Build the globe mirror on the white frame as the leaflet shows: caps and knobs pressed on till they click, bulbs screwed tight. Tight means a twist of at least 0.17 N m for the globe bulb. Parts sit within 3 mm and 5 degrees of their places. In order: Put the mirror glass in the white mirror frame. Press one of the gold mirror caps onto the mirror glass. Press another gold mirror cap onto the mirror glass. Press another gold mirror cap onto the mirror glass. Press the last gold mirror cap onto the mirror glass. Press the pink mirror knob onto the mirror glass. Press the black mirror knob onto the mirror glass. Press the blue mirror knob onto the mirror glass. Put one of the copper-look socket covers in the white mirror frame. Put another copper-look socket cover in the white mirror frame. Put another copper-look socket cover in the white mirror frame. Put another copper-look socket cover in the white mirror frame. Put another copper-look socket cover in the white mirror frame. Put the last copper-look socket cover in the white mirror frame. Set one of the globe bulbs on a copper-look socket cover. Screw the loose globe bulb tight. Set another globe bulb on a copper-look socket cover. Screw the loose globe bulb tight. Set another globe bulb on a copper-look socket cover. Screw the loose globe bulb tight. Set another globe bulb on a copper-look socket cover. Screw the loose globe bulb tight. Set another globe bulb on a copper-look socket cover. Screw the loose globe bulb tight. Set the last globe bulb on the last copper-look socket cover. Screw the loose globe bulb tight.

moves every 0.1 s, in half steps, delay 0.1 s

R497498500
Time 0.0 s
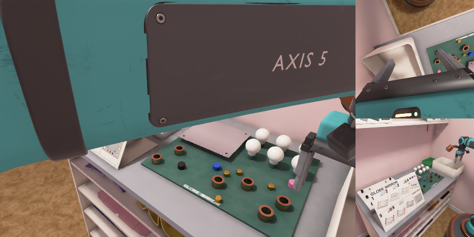C528 R560567304500600500430500572110

E493510
E475534
E450568
R499498499 E425602
E407627
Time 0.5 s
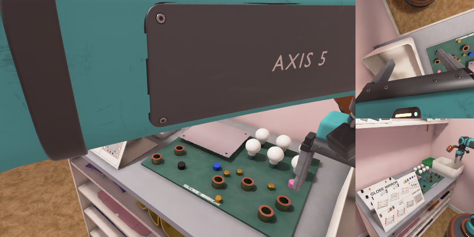C528 R560567304500600500430500572110

E399638
E404632
E420610
E446574
hold
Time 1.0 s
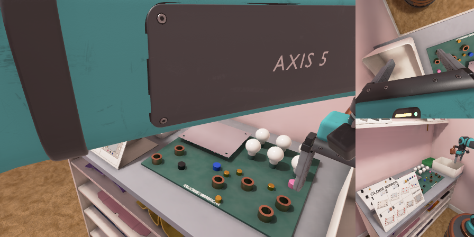C528 R560567304500600500430500572110

hold
hold
hold
hold
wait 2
B501503500
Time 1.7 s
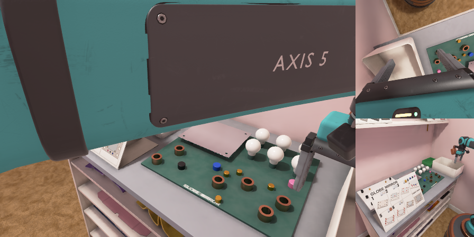C528 R560567304500600500430500572110

B503511500
B506522500
B509533500
B512542500
B515550500
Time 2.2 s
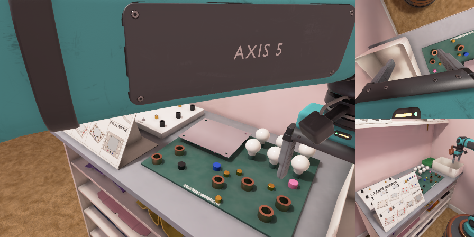C528 R555567313500600500430500572110

B517557500
B518563499
B519567499
B520569500
B520570500
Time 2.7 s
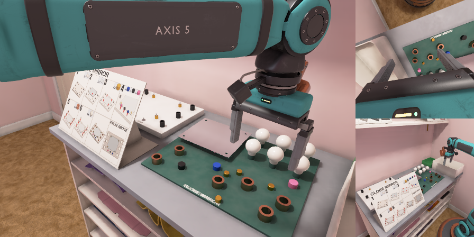C528 R540567341500600500430500572110

B520569500
B519566500
B517561500
B515555500
B513547500
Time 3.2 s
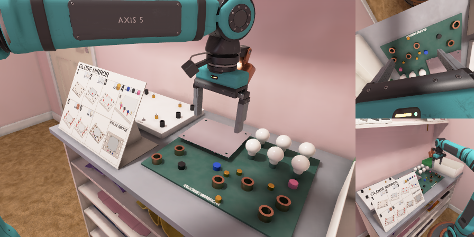C528 R524567372500600500430500572110

B511538500
B509528500
B505517500
B502507500
hold
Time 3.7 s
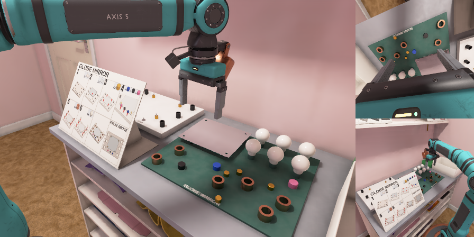C528 R516567386500600500430500572110

hold
hold
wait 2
E510499
E535498
E569497
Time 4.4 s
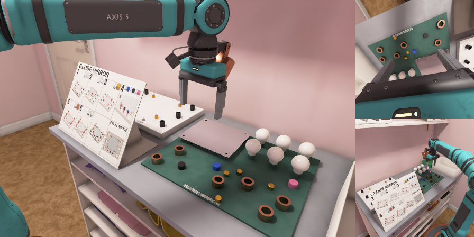C528 R516567386500600500430500572110

E599495
E616495
E613495
E591496
hold
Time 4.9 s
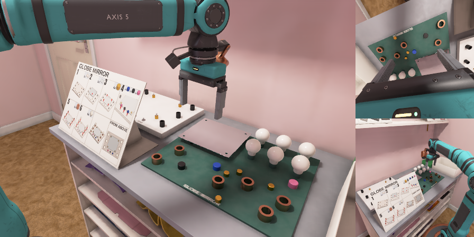C528 R516567386500600500430500572110

hold
hold
hold
hold
hold
hold
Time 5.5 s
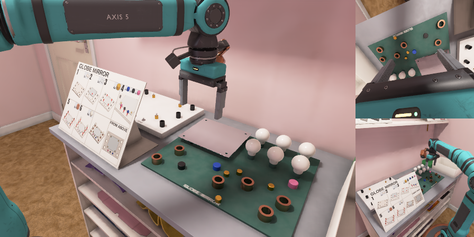C528 R516567386500600500430500572110

R511502505509502508500
R527510515519504518500
R554522530540508536500
R578532543559508551500
R594538555577508564500
R602542560590506568500
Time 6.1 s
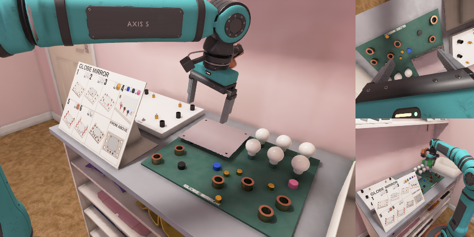C528 R522570389486598516434479572110

R603546562598506570500
R602550561602506569500
R595562557596506564500
R595574533592506540500
R568590544559504547500
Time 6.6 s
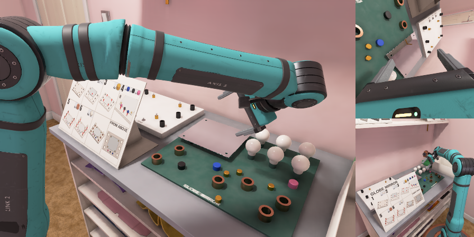C528 R542579401451557566460418541110

R548600537535502537500
R526594528515500527500
R509576520505498519500
R499548512
hold
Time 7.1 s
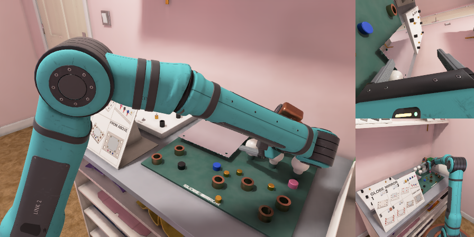C528 R552597408442525577483403518110

hold
hold
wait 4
R496496499
R494496501
hold
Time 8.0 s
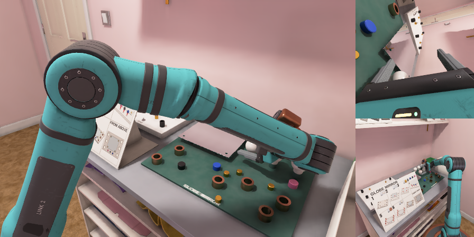C528 R552600409441523577486403519110

hold
R497496500
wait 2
R496506502500502500500
R494516505500506500500
R491526508
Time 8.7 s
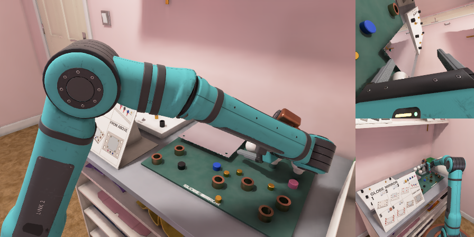C528 R551600409441524577486403519110

R488532509
R486532512
R483532517
R478524523
R474514528
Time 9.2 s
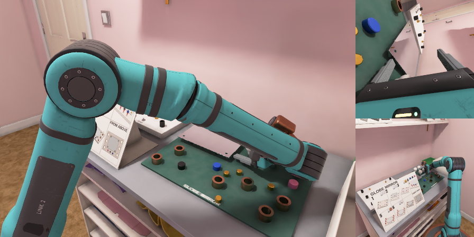C528 R549607412442523578486403519110

R474506528
R477500525
R483498520
hold
hold
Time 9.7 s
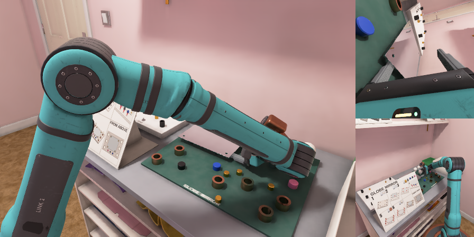C528 R545608416443523578486403519110

hold
hold
R498498499500500500460
R498498499500500500460
R498498499500500500460
R497496500500500500460
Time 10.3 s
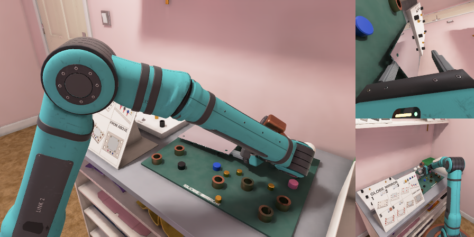C528 R545609416443523578486403519072

R497496500500500500460
R497496500500500500460
R497496500500500500473
hold
hold
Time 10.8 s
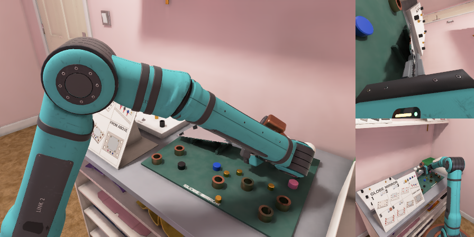C528 R545609417442524578486403519004

hold
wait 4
R497492500
R497488500
R497476500
R497462500
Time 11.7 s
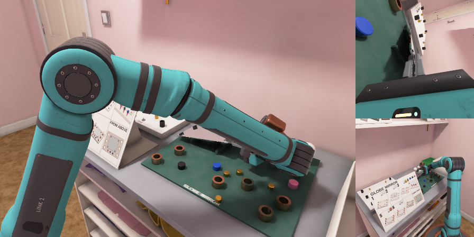C528 R545608417443525578486403520004

R498450499
R498438499504500501500
R498436499506500502500
R497438500
R497448500
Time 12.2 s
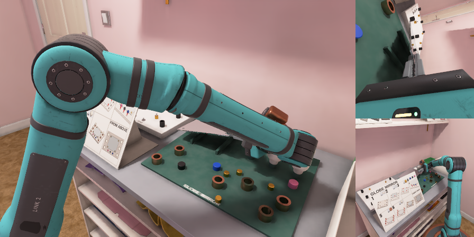C528 R545600416443525578486403520004

R497460500
hold
hold
R497492500
R497494500504500501500
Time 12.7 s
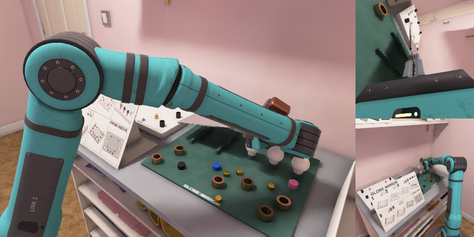C528 R545594416443524578486403519004

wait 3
R491490506
R483488513
R468484526506500502500
R457482538
R444482553507500500500
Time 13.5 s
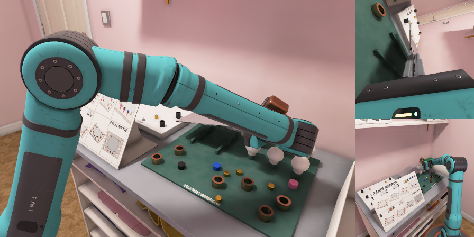C528 R544593418443523578486403519004

R430482565
R417484578
R408486585506500499500
R404488591
R402490592507502500500
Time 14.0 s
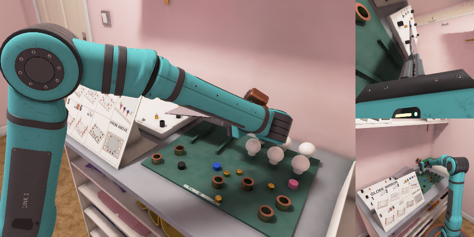C528 R531591430443522579486403517004

R401492592
R401494593507502500500
R401494593
R401498593
R400498593507500500500
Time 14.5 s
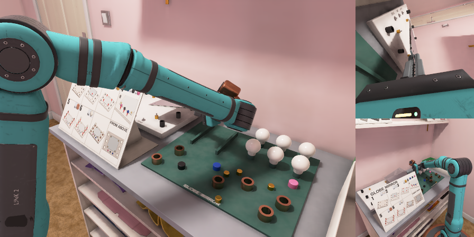C528 R513590448444521580485402516004

R401502593
R400504591
R402510590
R407516586504500500500
R415524579
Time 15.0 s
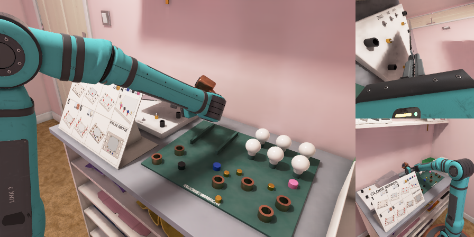C528 R494591466444520581485402514004

R430530565
R444534550504500500500
R464536532
R478530517
R489520507
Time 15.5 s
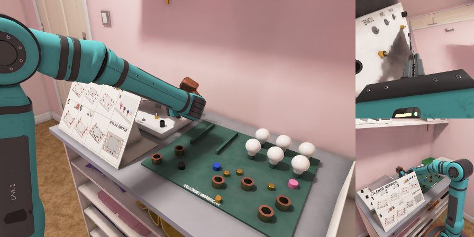C528 R481597479445520581484402514004

hold
R498502499
hold
hold
hold
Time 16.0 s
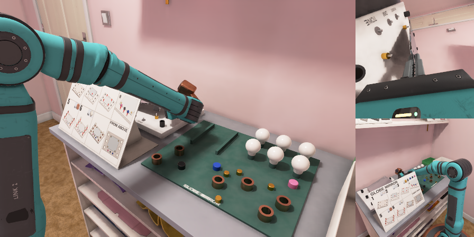C528 R480601480445520581484402514004

hold
hold
hold
R501494498
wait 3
R499496497506500501500
R501500498
R501504498
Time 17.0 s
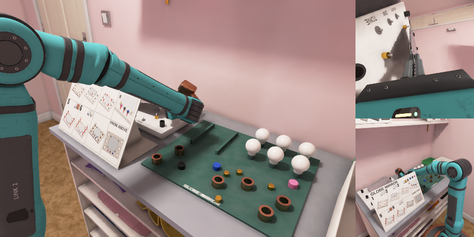C528 R480601480445520581484402513004

R500508500
R498510499
R498510499
R498510499
R499510497
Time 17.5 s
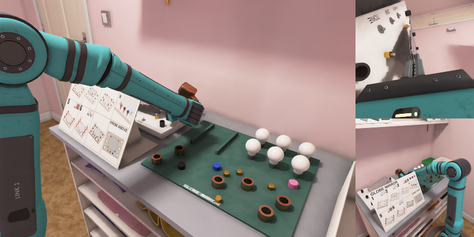C528 R481603480445519581484402513004

R499508497
hold
hold
hold
hold
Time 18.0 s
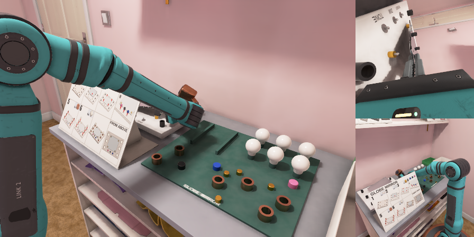C528 R481605480445519581484402513004

R498496499500500500540
R498496499500500500540
R498496499500500500540
R498498499500500500540
R498498499500500500538
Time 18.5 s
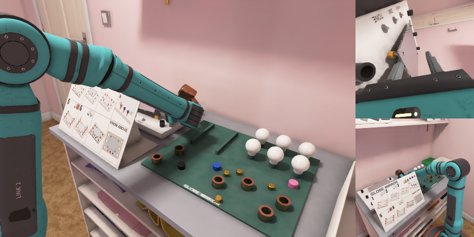C528 R481605480445520581484402513065

hold
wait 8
R503496490
R509496484
R515496474
R521496468
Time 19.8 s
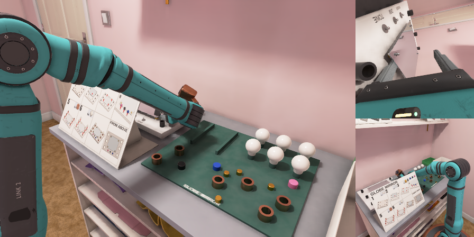C528 R481605479444520581484402513093

R524492463
R525484461
R520472465
R516460472
R508460482
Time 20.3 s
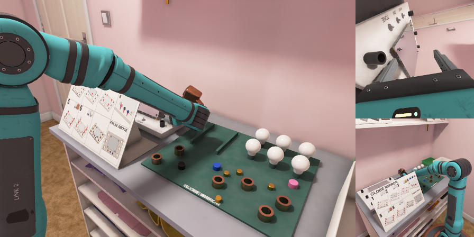C528 R486603473445520581484402513093

R506464490
R503476495
hold
hold
hold
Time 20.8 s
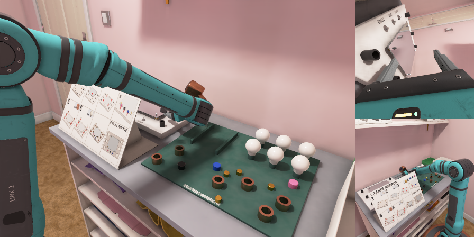C528 R487597470445520581484402513093

hold
E492500
E469501
E435502
E403502
E385503
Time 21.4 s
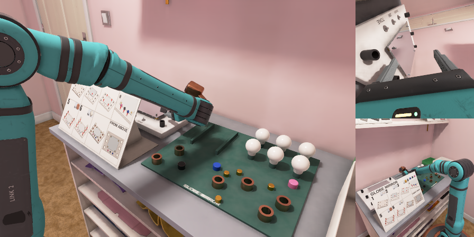C528 R487597470445520581484402513093

E386503
E407503
E441501
R497498499502500499500
hold
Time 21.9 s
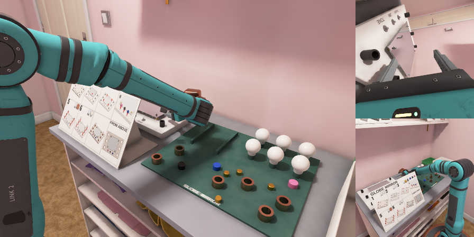C528 R487597470445520581484402513093

hold
hold
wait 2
R501486492493492495460
R506474479486480490460
R521464446475460479460
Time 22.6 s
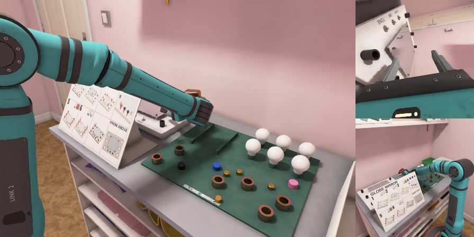C528 R487597470443521580483402513072

R542464410464444466473
R564476370458430454500
R584488341458420445500
R596500324461416437500
R606508316466414434500
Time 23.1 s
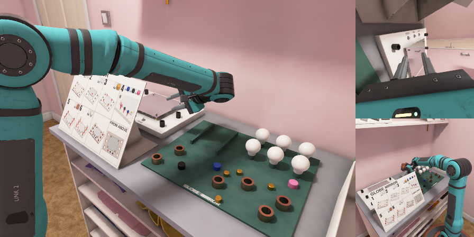C528 R496592451428552546452415522034

R610518316472414429500
R615524317481414427500
R616532322489412425500
R618540325498412424500
R617552333506412424500
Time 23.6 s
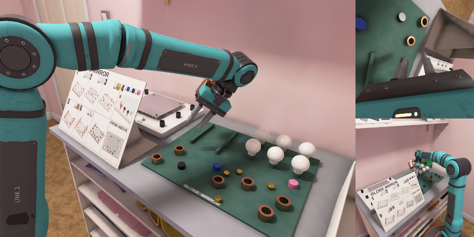C528 R518597417449586502414449494034

R614564344514412427500
R600578366519420433500
R582586394521430444500
R553582428518448460500
R531568460512466472500
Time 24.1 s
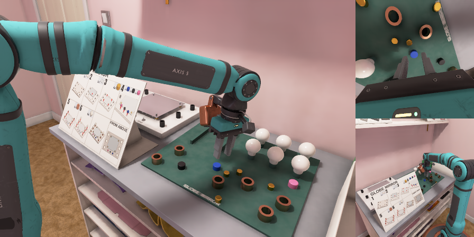C528 R538613389493600498419493442034

R513544482
hold
R500508497
hold
hold
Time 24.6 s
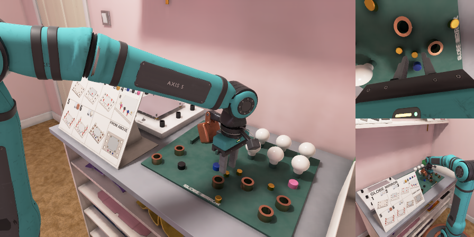C528 R540618387500600500423500436034

hold
hold
R497498500
hold
R496498502
hold
R497498500
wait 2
R497508500
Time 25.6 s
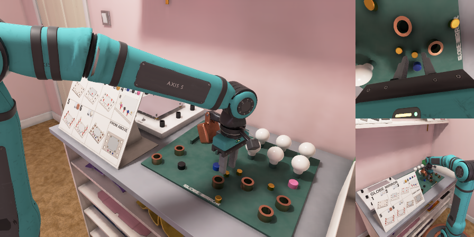C528 R540619387500600500423500436034

R497516500
R497524500
R498526499
R498522499
R497516500
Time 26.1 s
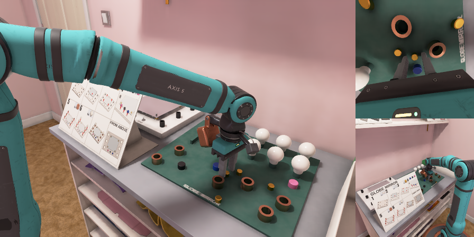C528 R540622387500600500423500436034

R497508500
hold
hold
hold
R497498500500500500466
hold
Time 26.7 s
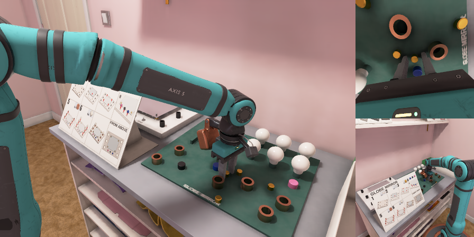C528 R540624387500600500423500436034

hold
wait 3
R497494500
R497480503
R494464511
R482444534
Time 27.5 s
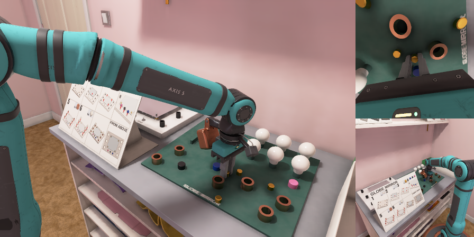C528 R540623387500600500423500436017

R466430566
R449428603
R433432634
R424442652
R419450664
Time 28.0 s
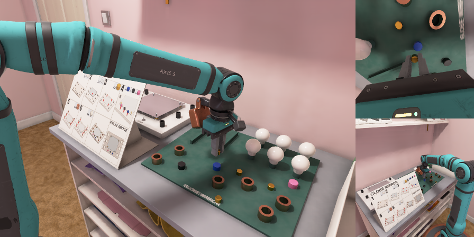C528 R533611403500600499423500436017

R417458667
R417466670
R416470672
R416474672
R414478673
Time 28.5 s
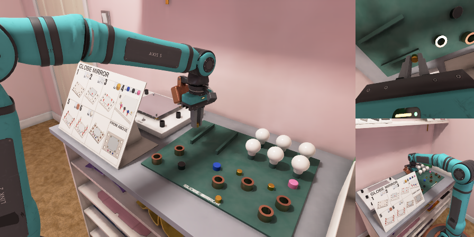C528 R518604435500600499423500436017

R414482673
R414486673
R416488672
R416492672
R416494671
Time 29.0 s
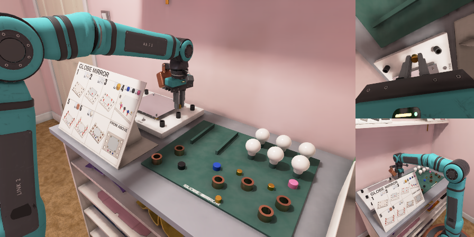C528 R502601468500600499423500436017

R414496673
R414500673
R416504674
R417508673
R418512671
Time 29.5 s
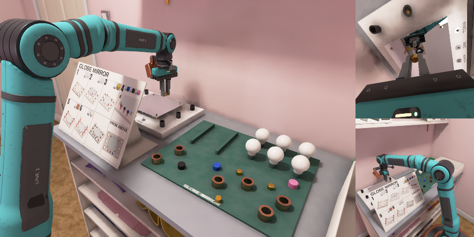C528 R486601501500600499423500436017

R419518667
R426526652
R436534631
R455542592
R471542557
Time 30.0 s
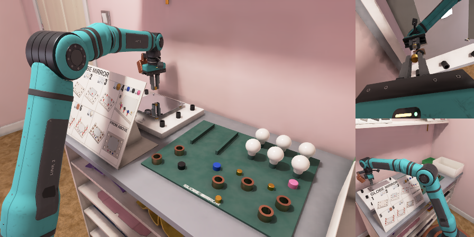C528 R472605530500600499423500436017

R487532525
hold
R499506502
hold
hold
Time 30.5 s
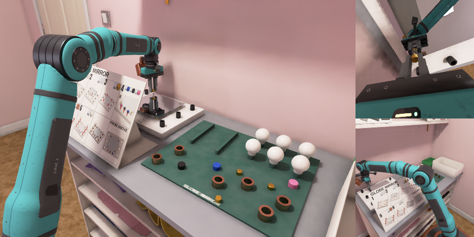C528 R469611535500600500423500436017

hold
hold
hold
R501496496
R502496494
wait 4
R501502498
R501506498
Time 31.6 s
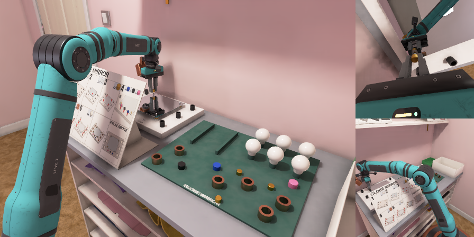C528 R470611535500600500423500436017

R501512498
R500514497
R500514497
R500514497
R500514497
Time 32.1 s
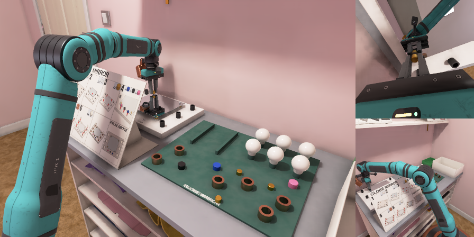C528 R470613535500600500423500436017

R500514497
hold
hold
R500502497
R500496497
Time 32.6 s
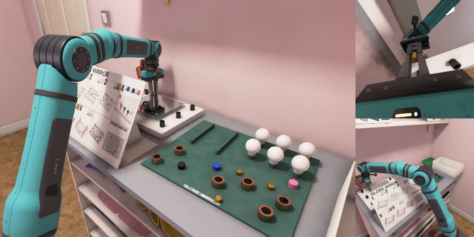C528 R470614535500600500423500436017

R500494497
hold
hold
hold
R500494497500500500517
hold
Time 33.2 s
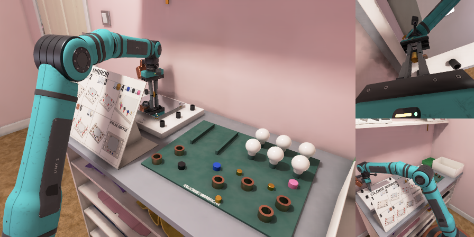C528 R470614535500600500423500436017

hold
hold
R500488497
R501472496
R507456482
R522446458500504500500
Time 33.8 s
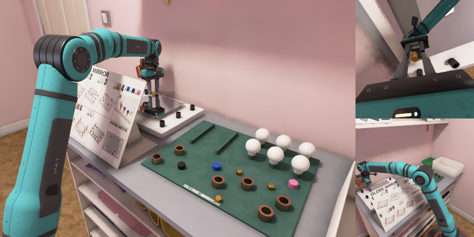C528 R470612535500600500423500436034

R540446424500508500500
R562452388500514500500
R577460359500516500500
R587468339500518500500
R591476331500520500500
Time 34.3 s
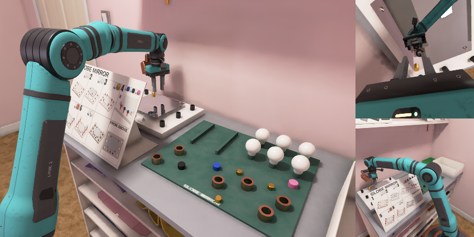C528 R479604518500600500419500441034

R593482326500520500500
R595486325500520500500
R595490326498520499500
R594494326498520499500
R595496326498522499500
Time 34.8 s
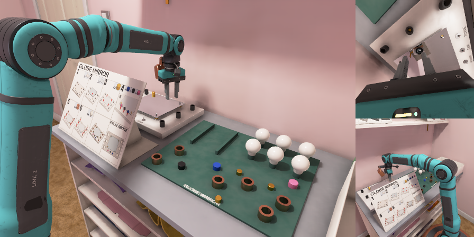C528 R497601486499600501412500453034

R593500325498520499500
R594502326498520499500
R594504325498520499500
R595508325498520499500
R595510324499522497500
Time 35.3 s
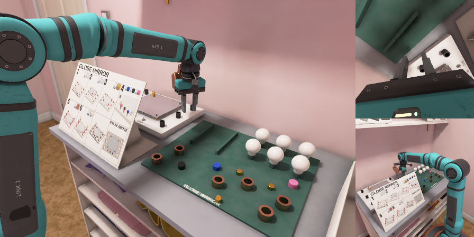C528 R515602453499600500406499465034

R595514326499522497500
R593516326499520497500
R593520327498520499500
R593526328498520499500
R595532329498520500500
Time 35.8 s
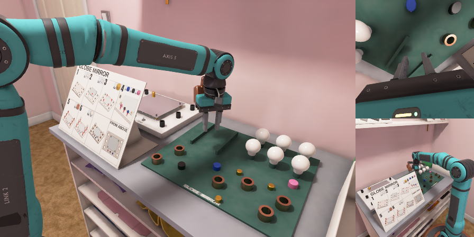C528 R533605421499600501402500478034

R590542337498520500500
R580550352498518498500
R563556382498514498500
R543556421498510498500
R523546454
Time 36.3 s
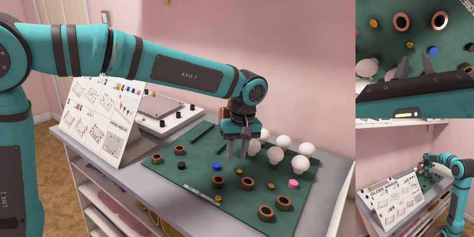C528 R549614392499600501401500490034

hold
hold
hold
R498500500
hold
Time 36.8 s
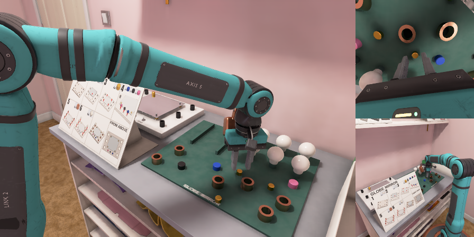C528 R551618389500600500400500492034

hold
hold
hold
R496498502
R496498504
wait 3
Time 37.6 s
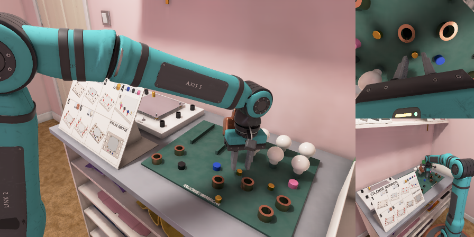C528 R551619389500600500400500492034

R498506500
R498516500
R498524500
R498526500
R498520500
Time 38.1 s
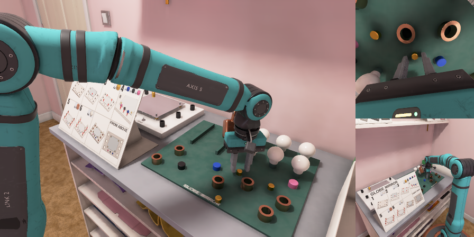C528 R551621389500600500400500492034

R498514500
hold
hold
hold
hold
R496498500500500500466
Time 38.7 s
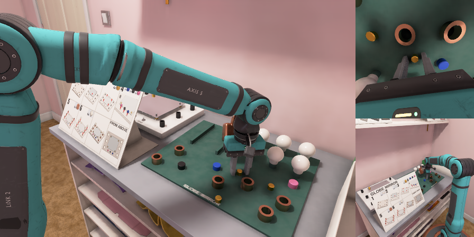C528 R551624389500600500400500492034

hold
hold
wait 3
R498488502
R494472505
R480452520500504500500
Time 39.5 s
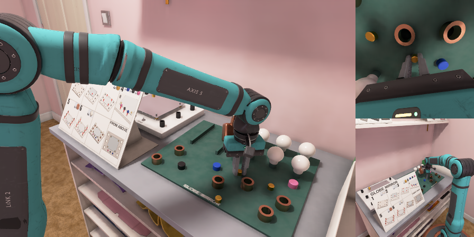C528 R551624389500600500400500492017

R456436546500510500500
R427430578500516500500
R400434607500522500500
R384442629500524500500
R374452640500526500500
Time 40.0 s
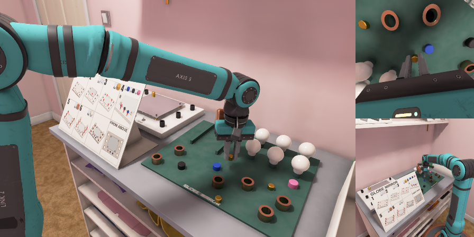C528 R542614398500600500400500498017

R370458646502528500500
R369466647502528502500
R368470648502528502500
R370476650502528502500
R369480651502528502500
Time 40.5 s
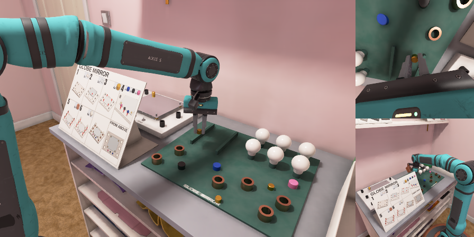C528 R519606426500600499401500516017

R369482651502530502500
R367484649502530501500
R365488648502528501500
R365492647501528502500
R364494646501528502500
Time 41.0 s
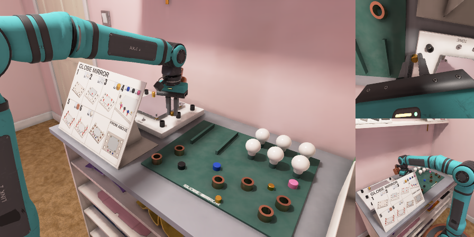C528 R492603457500600500407500536017

R363496645501528502500
R359500643503528501500
R356504641503528501500
R354510637503530501500
R361516627501528502500
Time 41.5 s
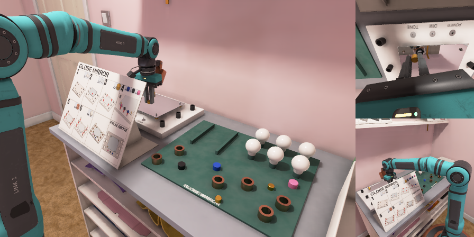C528 R466603484500600500415500553017

R372524611501524502500
R397532587501518502500
R429538559501512502500
R459534532
R481522515
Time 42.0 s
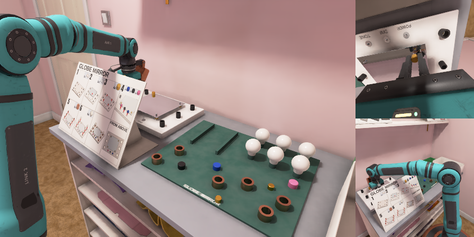C528 R446607502500600500423500563017

R493510504
hold
hold
hold
hold
hold
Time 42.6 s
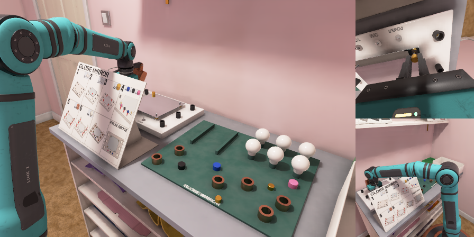C528 R443611504500600500423500564017

R502498496
hold
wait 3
R500502497
R499506496
R499510496
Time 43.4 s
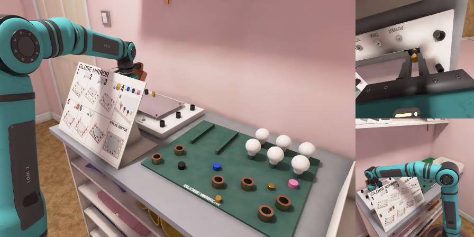C528 R444611504500600500423500564017

R500514497
R500516497
R500516497
R500516497
R500514497
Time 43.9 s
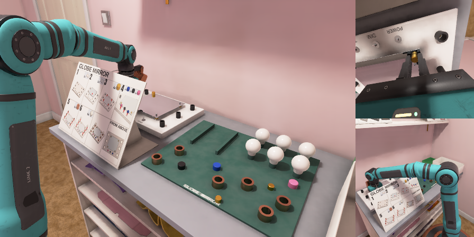C528 R444614504500600500423500564017

hold
hold
R500502497
R500494497
R500492497
hold
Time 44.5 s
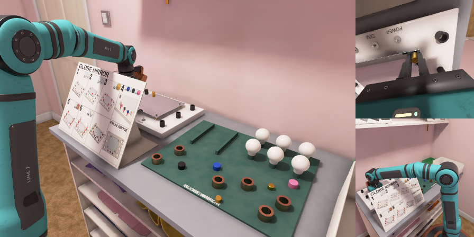C528 R443615504500600500423500564017

hold
hold
R500496497
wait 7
R500496497500500500517
hold
hold
hold
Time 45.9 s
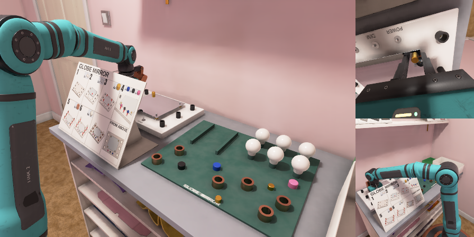C528 R444615504500600500423500564034

R500494497
R500478497
R505460491
R522448474500494500500
R546448446500486500500
R577456415500474500500
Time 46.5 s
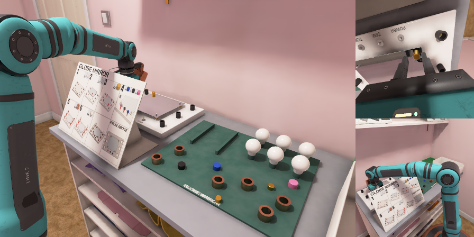C528 R445609502500600500423500563034

R603462389500466500500
R624472372500458500500
R634478366500456500500
R638486361499454498500
R640488357499454498500
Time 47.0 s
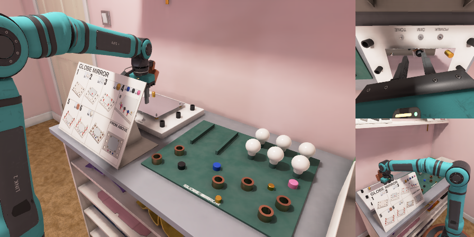C528 R466604481499600500410499543034

R639494355499452498500
R636496351499452498500
R631500347499452498500
R625502343500454498500
R617506338500454498500
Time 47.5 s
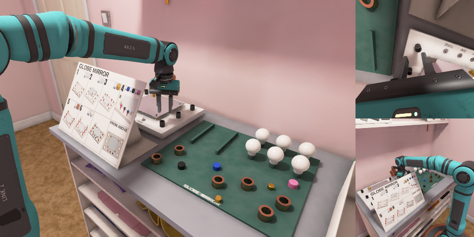C528 R491603454499600500401499514034

R609508334500454498500
R602510327498452498500
R593512321498452498500
R584514318498452498500
R575516315498454498500
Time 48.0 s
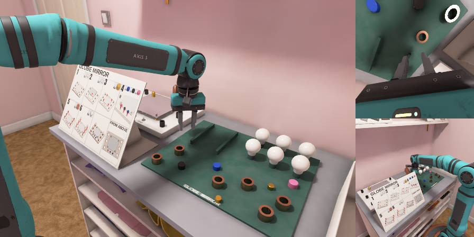C528 R512605422499600501401499483034

R568518312498454498500
R562522312498454499500
R554526309498454499500
R547530312496454498500
R539536323496458498500
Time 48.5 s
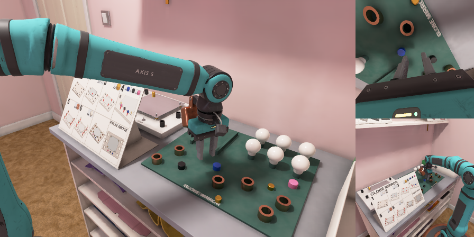C528 R525610383499600501413500451034

R531540343497462498500
R521544385498472499500
R512542425
R505530461
hold
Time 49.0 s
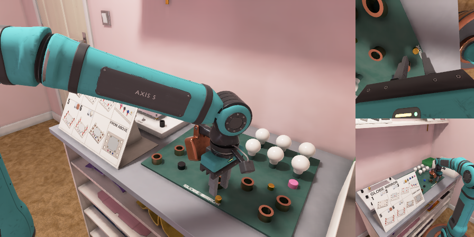C528 R530617362500600501423500437034

hold
hold
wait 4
R496498502
hold
hold
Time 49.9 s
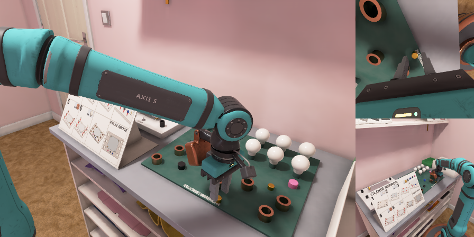C528 R530619361500600500423500436034

hold
R499498502
R497506500
R497516500
R497524500
R497526500
R497522500
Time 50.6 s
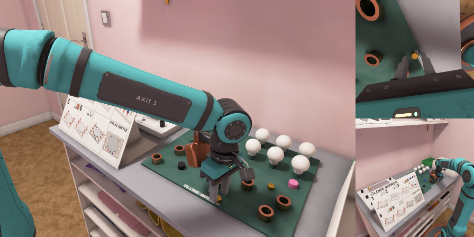C528 R530621361500600500423500436034

R497516500
hold
hold
hold
hold
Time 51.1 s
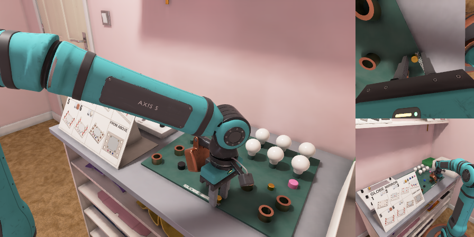C528 R530624361500600500423500436034

R498498499500500500466
hold
hold
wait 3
R499494502
R497482503
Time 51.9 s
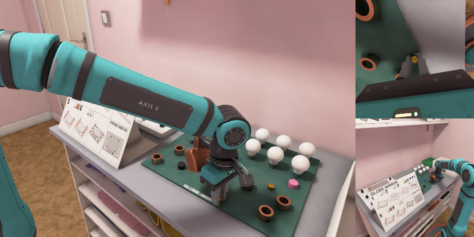C528 R530624361500600500423500436017

R497464510
R491444536
R485428568
R478424609
R472428640
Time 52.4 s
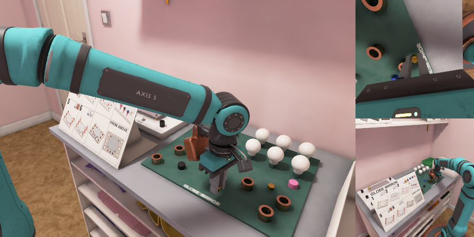C528 R529616367500600500423500436017

R470440662
R467450675
R466458679
R465464684
R465470684
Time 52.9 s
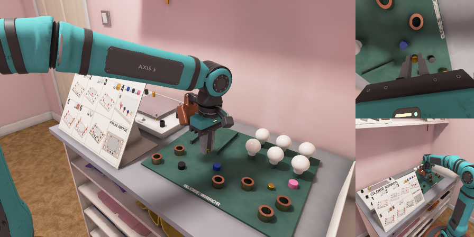C528 R524606398500600499423499436017

R466476687
R466480687
R466482687
R466486687
R466490687
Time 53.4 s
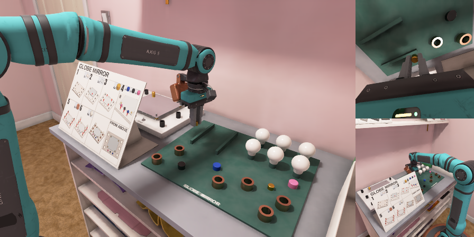C528 R518602433500600499423500436017

R466494687
R466496687
R464502688
R466506687
R466512687
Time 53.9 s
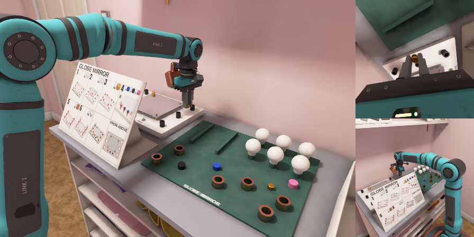C528 R511601468500600499423500436017

R468518681
R471528665
R474538642
R481544598
R489544561
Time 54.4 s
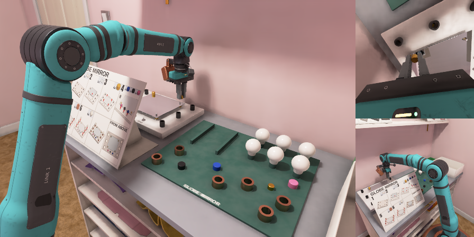C528 R506606502500600499423499436017

R494532526
hold
hold
R500500500
hold
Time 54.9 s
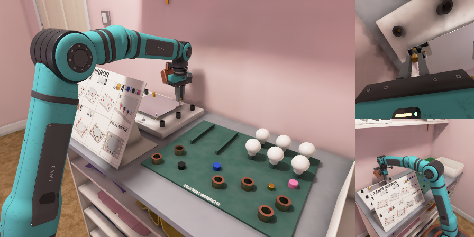C528 R505611506500600500423500436017

hold
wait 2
R501496496
R502496494
hold
hold
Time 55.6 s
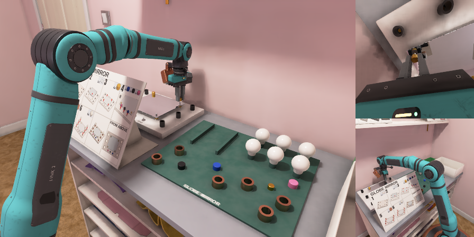C528 R505611506500600500423500436017

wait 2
R500502497
R500506497
R500512497
R500514497
R500516497
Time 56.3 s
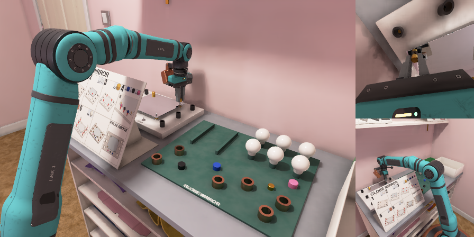C528 R505612505500600500423500436017

R500516497
R500516497
R500514497
hold
hold
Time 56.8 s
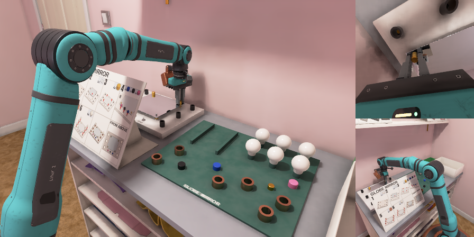C528 R505614505500600501423500436017

R500504497
R500496497
R500494497
hold
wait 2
R500494497500500500517
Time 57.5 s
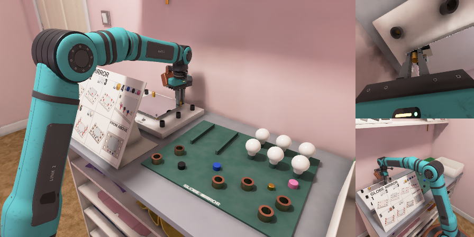C528 R505615505500600500423500436017

hold
hold
hold
R500488497
R500472497
R506458484
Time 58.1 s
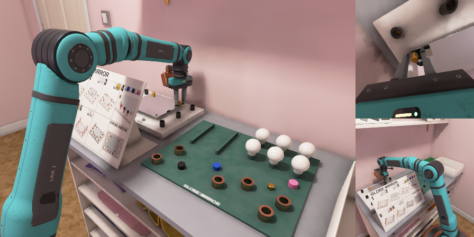C528 R505614505500600500423500436034

R517450460500502500500
R534452424500504500500
R550456386500508500500
R562464357500510500500
R570470338500512500500
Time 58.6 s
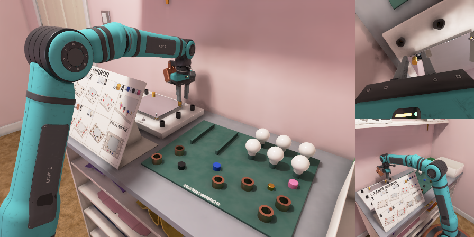C528 R509606497500600500422500438034

R572478328500512500500
R575484324498512499500
R577488323498512499500
R578492323498514499500
R580496322498514499500
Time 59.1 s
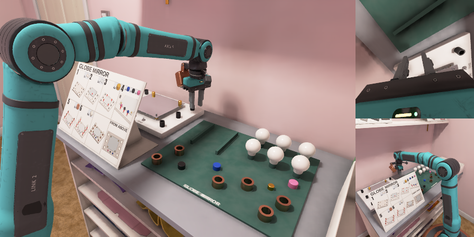C528 R523602465500600501417500444034

R580498323498514499500
R582502325498512499500
R582504325498512499500
R584506327498512499500
R585510328498514499500
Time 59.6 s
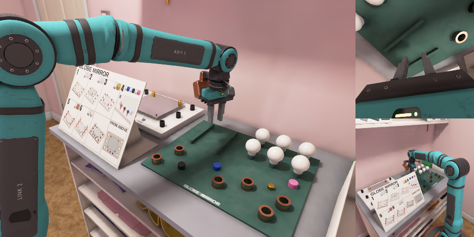C528 R538602432500600501413500451034

R586514328498514499500
R586518329498514499500
R588524330498514499500
R590532332498512499500
R587542344498512499500
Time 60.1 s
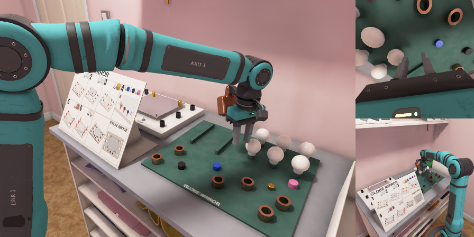C528 R555605400499600501409500459034

R580552360498512499500
R563556390
R542556426
R524546460
hold
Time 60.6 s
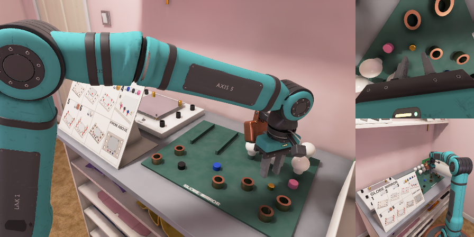C528 R569615375499600501406499465034

R502514494
hold
hold
hold
hold
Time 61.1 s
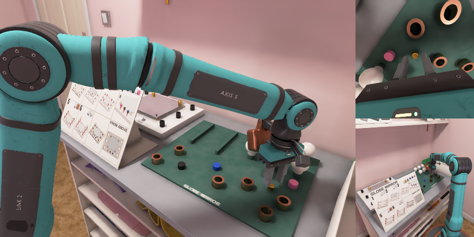C528 R571619373500600500406500466034

hold
hold
R495496502
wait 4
R497508501
R497516501
R497524501
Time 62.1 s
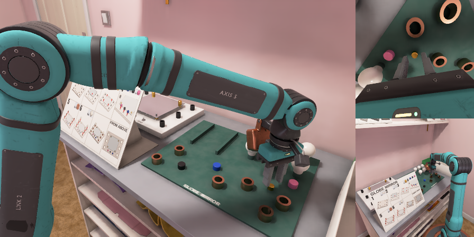C528 R570619373500600500406500466034

R498524499
R498520499
R498514499
hold
hold
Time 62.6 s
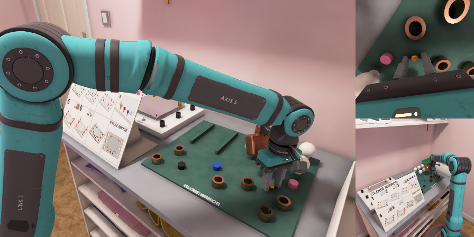C528 R570624373500600500406500466034

hold
hold
R497498501500502500466
hold
hold
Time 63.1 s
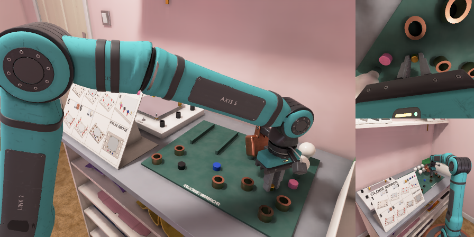C528 R570624373500600500406500466017

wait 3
R497488501
R495472502
R482450515501506498500
R461430539501514498500
R435422570501522498500
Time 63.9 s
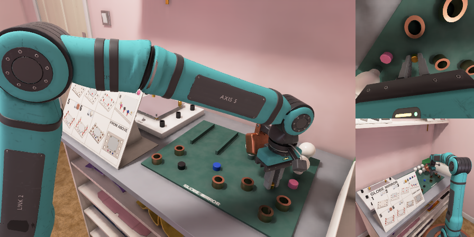C528 R570622374499600500406499467017

R409422598500530500500
R391430620500536500500
R378442630500540502500
R372452637500542500500
R370462641502542500500
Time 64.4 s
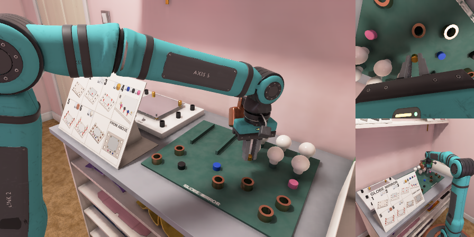C528 R554608391500600499401500485017

R369468641502542500500
R367474642502542502500
R367478643502542502500
R367482643502542502500
R368486643502542500500
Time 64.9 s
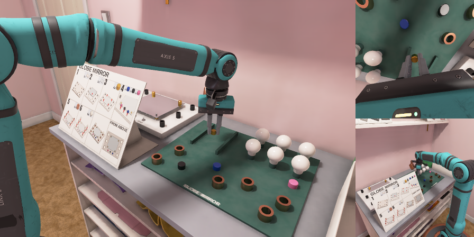C528 R530602418500600499401500513017

R366492643502542502500
R366496642502542501500
R366500644502542501500
R367506643501542502500
R368512642501542502500
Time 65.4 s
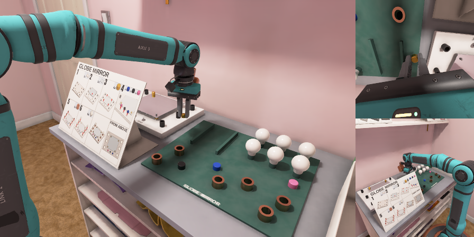C528 R505601445500600500408500540017

R373522635501540502500
R387532620503536501500
R412540595503528501500
R441546562
R467540536501510502500
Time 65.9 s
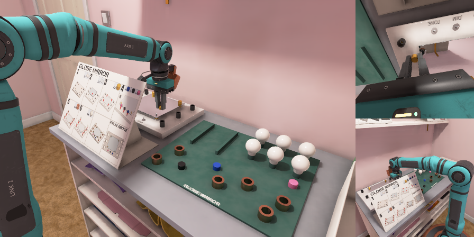C528 R483605470500600500421501561017

hold
R494514505
hold
hold
R500498497
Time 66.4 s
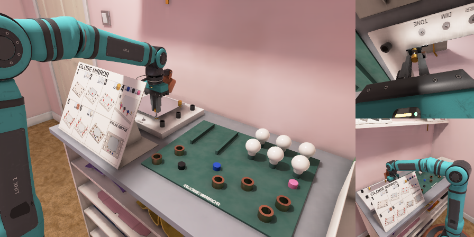C528 R478611474500600500424500565017

hold
hold
hold
R502498496
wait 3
R500496497
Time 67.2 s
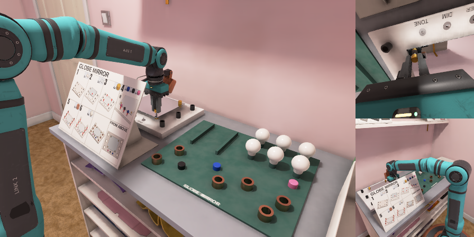C528 R479611474500600500424500565017

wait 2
R500502497
R499506498
R499512498
R499514498
R499516498
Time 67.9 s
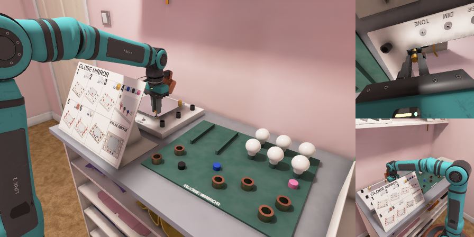C528 R479612474500600500424500565017

R500516497
R500516497
R500514497
R500514497
R500510497
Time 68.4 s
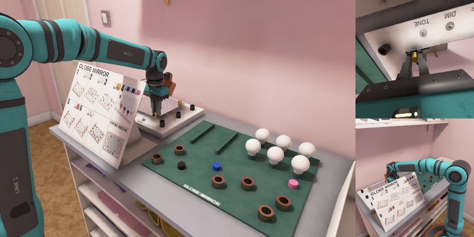C528 R479614474500600500424500565017

R500504497
R500496497
R500494497
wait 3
R500494497500500500525
hold
hold
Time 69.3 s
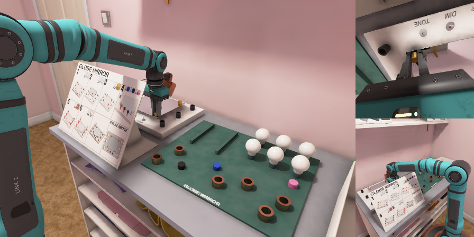C528 R479614474499600500424500565025

hold
R500488497
R500474497
R510458487500506500500
R529452470500518500500
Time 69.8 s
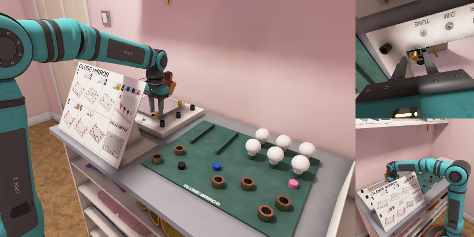C528 R479612474499600500424500565042

R556452442498538501500
R586458413496562504500
R607464389494582506500
R621470375495594509500
R627476366496600509500
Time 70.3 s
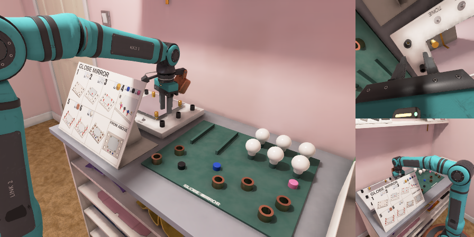C528 R492605461497600499449499586042

R629482361495604509500
R630486359497604508500
R630492359498604508500
R630494361500604508500
R631498362501604508500
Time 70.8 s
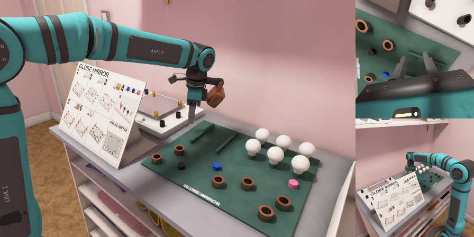C528 R516602435490599502514499599042

R633500363502604508500
R635504365503604507500
R637506368504604507500
R639510369506604505500
R641512372507604504500
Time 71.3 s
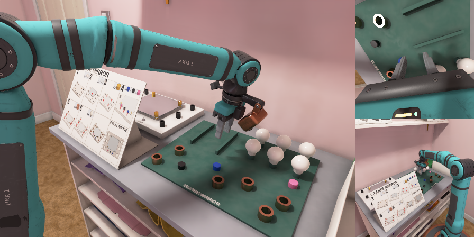C528 R542602410489599512574500568042

R646516375508604503500
R648522379508604502500
R653530384508604501500
R647538393508600500500
R636548407508590499500
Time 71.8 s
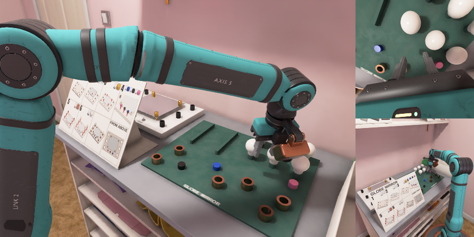C528 R570606387498597522600500506042

R609554428506572498500
R574554454504550497500
R541544475
R518528490499514498500
hold
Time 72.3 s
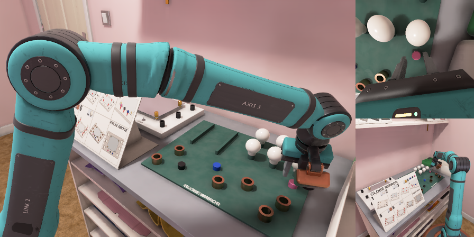C528 R587616376508597525594501467042

hold
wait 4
R496496502
R494496502
hold
hold
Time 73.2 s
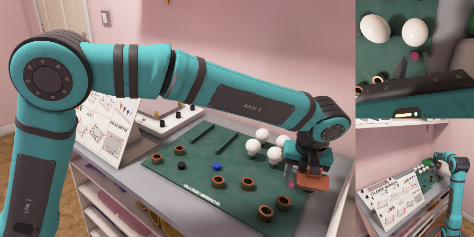C528 R588617376509597524594500465042

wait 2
R498508501
R496518502
R496526502
R498526501
R497522499
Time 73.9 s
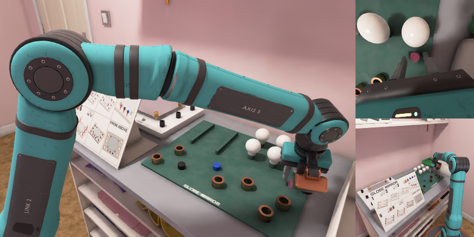C528 R588620376509597524594500465042

R497516499
hold
hold
hold
R498498501
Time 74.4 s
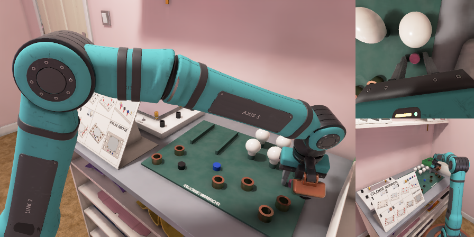C528 R588623376509597524594500465042

hold
hold
R498496501500500500460
R498496501500500500460
R497496499500500500460
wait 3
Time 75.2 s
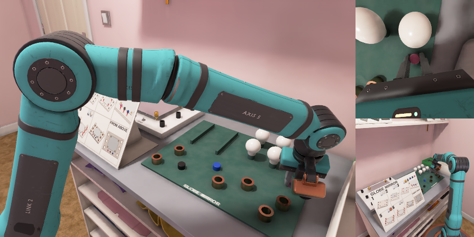C528 R588623376509597524594500465025

R494488502
R491474504500496500500
R472456516500488500500
R441444535502472499500
R402442557502454499500
R369446580500436500500
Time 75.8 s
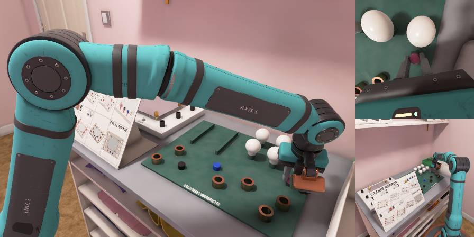C528 R585619377507597524595500470025

R350450593500424500500
R339458603500418500500
R335466607500416500500
R336472613500416502500
R336476616500414502500
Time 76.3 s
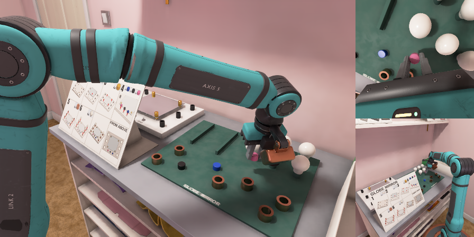C528 R555609397495597525598499522025

R338478617501414502500
R339480618501414503500
R341482619502414501500
R343486622502416501500
R344488622502416501500
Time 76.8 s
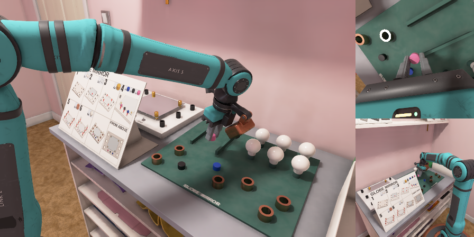C528 R528606417483597519575500566025

R346490626501416501500
R347492625501414502500
R349492624501414502500
R348494625501414502500
R351496624501416502500
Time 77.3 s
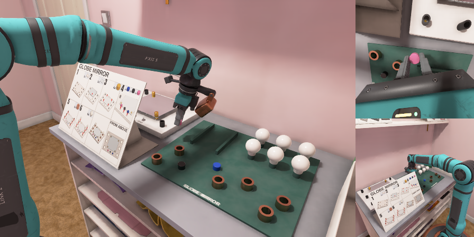C528 R499605440476597507528500596025

R352500626500416502500
R353502626500416502500
R351506627502414502500
R352508624502414502500
R351512623501416502500
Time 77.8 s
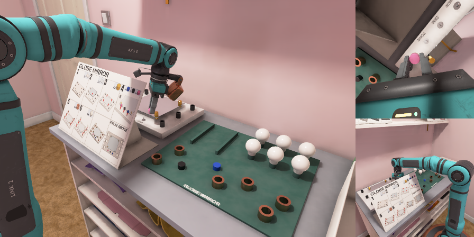C528 R472605464476597492472501596025

R360518616502422501500
R373524603502430501500
R399532582502446501500
R431536555502464501500
R460534531
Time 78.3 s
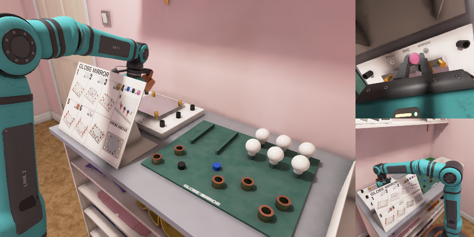C528 R446608485483597482429501571025

R481522515501492501500
hold
hold
hold
hold
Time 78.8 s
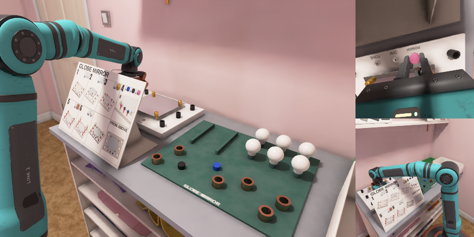C528 R441613490483597481424500565025

hold
hold
R502498496
hold
R503498494
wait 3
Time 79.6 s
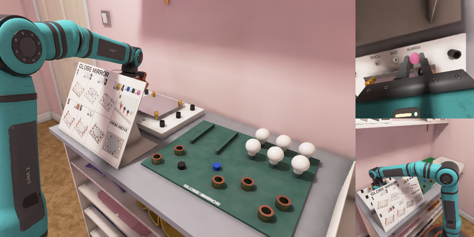C528 R442613489483597481424500565025

hold
R499502496
R499506496
R499512496
R499516499
R499518499
R499518499
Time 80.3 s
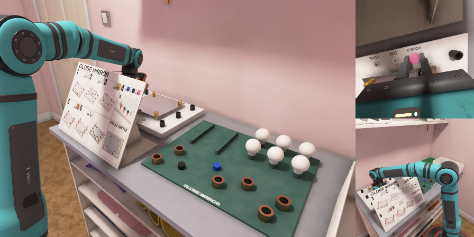C528 R442615489483597481424500565025

R500516497
R500512497500500500500
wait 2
R500502497
R500498497
R500496497
hold
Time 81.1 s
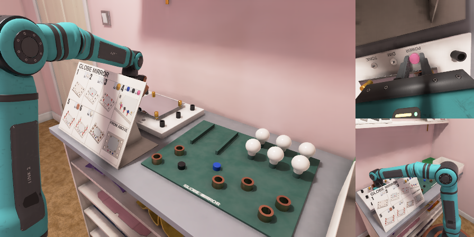C528 R441617489483597480424500565025

hold
R500496497500500500517
hold
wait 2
R500494497
R500482497
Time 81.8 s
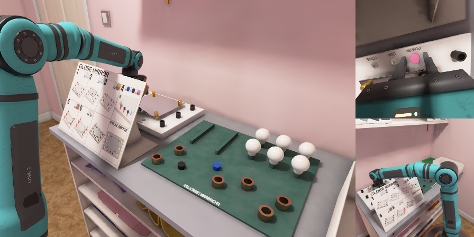C528 R442617489483597480424500565042

R503466494
R512452478
R526446455
R553448422
R583454398
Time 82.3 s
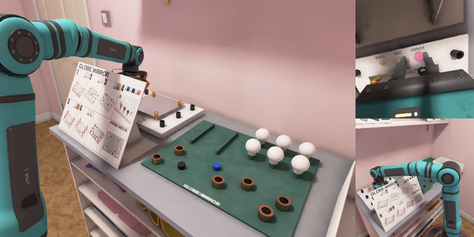C528 R444611486483597480424500565042

R610464384
R632472380
R644482382
R651488384
R651494381
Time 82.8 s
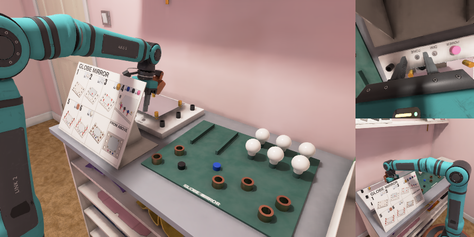C528 R466605465483597481424499565042

R649500378
R639504368
R627510357
R609514344
R588518333
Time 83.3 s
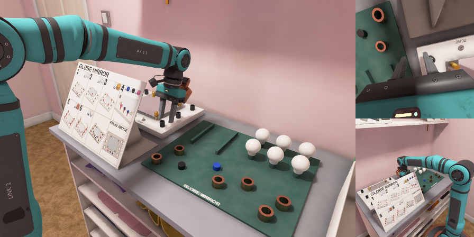C528 R492606441482597481424499565042

R567522325
R549528320
R532532330
R518538348
R508540387
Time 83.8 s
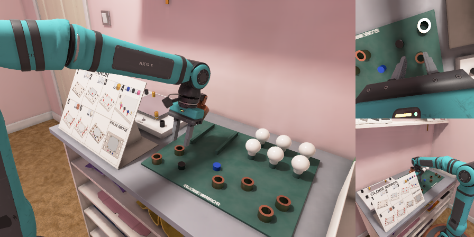C528 R504611408483597481424499565042

R502542428
R499530463
R498518483
hold
hold
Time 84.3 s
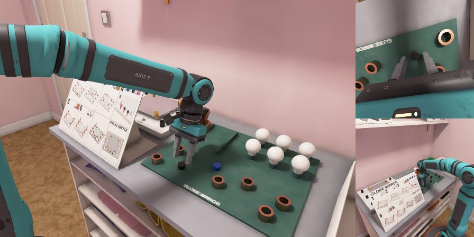C528 R505617397483597481424500565042

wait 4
R497498500
hold
hold
R499510501
R499520501
R499528501
R499528499
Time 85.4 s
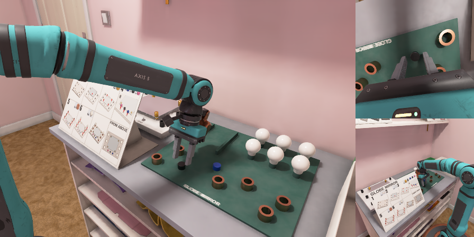C528 R505618397483597480424500565042

R499524499
R499516499
hold
hold
R497500500
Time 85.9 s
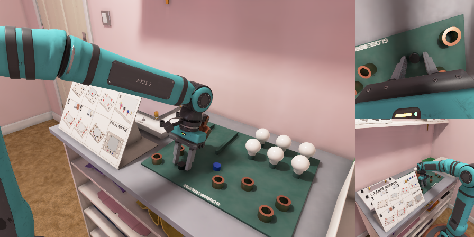C528 R505623397483597480424500565042

hold
hold
R499498499500500500460
R499498499500500500460
R499498499500500500460
hold
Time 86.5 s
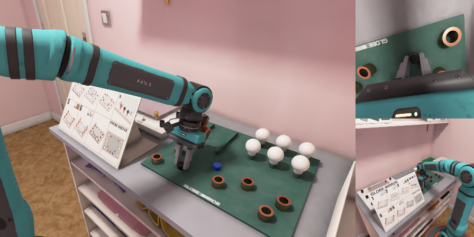C528 R505623397483597480424500565025

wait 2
R499490501
R498476504
R499460525
R497446557
R494440597
R488442632
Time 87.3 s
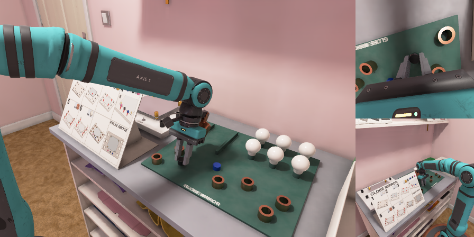C528 R505619400483597480424500565025

R475446657
R462452669
R443456670
R424460663
R403464652
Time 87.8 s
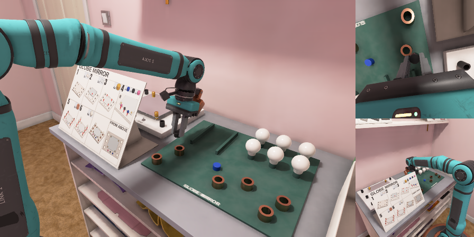C528 R500609427484597480424501564025

R381470640
R365478625
R352484614
R348494610
R352506614
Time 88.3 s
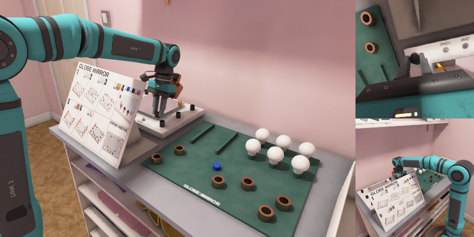C528 R479604454484597480423501564025

R368520613
R394534609
R424544589
R454548560
R476542533
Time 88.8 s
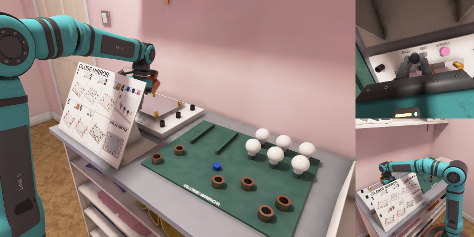C528 R456608475484597480423501564025

hold
hold
hold
hold
hold
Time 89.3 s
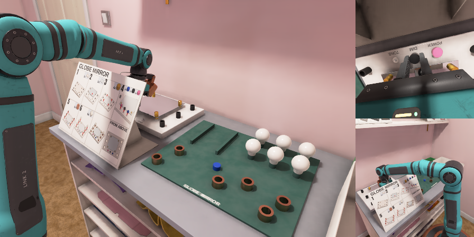C528 R453613480483597480424500565025

hold
hold
hold
R502498496
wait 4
R500500497
R500506497
R500512497
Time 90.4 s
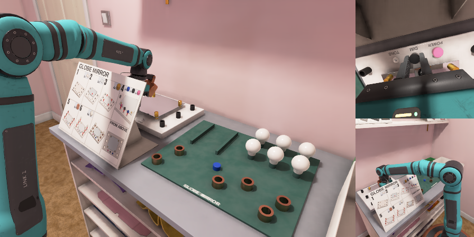C528 R453613479483597480424500565025

R500516497
R500518497
R500518497
R500516497
R500512497
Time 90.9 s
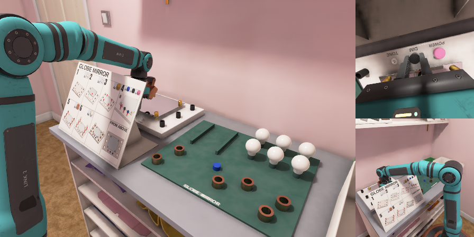C528 R453617479483597480424500565025

R500508497
hold
R500502497
R500496497
hold
hold
hold
R500496497500500500517
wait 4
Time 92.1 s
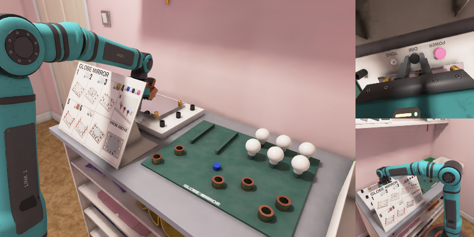C528 R453617479483597480424500565025

hold
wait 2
R500494497
R500480497
R503466494
R515452481
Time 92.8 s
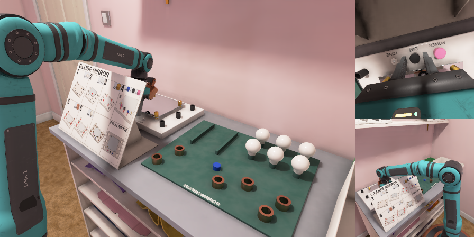C528 R453616479483597480424500565042

R534446461
R564450431500498500500
R591456404
R611466384500496500500
R623474374500496500500
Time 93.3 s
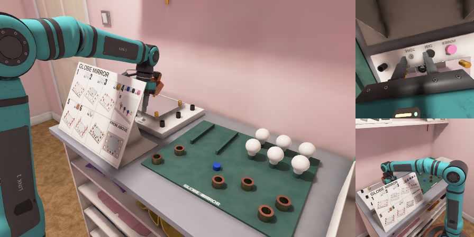C528 R463607469483597480423500564042

R631480367
R633486364499496498500
R634492362499494498500
R633496361
R634502361499494498500
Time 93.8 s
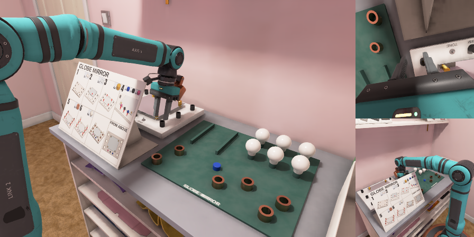C528 R487605445483597480422499562042

R632506362
R632510361499496498500
R630514362499496498500
R629520361499494498500
R625526362
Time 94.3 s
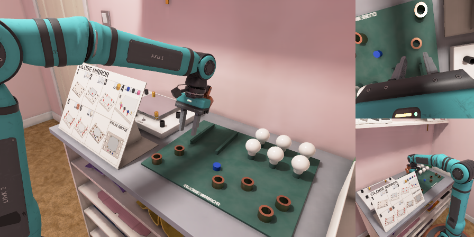C528 R513606419484597480420499560042

R614536370
R599542386499496498500
R570548417
R543546448
R520534474
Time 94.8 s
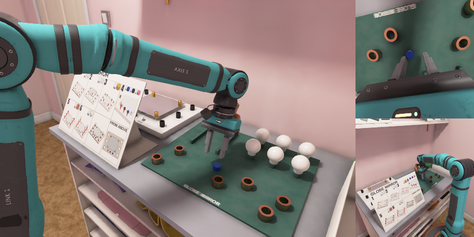C528 R532614397484597480419499558042

hold
hold
hold
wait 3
R497498502
hold
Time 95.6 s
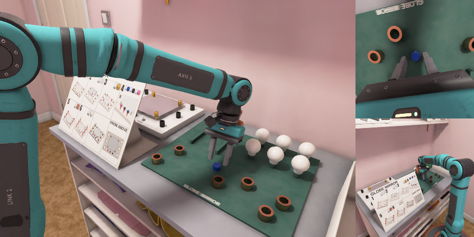C528 R534617395485597479418500558042

hold
hold
hold
R496508501
R496518501
R497526500
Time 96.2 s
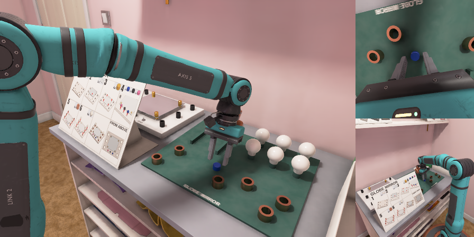C528 R534618395485597479418500558042

R497528500
R497522500
R497516500
hold
hold
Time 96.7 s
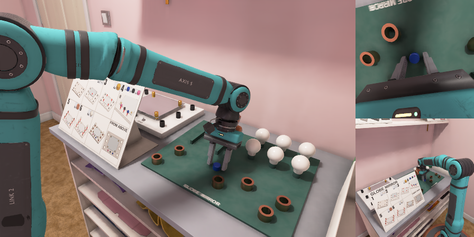C528 R534623395485597479418500558042

hold
hold
R497498500500500500460
R497498500500500500460
R497498500500500500460
hold
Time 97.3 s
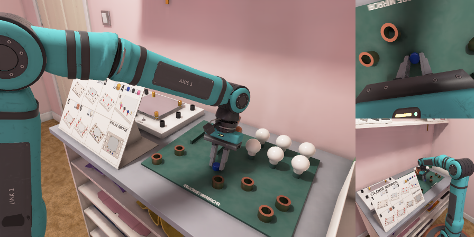C528 R534623395485597479418500558025

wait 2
R498496501
R497484502
R492468509
R472450529
R449440552
R422438582500502500500
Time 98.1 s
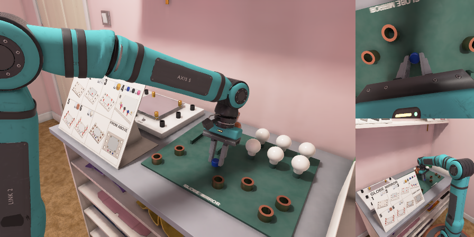C528 R532619398485597479418500558025

R401442605500504500500
R385448620500506500500
R379454628
R374462631500506500500
R374468633
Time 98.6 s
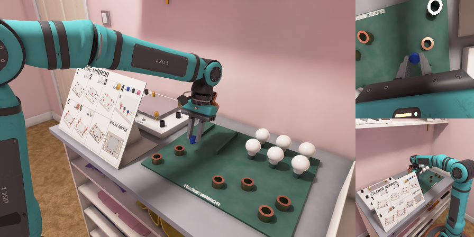C528 R513609418485597479420501560025

R373474632501506502500
R371480633
R372486634501506502500
R371494633501506502500
R372502634
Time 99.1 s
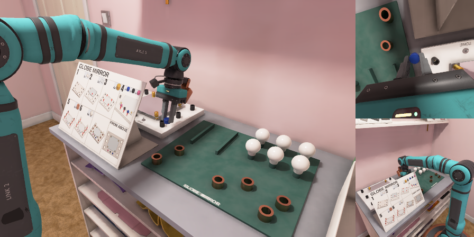C528 R487605446485597479422501562025

R376512629501506502500
R386522616
R404532600
R433540570
R459542542
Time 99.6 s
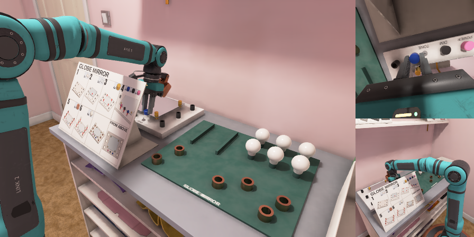C528 R467609467484596479423501564025

R480532520
R493518507501502501500
hold
hold
hold
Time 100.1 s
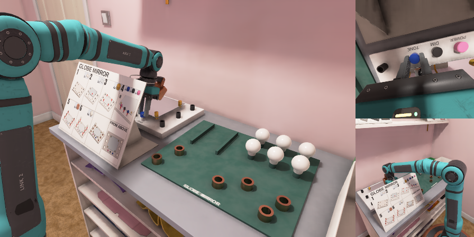C528 R464613470483596480424500565025

hold
hold
R500498497
R502498496
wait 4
R499502496
R499506496
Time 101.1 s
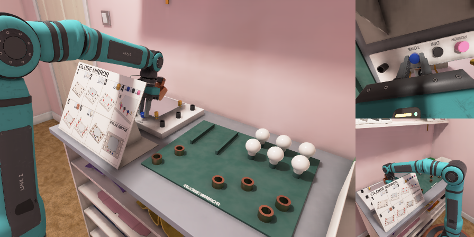C528 R465613470483596480424500565025

R499512496
R500516497
R499518499
R499518499
R499516499
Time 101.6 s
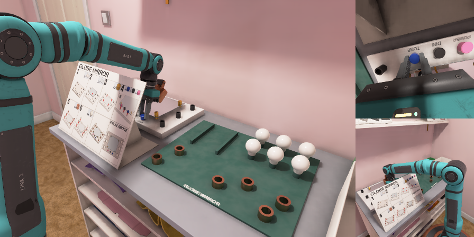C528 R464616470483596480424500565025

R500512497
hold
hold
R500502497
R500498497
R500496497
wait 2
R500496497501500499527
hold
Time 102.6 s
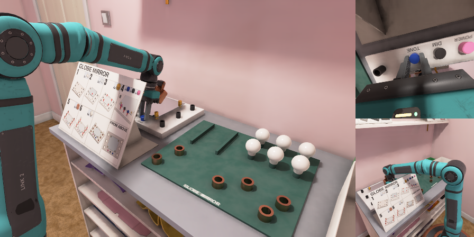C528 R464617470483596480424500565025

hold
hold
R499496499
R499482499
R502466496500498500500
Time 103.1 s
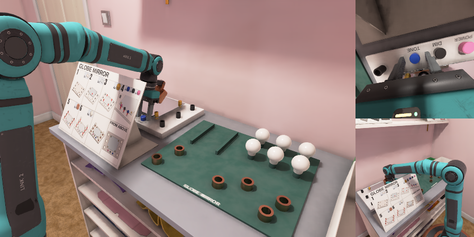C528 R464617470483597480424500565052

R517448490501490499500
R539438478503478497500
R575440458507454496500
R606448437510432494500
R621466408515414494500
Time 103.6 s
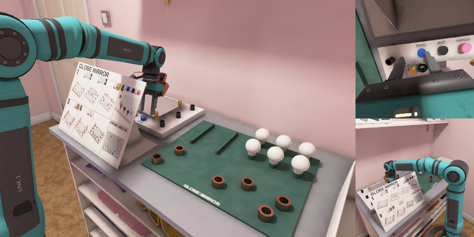C528 R471608466487597481416500554052

R619482383517402494500
R606500361518396496500
R592512349520394496500
R581522342520392499500
R571528341520394502500
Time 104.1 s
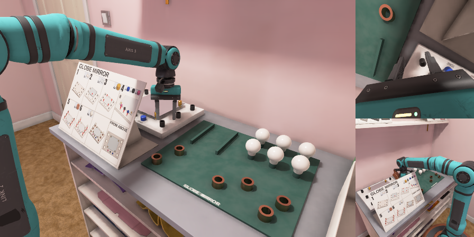C528 R492606444500599489400499492052

R560534353516404504500
R550540371513418504500
R535544406509442504500
R521542440505464503500
R510530468502482501500
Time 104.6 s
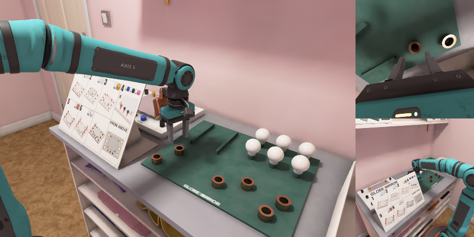C528 R503614418500600500421500439052

hold
hold
R497500497
hold
hold
hold
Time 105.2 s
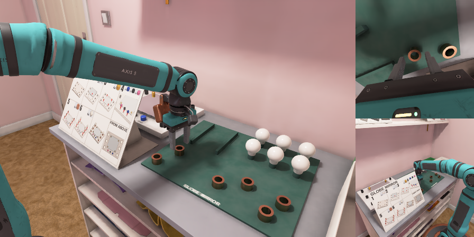C528 R503616416500600500423500436052

hold
R497498500
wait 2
R497510500
R498522499
R500530500
R500532500
R498526499
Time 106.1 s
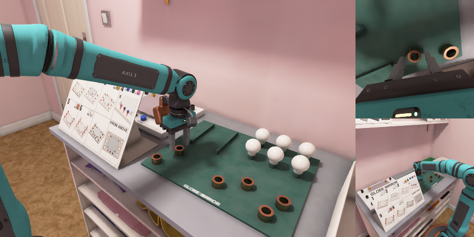C528 R503619417500600500423500436052

R498520499
hold
R498504499
hold
hold
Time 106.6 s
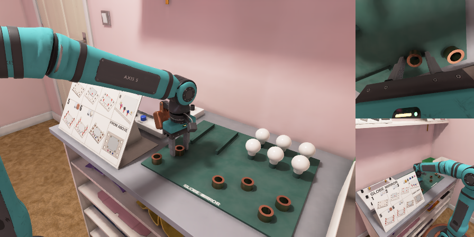C528 R503623417500600500423500436052

hold
R498498499500500500460
R498498499500500500460
R498498499500500500460
R500498500500500500490
R500498500500500500490
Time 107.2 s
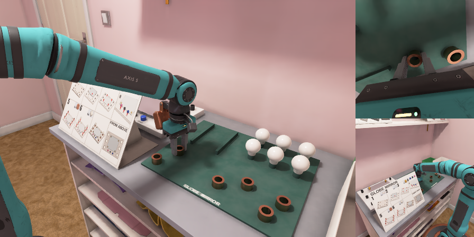C528 R503623417500600500423500436035

R500498500500500500490
R497488500
R496472505
R489452522
R481432552
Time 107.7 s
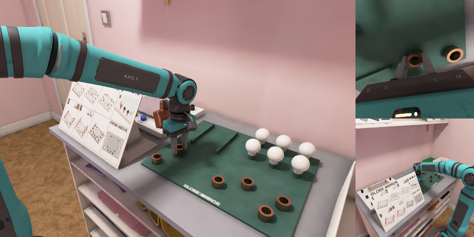C528 R503621417500600500423500436035

R467424590
R455424629
R446434656
R439446670
R436456678
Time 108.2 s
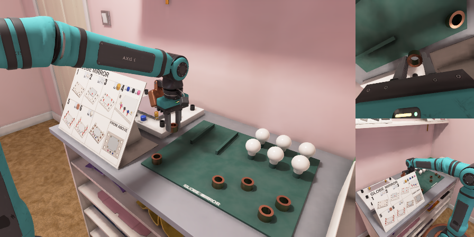C528 R497608437500600499423499436035

R435464682
R434470684
R434474684
R435480685
R435484685
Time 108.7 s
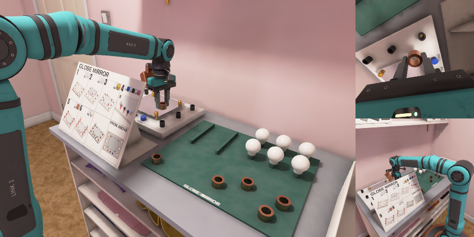C528 R485602472500600499423499436035

R435488685
R435492685
R435496685
R435502685
R435508685
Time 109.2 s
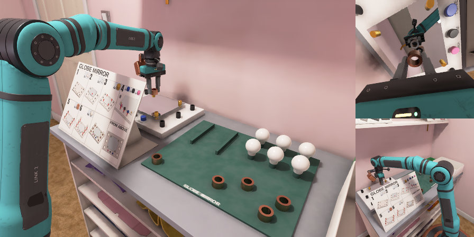C528 R471600511500600499423499436035

R436514684
R440522673
R445532657
R456540622
R472546581
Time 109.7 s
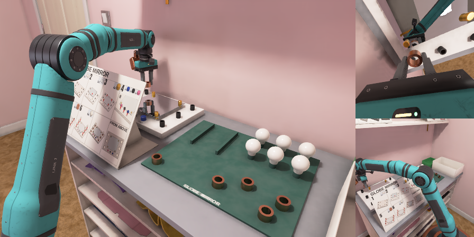C528 R461604540500600499423499436035

R486540543
hold
R498510506
R499502502
hold
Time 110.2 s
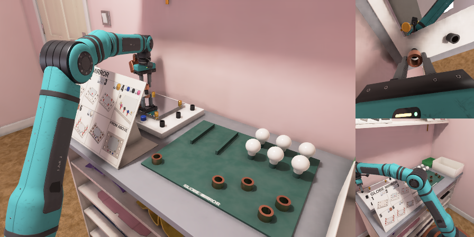C528 R458610548500600500423499436035

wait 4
R501496496
hold
hold
R501496496
R501500496
R501504496
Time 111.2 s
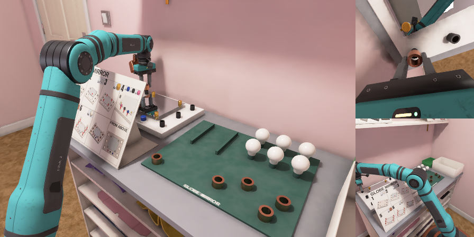C528 R459610548500600500423500436035

R501508496
R500510497
R500512497
R500514497
R500514497
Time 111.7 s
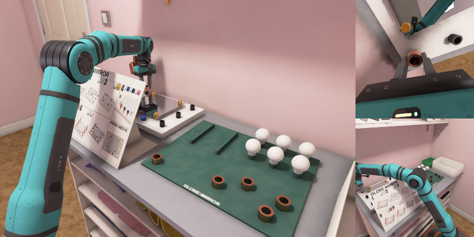C528 R459612548500600500423500436035

R500512497
R501512498
R501512498
R501512498
R500512497
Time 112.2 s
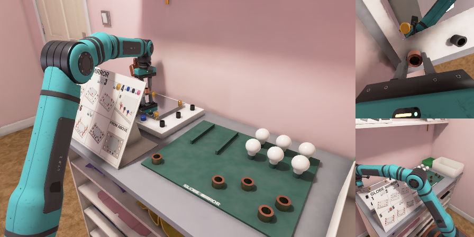C528 R459616548500600500423499436035

R500510497
hold
hold
hold
hold
R500496497501500498517
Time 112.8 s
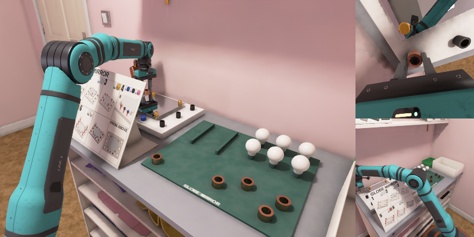C528 R459618548500600500423500436035

hold
hold
R500496497500500500500
R500494497
R500480497
R499464494
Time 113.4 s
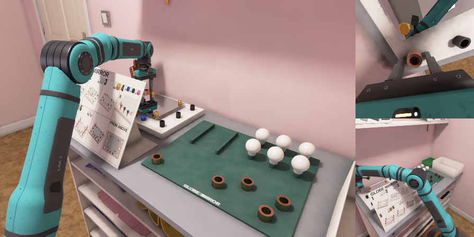C528 R459618548500600500423500436052

R502450478500504500500
R507446454500510500500
R520448416500520500500
R532454380500530500500
R546460351500538500500
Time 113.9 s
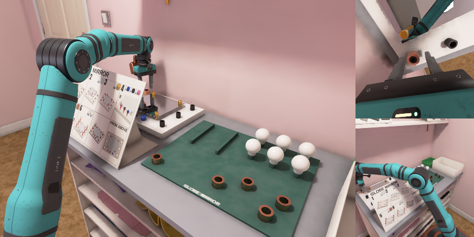C528 R460609541500600500419500441052

R556468337500544500500
R566476331500546500500
R574482328500548500500
R578486329500548500500
R582488330500548500500
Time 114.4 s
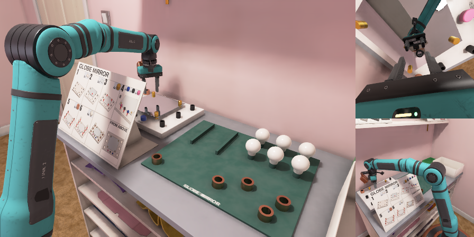C528 R472604511500600500406500466052

R583490329498548499500
R583492329498548500500
R581494328498550500500
R578496328500550498500
R570498326500548498500
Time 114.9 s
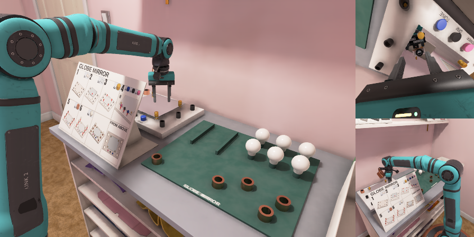C528 R486603482499600500400499494052

R562502321498548498500
R548504318498548500500
R533508316498548500500
R513512314498548498500
R491516316498548499500
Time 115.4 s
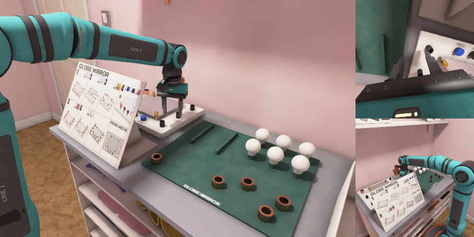C528 R497604448499600501404499527052

R465522319497548499500
R444528330499548498500
R431536351499542498500
R429542377499536498500
R444544415497526499500
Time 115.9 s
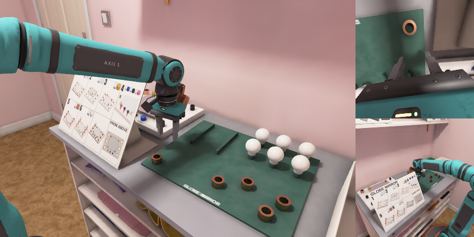C528 R492609415500600501417499555052

R462542448
R480530475
hold
hold
hold
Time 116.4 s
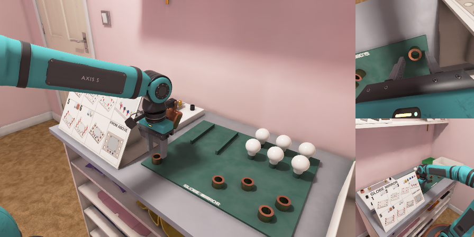C528 R484616404500600500423500564052

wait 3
R498498501
R498500501
hold
R497500500
hold
hold
R499510498
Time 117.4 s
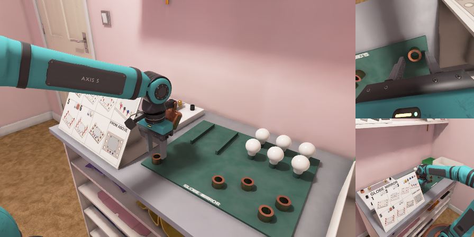C528 R484617404500600500423500564052

R499520498
R499530498
R499532498
R499528498
R500520500
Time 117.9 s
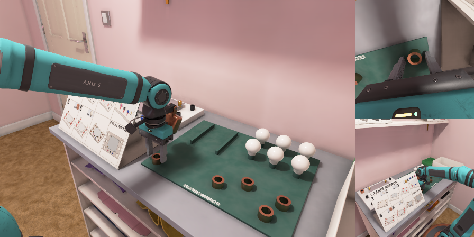C528 R484621404500600499423500564052

hold
hold
R497500500
hold
hold
R499498498500500500460
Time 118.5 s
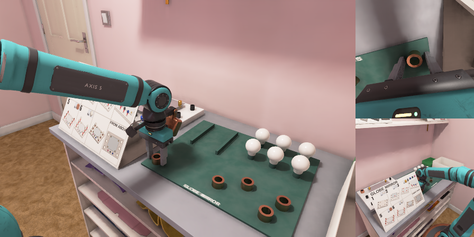C528 R484623404500600500423500564052

R499498498500500500460
R499498498500500500460
R499498498500500500490
R499498498500500500490
R499498498500500500490
R500490500
R504474502
R523456515
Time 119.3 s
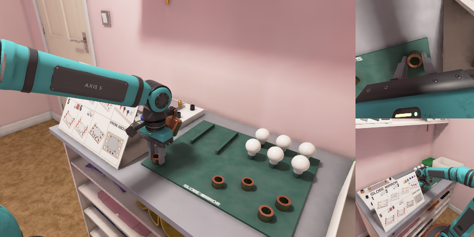C528 R484623404500600499423500564035

R552442534
R582436564
R607436593
R607440622
R591446646
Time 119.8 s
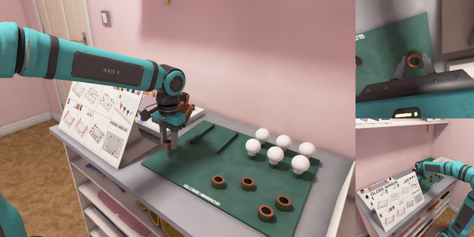C528 R496612414500600499423500564035

R552452665
R507460677
R463468677
R428474673503500500500
R402480666
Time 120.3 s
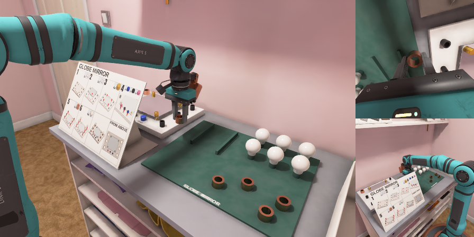C528 R503604445500600499423501564035

R385486659
R376490654
R371492648
R368494647
R367498646
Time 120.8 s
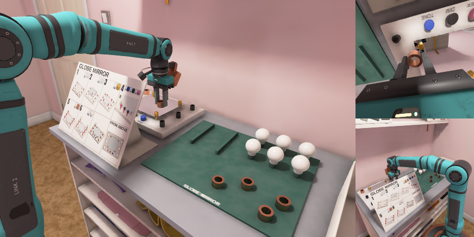C528 R479602478500600499423501564035

R368500647
R371504648
R375506649
R380512653
R391518647
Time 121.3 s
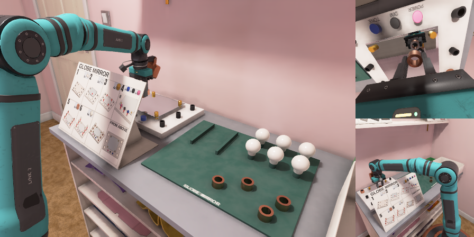C528 R456603507500600499423501564035

R406522637
R427528609
R452534574
R474532540
hold
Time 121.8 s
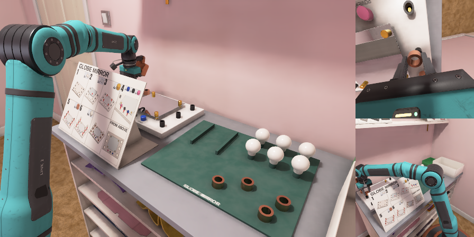C528 R443608527500600499423500564035

R494508505
hold
hold
hold
hold
hold
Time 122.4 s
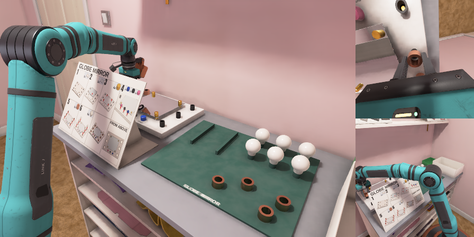C528 R442610528500600500423500564035

hold
R502496496
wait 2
R502498496
R500500497
R499504496
R499508496
R500512497
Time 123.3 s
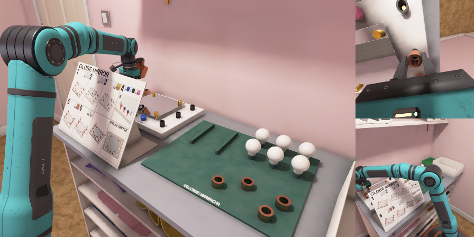C528 R442611528500600500423500564035

R500512497
R500512497
R500512497
R500512497
R500514497
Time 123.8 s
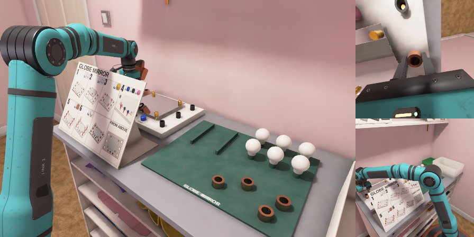C528 R442614528500600500423500564035

R500514497
R499514498
R499514498
R499510498
hold
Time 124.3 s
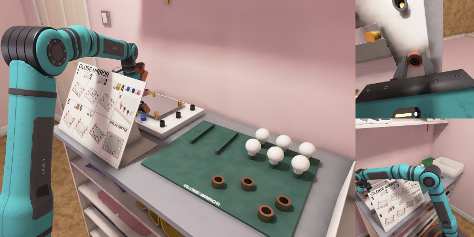C528 R442617528500600500423500564035

R500500497
hold
hold
R500498497500500500517
hold
hold
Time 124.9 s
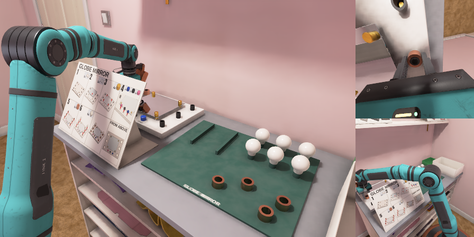C528 R442618528500600500423500564045

R500496497
R500492497
R500478497
R503462495
R512450480
R528448458
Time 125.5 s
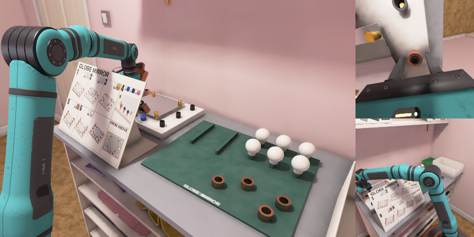C528 R442616528500600500423500564052

R552452425498500501500
R575456393
R592464368497500503500
R602472351497502503500
R606478343495500504500
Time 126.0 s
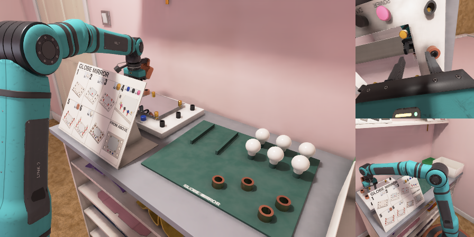C528 R452608514499600499423500564052

R608484340495500504500
R608486340494500502500
R608490337494500502500
R605492337494500502500
R606494335494500502500
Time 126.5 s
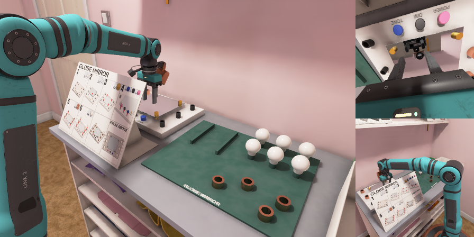C528 R472605485496600497424499565052

R603494335494500502500
R603498335494500502500
R602500333494500502500
R600500331494500502500
R597502331494500502500
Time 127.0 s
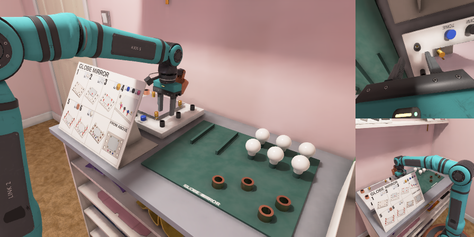C528 R494604451493600494424499565052

R595504329494500502500
R592506329
R591510327494500502500
R589510329
R586514326494500502500
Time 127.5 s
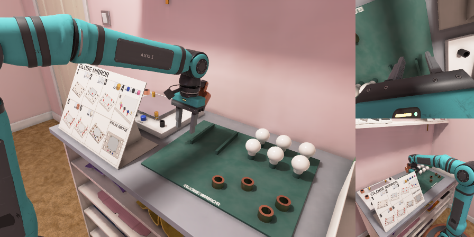C528 R510605422491599492424499565052

R583518325493498501500
R580522328493498501500
R572528340493498501500
R560534359494500502500
R542538396
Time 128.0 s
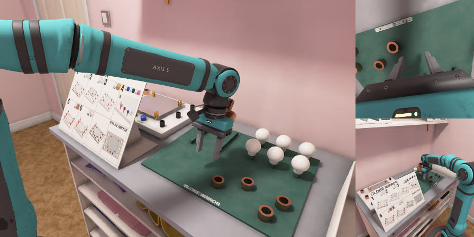C528 R526609390489599489424499565052

R527538434
R513528467
hold
hold
hold
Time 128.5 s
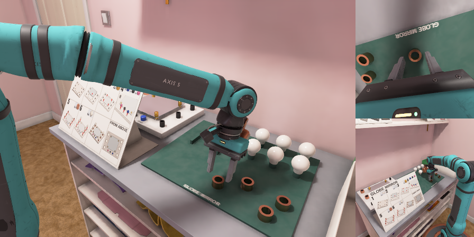C528 R532616376488598487424499565052

hold
hold
hold
R496498501
R494498502
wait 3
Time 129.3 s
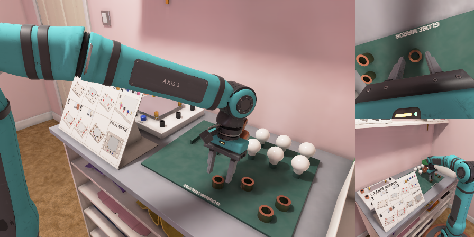C528 R532616376489598487424500565052

R497500500
R497510500
R497520500
R497528500
R499530501
R499526501
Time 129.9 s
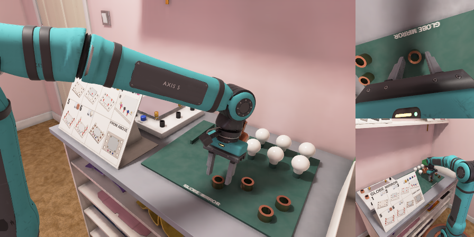C528 R531619376488598487424500565052

R499520501
hold
hold
hold
hold
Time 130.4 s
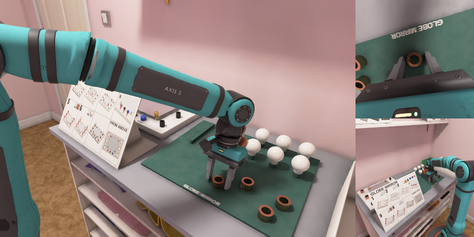C528 R532623377488598487424500565052

R497498500500500500460
R497498500500500500460
R497498500500500500460
R499498499500500500490
R499498499500500500490
R499498499500500500490
R497494500
R496482504
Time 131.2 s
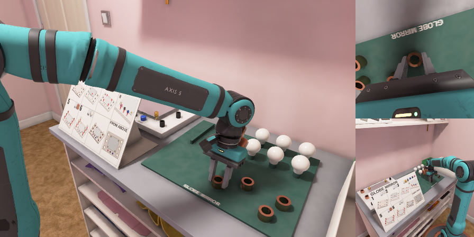C528 R532623376488598487424499565035

R491464514
R478448544
R463438579
R445438619
R429442646
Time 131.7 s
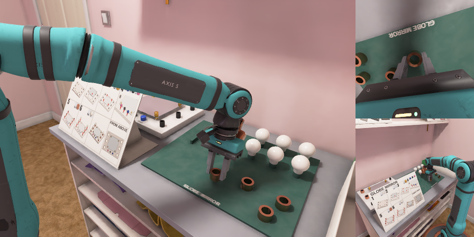C528 R529617381488598487424500565035

R418452661
R412458669
R405464670
R400468671
R395472668
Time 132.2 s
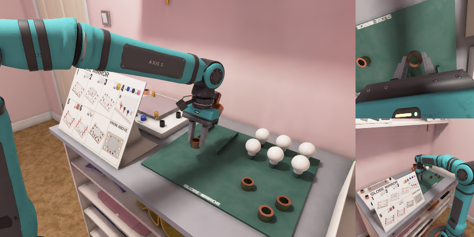C528 R515608410489598486424501564035

R391476666
R388480663
R384482661
R377486657
R374486654
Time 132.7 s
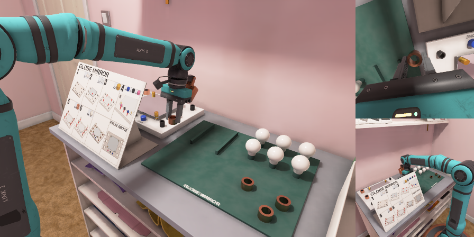C528 R495603442489598486424501564035

R368490649
R365492646
R361494642
R358496639
R353500633
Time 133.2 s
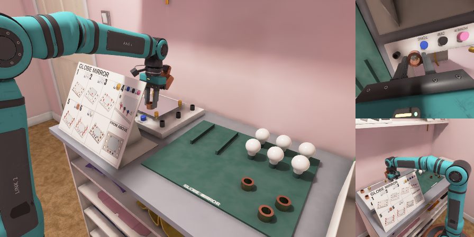C528 R471602471489598486424501564035

R349502628
R345508624
R345512618
R356522606
R373528588
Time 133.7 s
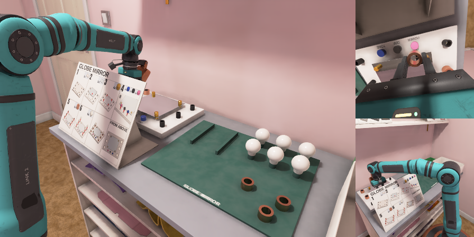C528 R443602495489598486424501564035

R407534564
R441536539
R471528518
R488516505
hold
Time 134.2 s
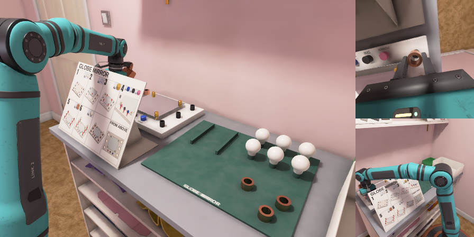C528 R425609508489598487424500565035

hold
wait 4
R502498496
hold
hold
R502498496
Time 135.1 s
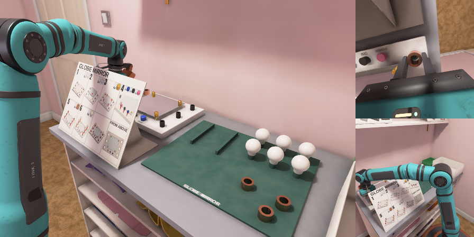C528 R425610508488598487424500565035

R500500497
R500504497
R500508497
R500512497
R500512497
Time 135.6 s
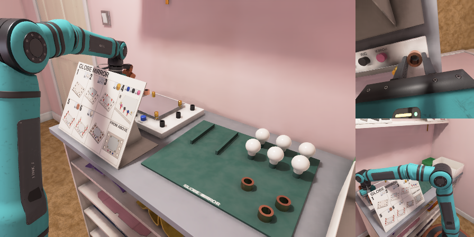C528 R425611508488598487424500565035

R500514497
R500514497
R500514497
R500514497
R500512497
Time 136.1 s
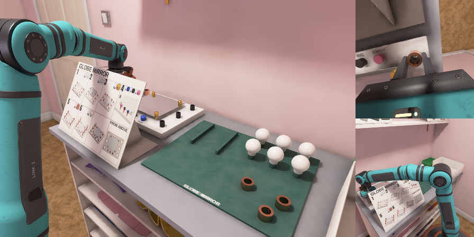C528 R425614508488598487424500565035

R500512497
R500512497
R500510497
hold
hold
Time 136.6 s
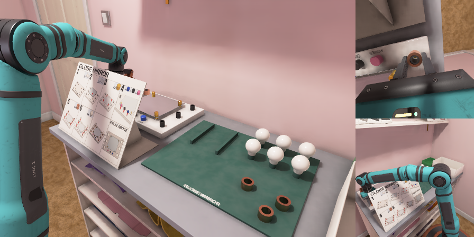C528 R425617508488598487424500565035

hold
R499498499501500499517
hold
hold
R500498497500500500500
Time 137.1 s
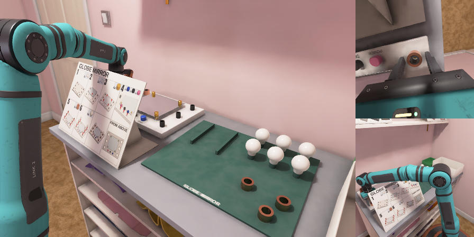C528 R425617508489599487424500565052

hold
R500488497
R500472497
R510456491500498500500
R524448479500494500500
R552450456501488499500
R583456433502478499500
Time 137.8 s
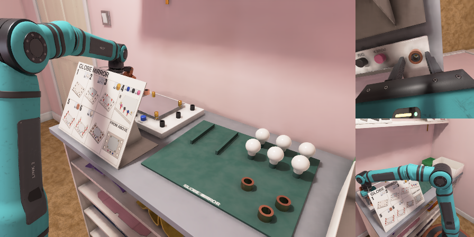C528 R426613507489599487423500564052

R611462411503470497500
R628470395503464498500
R638476384505462496500
R642482377505460497500
R642484375505460497500
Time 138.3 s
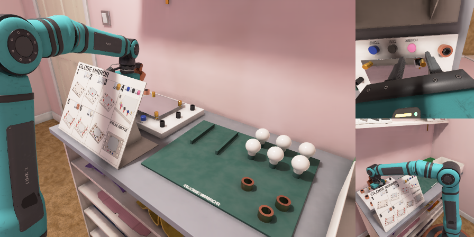C528 R446606492492599487413499549052

R641488373503458496500
R641490370503458497500
R640492369505458496500
R638494367505458496500
R636494365505460497500
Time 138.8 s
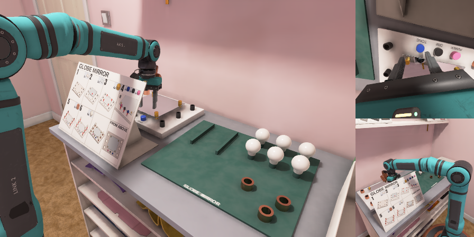C528 R472604468496599489403499524052

R634498365504460497500
R632498363504460497500
R630500361504458500500
R629502361504458500500
R626504358504458498500
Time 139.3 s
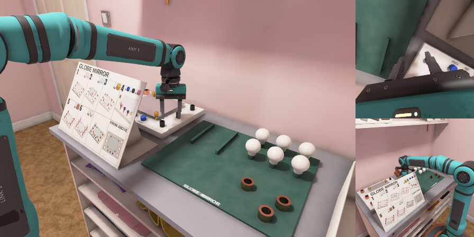C528 R500604440500600493400499495052

R625506357504458498500
R622506354504460499500
R621508354504460499500
R619510352504460501500
R616514351502458501500
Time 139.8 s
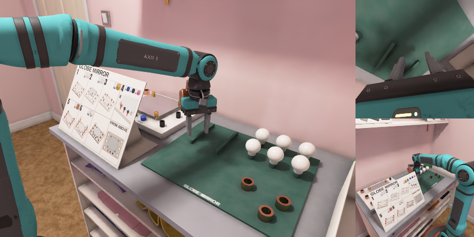C528 R521605416501600496404499471052

R613518352502458501500
R611522352502458501500
R604526358503462499500
R593532369503466499500
R571538396502474501500
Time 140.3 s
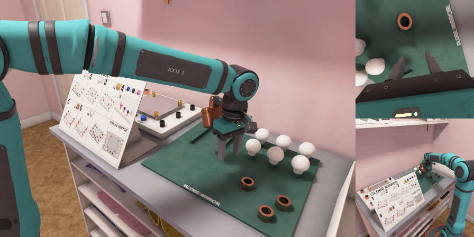C528 R543609388500600499416500446052

R548540429500482500500
R526534459
hold
hold
hold
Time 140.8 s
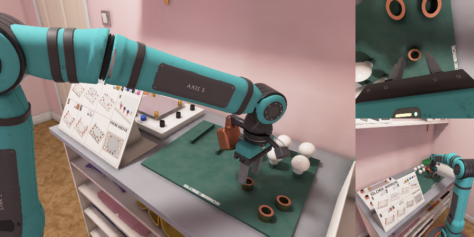C528 R553616374500600500423500436052

hold
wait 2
R499498502
R497498503
hold
hold
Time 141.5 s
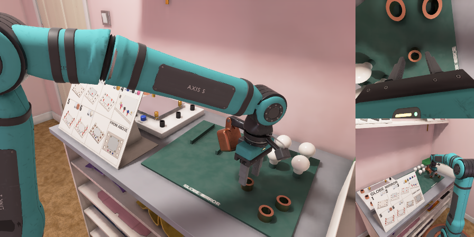C528 R553617374500600500423500436052

hold
R496498502
R497508500
R497520500
R497530500
R497532500
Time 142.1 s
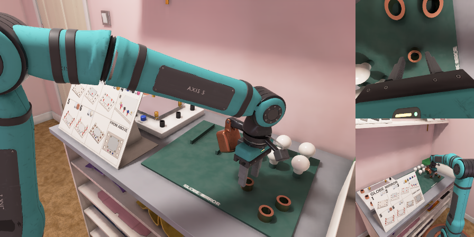C528 R553618375500600500423500436052

R497526500
R497518500
R497510500
hold
hold
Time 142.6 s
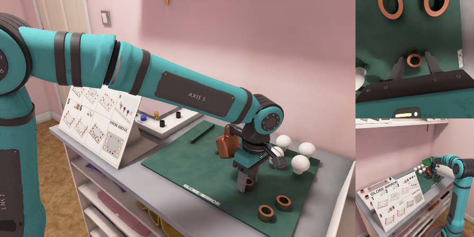C528 R553623375500600500423500436052

hold
R498498499500500500460
R498498499500500500460
R498498499500500500460
R497498500500500500490
R497498500500500500490
R497498500500500500490
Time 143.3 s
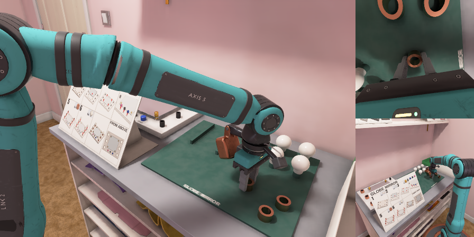C528 R553623374500600500423500436035

R497494500
R497480503
R495460512
R488438539
R477422575
R465418617
R457424649
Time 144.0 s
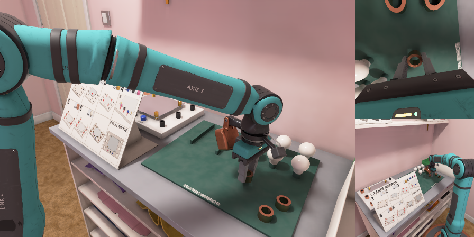C528 R552616379500600500423500436035

R452436671
R447448682
R445458688
R444464690
R444472693
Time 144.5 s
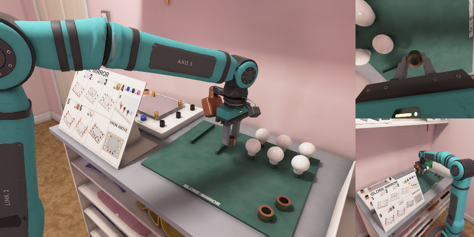C528 R544604410500600499423499436035

R444478693
R444484693
R444488693
R446494694
R446500694
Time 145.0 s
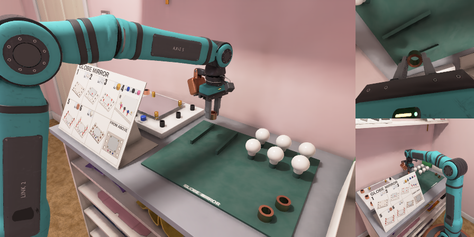C528 R534600446500600499423499436035

R446508694
R446516690
R449528674
R456538650
R469546607
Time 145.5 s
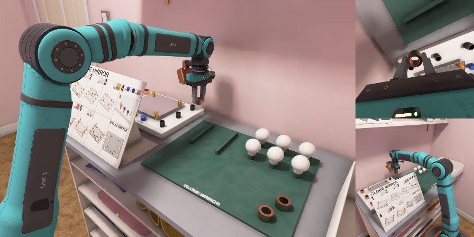C528 R524602482500600499423499436035

R481546567
R492534532
hold
hold
hold
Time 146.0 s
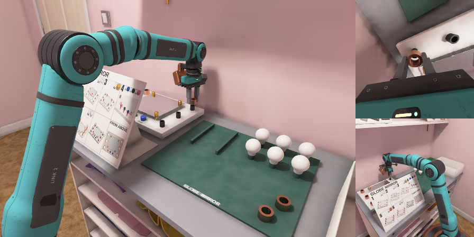C528 R520610497500600499423500436035

hold
hold
hold
R500498497
R501498496
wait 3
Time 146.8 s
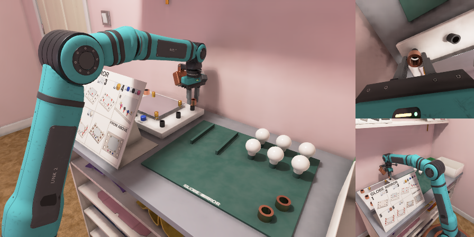C528 R520610497500600500423500436035

hold
R500498497
R500502497
R500506497
R500510497
R500512497
R500512497
R500512497
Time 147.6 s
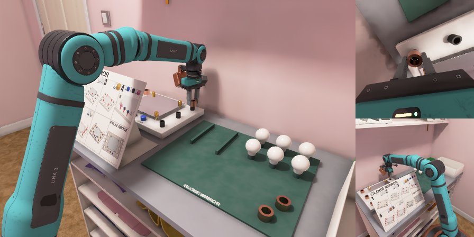C528 R520612496500600500423500436035

R498514499
R498514499
R498514499
R500514497
R500512497
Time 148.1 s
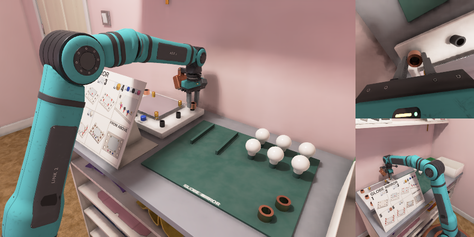C528 R520615496500600500423500436035

R500512497
R498510499
hold
hold
hold
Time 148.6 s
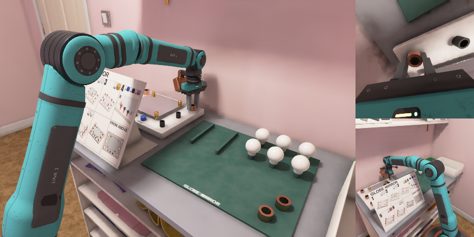C528 R520618496500600500423500436035

hold
R500498497500500500517
hold
hold
hold
R500492497
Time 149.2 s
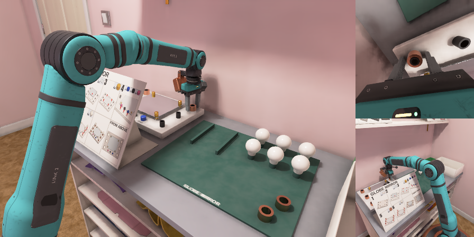C528 R520618496500600500423500436052

R500478497
R501460493
R506444474500506500500
R514438446500512500500
R523442403500524500500
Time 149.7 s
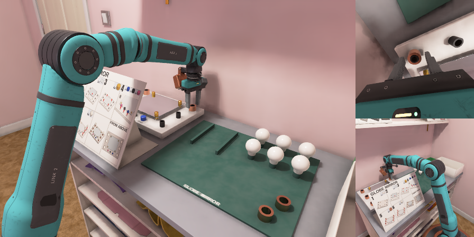C528 R520613495500600499422500437052

R535450364500536500500
R541460333500544500500
R544468317500550500500
R545476310500552500500
R546482308500552500500
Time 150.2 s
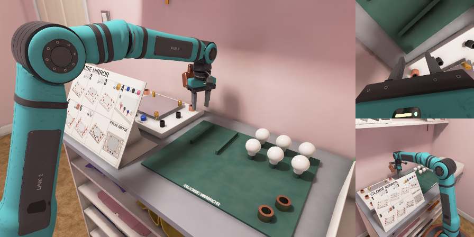C528 R527604468500600500409500458052

R548486305500552500500
R548490305498552499500
R549492306499552498500
R547496305498552498500
R547500304498552498500
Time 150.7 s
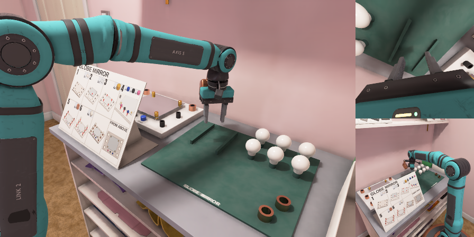C528 R537602432499600501400500491052

R547502304498552500500
R548506306498552500500
R547508306498552500500
R548512307498552498500
R547516305498552498500
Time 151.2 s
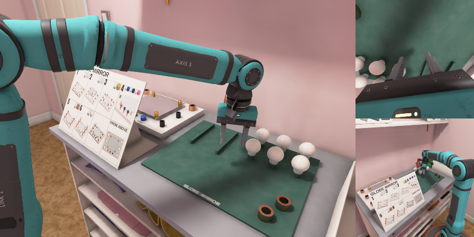C528 R547604391499600501404499528052

R547524307498554499500
R545530311497552499500
R542538325497548499500
R536546348497542499500
R527550389497530499500
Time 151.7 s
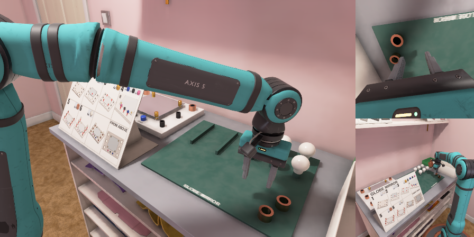C528 R555609360500600501417499556052

R516548430497518500500
R507534464
hold
hold
hold
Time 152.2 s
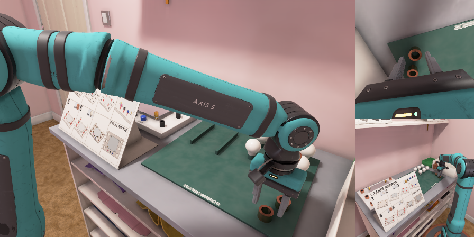C528 R558616348500600500423500564052

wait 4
R497498503
hold
hold
R496496501
hold
hold
hold
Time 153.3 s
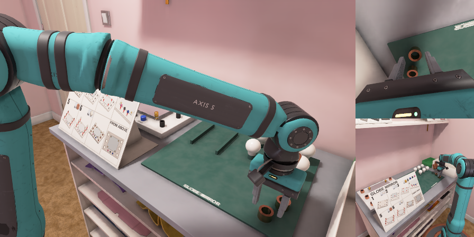C528 R558616348500600500423500564052

R498510501
R497520500
R497530500
R497532500
R497526500
R498518501
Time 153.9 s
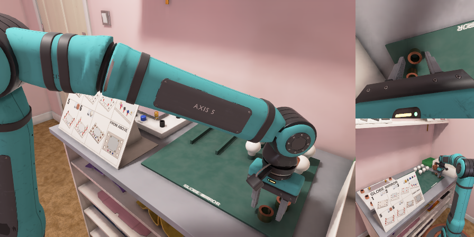C528 R557620348500600500423500564052

R498510501
hold
hold
R497498500
hold
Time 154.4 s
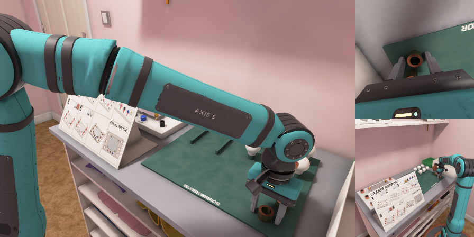C528 R558623348500600500423500564052

hold
R497498500500500500460
R497498500500500500460
R497498500500500500463
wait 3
R498488501
R495472504
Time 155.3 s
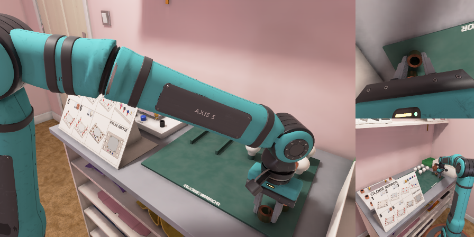C528 R557623348500600500423500564034

R488450523
R476430552
R459422592
R445422627
R432432652
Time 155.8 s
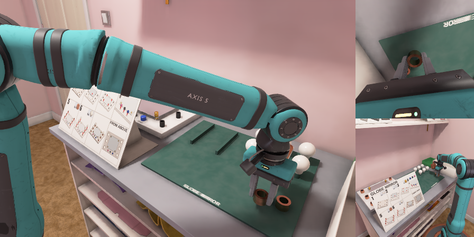C528 R554613357500600499423500564034

R426444667
R423454672
R422462678
R421468679
R419474680
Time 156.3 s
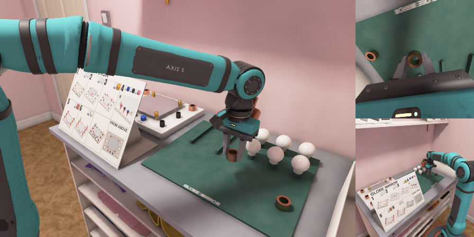C528 R541604388500600499423501564034

R419478680
R419484680
R420488682
R420492682
R420496682
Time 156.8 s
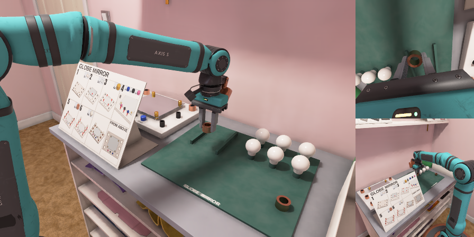C528 R526601422500600499423501564034

R420500682
R420506682
R420512682
R424522671
R431532654
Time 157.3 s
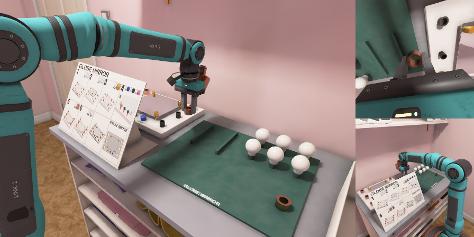C528 R511601457500600499423501564034

R445542622
R464546582
R480540545
R491526518
hold
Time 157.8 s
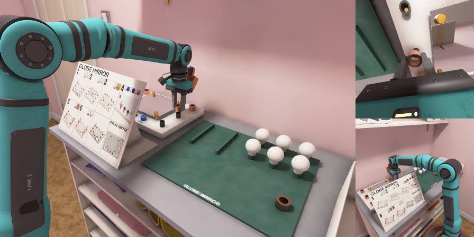C528 R503609476500600499423500564034

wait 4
R499498498
hold
R500498497
hold
hold
R500500497
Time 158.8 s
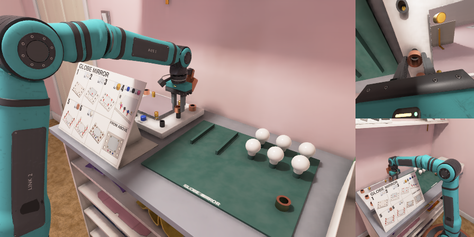C528 R503610476500600500423500564034

R499502498
R499506498
R499510498
R499512498
R499512498
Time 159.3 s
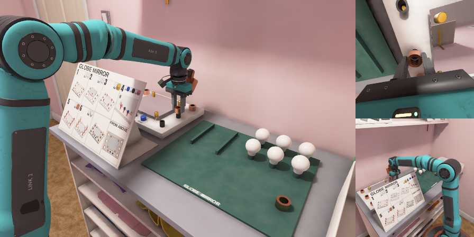C528 R503612476500600500423500564034

R499512498
R499512498
R499514498
R499514498
R499514498
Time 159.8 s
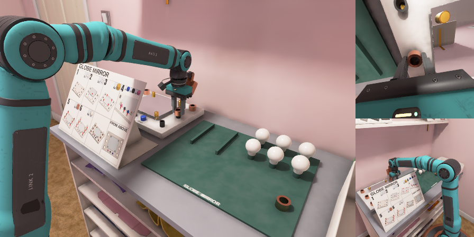C528 R503614476500600500423500564034

R500514497
R500514497
R500510497
R499506498
hold
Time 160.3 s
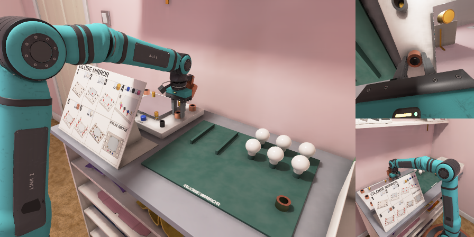C528 R503617476500600500423500564034

hold
R499498498500500500518
hold
hold
hold
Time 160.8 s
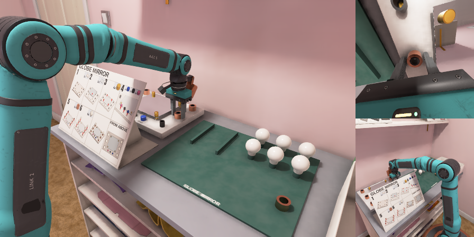C528 R503618476500600500423500564052

hold
R500486497
R500470497
R507452486
R517440467
R537438432498500501500
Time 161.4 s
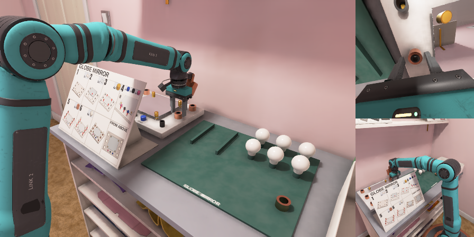C528 R503614476500600500423500564052

R560444394497500503500
R579454361495500504500
R590464340495500504500
R595472331495500504500
R597480326494500505500
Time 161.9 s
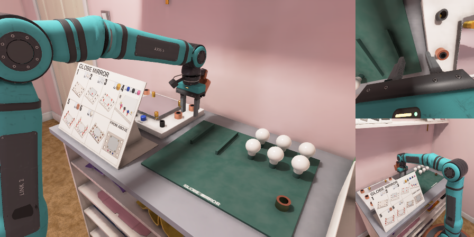C528 R516604454498600498423500564052

R598486325494500505500
R598490325493500504500
R599494324493500504500
R597498325493500504500
R599502323493500504500
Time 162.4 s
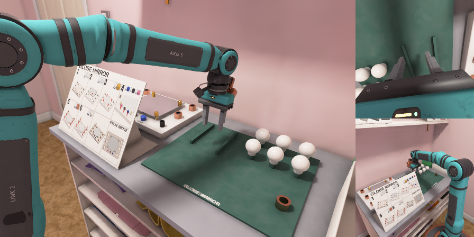C528 R535602422494600495424499564052

R600506325493500504500
R599510324493500504500
R598514325493500504500
R597518325493500504500
R597524325493500504500
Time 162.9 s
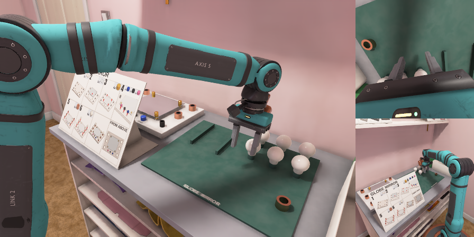C528 R554604389491599492424499565052

R592534335493500504500
R583544349491500502500
R565550381
R543552419
R524542455
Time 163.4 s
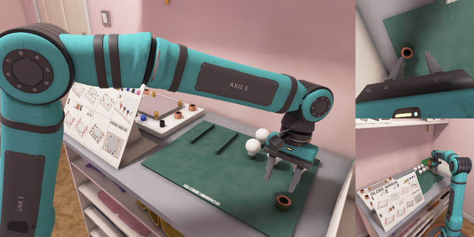C528 R570611360489599488424499565052

hold
hold
hold
hold
hold
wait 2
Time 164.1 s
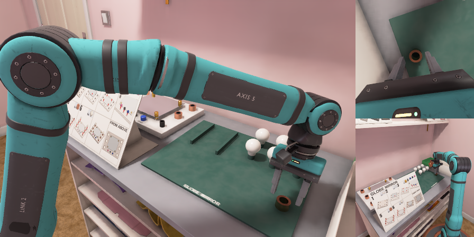C528 R572616356489599487424500565052

R497498503
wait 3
R497498500
R497508500
R497520500
R497528500
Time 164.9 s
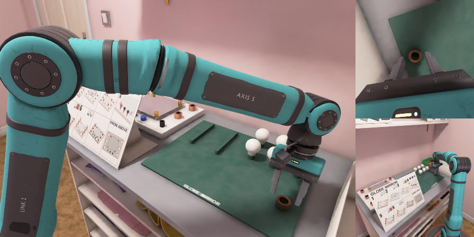C528 R572617356489599487424500565052

R499530501
R499524501500500500500
R499518501
R497510500
hold
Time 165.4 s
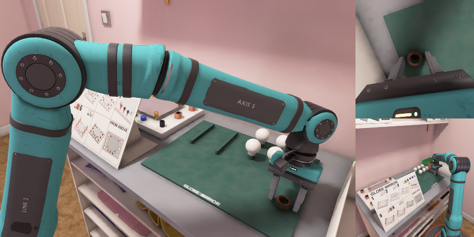C528 R572622357489599487424500565052

R497500500
hold
hold
R497498500500500500460
R497498500500500500460
R497498500500500500460
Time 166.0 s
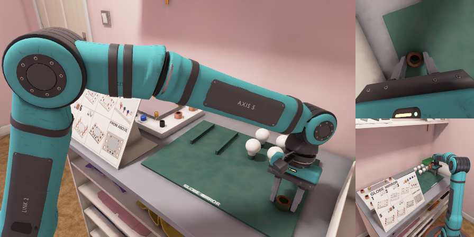C528 R572623357489599487424500565035

R497498500500500500490
R497498500500500500490
R497498500500500500490
R496488501
R494474502
R485452516
R467432538
R441422566
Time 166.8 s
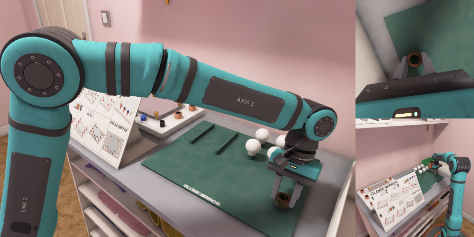C528 R571619358489598487424500565034

R416422596
R397432619
R386442631
R380452636
R377460638
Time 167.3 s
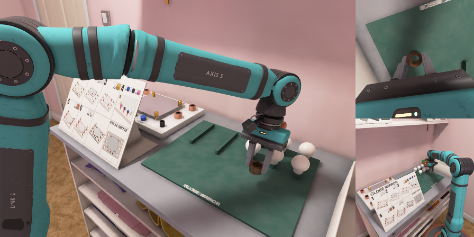C528 R553605379489598486424501565034

R374468641
R374474641
R375478643
R374482641
R374486644
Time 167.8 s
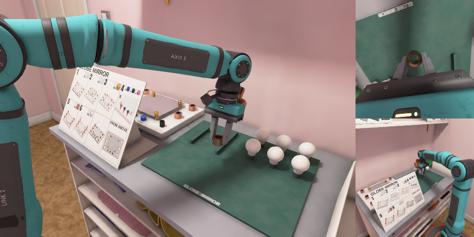C528 R532601403489598486424501565034

R374490644
R374496644
R374502644
R374508644
R375514643
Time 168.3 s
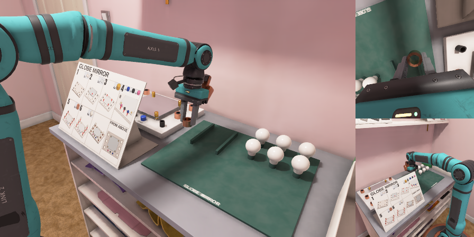C528 R508600431489598486424501565034

R381522634
R395532620
R418540591
R447546560
R470540532
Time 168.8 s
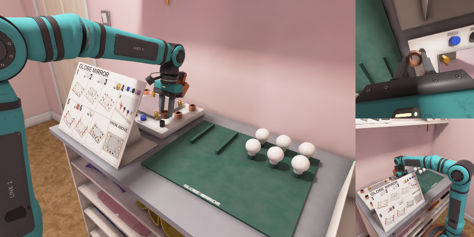C528 R488605454489598486424501565034

hold
hold
hold
hold
hold
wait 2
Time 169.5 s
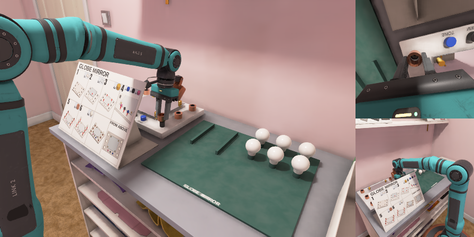C528 R486610457489598487424500565034

R500498497
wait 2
R500500497
R500502497
R500506497
R499510499
R499512499
R499514499
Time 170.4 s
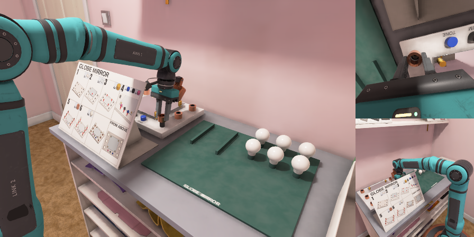C528 R486611456489598487424500565034

R499514499
R499514499
R499514499
R499514499
R500514497
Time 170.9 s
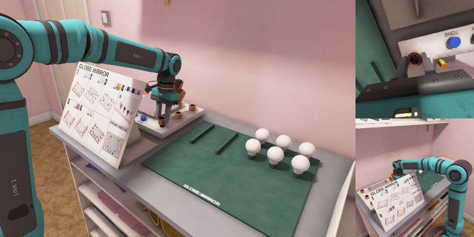C528 R486614456489598487424500565034

R500514497
R500512497
R499510499
hold
hold
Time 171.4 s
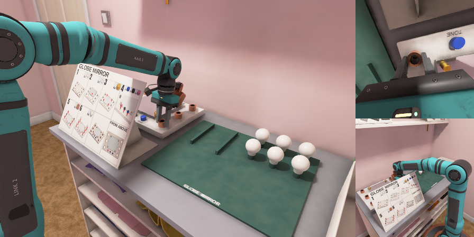C528 R486617456489598487424500565034

hold
R499498499501500499529
hold
hold
R500498497500500500500
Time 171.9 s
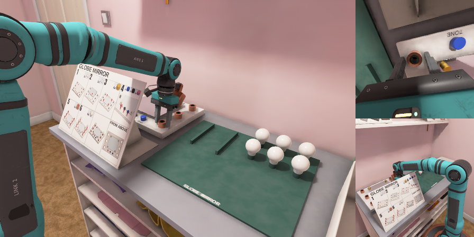C528 R486617456489599487424500565060

hold
R500488497
R499472499
R509448495500496500500
R525426492501490499500
R561416481503478497500
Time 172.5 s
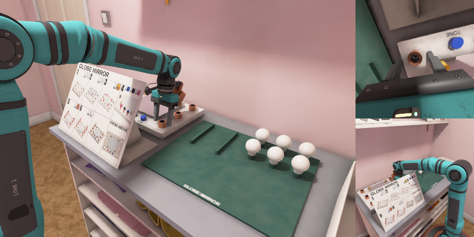C528 R486614456489599487424500564063

R599416468503462497500
R635426457506448498500
R658440449508436497500
R671452445508432497500
R675462442509428495500
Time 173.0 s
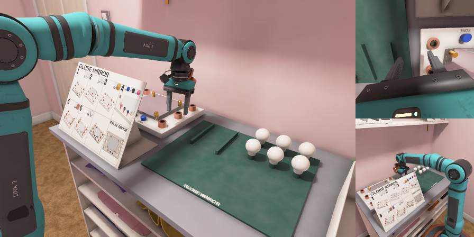C528 R504600451493599488410499544063

R677472442507428497500
R679480443510428497500
R679488444510428498500
R680496444510428497500
R678504443508426498500
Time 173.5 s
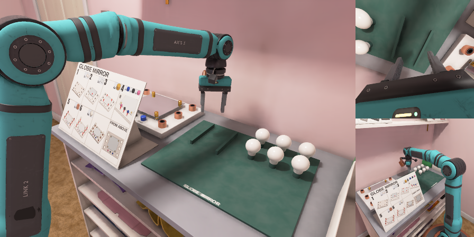C528 R538595441499600493400499498063

R677512442508428499500
R666524446508432502500
R649536452506440502500
R613544463504452502500
R574548475503468499500
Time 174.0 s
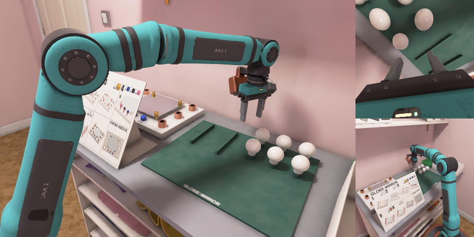C528 R571598430500600499411499454063

R536538487
hold
hold
hold
R499498502500500500500
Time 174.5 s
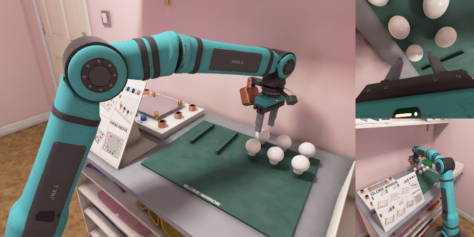C528 R580605427500600500419500442063

hold
hold
R497504500
R496516499
R497528500
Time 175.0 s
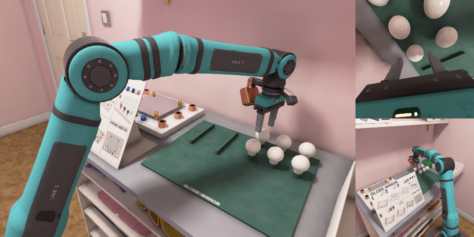C528 R581605427500600500419500442063

R497538500
R497538500
R497538500
R498528499
R498522499
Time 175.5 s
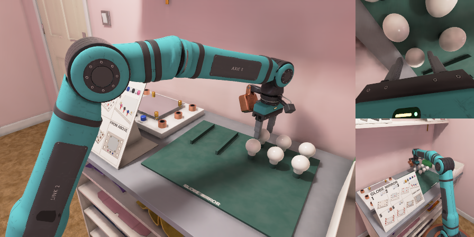C528 R581612427500600500419500442063

hold
R497506500
hold
hold
hold
hold
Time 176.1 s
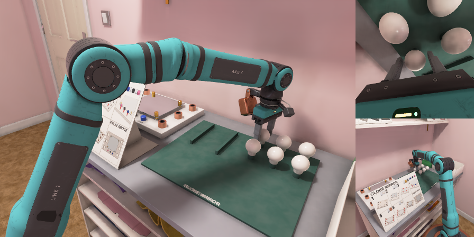C528 R581615427500600500419500442063

hold
R496496499
R494496501
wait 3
R497496500500500500481
hold
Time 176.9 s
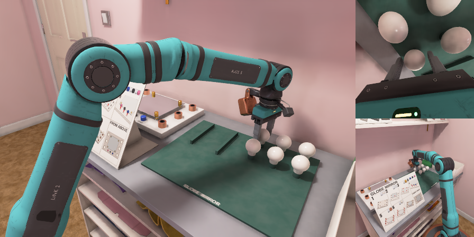C528 R580615427500600500419500442063

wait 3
R498498499500500500495
hold
R498486499
R497470500
R494448505500498500500
R483430513500496500500
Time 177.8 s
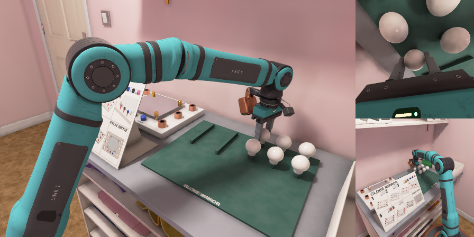C528 R580613427500600500419500442049

R463422535500490500500
R435424562501482498500
R406434590500472500500
R384446613500464500500
R372454625500460500500
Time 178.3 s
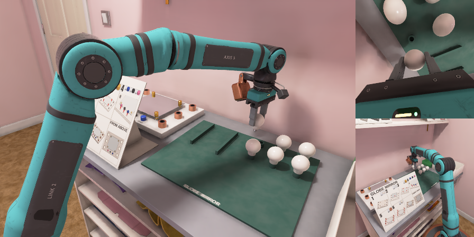C528 R573601435500600500423500436049

R365462631500458500500
R362470633500458500500
R361474633501458502500
R362478635501458502500
R362482634501456502500
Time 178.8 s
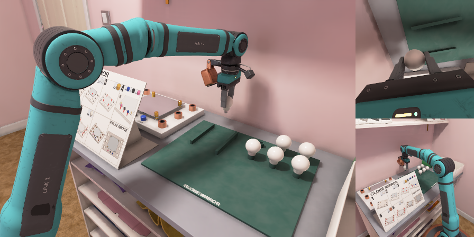C528 R546594462500600499446500416049

R361486636501456502500
R361488635501456502500
R360490635501456502500
R362492636501458502500
R361496636502458499500
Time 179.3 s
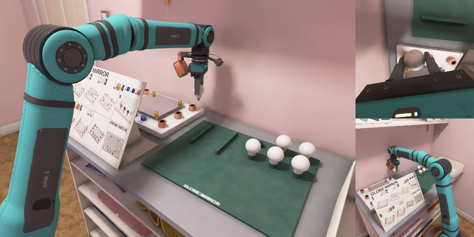C528 R522591485500600499469499405049

R362498636502458499500
R360500635502456500500
R360502634500456502500
R362506635500456502500
R362510635500456502500
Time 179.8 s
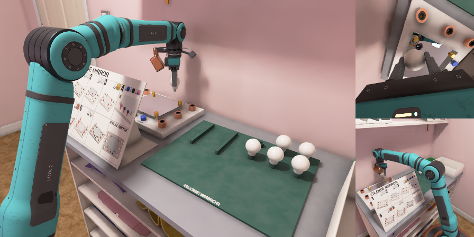C528 R496591511501600500497500400049

R363512633502456502500
R365518631502458502500
R373526623502460500500
R386534612502466500500
R412540585502474500500
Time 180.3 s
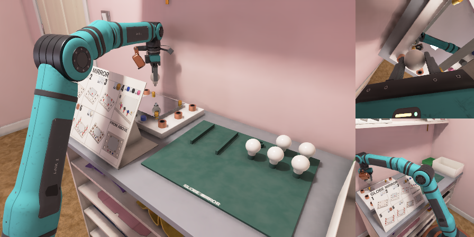C528 R470594537500600499525499403049

R441542555502484501500
R469536527
hold
R495510502500498500500
hold
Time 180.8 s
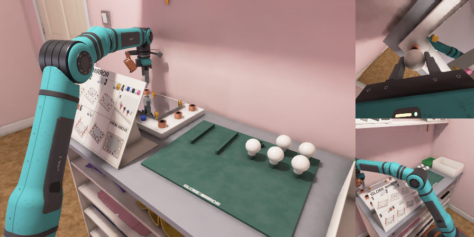C528 R459602548500600500536500407049

R499498497
hold
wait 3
R502496494
hold
hold
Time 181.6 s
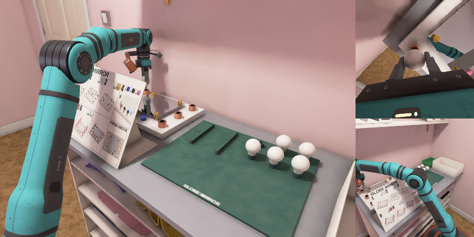C528 R459602548500600500537500407049

R501496496
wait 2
R501502498
R501508496
R501514496
R501516496
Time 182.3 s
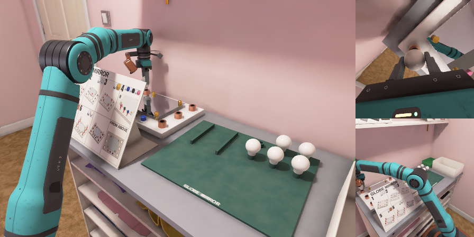C528 R459603548500600500537500407049

R499512497
R499510497500508500500
R501508498500544500500
R501502498500588500500
R501502498502624501500
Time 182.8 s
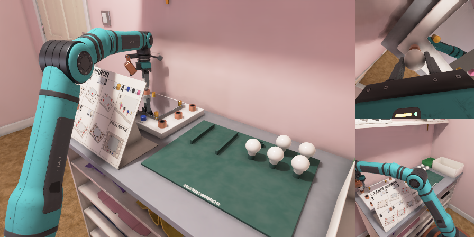C528 R459606548500600500527500404049

R500502498500642500500
R500500498502650500500
R500500498502652500500
R501500497502652499500
R501500497500652500500
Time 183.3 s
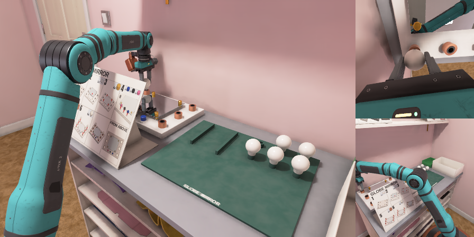C528 R459606548500600500440500420049

R500500497500640500500
R502500497501600498500
R502500496
hold
hold
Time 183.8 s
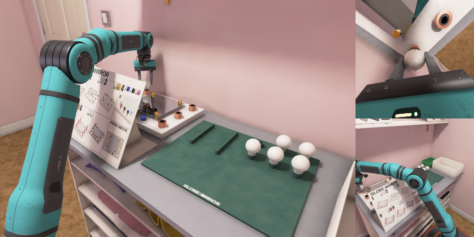C528 R459606548500600500402500480049

R501500496500504500500
hold
hold
R500496498500500500500
hold
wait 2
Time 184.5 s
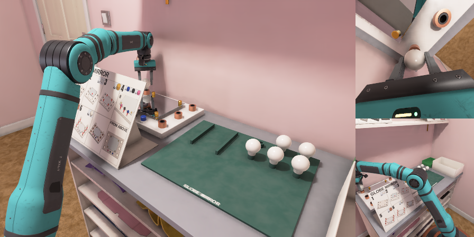C528 R459606548500600500402500482049

R501498496500456500514
R501498496500412500509
R501498496500374500500
R499498497502356501500
R499496497502350501500
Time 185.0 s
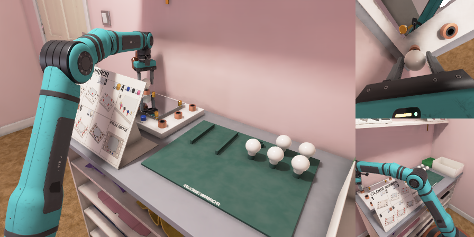C528 R459606548500600499418500442058

R500496497500346500500
R500496497500344500500
R501496497500346500500
R500496498500364500500
R500496498500406500500
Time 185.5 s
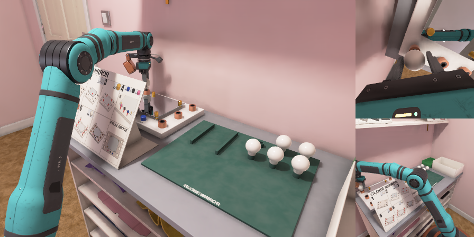C528 R459606548500600500506500400058

R500496498500448500500
hold
hold
hold
hold
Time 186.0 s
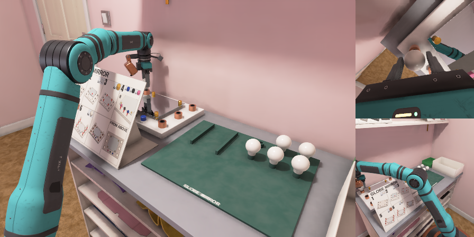C528 R459606548500600500537500407058

R499496497500544500487
R499496497500590500500
R499498496500628500500
R501498496500644500500
R500498496500650500495
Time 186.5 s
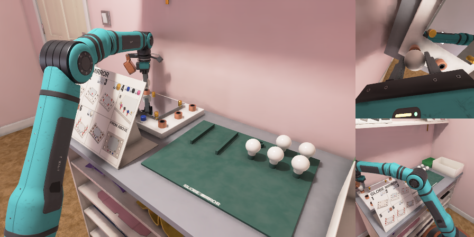C528 R459606548500600500485500401049

R500498498500652500500
R499498498500652500500
R501498497500652500500
R500498497500638500500
R500498497500598500500
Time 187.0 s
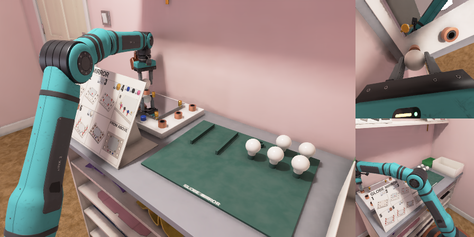C528 R459606548500600500413500451049

R501496498
hold
hold
hold
hold
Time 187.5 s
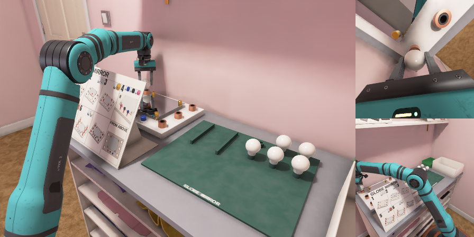C528 R459606548500600500402500482049

R500496498500456500514
R500496498500412500509
R500496498500372500500
R499496497502356501500
R499496497502350501500
R500496497500350500500
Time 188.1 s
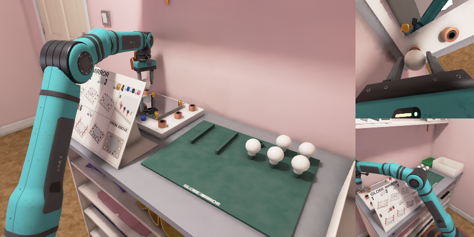C528 R459606548500600500424500435058

R500498497500348500500
R501498497500348500500
R499498498500362500500
R500496498500402500500
hold
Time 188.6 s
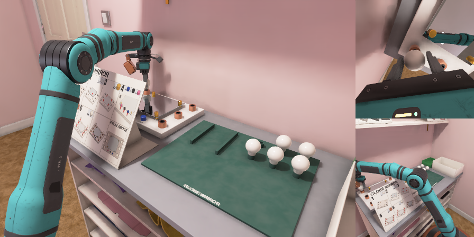C528 R459606548500600500513500401058

R501496498500478500500
hold
hold
hold
R500496496500544500487
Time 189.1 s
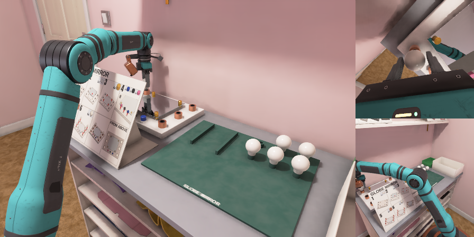C528 R459606548500600500536500407058

R499498497500588500500
R499498497500628500500
R499498496500644500500
R500498496500650500500
R500498498500652500494
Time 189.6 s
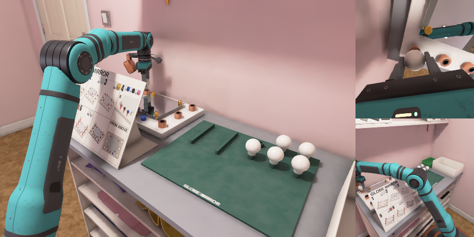C528 R459606548500600500475500403049

R499498498500652500500
R501498497500652500500
R500498497500638500500
R500498497500598500500
hold
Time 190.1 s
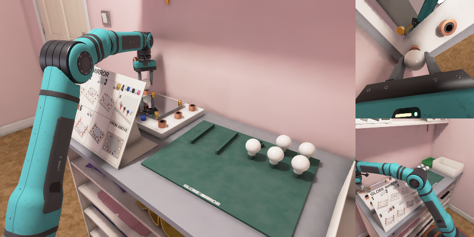C528 R459606548500600500406500467048

hold
hold
hold
hold
R500496498500456500514
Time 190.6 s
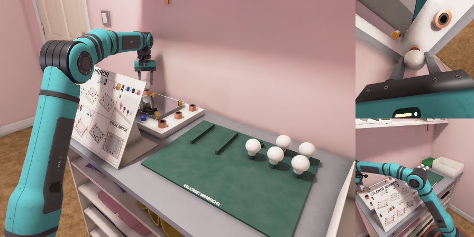C528 R459606548500600500402500482048

R500496498500412500509
R500496498502374500500
R501496498502356501500
R499496497500352500500
R500496497500350500500
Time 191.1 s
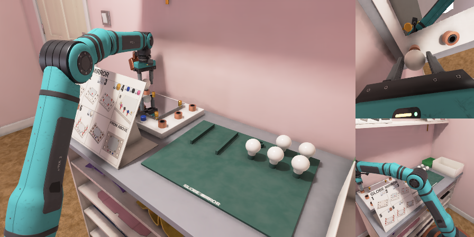C528 R459606548500600500439500421057

R500498497500348500500
R501496497500348500500
R501496498500362500500
R500496498500402500500
hold
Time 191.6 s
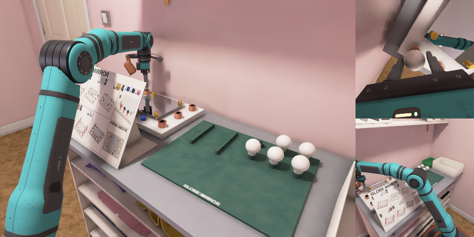C528 R459606548500600500521500402057

R499498498500478500500
hold
hold
hold
R501496498500544500487
R501496498500588500500
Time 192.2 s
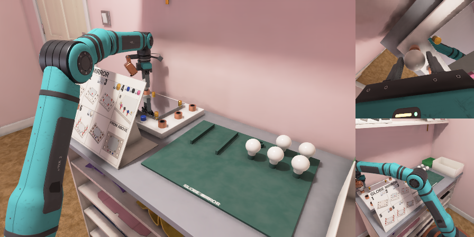C528 R459606548500600500536500407057

R501496498500628500500
R501498496500644500500
R500498496500650500500
R500498498500652500494
R501498497500652500500
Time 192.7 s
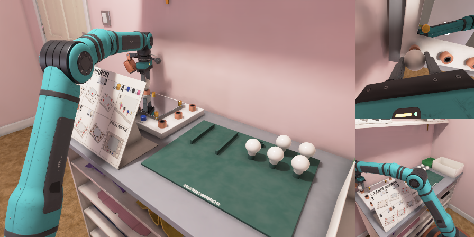C528 R459607548500600500465500406049

R501496497500652500500
R500496497500638500500
R500496497500598500500
hold
R501496498
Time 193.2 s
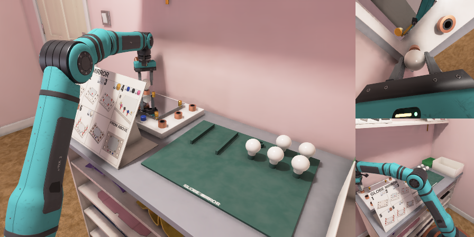C528 R459607548500600500404500472048

hold
hold
hold
R500496498500456500514
R500496498500412500509
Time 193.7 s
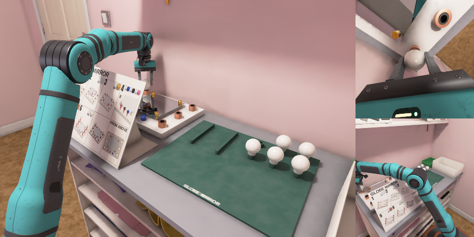C528 R459607548500600500402500481048

R500496498500372500500
R499496497500356500500
R499496497500350500500
R500496497500350500500
R500498497500348500500
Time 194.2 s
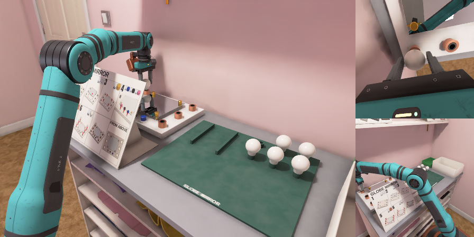C528 R459606548500600500447500415057

R501498497500348500500
R501498498500362500500
R500496498500402500500
hold
hold
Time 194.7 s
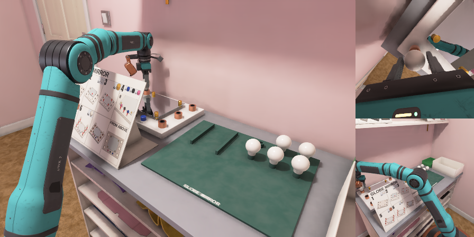C528 R459607548500600500531500405057

hold
hold
hold
R500498496500544500487
R500498496500588500500
R501498496500628500500
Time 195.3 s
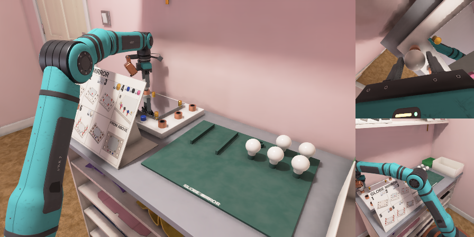C528 R459607548500600500534500406052

R501498496500644500500
R500498498502650500500
R500498498502652500494
R499498498500652500500
R501498497500652500500
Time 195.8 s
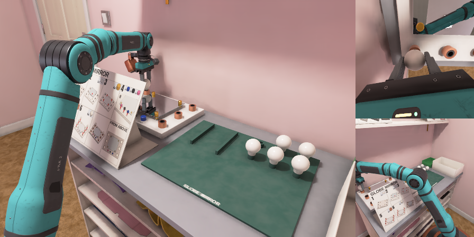C528 R459607548500600500447500415048

R500498497501638499500
R500498497503598500500
hold
hold
R500496498500508500500
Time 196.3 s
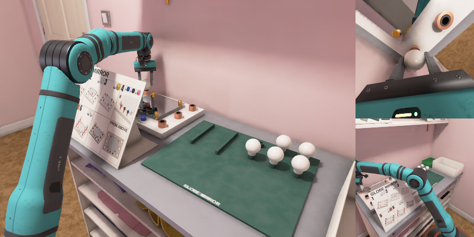C528 R459607548500600500402500479048

hold
hold
hold
R500496498500456500514
R500496498500410500509
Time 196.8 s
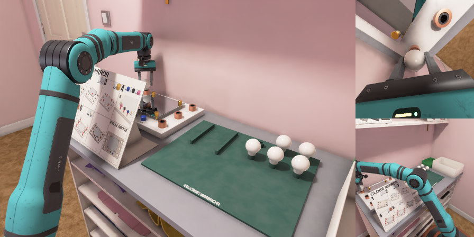C528 R459607548500600500402500482048

R500496498500372500500
R501498498500356500500
R499498497500350500500
R500498497500348500500
R500496497500348500500
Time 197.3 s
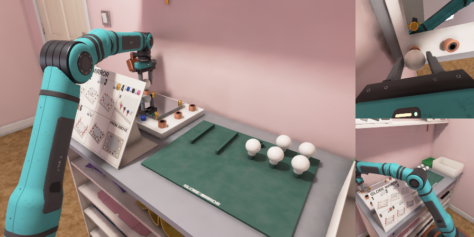C528 R459607548500600500456500410057

R501496497500350500500
R501496498500362500500
R500496496500402500500
hold
R499496498500478500500
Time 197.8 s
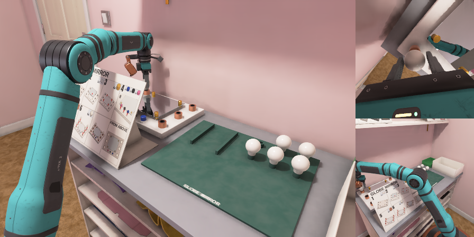C528 R459607548500600500531500405057

hold
hold
hold
R500496496500544500487
R500498496500590500500
R501498496500628500500
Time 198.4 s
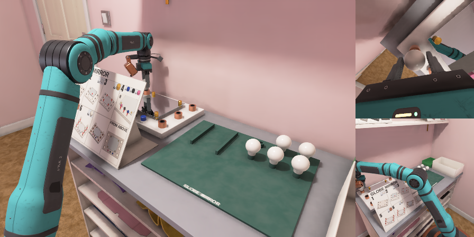C528 R459607548500600500534500406056

R501498496500644500500
R500498498500650500500
R500498498500652500494
R501498497502652499500
R501498497502652499500
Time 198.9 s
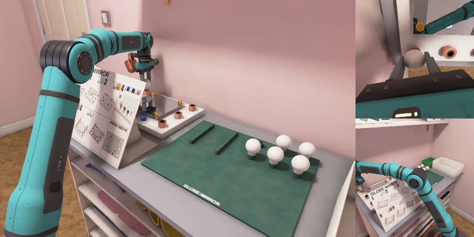C528 R459607548500600499447499415048

R500498497501638499500
R500498497500598500500
R501498498500556500500
hold
hold
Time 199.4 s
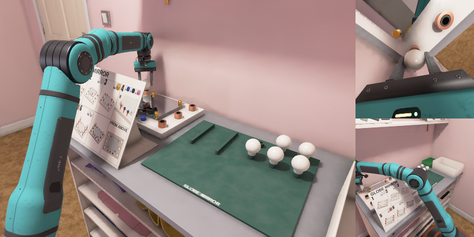C528 R459607548500600500402500479048

hold
hold
R500498498502456500515
R500498498502410500509
R501496496500372500500
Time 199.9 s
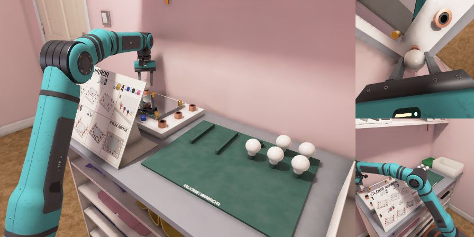C528 R459607548500600500403500474063

R499494496501356498500
R499496497500350500500
R500496497500348500500
R500496497500348500500
R501496497500348500500
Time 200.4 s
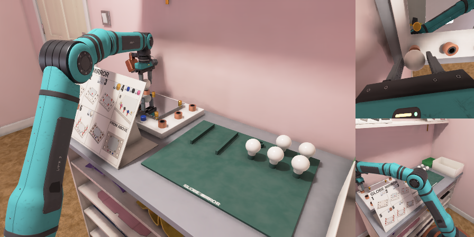C528 R459607548500600500456500410057

R499496498500362500500
R500496498500402500500
hold
hold
hold
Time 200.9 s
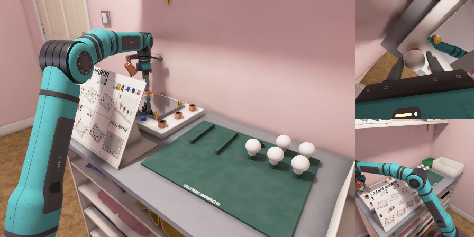C528 R459607548500600500534500406057

hold
hold
R499498497500544500487
R499498497500588500500
R499498497500628500500
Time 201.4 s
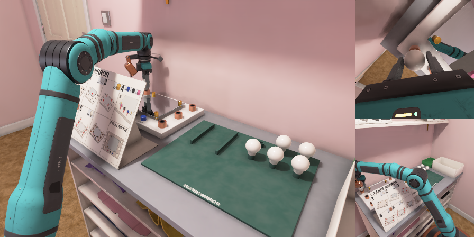C528 R459607548500600500521500402049

R501498496500644500500
R500498496500650500500
R500498498500650500494
R501498497500652500500
R501498497500652500500
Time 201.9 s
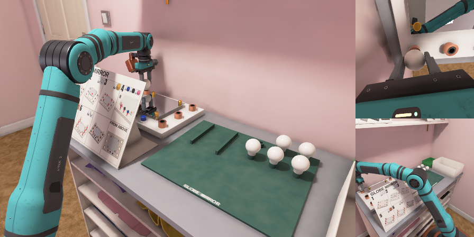C528 R459607548500600500439500421048

R500498497500638500500
R500498497500598500500
hold
hold
hold
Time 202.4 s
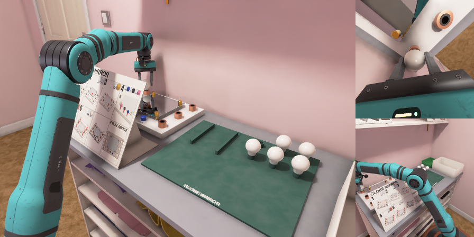C528 R459607548500600500402500480048

hold
hold
R500498498500456500514
R500498498502412500509
R500496498502374500500
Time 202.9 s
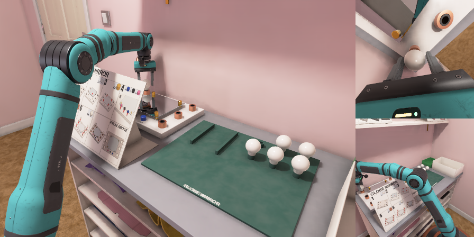C528 R459607548500600499404500473063

R501496498500358500500
R499496497500352500500
R500498497500348500500
R500496497500348500500
R501496497500348500500
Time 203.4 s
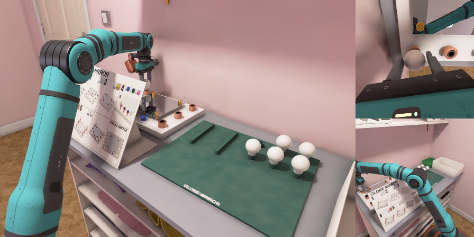C528 R459607548500600500465500406057

R499496498500362500500
R500496498500402500500
hold
R501496496500478500500
hold
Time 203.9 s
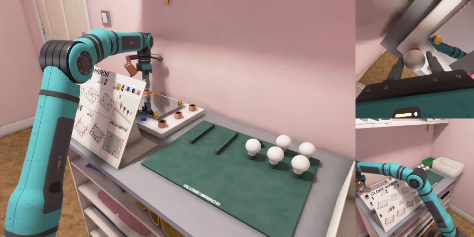C528 R459607548500600500535500406057

hold
R499496497
R499496497500514500487
R499496497500554500500
R499498497500596500500
R501498498500628500500
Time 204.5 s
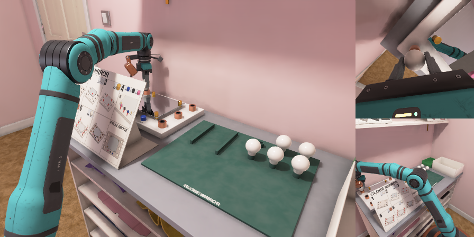C528 R459607548500600500525500403049

R500498498500644500500
R500498498500650500494
R500498498500652500500
R501498497500652500500
R501498497500652500500
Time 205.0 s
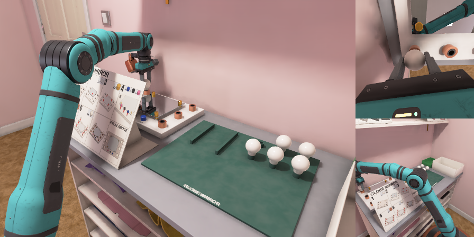C528 R459607548500600500444500417048

R500498497500630500500
R499496497500588500500
R501496498500546500500
hold
hold
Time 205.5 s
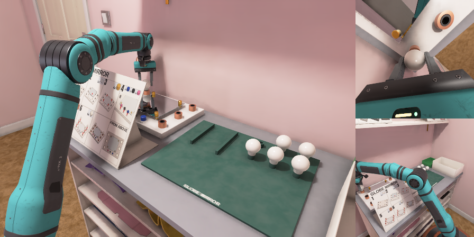C528 R459607548500600500402500479048

hold
hold
R500496498502456500514
R500496498502412500509
R500496498500372500500
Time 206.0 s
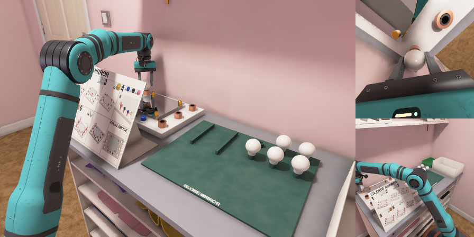C528 R459607548500600500404500474058

R499496497500356500500
R499498497500350500500
R500498497500350500500
R500498497500348500500
R501496497500348500500
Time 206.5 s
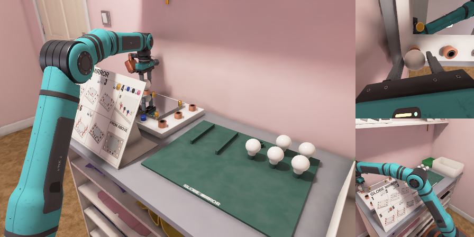C528 R459607548500600500465500406057

R499496498500362500500
R500496498500402500500
hold
R501496498500478500500
hold
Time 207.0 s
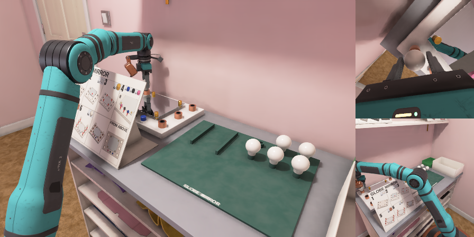C528 R459607548500600500535500406057

hold
hold
R500498496500544500487
R500498496500588500500
R499498497500628500500
R498498498500644500500
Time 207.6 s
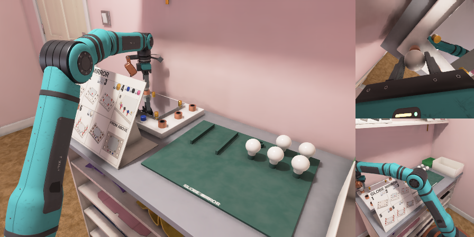C528 R459607548500600500521500402049

R500498498500650500500
R500498498500652500494
R499498498500652500500
R499498498500652500500
R500498497500638500500
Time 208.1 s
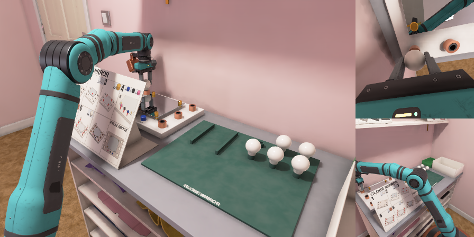C528 R459607548500600499424500435048

R500498497500598500500
hold
hold
hold
hold
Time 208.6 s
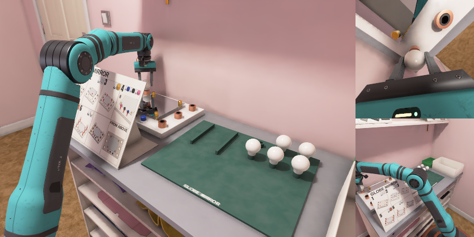C528 R459608548500600499402500481048

hold
R500496498502456500515
R500496498502412500509
R500496498502374500500
R501496498500356500500
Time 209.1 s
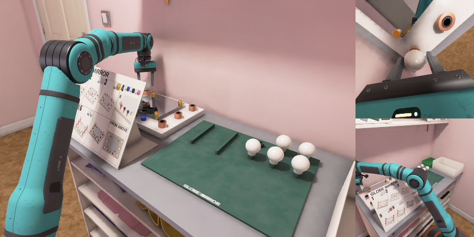C528 R459608548500600500406500466058

R499496497500352500500
R500498497500350500500
R500498497500348500500
R501496497500348500500
R499496498500362500500
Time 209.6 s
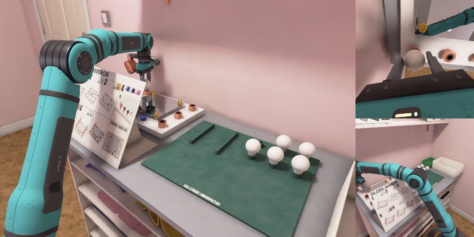C528 R459608548500600500474500403057

R500496498500402500500
hold
R501496498500478500500
hold
hold
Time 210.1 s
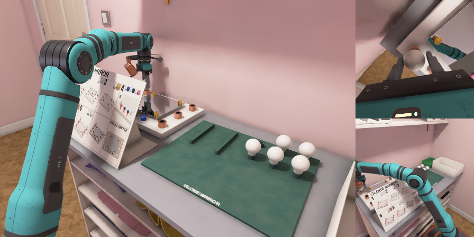C528 R459608548500600500536500407057

hold
R499498497500544500487
R499498497500588500500
R499498497500628500500
R499498496500644500500
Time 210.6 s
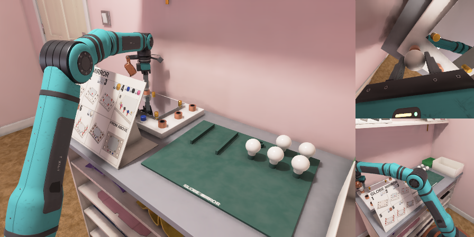C528 R459608548500600500504500400049

R500498496500650500500
R500498498500652500494
R499498498500652500500
R501498497500652500500
R500498497500638500500
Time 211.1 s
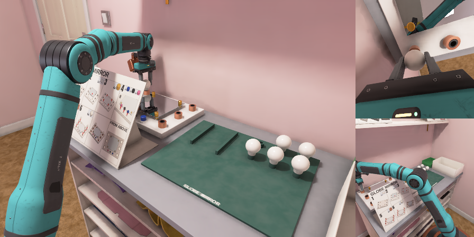C528 R459608548500600500424500435048

R500498497500598500500
hold
hold
hold
hold
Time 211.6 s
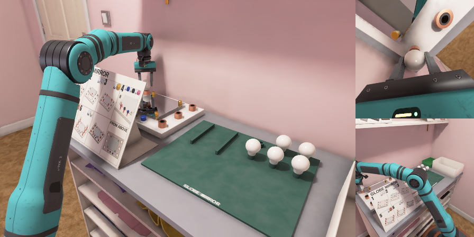C528 R459608548500600500402500481048

hold
R500498498500456500514
R500498498500412500509
R500496498502374500500
R501494498502356501500
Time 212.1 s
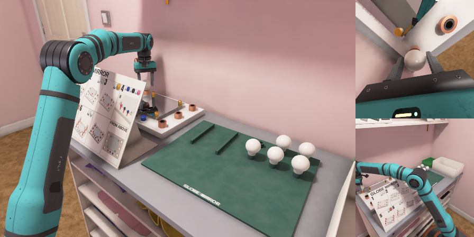C528 R459608548500600499409500458057

R499494497500352500500
R500496497500350500500
R500498497500348500500
R501498497500348500500
R501496498500362500500
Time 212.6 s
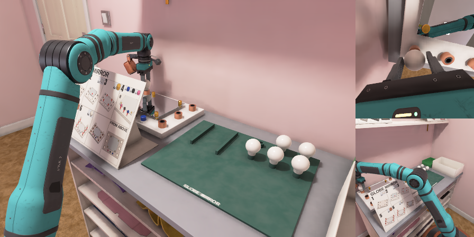C528 R459608548500600500484500401057

R500496498500402500500
hold
R499496498500478500500
hold
hold
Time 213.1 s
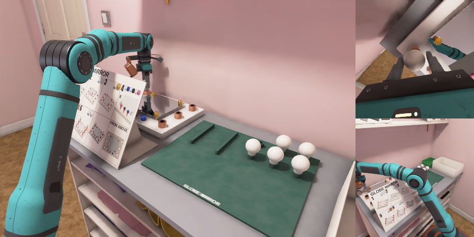C528 R459608548500600500536500407057

hold
R501498498500544500487
R501498498500588500500
R501498498500628500500
R500498498500644500500
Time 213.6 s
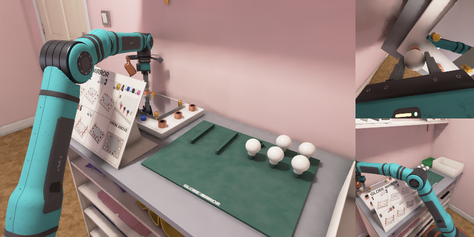C528 R459608548500600500504500400049

R500498498500650500494
R500498498500652500500
R501498497500652500500
R501498497500652500500
R500498497500638500500
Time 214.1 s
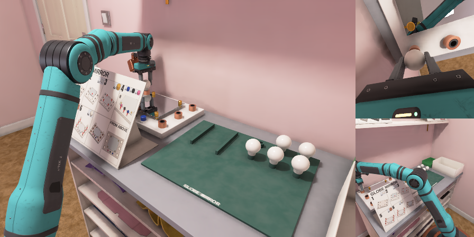C528 R459608548500600500424500435048

R500498497500598500500
hold
hold
hold
hold
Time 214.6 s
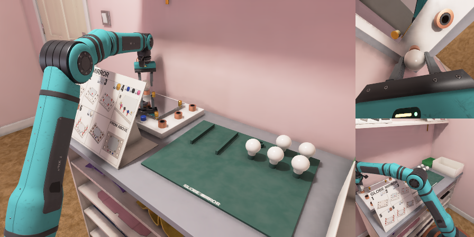C528 R459608548500600500402500481048

hold
R500496498500456500514
R500496498500410500509
R500496498500370500500
R501496496500352500500
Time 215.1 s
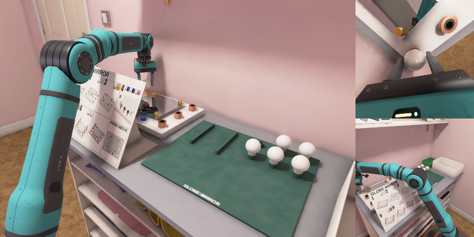C528 R459608548500600500410500457057

R500496496500346500500
R500496497500344500500
R500496497500344500500
R499496498500344500500
R500498498500372500500
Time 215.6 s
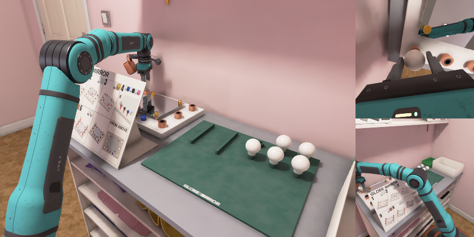C528 R459608548500600500489500401057

R500498498500416500500
hold
hold
hold
hold
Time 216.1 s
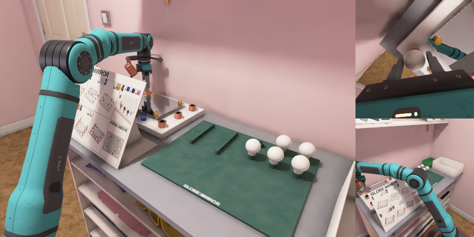C528 R459608548500600500535500406057

R499496497500508500487
R499496497500546500500
R499496497500592500500
R501496496500630500500
R500496498500648500500
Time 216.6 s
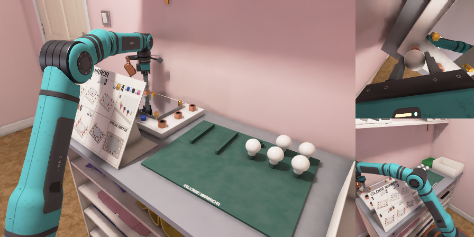C528 R459608548500600500510500401050

R500496498502656500500
R500496498502658500492
R499496498503660501500
R501496497503660501500
R500496497501632501500
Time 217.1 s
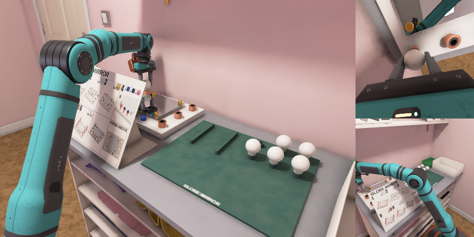C528 R459608548500600499422500438050

R499496497500588500500
hold
R499496498500518500504
hold
hold
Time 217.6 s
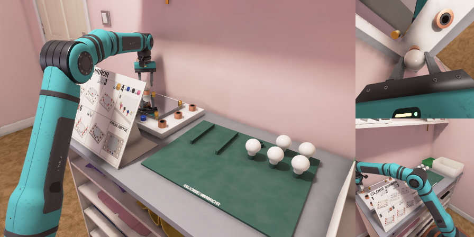C528 R459608548500600500402500480049

hold
R501496496
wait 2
R501496496500456500515
R501496496500410500509
R500496498500370500500
R499498497500352500500
R499498497500346500500
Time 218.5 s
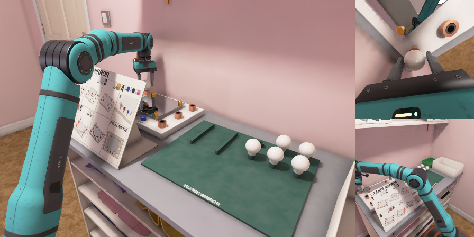C528 R459608548500600500414500449058

R500498497500344500500
R500496497500344500500
R499496498500344500500
R500496498500372500500
R500496498500416500500
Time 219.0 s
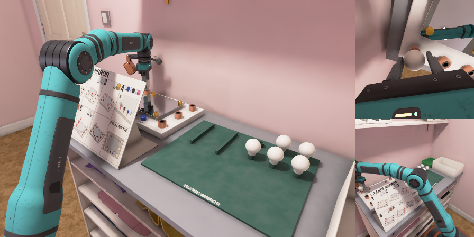C528 R459608548500600500499500400058

hold
hold
hold
hold
R499496497500508500487
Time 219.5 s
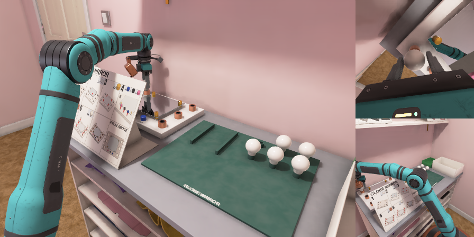C528 R459608548500600500535500406058

R499496497500546500500
R499496497500590500500
R501496498500628500500
R501496496500648500492
R500498496502656500500
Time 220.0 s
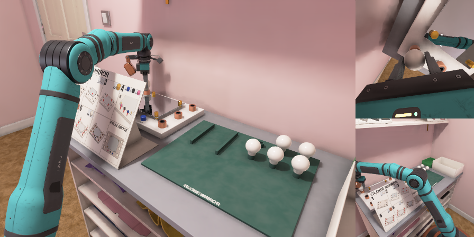C528 R459608548500600499501499400050

R499498496502660500500
R499498498502660499500
R501496497500660500500
R500496497500632500500
R500496496499588502500
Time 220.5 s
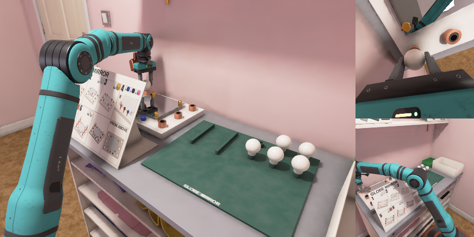C528 R459608548500600500411500455050

R500496496
R499496496500520500504
hold
hold
hold
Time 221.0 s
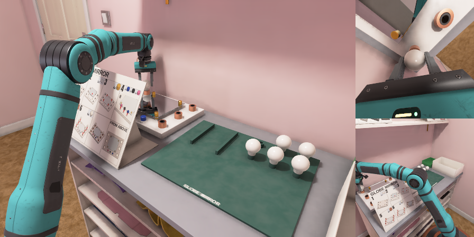C528 R459608548500600500402500481049

hold
R498496498500502500515
hold
hold
hold
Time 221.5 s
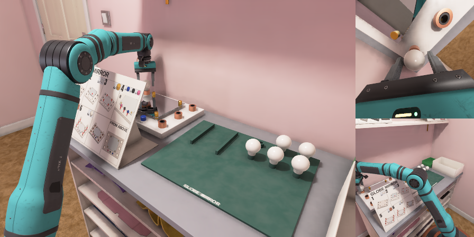C528 R459608548500600500402500482064

R501494496
R501478496
R503460494
R508442487502498500500
R521434471502494500500
R545436441500486500500
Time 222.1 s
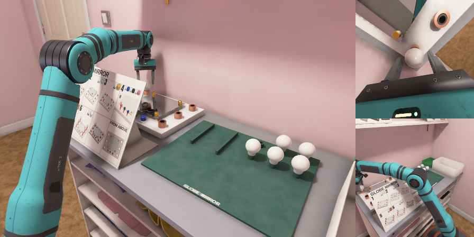C528 R459604548500600500402500482064

R568444409500478500500
R592454380500470500500
R605462361500466500500
R613470349500462500500
R617478345500462500500
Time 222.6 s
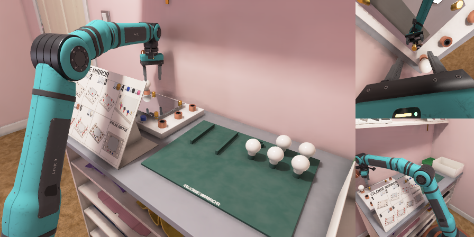C528 R472594532500600500405500468064

R619482344500460500500
R619486343498462499500
R619488343499462497500
R620492343499462497500
R619494344498460499500
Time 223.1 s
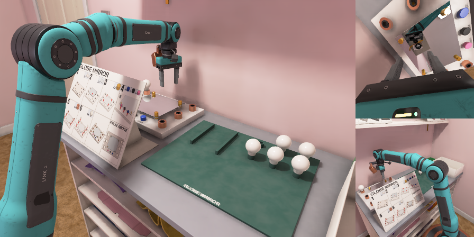C528 R494591503499600500416500445064

R620496342498460499500
R620498343498460499500
R620500341499462499500
R619502342499462499500
R618504344499462499500
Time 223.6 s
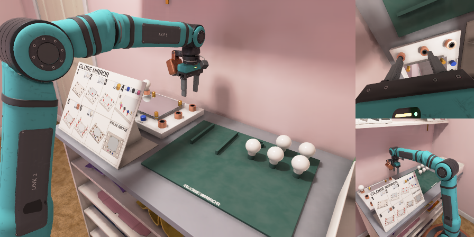C528 R517591473500600500433500425064

R619508345499462498500
R619512344499462498500
R620514343499460498500
R619516343499460498500
R618522345497460499500
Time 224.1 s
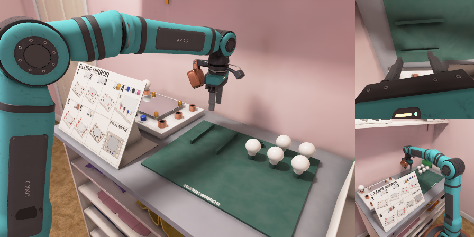C528 R540592444500600501454500411064

R614528348497462499500
R607536360497466499500
R593544379499470498500
R567548413499478498500
R541546445
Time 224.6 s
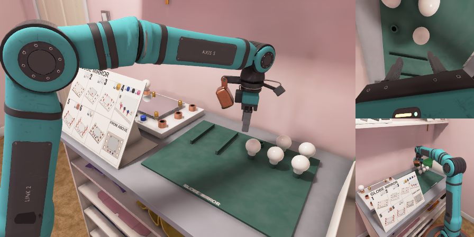C528 R561598416500600501477500403064

R519532472
R506516489498498500500
R501504496
hold
hold
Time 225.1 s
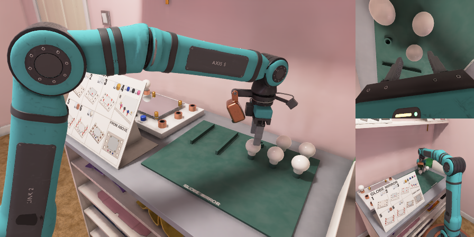C528 R567604409500600500483500401064

hold
hold
hold
R496498503
R494498503
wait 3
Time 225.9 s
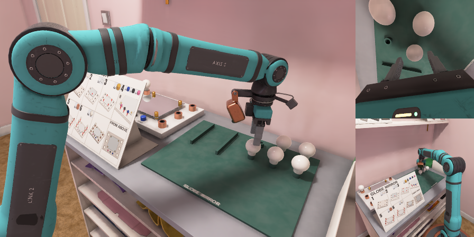C528 R566605410500600500483500401064

R496510501
R496522501
R498534500
R498538500
R498538500
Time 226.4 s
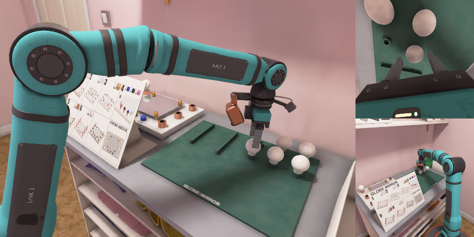C528 R566608410500600500483500401064

R498534500
R498526500
R498518500
R496510499
hold
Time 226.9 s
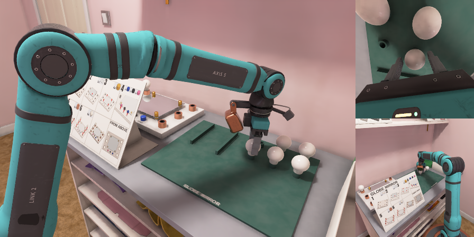C528 R566615410499600500483500401064

hold
hold
hold
R498496500500500498481
hold
hold
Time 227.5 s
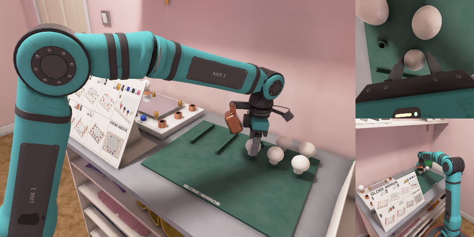C528 R566615410500600500483500401049

R498496500500500500500
hold
R498498500500500500494
R498488500
R498472500
R493450505
R486432511500498500500
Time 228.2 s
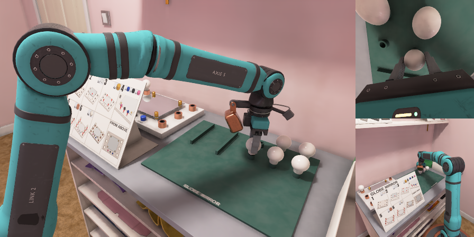C528 R566613410500600500483500401048

R465424530500492500500
R437424557500484500500
R407434588500474500500
R382444609500468500500
R368454622500464500500
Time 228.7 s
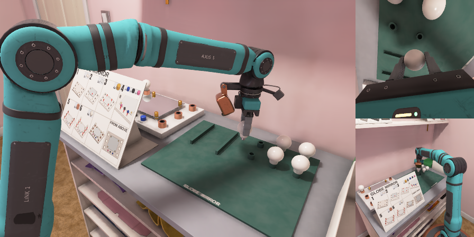C528 R557600419500600500492500400048

R363462626500462502500
R360468630502460502500
R359474631502460502500
R358478632502460500500
R356482633502460500500
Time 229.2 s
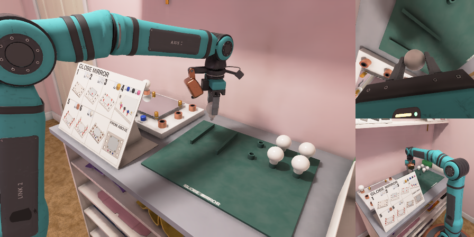C528 R529593445500600499519499402048

R358486633502460500500
R357488633501460502500
R357490632501460503500
R357492633501460503500
R356496632502460501500
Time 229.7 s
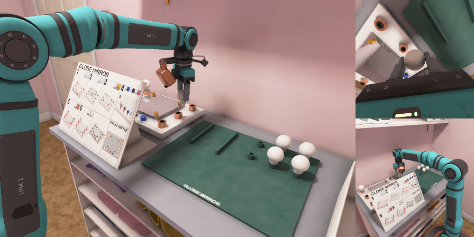C528 R505591468500600500542499409048

R357498632502460501500
R357500633502460501500
R357502632502460501500
R358506632499460502500
R358508632502460501500
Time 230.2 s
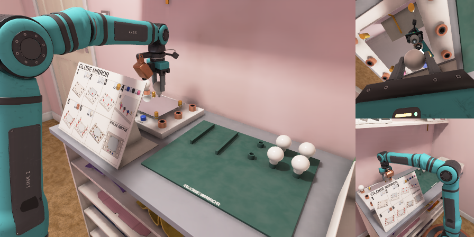C528 R478591494501600500564499423048

R360514632502460501500
R360518632501460501500
R369526624501462501500
R380534610501466502500
R406540588501474502500
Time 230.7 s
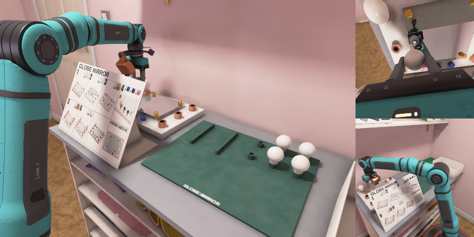C528 R452595519501600499582499442048

R437544557
R465536531
R484524512
hold
hold
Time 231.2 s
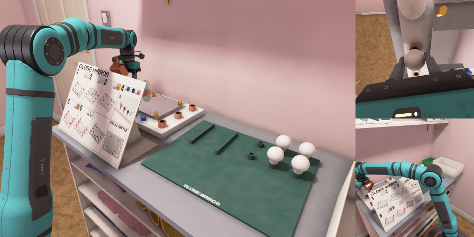C528 R442602528500600500586500450048

R500498500500498500500
hold
hold
R501498497
R501500497
R501506497
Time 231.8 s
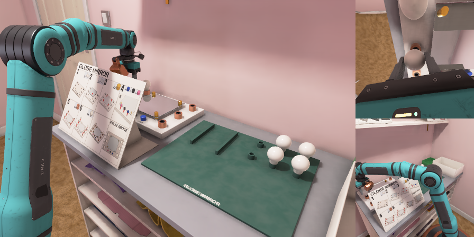C528 R441602528500600500587500450048

R502512499
R502516499
R502514499
R501512497
R499510498500524500500
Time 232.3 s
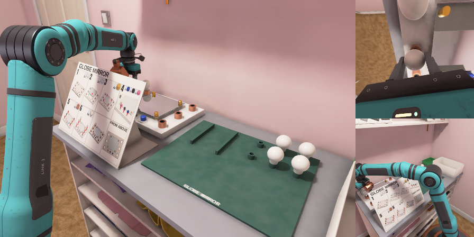C528 R442605529500600499587500450048

R499508498500568500500
R499502498502610499500
R497502500503636500500
R497502500503648500500
R497502500502652501500
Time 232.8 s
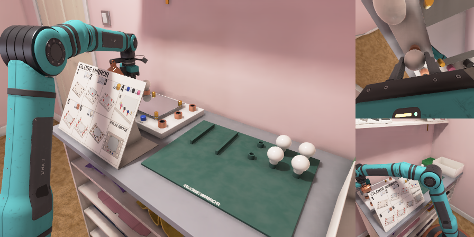C528 R442606528501600499558499418048

R497500501502654501500
R498500502502654500500
R498500500502654500500
R498500500502654500500
R498500501503654501500
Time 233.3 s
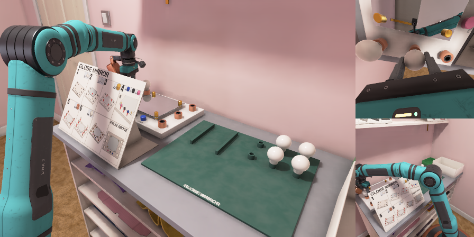C528 R442606528500600499462499407048

R498500501503654501500
R499500501503654500500
R499500502503654499500
R499500502503654499500
R498500502502654498500
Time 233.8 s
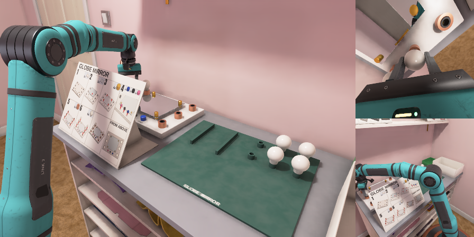C528 R442606528500600499402499483048

R498500502500654498500
R499500502500654498500
R498498501500654500500
R498498501502654499500
R500498500501654499500
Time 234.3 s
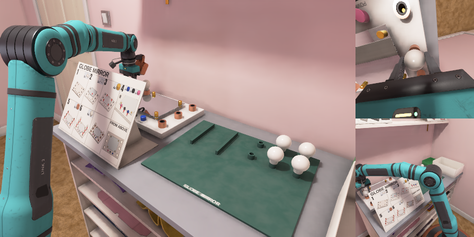C528 R442606528500600499433500574049

R500498500501654498500
R500498500500654500500
R498498500500654500500
R498498500500636500500
R498498501500596500500
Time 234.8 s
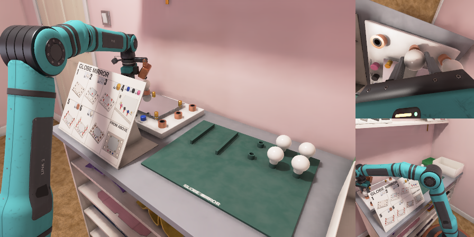C528 R442606528500600500527500596048

hold
hold
hold
hold
hold
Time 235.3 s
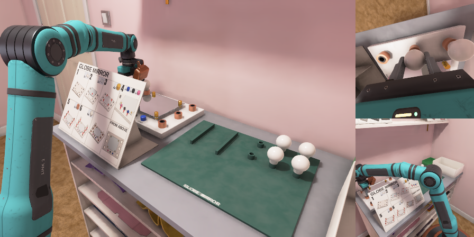C528 R442606528500600499564500577048

R500496497500500500500
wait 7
R499496498501456502514
R500498500501410502509
R500498500501372502500
R500498500502356499500
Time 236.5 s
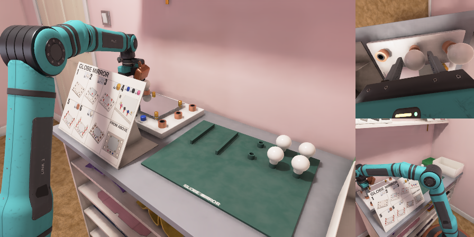C528 R442606528500600500551500586062

R499498498502350499500
R497496496502348500500
R498496496500348500500
R499496498500348500500
R501496498500348500500
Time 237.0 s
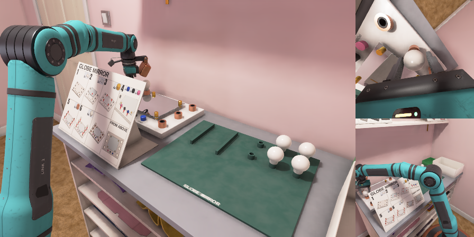C528 R442606529500600500457500590057

R501498498500348500500
R500498497500346500500
R501498497500346500500
R499496498501346502500
R500496498500348502500
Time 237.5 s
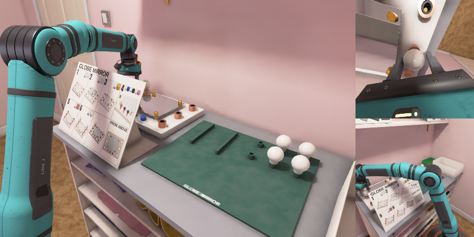C528 R442607529500600500401500512057

R500496498500348502500
R501498498500348500500
R499496497500348500500
R500496497500348500500
R500496497500348500500
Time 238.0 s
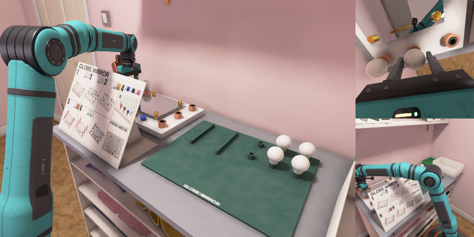C528 R442607529500600500437500422057

R501498497500348500500
R499498498500348500500
R500496498500348500500
R498496498500348500500
R499496497500350500500
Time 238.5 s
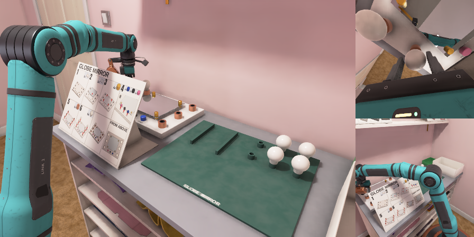C528 R442607529500600500532500405057

R499496497500382500500
hold
hold
R501498497
R501498497500496500500
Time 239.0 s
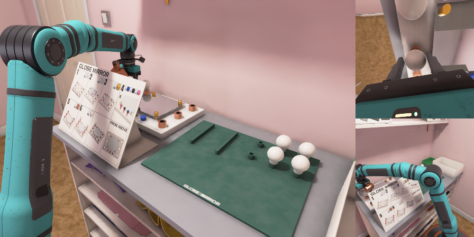C528 R442606529500600500586500449057

hold
hold
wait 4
R501496495
hold
hold
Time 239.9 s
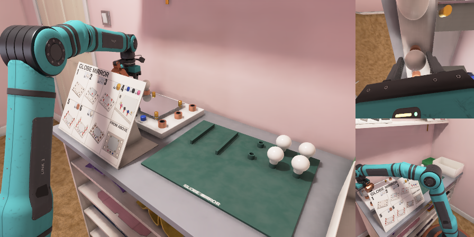C528 R442606529500600500587500450057

hold
hold
R501496497500546500487
R501496497500590500500
R501498497500630500500
R500498497500644500500
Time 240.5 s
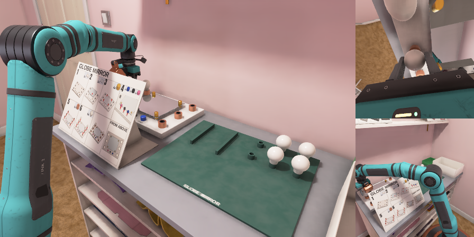C528 R442606528500600500572500430049

R500498497500650500494
R499498497500652500500
R501498498500652500500
R500498498500652500500
R500498498500652500500
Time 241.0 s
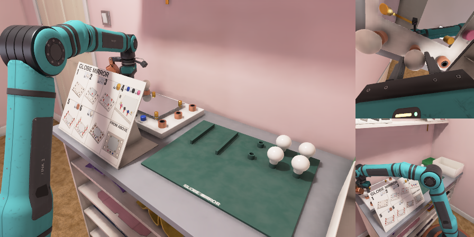C528 R442607528500600500481500402048

R501498498500654500500
R501498497500654500500
R500498497500654500500
R500498497500652500500
R499498497500652500500
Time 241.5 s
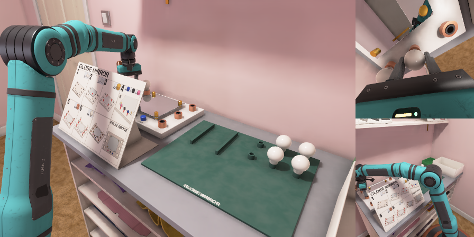C528 R442607528500600500407500464048

R501498498500652500500
R500498498500652500500
R500498498500654500500
R501498497502654499500
R501498497502654499500
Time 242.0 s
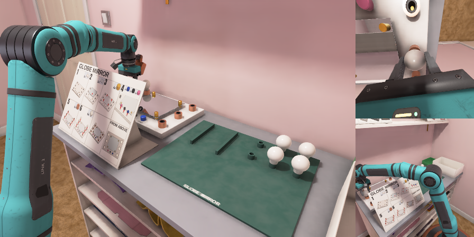C528 R442607528500600500420500560048

R500498497501652499500
R500498497500652500500
R501498498500652500500
R500498498500652500500
R500498498500650500500
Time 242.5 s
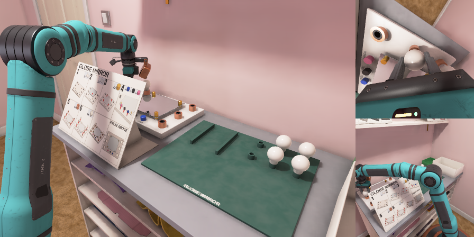C528 R442607528500600500508500600048

R500498498500616500500
R501498497500574500500
hold
hold
hold
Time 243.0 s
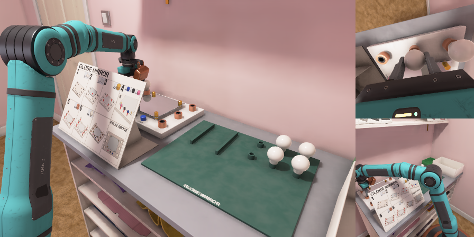C528 R442607528500600500564500577048

R500496497
R500496497500496500514
R500496497500464500509
R500496497500420500500
R500498497500380500500
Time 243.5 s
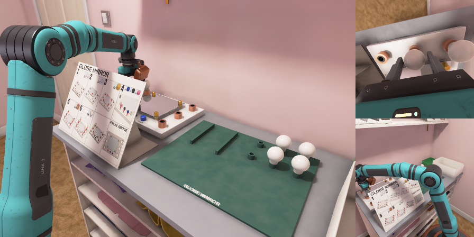C528 R442607528500600500558500581057

R499498498500358500500
R499498498500350500500
R500496498502348500500
R500496496502348500500
R501496496502348500500
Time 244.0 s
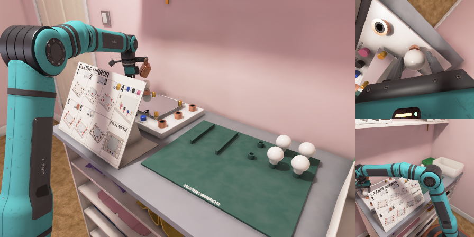C528 R442607528500600500470500595057

R499496497500348500500
R499496497500348500500
R500496497500348500500
R501496497500348500500
R501496497500348500500
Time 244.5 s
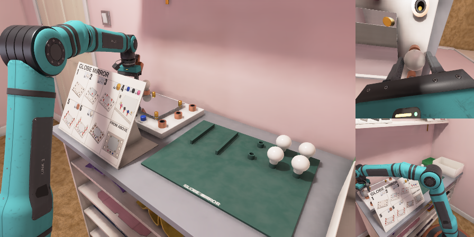C528 R442607528500600500403500526057

R500498498500348500500
R500498498500348502500
R500498498500346502500
R501496498500346500500
R500496497500346500500
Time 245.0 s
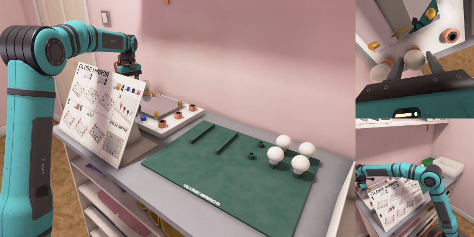C528 R442607528500600500427500432057

R500496497500348500500
R500496496500348500500
R499498498500348500500
R500498498500348500500
R500496498500348500500
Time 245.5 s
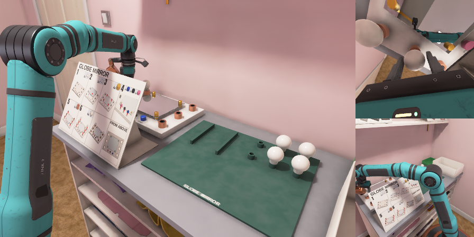C528 R442607528500600500519500402057

R501496498500348500500
R499496497500376500500
R500496497500418500500
hold
hold
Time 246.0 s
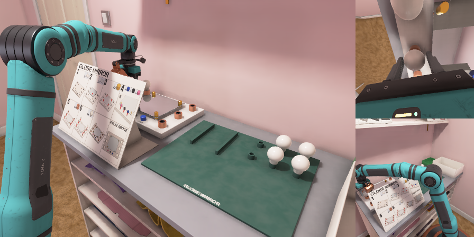C528 R442607528500600500585500447057

hold
hold
R499498498500508500487
R499498498500546500500
R501498497500590500500
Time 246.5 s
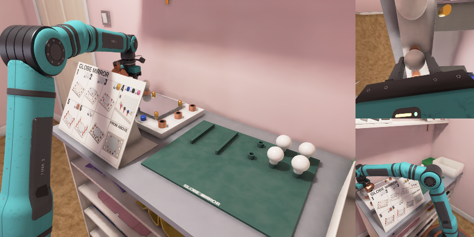C528 R442607528500600500586500449049

R501498497500626500500
R500498497500642500500
R500498497500650500494
R499498497500652500500
R501498498500652500500
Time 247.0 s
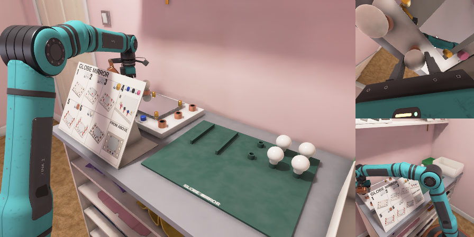C528 R442607528500600500521500402048

R500498498500652500500
R500498498500652500500
R499498498500652500500
R501498497500654500500
R500498497500654500500
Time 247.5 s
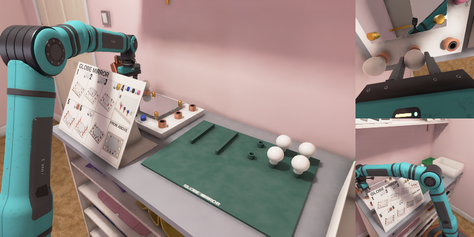C528 R442607528500600500429500430048

R500498497500654500500
R499498497500652500500
R501498498500652500500
R500498498500652500500
R500498498502652500500
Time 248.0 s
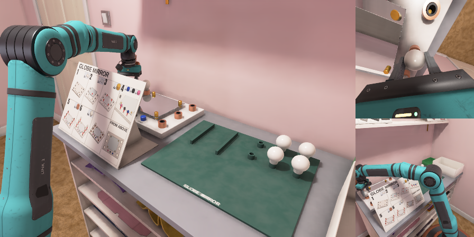C528 R442607528500600500403500523048

R501498497502652499500
R501498497502654499500
R500498497500654500500
R500498497500654500500
R501498498500652500500
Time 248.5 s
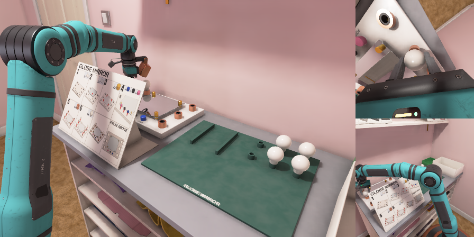C528 R442607528500600500478500598048

R500498498500652500500
R500498498500650500500
R500498498500616500500
R501496497500572500500
hold
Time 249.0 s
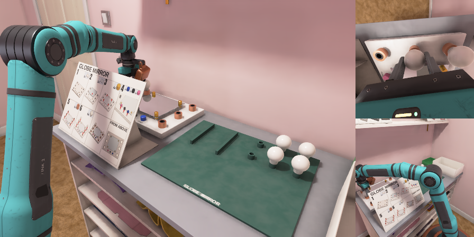C528 R442607528500600500557500582048

R500496497500512500500
hold
hold
hold
R500496497500456500515
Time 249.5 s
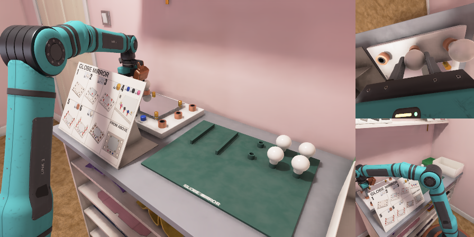C528 R442607528500600500564500577048

R500496497500410500509
R500498497500372500500
R501498497500354500500
R499498498500350500500
R500496498502348500500
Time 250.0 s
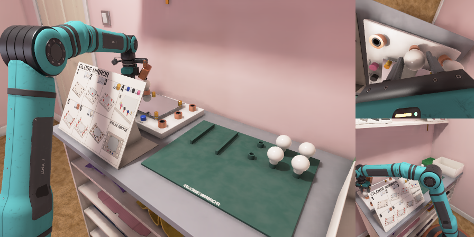C528 R442607528500600499506501600057

R500496498502348500500
R501496496502348500500
R500496496500348500500
R500498497500348500500
R499498499500348500500
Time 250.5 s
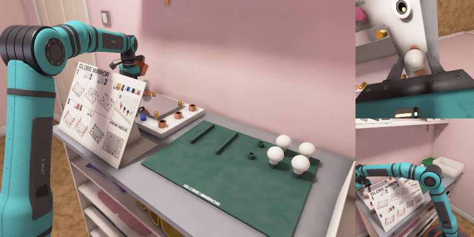C528 R442607528500600500419500559057

R499498498500346500500
R501496497500346500500
R500496496500346500500
R500496496500348502500
R501496498499348502500
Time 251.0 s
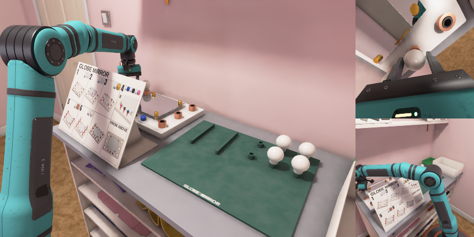C528 R442607528500600500407500462057

R501496498500348500500
R501498498500348500500
R500498497500348500500
R499498498500348500500
R499496498500348500500
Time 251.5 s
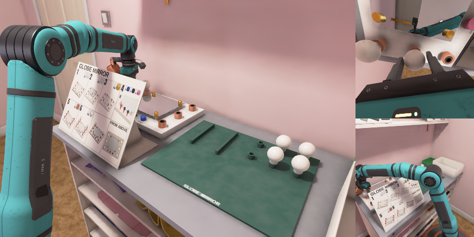C528 R442608528500600500482500402057

R500496498500348500500
R500496496500346500500
R501496498500350500500
R499498497500384500500
R500498497500428500500
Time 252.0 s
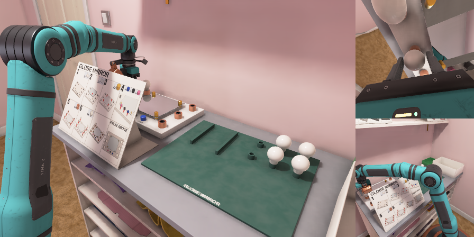C528 R442607528500600500574500432057

hold
hold
hold
R499496498
R499496498500502500487
R499496498500536500500
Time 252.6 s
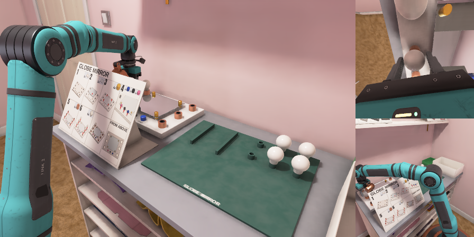C528 R442608528500600500587500450057

R501496497500580500500
R501496497500620500500
R500498497500640500500
R500498497500648500500
R499498497500652500500
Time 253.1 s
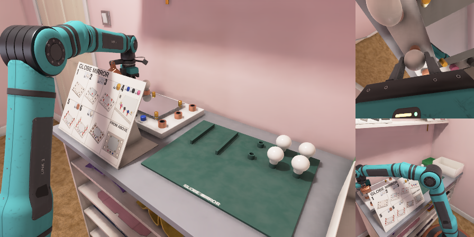C528 R442608528500600500552500415049

R501498498500652500494
R500498498500654500500
R500498498500652500500
R500498498500654500500
R501498497500652500500
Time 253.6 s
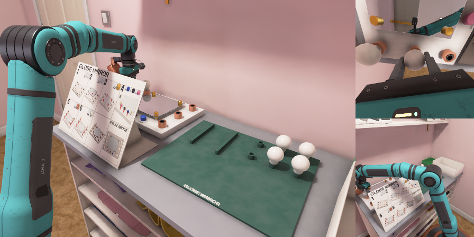C528 R442608528500600500456500410048

R500498497500652500500
R500498497500652500500
R499496497500654500500
R501496498500654500500
R500496498500654500500
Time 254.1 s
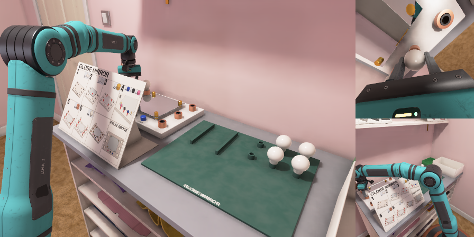C528 R442608528500600500400500499048

R500496498500652500500
R501496498502652499500
R501496497502652499500
R500496497502652499500
R500496497500652500500
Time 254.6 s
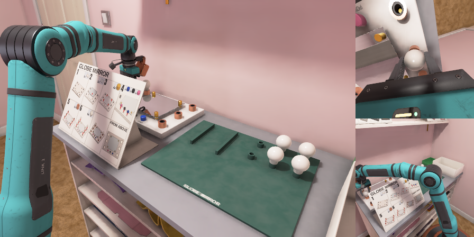C528 R442608528500600500438500578048

R501496498500654500500
R501496498500654500500
R500496498500652500500
R500496498500626500500
R501496497500584500500
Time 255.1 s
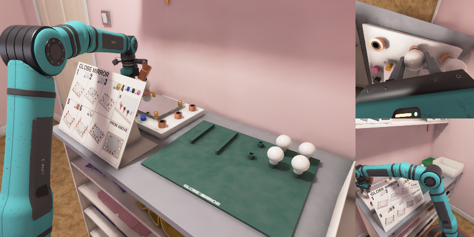C528 R442608528500600500533500595049

hold
hold
hold
hold
R499498498500502500515
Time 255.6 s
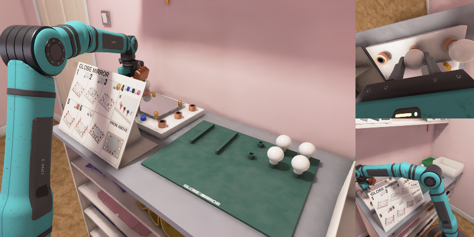C528 R442608528500600500564500577049

hold
hold
R500496497
hold
R500486497
R500470497
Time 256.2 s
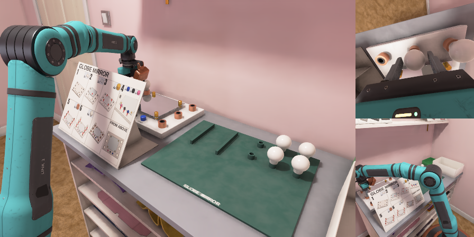C528 R442608528500600500564500577064

R506450492500498500500
R516436484500494500500
R541436465500482500500
R572440443500468500500
R605450420500452500500
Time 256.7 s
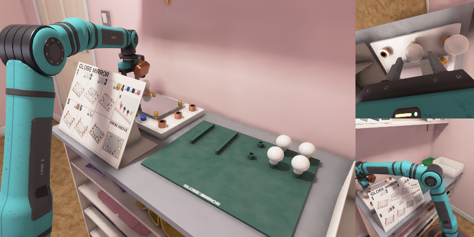C528 R444600527500600500562500578064

R631460401500440500500
R645470392500432500500
R652474385500428500500
R655482382500428500500
R656484382499428498500
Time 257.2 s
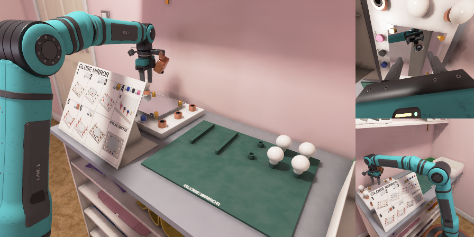C528 R468593510499600500529500596064

R656488381500428498500
R657490381500426498500
R657490381500426498500
R658494380500426498500
R657496382500426498500
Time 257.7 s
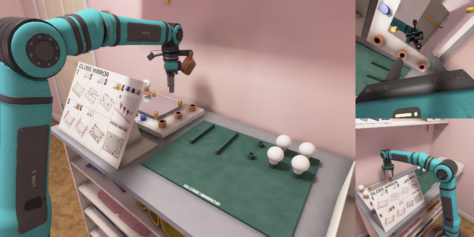C528 R497591488499600500481500598064

R656498382501426498500
R658500383500428500500
R657502382498428499500
R657504381498428499500
R656506382500426497500
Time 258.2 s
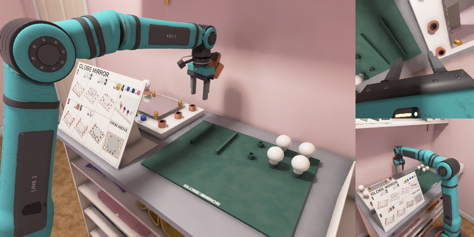C528 R527591466499600501437499578064

R657508382500426497500
R658510383499426498500
R657514383499426498500
R655516383499428498500
R655520384499428498500
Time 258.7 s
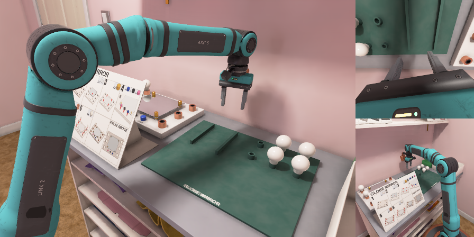C528 R560593442499600500406499535064

R652524384499428498500
R646530390500430498500
R633540400498436500500
R602544422498450500500
R570546446498468500500
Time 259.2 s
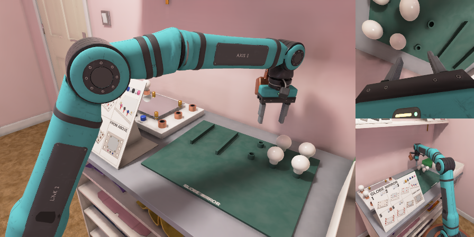C528 R586598422500600501400500494064

R536536471500482498500
R515522486
hold
hold
hold
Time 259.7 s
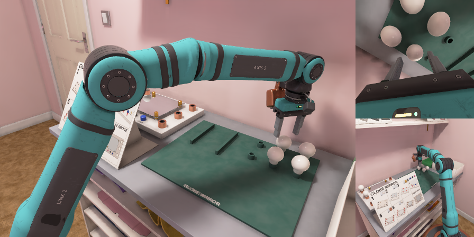C528 R595605415500600500402500479064

hold
hold
hold
R495496503
hold
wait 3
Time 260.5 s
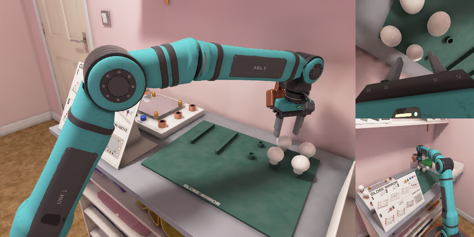C528 R595605416500600500402500479064

R498510502
R498522502
R498534502
R498538500
R496538499
R496534499
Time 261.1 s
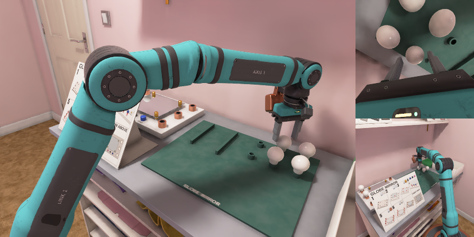C528 R595610416500600500402500479064

R498526500
R498518500
R498510500
hold
hold
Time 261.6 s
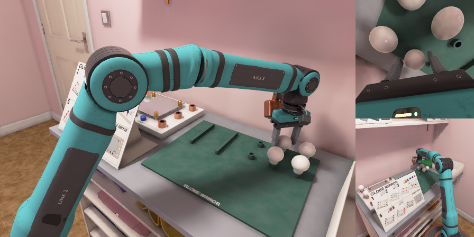C528 R595615416500600500402500479064

hold
R498496502500500500481
hold
hold
hold
hold
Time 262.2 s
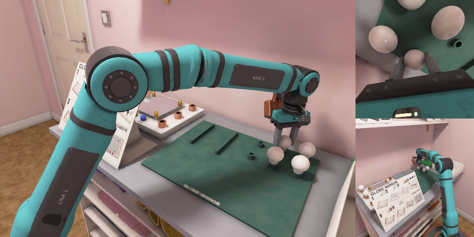C528 R595615416500600500402500479048

R496496499500500500494
R496494499
R498480500
R496460501
R487438505498496500500
R470426514498490500500
R435424533500476500500
R399430555500460500500
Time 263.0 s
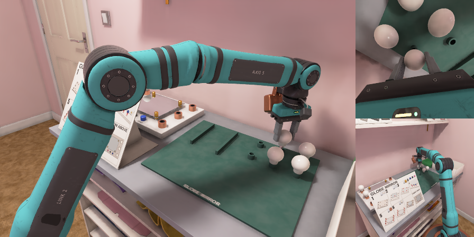C528 R594608416500600500403500477048

R363440574500446500500
R343448584500436500500
R332458590500430500500
R328466592502428501500
R325474593502426501500
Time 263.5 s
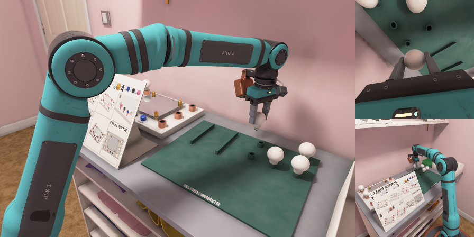C528 R570597429500600499415500447048

R323478595502426501500
R322482593500426503500
R322482594500426503500
R321486593500426503500
R322488595501426502500
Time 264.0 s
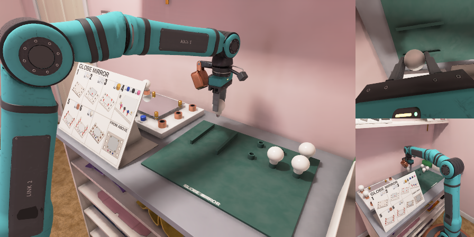C528 R538593447500600500450500413048

R322490596501426502500
R323492594501426502500
R323494594500426502500
R323496594500426502500
R323496594502426502500
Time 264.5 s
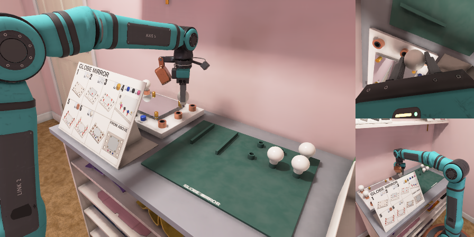C528 R504591465500600499497499400048

R323500595502426502500
R323502592502426502500
R324504594499426502500
R324506594500426500500
R325510594502426501500
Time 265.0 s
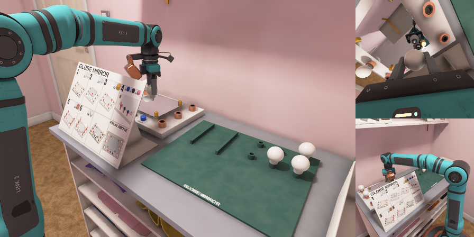C528 R471592483500600500544499410048

R324514594502426501500
R327520592500428503500
R339528585500434503500
R360536574500444503500
R399540552501460502500
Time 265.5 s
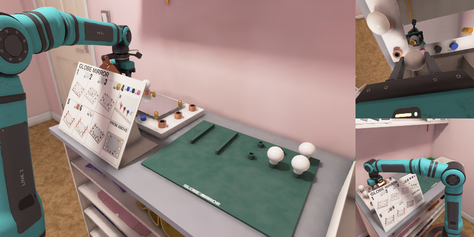C528 R438595501501600499580499441048

R436542533501476502500
R468532516
R488518506
hold
hold
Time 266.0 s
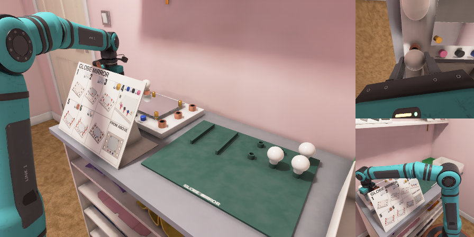C528 R425602508500600500590500456048

hold
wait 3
R500498496
R502498495
hold
hold
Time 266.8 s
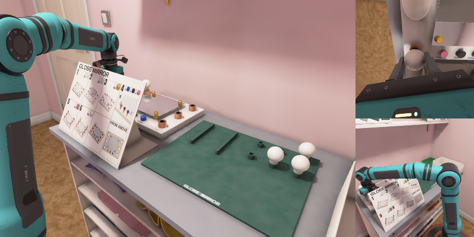C528 R425602508500600500590500456048

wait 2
R501502497
R501508497
R501514497
R499516498
R499514498
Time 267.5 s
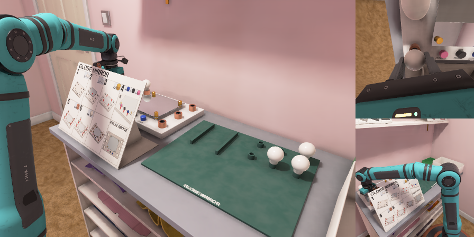C528 R425604508500600500590500456048

R499510498500506500500
R499506498500544500500
R501502497500588500500
R501502497500626500500
R500502497500644500500
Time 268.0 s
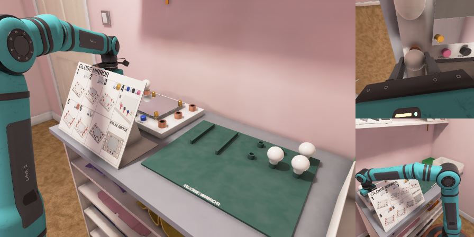C528 R425606508500600500581500442048

R500502497500650500500
R499500497500652500500
R501500498500654500500
R500500498500654500500
R500500498500654500500
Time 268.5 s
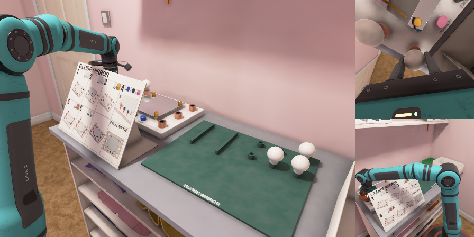C528 R425606508500600500499500400048

R502500498500654500500
R501500497500654500500
R500500497500654500500
R500500497500654500500
R501500498500654500500
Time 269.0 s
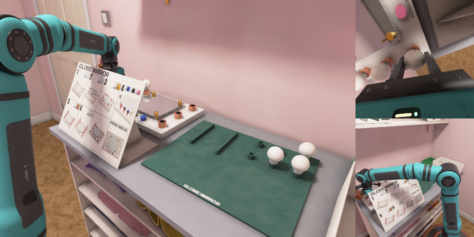C528 R425606508500600500410500457048

R501500496500654500500
R501500496500654500500
R502500496500654500500
R501500498500654500500
R501500497500654500500
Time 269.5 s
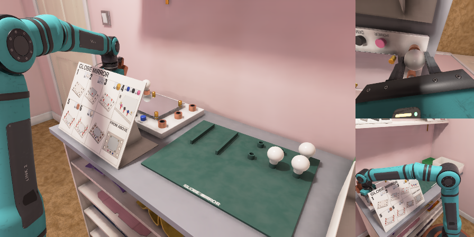C528 R425606508500600500411500545048

R500498497500654500500
R500498497500654500500
R502498496500654500500
R501498496500652500500
R500498496500650500500
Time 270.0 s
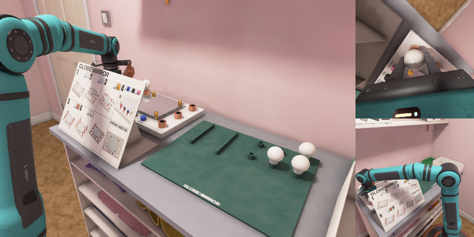C528 R425606508500600500491500600048

R502498496500616500500
R501498497500572500500
hold
hold
hold
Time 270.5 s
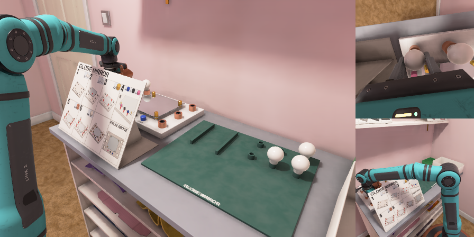C528 R425606508500600500557500582048

hold
R500498497500456500514
R500498497500410500509
R501498497500370500500
R501496497500354500500
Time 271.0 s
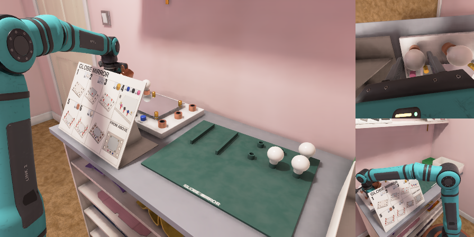C528 R425606508500600500545500589057

R499496496500350500500
R500496496500348500500
R498498498502348500500
R501498498502348501500
R499498497502348501500
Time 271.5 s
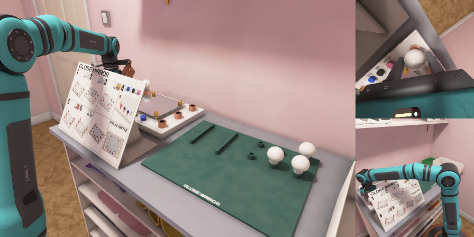C528 R425606508500600499451500587057

R500496497500348500500
R500496497500346500500
R501496497500346500500
R501498498500346500500
R500498498500348500500
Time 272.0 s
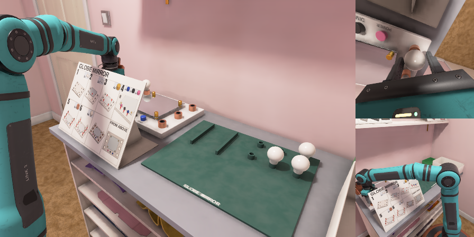C528 R425606508500600500400500505057

R500496498500348500500
R499496497500348500500
R499496497502348501500
R500498497501348501500
R500498497500348500500
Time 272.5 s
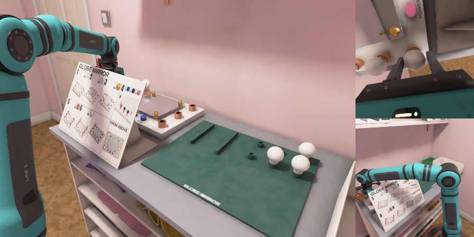C528 R425606508500600500443500418057

R501498497500348500500
R500496498498348500500
R500496498498348500500
R500496498500346500500
R501498498500350500500
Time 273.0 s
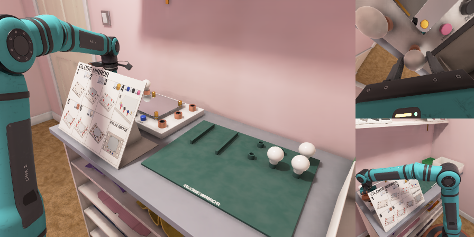C528 R425606508500600500539500408057

R499498497500384500500
R500498497500428500500
hold
hold
hold
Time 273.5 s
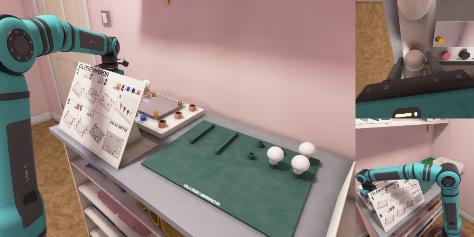C528 R425607508500600500589500455057

hold
R499496498500544500487
R499496498500590500500
R501496497500628500500
R500496497500646500500
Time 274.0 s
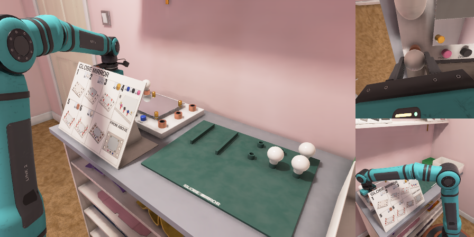C528 R425607508500600500582500442049

R500496497500650500494
R501496498500652500500
R501496498500652500500
R500496498500652500500
R502496498500654500500
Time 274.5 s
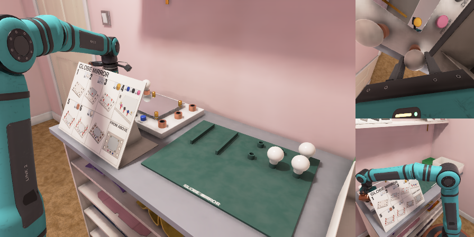C528 R425607508500600500498500400048

R502496498500654500500
R501496497500654500500
R500496497500652500500
R500496497500652500500
R500496496500652500500
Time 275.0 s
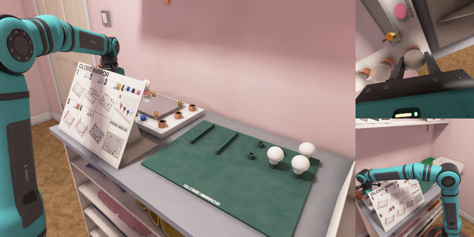C528 R425607508500600500414500449048

R501496496500652500500
R501496496500652500500
R500496496500654500500
R501496498500654500500
R501496497500654500500
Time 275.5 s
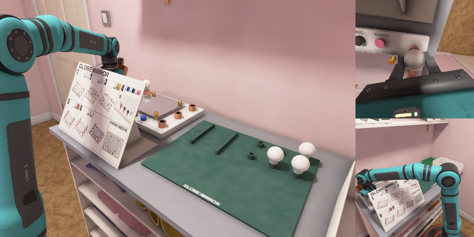C528 R425607508500600500416500554048

R500496497500652500500
R500496497500652500500
R501496498500652500500
R501496498500652500500
R500496498500650500500
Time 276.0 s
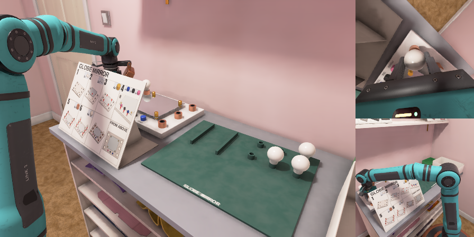C528 R425607508500600500491500600048

R500496498500616500500
R501496497500574500500
hold
hold
hold
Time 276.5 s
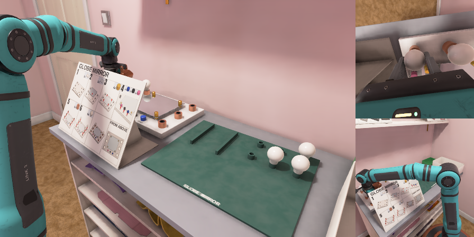C528 R425607508500600500558500582048

hold
R500496497500454500514
R500496497500410500509
R501496497500370500500
R499498498500354500500
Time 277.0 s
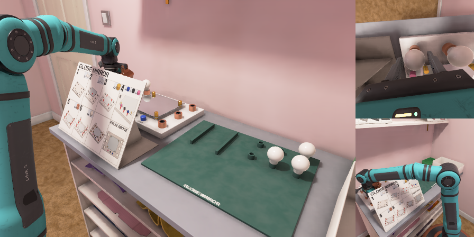C528 R425607508500600500545500589058

R499498498502348499500
R500496498502348500500
R500496496502348500500
R499496496500348500500
R499498497500348500500
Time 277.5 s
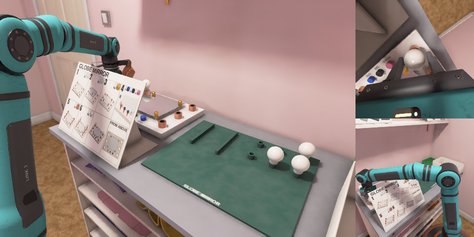C528 R425607508500600500443500582057

R500498497500348500500
R500498497500348500500
R501496497500348500500
R499496498500346500500
R500496498500346502500
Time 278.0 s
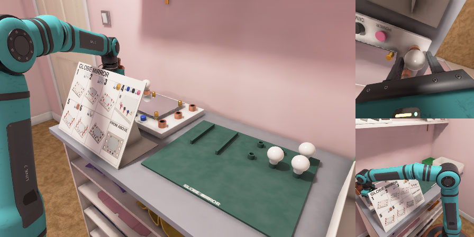C528 R425607508500600500400500505057

R500498498500346502500
R501498498500348500500
R499498497500348500500
R500496497500348500500
R500496497500348500500
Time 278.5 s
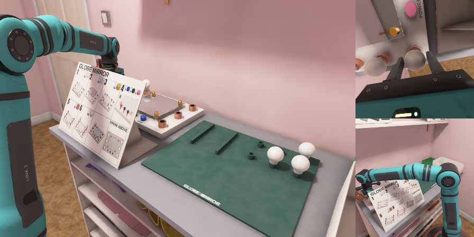C528 R425607508500600500443500418057

R501498497500348500500
R500498498500348500500
R500498498500348500500
R498496498500348500500
R499496497500350500500
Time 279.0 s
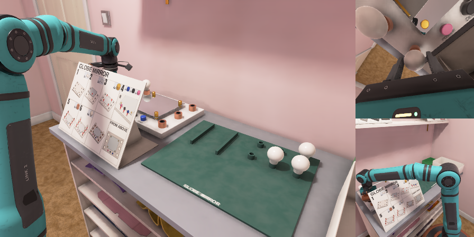C528 R425607508500600500548500412057

R499496497500384500500
R500498497500426500500
hold
hold
hold
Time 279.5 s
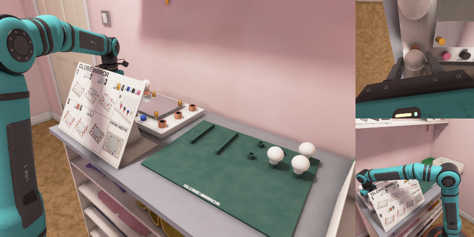C528 R425607508500600500589500455057

hold
R501496497500546500487
R501496497500590500500
R501496497500630500500
R499498498500646500500
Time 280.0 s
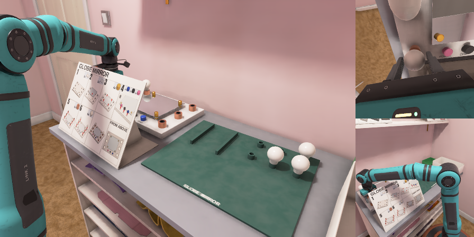C528 R425607508500600500576500436057

R499498499500650500500
R499498497500652500500
R499498497500652500500
R500498498500652500494
R500498498502652500500
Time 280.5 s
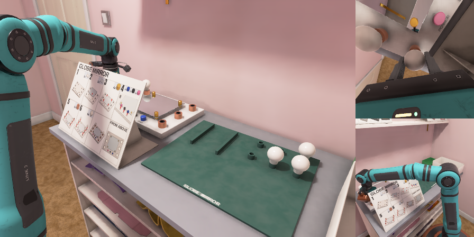C528 R425607508500600500488500401049

R500498498502652500500
R501498497502652499500
R500498497500654500500
R500498497500654500500
R501498498500654500500
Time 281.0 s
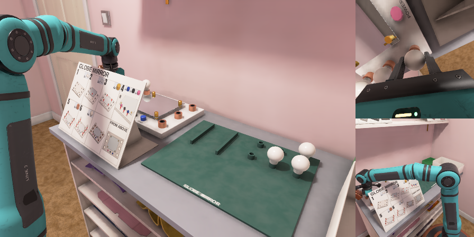C528 R425607508500600499406500467048

R501498498501652498500
R500498498502652498500
R500498498502652500500
R501498498502652499500
R501498497500652500500
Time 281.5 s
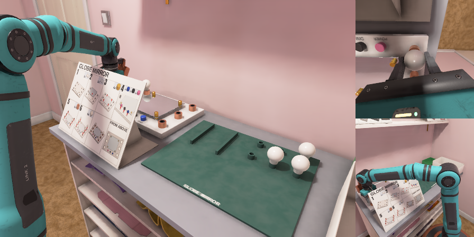C528 R425607508500600500416500554048

R500498497500654500500
R501498498500654500500
R501498498500654500500
R501498498500652500500
R500498498500650500500
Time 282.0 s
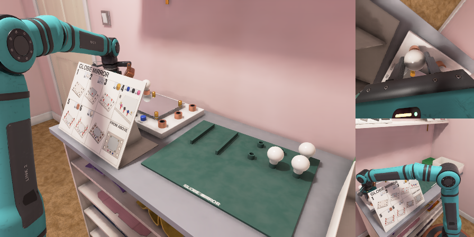C528 R425607508500600500511500599048

R502498498500616500500
R501498497500572500500
hold
hold
hold
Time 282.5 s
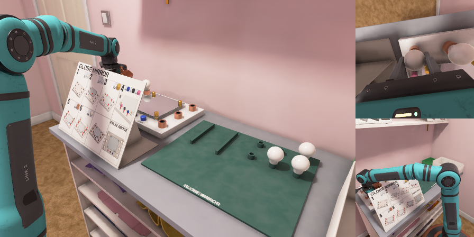C528 R425607508500600500558500582048

hold
R500496497500456500514
R500496497500410500509
R501498497500370500500
R501498497500354500500
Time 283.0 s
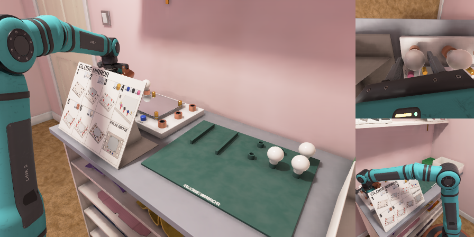C528 R425607508500600500537500593057

R499498498500350500500
R500496498500348500500
R500496498502348500500
R499496496502348501500
R500498496502348501500
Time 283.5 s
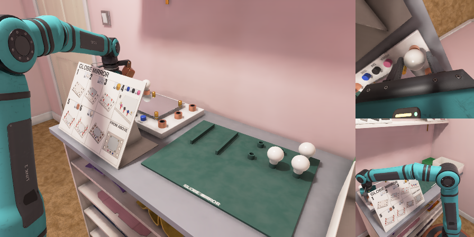C528 R425607508500600500435500576057

R500498497501348498500
R500498497502346499500
R499496498500346500500
R499496498500346500500
R500496498500348500500
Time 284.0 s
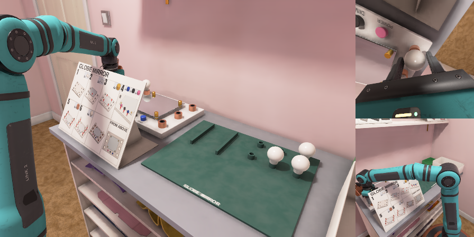C528 R425607508500600500400500495057

R500498498500348500500
R501498496500348500500
R499498497500348500500
R500498497500348500500
R500496497500348500500
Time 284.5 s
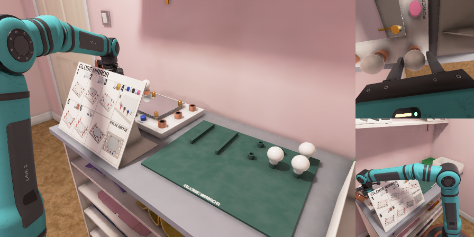C528 R425608508500600500451500413057

R501496497498348501500
R500496498498348500500
R500498498500346500500
R500498498500346500500
R499498497500350500500
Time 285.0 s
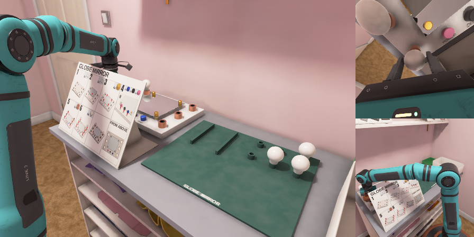C528 R425608508500600500548500412057

R499496497500384500500
R500498497500428500500
hold
hold
hold
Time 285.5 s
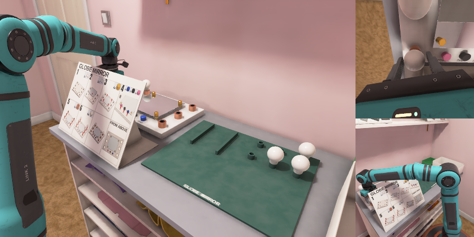C528 R425608508500600500590500456057

R499496498
R499496498500504500487
R499496498500536500500
R499496498500580500500
R501498497500620500500
R501498497500642500500
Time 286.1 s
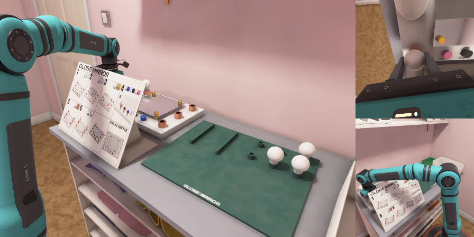C528 R425608508500600500583500444049

R500498497500650500494
R500498497500652500500
R501496498500652500500
R500496498500652500500
R500496498500652500500
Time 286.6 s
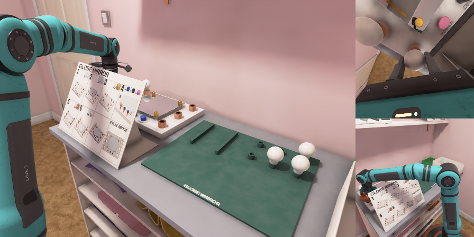C528 R425608508500600500492500400048

R502496498500652500500
R501496497500652500500
R501496497500652500500
R500496497500652500500
R499496497500654500500
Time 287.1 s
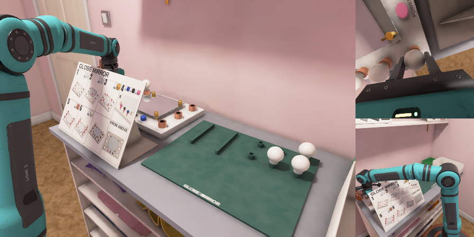C528 R425608508500600500417500445048

R501496498500654500500
R500496498500654500500
R500496498500652500500
R501496498500652500500
R501496497500652500500
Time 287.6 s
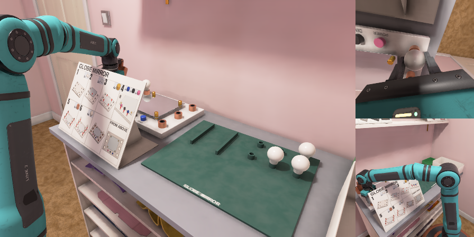C528 R425608508500600500409500542048

R500496497500652500500
R500496497501654499500
R501496498501654498500
R501496498500654500500
R500496498500652500500
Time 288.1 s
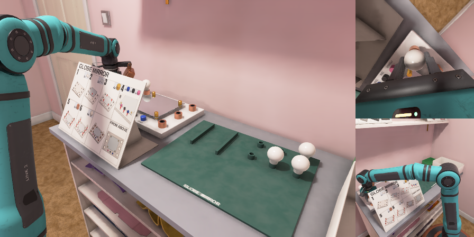C528 R425608508500600500487500599048

R500496498500624500500
R501496498500582500500
hold
hold
hold
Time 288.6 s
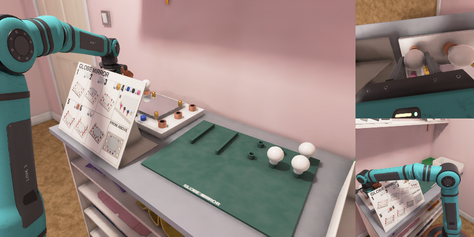C528 R425608508500600500556500583049

hold
R499496498500502500515
hold
hold
hold
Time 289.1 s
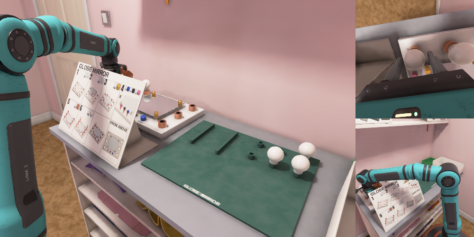C528 R425608508500600500558500581064

hold
R500486497
R500470497
R507450493500498500500
R517436486500496500500
R543434467500486500500
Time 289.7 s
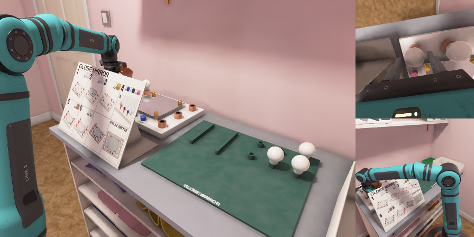C528 R425604508500600500558500581064

R576440444500474500500
R610452420500458500500
R633460403500448500500
R649470393500442500500
R655474387500440500500
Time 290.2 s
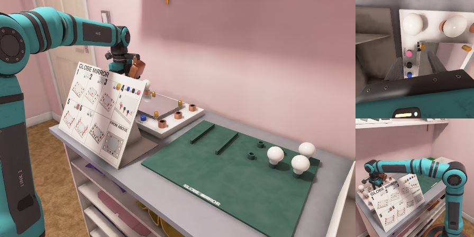C528 R445594494499600500536500593064

R657480384501440497500
R659484382501438498500
R659488383500438498500
R661490383500438498500
R661494383500438498500
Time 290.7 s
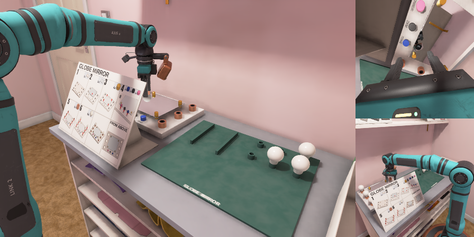C528 R472591475499600500500500600064

R661496384500438498500
R661496383500438498500
R661498384498438498500
R662500383499438498500
R660502384499438497500
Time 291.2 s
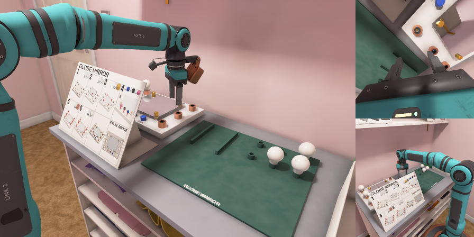C528 R503590454499600501460499592064

R660504384499438497500
R661506384499438497500
R661508383498438499500
R661512385498438499500
R660514386499438499500
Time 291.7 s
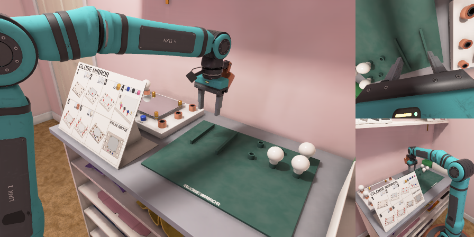C528 R533592432499600501427499568064

R660516386499438498500
R658520385499438498500
R657526385499438498500
R649534391499440498500
R637540401499446498500
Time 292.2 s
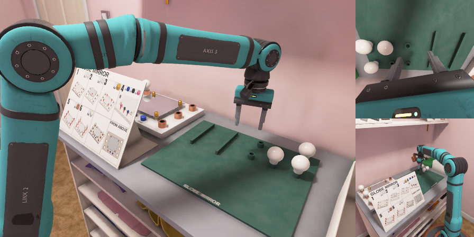C528 R563595411499600500406499534064

R608544422499458498500
R574546446500472498500
R540538471
R518524485
R505510495
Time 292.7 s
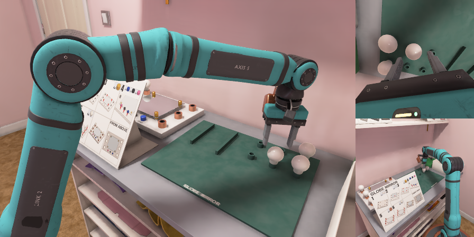C528 R581604398499600501401499511064

hold
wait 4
R496498502
hold
hold
R496496502
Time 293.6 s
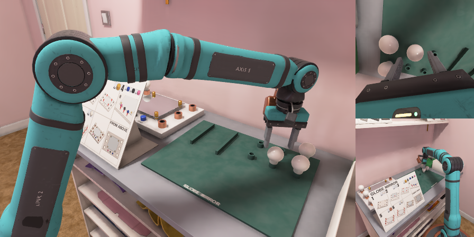C528 R581605398500600500401500511064

hold
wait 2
R498508500
R498522500
R498534500
R496540500
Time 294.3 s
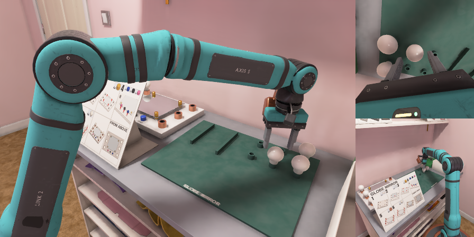C528 R581607398500600500401500511064

R496538498
R496534500
R498526500
R498518500
R498508500
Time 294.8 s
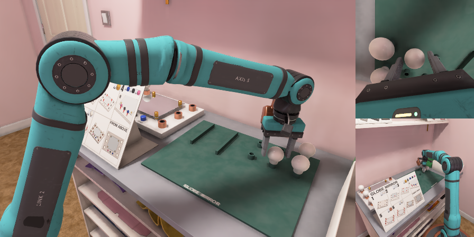C528 R581614398500600500401500511064

hold
hold
hold
R498498500500500500481
hold
hold
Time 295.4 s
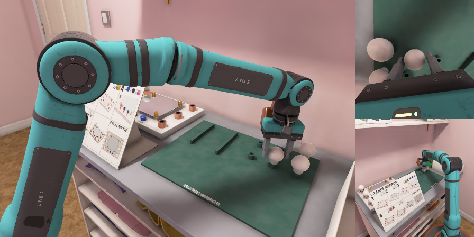C528 R581615398500600500401500511049

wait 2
R498496500500500500494
R498494500
R498480500
R496460500500498498500
R491438509500494498500
R480422524500486500500
R457420557500466500500
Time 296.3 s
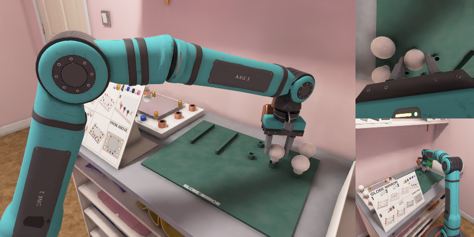C528 R581611398500600500401500510048

R435426592500444500500
R409438622500424500500
R393448641500410500500
R385458650500402500500
R382468653500398500500
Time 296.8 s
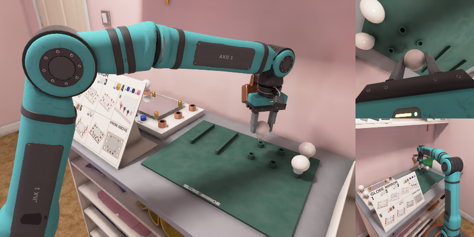C528 R569598415500600500403500475048

R378476656499398502500
R378482656501398503500
R379488657500398503500
R383492661501398501500
R388498664501396502500
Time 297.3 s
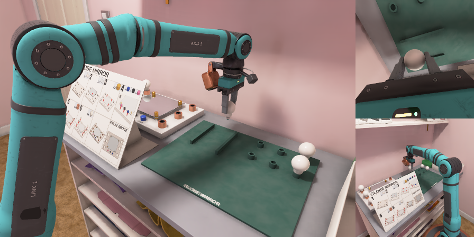C528 R547593444500600499440500420048

R395502669501396502500
R402510672501396502500
R412516673502398501500
R425524662502408500500
R441534642502422500500
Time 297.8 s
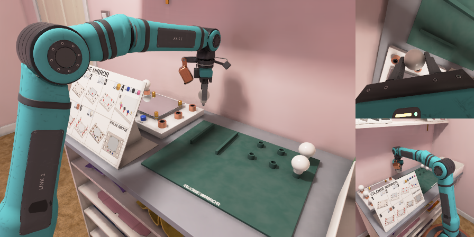C528 R528594476500600499504499400048

R459540603502446500500
R476542564502466501500
R487532531
hold
R497504503500498500500
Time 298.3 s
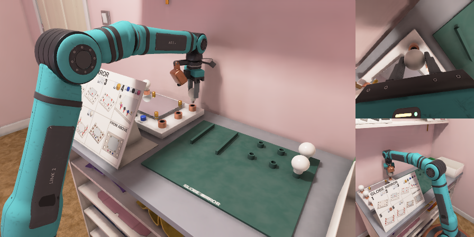C528 R520601496500600500540500408048

hold
hold
hold
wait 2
R502498496
R502498495
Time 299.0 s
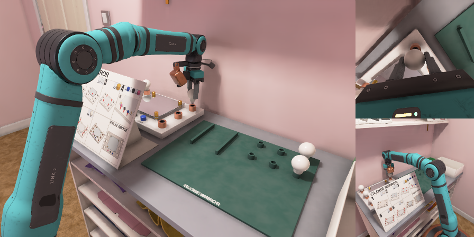C528 R520602497500600500540500409048

hold
hold
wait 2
R499502497
R499508497
R499514497
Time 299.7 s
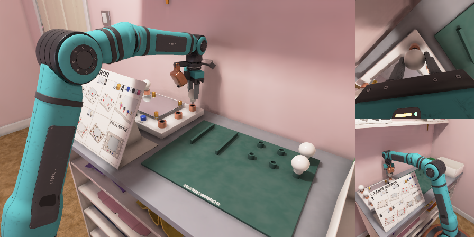C528 R520602496500600500540500409048

R499516497
R499514497
R501510498500508500500
R500506500500544500500
R500502500500588500500
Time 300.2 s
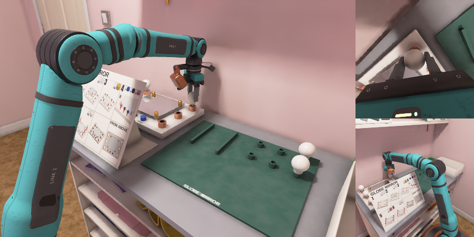C528 R520605496500600500540500408048

R500500500500624500500
R500500500500642500500
R500500498500648500500
R500500498500650500500
R500500500500652500500
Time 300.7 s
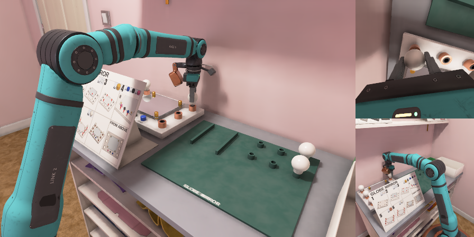C528 R520606496500600500460500408048

R500500500500652500500
R500500500500640500500
R501500498500600500500
hold
hold
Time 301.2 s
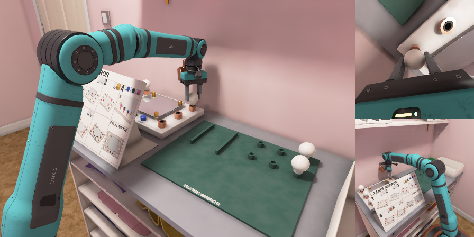C528 R520606496500600500404500472048

hold
hold
hold
R500498498
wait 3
R500498498500456500515
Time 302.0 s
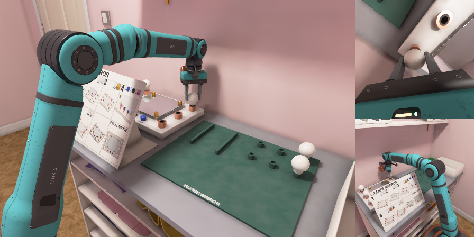C528 R520606496500600500402500478048

R500498498500410500509
R500500498500372500500
R499498497500356500500
R498496499500350500500
R499496499500348500500
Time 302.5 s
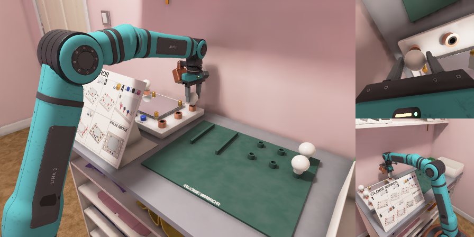C528 R520606496500600500434500425057

R499496498500348500500
R499496498500348500500
R500496498500362500500
R500498498500402500500
hold
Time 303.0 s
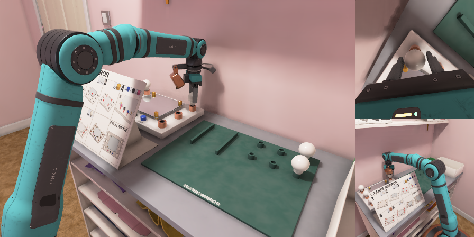C528 R520606496500600500526500403057

R499498497500478500500
hold
R499496497
hold
R501496498500514500487
R501498498500554500500
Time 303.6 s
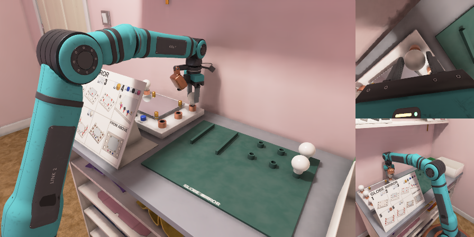C528 R520606496500600500541500409057

R499498497500596500500
R499498497500628500500
R500498498500644500494
R500498498500650500500
R500498498500652500500
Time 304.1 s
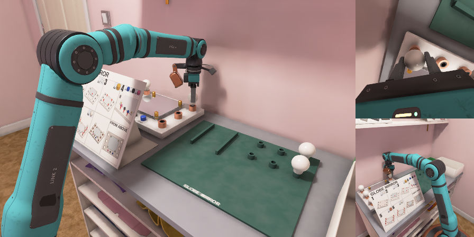C528 R520606496500600500475500403048

R499496498500652500500
R499496498500650500500
R500496500500630500500
R500496500500590500500
hold
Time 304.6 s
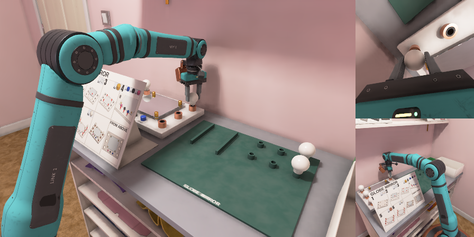C528 R520606496500600500409500458048

hold
hold
hold
hold
R498498498
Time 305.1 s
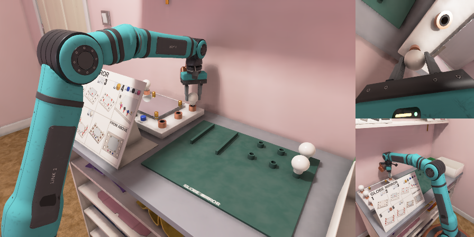C528 R520606496500600499402500478048

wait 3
R500496500502456500514
R500496500502414500509
R500496500500376500500
R501496498500360500500
R499498497500352500500
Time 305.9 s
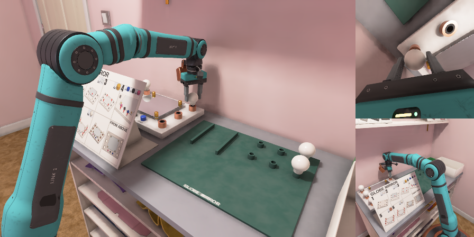C528 R520606496500600500415500448057

R500498497500350500500
R499498498500348500500
R499498498500348500500
R500498498500358500500
R500498498500398500500
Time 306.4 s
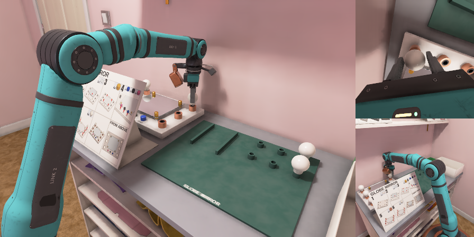C528 R520606496500600500497500400057

R500498498500440500500
hold
hold
hold
hold
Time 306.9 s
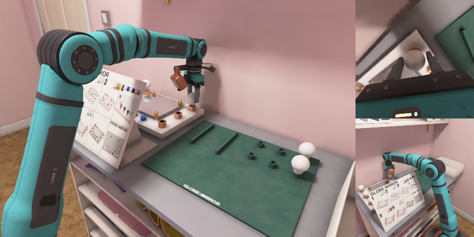C528 R520606496500600500541500409057

R498496499500546500487
R498496499500590500500
R498498499500628500500
R499498498500644500500
R498498498500650500500
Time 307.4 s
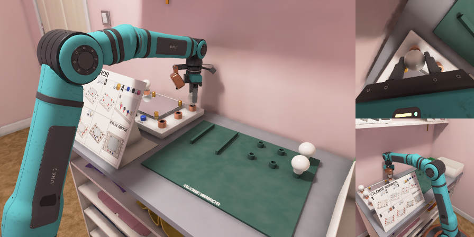C528 R520606496500600500508500400049

R498498498500652500494
R499496498500652500500
R499496498500652500500
R500496500500638500500
R500496500500598500500
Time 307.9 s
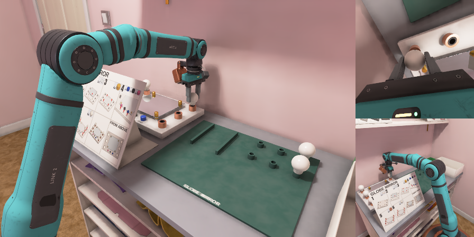C528 R520606496500600500421500439048

hold
hold
hold
hold
hold
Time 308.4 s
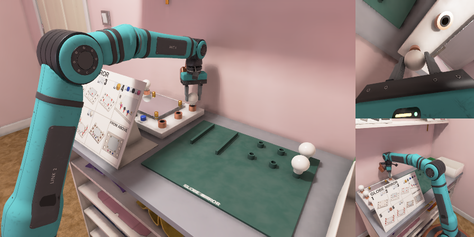C528 R520606496500600499403500477048

R499498498
hold
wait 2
R500496500500456500514
R500496500500412500509
R500496500500372500500
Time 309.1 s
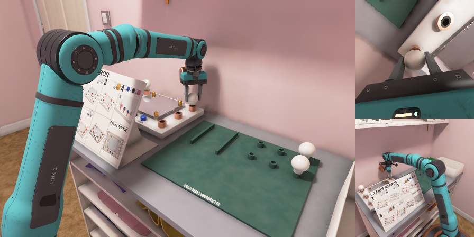C528 R520606496500600500405500469058

R500496500500356500500
R498498499500350500500
R499498499500350500500
R499498498500348500500
R499498498500348500500
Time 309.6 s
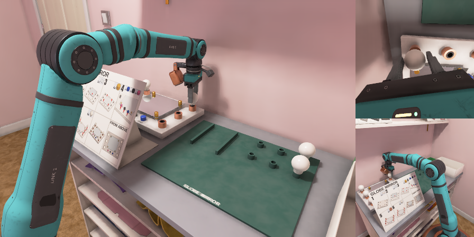C528 R520606496500600500469500405057

R500498498500362500500
R500498498500402500500
hold
hold
hold
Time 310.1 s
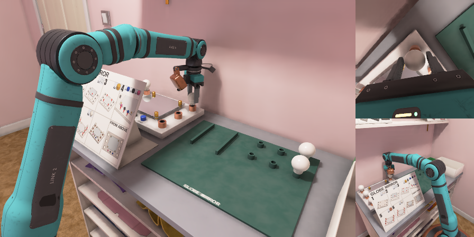C528 R520606496500600500539500408057

hold
hold
R499496497500544500487
R499496497500588500500
R499498497500628500500
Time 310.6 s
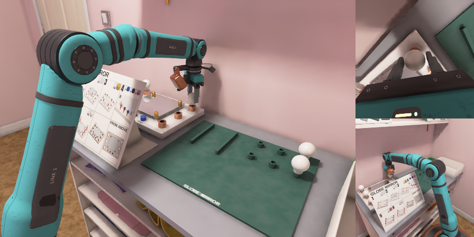C528 R520606496500600500532500405049

R499498498500644500500
R500498498500650500500
R500498498500650500494
R499498498500652500500
R500498500500652500500
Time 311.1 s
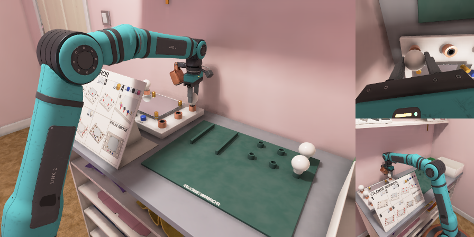C528 R520607496500600500443500418048

R500498500500638500500
R500498500502598501500
hold
hold
hold
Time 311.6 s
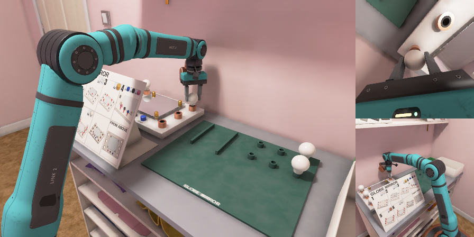C528 R520607496500600500403500476048

R500496500500502500500
hold
hold
hold
R498498498500500500500
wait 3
R500496500500456500514
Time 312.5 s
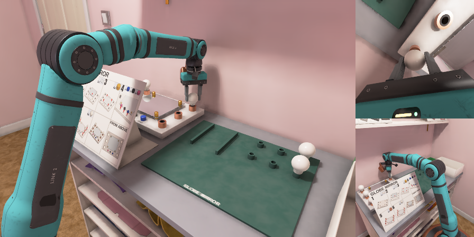C528 R520607496500600500402500478048

R500496500500414500509
R500496500502376501500
R501498498502358501500
R499498497500352500500
R500498497500350500500
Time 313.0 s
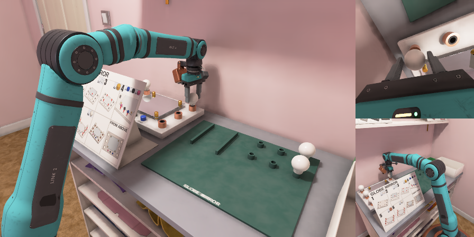C528 R520607496500600500433500426057

R499498498500350500500
R499496498500348500500
R500496498500358500500
R500496498500398500500
R500498498500442500500
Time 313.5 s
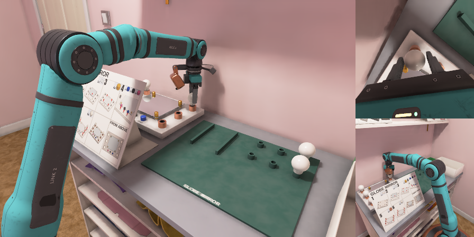C528 R520607496500600500524500403057

R499498497500476500500
hold
hold
hold
R500498500500544500487
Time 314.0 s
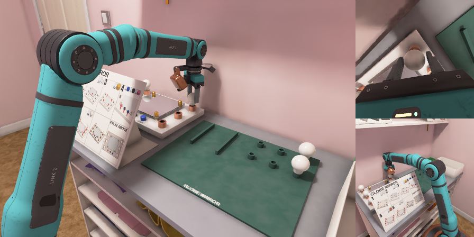C528 R520607496500600500541500409057

R500498500500590500500
R501498498500628500500
R501498498500644500500
R500498498500650500494
R500498498500652500500
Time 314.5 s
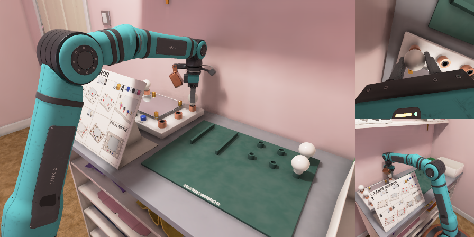C528 R520607496500600500479500402049

R499498498500652500500
R499498498500652500500
R500498500500638500500
R500498500500598500500
hold
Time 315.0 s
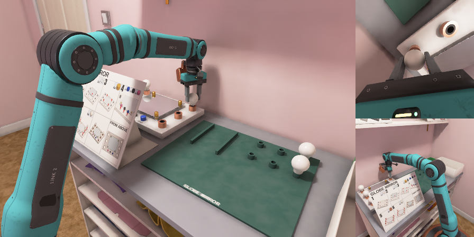C528 R520607496500600500407500462048

R500498500500522500500
hold
hold
hold
R498498498
hold
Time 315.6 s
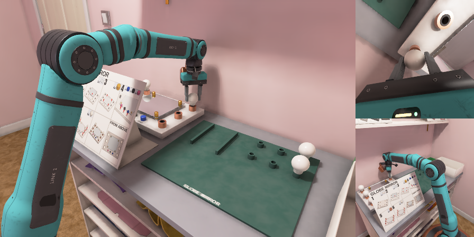C528 R520607496500600500403500478048

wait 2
R500498498500456500514
R500498500500410500509
R500496500500372500500
R500496500500356500500
R499496497500352500500
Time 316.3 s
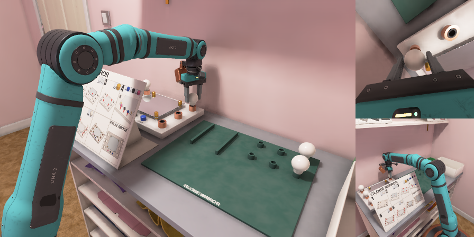C528 R520607496500600500421500439057

R500498497500350500500
R499498498500348500500
R499498498500348500500
R500496498500362500500
R500496498500402500500
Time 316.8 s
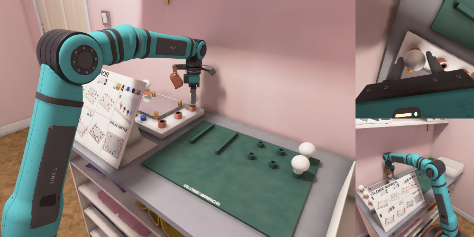C528 R520607496500600500518500402057

hold
hold
hold
R499498497500498500500
hold
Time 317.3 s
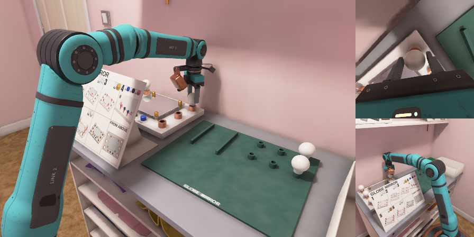C528 R520607496500600500540500409057

hold
R499498497500544500487
R499498497500588500500
R499498497500628500500
R498498499500644500500
R500498500500648500500
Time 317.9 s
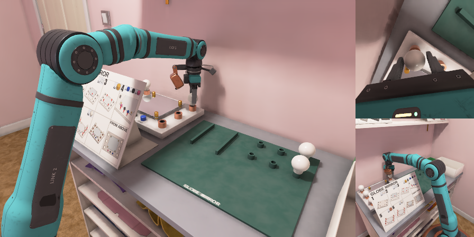C528 R520607496500600500498500400057

R500498498500650500500
R499498498502652499500
R500498500502652499494
R500498500502638499500
R500498500501598498500
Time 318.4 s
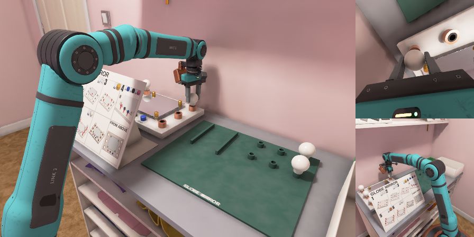C528 R520607496500600499411500455048

hold
hold
R500496500502508501500
hold
hold
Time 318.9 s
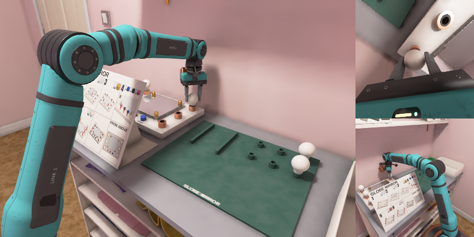C528 R520607496500600499403499478048

hold
R498498498500500500500
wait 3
R500496500500456500514
R500496500500414500509
R500496500500376500500
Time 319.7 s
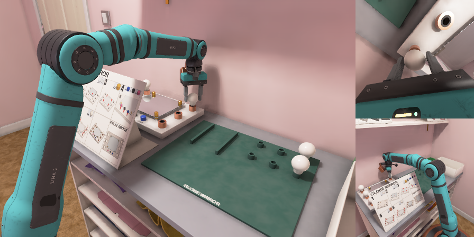C528 R520607496500600500405500470063

R501498498500358500500
R499498497500352500500
R500498497500350500500
R499496498500348500500
R499496498500348500500
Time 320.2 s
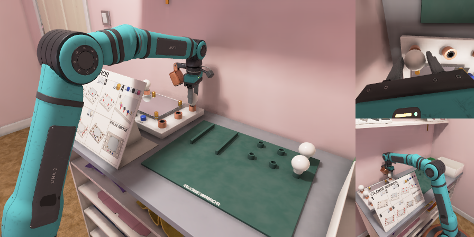C528 R520607496500600500467500406057

R500496498500358500500
R500498498500398500500
hold
R499498497500476500500
hold
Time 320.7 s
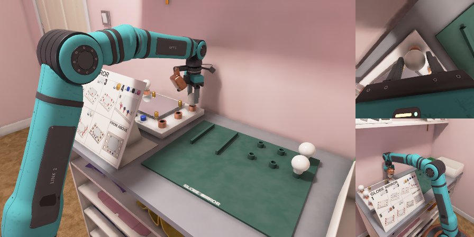C528 R520607496500600500539500408057

hold
hold
R501498498500544500487
R501498498500590500500
R501498498500628500500
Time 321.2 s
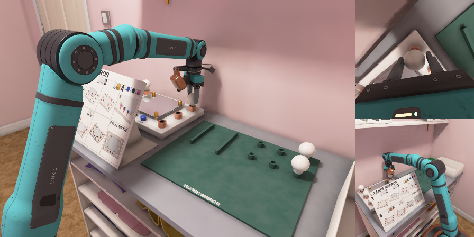C528 R520607496500600500533500405049

R500498500500644500500
R500498500500648500500
R500498498500650500494
R499498498500652500500
R499498498502652499500
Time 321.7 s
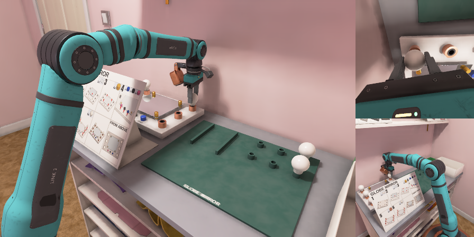C528 R520607496500600500443500418048

R500498500502638499500
R500498500500598500500
hold
hold
hold
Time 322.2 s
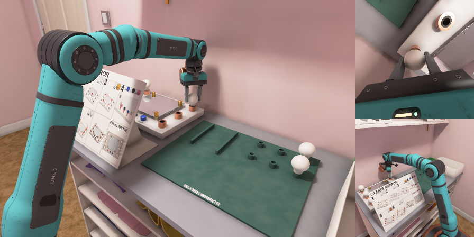C528 R520607496500600499403500476048

hold
hold
R499498498
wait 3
R500498500502456500514
R500496500502412500509
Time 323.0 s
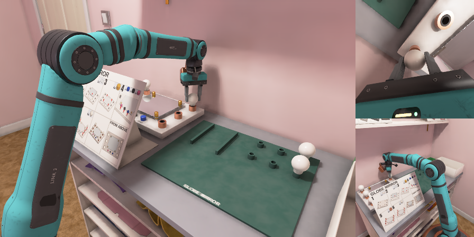C528 R520607496500600500403500477048

R500496500500372500500
R501496498500356500500
R499496497500350500500
R500498497500350500500
R499498498500350500500
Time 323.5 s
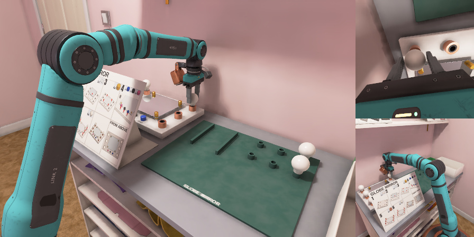C528 R520607496500600500451500413057

R499498498500350500500
R500498498500362500500
R500498498500402500500
R500496498500444500500
hold
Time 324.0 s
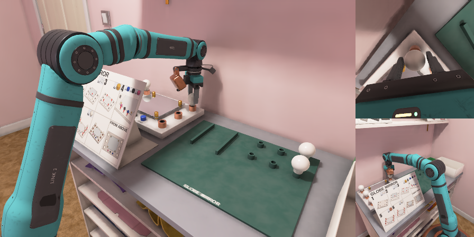C528 R520607496500600500535500406057

hold
hold
hold
R499498497500544500487
R499498497500590500500
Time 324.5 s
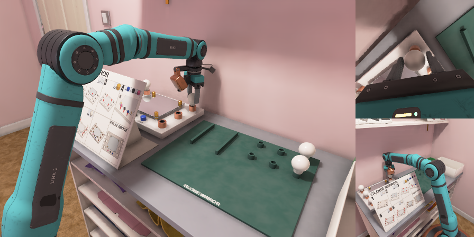C528 R520607496500600500540500409057

R499498497500628500500
R499498498500644500500
R498498498500648500500
R498498498502650500500
R500498500502652499500
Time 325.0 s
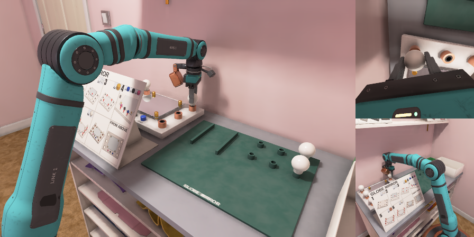C528 R520607496500600499460499408049

R500498500502652499494
R500498500502638499500
R500498500501598498500
hold
hold
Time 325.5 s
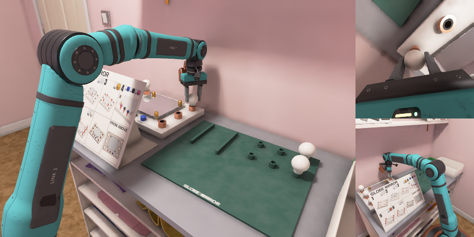C528 R520607496499600500404499472048

hold
hold
hold
R499498498500500500500
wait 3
R500498500500456498514
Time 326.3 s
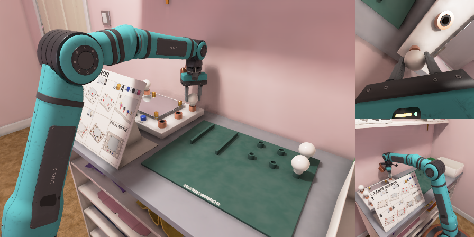C528 R520607496500600499403499478048

R500498500502410498509
R500498500502372501500
R500496500500356500500
R501496498500352500500
R499496499500350500500
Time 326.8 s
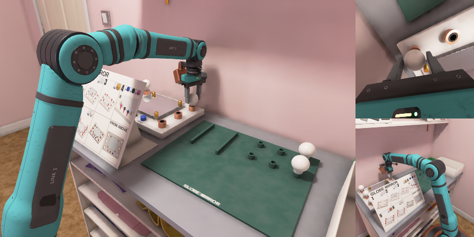C528 R520607496500600500427500431057

R499496498500348500500
R499498498500348500500
R500498498500362500500
R500498498500402500500
hold
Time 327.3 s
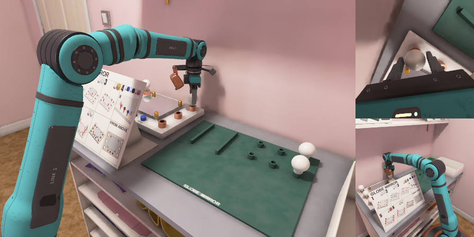C528 R520607496500600500518500402057

hold
hold
R499498497500498500500
hold
hold
R499496497500544500487
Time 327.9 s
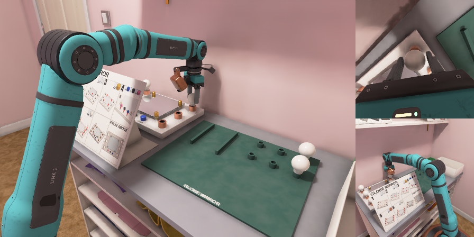C528 R520608496500600500541500409057

R499496497500588500500
R499496497500628500500
R501498498500644500500
R500498498500650500500
R500498498500652500494
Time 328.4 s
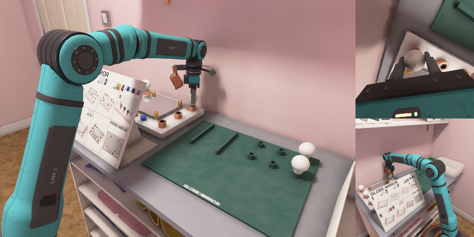C528 R520608496500600500489500401049

R499498498500652500500
R500498500500652500500
R500498500500638500500
R500498500500598500500
hold
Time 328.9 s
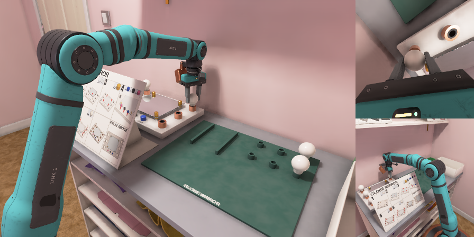C528 R520608496500600500411500455048

hold
hold
hold
hold
R498498498
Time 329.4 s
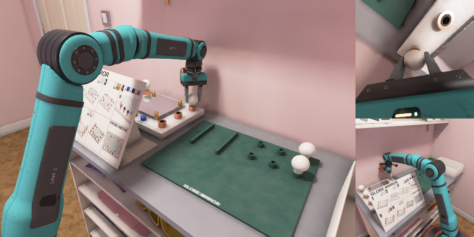C528 R520608496500600500403500478048

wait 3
R500498500500456500514
R500496500500412500509
R500496500500372500500
R499496497500356500500
R499496497500350500500
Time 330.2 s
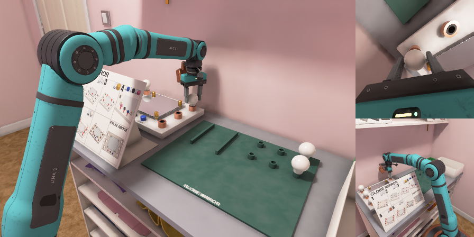C528 R520608496500600500415500447057

R500498497500350500500
R499498498500348500500
R499498498500348500500
R500496498500362500500
R500496498500402500500
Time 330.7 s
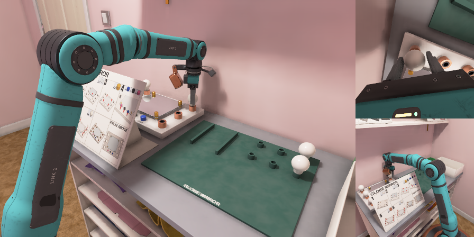C528 R520608496500600500499500400057

hold
hold
hold
R498498499500498500500
hold
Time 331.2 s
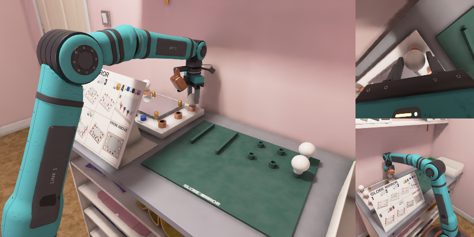C528 R520608496500600500540500408057

hold
R499498497500544500487
R501498498500588500500
R501498498500628500500
R501498498500644500500
R500498498500650500500
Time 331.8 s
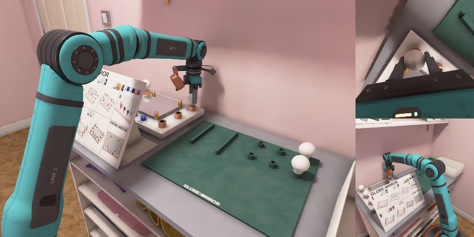C528 R520608496500600500499500400049

R500498498500652500494
R499498498500652500500
R499498498500652500500
R499498498500638500500
R500498500500598500500
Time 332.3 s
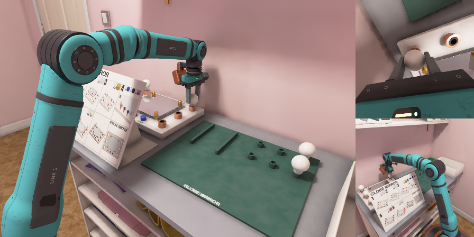C528 R520608496500600500421500439048

hold
hold
hold
hold
hold
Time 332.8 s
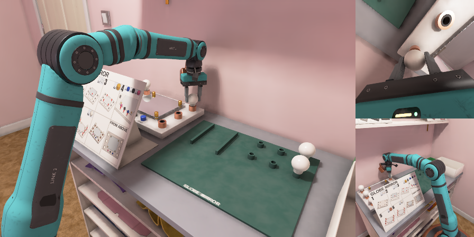C528 R520608496500600500403500477048

R499498498
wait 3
R500498498500456500514
R500496500500412500509
R500496500500372500500
R500496500500356500500
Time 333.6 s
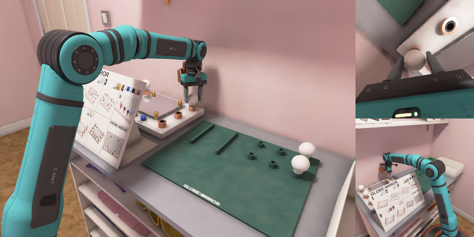C528 R520608496500600500411500455057

R499496497500350500500
R500498497500350500500
R499498498500348500500
R499498498500348500500
R500496498500362500500
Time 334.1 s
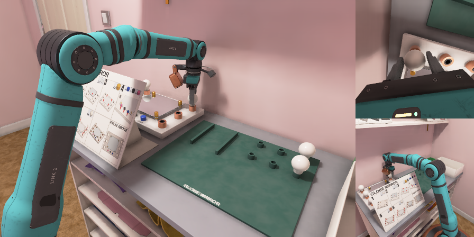C528 R520608496500600500489500401057

R500496498500402500500
hold
hold
hold
hold
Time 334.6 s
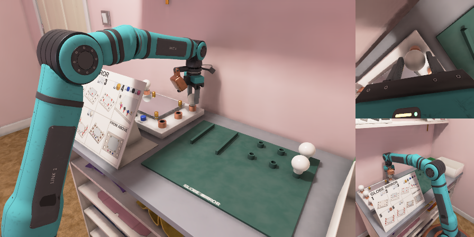C528 R520608496500600500540500408057

hold
R499498497500544500487
R499498497500588500500
R499498497500628500500
R499498498500644500500
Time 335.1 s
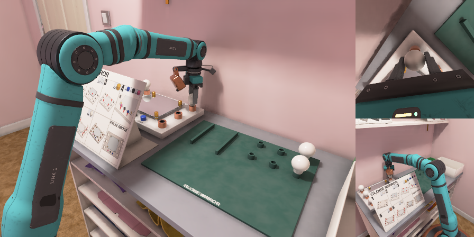C528 R520608496500600500517500401049

R498498498500650500500
R498498498500650500494
R497498499500652500500
R499498498501652502500
R499498498501638502500
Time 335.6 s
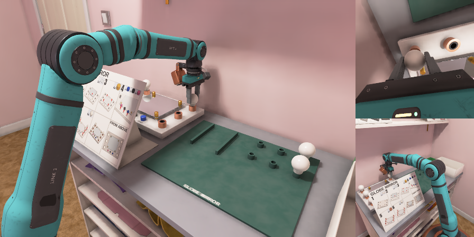C528 R520608496500600500427500431048

R500498500502598501500
hold
R500498500500522500500
hold
hold
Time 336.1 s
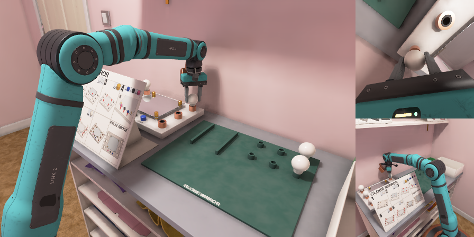C528 R520608496500600500403500477048

hold
R498498498
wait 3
R500498500500454500514
R500498500500408500509
R500498500500368500500
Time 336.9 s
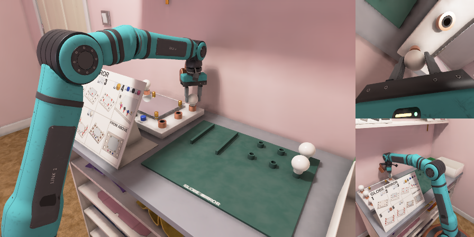C528 R520608496500600500405500469059

R500496500500350500500
R499496497500344500500
R499496499500344500500
R499498498500344500500
R499498498500344500500
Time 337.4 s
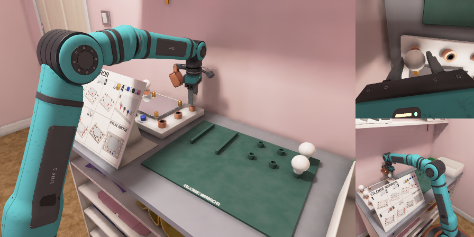C528 R520608496500600500473500404057

R500498498500372500500
R500496498500416500500
hold
hold
hold
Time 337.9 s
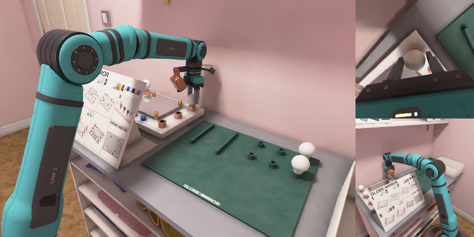C528 R520608496500600500538500408057

hold
R499498497500508500487
R499498497500546500500
R499498497500590500500
R499498497500628500500
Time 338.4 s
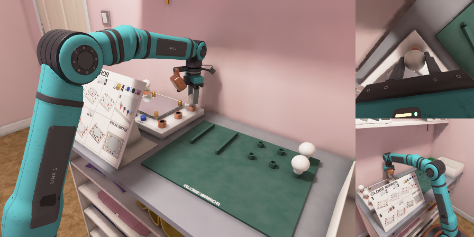C528 R520608496500600500529500404049

R498498498500648500500
R498498498500654500494
R500498498500656500500
R499496498500658500500
R499496498501658502500
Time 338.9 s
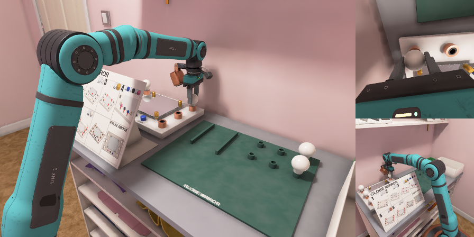C528 R520608496500600500439500421050

R500496500503632500500
R500498500502586501500
R500498500500544500492
R501498498500518500504
hold
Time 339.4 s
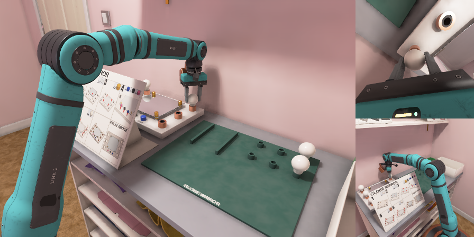C528 R520608496500600500403500475049

R500498498500504500504
hold
hold
R500498498500502498515
hold
hold
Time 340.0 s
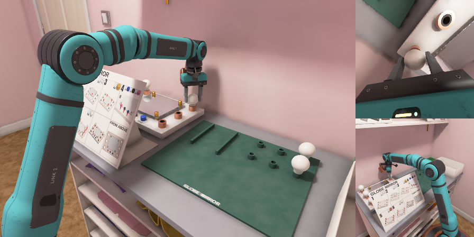C528 R520608496500600500403500477063

hold
R499492498
R498478498
R501460496
R505444487500498500500
R517436471500494500500
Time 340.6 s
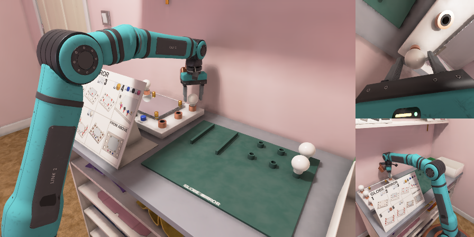C528 R520606496500600500403500478063

R538438441500486500500
R561448408500478500500
R587458380500468500500
R604468364500462500500
R616476355500460500500
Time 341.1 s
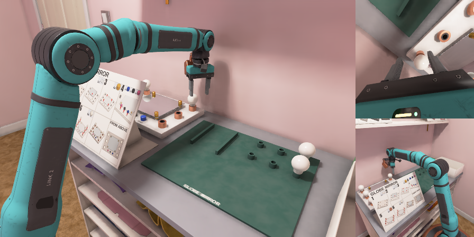C528 R528596485500600500405500468063

R622482355500458500500
R628488356500458500500
R633492360498458499500
R639496362498458499500
R640500366498458499500
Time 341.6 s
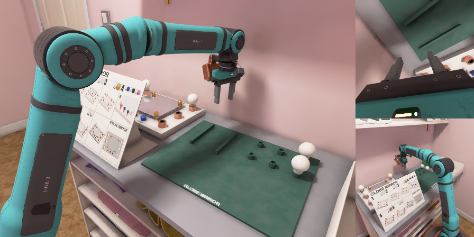C528 R551592458500600501417500444063

R642502367498458499500
R642506369498458499500
R643510369499458499500
R642514371499458499500
R642520370499456498500
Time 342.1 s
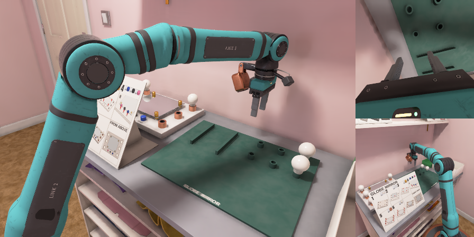C528 R578593433500600501436500423063

R638526374499458498500
R626534382499462498500
R607540397497468499500
R576546424497476499500
R547542453
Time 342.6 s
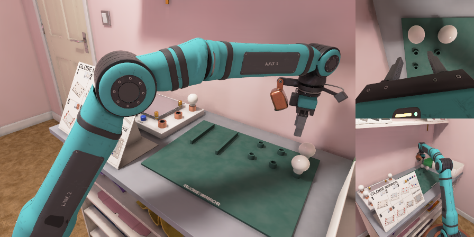C528 R604599410499600501459500409063

R521530476499492498500
hold
hold
hold
R498498501
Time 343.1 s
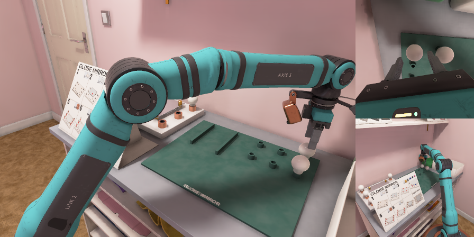C528 R610605404500600500465500406063

R498498501
hold
hold
R496496501
hold
hold
R496496501
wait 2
R496510501
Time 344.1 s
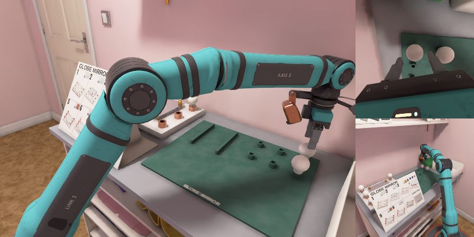C528 R610605404500600500465500406063

R498522501
R498534501
R498538501
R497538499
R496534500
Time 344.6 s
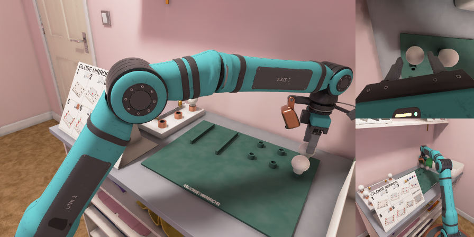C528 R610610404500600500465500406063

R497526499
R498518501
R498510501
hold
hold
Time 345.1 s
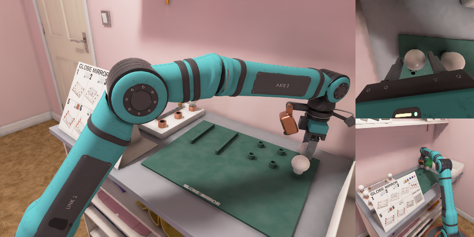C528 R610615404500600500465500406063

hold
hold
R497496499500500500481
hold
hold
hold
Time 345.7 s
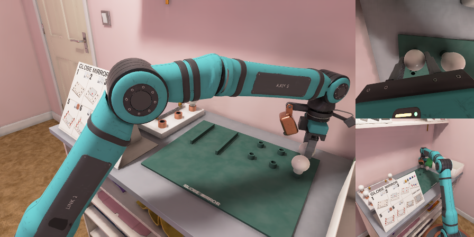C528 R610615404500600500465500406049

hold
R498496501500500500494
R498486501
R498470501
R493448503
R482428509500498500500
R459418526500490500500
R424416549500482500500
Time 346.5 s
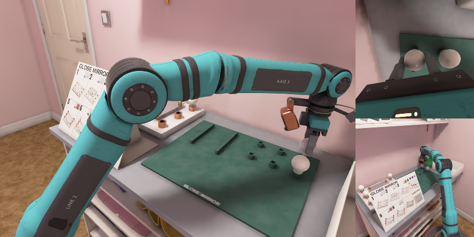C528 R609609405500600500465500406048

R390424573499472498500
R363436589500466500500
R349450598500460500500
R342460604500458500500
R339470607500458500500
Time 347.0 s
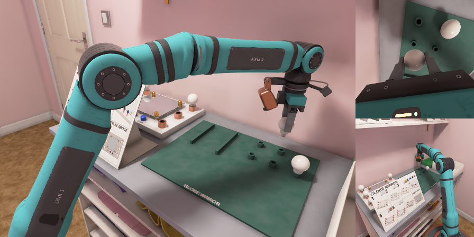C528 R590596417500600500482500402048

R336474608500458502500
R337480608500458502500
R338484607502456502500
R336490608502456500500
R335494609502456500500
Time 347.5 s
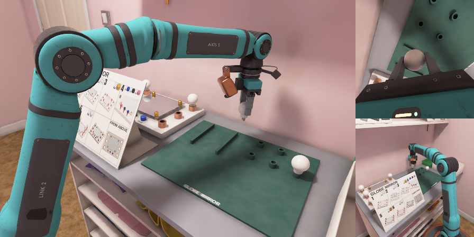C528 R560592438500600499510499400048

R335498608500456502500
R338502608500458502500
R337510608499458502500
R339516608502458501500
R347526602502460501500
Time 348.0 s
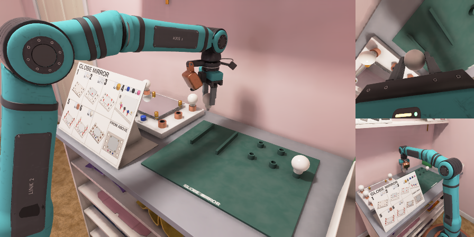C528 R529592459500600499537499407048

R363534590502464501500
R391542571502472501500
R427548547501480503500
R459542526
hold
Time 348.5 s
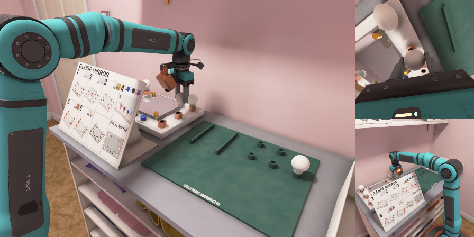C528 R505599475501600500557499418048

hold
hold
hold
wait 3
R501498496
hold
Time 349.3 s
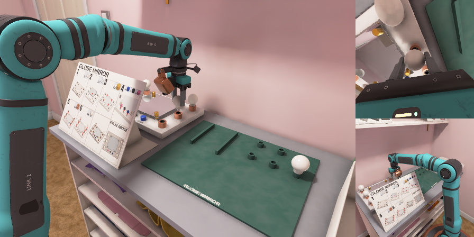C528 R503602477500600500559500419048

hold
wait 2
R500504497
R500510497
R500516497
R500516497
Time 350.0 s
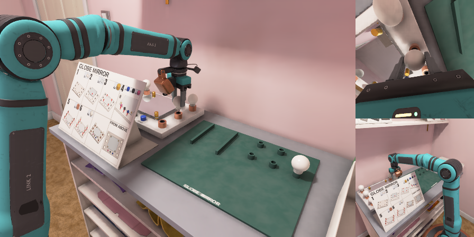C528 R503603476500600500559500419048

R500514497
R500512497501508498500
R498506499501546498500
R500502497500588500500
R499502497500626500500
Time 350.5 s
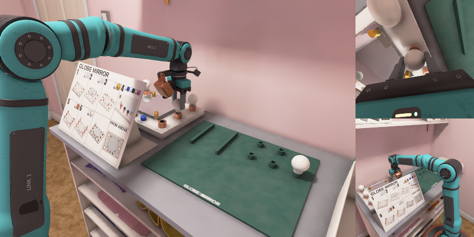C528 R503606476500600500555500416049

R499502497500644500500
R499502498500650500500
R500502498500652500500
R500502498500654500500
R499502498500654500500
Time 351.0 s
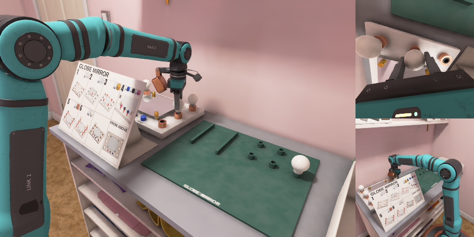C528 R503606476500600500461500408048

R499502498500654500500
R500502497500654500500
R500500497500654500500
R501500498500654500500
R501500498500654500500
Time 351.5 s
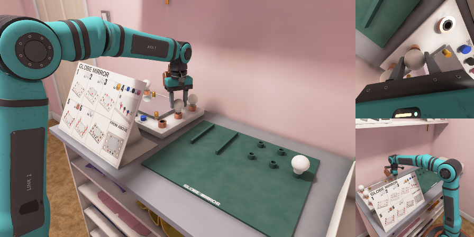C528 R503606476500600500401500484048

R500500498500654500500
R500500498500654500500
R499500498500654500500
R501500497500654500500
R500500497500654500500
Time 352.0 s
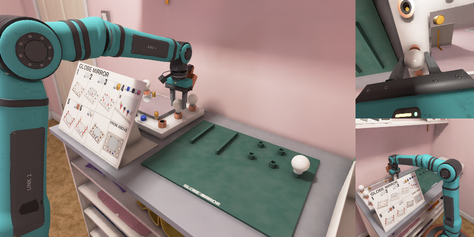C528 R503606476500600500427500568048

R500500497500654500500
R501500498500654500500
R500500498500654500500
R500500498500654500500
R500500498500654498500
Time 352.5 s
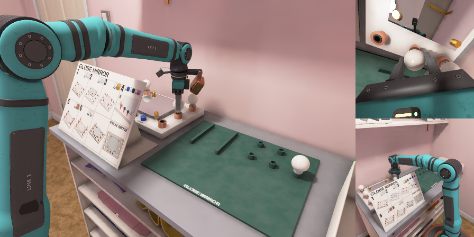C528 R503606476500600500528500596048

R499498498499652498500
R501498497500618500500
R500498497500574500500
R499498497500534500500
hold
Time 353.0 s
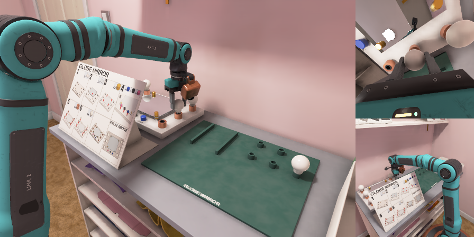C528 R503606476500600500587500549048

hold
hold
R501498498500456500515
R501498498500410500509
R499498497500372500500
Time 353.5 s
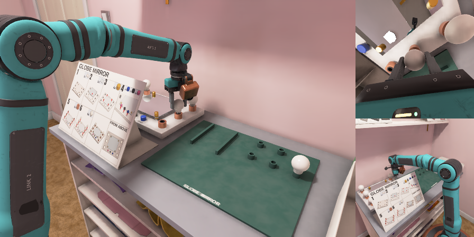C528 R503606476500600500589500546061

R498498499500356500500
R499498499500350500500
R499498498500348500500
R499498498500348500500
R500496498502348500500
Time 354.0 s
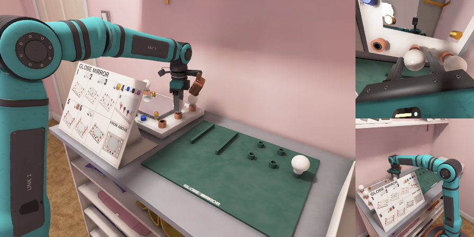C528 R503607476500600500518500598057

R498496498502348500500
R498496498502348500500
R499498497500346500500
R500498497500346500500
R499498499500346500500
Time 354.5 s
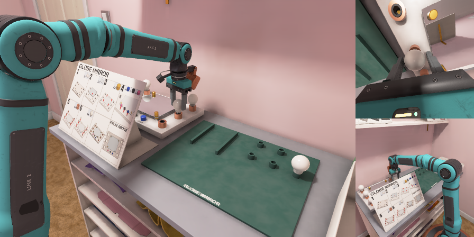C528 R503607476500600500420500560057

R499496498500348500500
R499496498500348500500
R500496498500348500500
R500498498500348500500
R501498498500348500500
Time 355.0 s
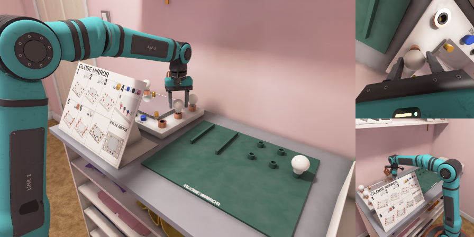C528 R503606476500600500404500474057

R500498500500348500500
R498498499500348500500
R499498498498348501500
R499498498498348501500
R499498498500346500500
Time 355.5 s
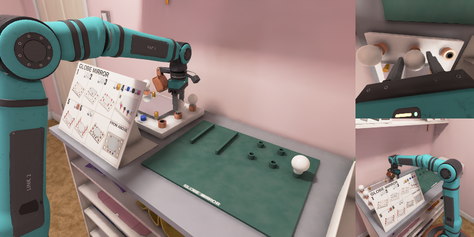C528 R503606476500600500471500404057

R500496498500350500500
R500496498500384500500
R499496497500428500500
hold
R498498499
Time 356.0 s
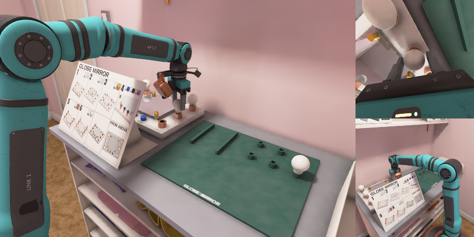C528 R503606476500600500556500417057

hold
hold
R500498497500544500487
R500498497500590500500
R499498497500628500500
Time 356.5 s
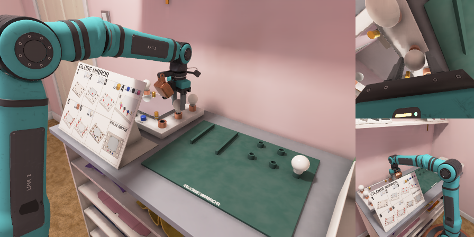C528 R503606476500600500551500414049

R499498497500646500500
R501498498500650500500
R500498498500652500494
R500498498500652500500
R499498498500652500500
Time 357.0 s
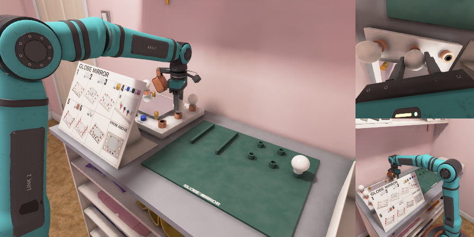C528 R503607476500600500460500408048

R499498498500652500500
R500498497500654500500
R500498497500654500500
R499498497500654500500
R500498498500652500500
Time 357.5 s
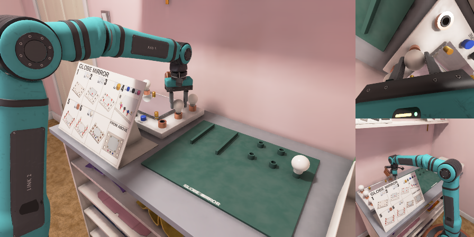C528 R503607476500600500401500485048

R500498498500652500500
R500498498500652500500
R499498498500652500500
R499498498500654500500
R500498497500654500500
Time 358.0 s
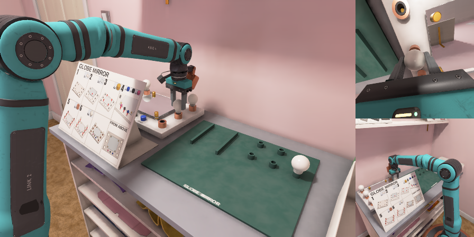C528 R503607476500600500435500576048

R500498497500654500500
R499498497500652500500
R500498498500652500500
R500498498500652500500
R500498498500652500500
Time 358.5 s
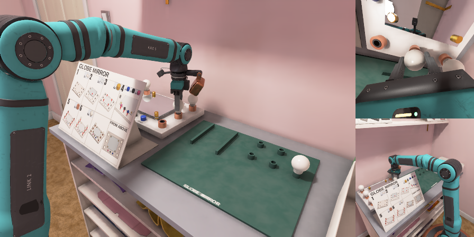C528 R503607476500600500539500592048

R499498498499650498500
R499498498499616498500
R500498497500572500500
R499498497500534500500
hold
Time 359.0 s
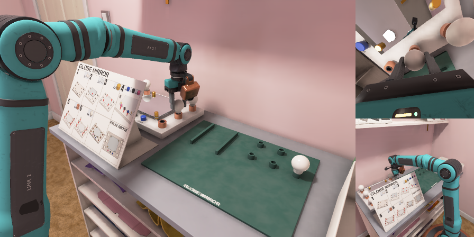C528 R503607476500600500589500545048

hold
hold
R499498497500456500514
R499498497500410500509
R499498497500370500500
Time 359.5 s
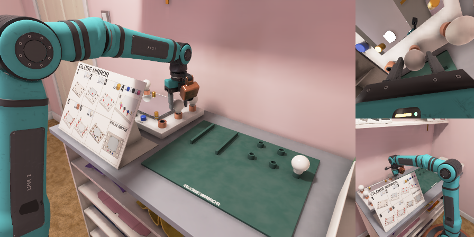C528 R503607476500600500586500551060

R500496500500354500500
R500496500500350500500
R499496498500348500500
R499498498500348500500
R500498498502348500500
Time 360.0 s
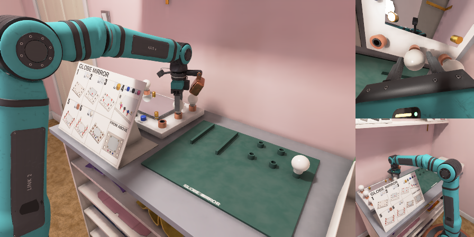C528 R503607476500600500508500600057

R500498498502348500500
R498498498502348500500
R499496497500348500500
R498498499500346500500
R499498499500346500500
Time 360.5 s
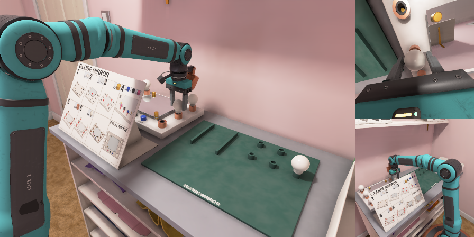C528 R503607476500600500414500552057

R499498498500346500500
R499496498500348500500
R500496498500348500500
R500498498500348500500
R501498498500348500500
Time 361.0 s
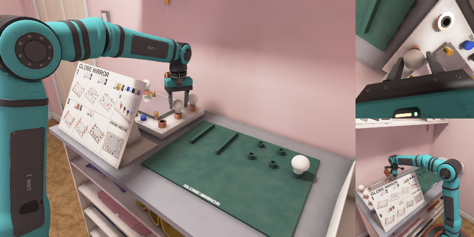C528 R503607476500600500407500464057

R499498497500348500500
R500498497500348500500
R499498498498348501500
R499498498498348501500
R500498500498346501500
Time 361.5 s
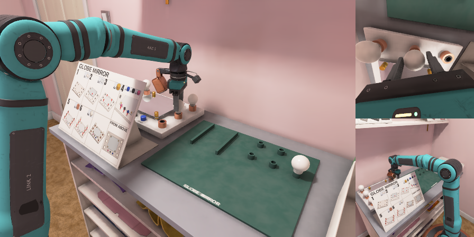C528 R503607476500600500480500402057

R500496498500350500500
R500496498500384500500
R499496497500428500500
hold
R498498499
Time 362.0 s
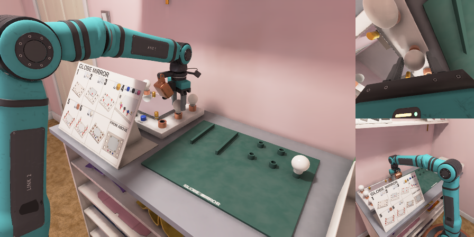C528 R503607476500600500556500417057

hold
hold
R500498497500544500487
R500498497500590500500
R499498497500628500500
R499498497500646500500
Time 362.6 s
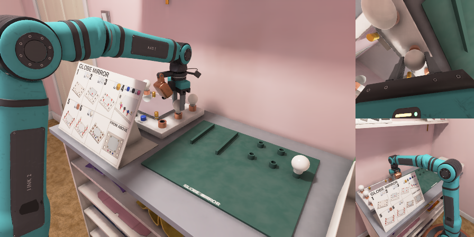C528 R503607476500600500537500407049

R501498498500650500494
R500498498500652500500
R500498498500652500500
R499498498500652500500
R499498498502654499500
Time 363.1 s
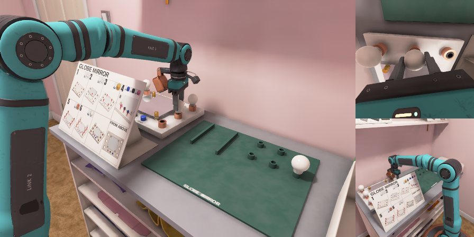C528 R503607476500600500443499418048

R500498497502654499500
R500498497500654500500
R499498497500652500500
R500498498500652500500
R500498498500652500500
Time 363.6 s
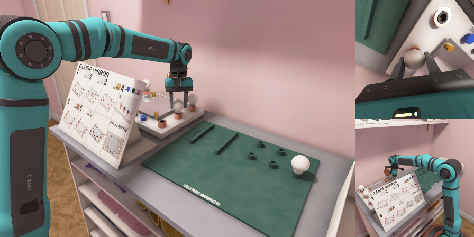C528 R503607476500600500400500495048

R500498498500652500500
R499498498499652498500
R499498498499652498500
R500498497500654500500
R500498497500654500500
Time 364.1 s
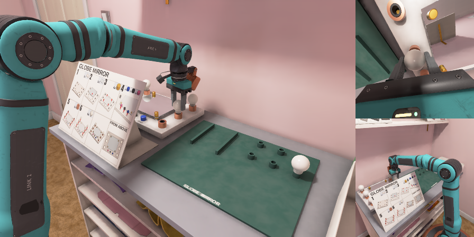C528 R503607476500600500442500582048

R499498497500654500500
R500498498500652500500
R500498498500652500500
R500498498500652500500
R499498498500650500500
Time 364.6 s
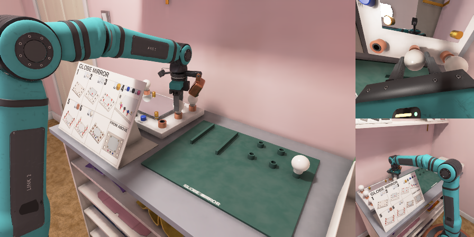C528 R503607476500600500539500592048

R499498498500616500500
R500498497500572500500
hold
R499498497500512500500
hold
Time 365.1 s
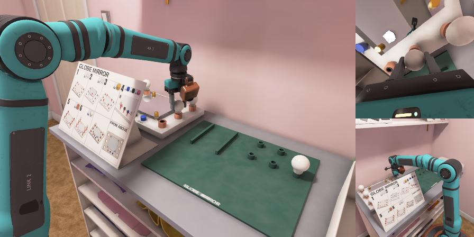C528 R503608476500600500589500545048

hold
hold
R499498497500456500514
R499498497500410500509
R499498497500372500500
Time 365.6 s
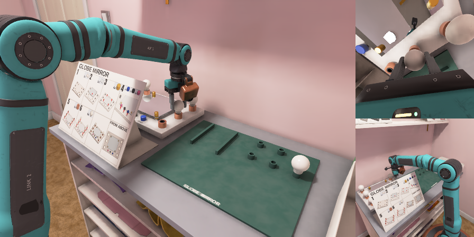C528 R503608476500600500589500546048

R500496500500356500500
R500496500500350500500
R499496498500348500500
R499498498500346500500
R500498498500348500500
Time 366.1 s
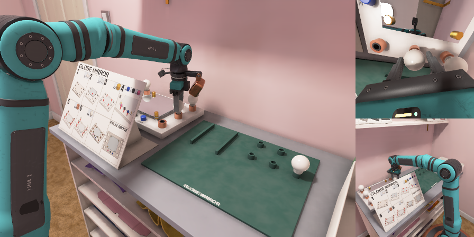C528 R503608476500600500518500598057

R500498498500348500500
R498498498500348500500
R499496497502348501500
R500496497502346501500
R500496497501348501500
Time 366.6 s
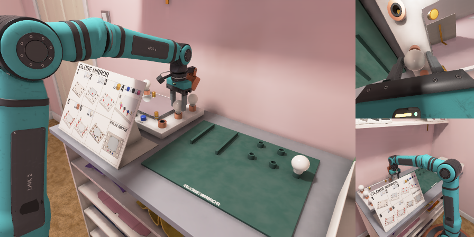C528 R503608476500600499427500568057

R499498498500348500500
R499498498500348500500
R498498498500346500500
R500498498502346500500
R501498498502348501500
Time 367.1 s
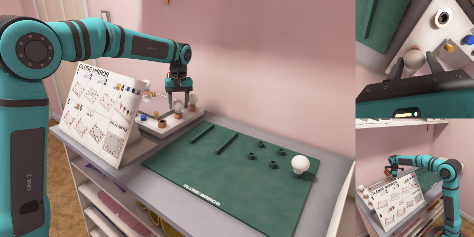C528 R503608476500600500403500474057

R501498498500348500500
R498498499500348500500
R499498498500348500500
R499498498500348500500
R499496498500348500500
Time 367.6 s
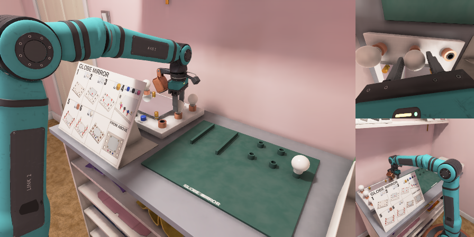C528 R503608476500600500471500404057

R500496498500350500500
R498496498498384500500
R498498499498426499500
R498498499
R500498500500488500500
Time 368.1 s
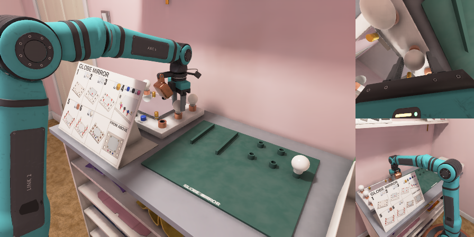C528 R503607476500600500554500416057

hold
hold
R500498497500546500487
R500498497500590500500
R499498497500630500500
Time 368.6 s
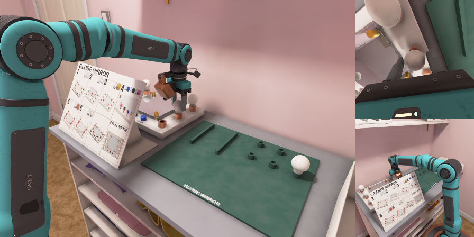C528 R503608476500600500556500417057

R499498497500646500500
R499498498500650500500
R498498498500652500494
R498498498500652500500
R499498498500652500500
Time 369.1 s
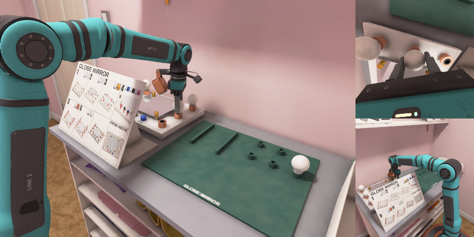C528 R503608476500600500460500408048

R499498498500652500500
R499498498500652500500
R498498499500654500500
R498498499500654500500
R501496498500654500500
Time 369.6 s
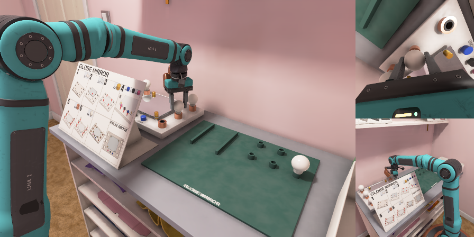C528 R503608476500600500403500475048

R500496498500652500500
R500496498500652500500
R499496498500652500500
R499496498500652500500
R500496500500654500500
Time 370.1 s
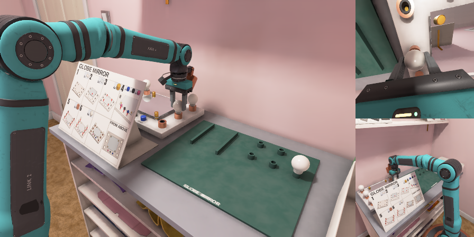C528 R503608476499600500427500569048

R501496498500654500500
R501496498500654500500
R500496498500652500500
R500496498500652500500
R500496498500652500500
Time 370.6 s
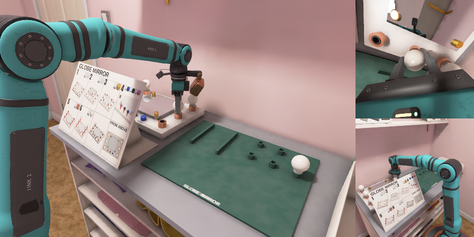C528 R503608476500600500520500598048

R501496497499650498500
R501496497497618499500
R500496497499576501500
hold
hold
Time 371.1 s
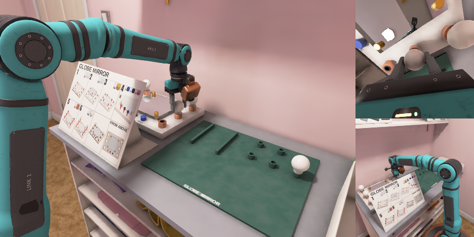C528 R503608476500600500587500549049

R498498499500506500500
hold
hold
R498498499500502500515
hold
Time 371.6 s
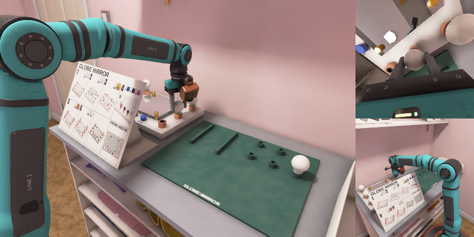C528 R503608476500600500590500544048

hold
hold
R501496498
R501484498
R501466498
R506446492500496500500
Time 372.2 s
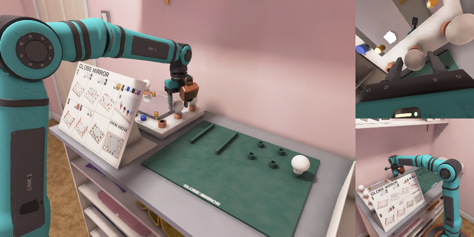C528 R503607476500600500590500544064

R516432481500490500500
R542430456500470500500
R569438430500448500500
R599448401500426500500
R619460381500410500500
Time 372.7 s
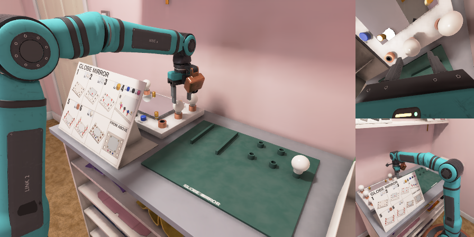C528 R508597472500600500584500554064

R630468371501402498500
R636476365501396499500
R637484363499396498500
R638490363499394498500
R639494362499394498500
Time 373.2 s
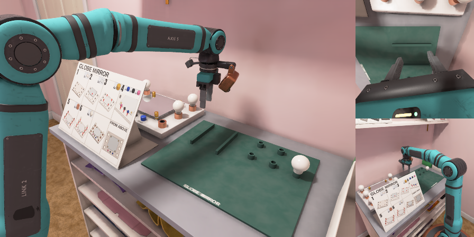C528 R532591448499600501536500593064

R640498362500394498500
R638502363500394498500
R639506363500394498500
R638512363498394498500
R638516363499396497500
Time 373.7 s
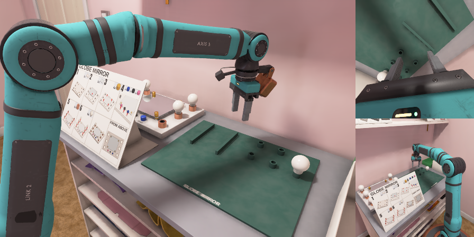C528 R558591423499600501468499595064

R636522365498396499500
R634528367498396499500
R625538376499402499500
R610546389499412498500
R581550417499434498500
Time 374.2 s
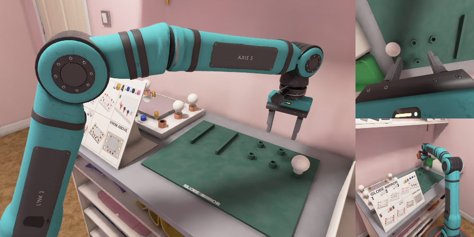C528 R585596397500600500415499553064

R552550445499456498500
R524538472
hold
R501508496
hold
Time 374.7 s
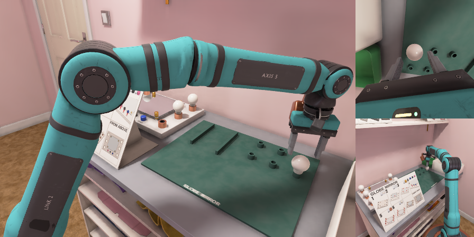C528 R596604386500600500403500524064

R498498500500500500500
hold
hold
R498506500
R498518500
R498530500
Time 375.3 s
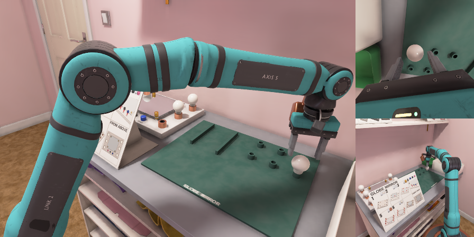C528 R596606386500600500403500524064

R498538500
R498538499
R498536499
R498528499
R498520500
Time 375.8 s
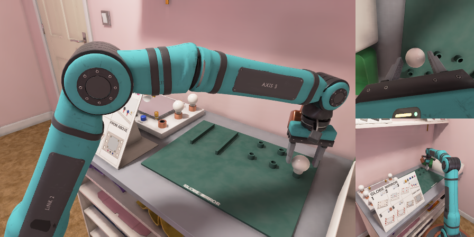C528 R596613386500600500403500524064

hold
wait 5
R496498501
hold
hold
R496496501
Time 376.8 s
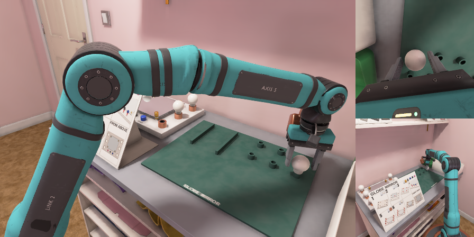C528 R596615386500600500403500524064

hold
hold
R496496501500500500481
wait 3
R498496499500500500494
hold
R498490499
R498474500
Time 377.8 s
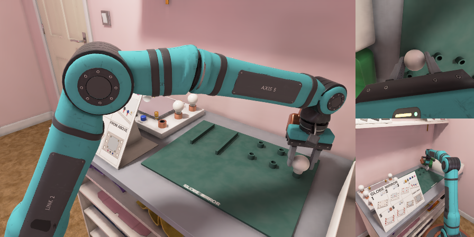C528 R596615386500600500403500524048

R495454503500498500500
R486434510500492500500
R464424521500480500500
R431422545500458498500
R396430567500436500500
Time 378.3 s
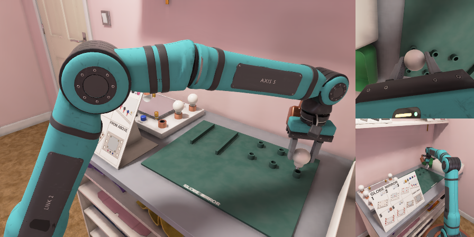C528 R593606388500600500402500519048

R369442590500416500500
R353452603500404500500
R345464610500398500500
R342472615500396502500
R340478615501394503500
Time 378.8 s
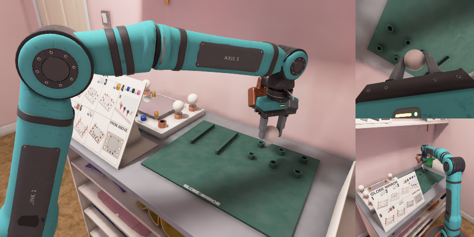C528 R569596406501600499407500463048

R340482617501394503500
R337486616502392501500
R337488615501392501500
R335492612501392502500
R335498609501394502500
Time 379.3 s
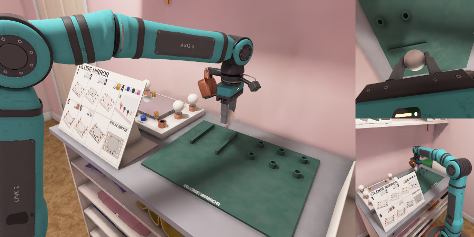C528 R542593425501600500447500415048

R330502604501394502500
R329506601501394502500
R326512595500392502500
R330518586500396502500
R342526572500408502500
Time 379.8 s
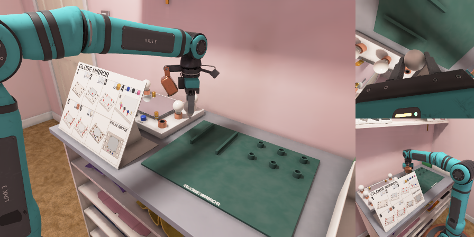C528 R510594445501600500514500401048

R369532556501426502500
R408540536501450503500
R445538520502470501500
R473528509
hold
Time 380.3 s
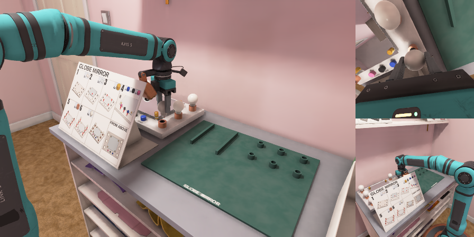C528 R487600456500600500557500418048

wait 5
R501498498
hold
hold
R500498497
R500498497
hold
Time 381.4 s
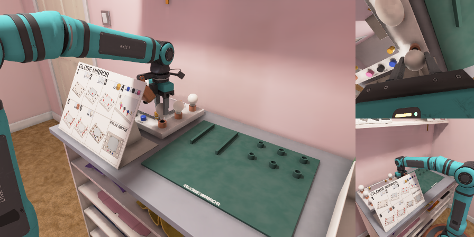C528 R486603456500600500560500420048

hold
R500504497
R500510497
R500514497
R498516499
R498514499
R498512499500508500500
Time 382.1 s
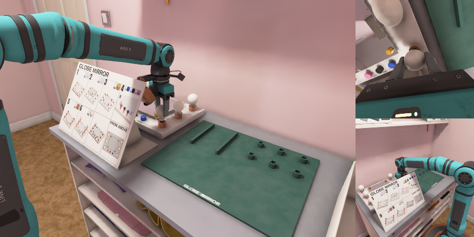C528 R486605456500600500560500420048

R498508499500546500500
R500502497500588500500
R499502497500626500500
R499502497500644500500
R499502498500650500500
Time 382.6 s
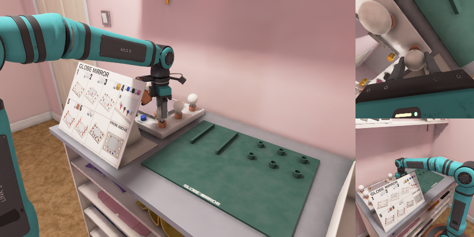C528 R486606456500600500529500404048

R498502498500652500500
R500502498500654500500
R499502498500654500500
R499502498500654500500
R499502498500654500500
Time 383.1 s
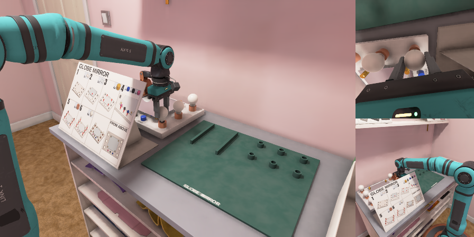C528 R486606456500600500428500430048

R500502497500654500500
R499502497500654500500
R499502498500654500500
R500500498500654500500
R500500498500654500500
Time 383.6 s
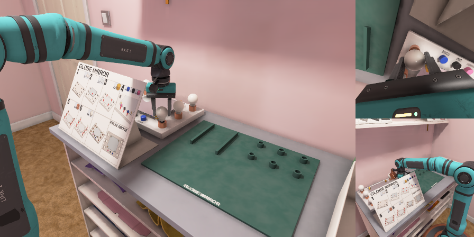C528 R486606456500600500401500513048

R499500498502654499500
R499500498502654499500
R499500499500654500500
R500500497500654500500
R499500497500654500500
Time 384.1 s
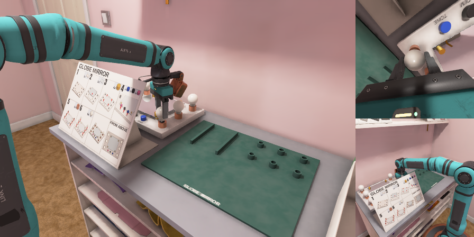C528 R486606456500600500459500591048

R500500498500652500500
R500500498500652500500
R500500498500652500500
R499500498500650500500
R499500498500616500500
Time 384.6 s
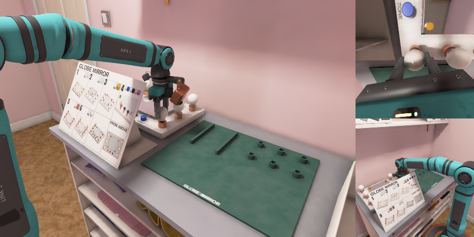C528 R486606456500600500556500583048

R500500497500572500500
R500498497500534500500
hold
hold
hold
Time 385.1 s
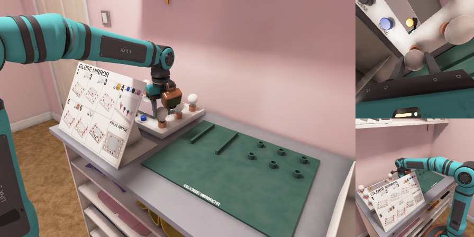C528 R486606456500600500589500545048

R499498497500454500515
R499498497500410500509
R499498497500370500500
R498498499500356500500
R499498499500350500500
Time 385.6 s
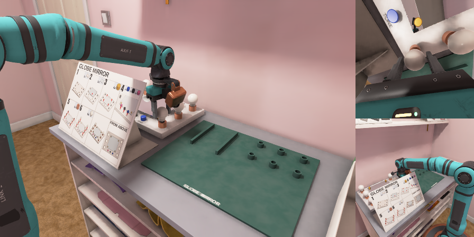C528 R486606456500600500562500578057

R499498498500348500500
R499498498500348500500
R500498498502348500500
R500498498502348500500
R499498498502348500500
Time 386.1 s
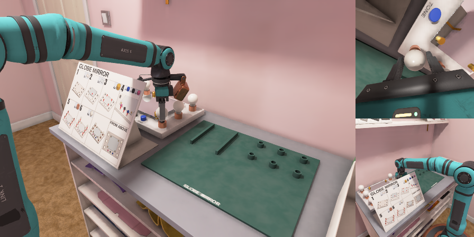C528 R486607456500600500468500595057

R498496499500346500500
R498496499500346500500
R499496499500346500500
R501498497500348500500
R499498498500348500500
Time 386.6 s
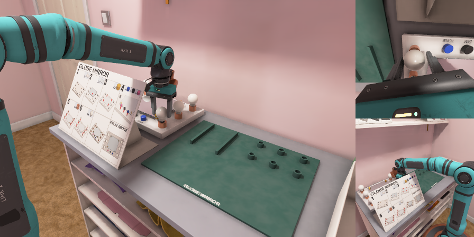C528 R486606456500600500405500532057

R500498498500348500500
R500498498500348500500
R501498498500348500500
R501498498502348501500
R498498499500348500500
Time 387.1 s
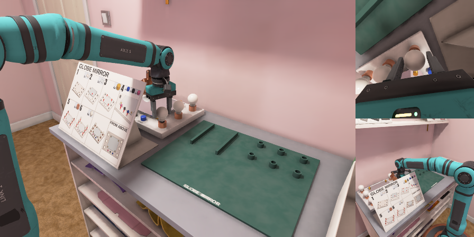C528 R486606456500600500422500437057

R499496498500348500500
R499496498500348500500
R499496498498346501500
R500498500498350500500
R498498500498384500500
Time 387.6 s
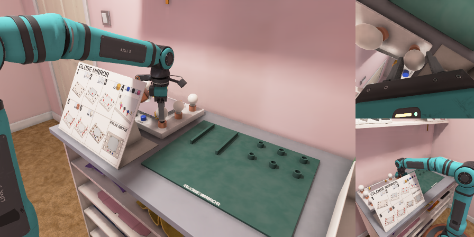C528 R486606456500600500512500401057

R498498499500428500500
hold
hold
hold
hold
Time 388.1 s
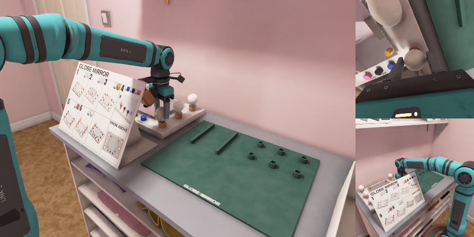C528 R486606456500600500559500419057

R500498497500544500487
R500498497500590500500
R499498497500628500500
R499498497500646500500
R499498498500650500494
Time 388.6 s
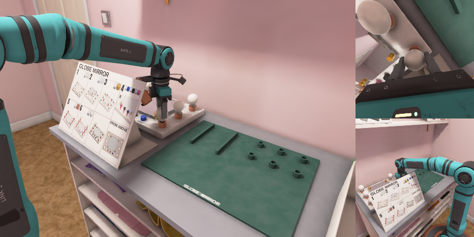C528 R486606456500600500529500404049

R500498498500652500500
R500498498500652500500
R499498498500652500500
R499498498500652500500
R499498498500654500500
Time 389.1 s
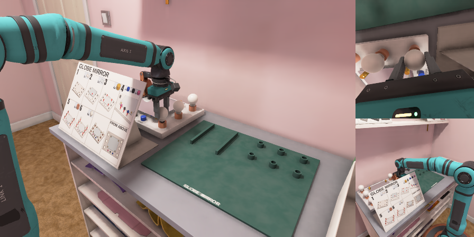C528 R486607456500600500435500424048

R500498497500654500500
R499498497500654500500
R499498498500652500500
R500498498500652500500
R500498498500652500500
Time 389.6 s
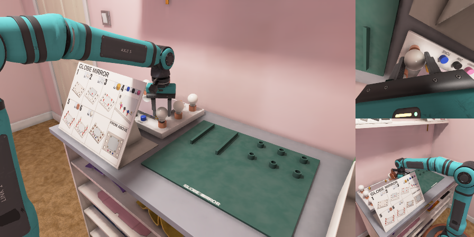C528 R486607456500600500401500514048

R499498498500652500500
R499498498500652500500
R499498499500654500500
R500498497500654500500
R499498497500654500500
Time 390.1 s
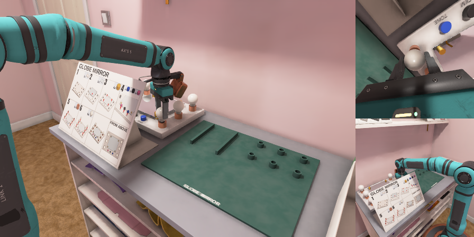C528 R486607456500600500459500591048

R500498498500652500500
R500498498500652500500
R500498498500652500500
R499498498500650500500
R499498498500616500500
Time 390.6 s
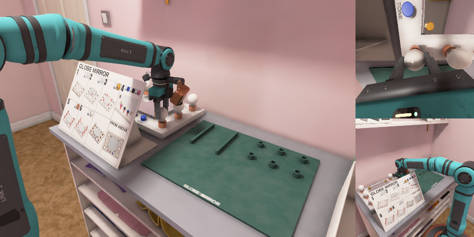C528 R486607456500600500556500583048

R499498499500572500500
hold
R499496497500512500500
hold
hold
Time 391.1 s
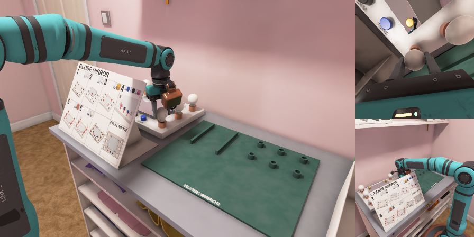C528 R486607456500600500589500545048

R499496497500456500514
R499498497500410500509
R498498499500372500500
R500498500500356500500
R500498500500350500500
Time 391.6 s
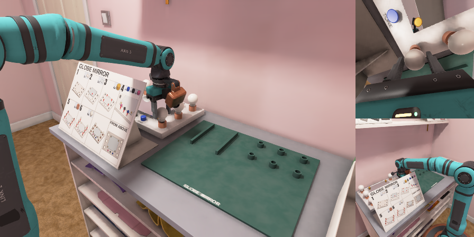C528 R486607456500600500569500572057

R499498498500348500500
R499498498502348499500
R500498498502348500500
R500498498502348500500
R499498498500346498500
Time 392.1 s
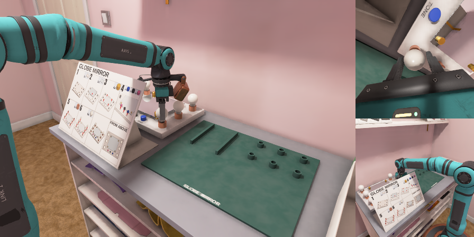C528 R486607456500600500468500595057

R499498497501346498500
R498498499500346500500
R499498499500348500500
R499498498500348500500
R499498498500348500500
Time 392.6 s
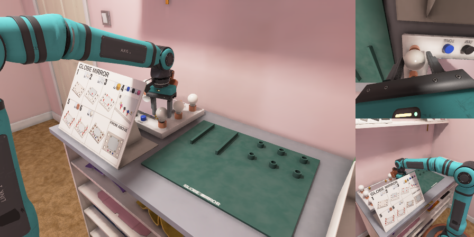C528 R486607456500600500405500532057

R500496498500348500500
R500498498500348500500
R501498498500348500500
R499498497500348500500
R498498499499348502500
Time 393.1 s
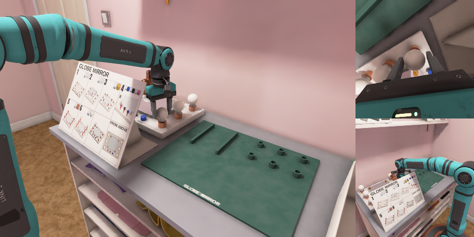C528 R486607456500600500422500437057

R499498498498348501500
R499498498498346501500
R499498498500346500500
R500498498500350500500
R500498498500384500500
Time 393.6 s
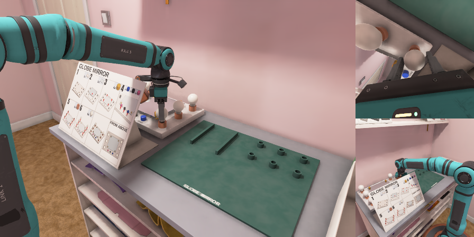C528 R486607456500600500512500401057

R498498499500428500500
hold
R498496499
hold
hold
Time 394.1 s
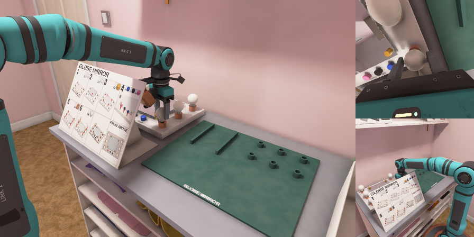C528 R486607456500600500559500419057

R500498497500544500487
R500498497500590500500
R499498497500630500500
R499498497500646500500
R499498498500650500494
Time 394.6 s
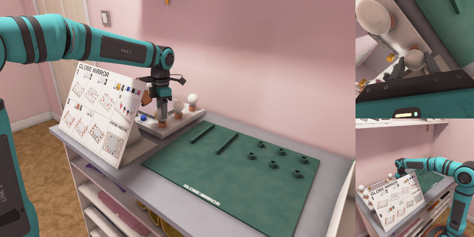C528 R486607456500600500529500404049

R500498498500652500500
R500498498500652500500
R499498498500652500500
R499498498500652500500
R499498498500652500500
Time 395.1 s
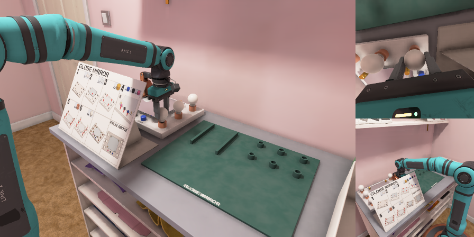C528 R486607456500600500435500424048

R500498497500654500500
R499498497500654500500
R499498498500654500500
R500498498500652500500
R500498498500652500500
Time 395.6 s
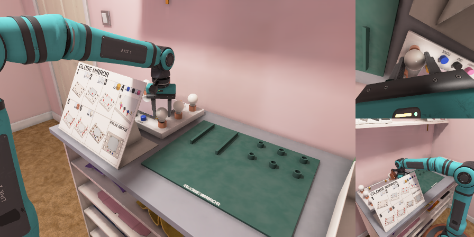C528 R486607456500600500401500514048

R499498498500652500500
R499498498500652500500
R499498499500652500500
R500498497500654500500
R499498497500654500500
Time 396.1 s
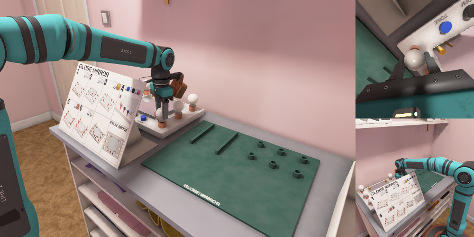C528 R486607456500600500459500591048

R500498498500654500500
R500498498500652500500
R500498498500652500500
R499498498500650500500
R499498498500616500500
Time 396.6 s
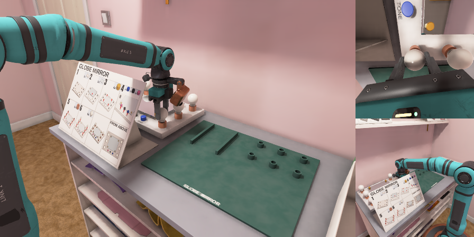C528 R486607456500600500564500577048

R499498499500572500500
hold
R499498497500512500500
hold
hold
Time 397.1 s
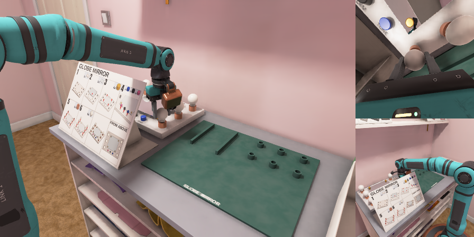C528 R486607456500600500589500545048

hold
R499498497500456500514
R499498497500410500509
R499498497500372500500
R500498500500354500500
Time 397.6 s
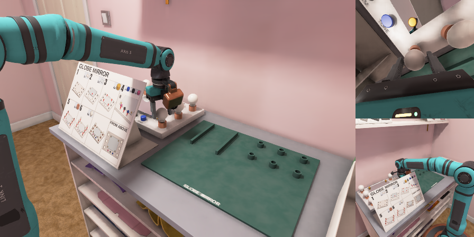C528 R486607456500600500581500558058

R500498500500350500500
R499498498500348500500
R499498498500348500500
R500498498502348500500
R498498498502348500500
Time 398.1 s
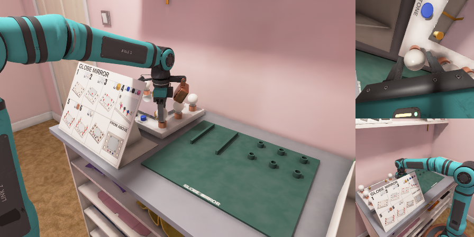C528 R486607456500600500497500600057

R499498498502348500500
R499496497500348500500
R498496499500346500500
R499498499500346500500
R499498498500346500500
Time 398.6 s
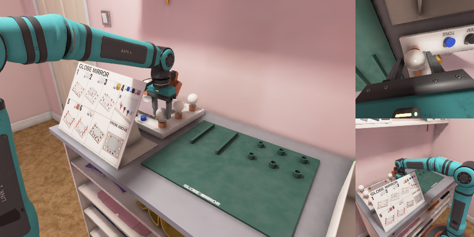C528 R486607456500600500414500551057

R499498498502348499500
R500498498502348500500
R500498498500348500500
R501498498500348500500
R500498500500348500500
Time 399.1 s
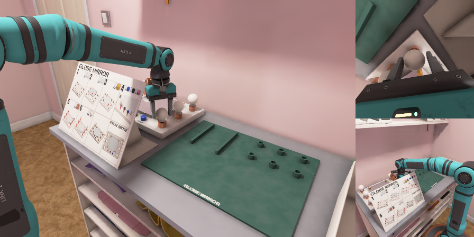C528 R486607456500600500411500454057

R498498499500348500500
R499498498500348500500
R499498498498348501500
R499498498498346501500
R500498498500350500500
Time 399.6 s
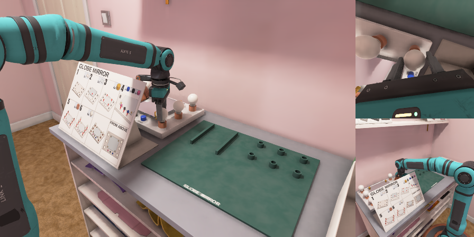C528 R486608456500600500491500400057

R500498498500384500500
R499496497500428500500
hold
hold
R498498499
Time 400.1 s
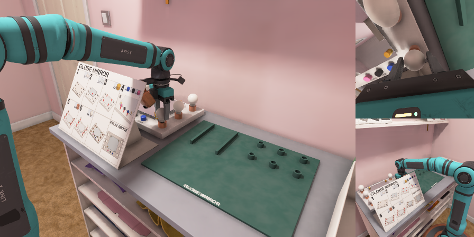C528 R486607456500600500558500419057

hold
R498498499500502500487
R498498499500536500500
R500498497500580500500
R501498498500620500500
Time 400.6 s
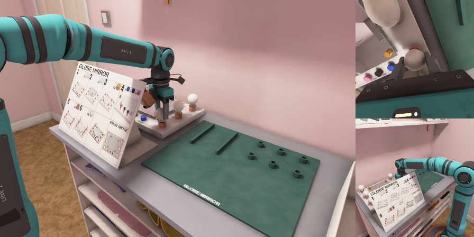C528 R486607456500600500553500415049

R501498498500642500500
R501498498500650500494
R500498498500652500500
R500498498500652500500
R499498498500652500500
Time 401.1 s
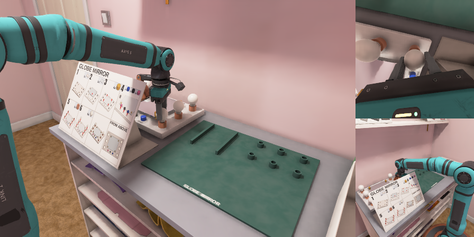C528 R486608456500600500465500406048

R499498498500652500500
R500498497500652500500
R500498497500652500500
R499498497500654500500
R499498497500654500500
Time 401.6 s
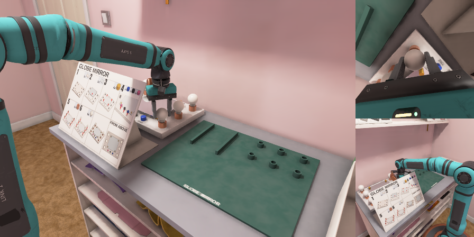C528 R486608456500600500401500490048

R500498498500654500500
R500496498500652500500
R499496498500652500500
R499496498500652500500
R499496498500652500500
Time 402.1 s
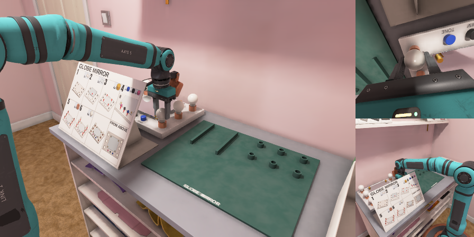C528 R486608456500600500431500572048

R500496497500652500500
R499496497500654500500
R499496498500654500500
R498496498500654500500
R500496498500652500500
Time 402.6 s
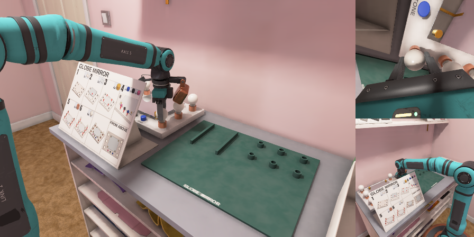C528 R486608456500600500524500597048

R499496498500652500500
R499496498500626500500
R499496499500584500500
R500498497500544500504
hold
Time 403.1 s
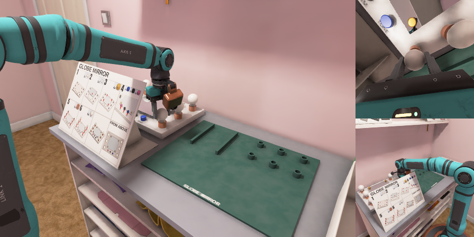C528 R486608456500600500587500549049

R499498497500508500504
hold
hold
hold
R498498499500502500526
hold
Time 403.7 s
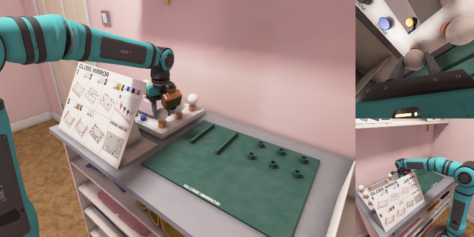C528 R486608456500600500589500545059

hold
hold
R501494498
R501484498
R501468498
R499444497
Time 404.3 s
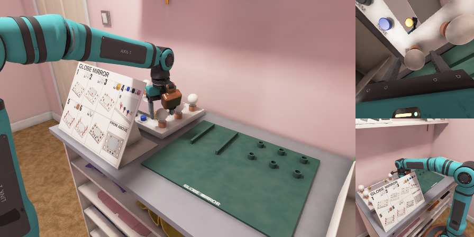C528 R486607456500600500590500544075

R503420495
R515394483
R534378468
R557380448
R575394435
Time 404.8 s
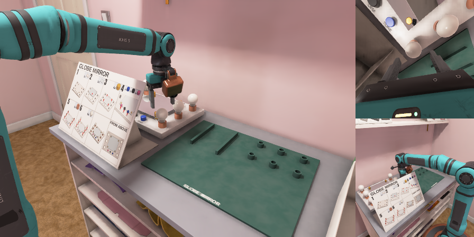C528 R488593455500600500590500544075

R579418430
R575438434
R560460447
R545474460
R526486475
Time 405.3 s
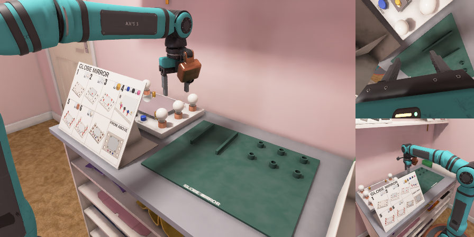C528 R502577443500600500590500544075

hold
hold
hold
hold
hold
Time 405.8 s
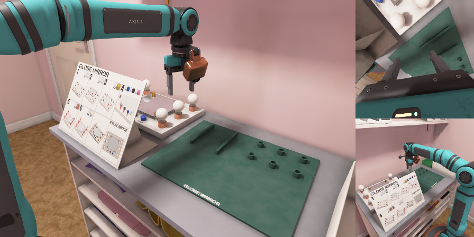C528 R505575440500600500590500544075

hold
hold
hold
hold
hold
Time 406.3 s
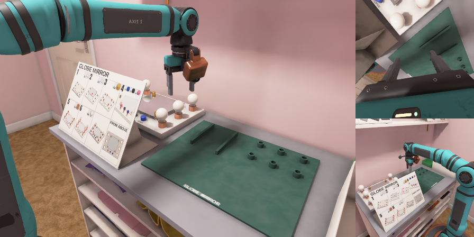C528 R505575440500600500590500544075

done
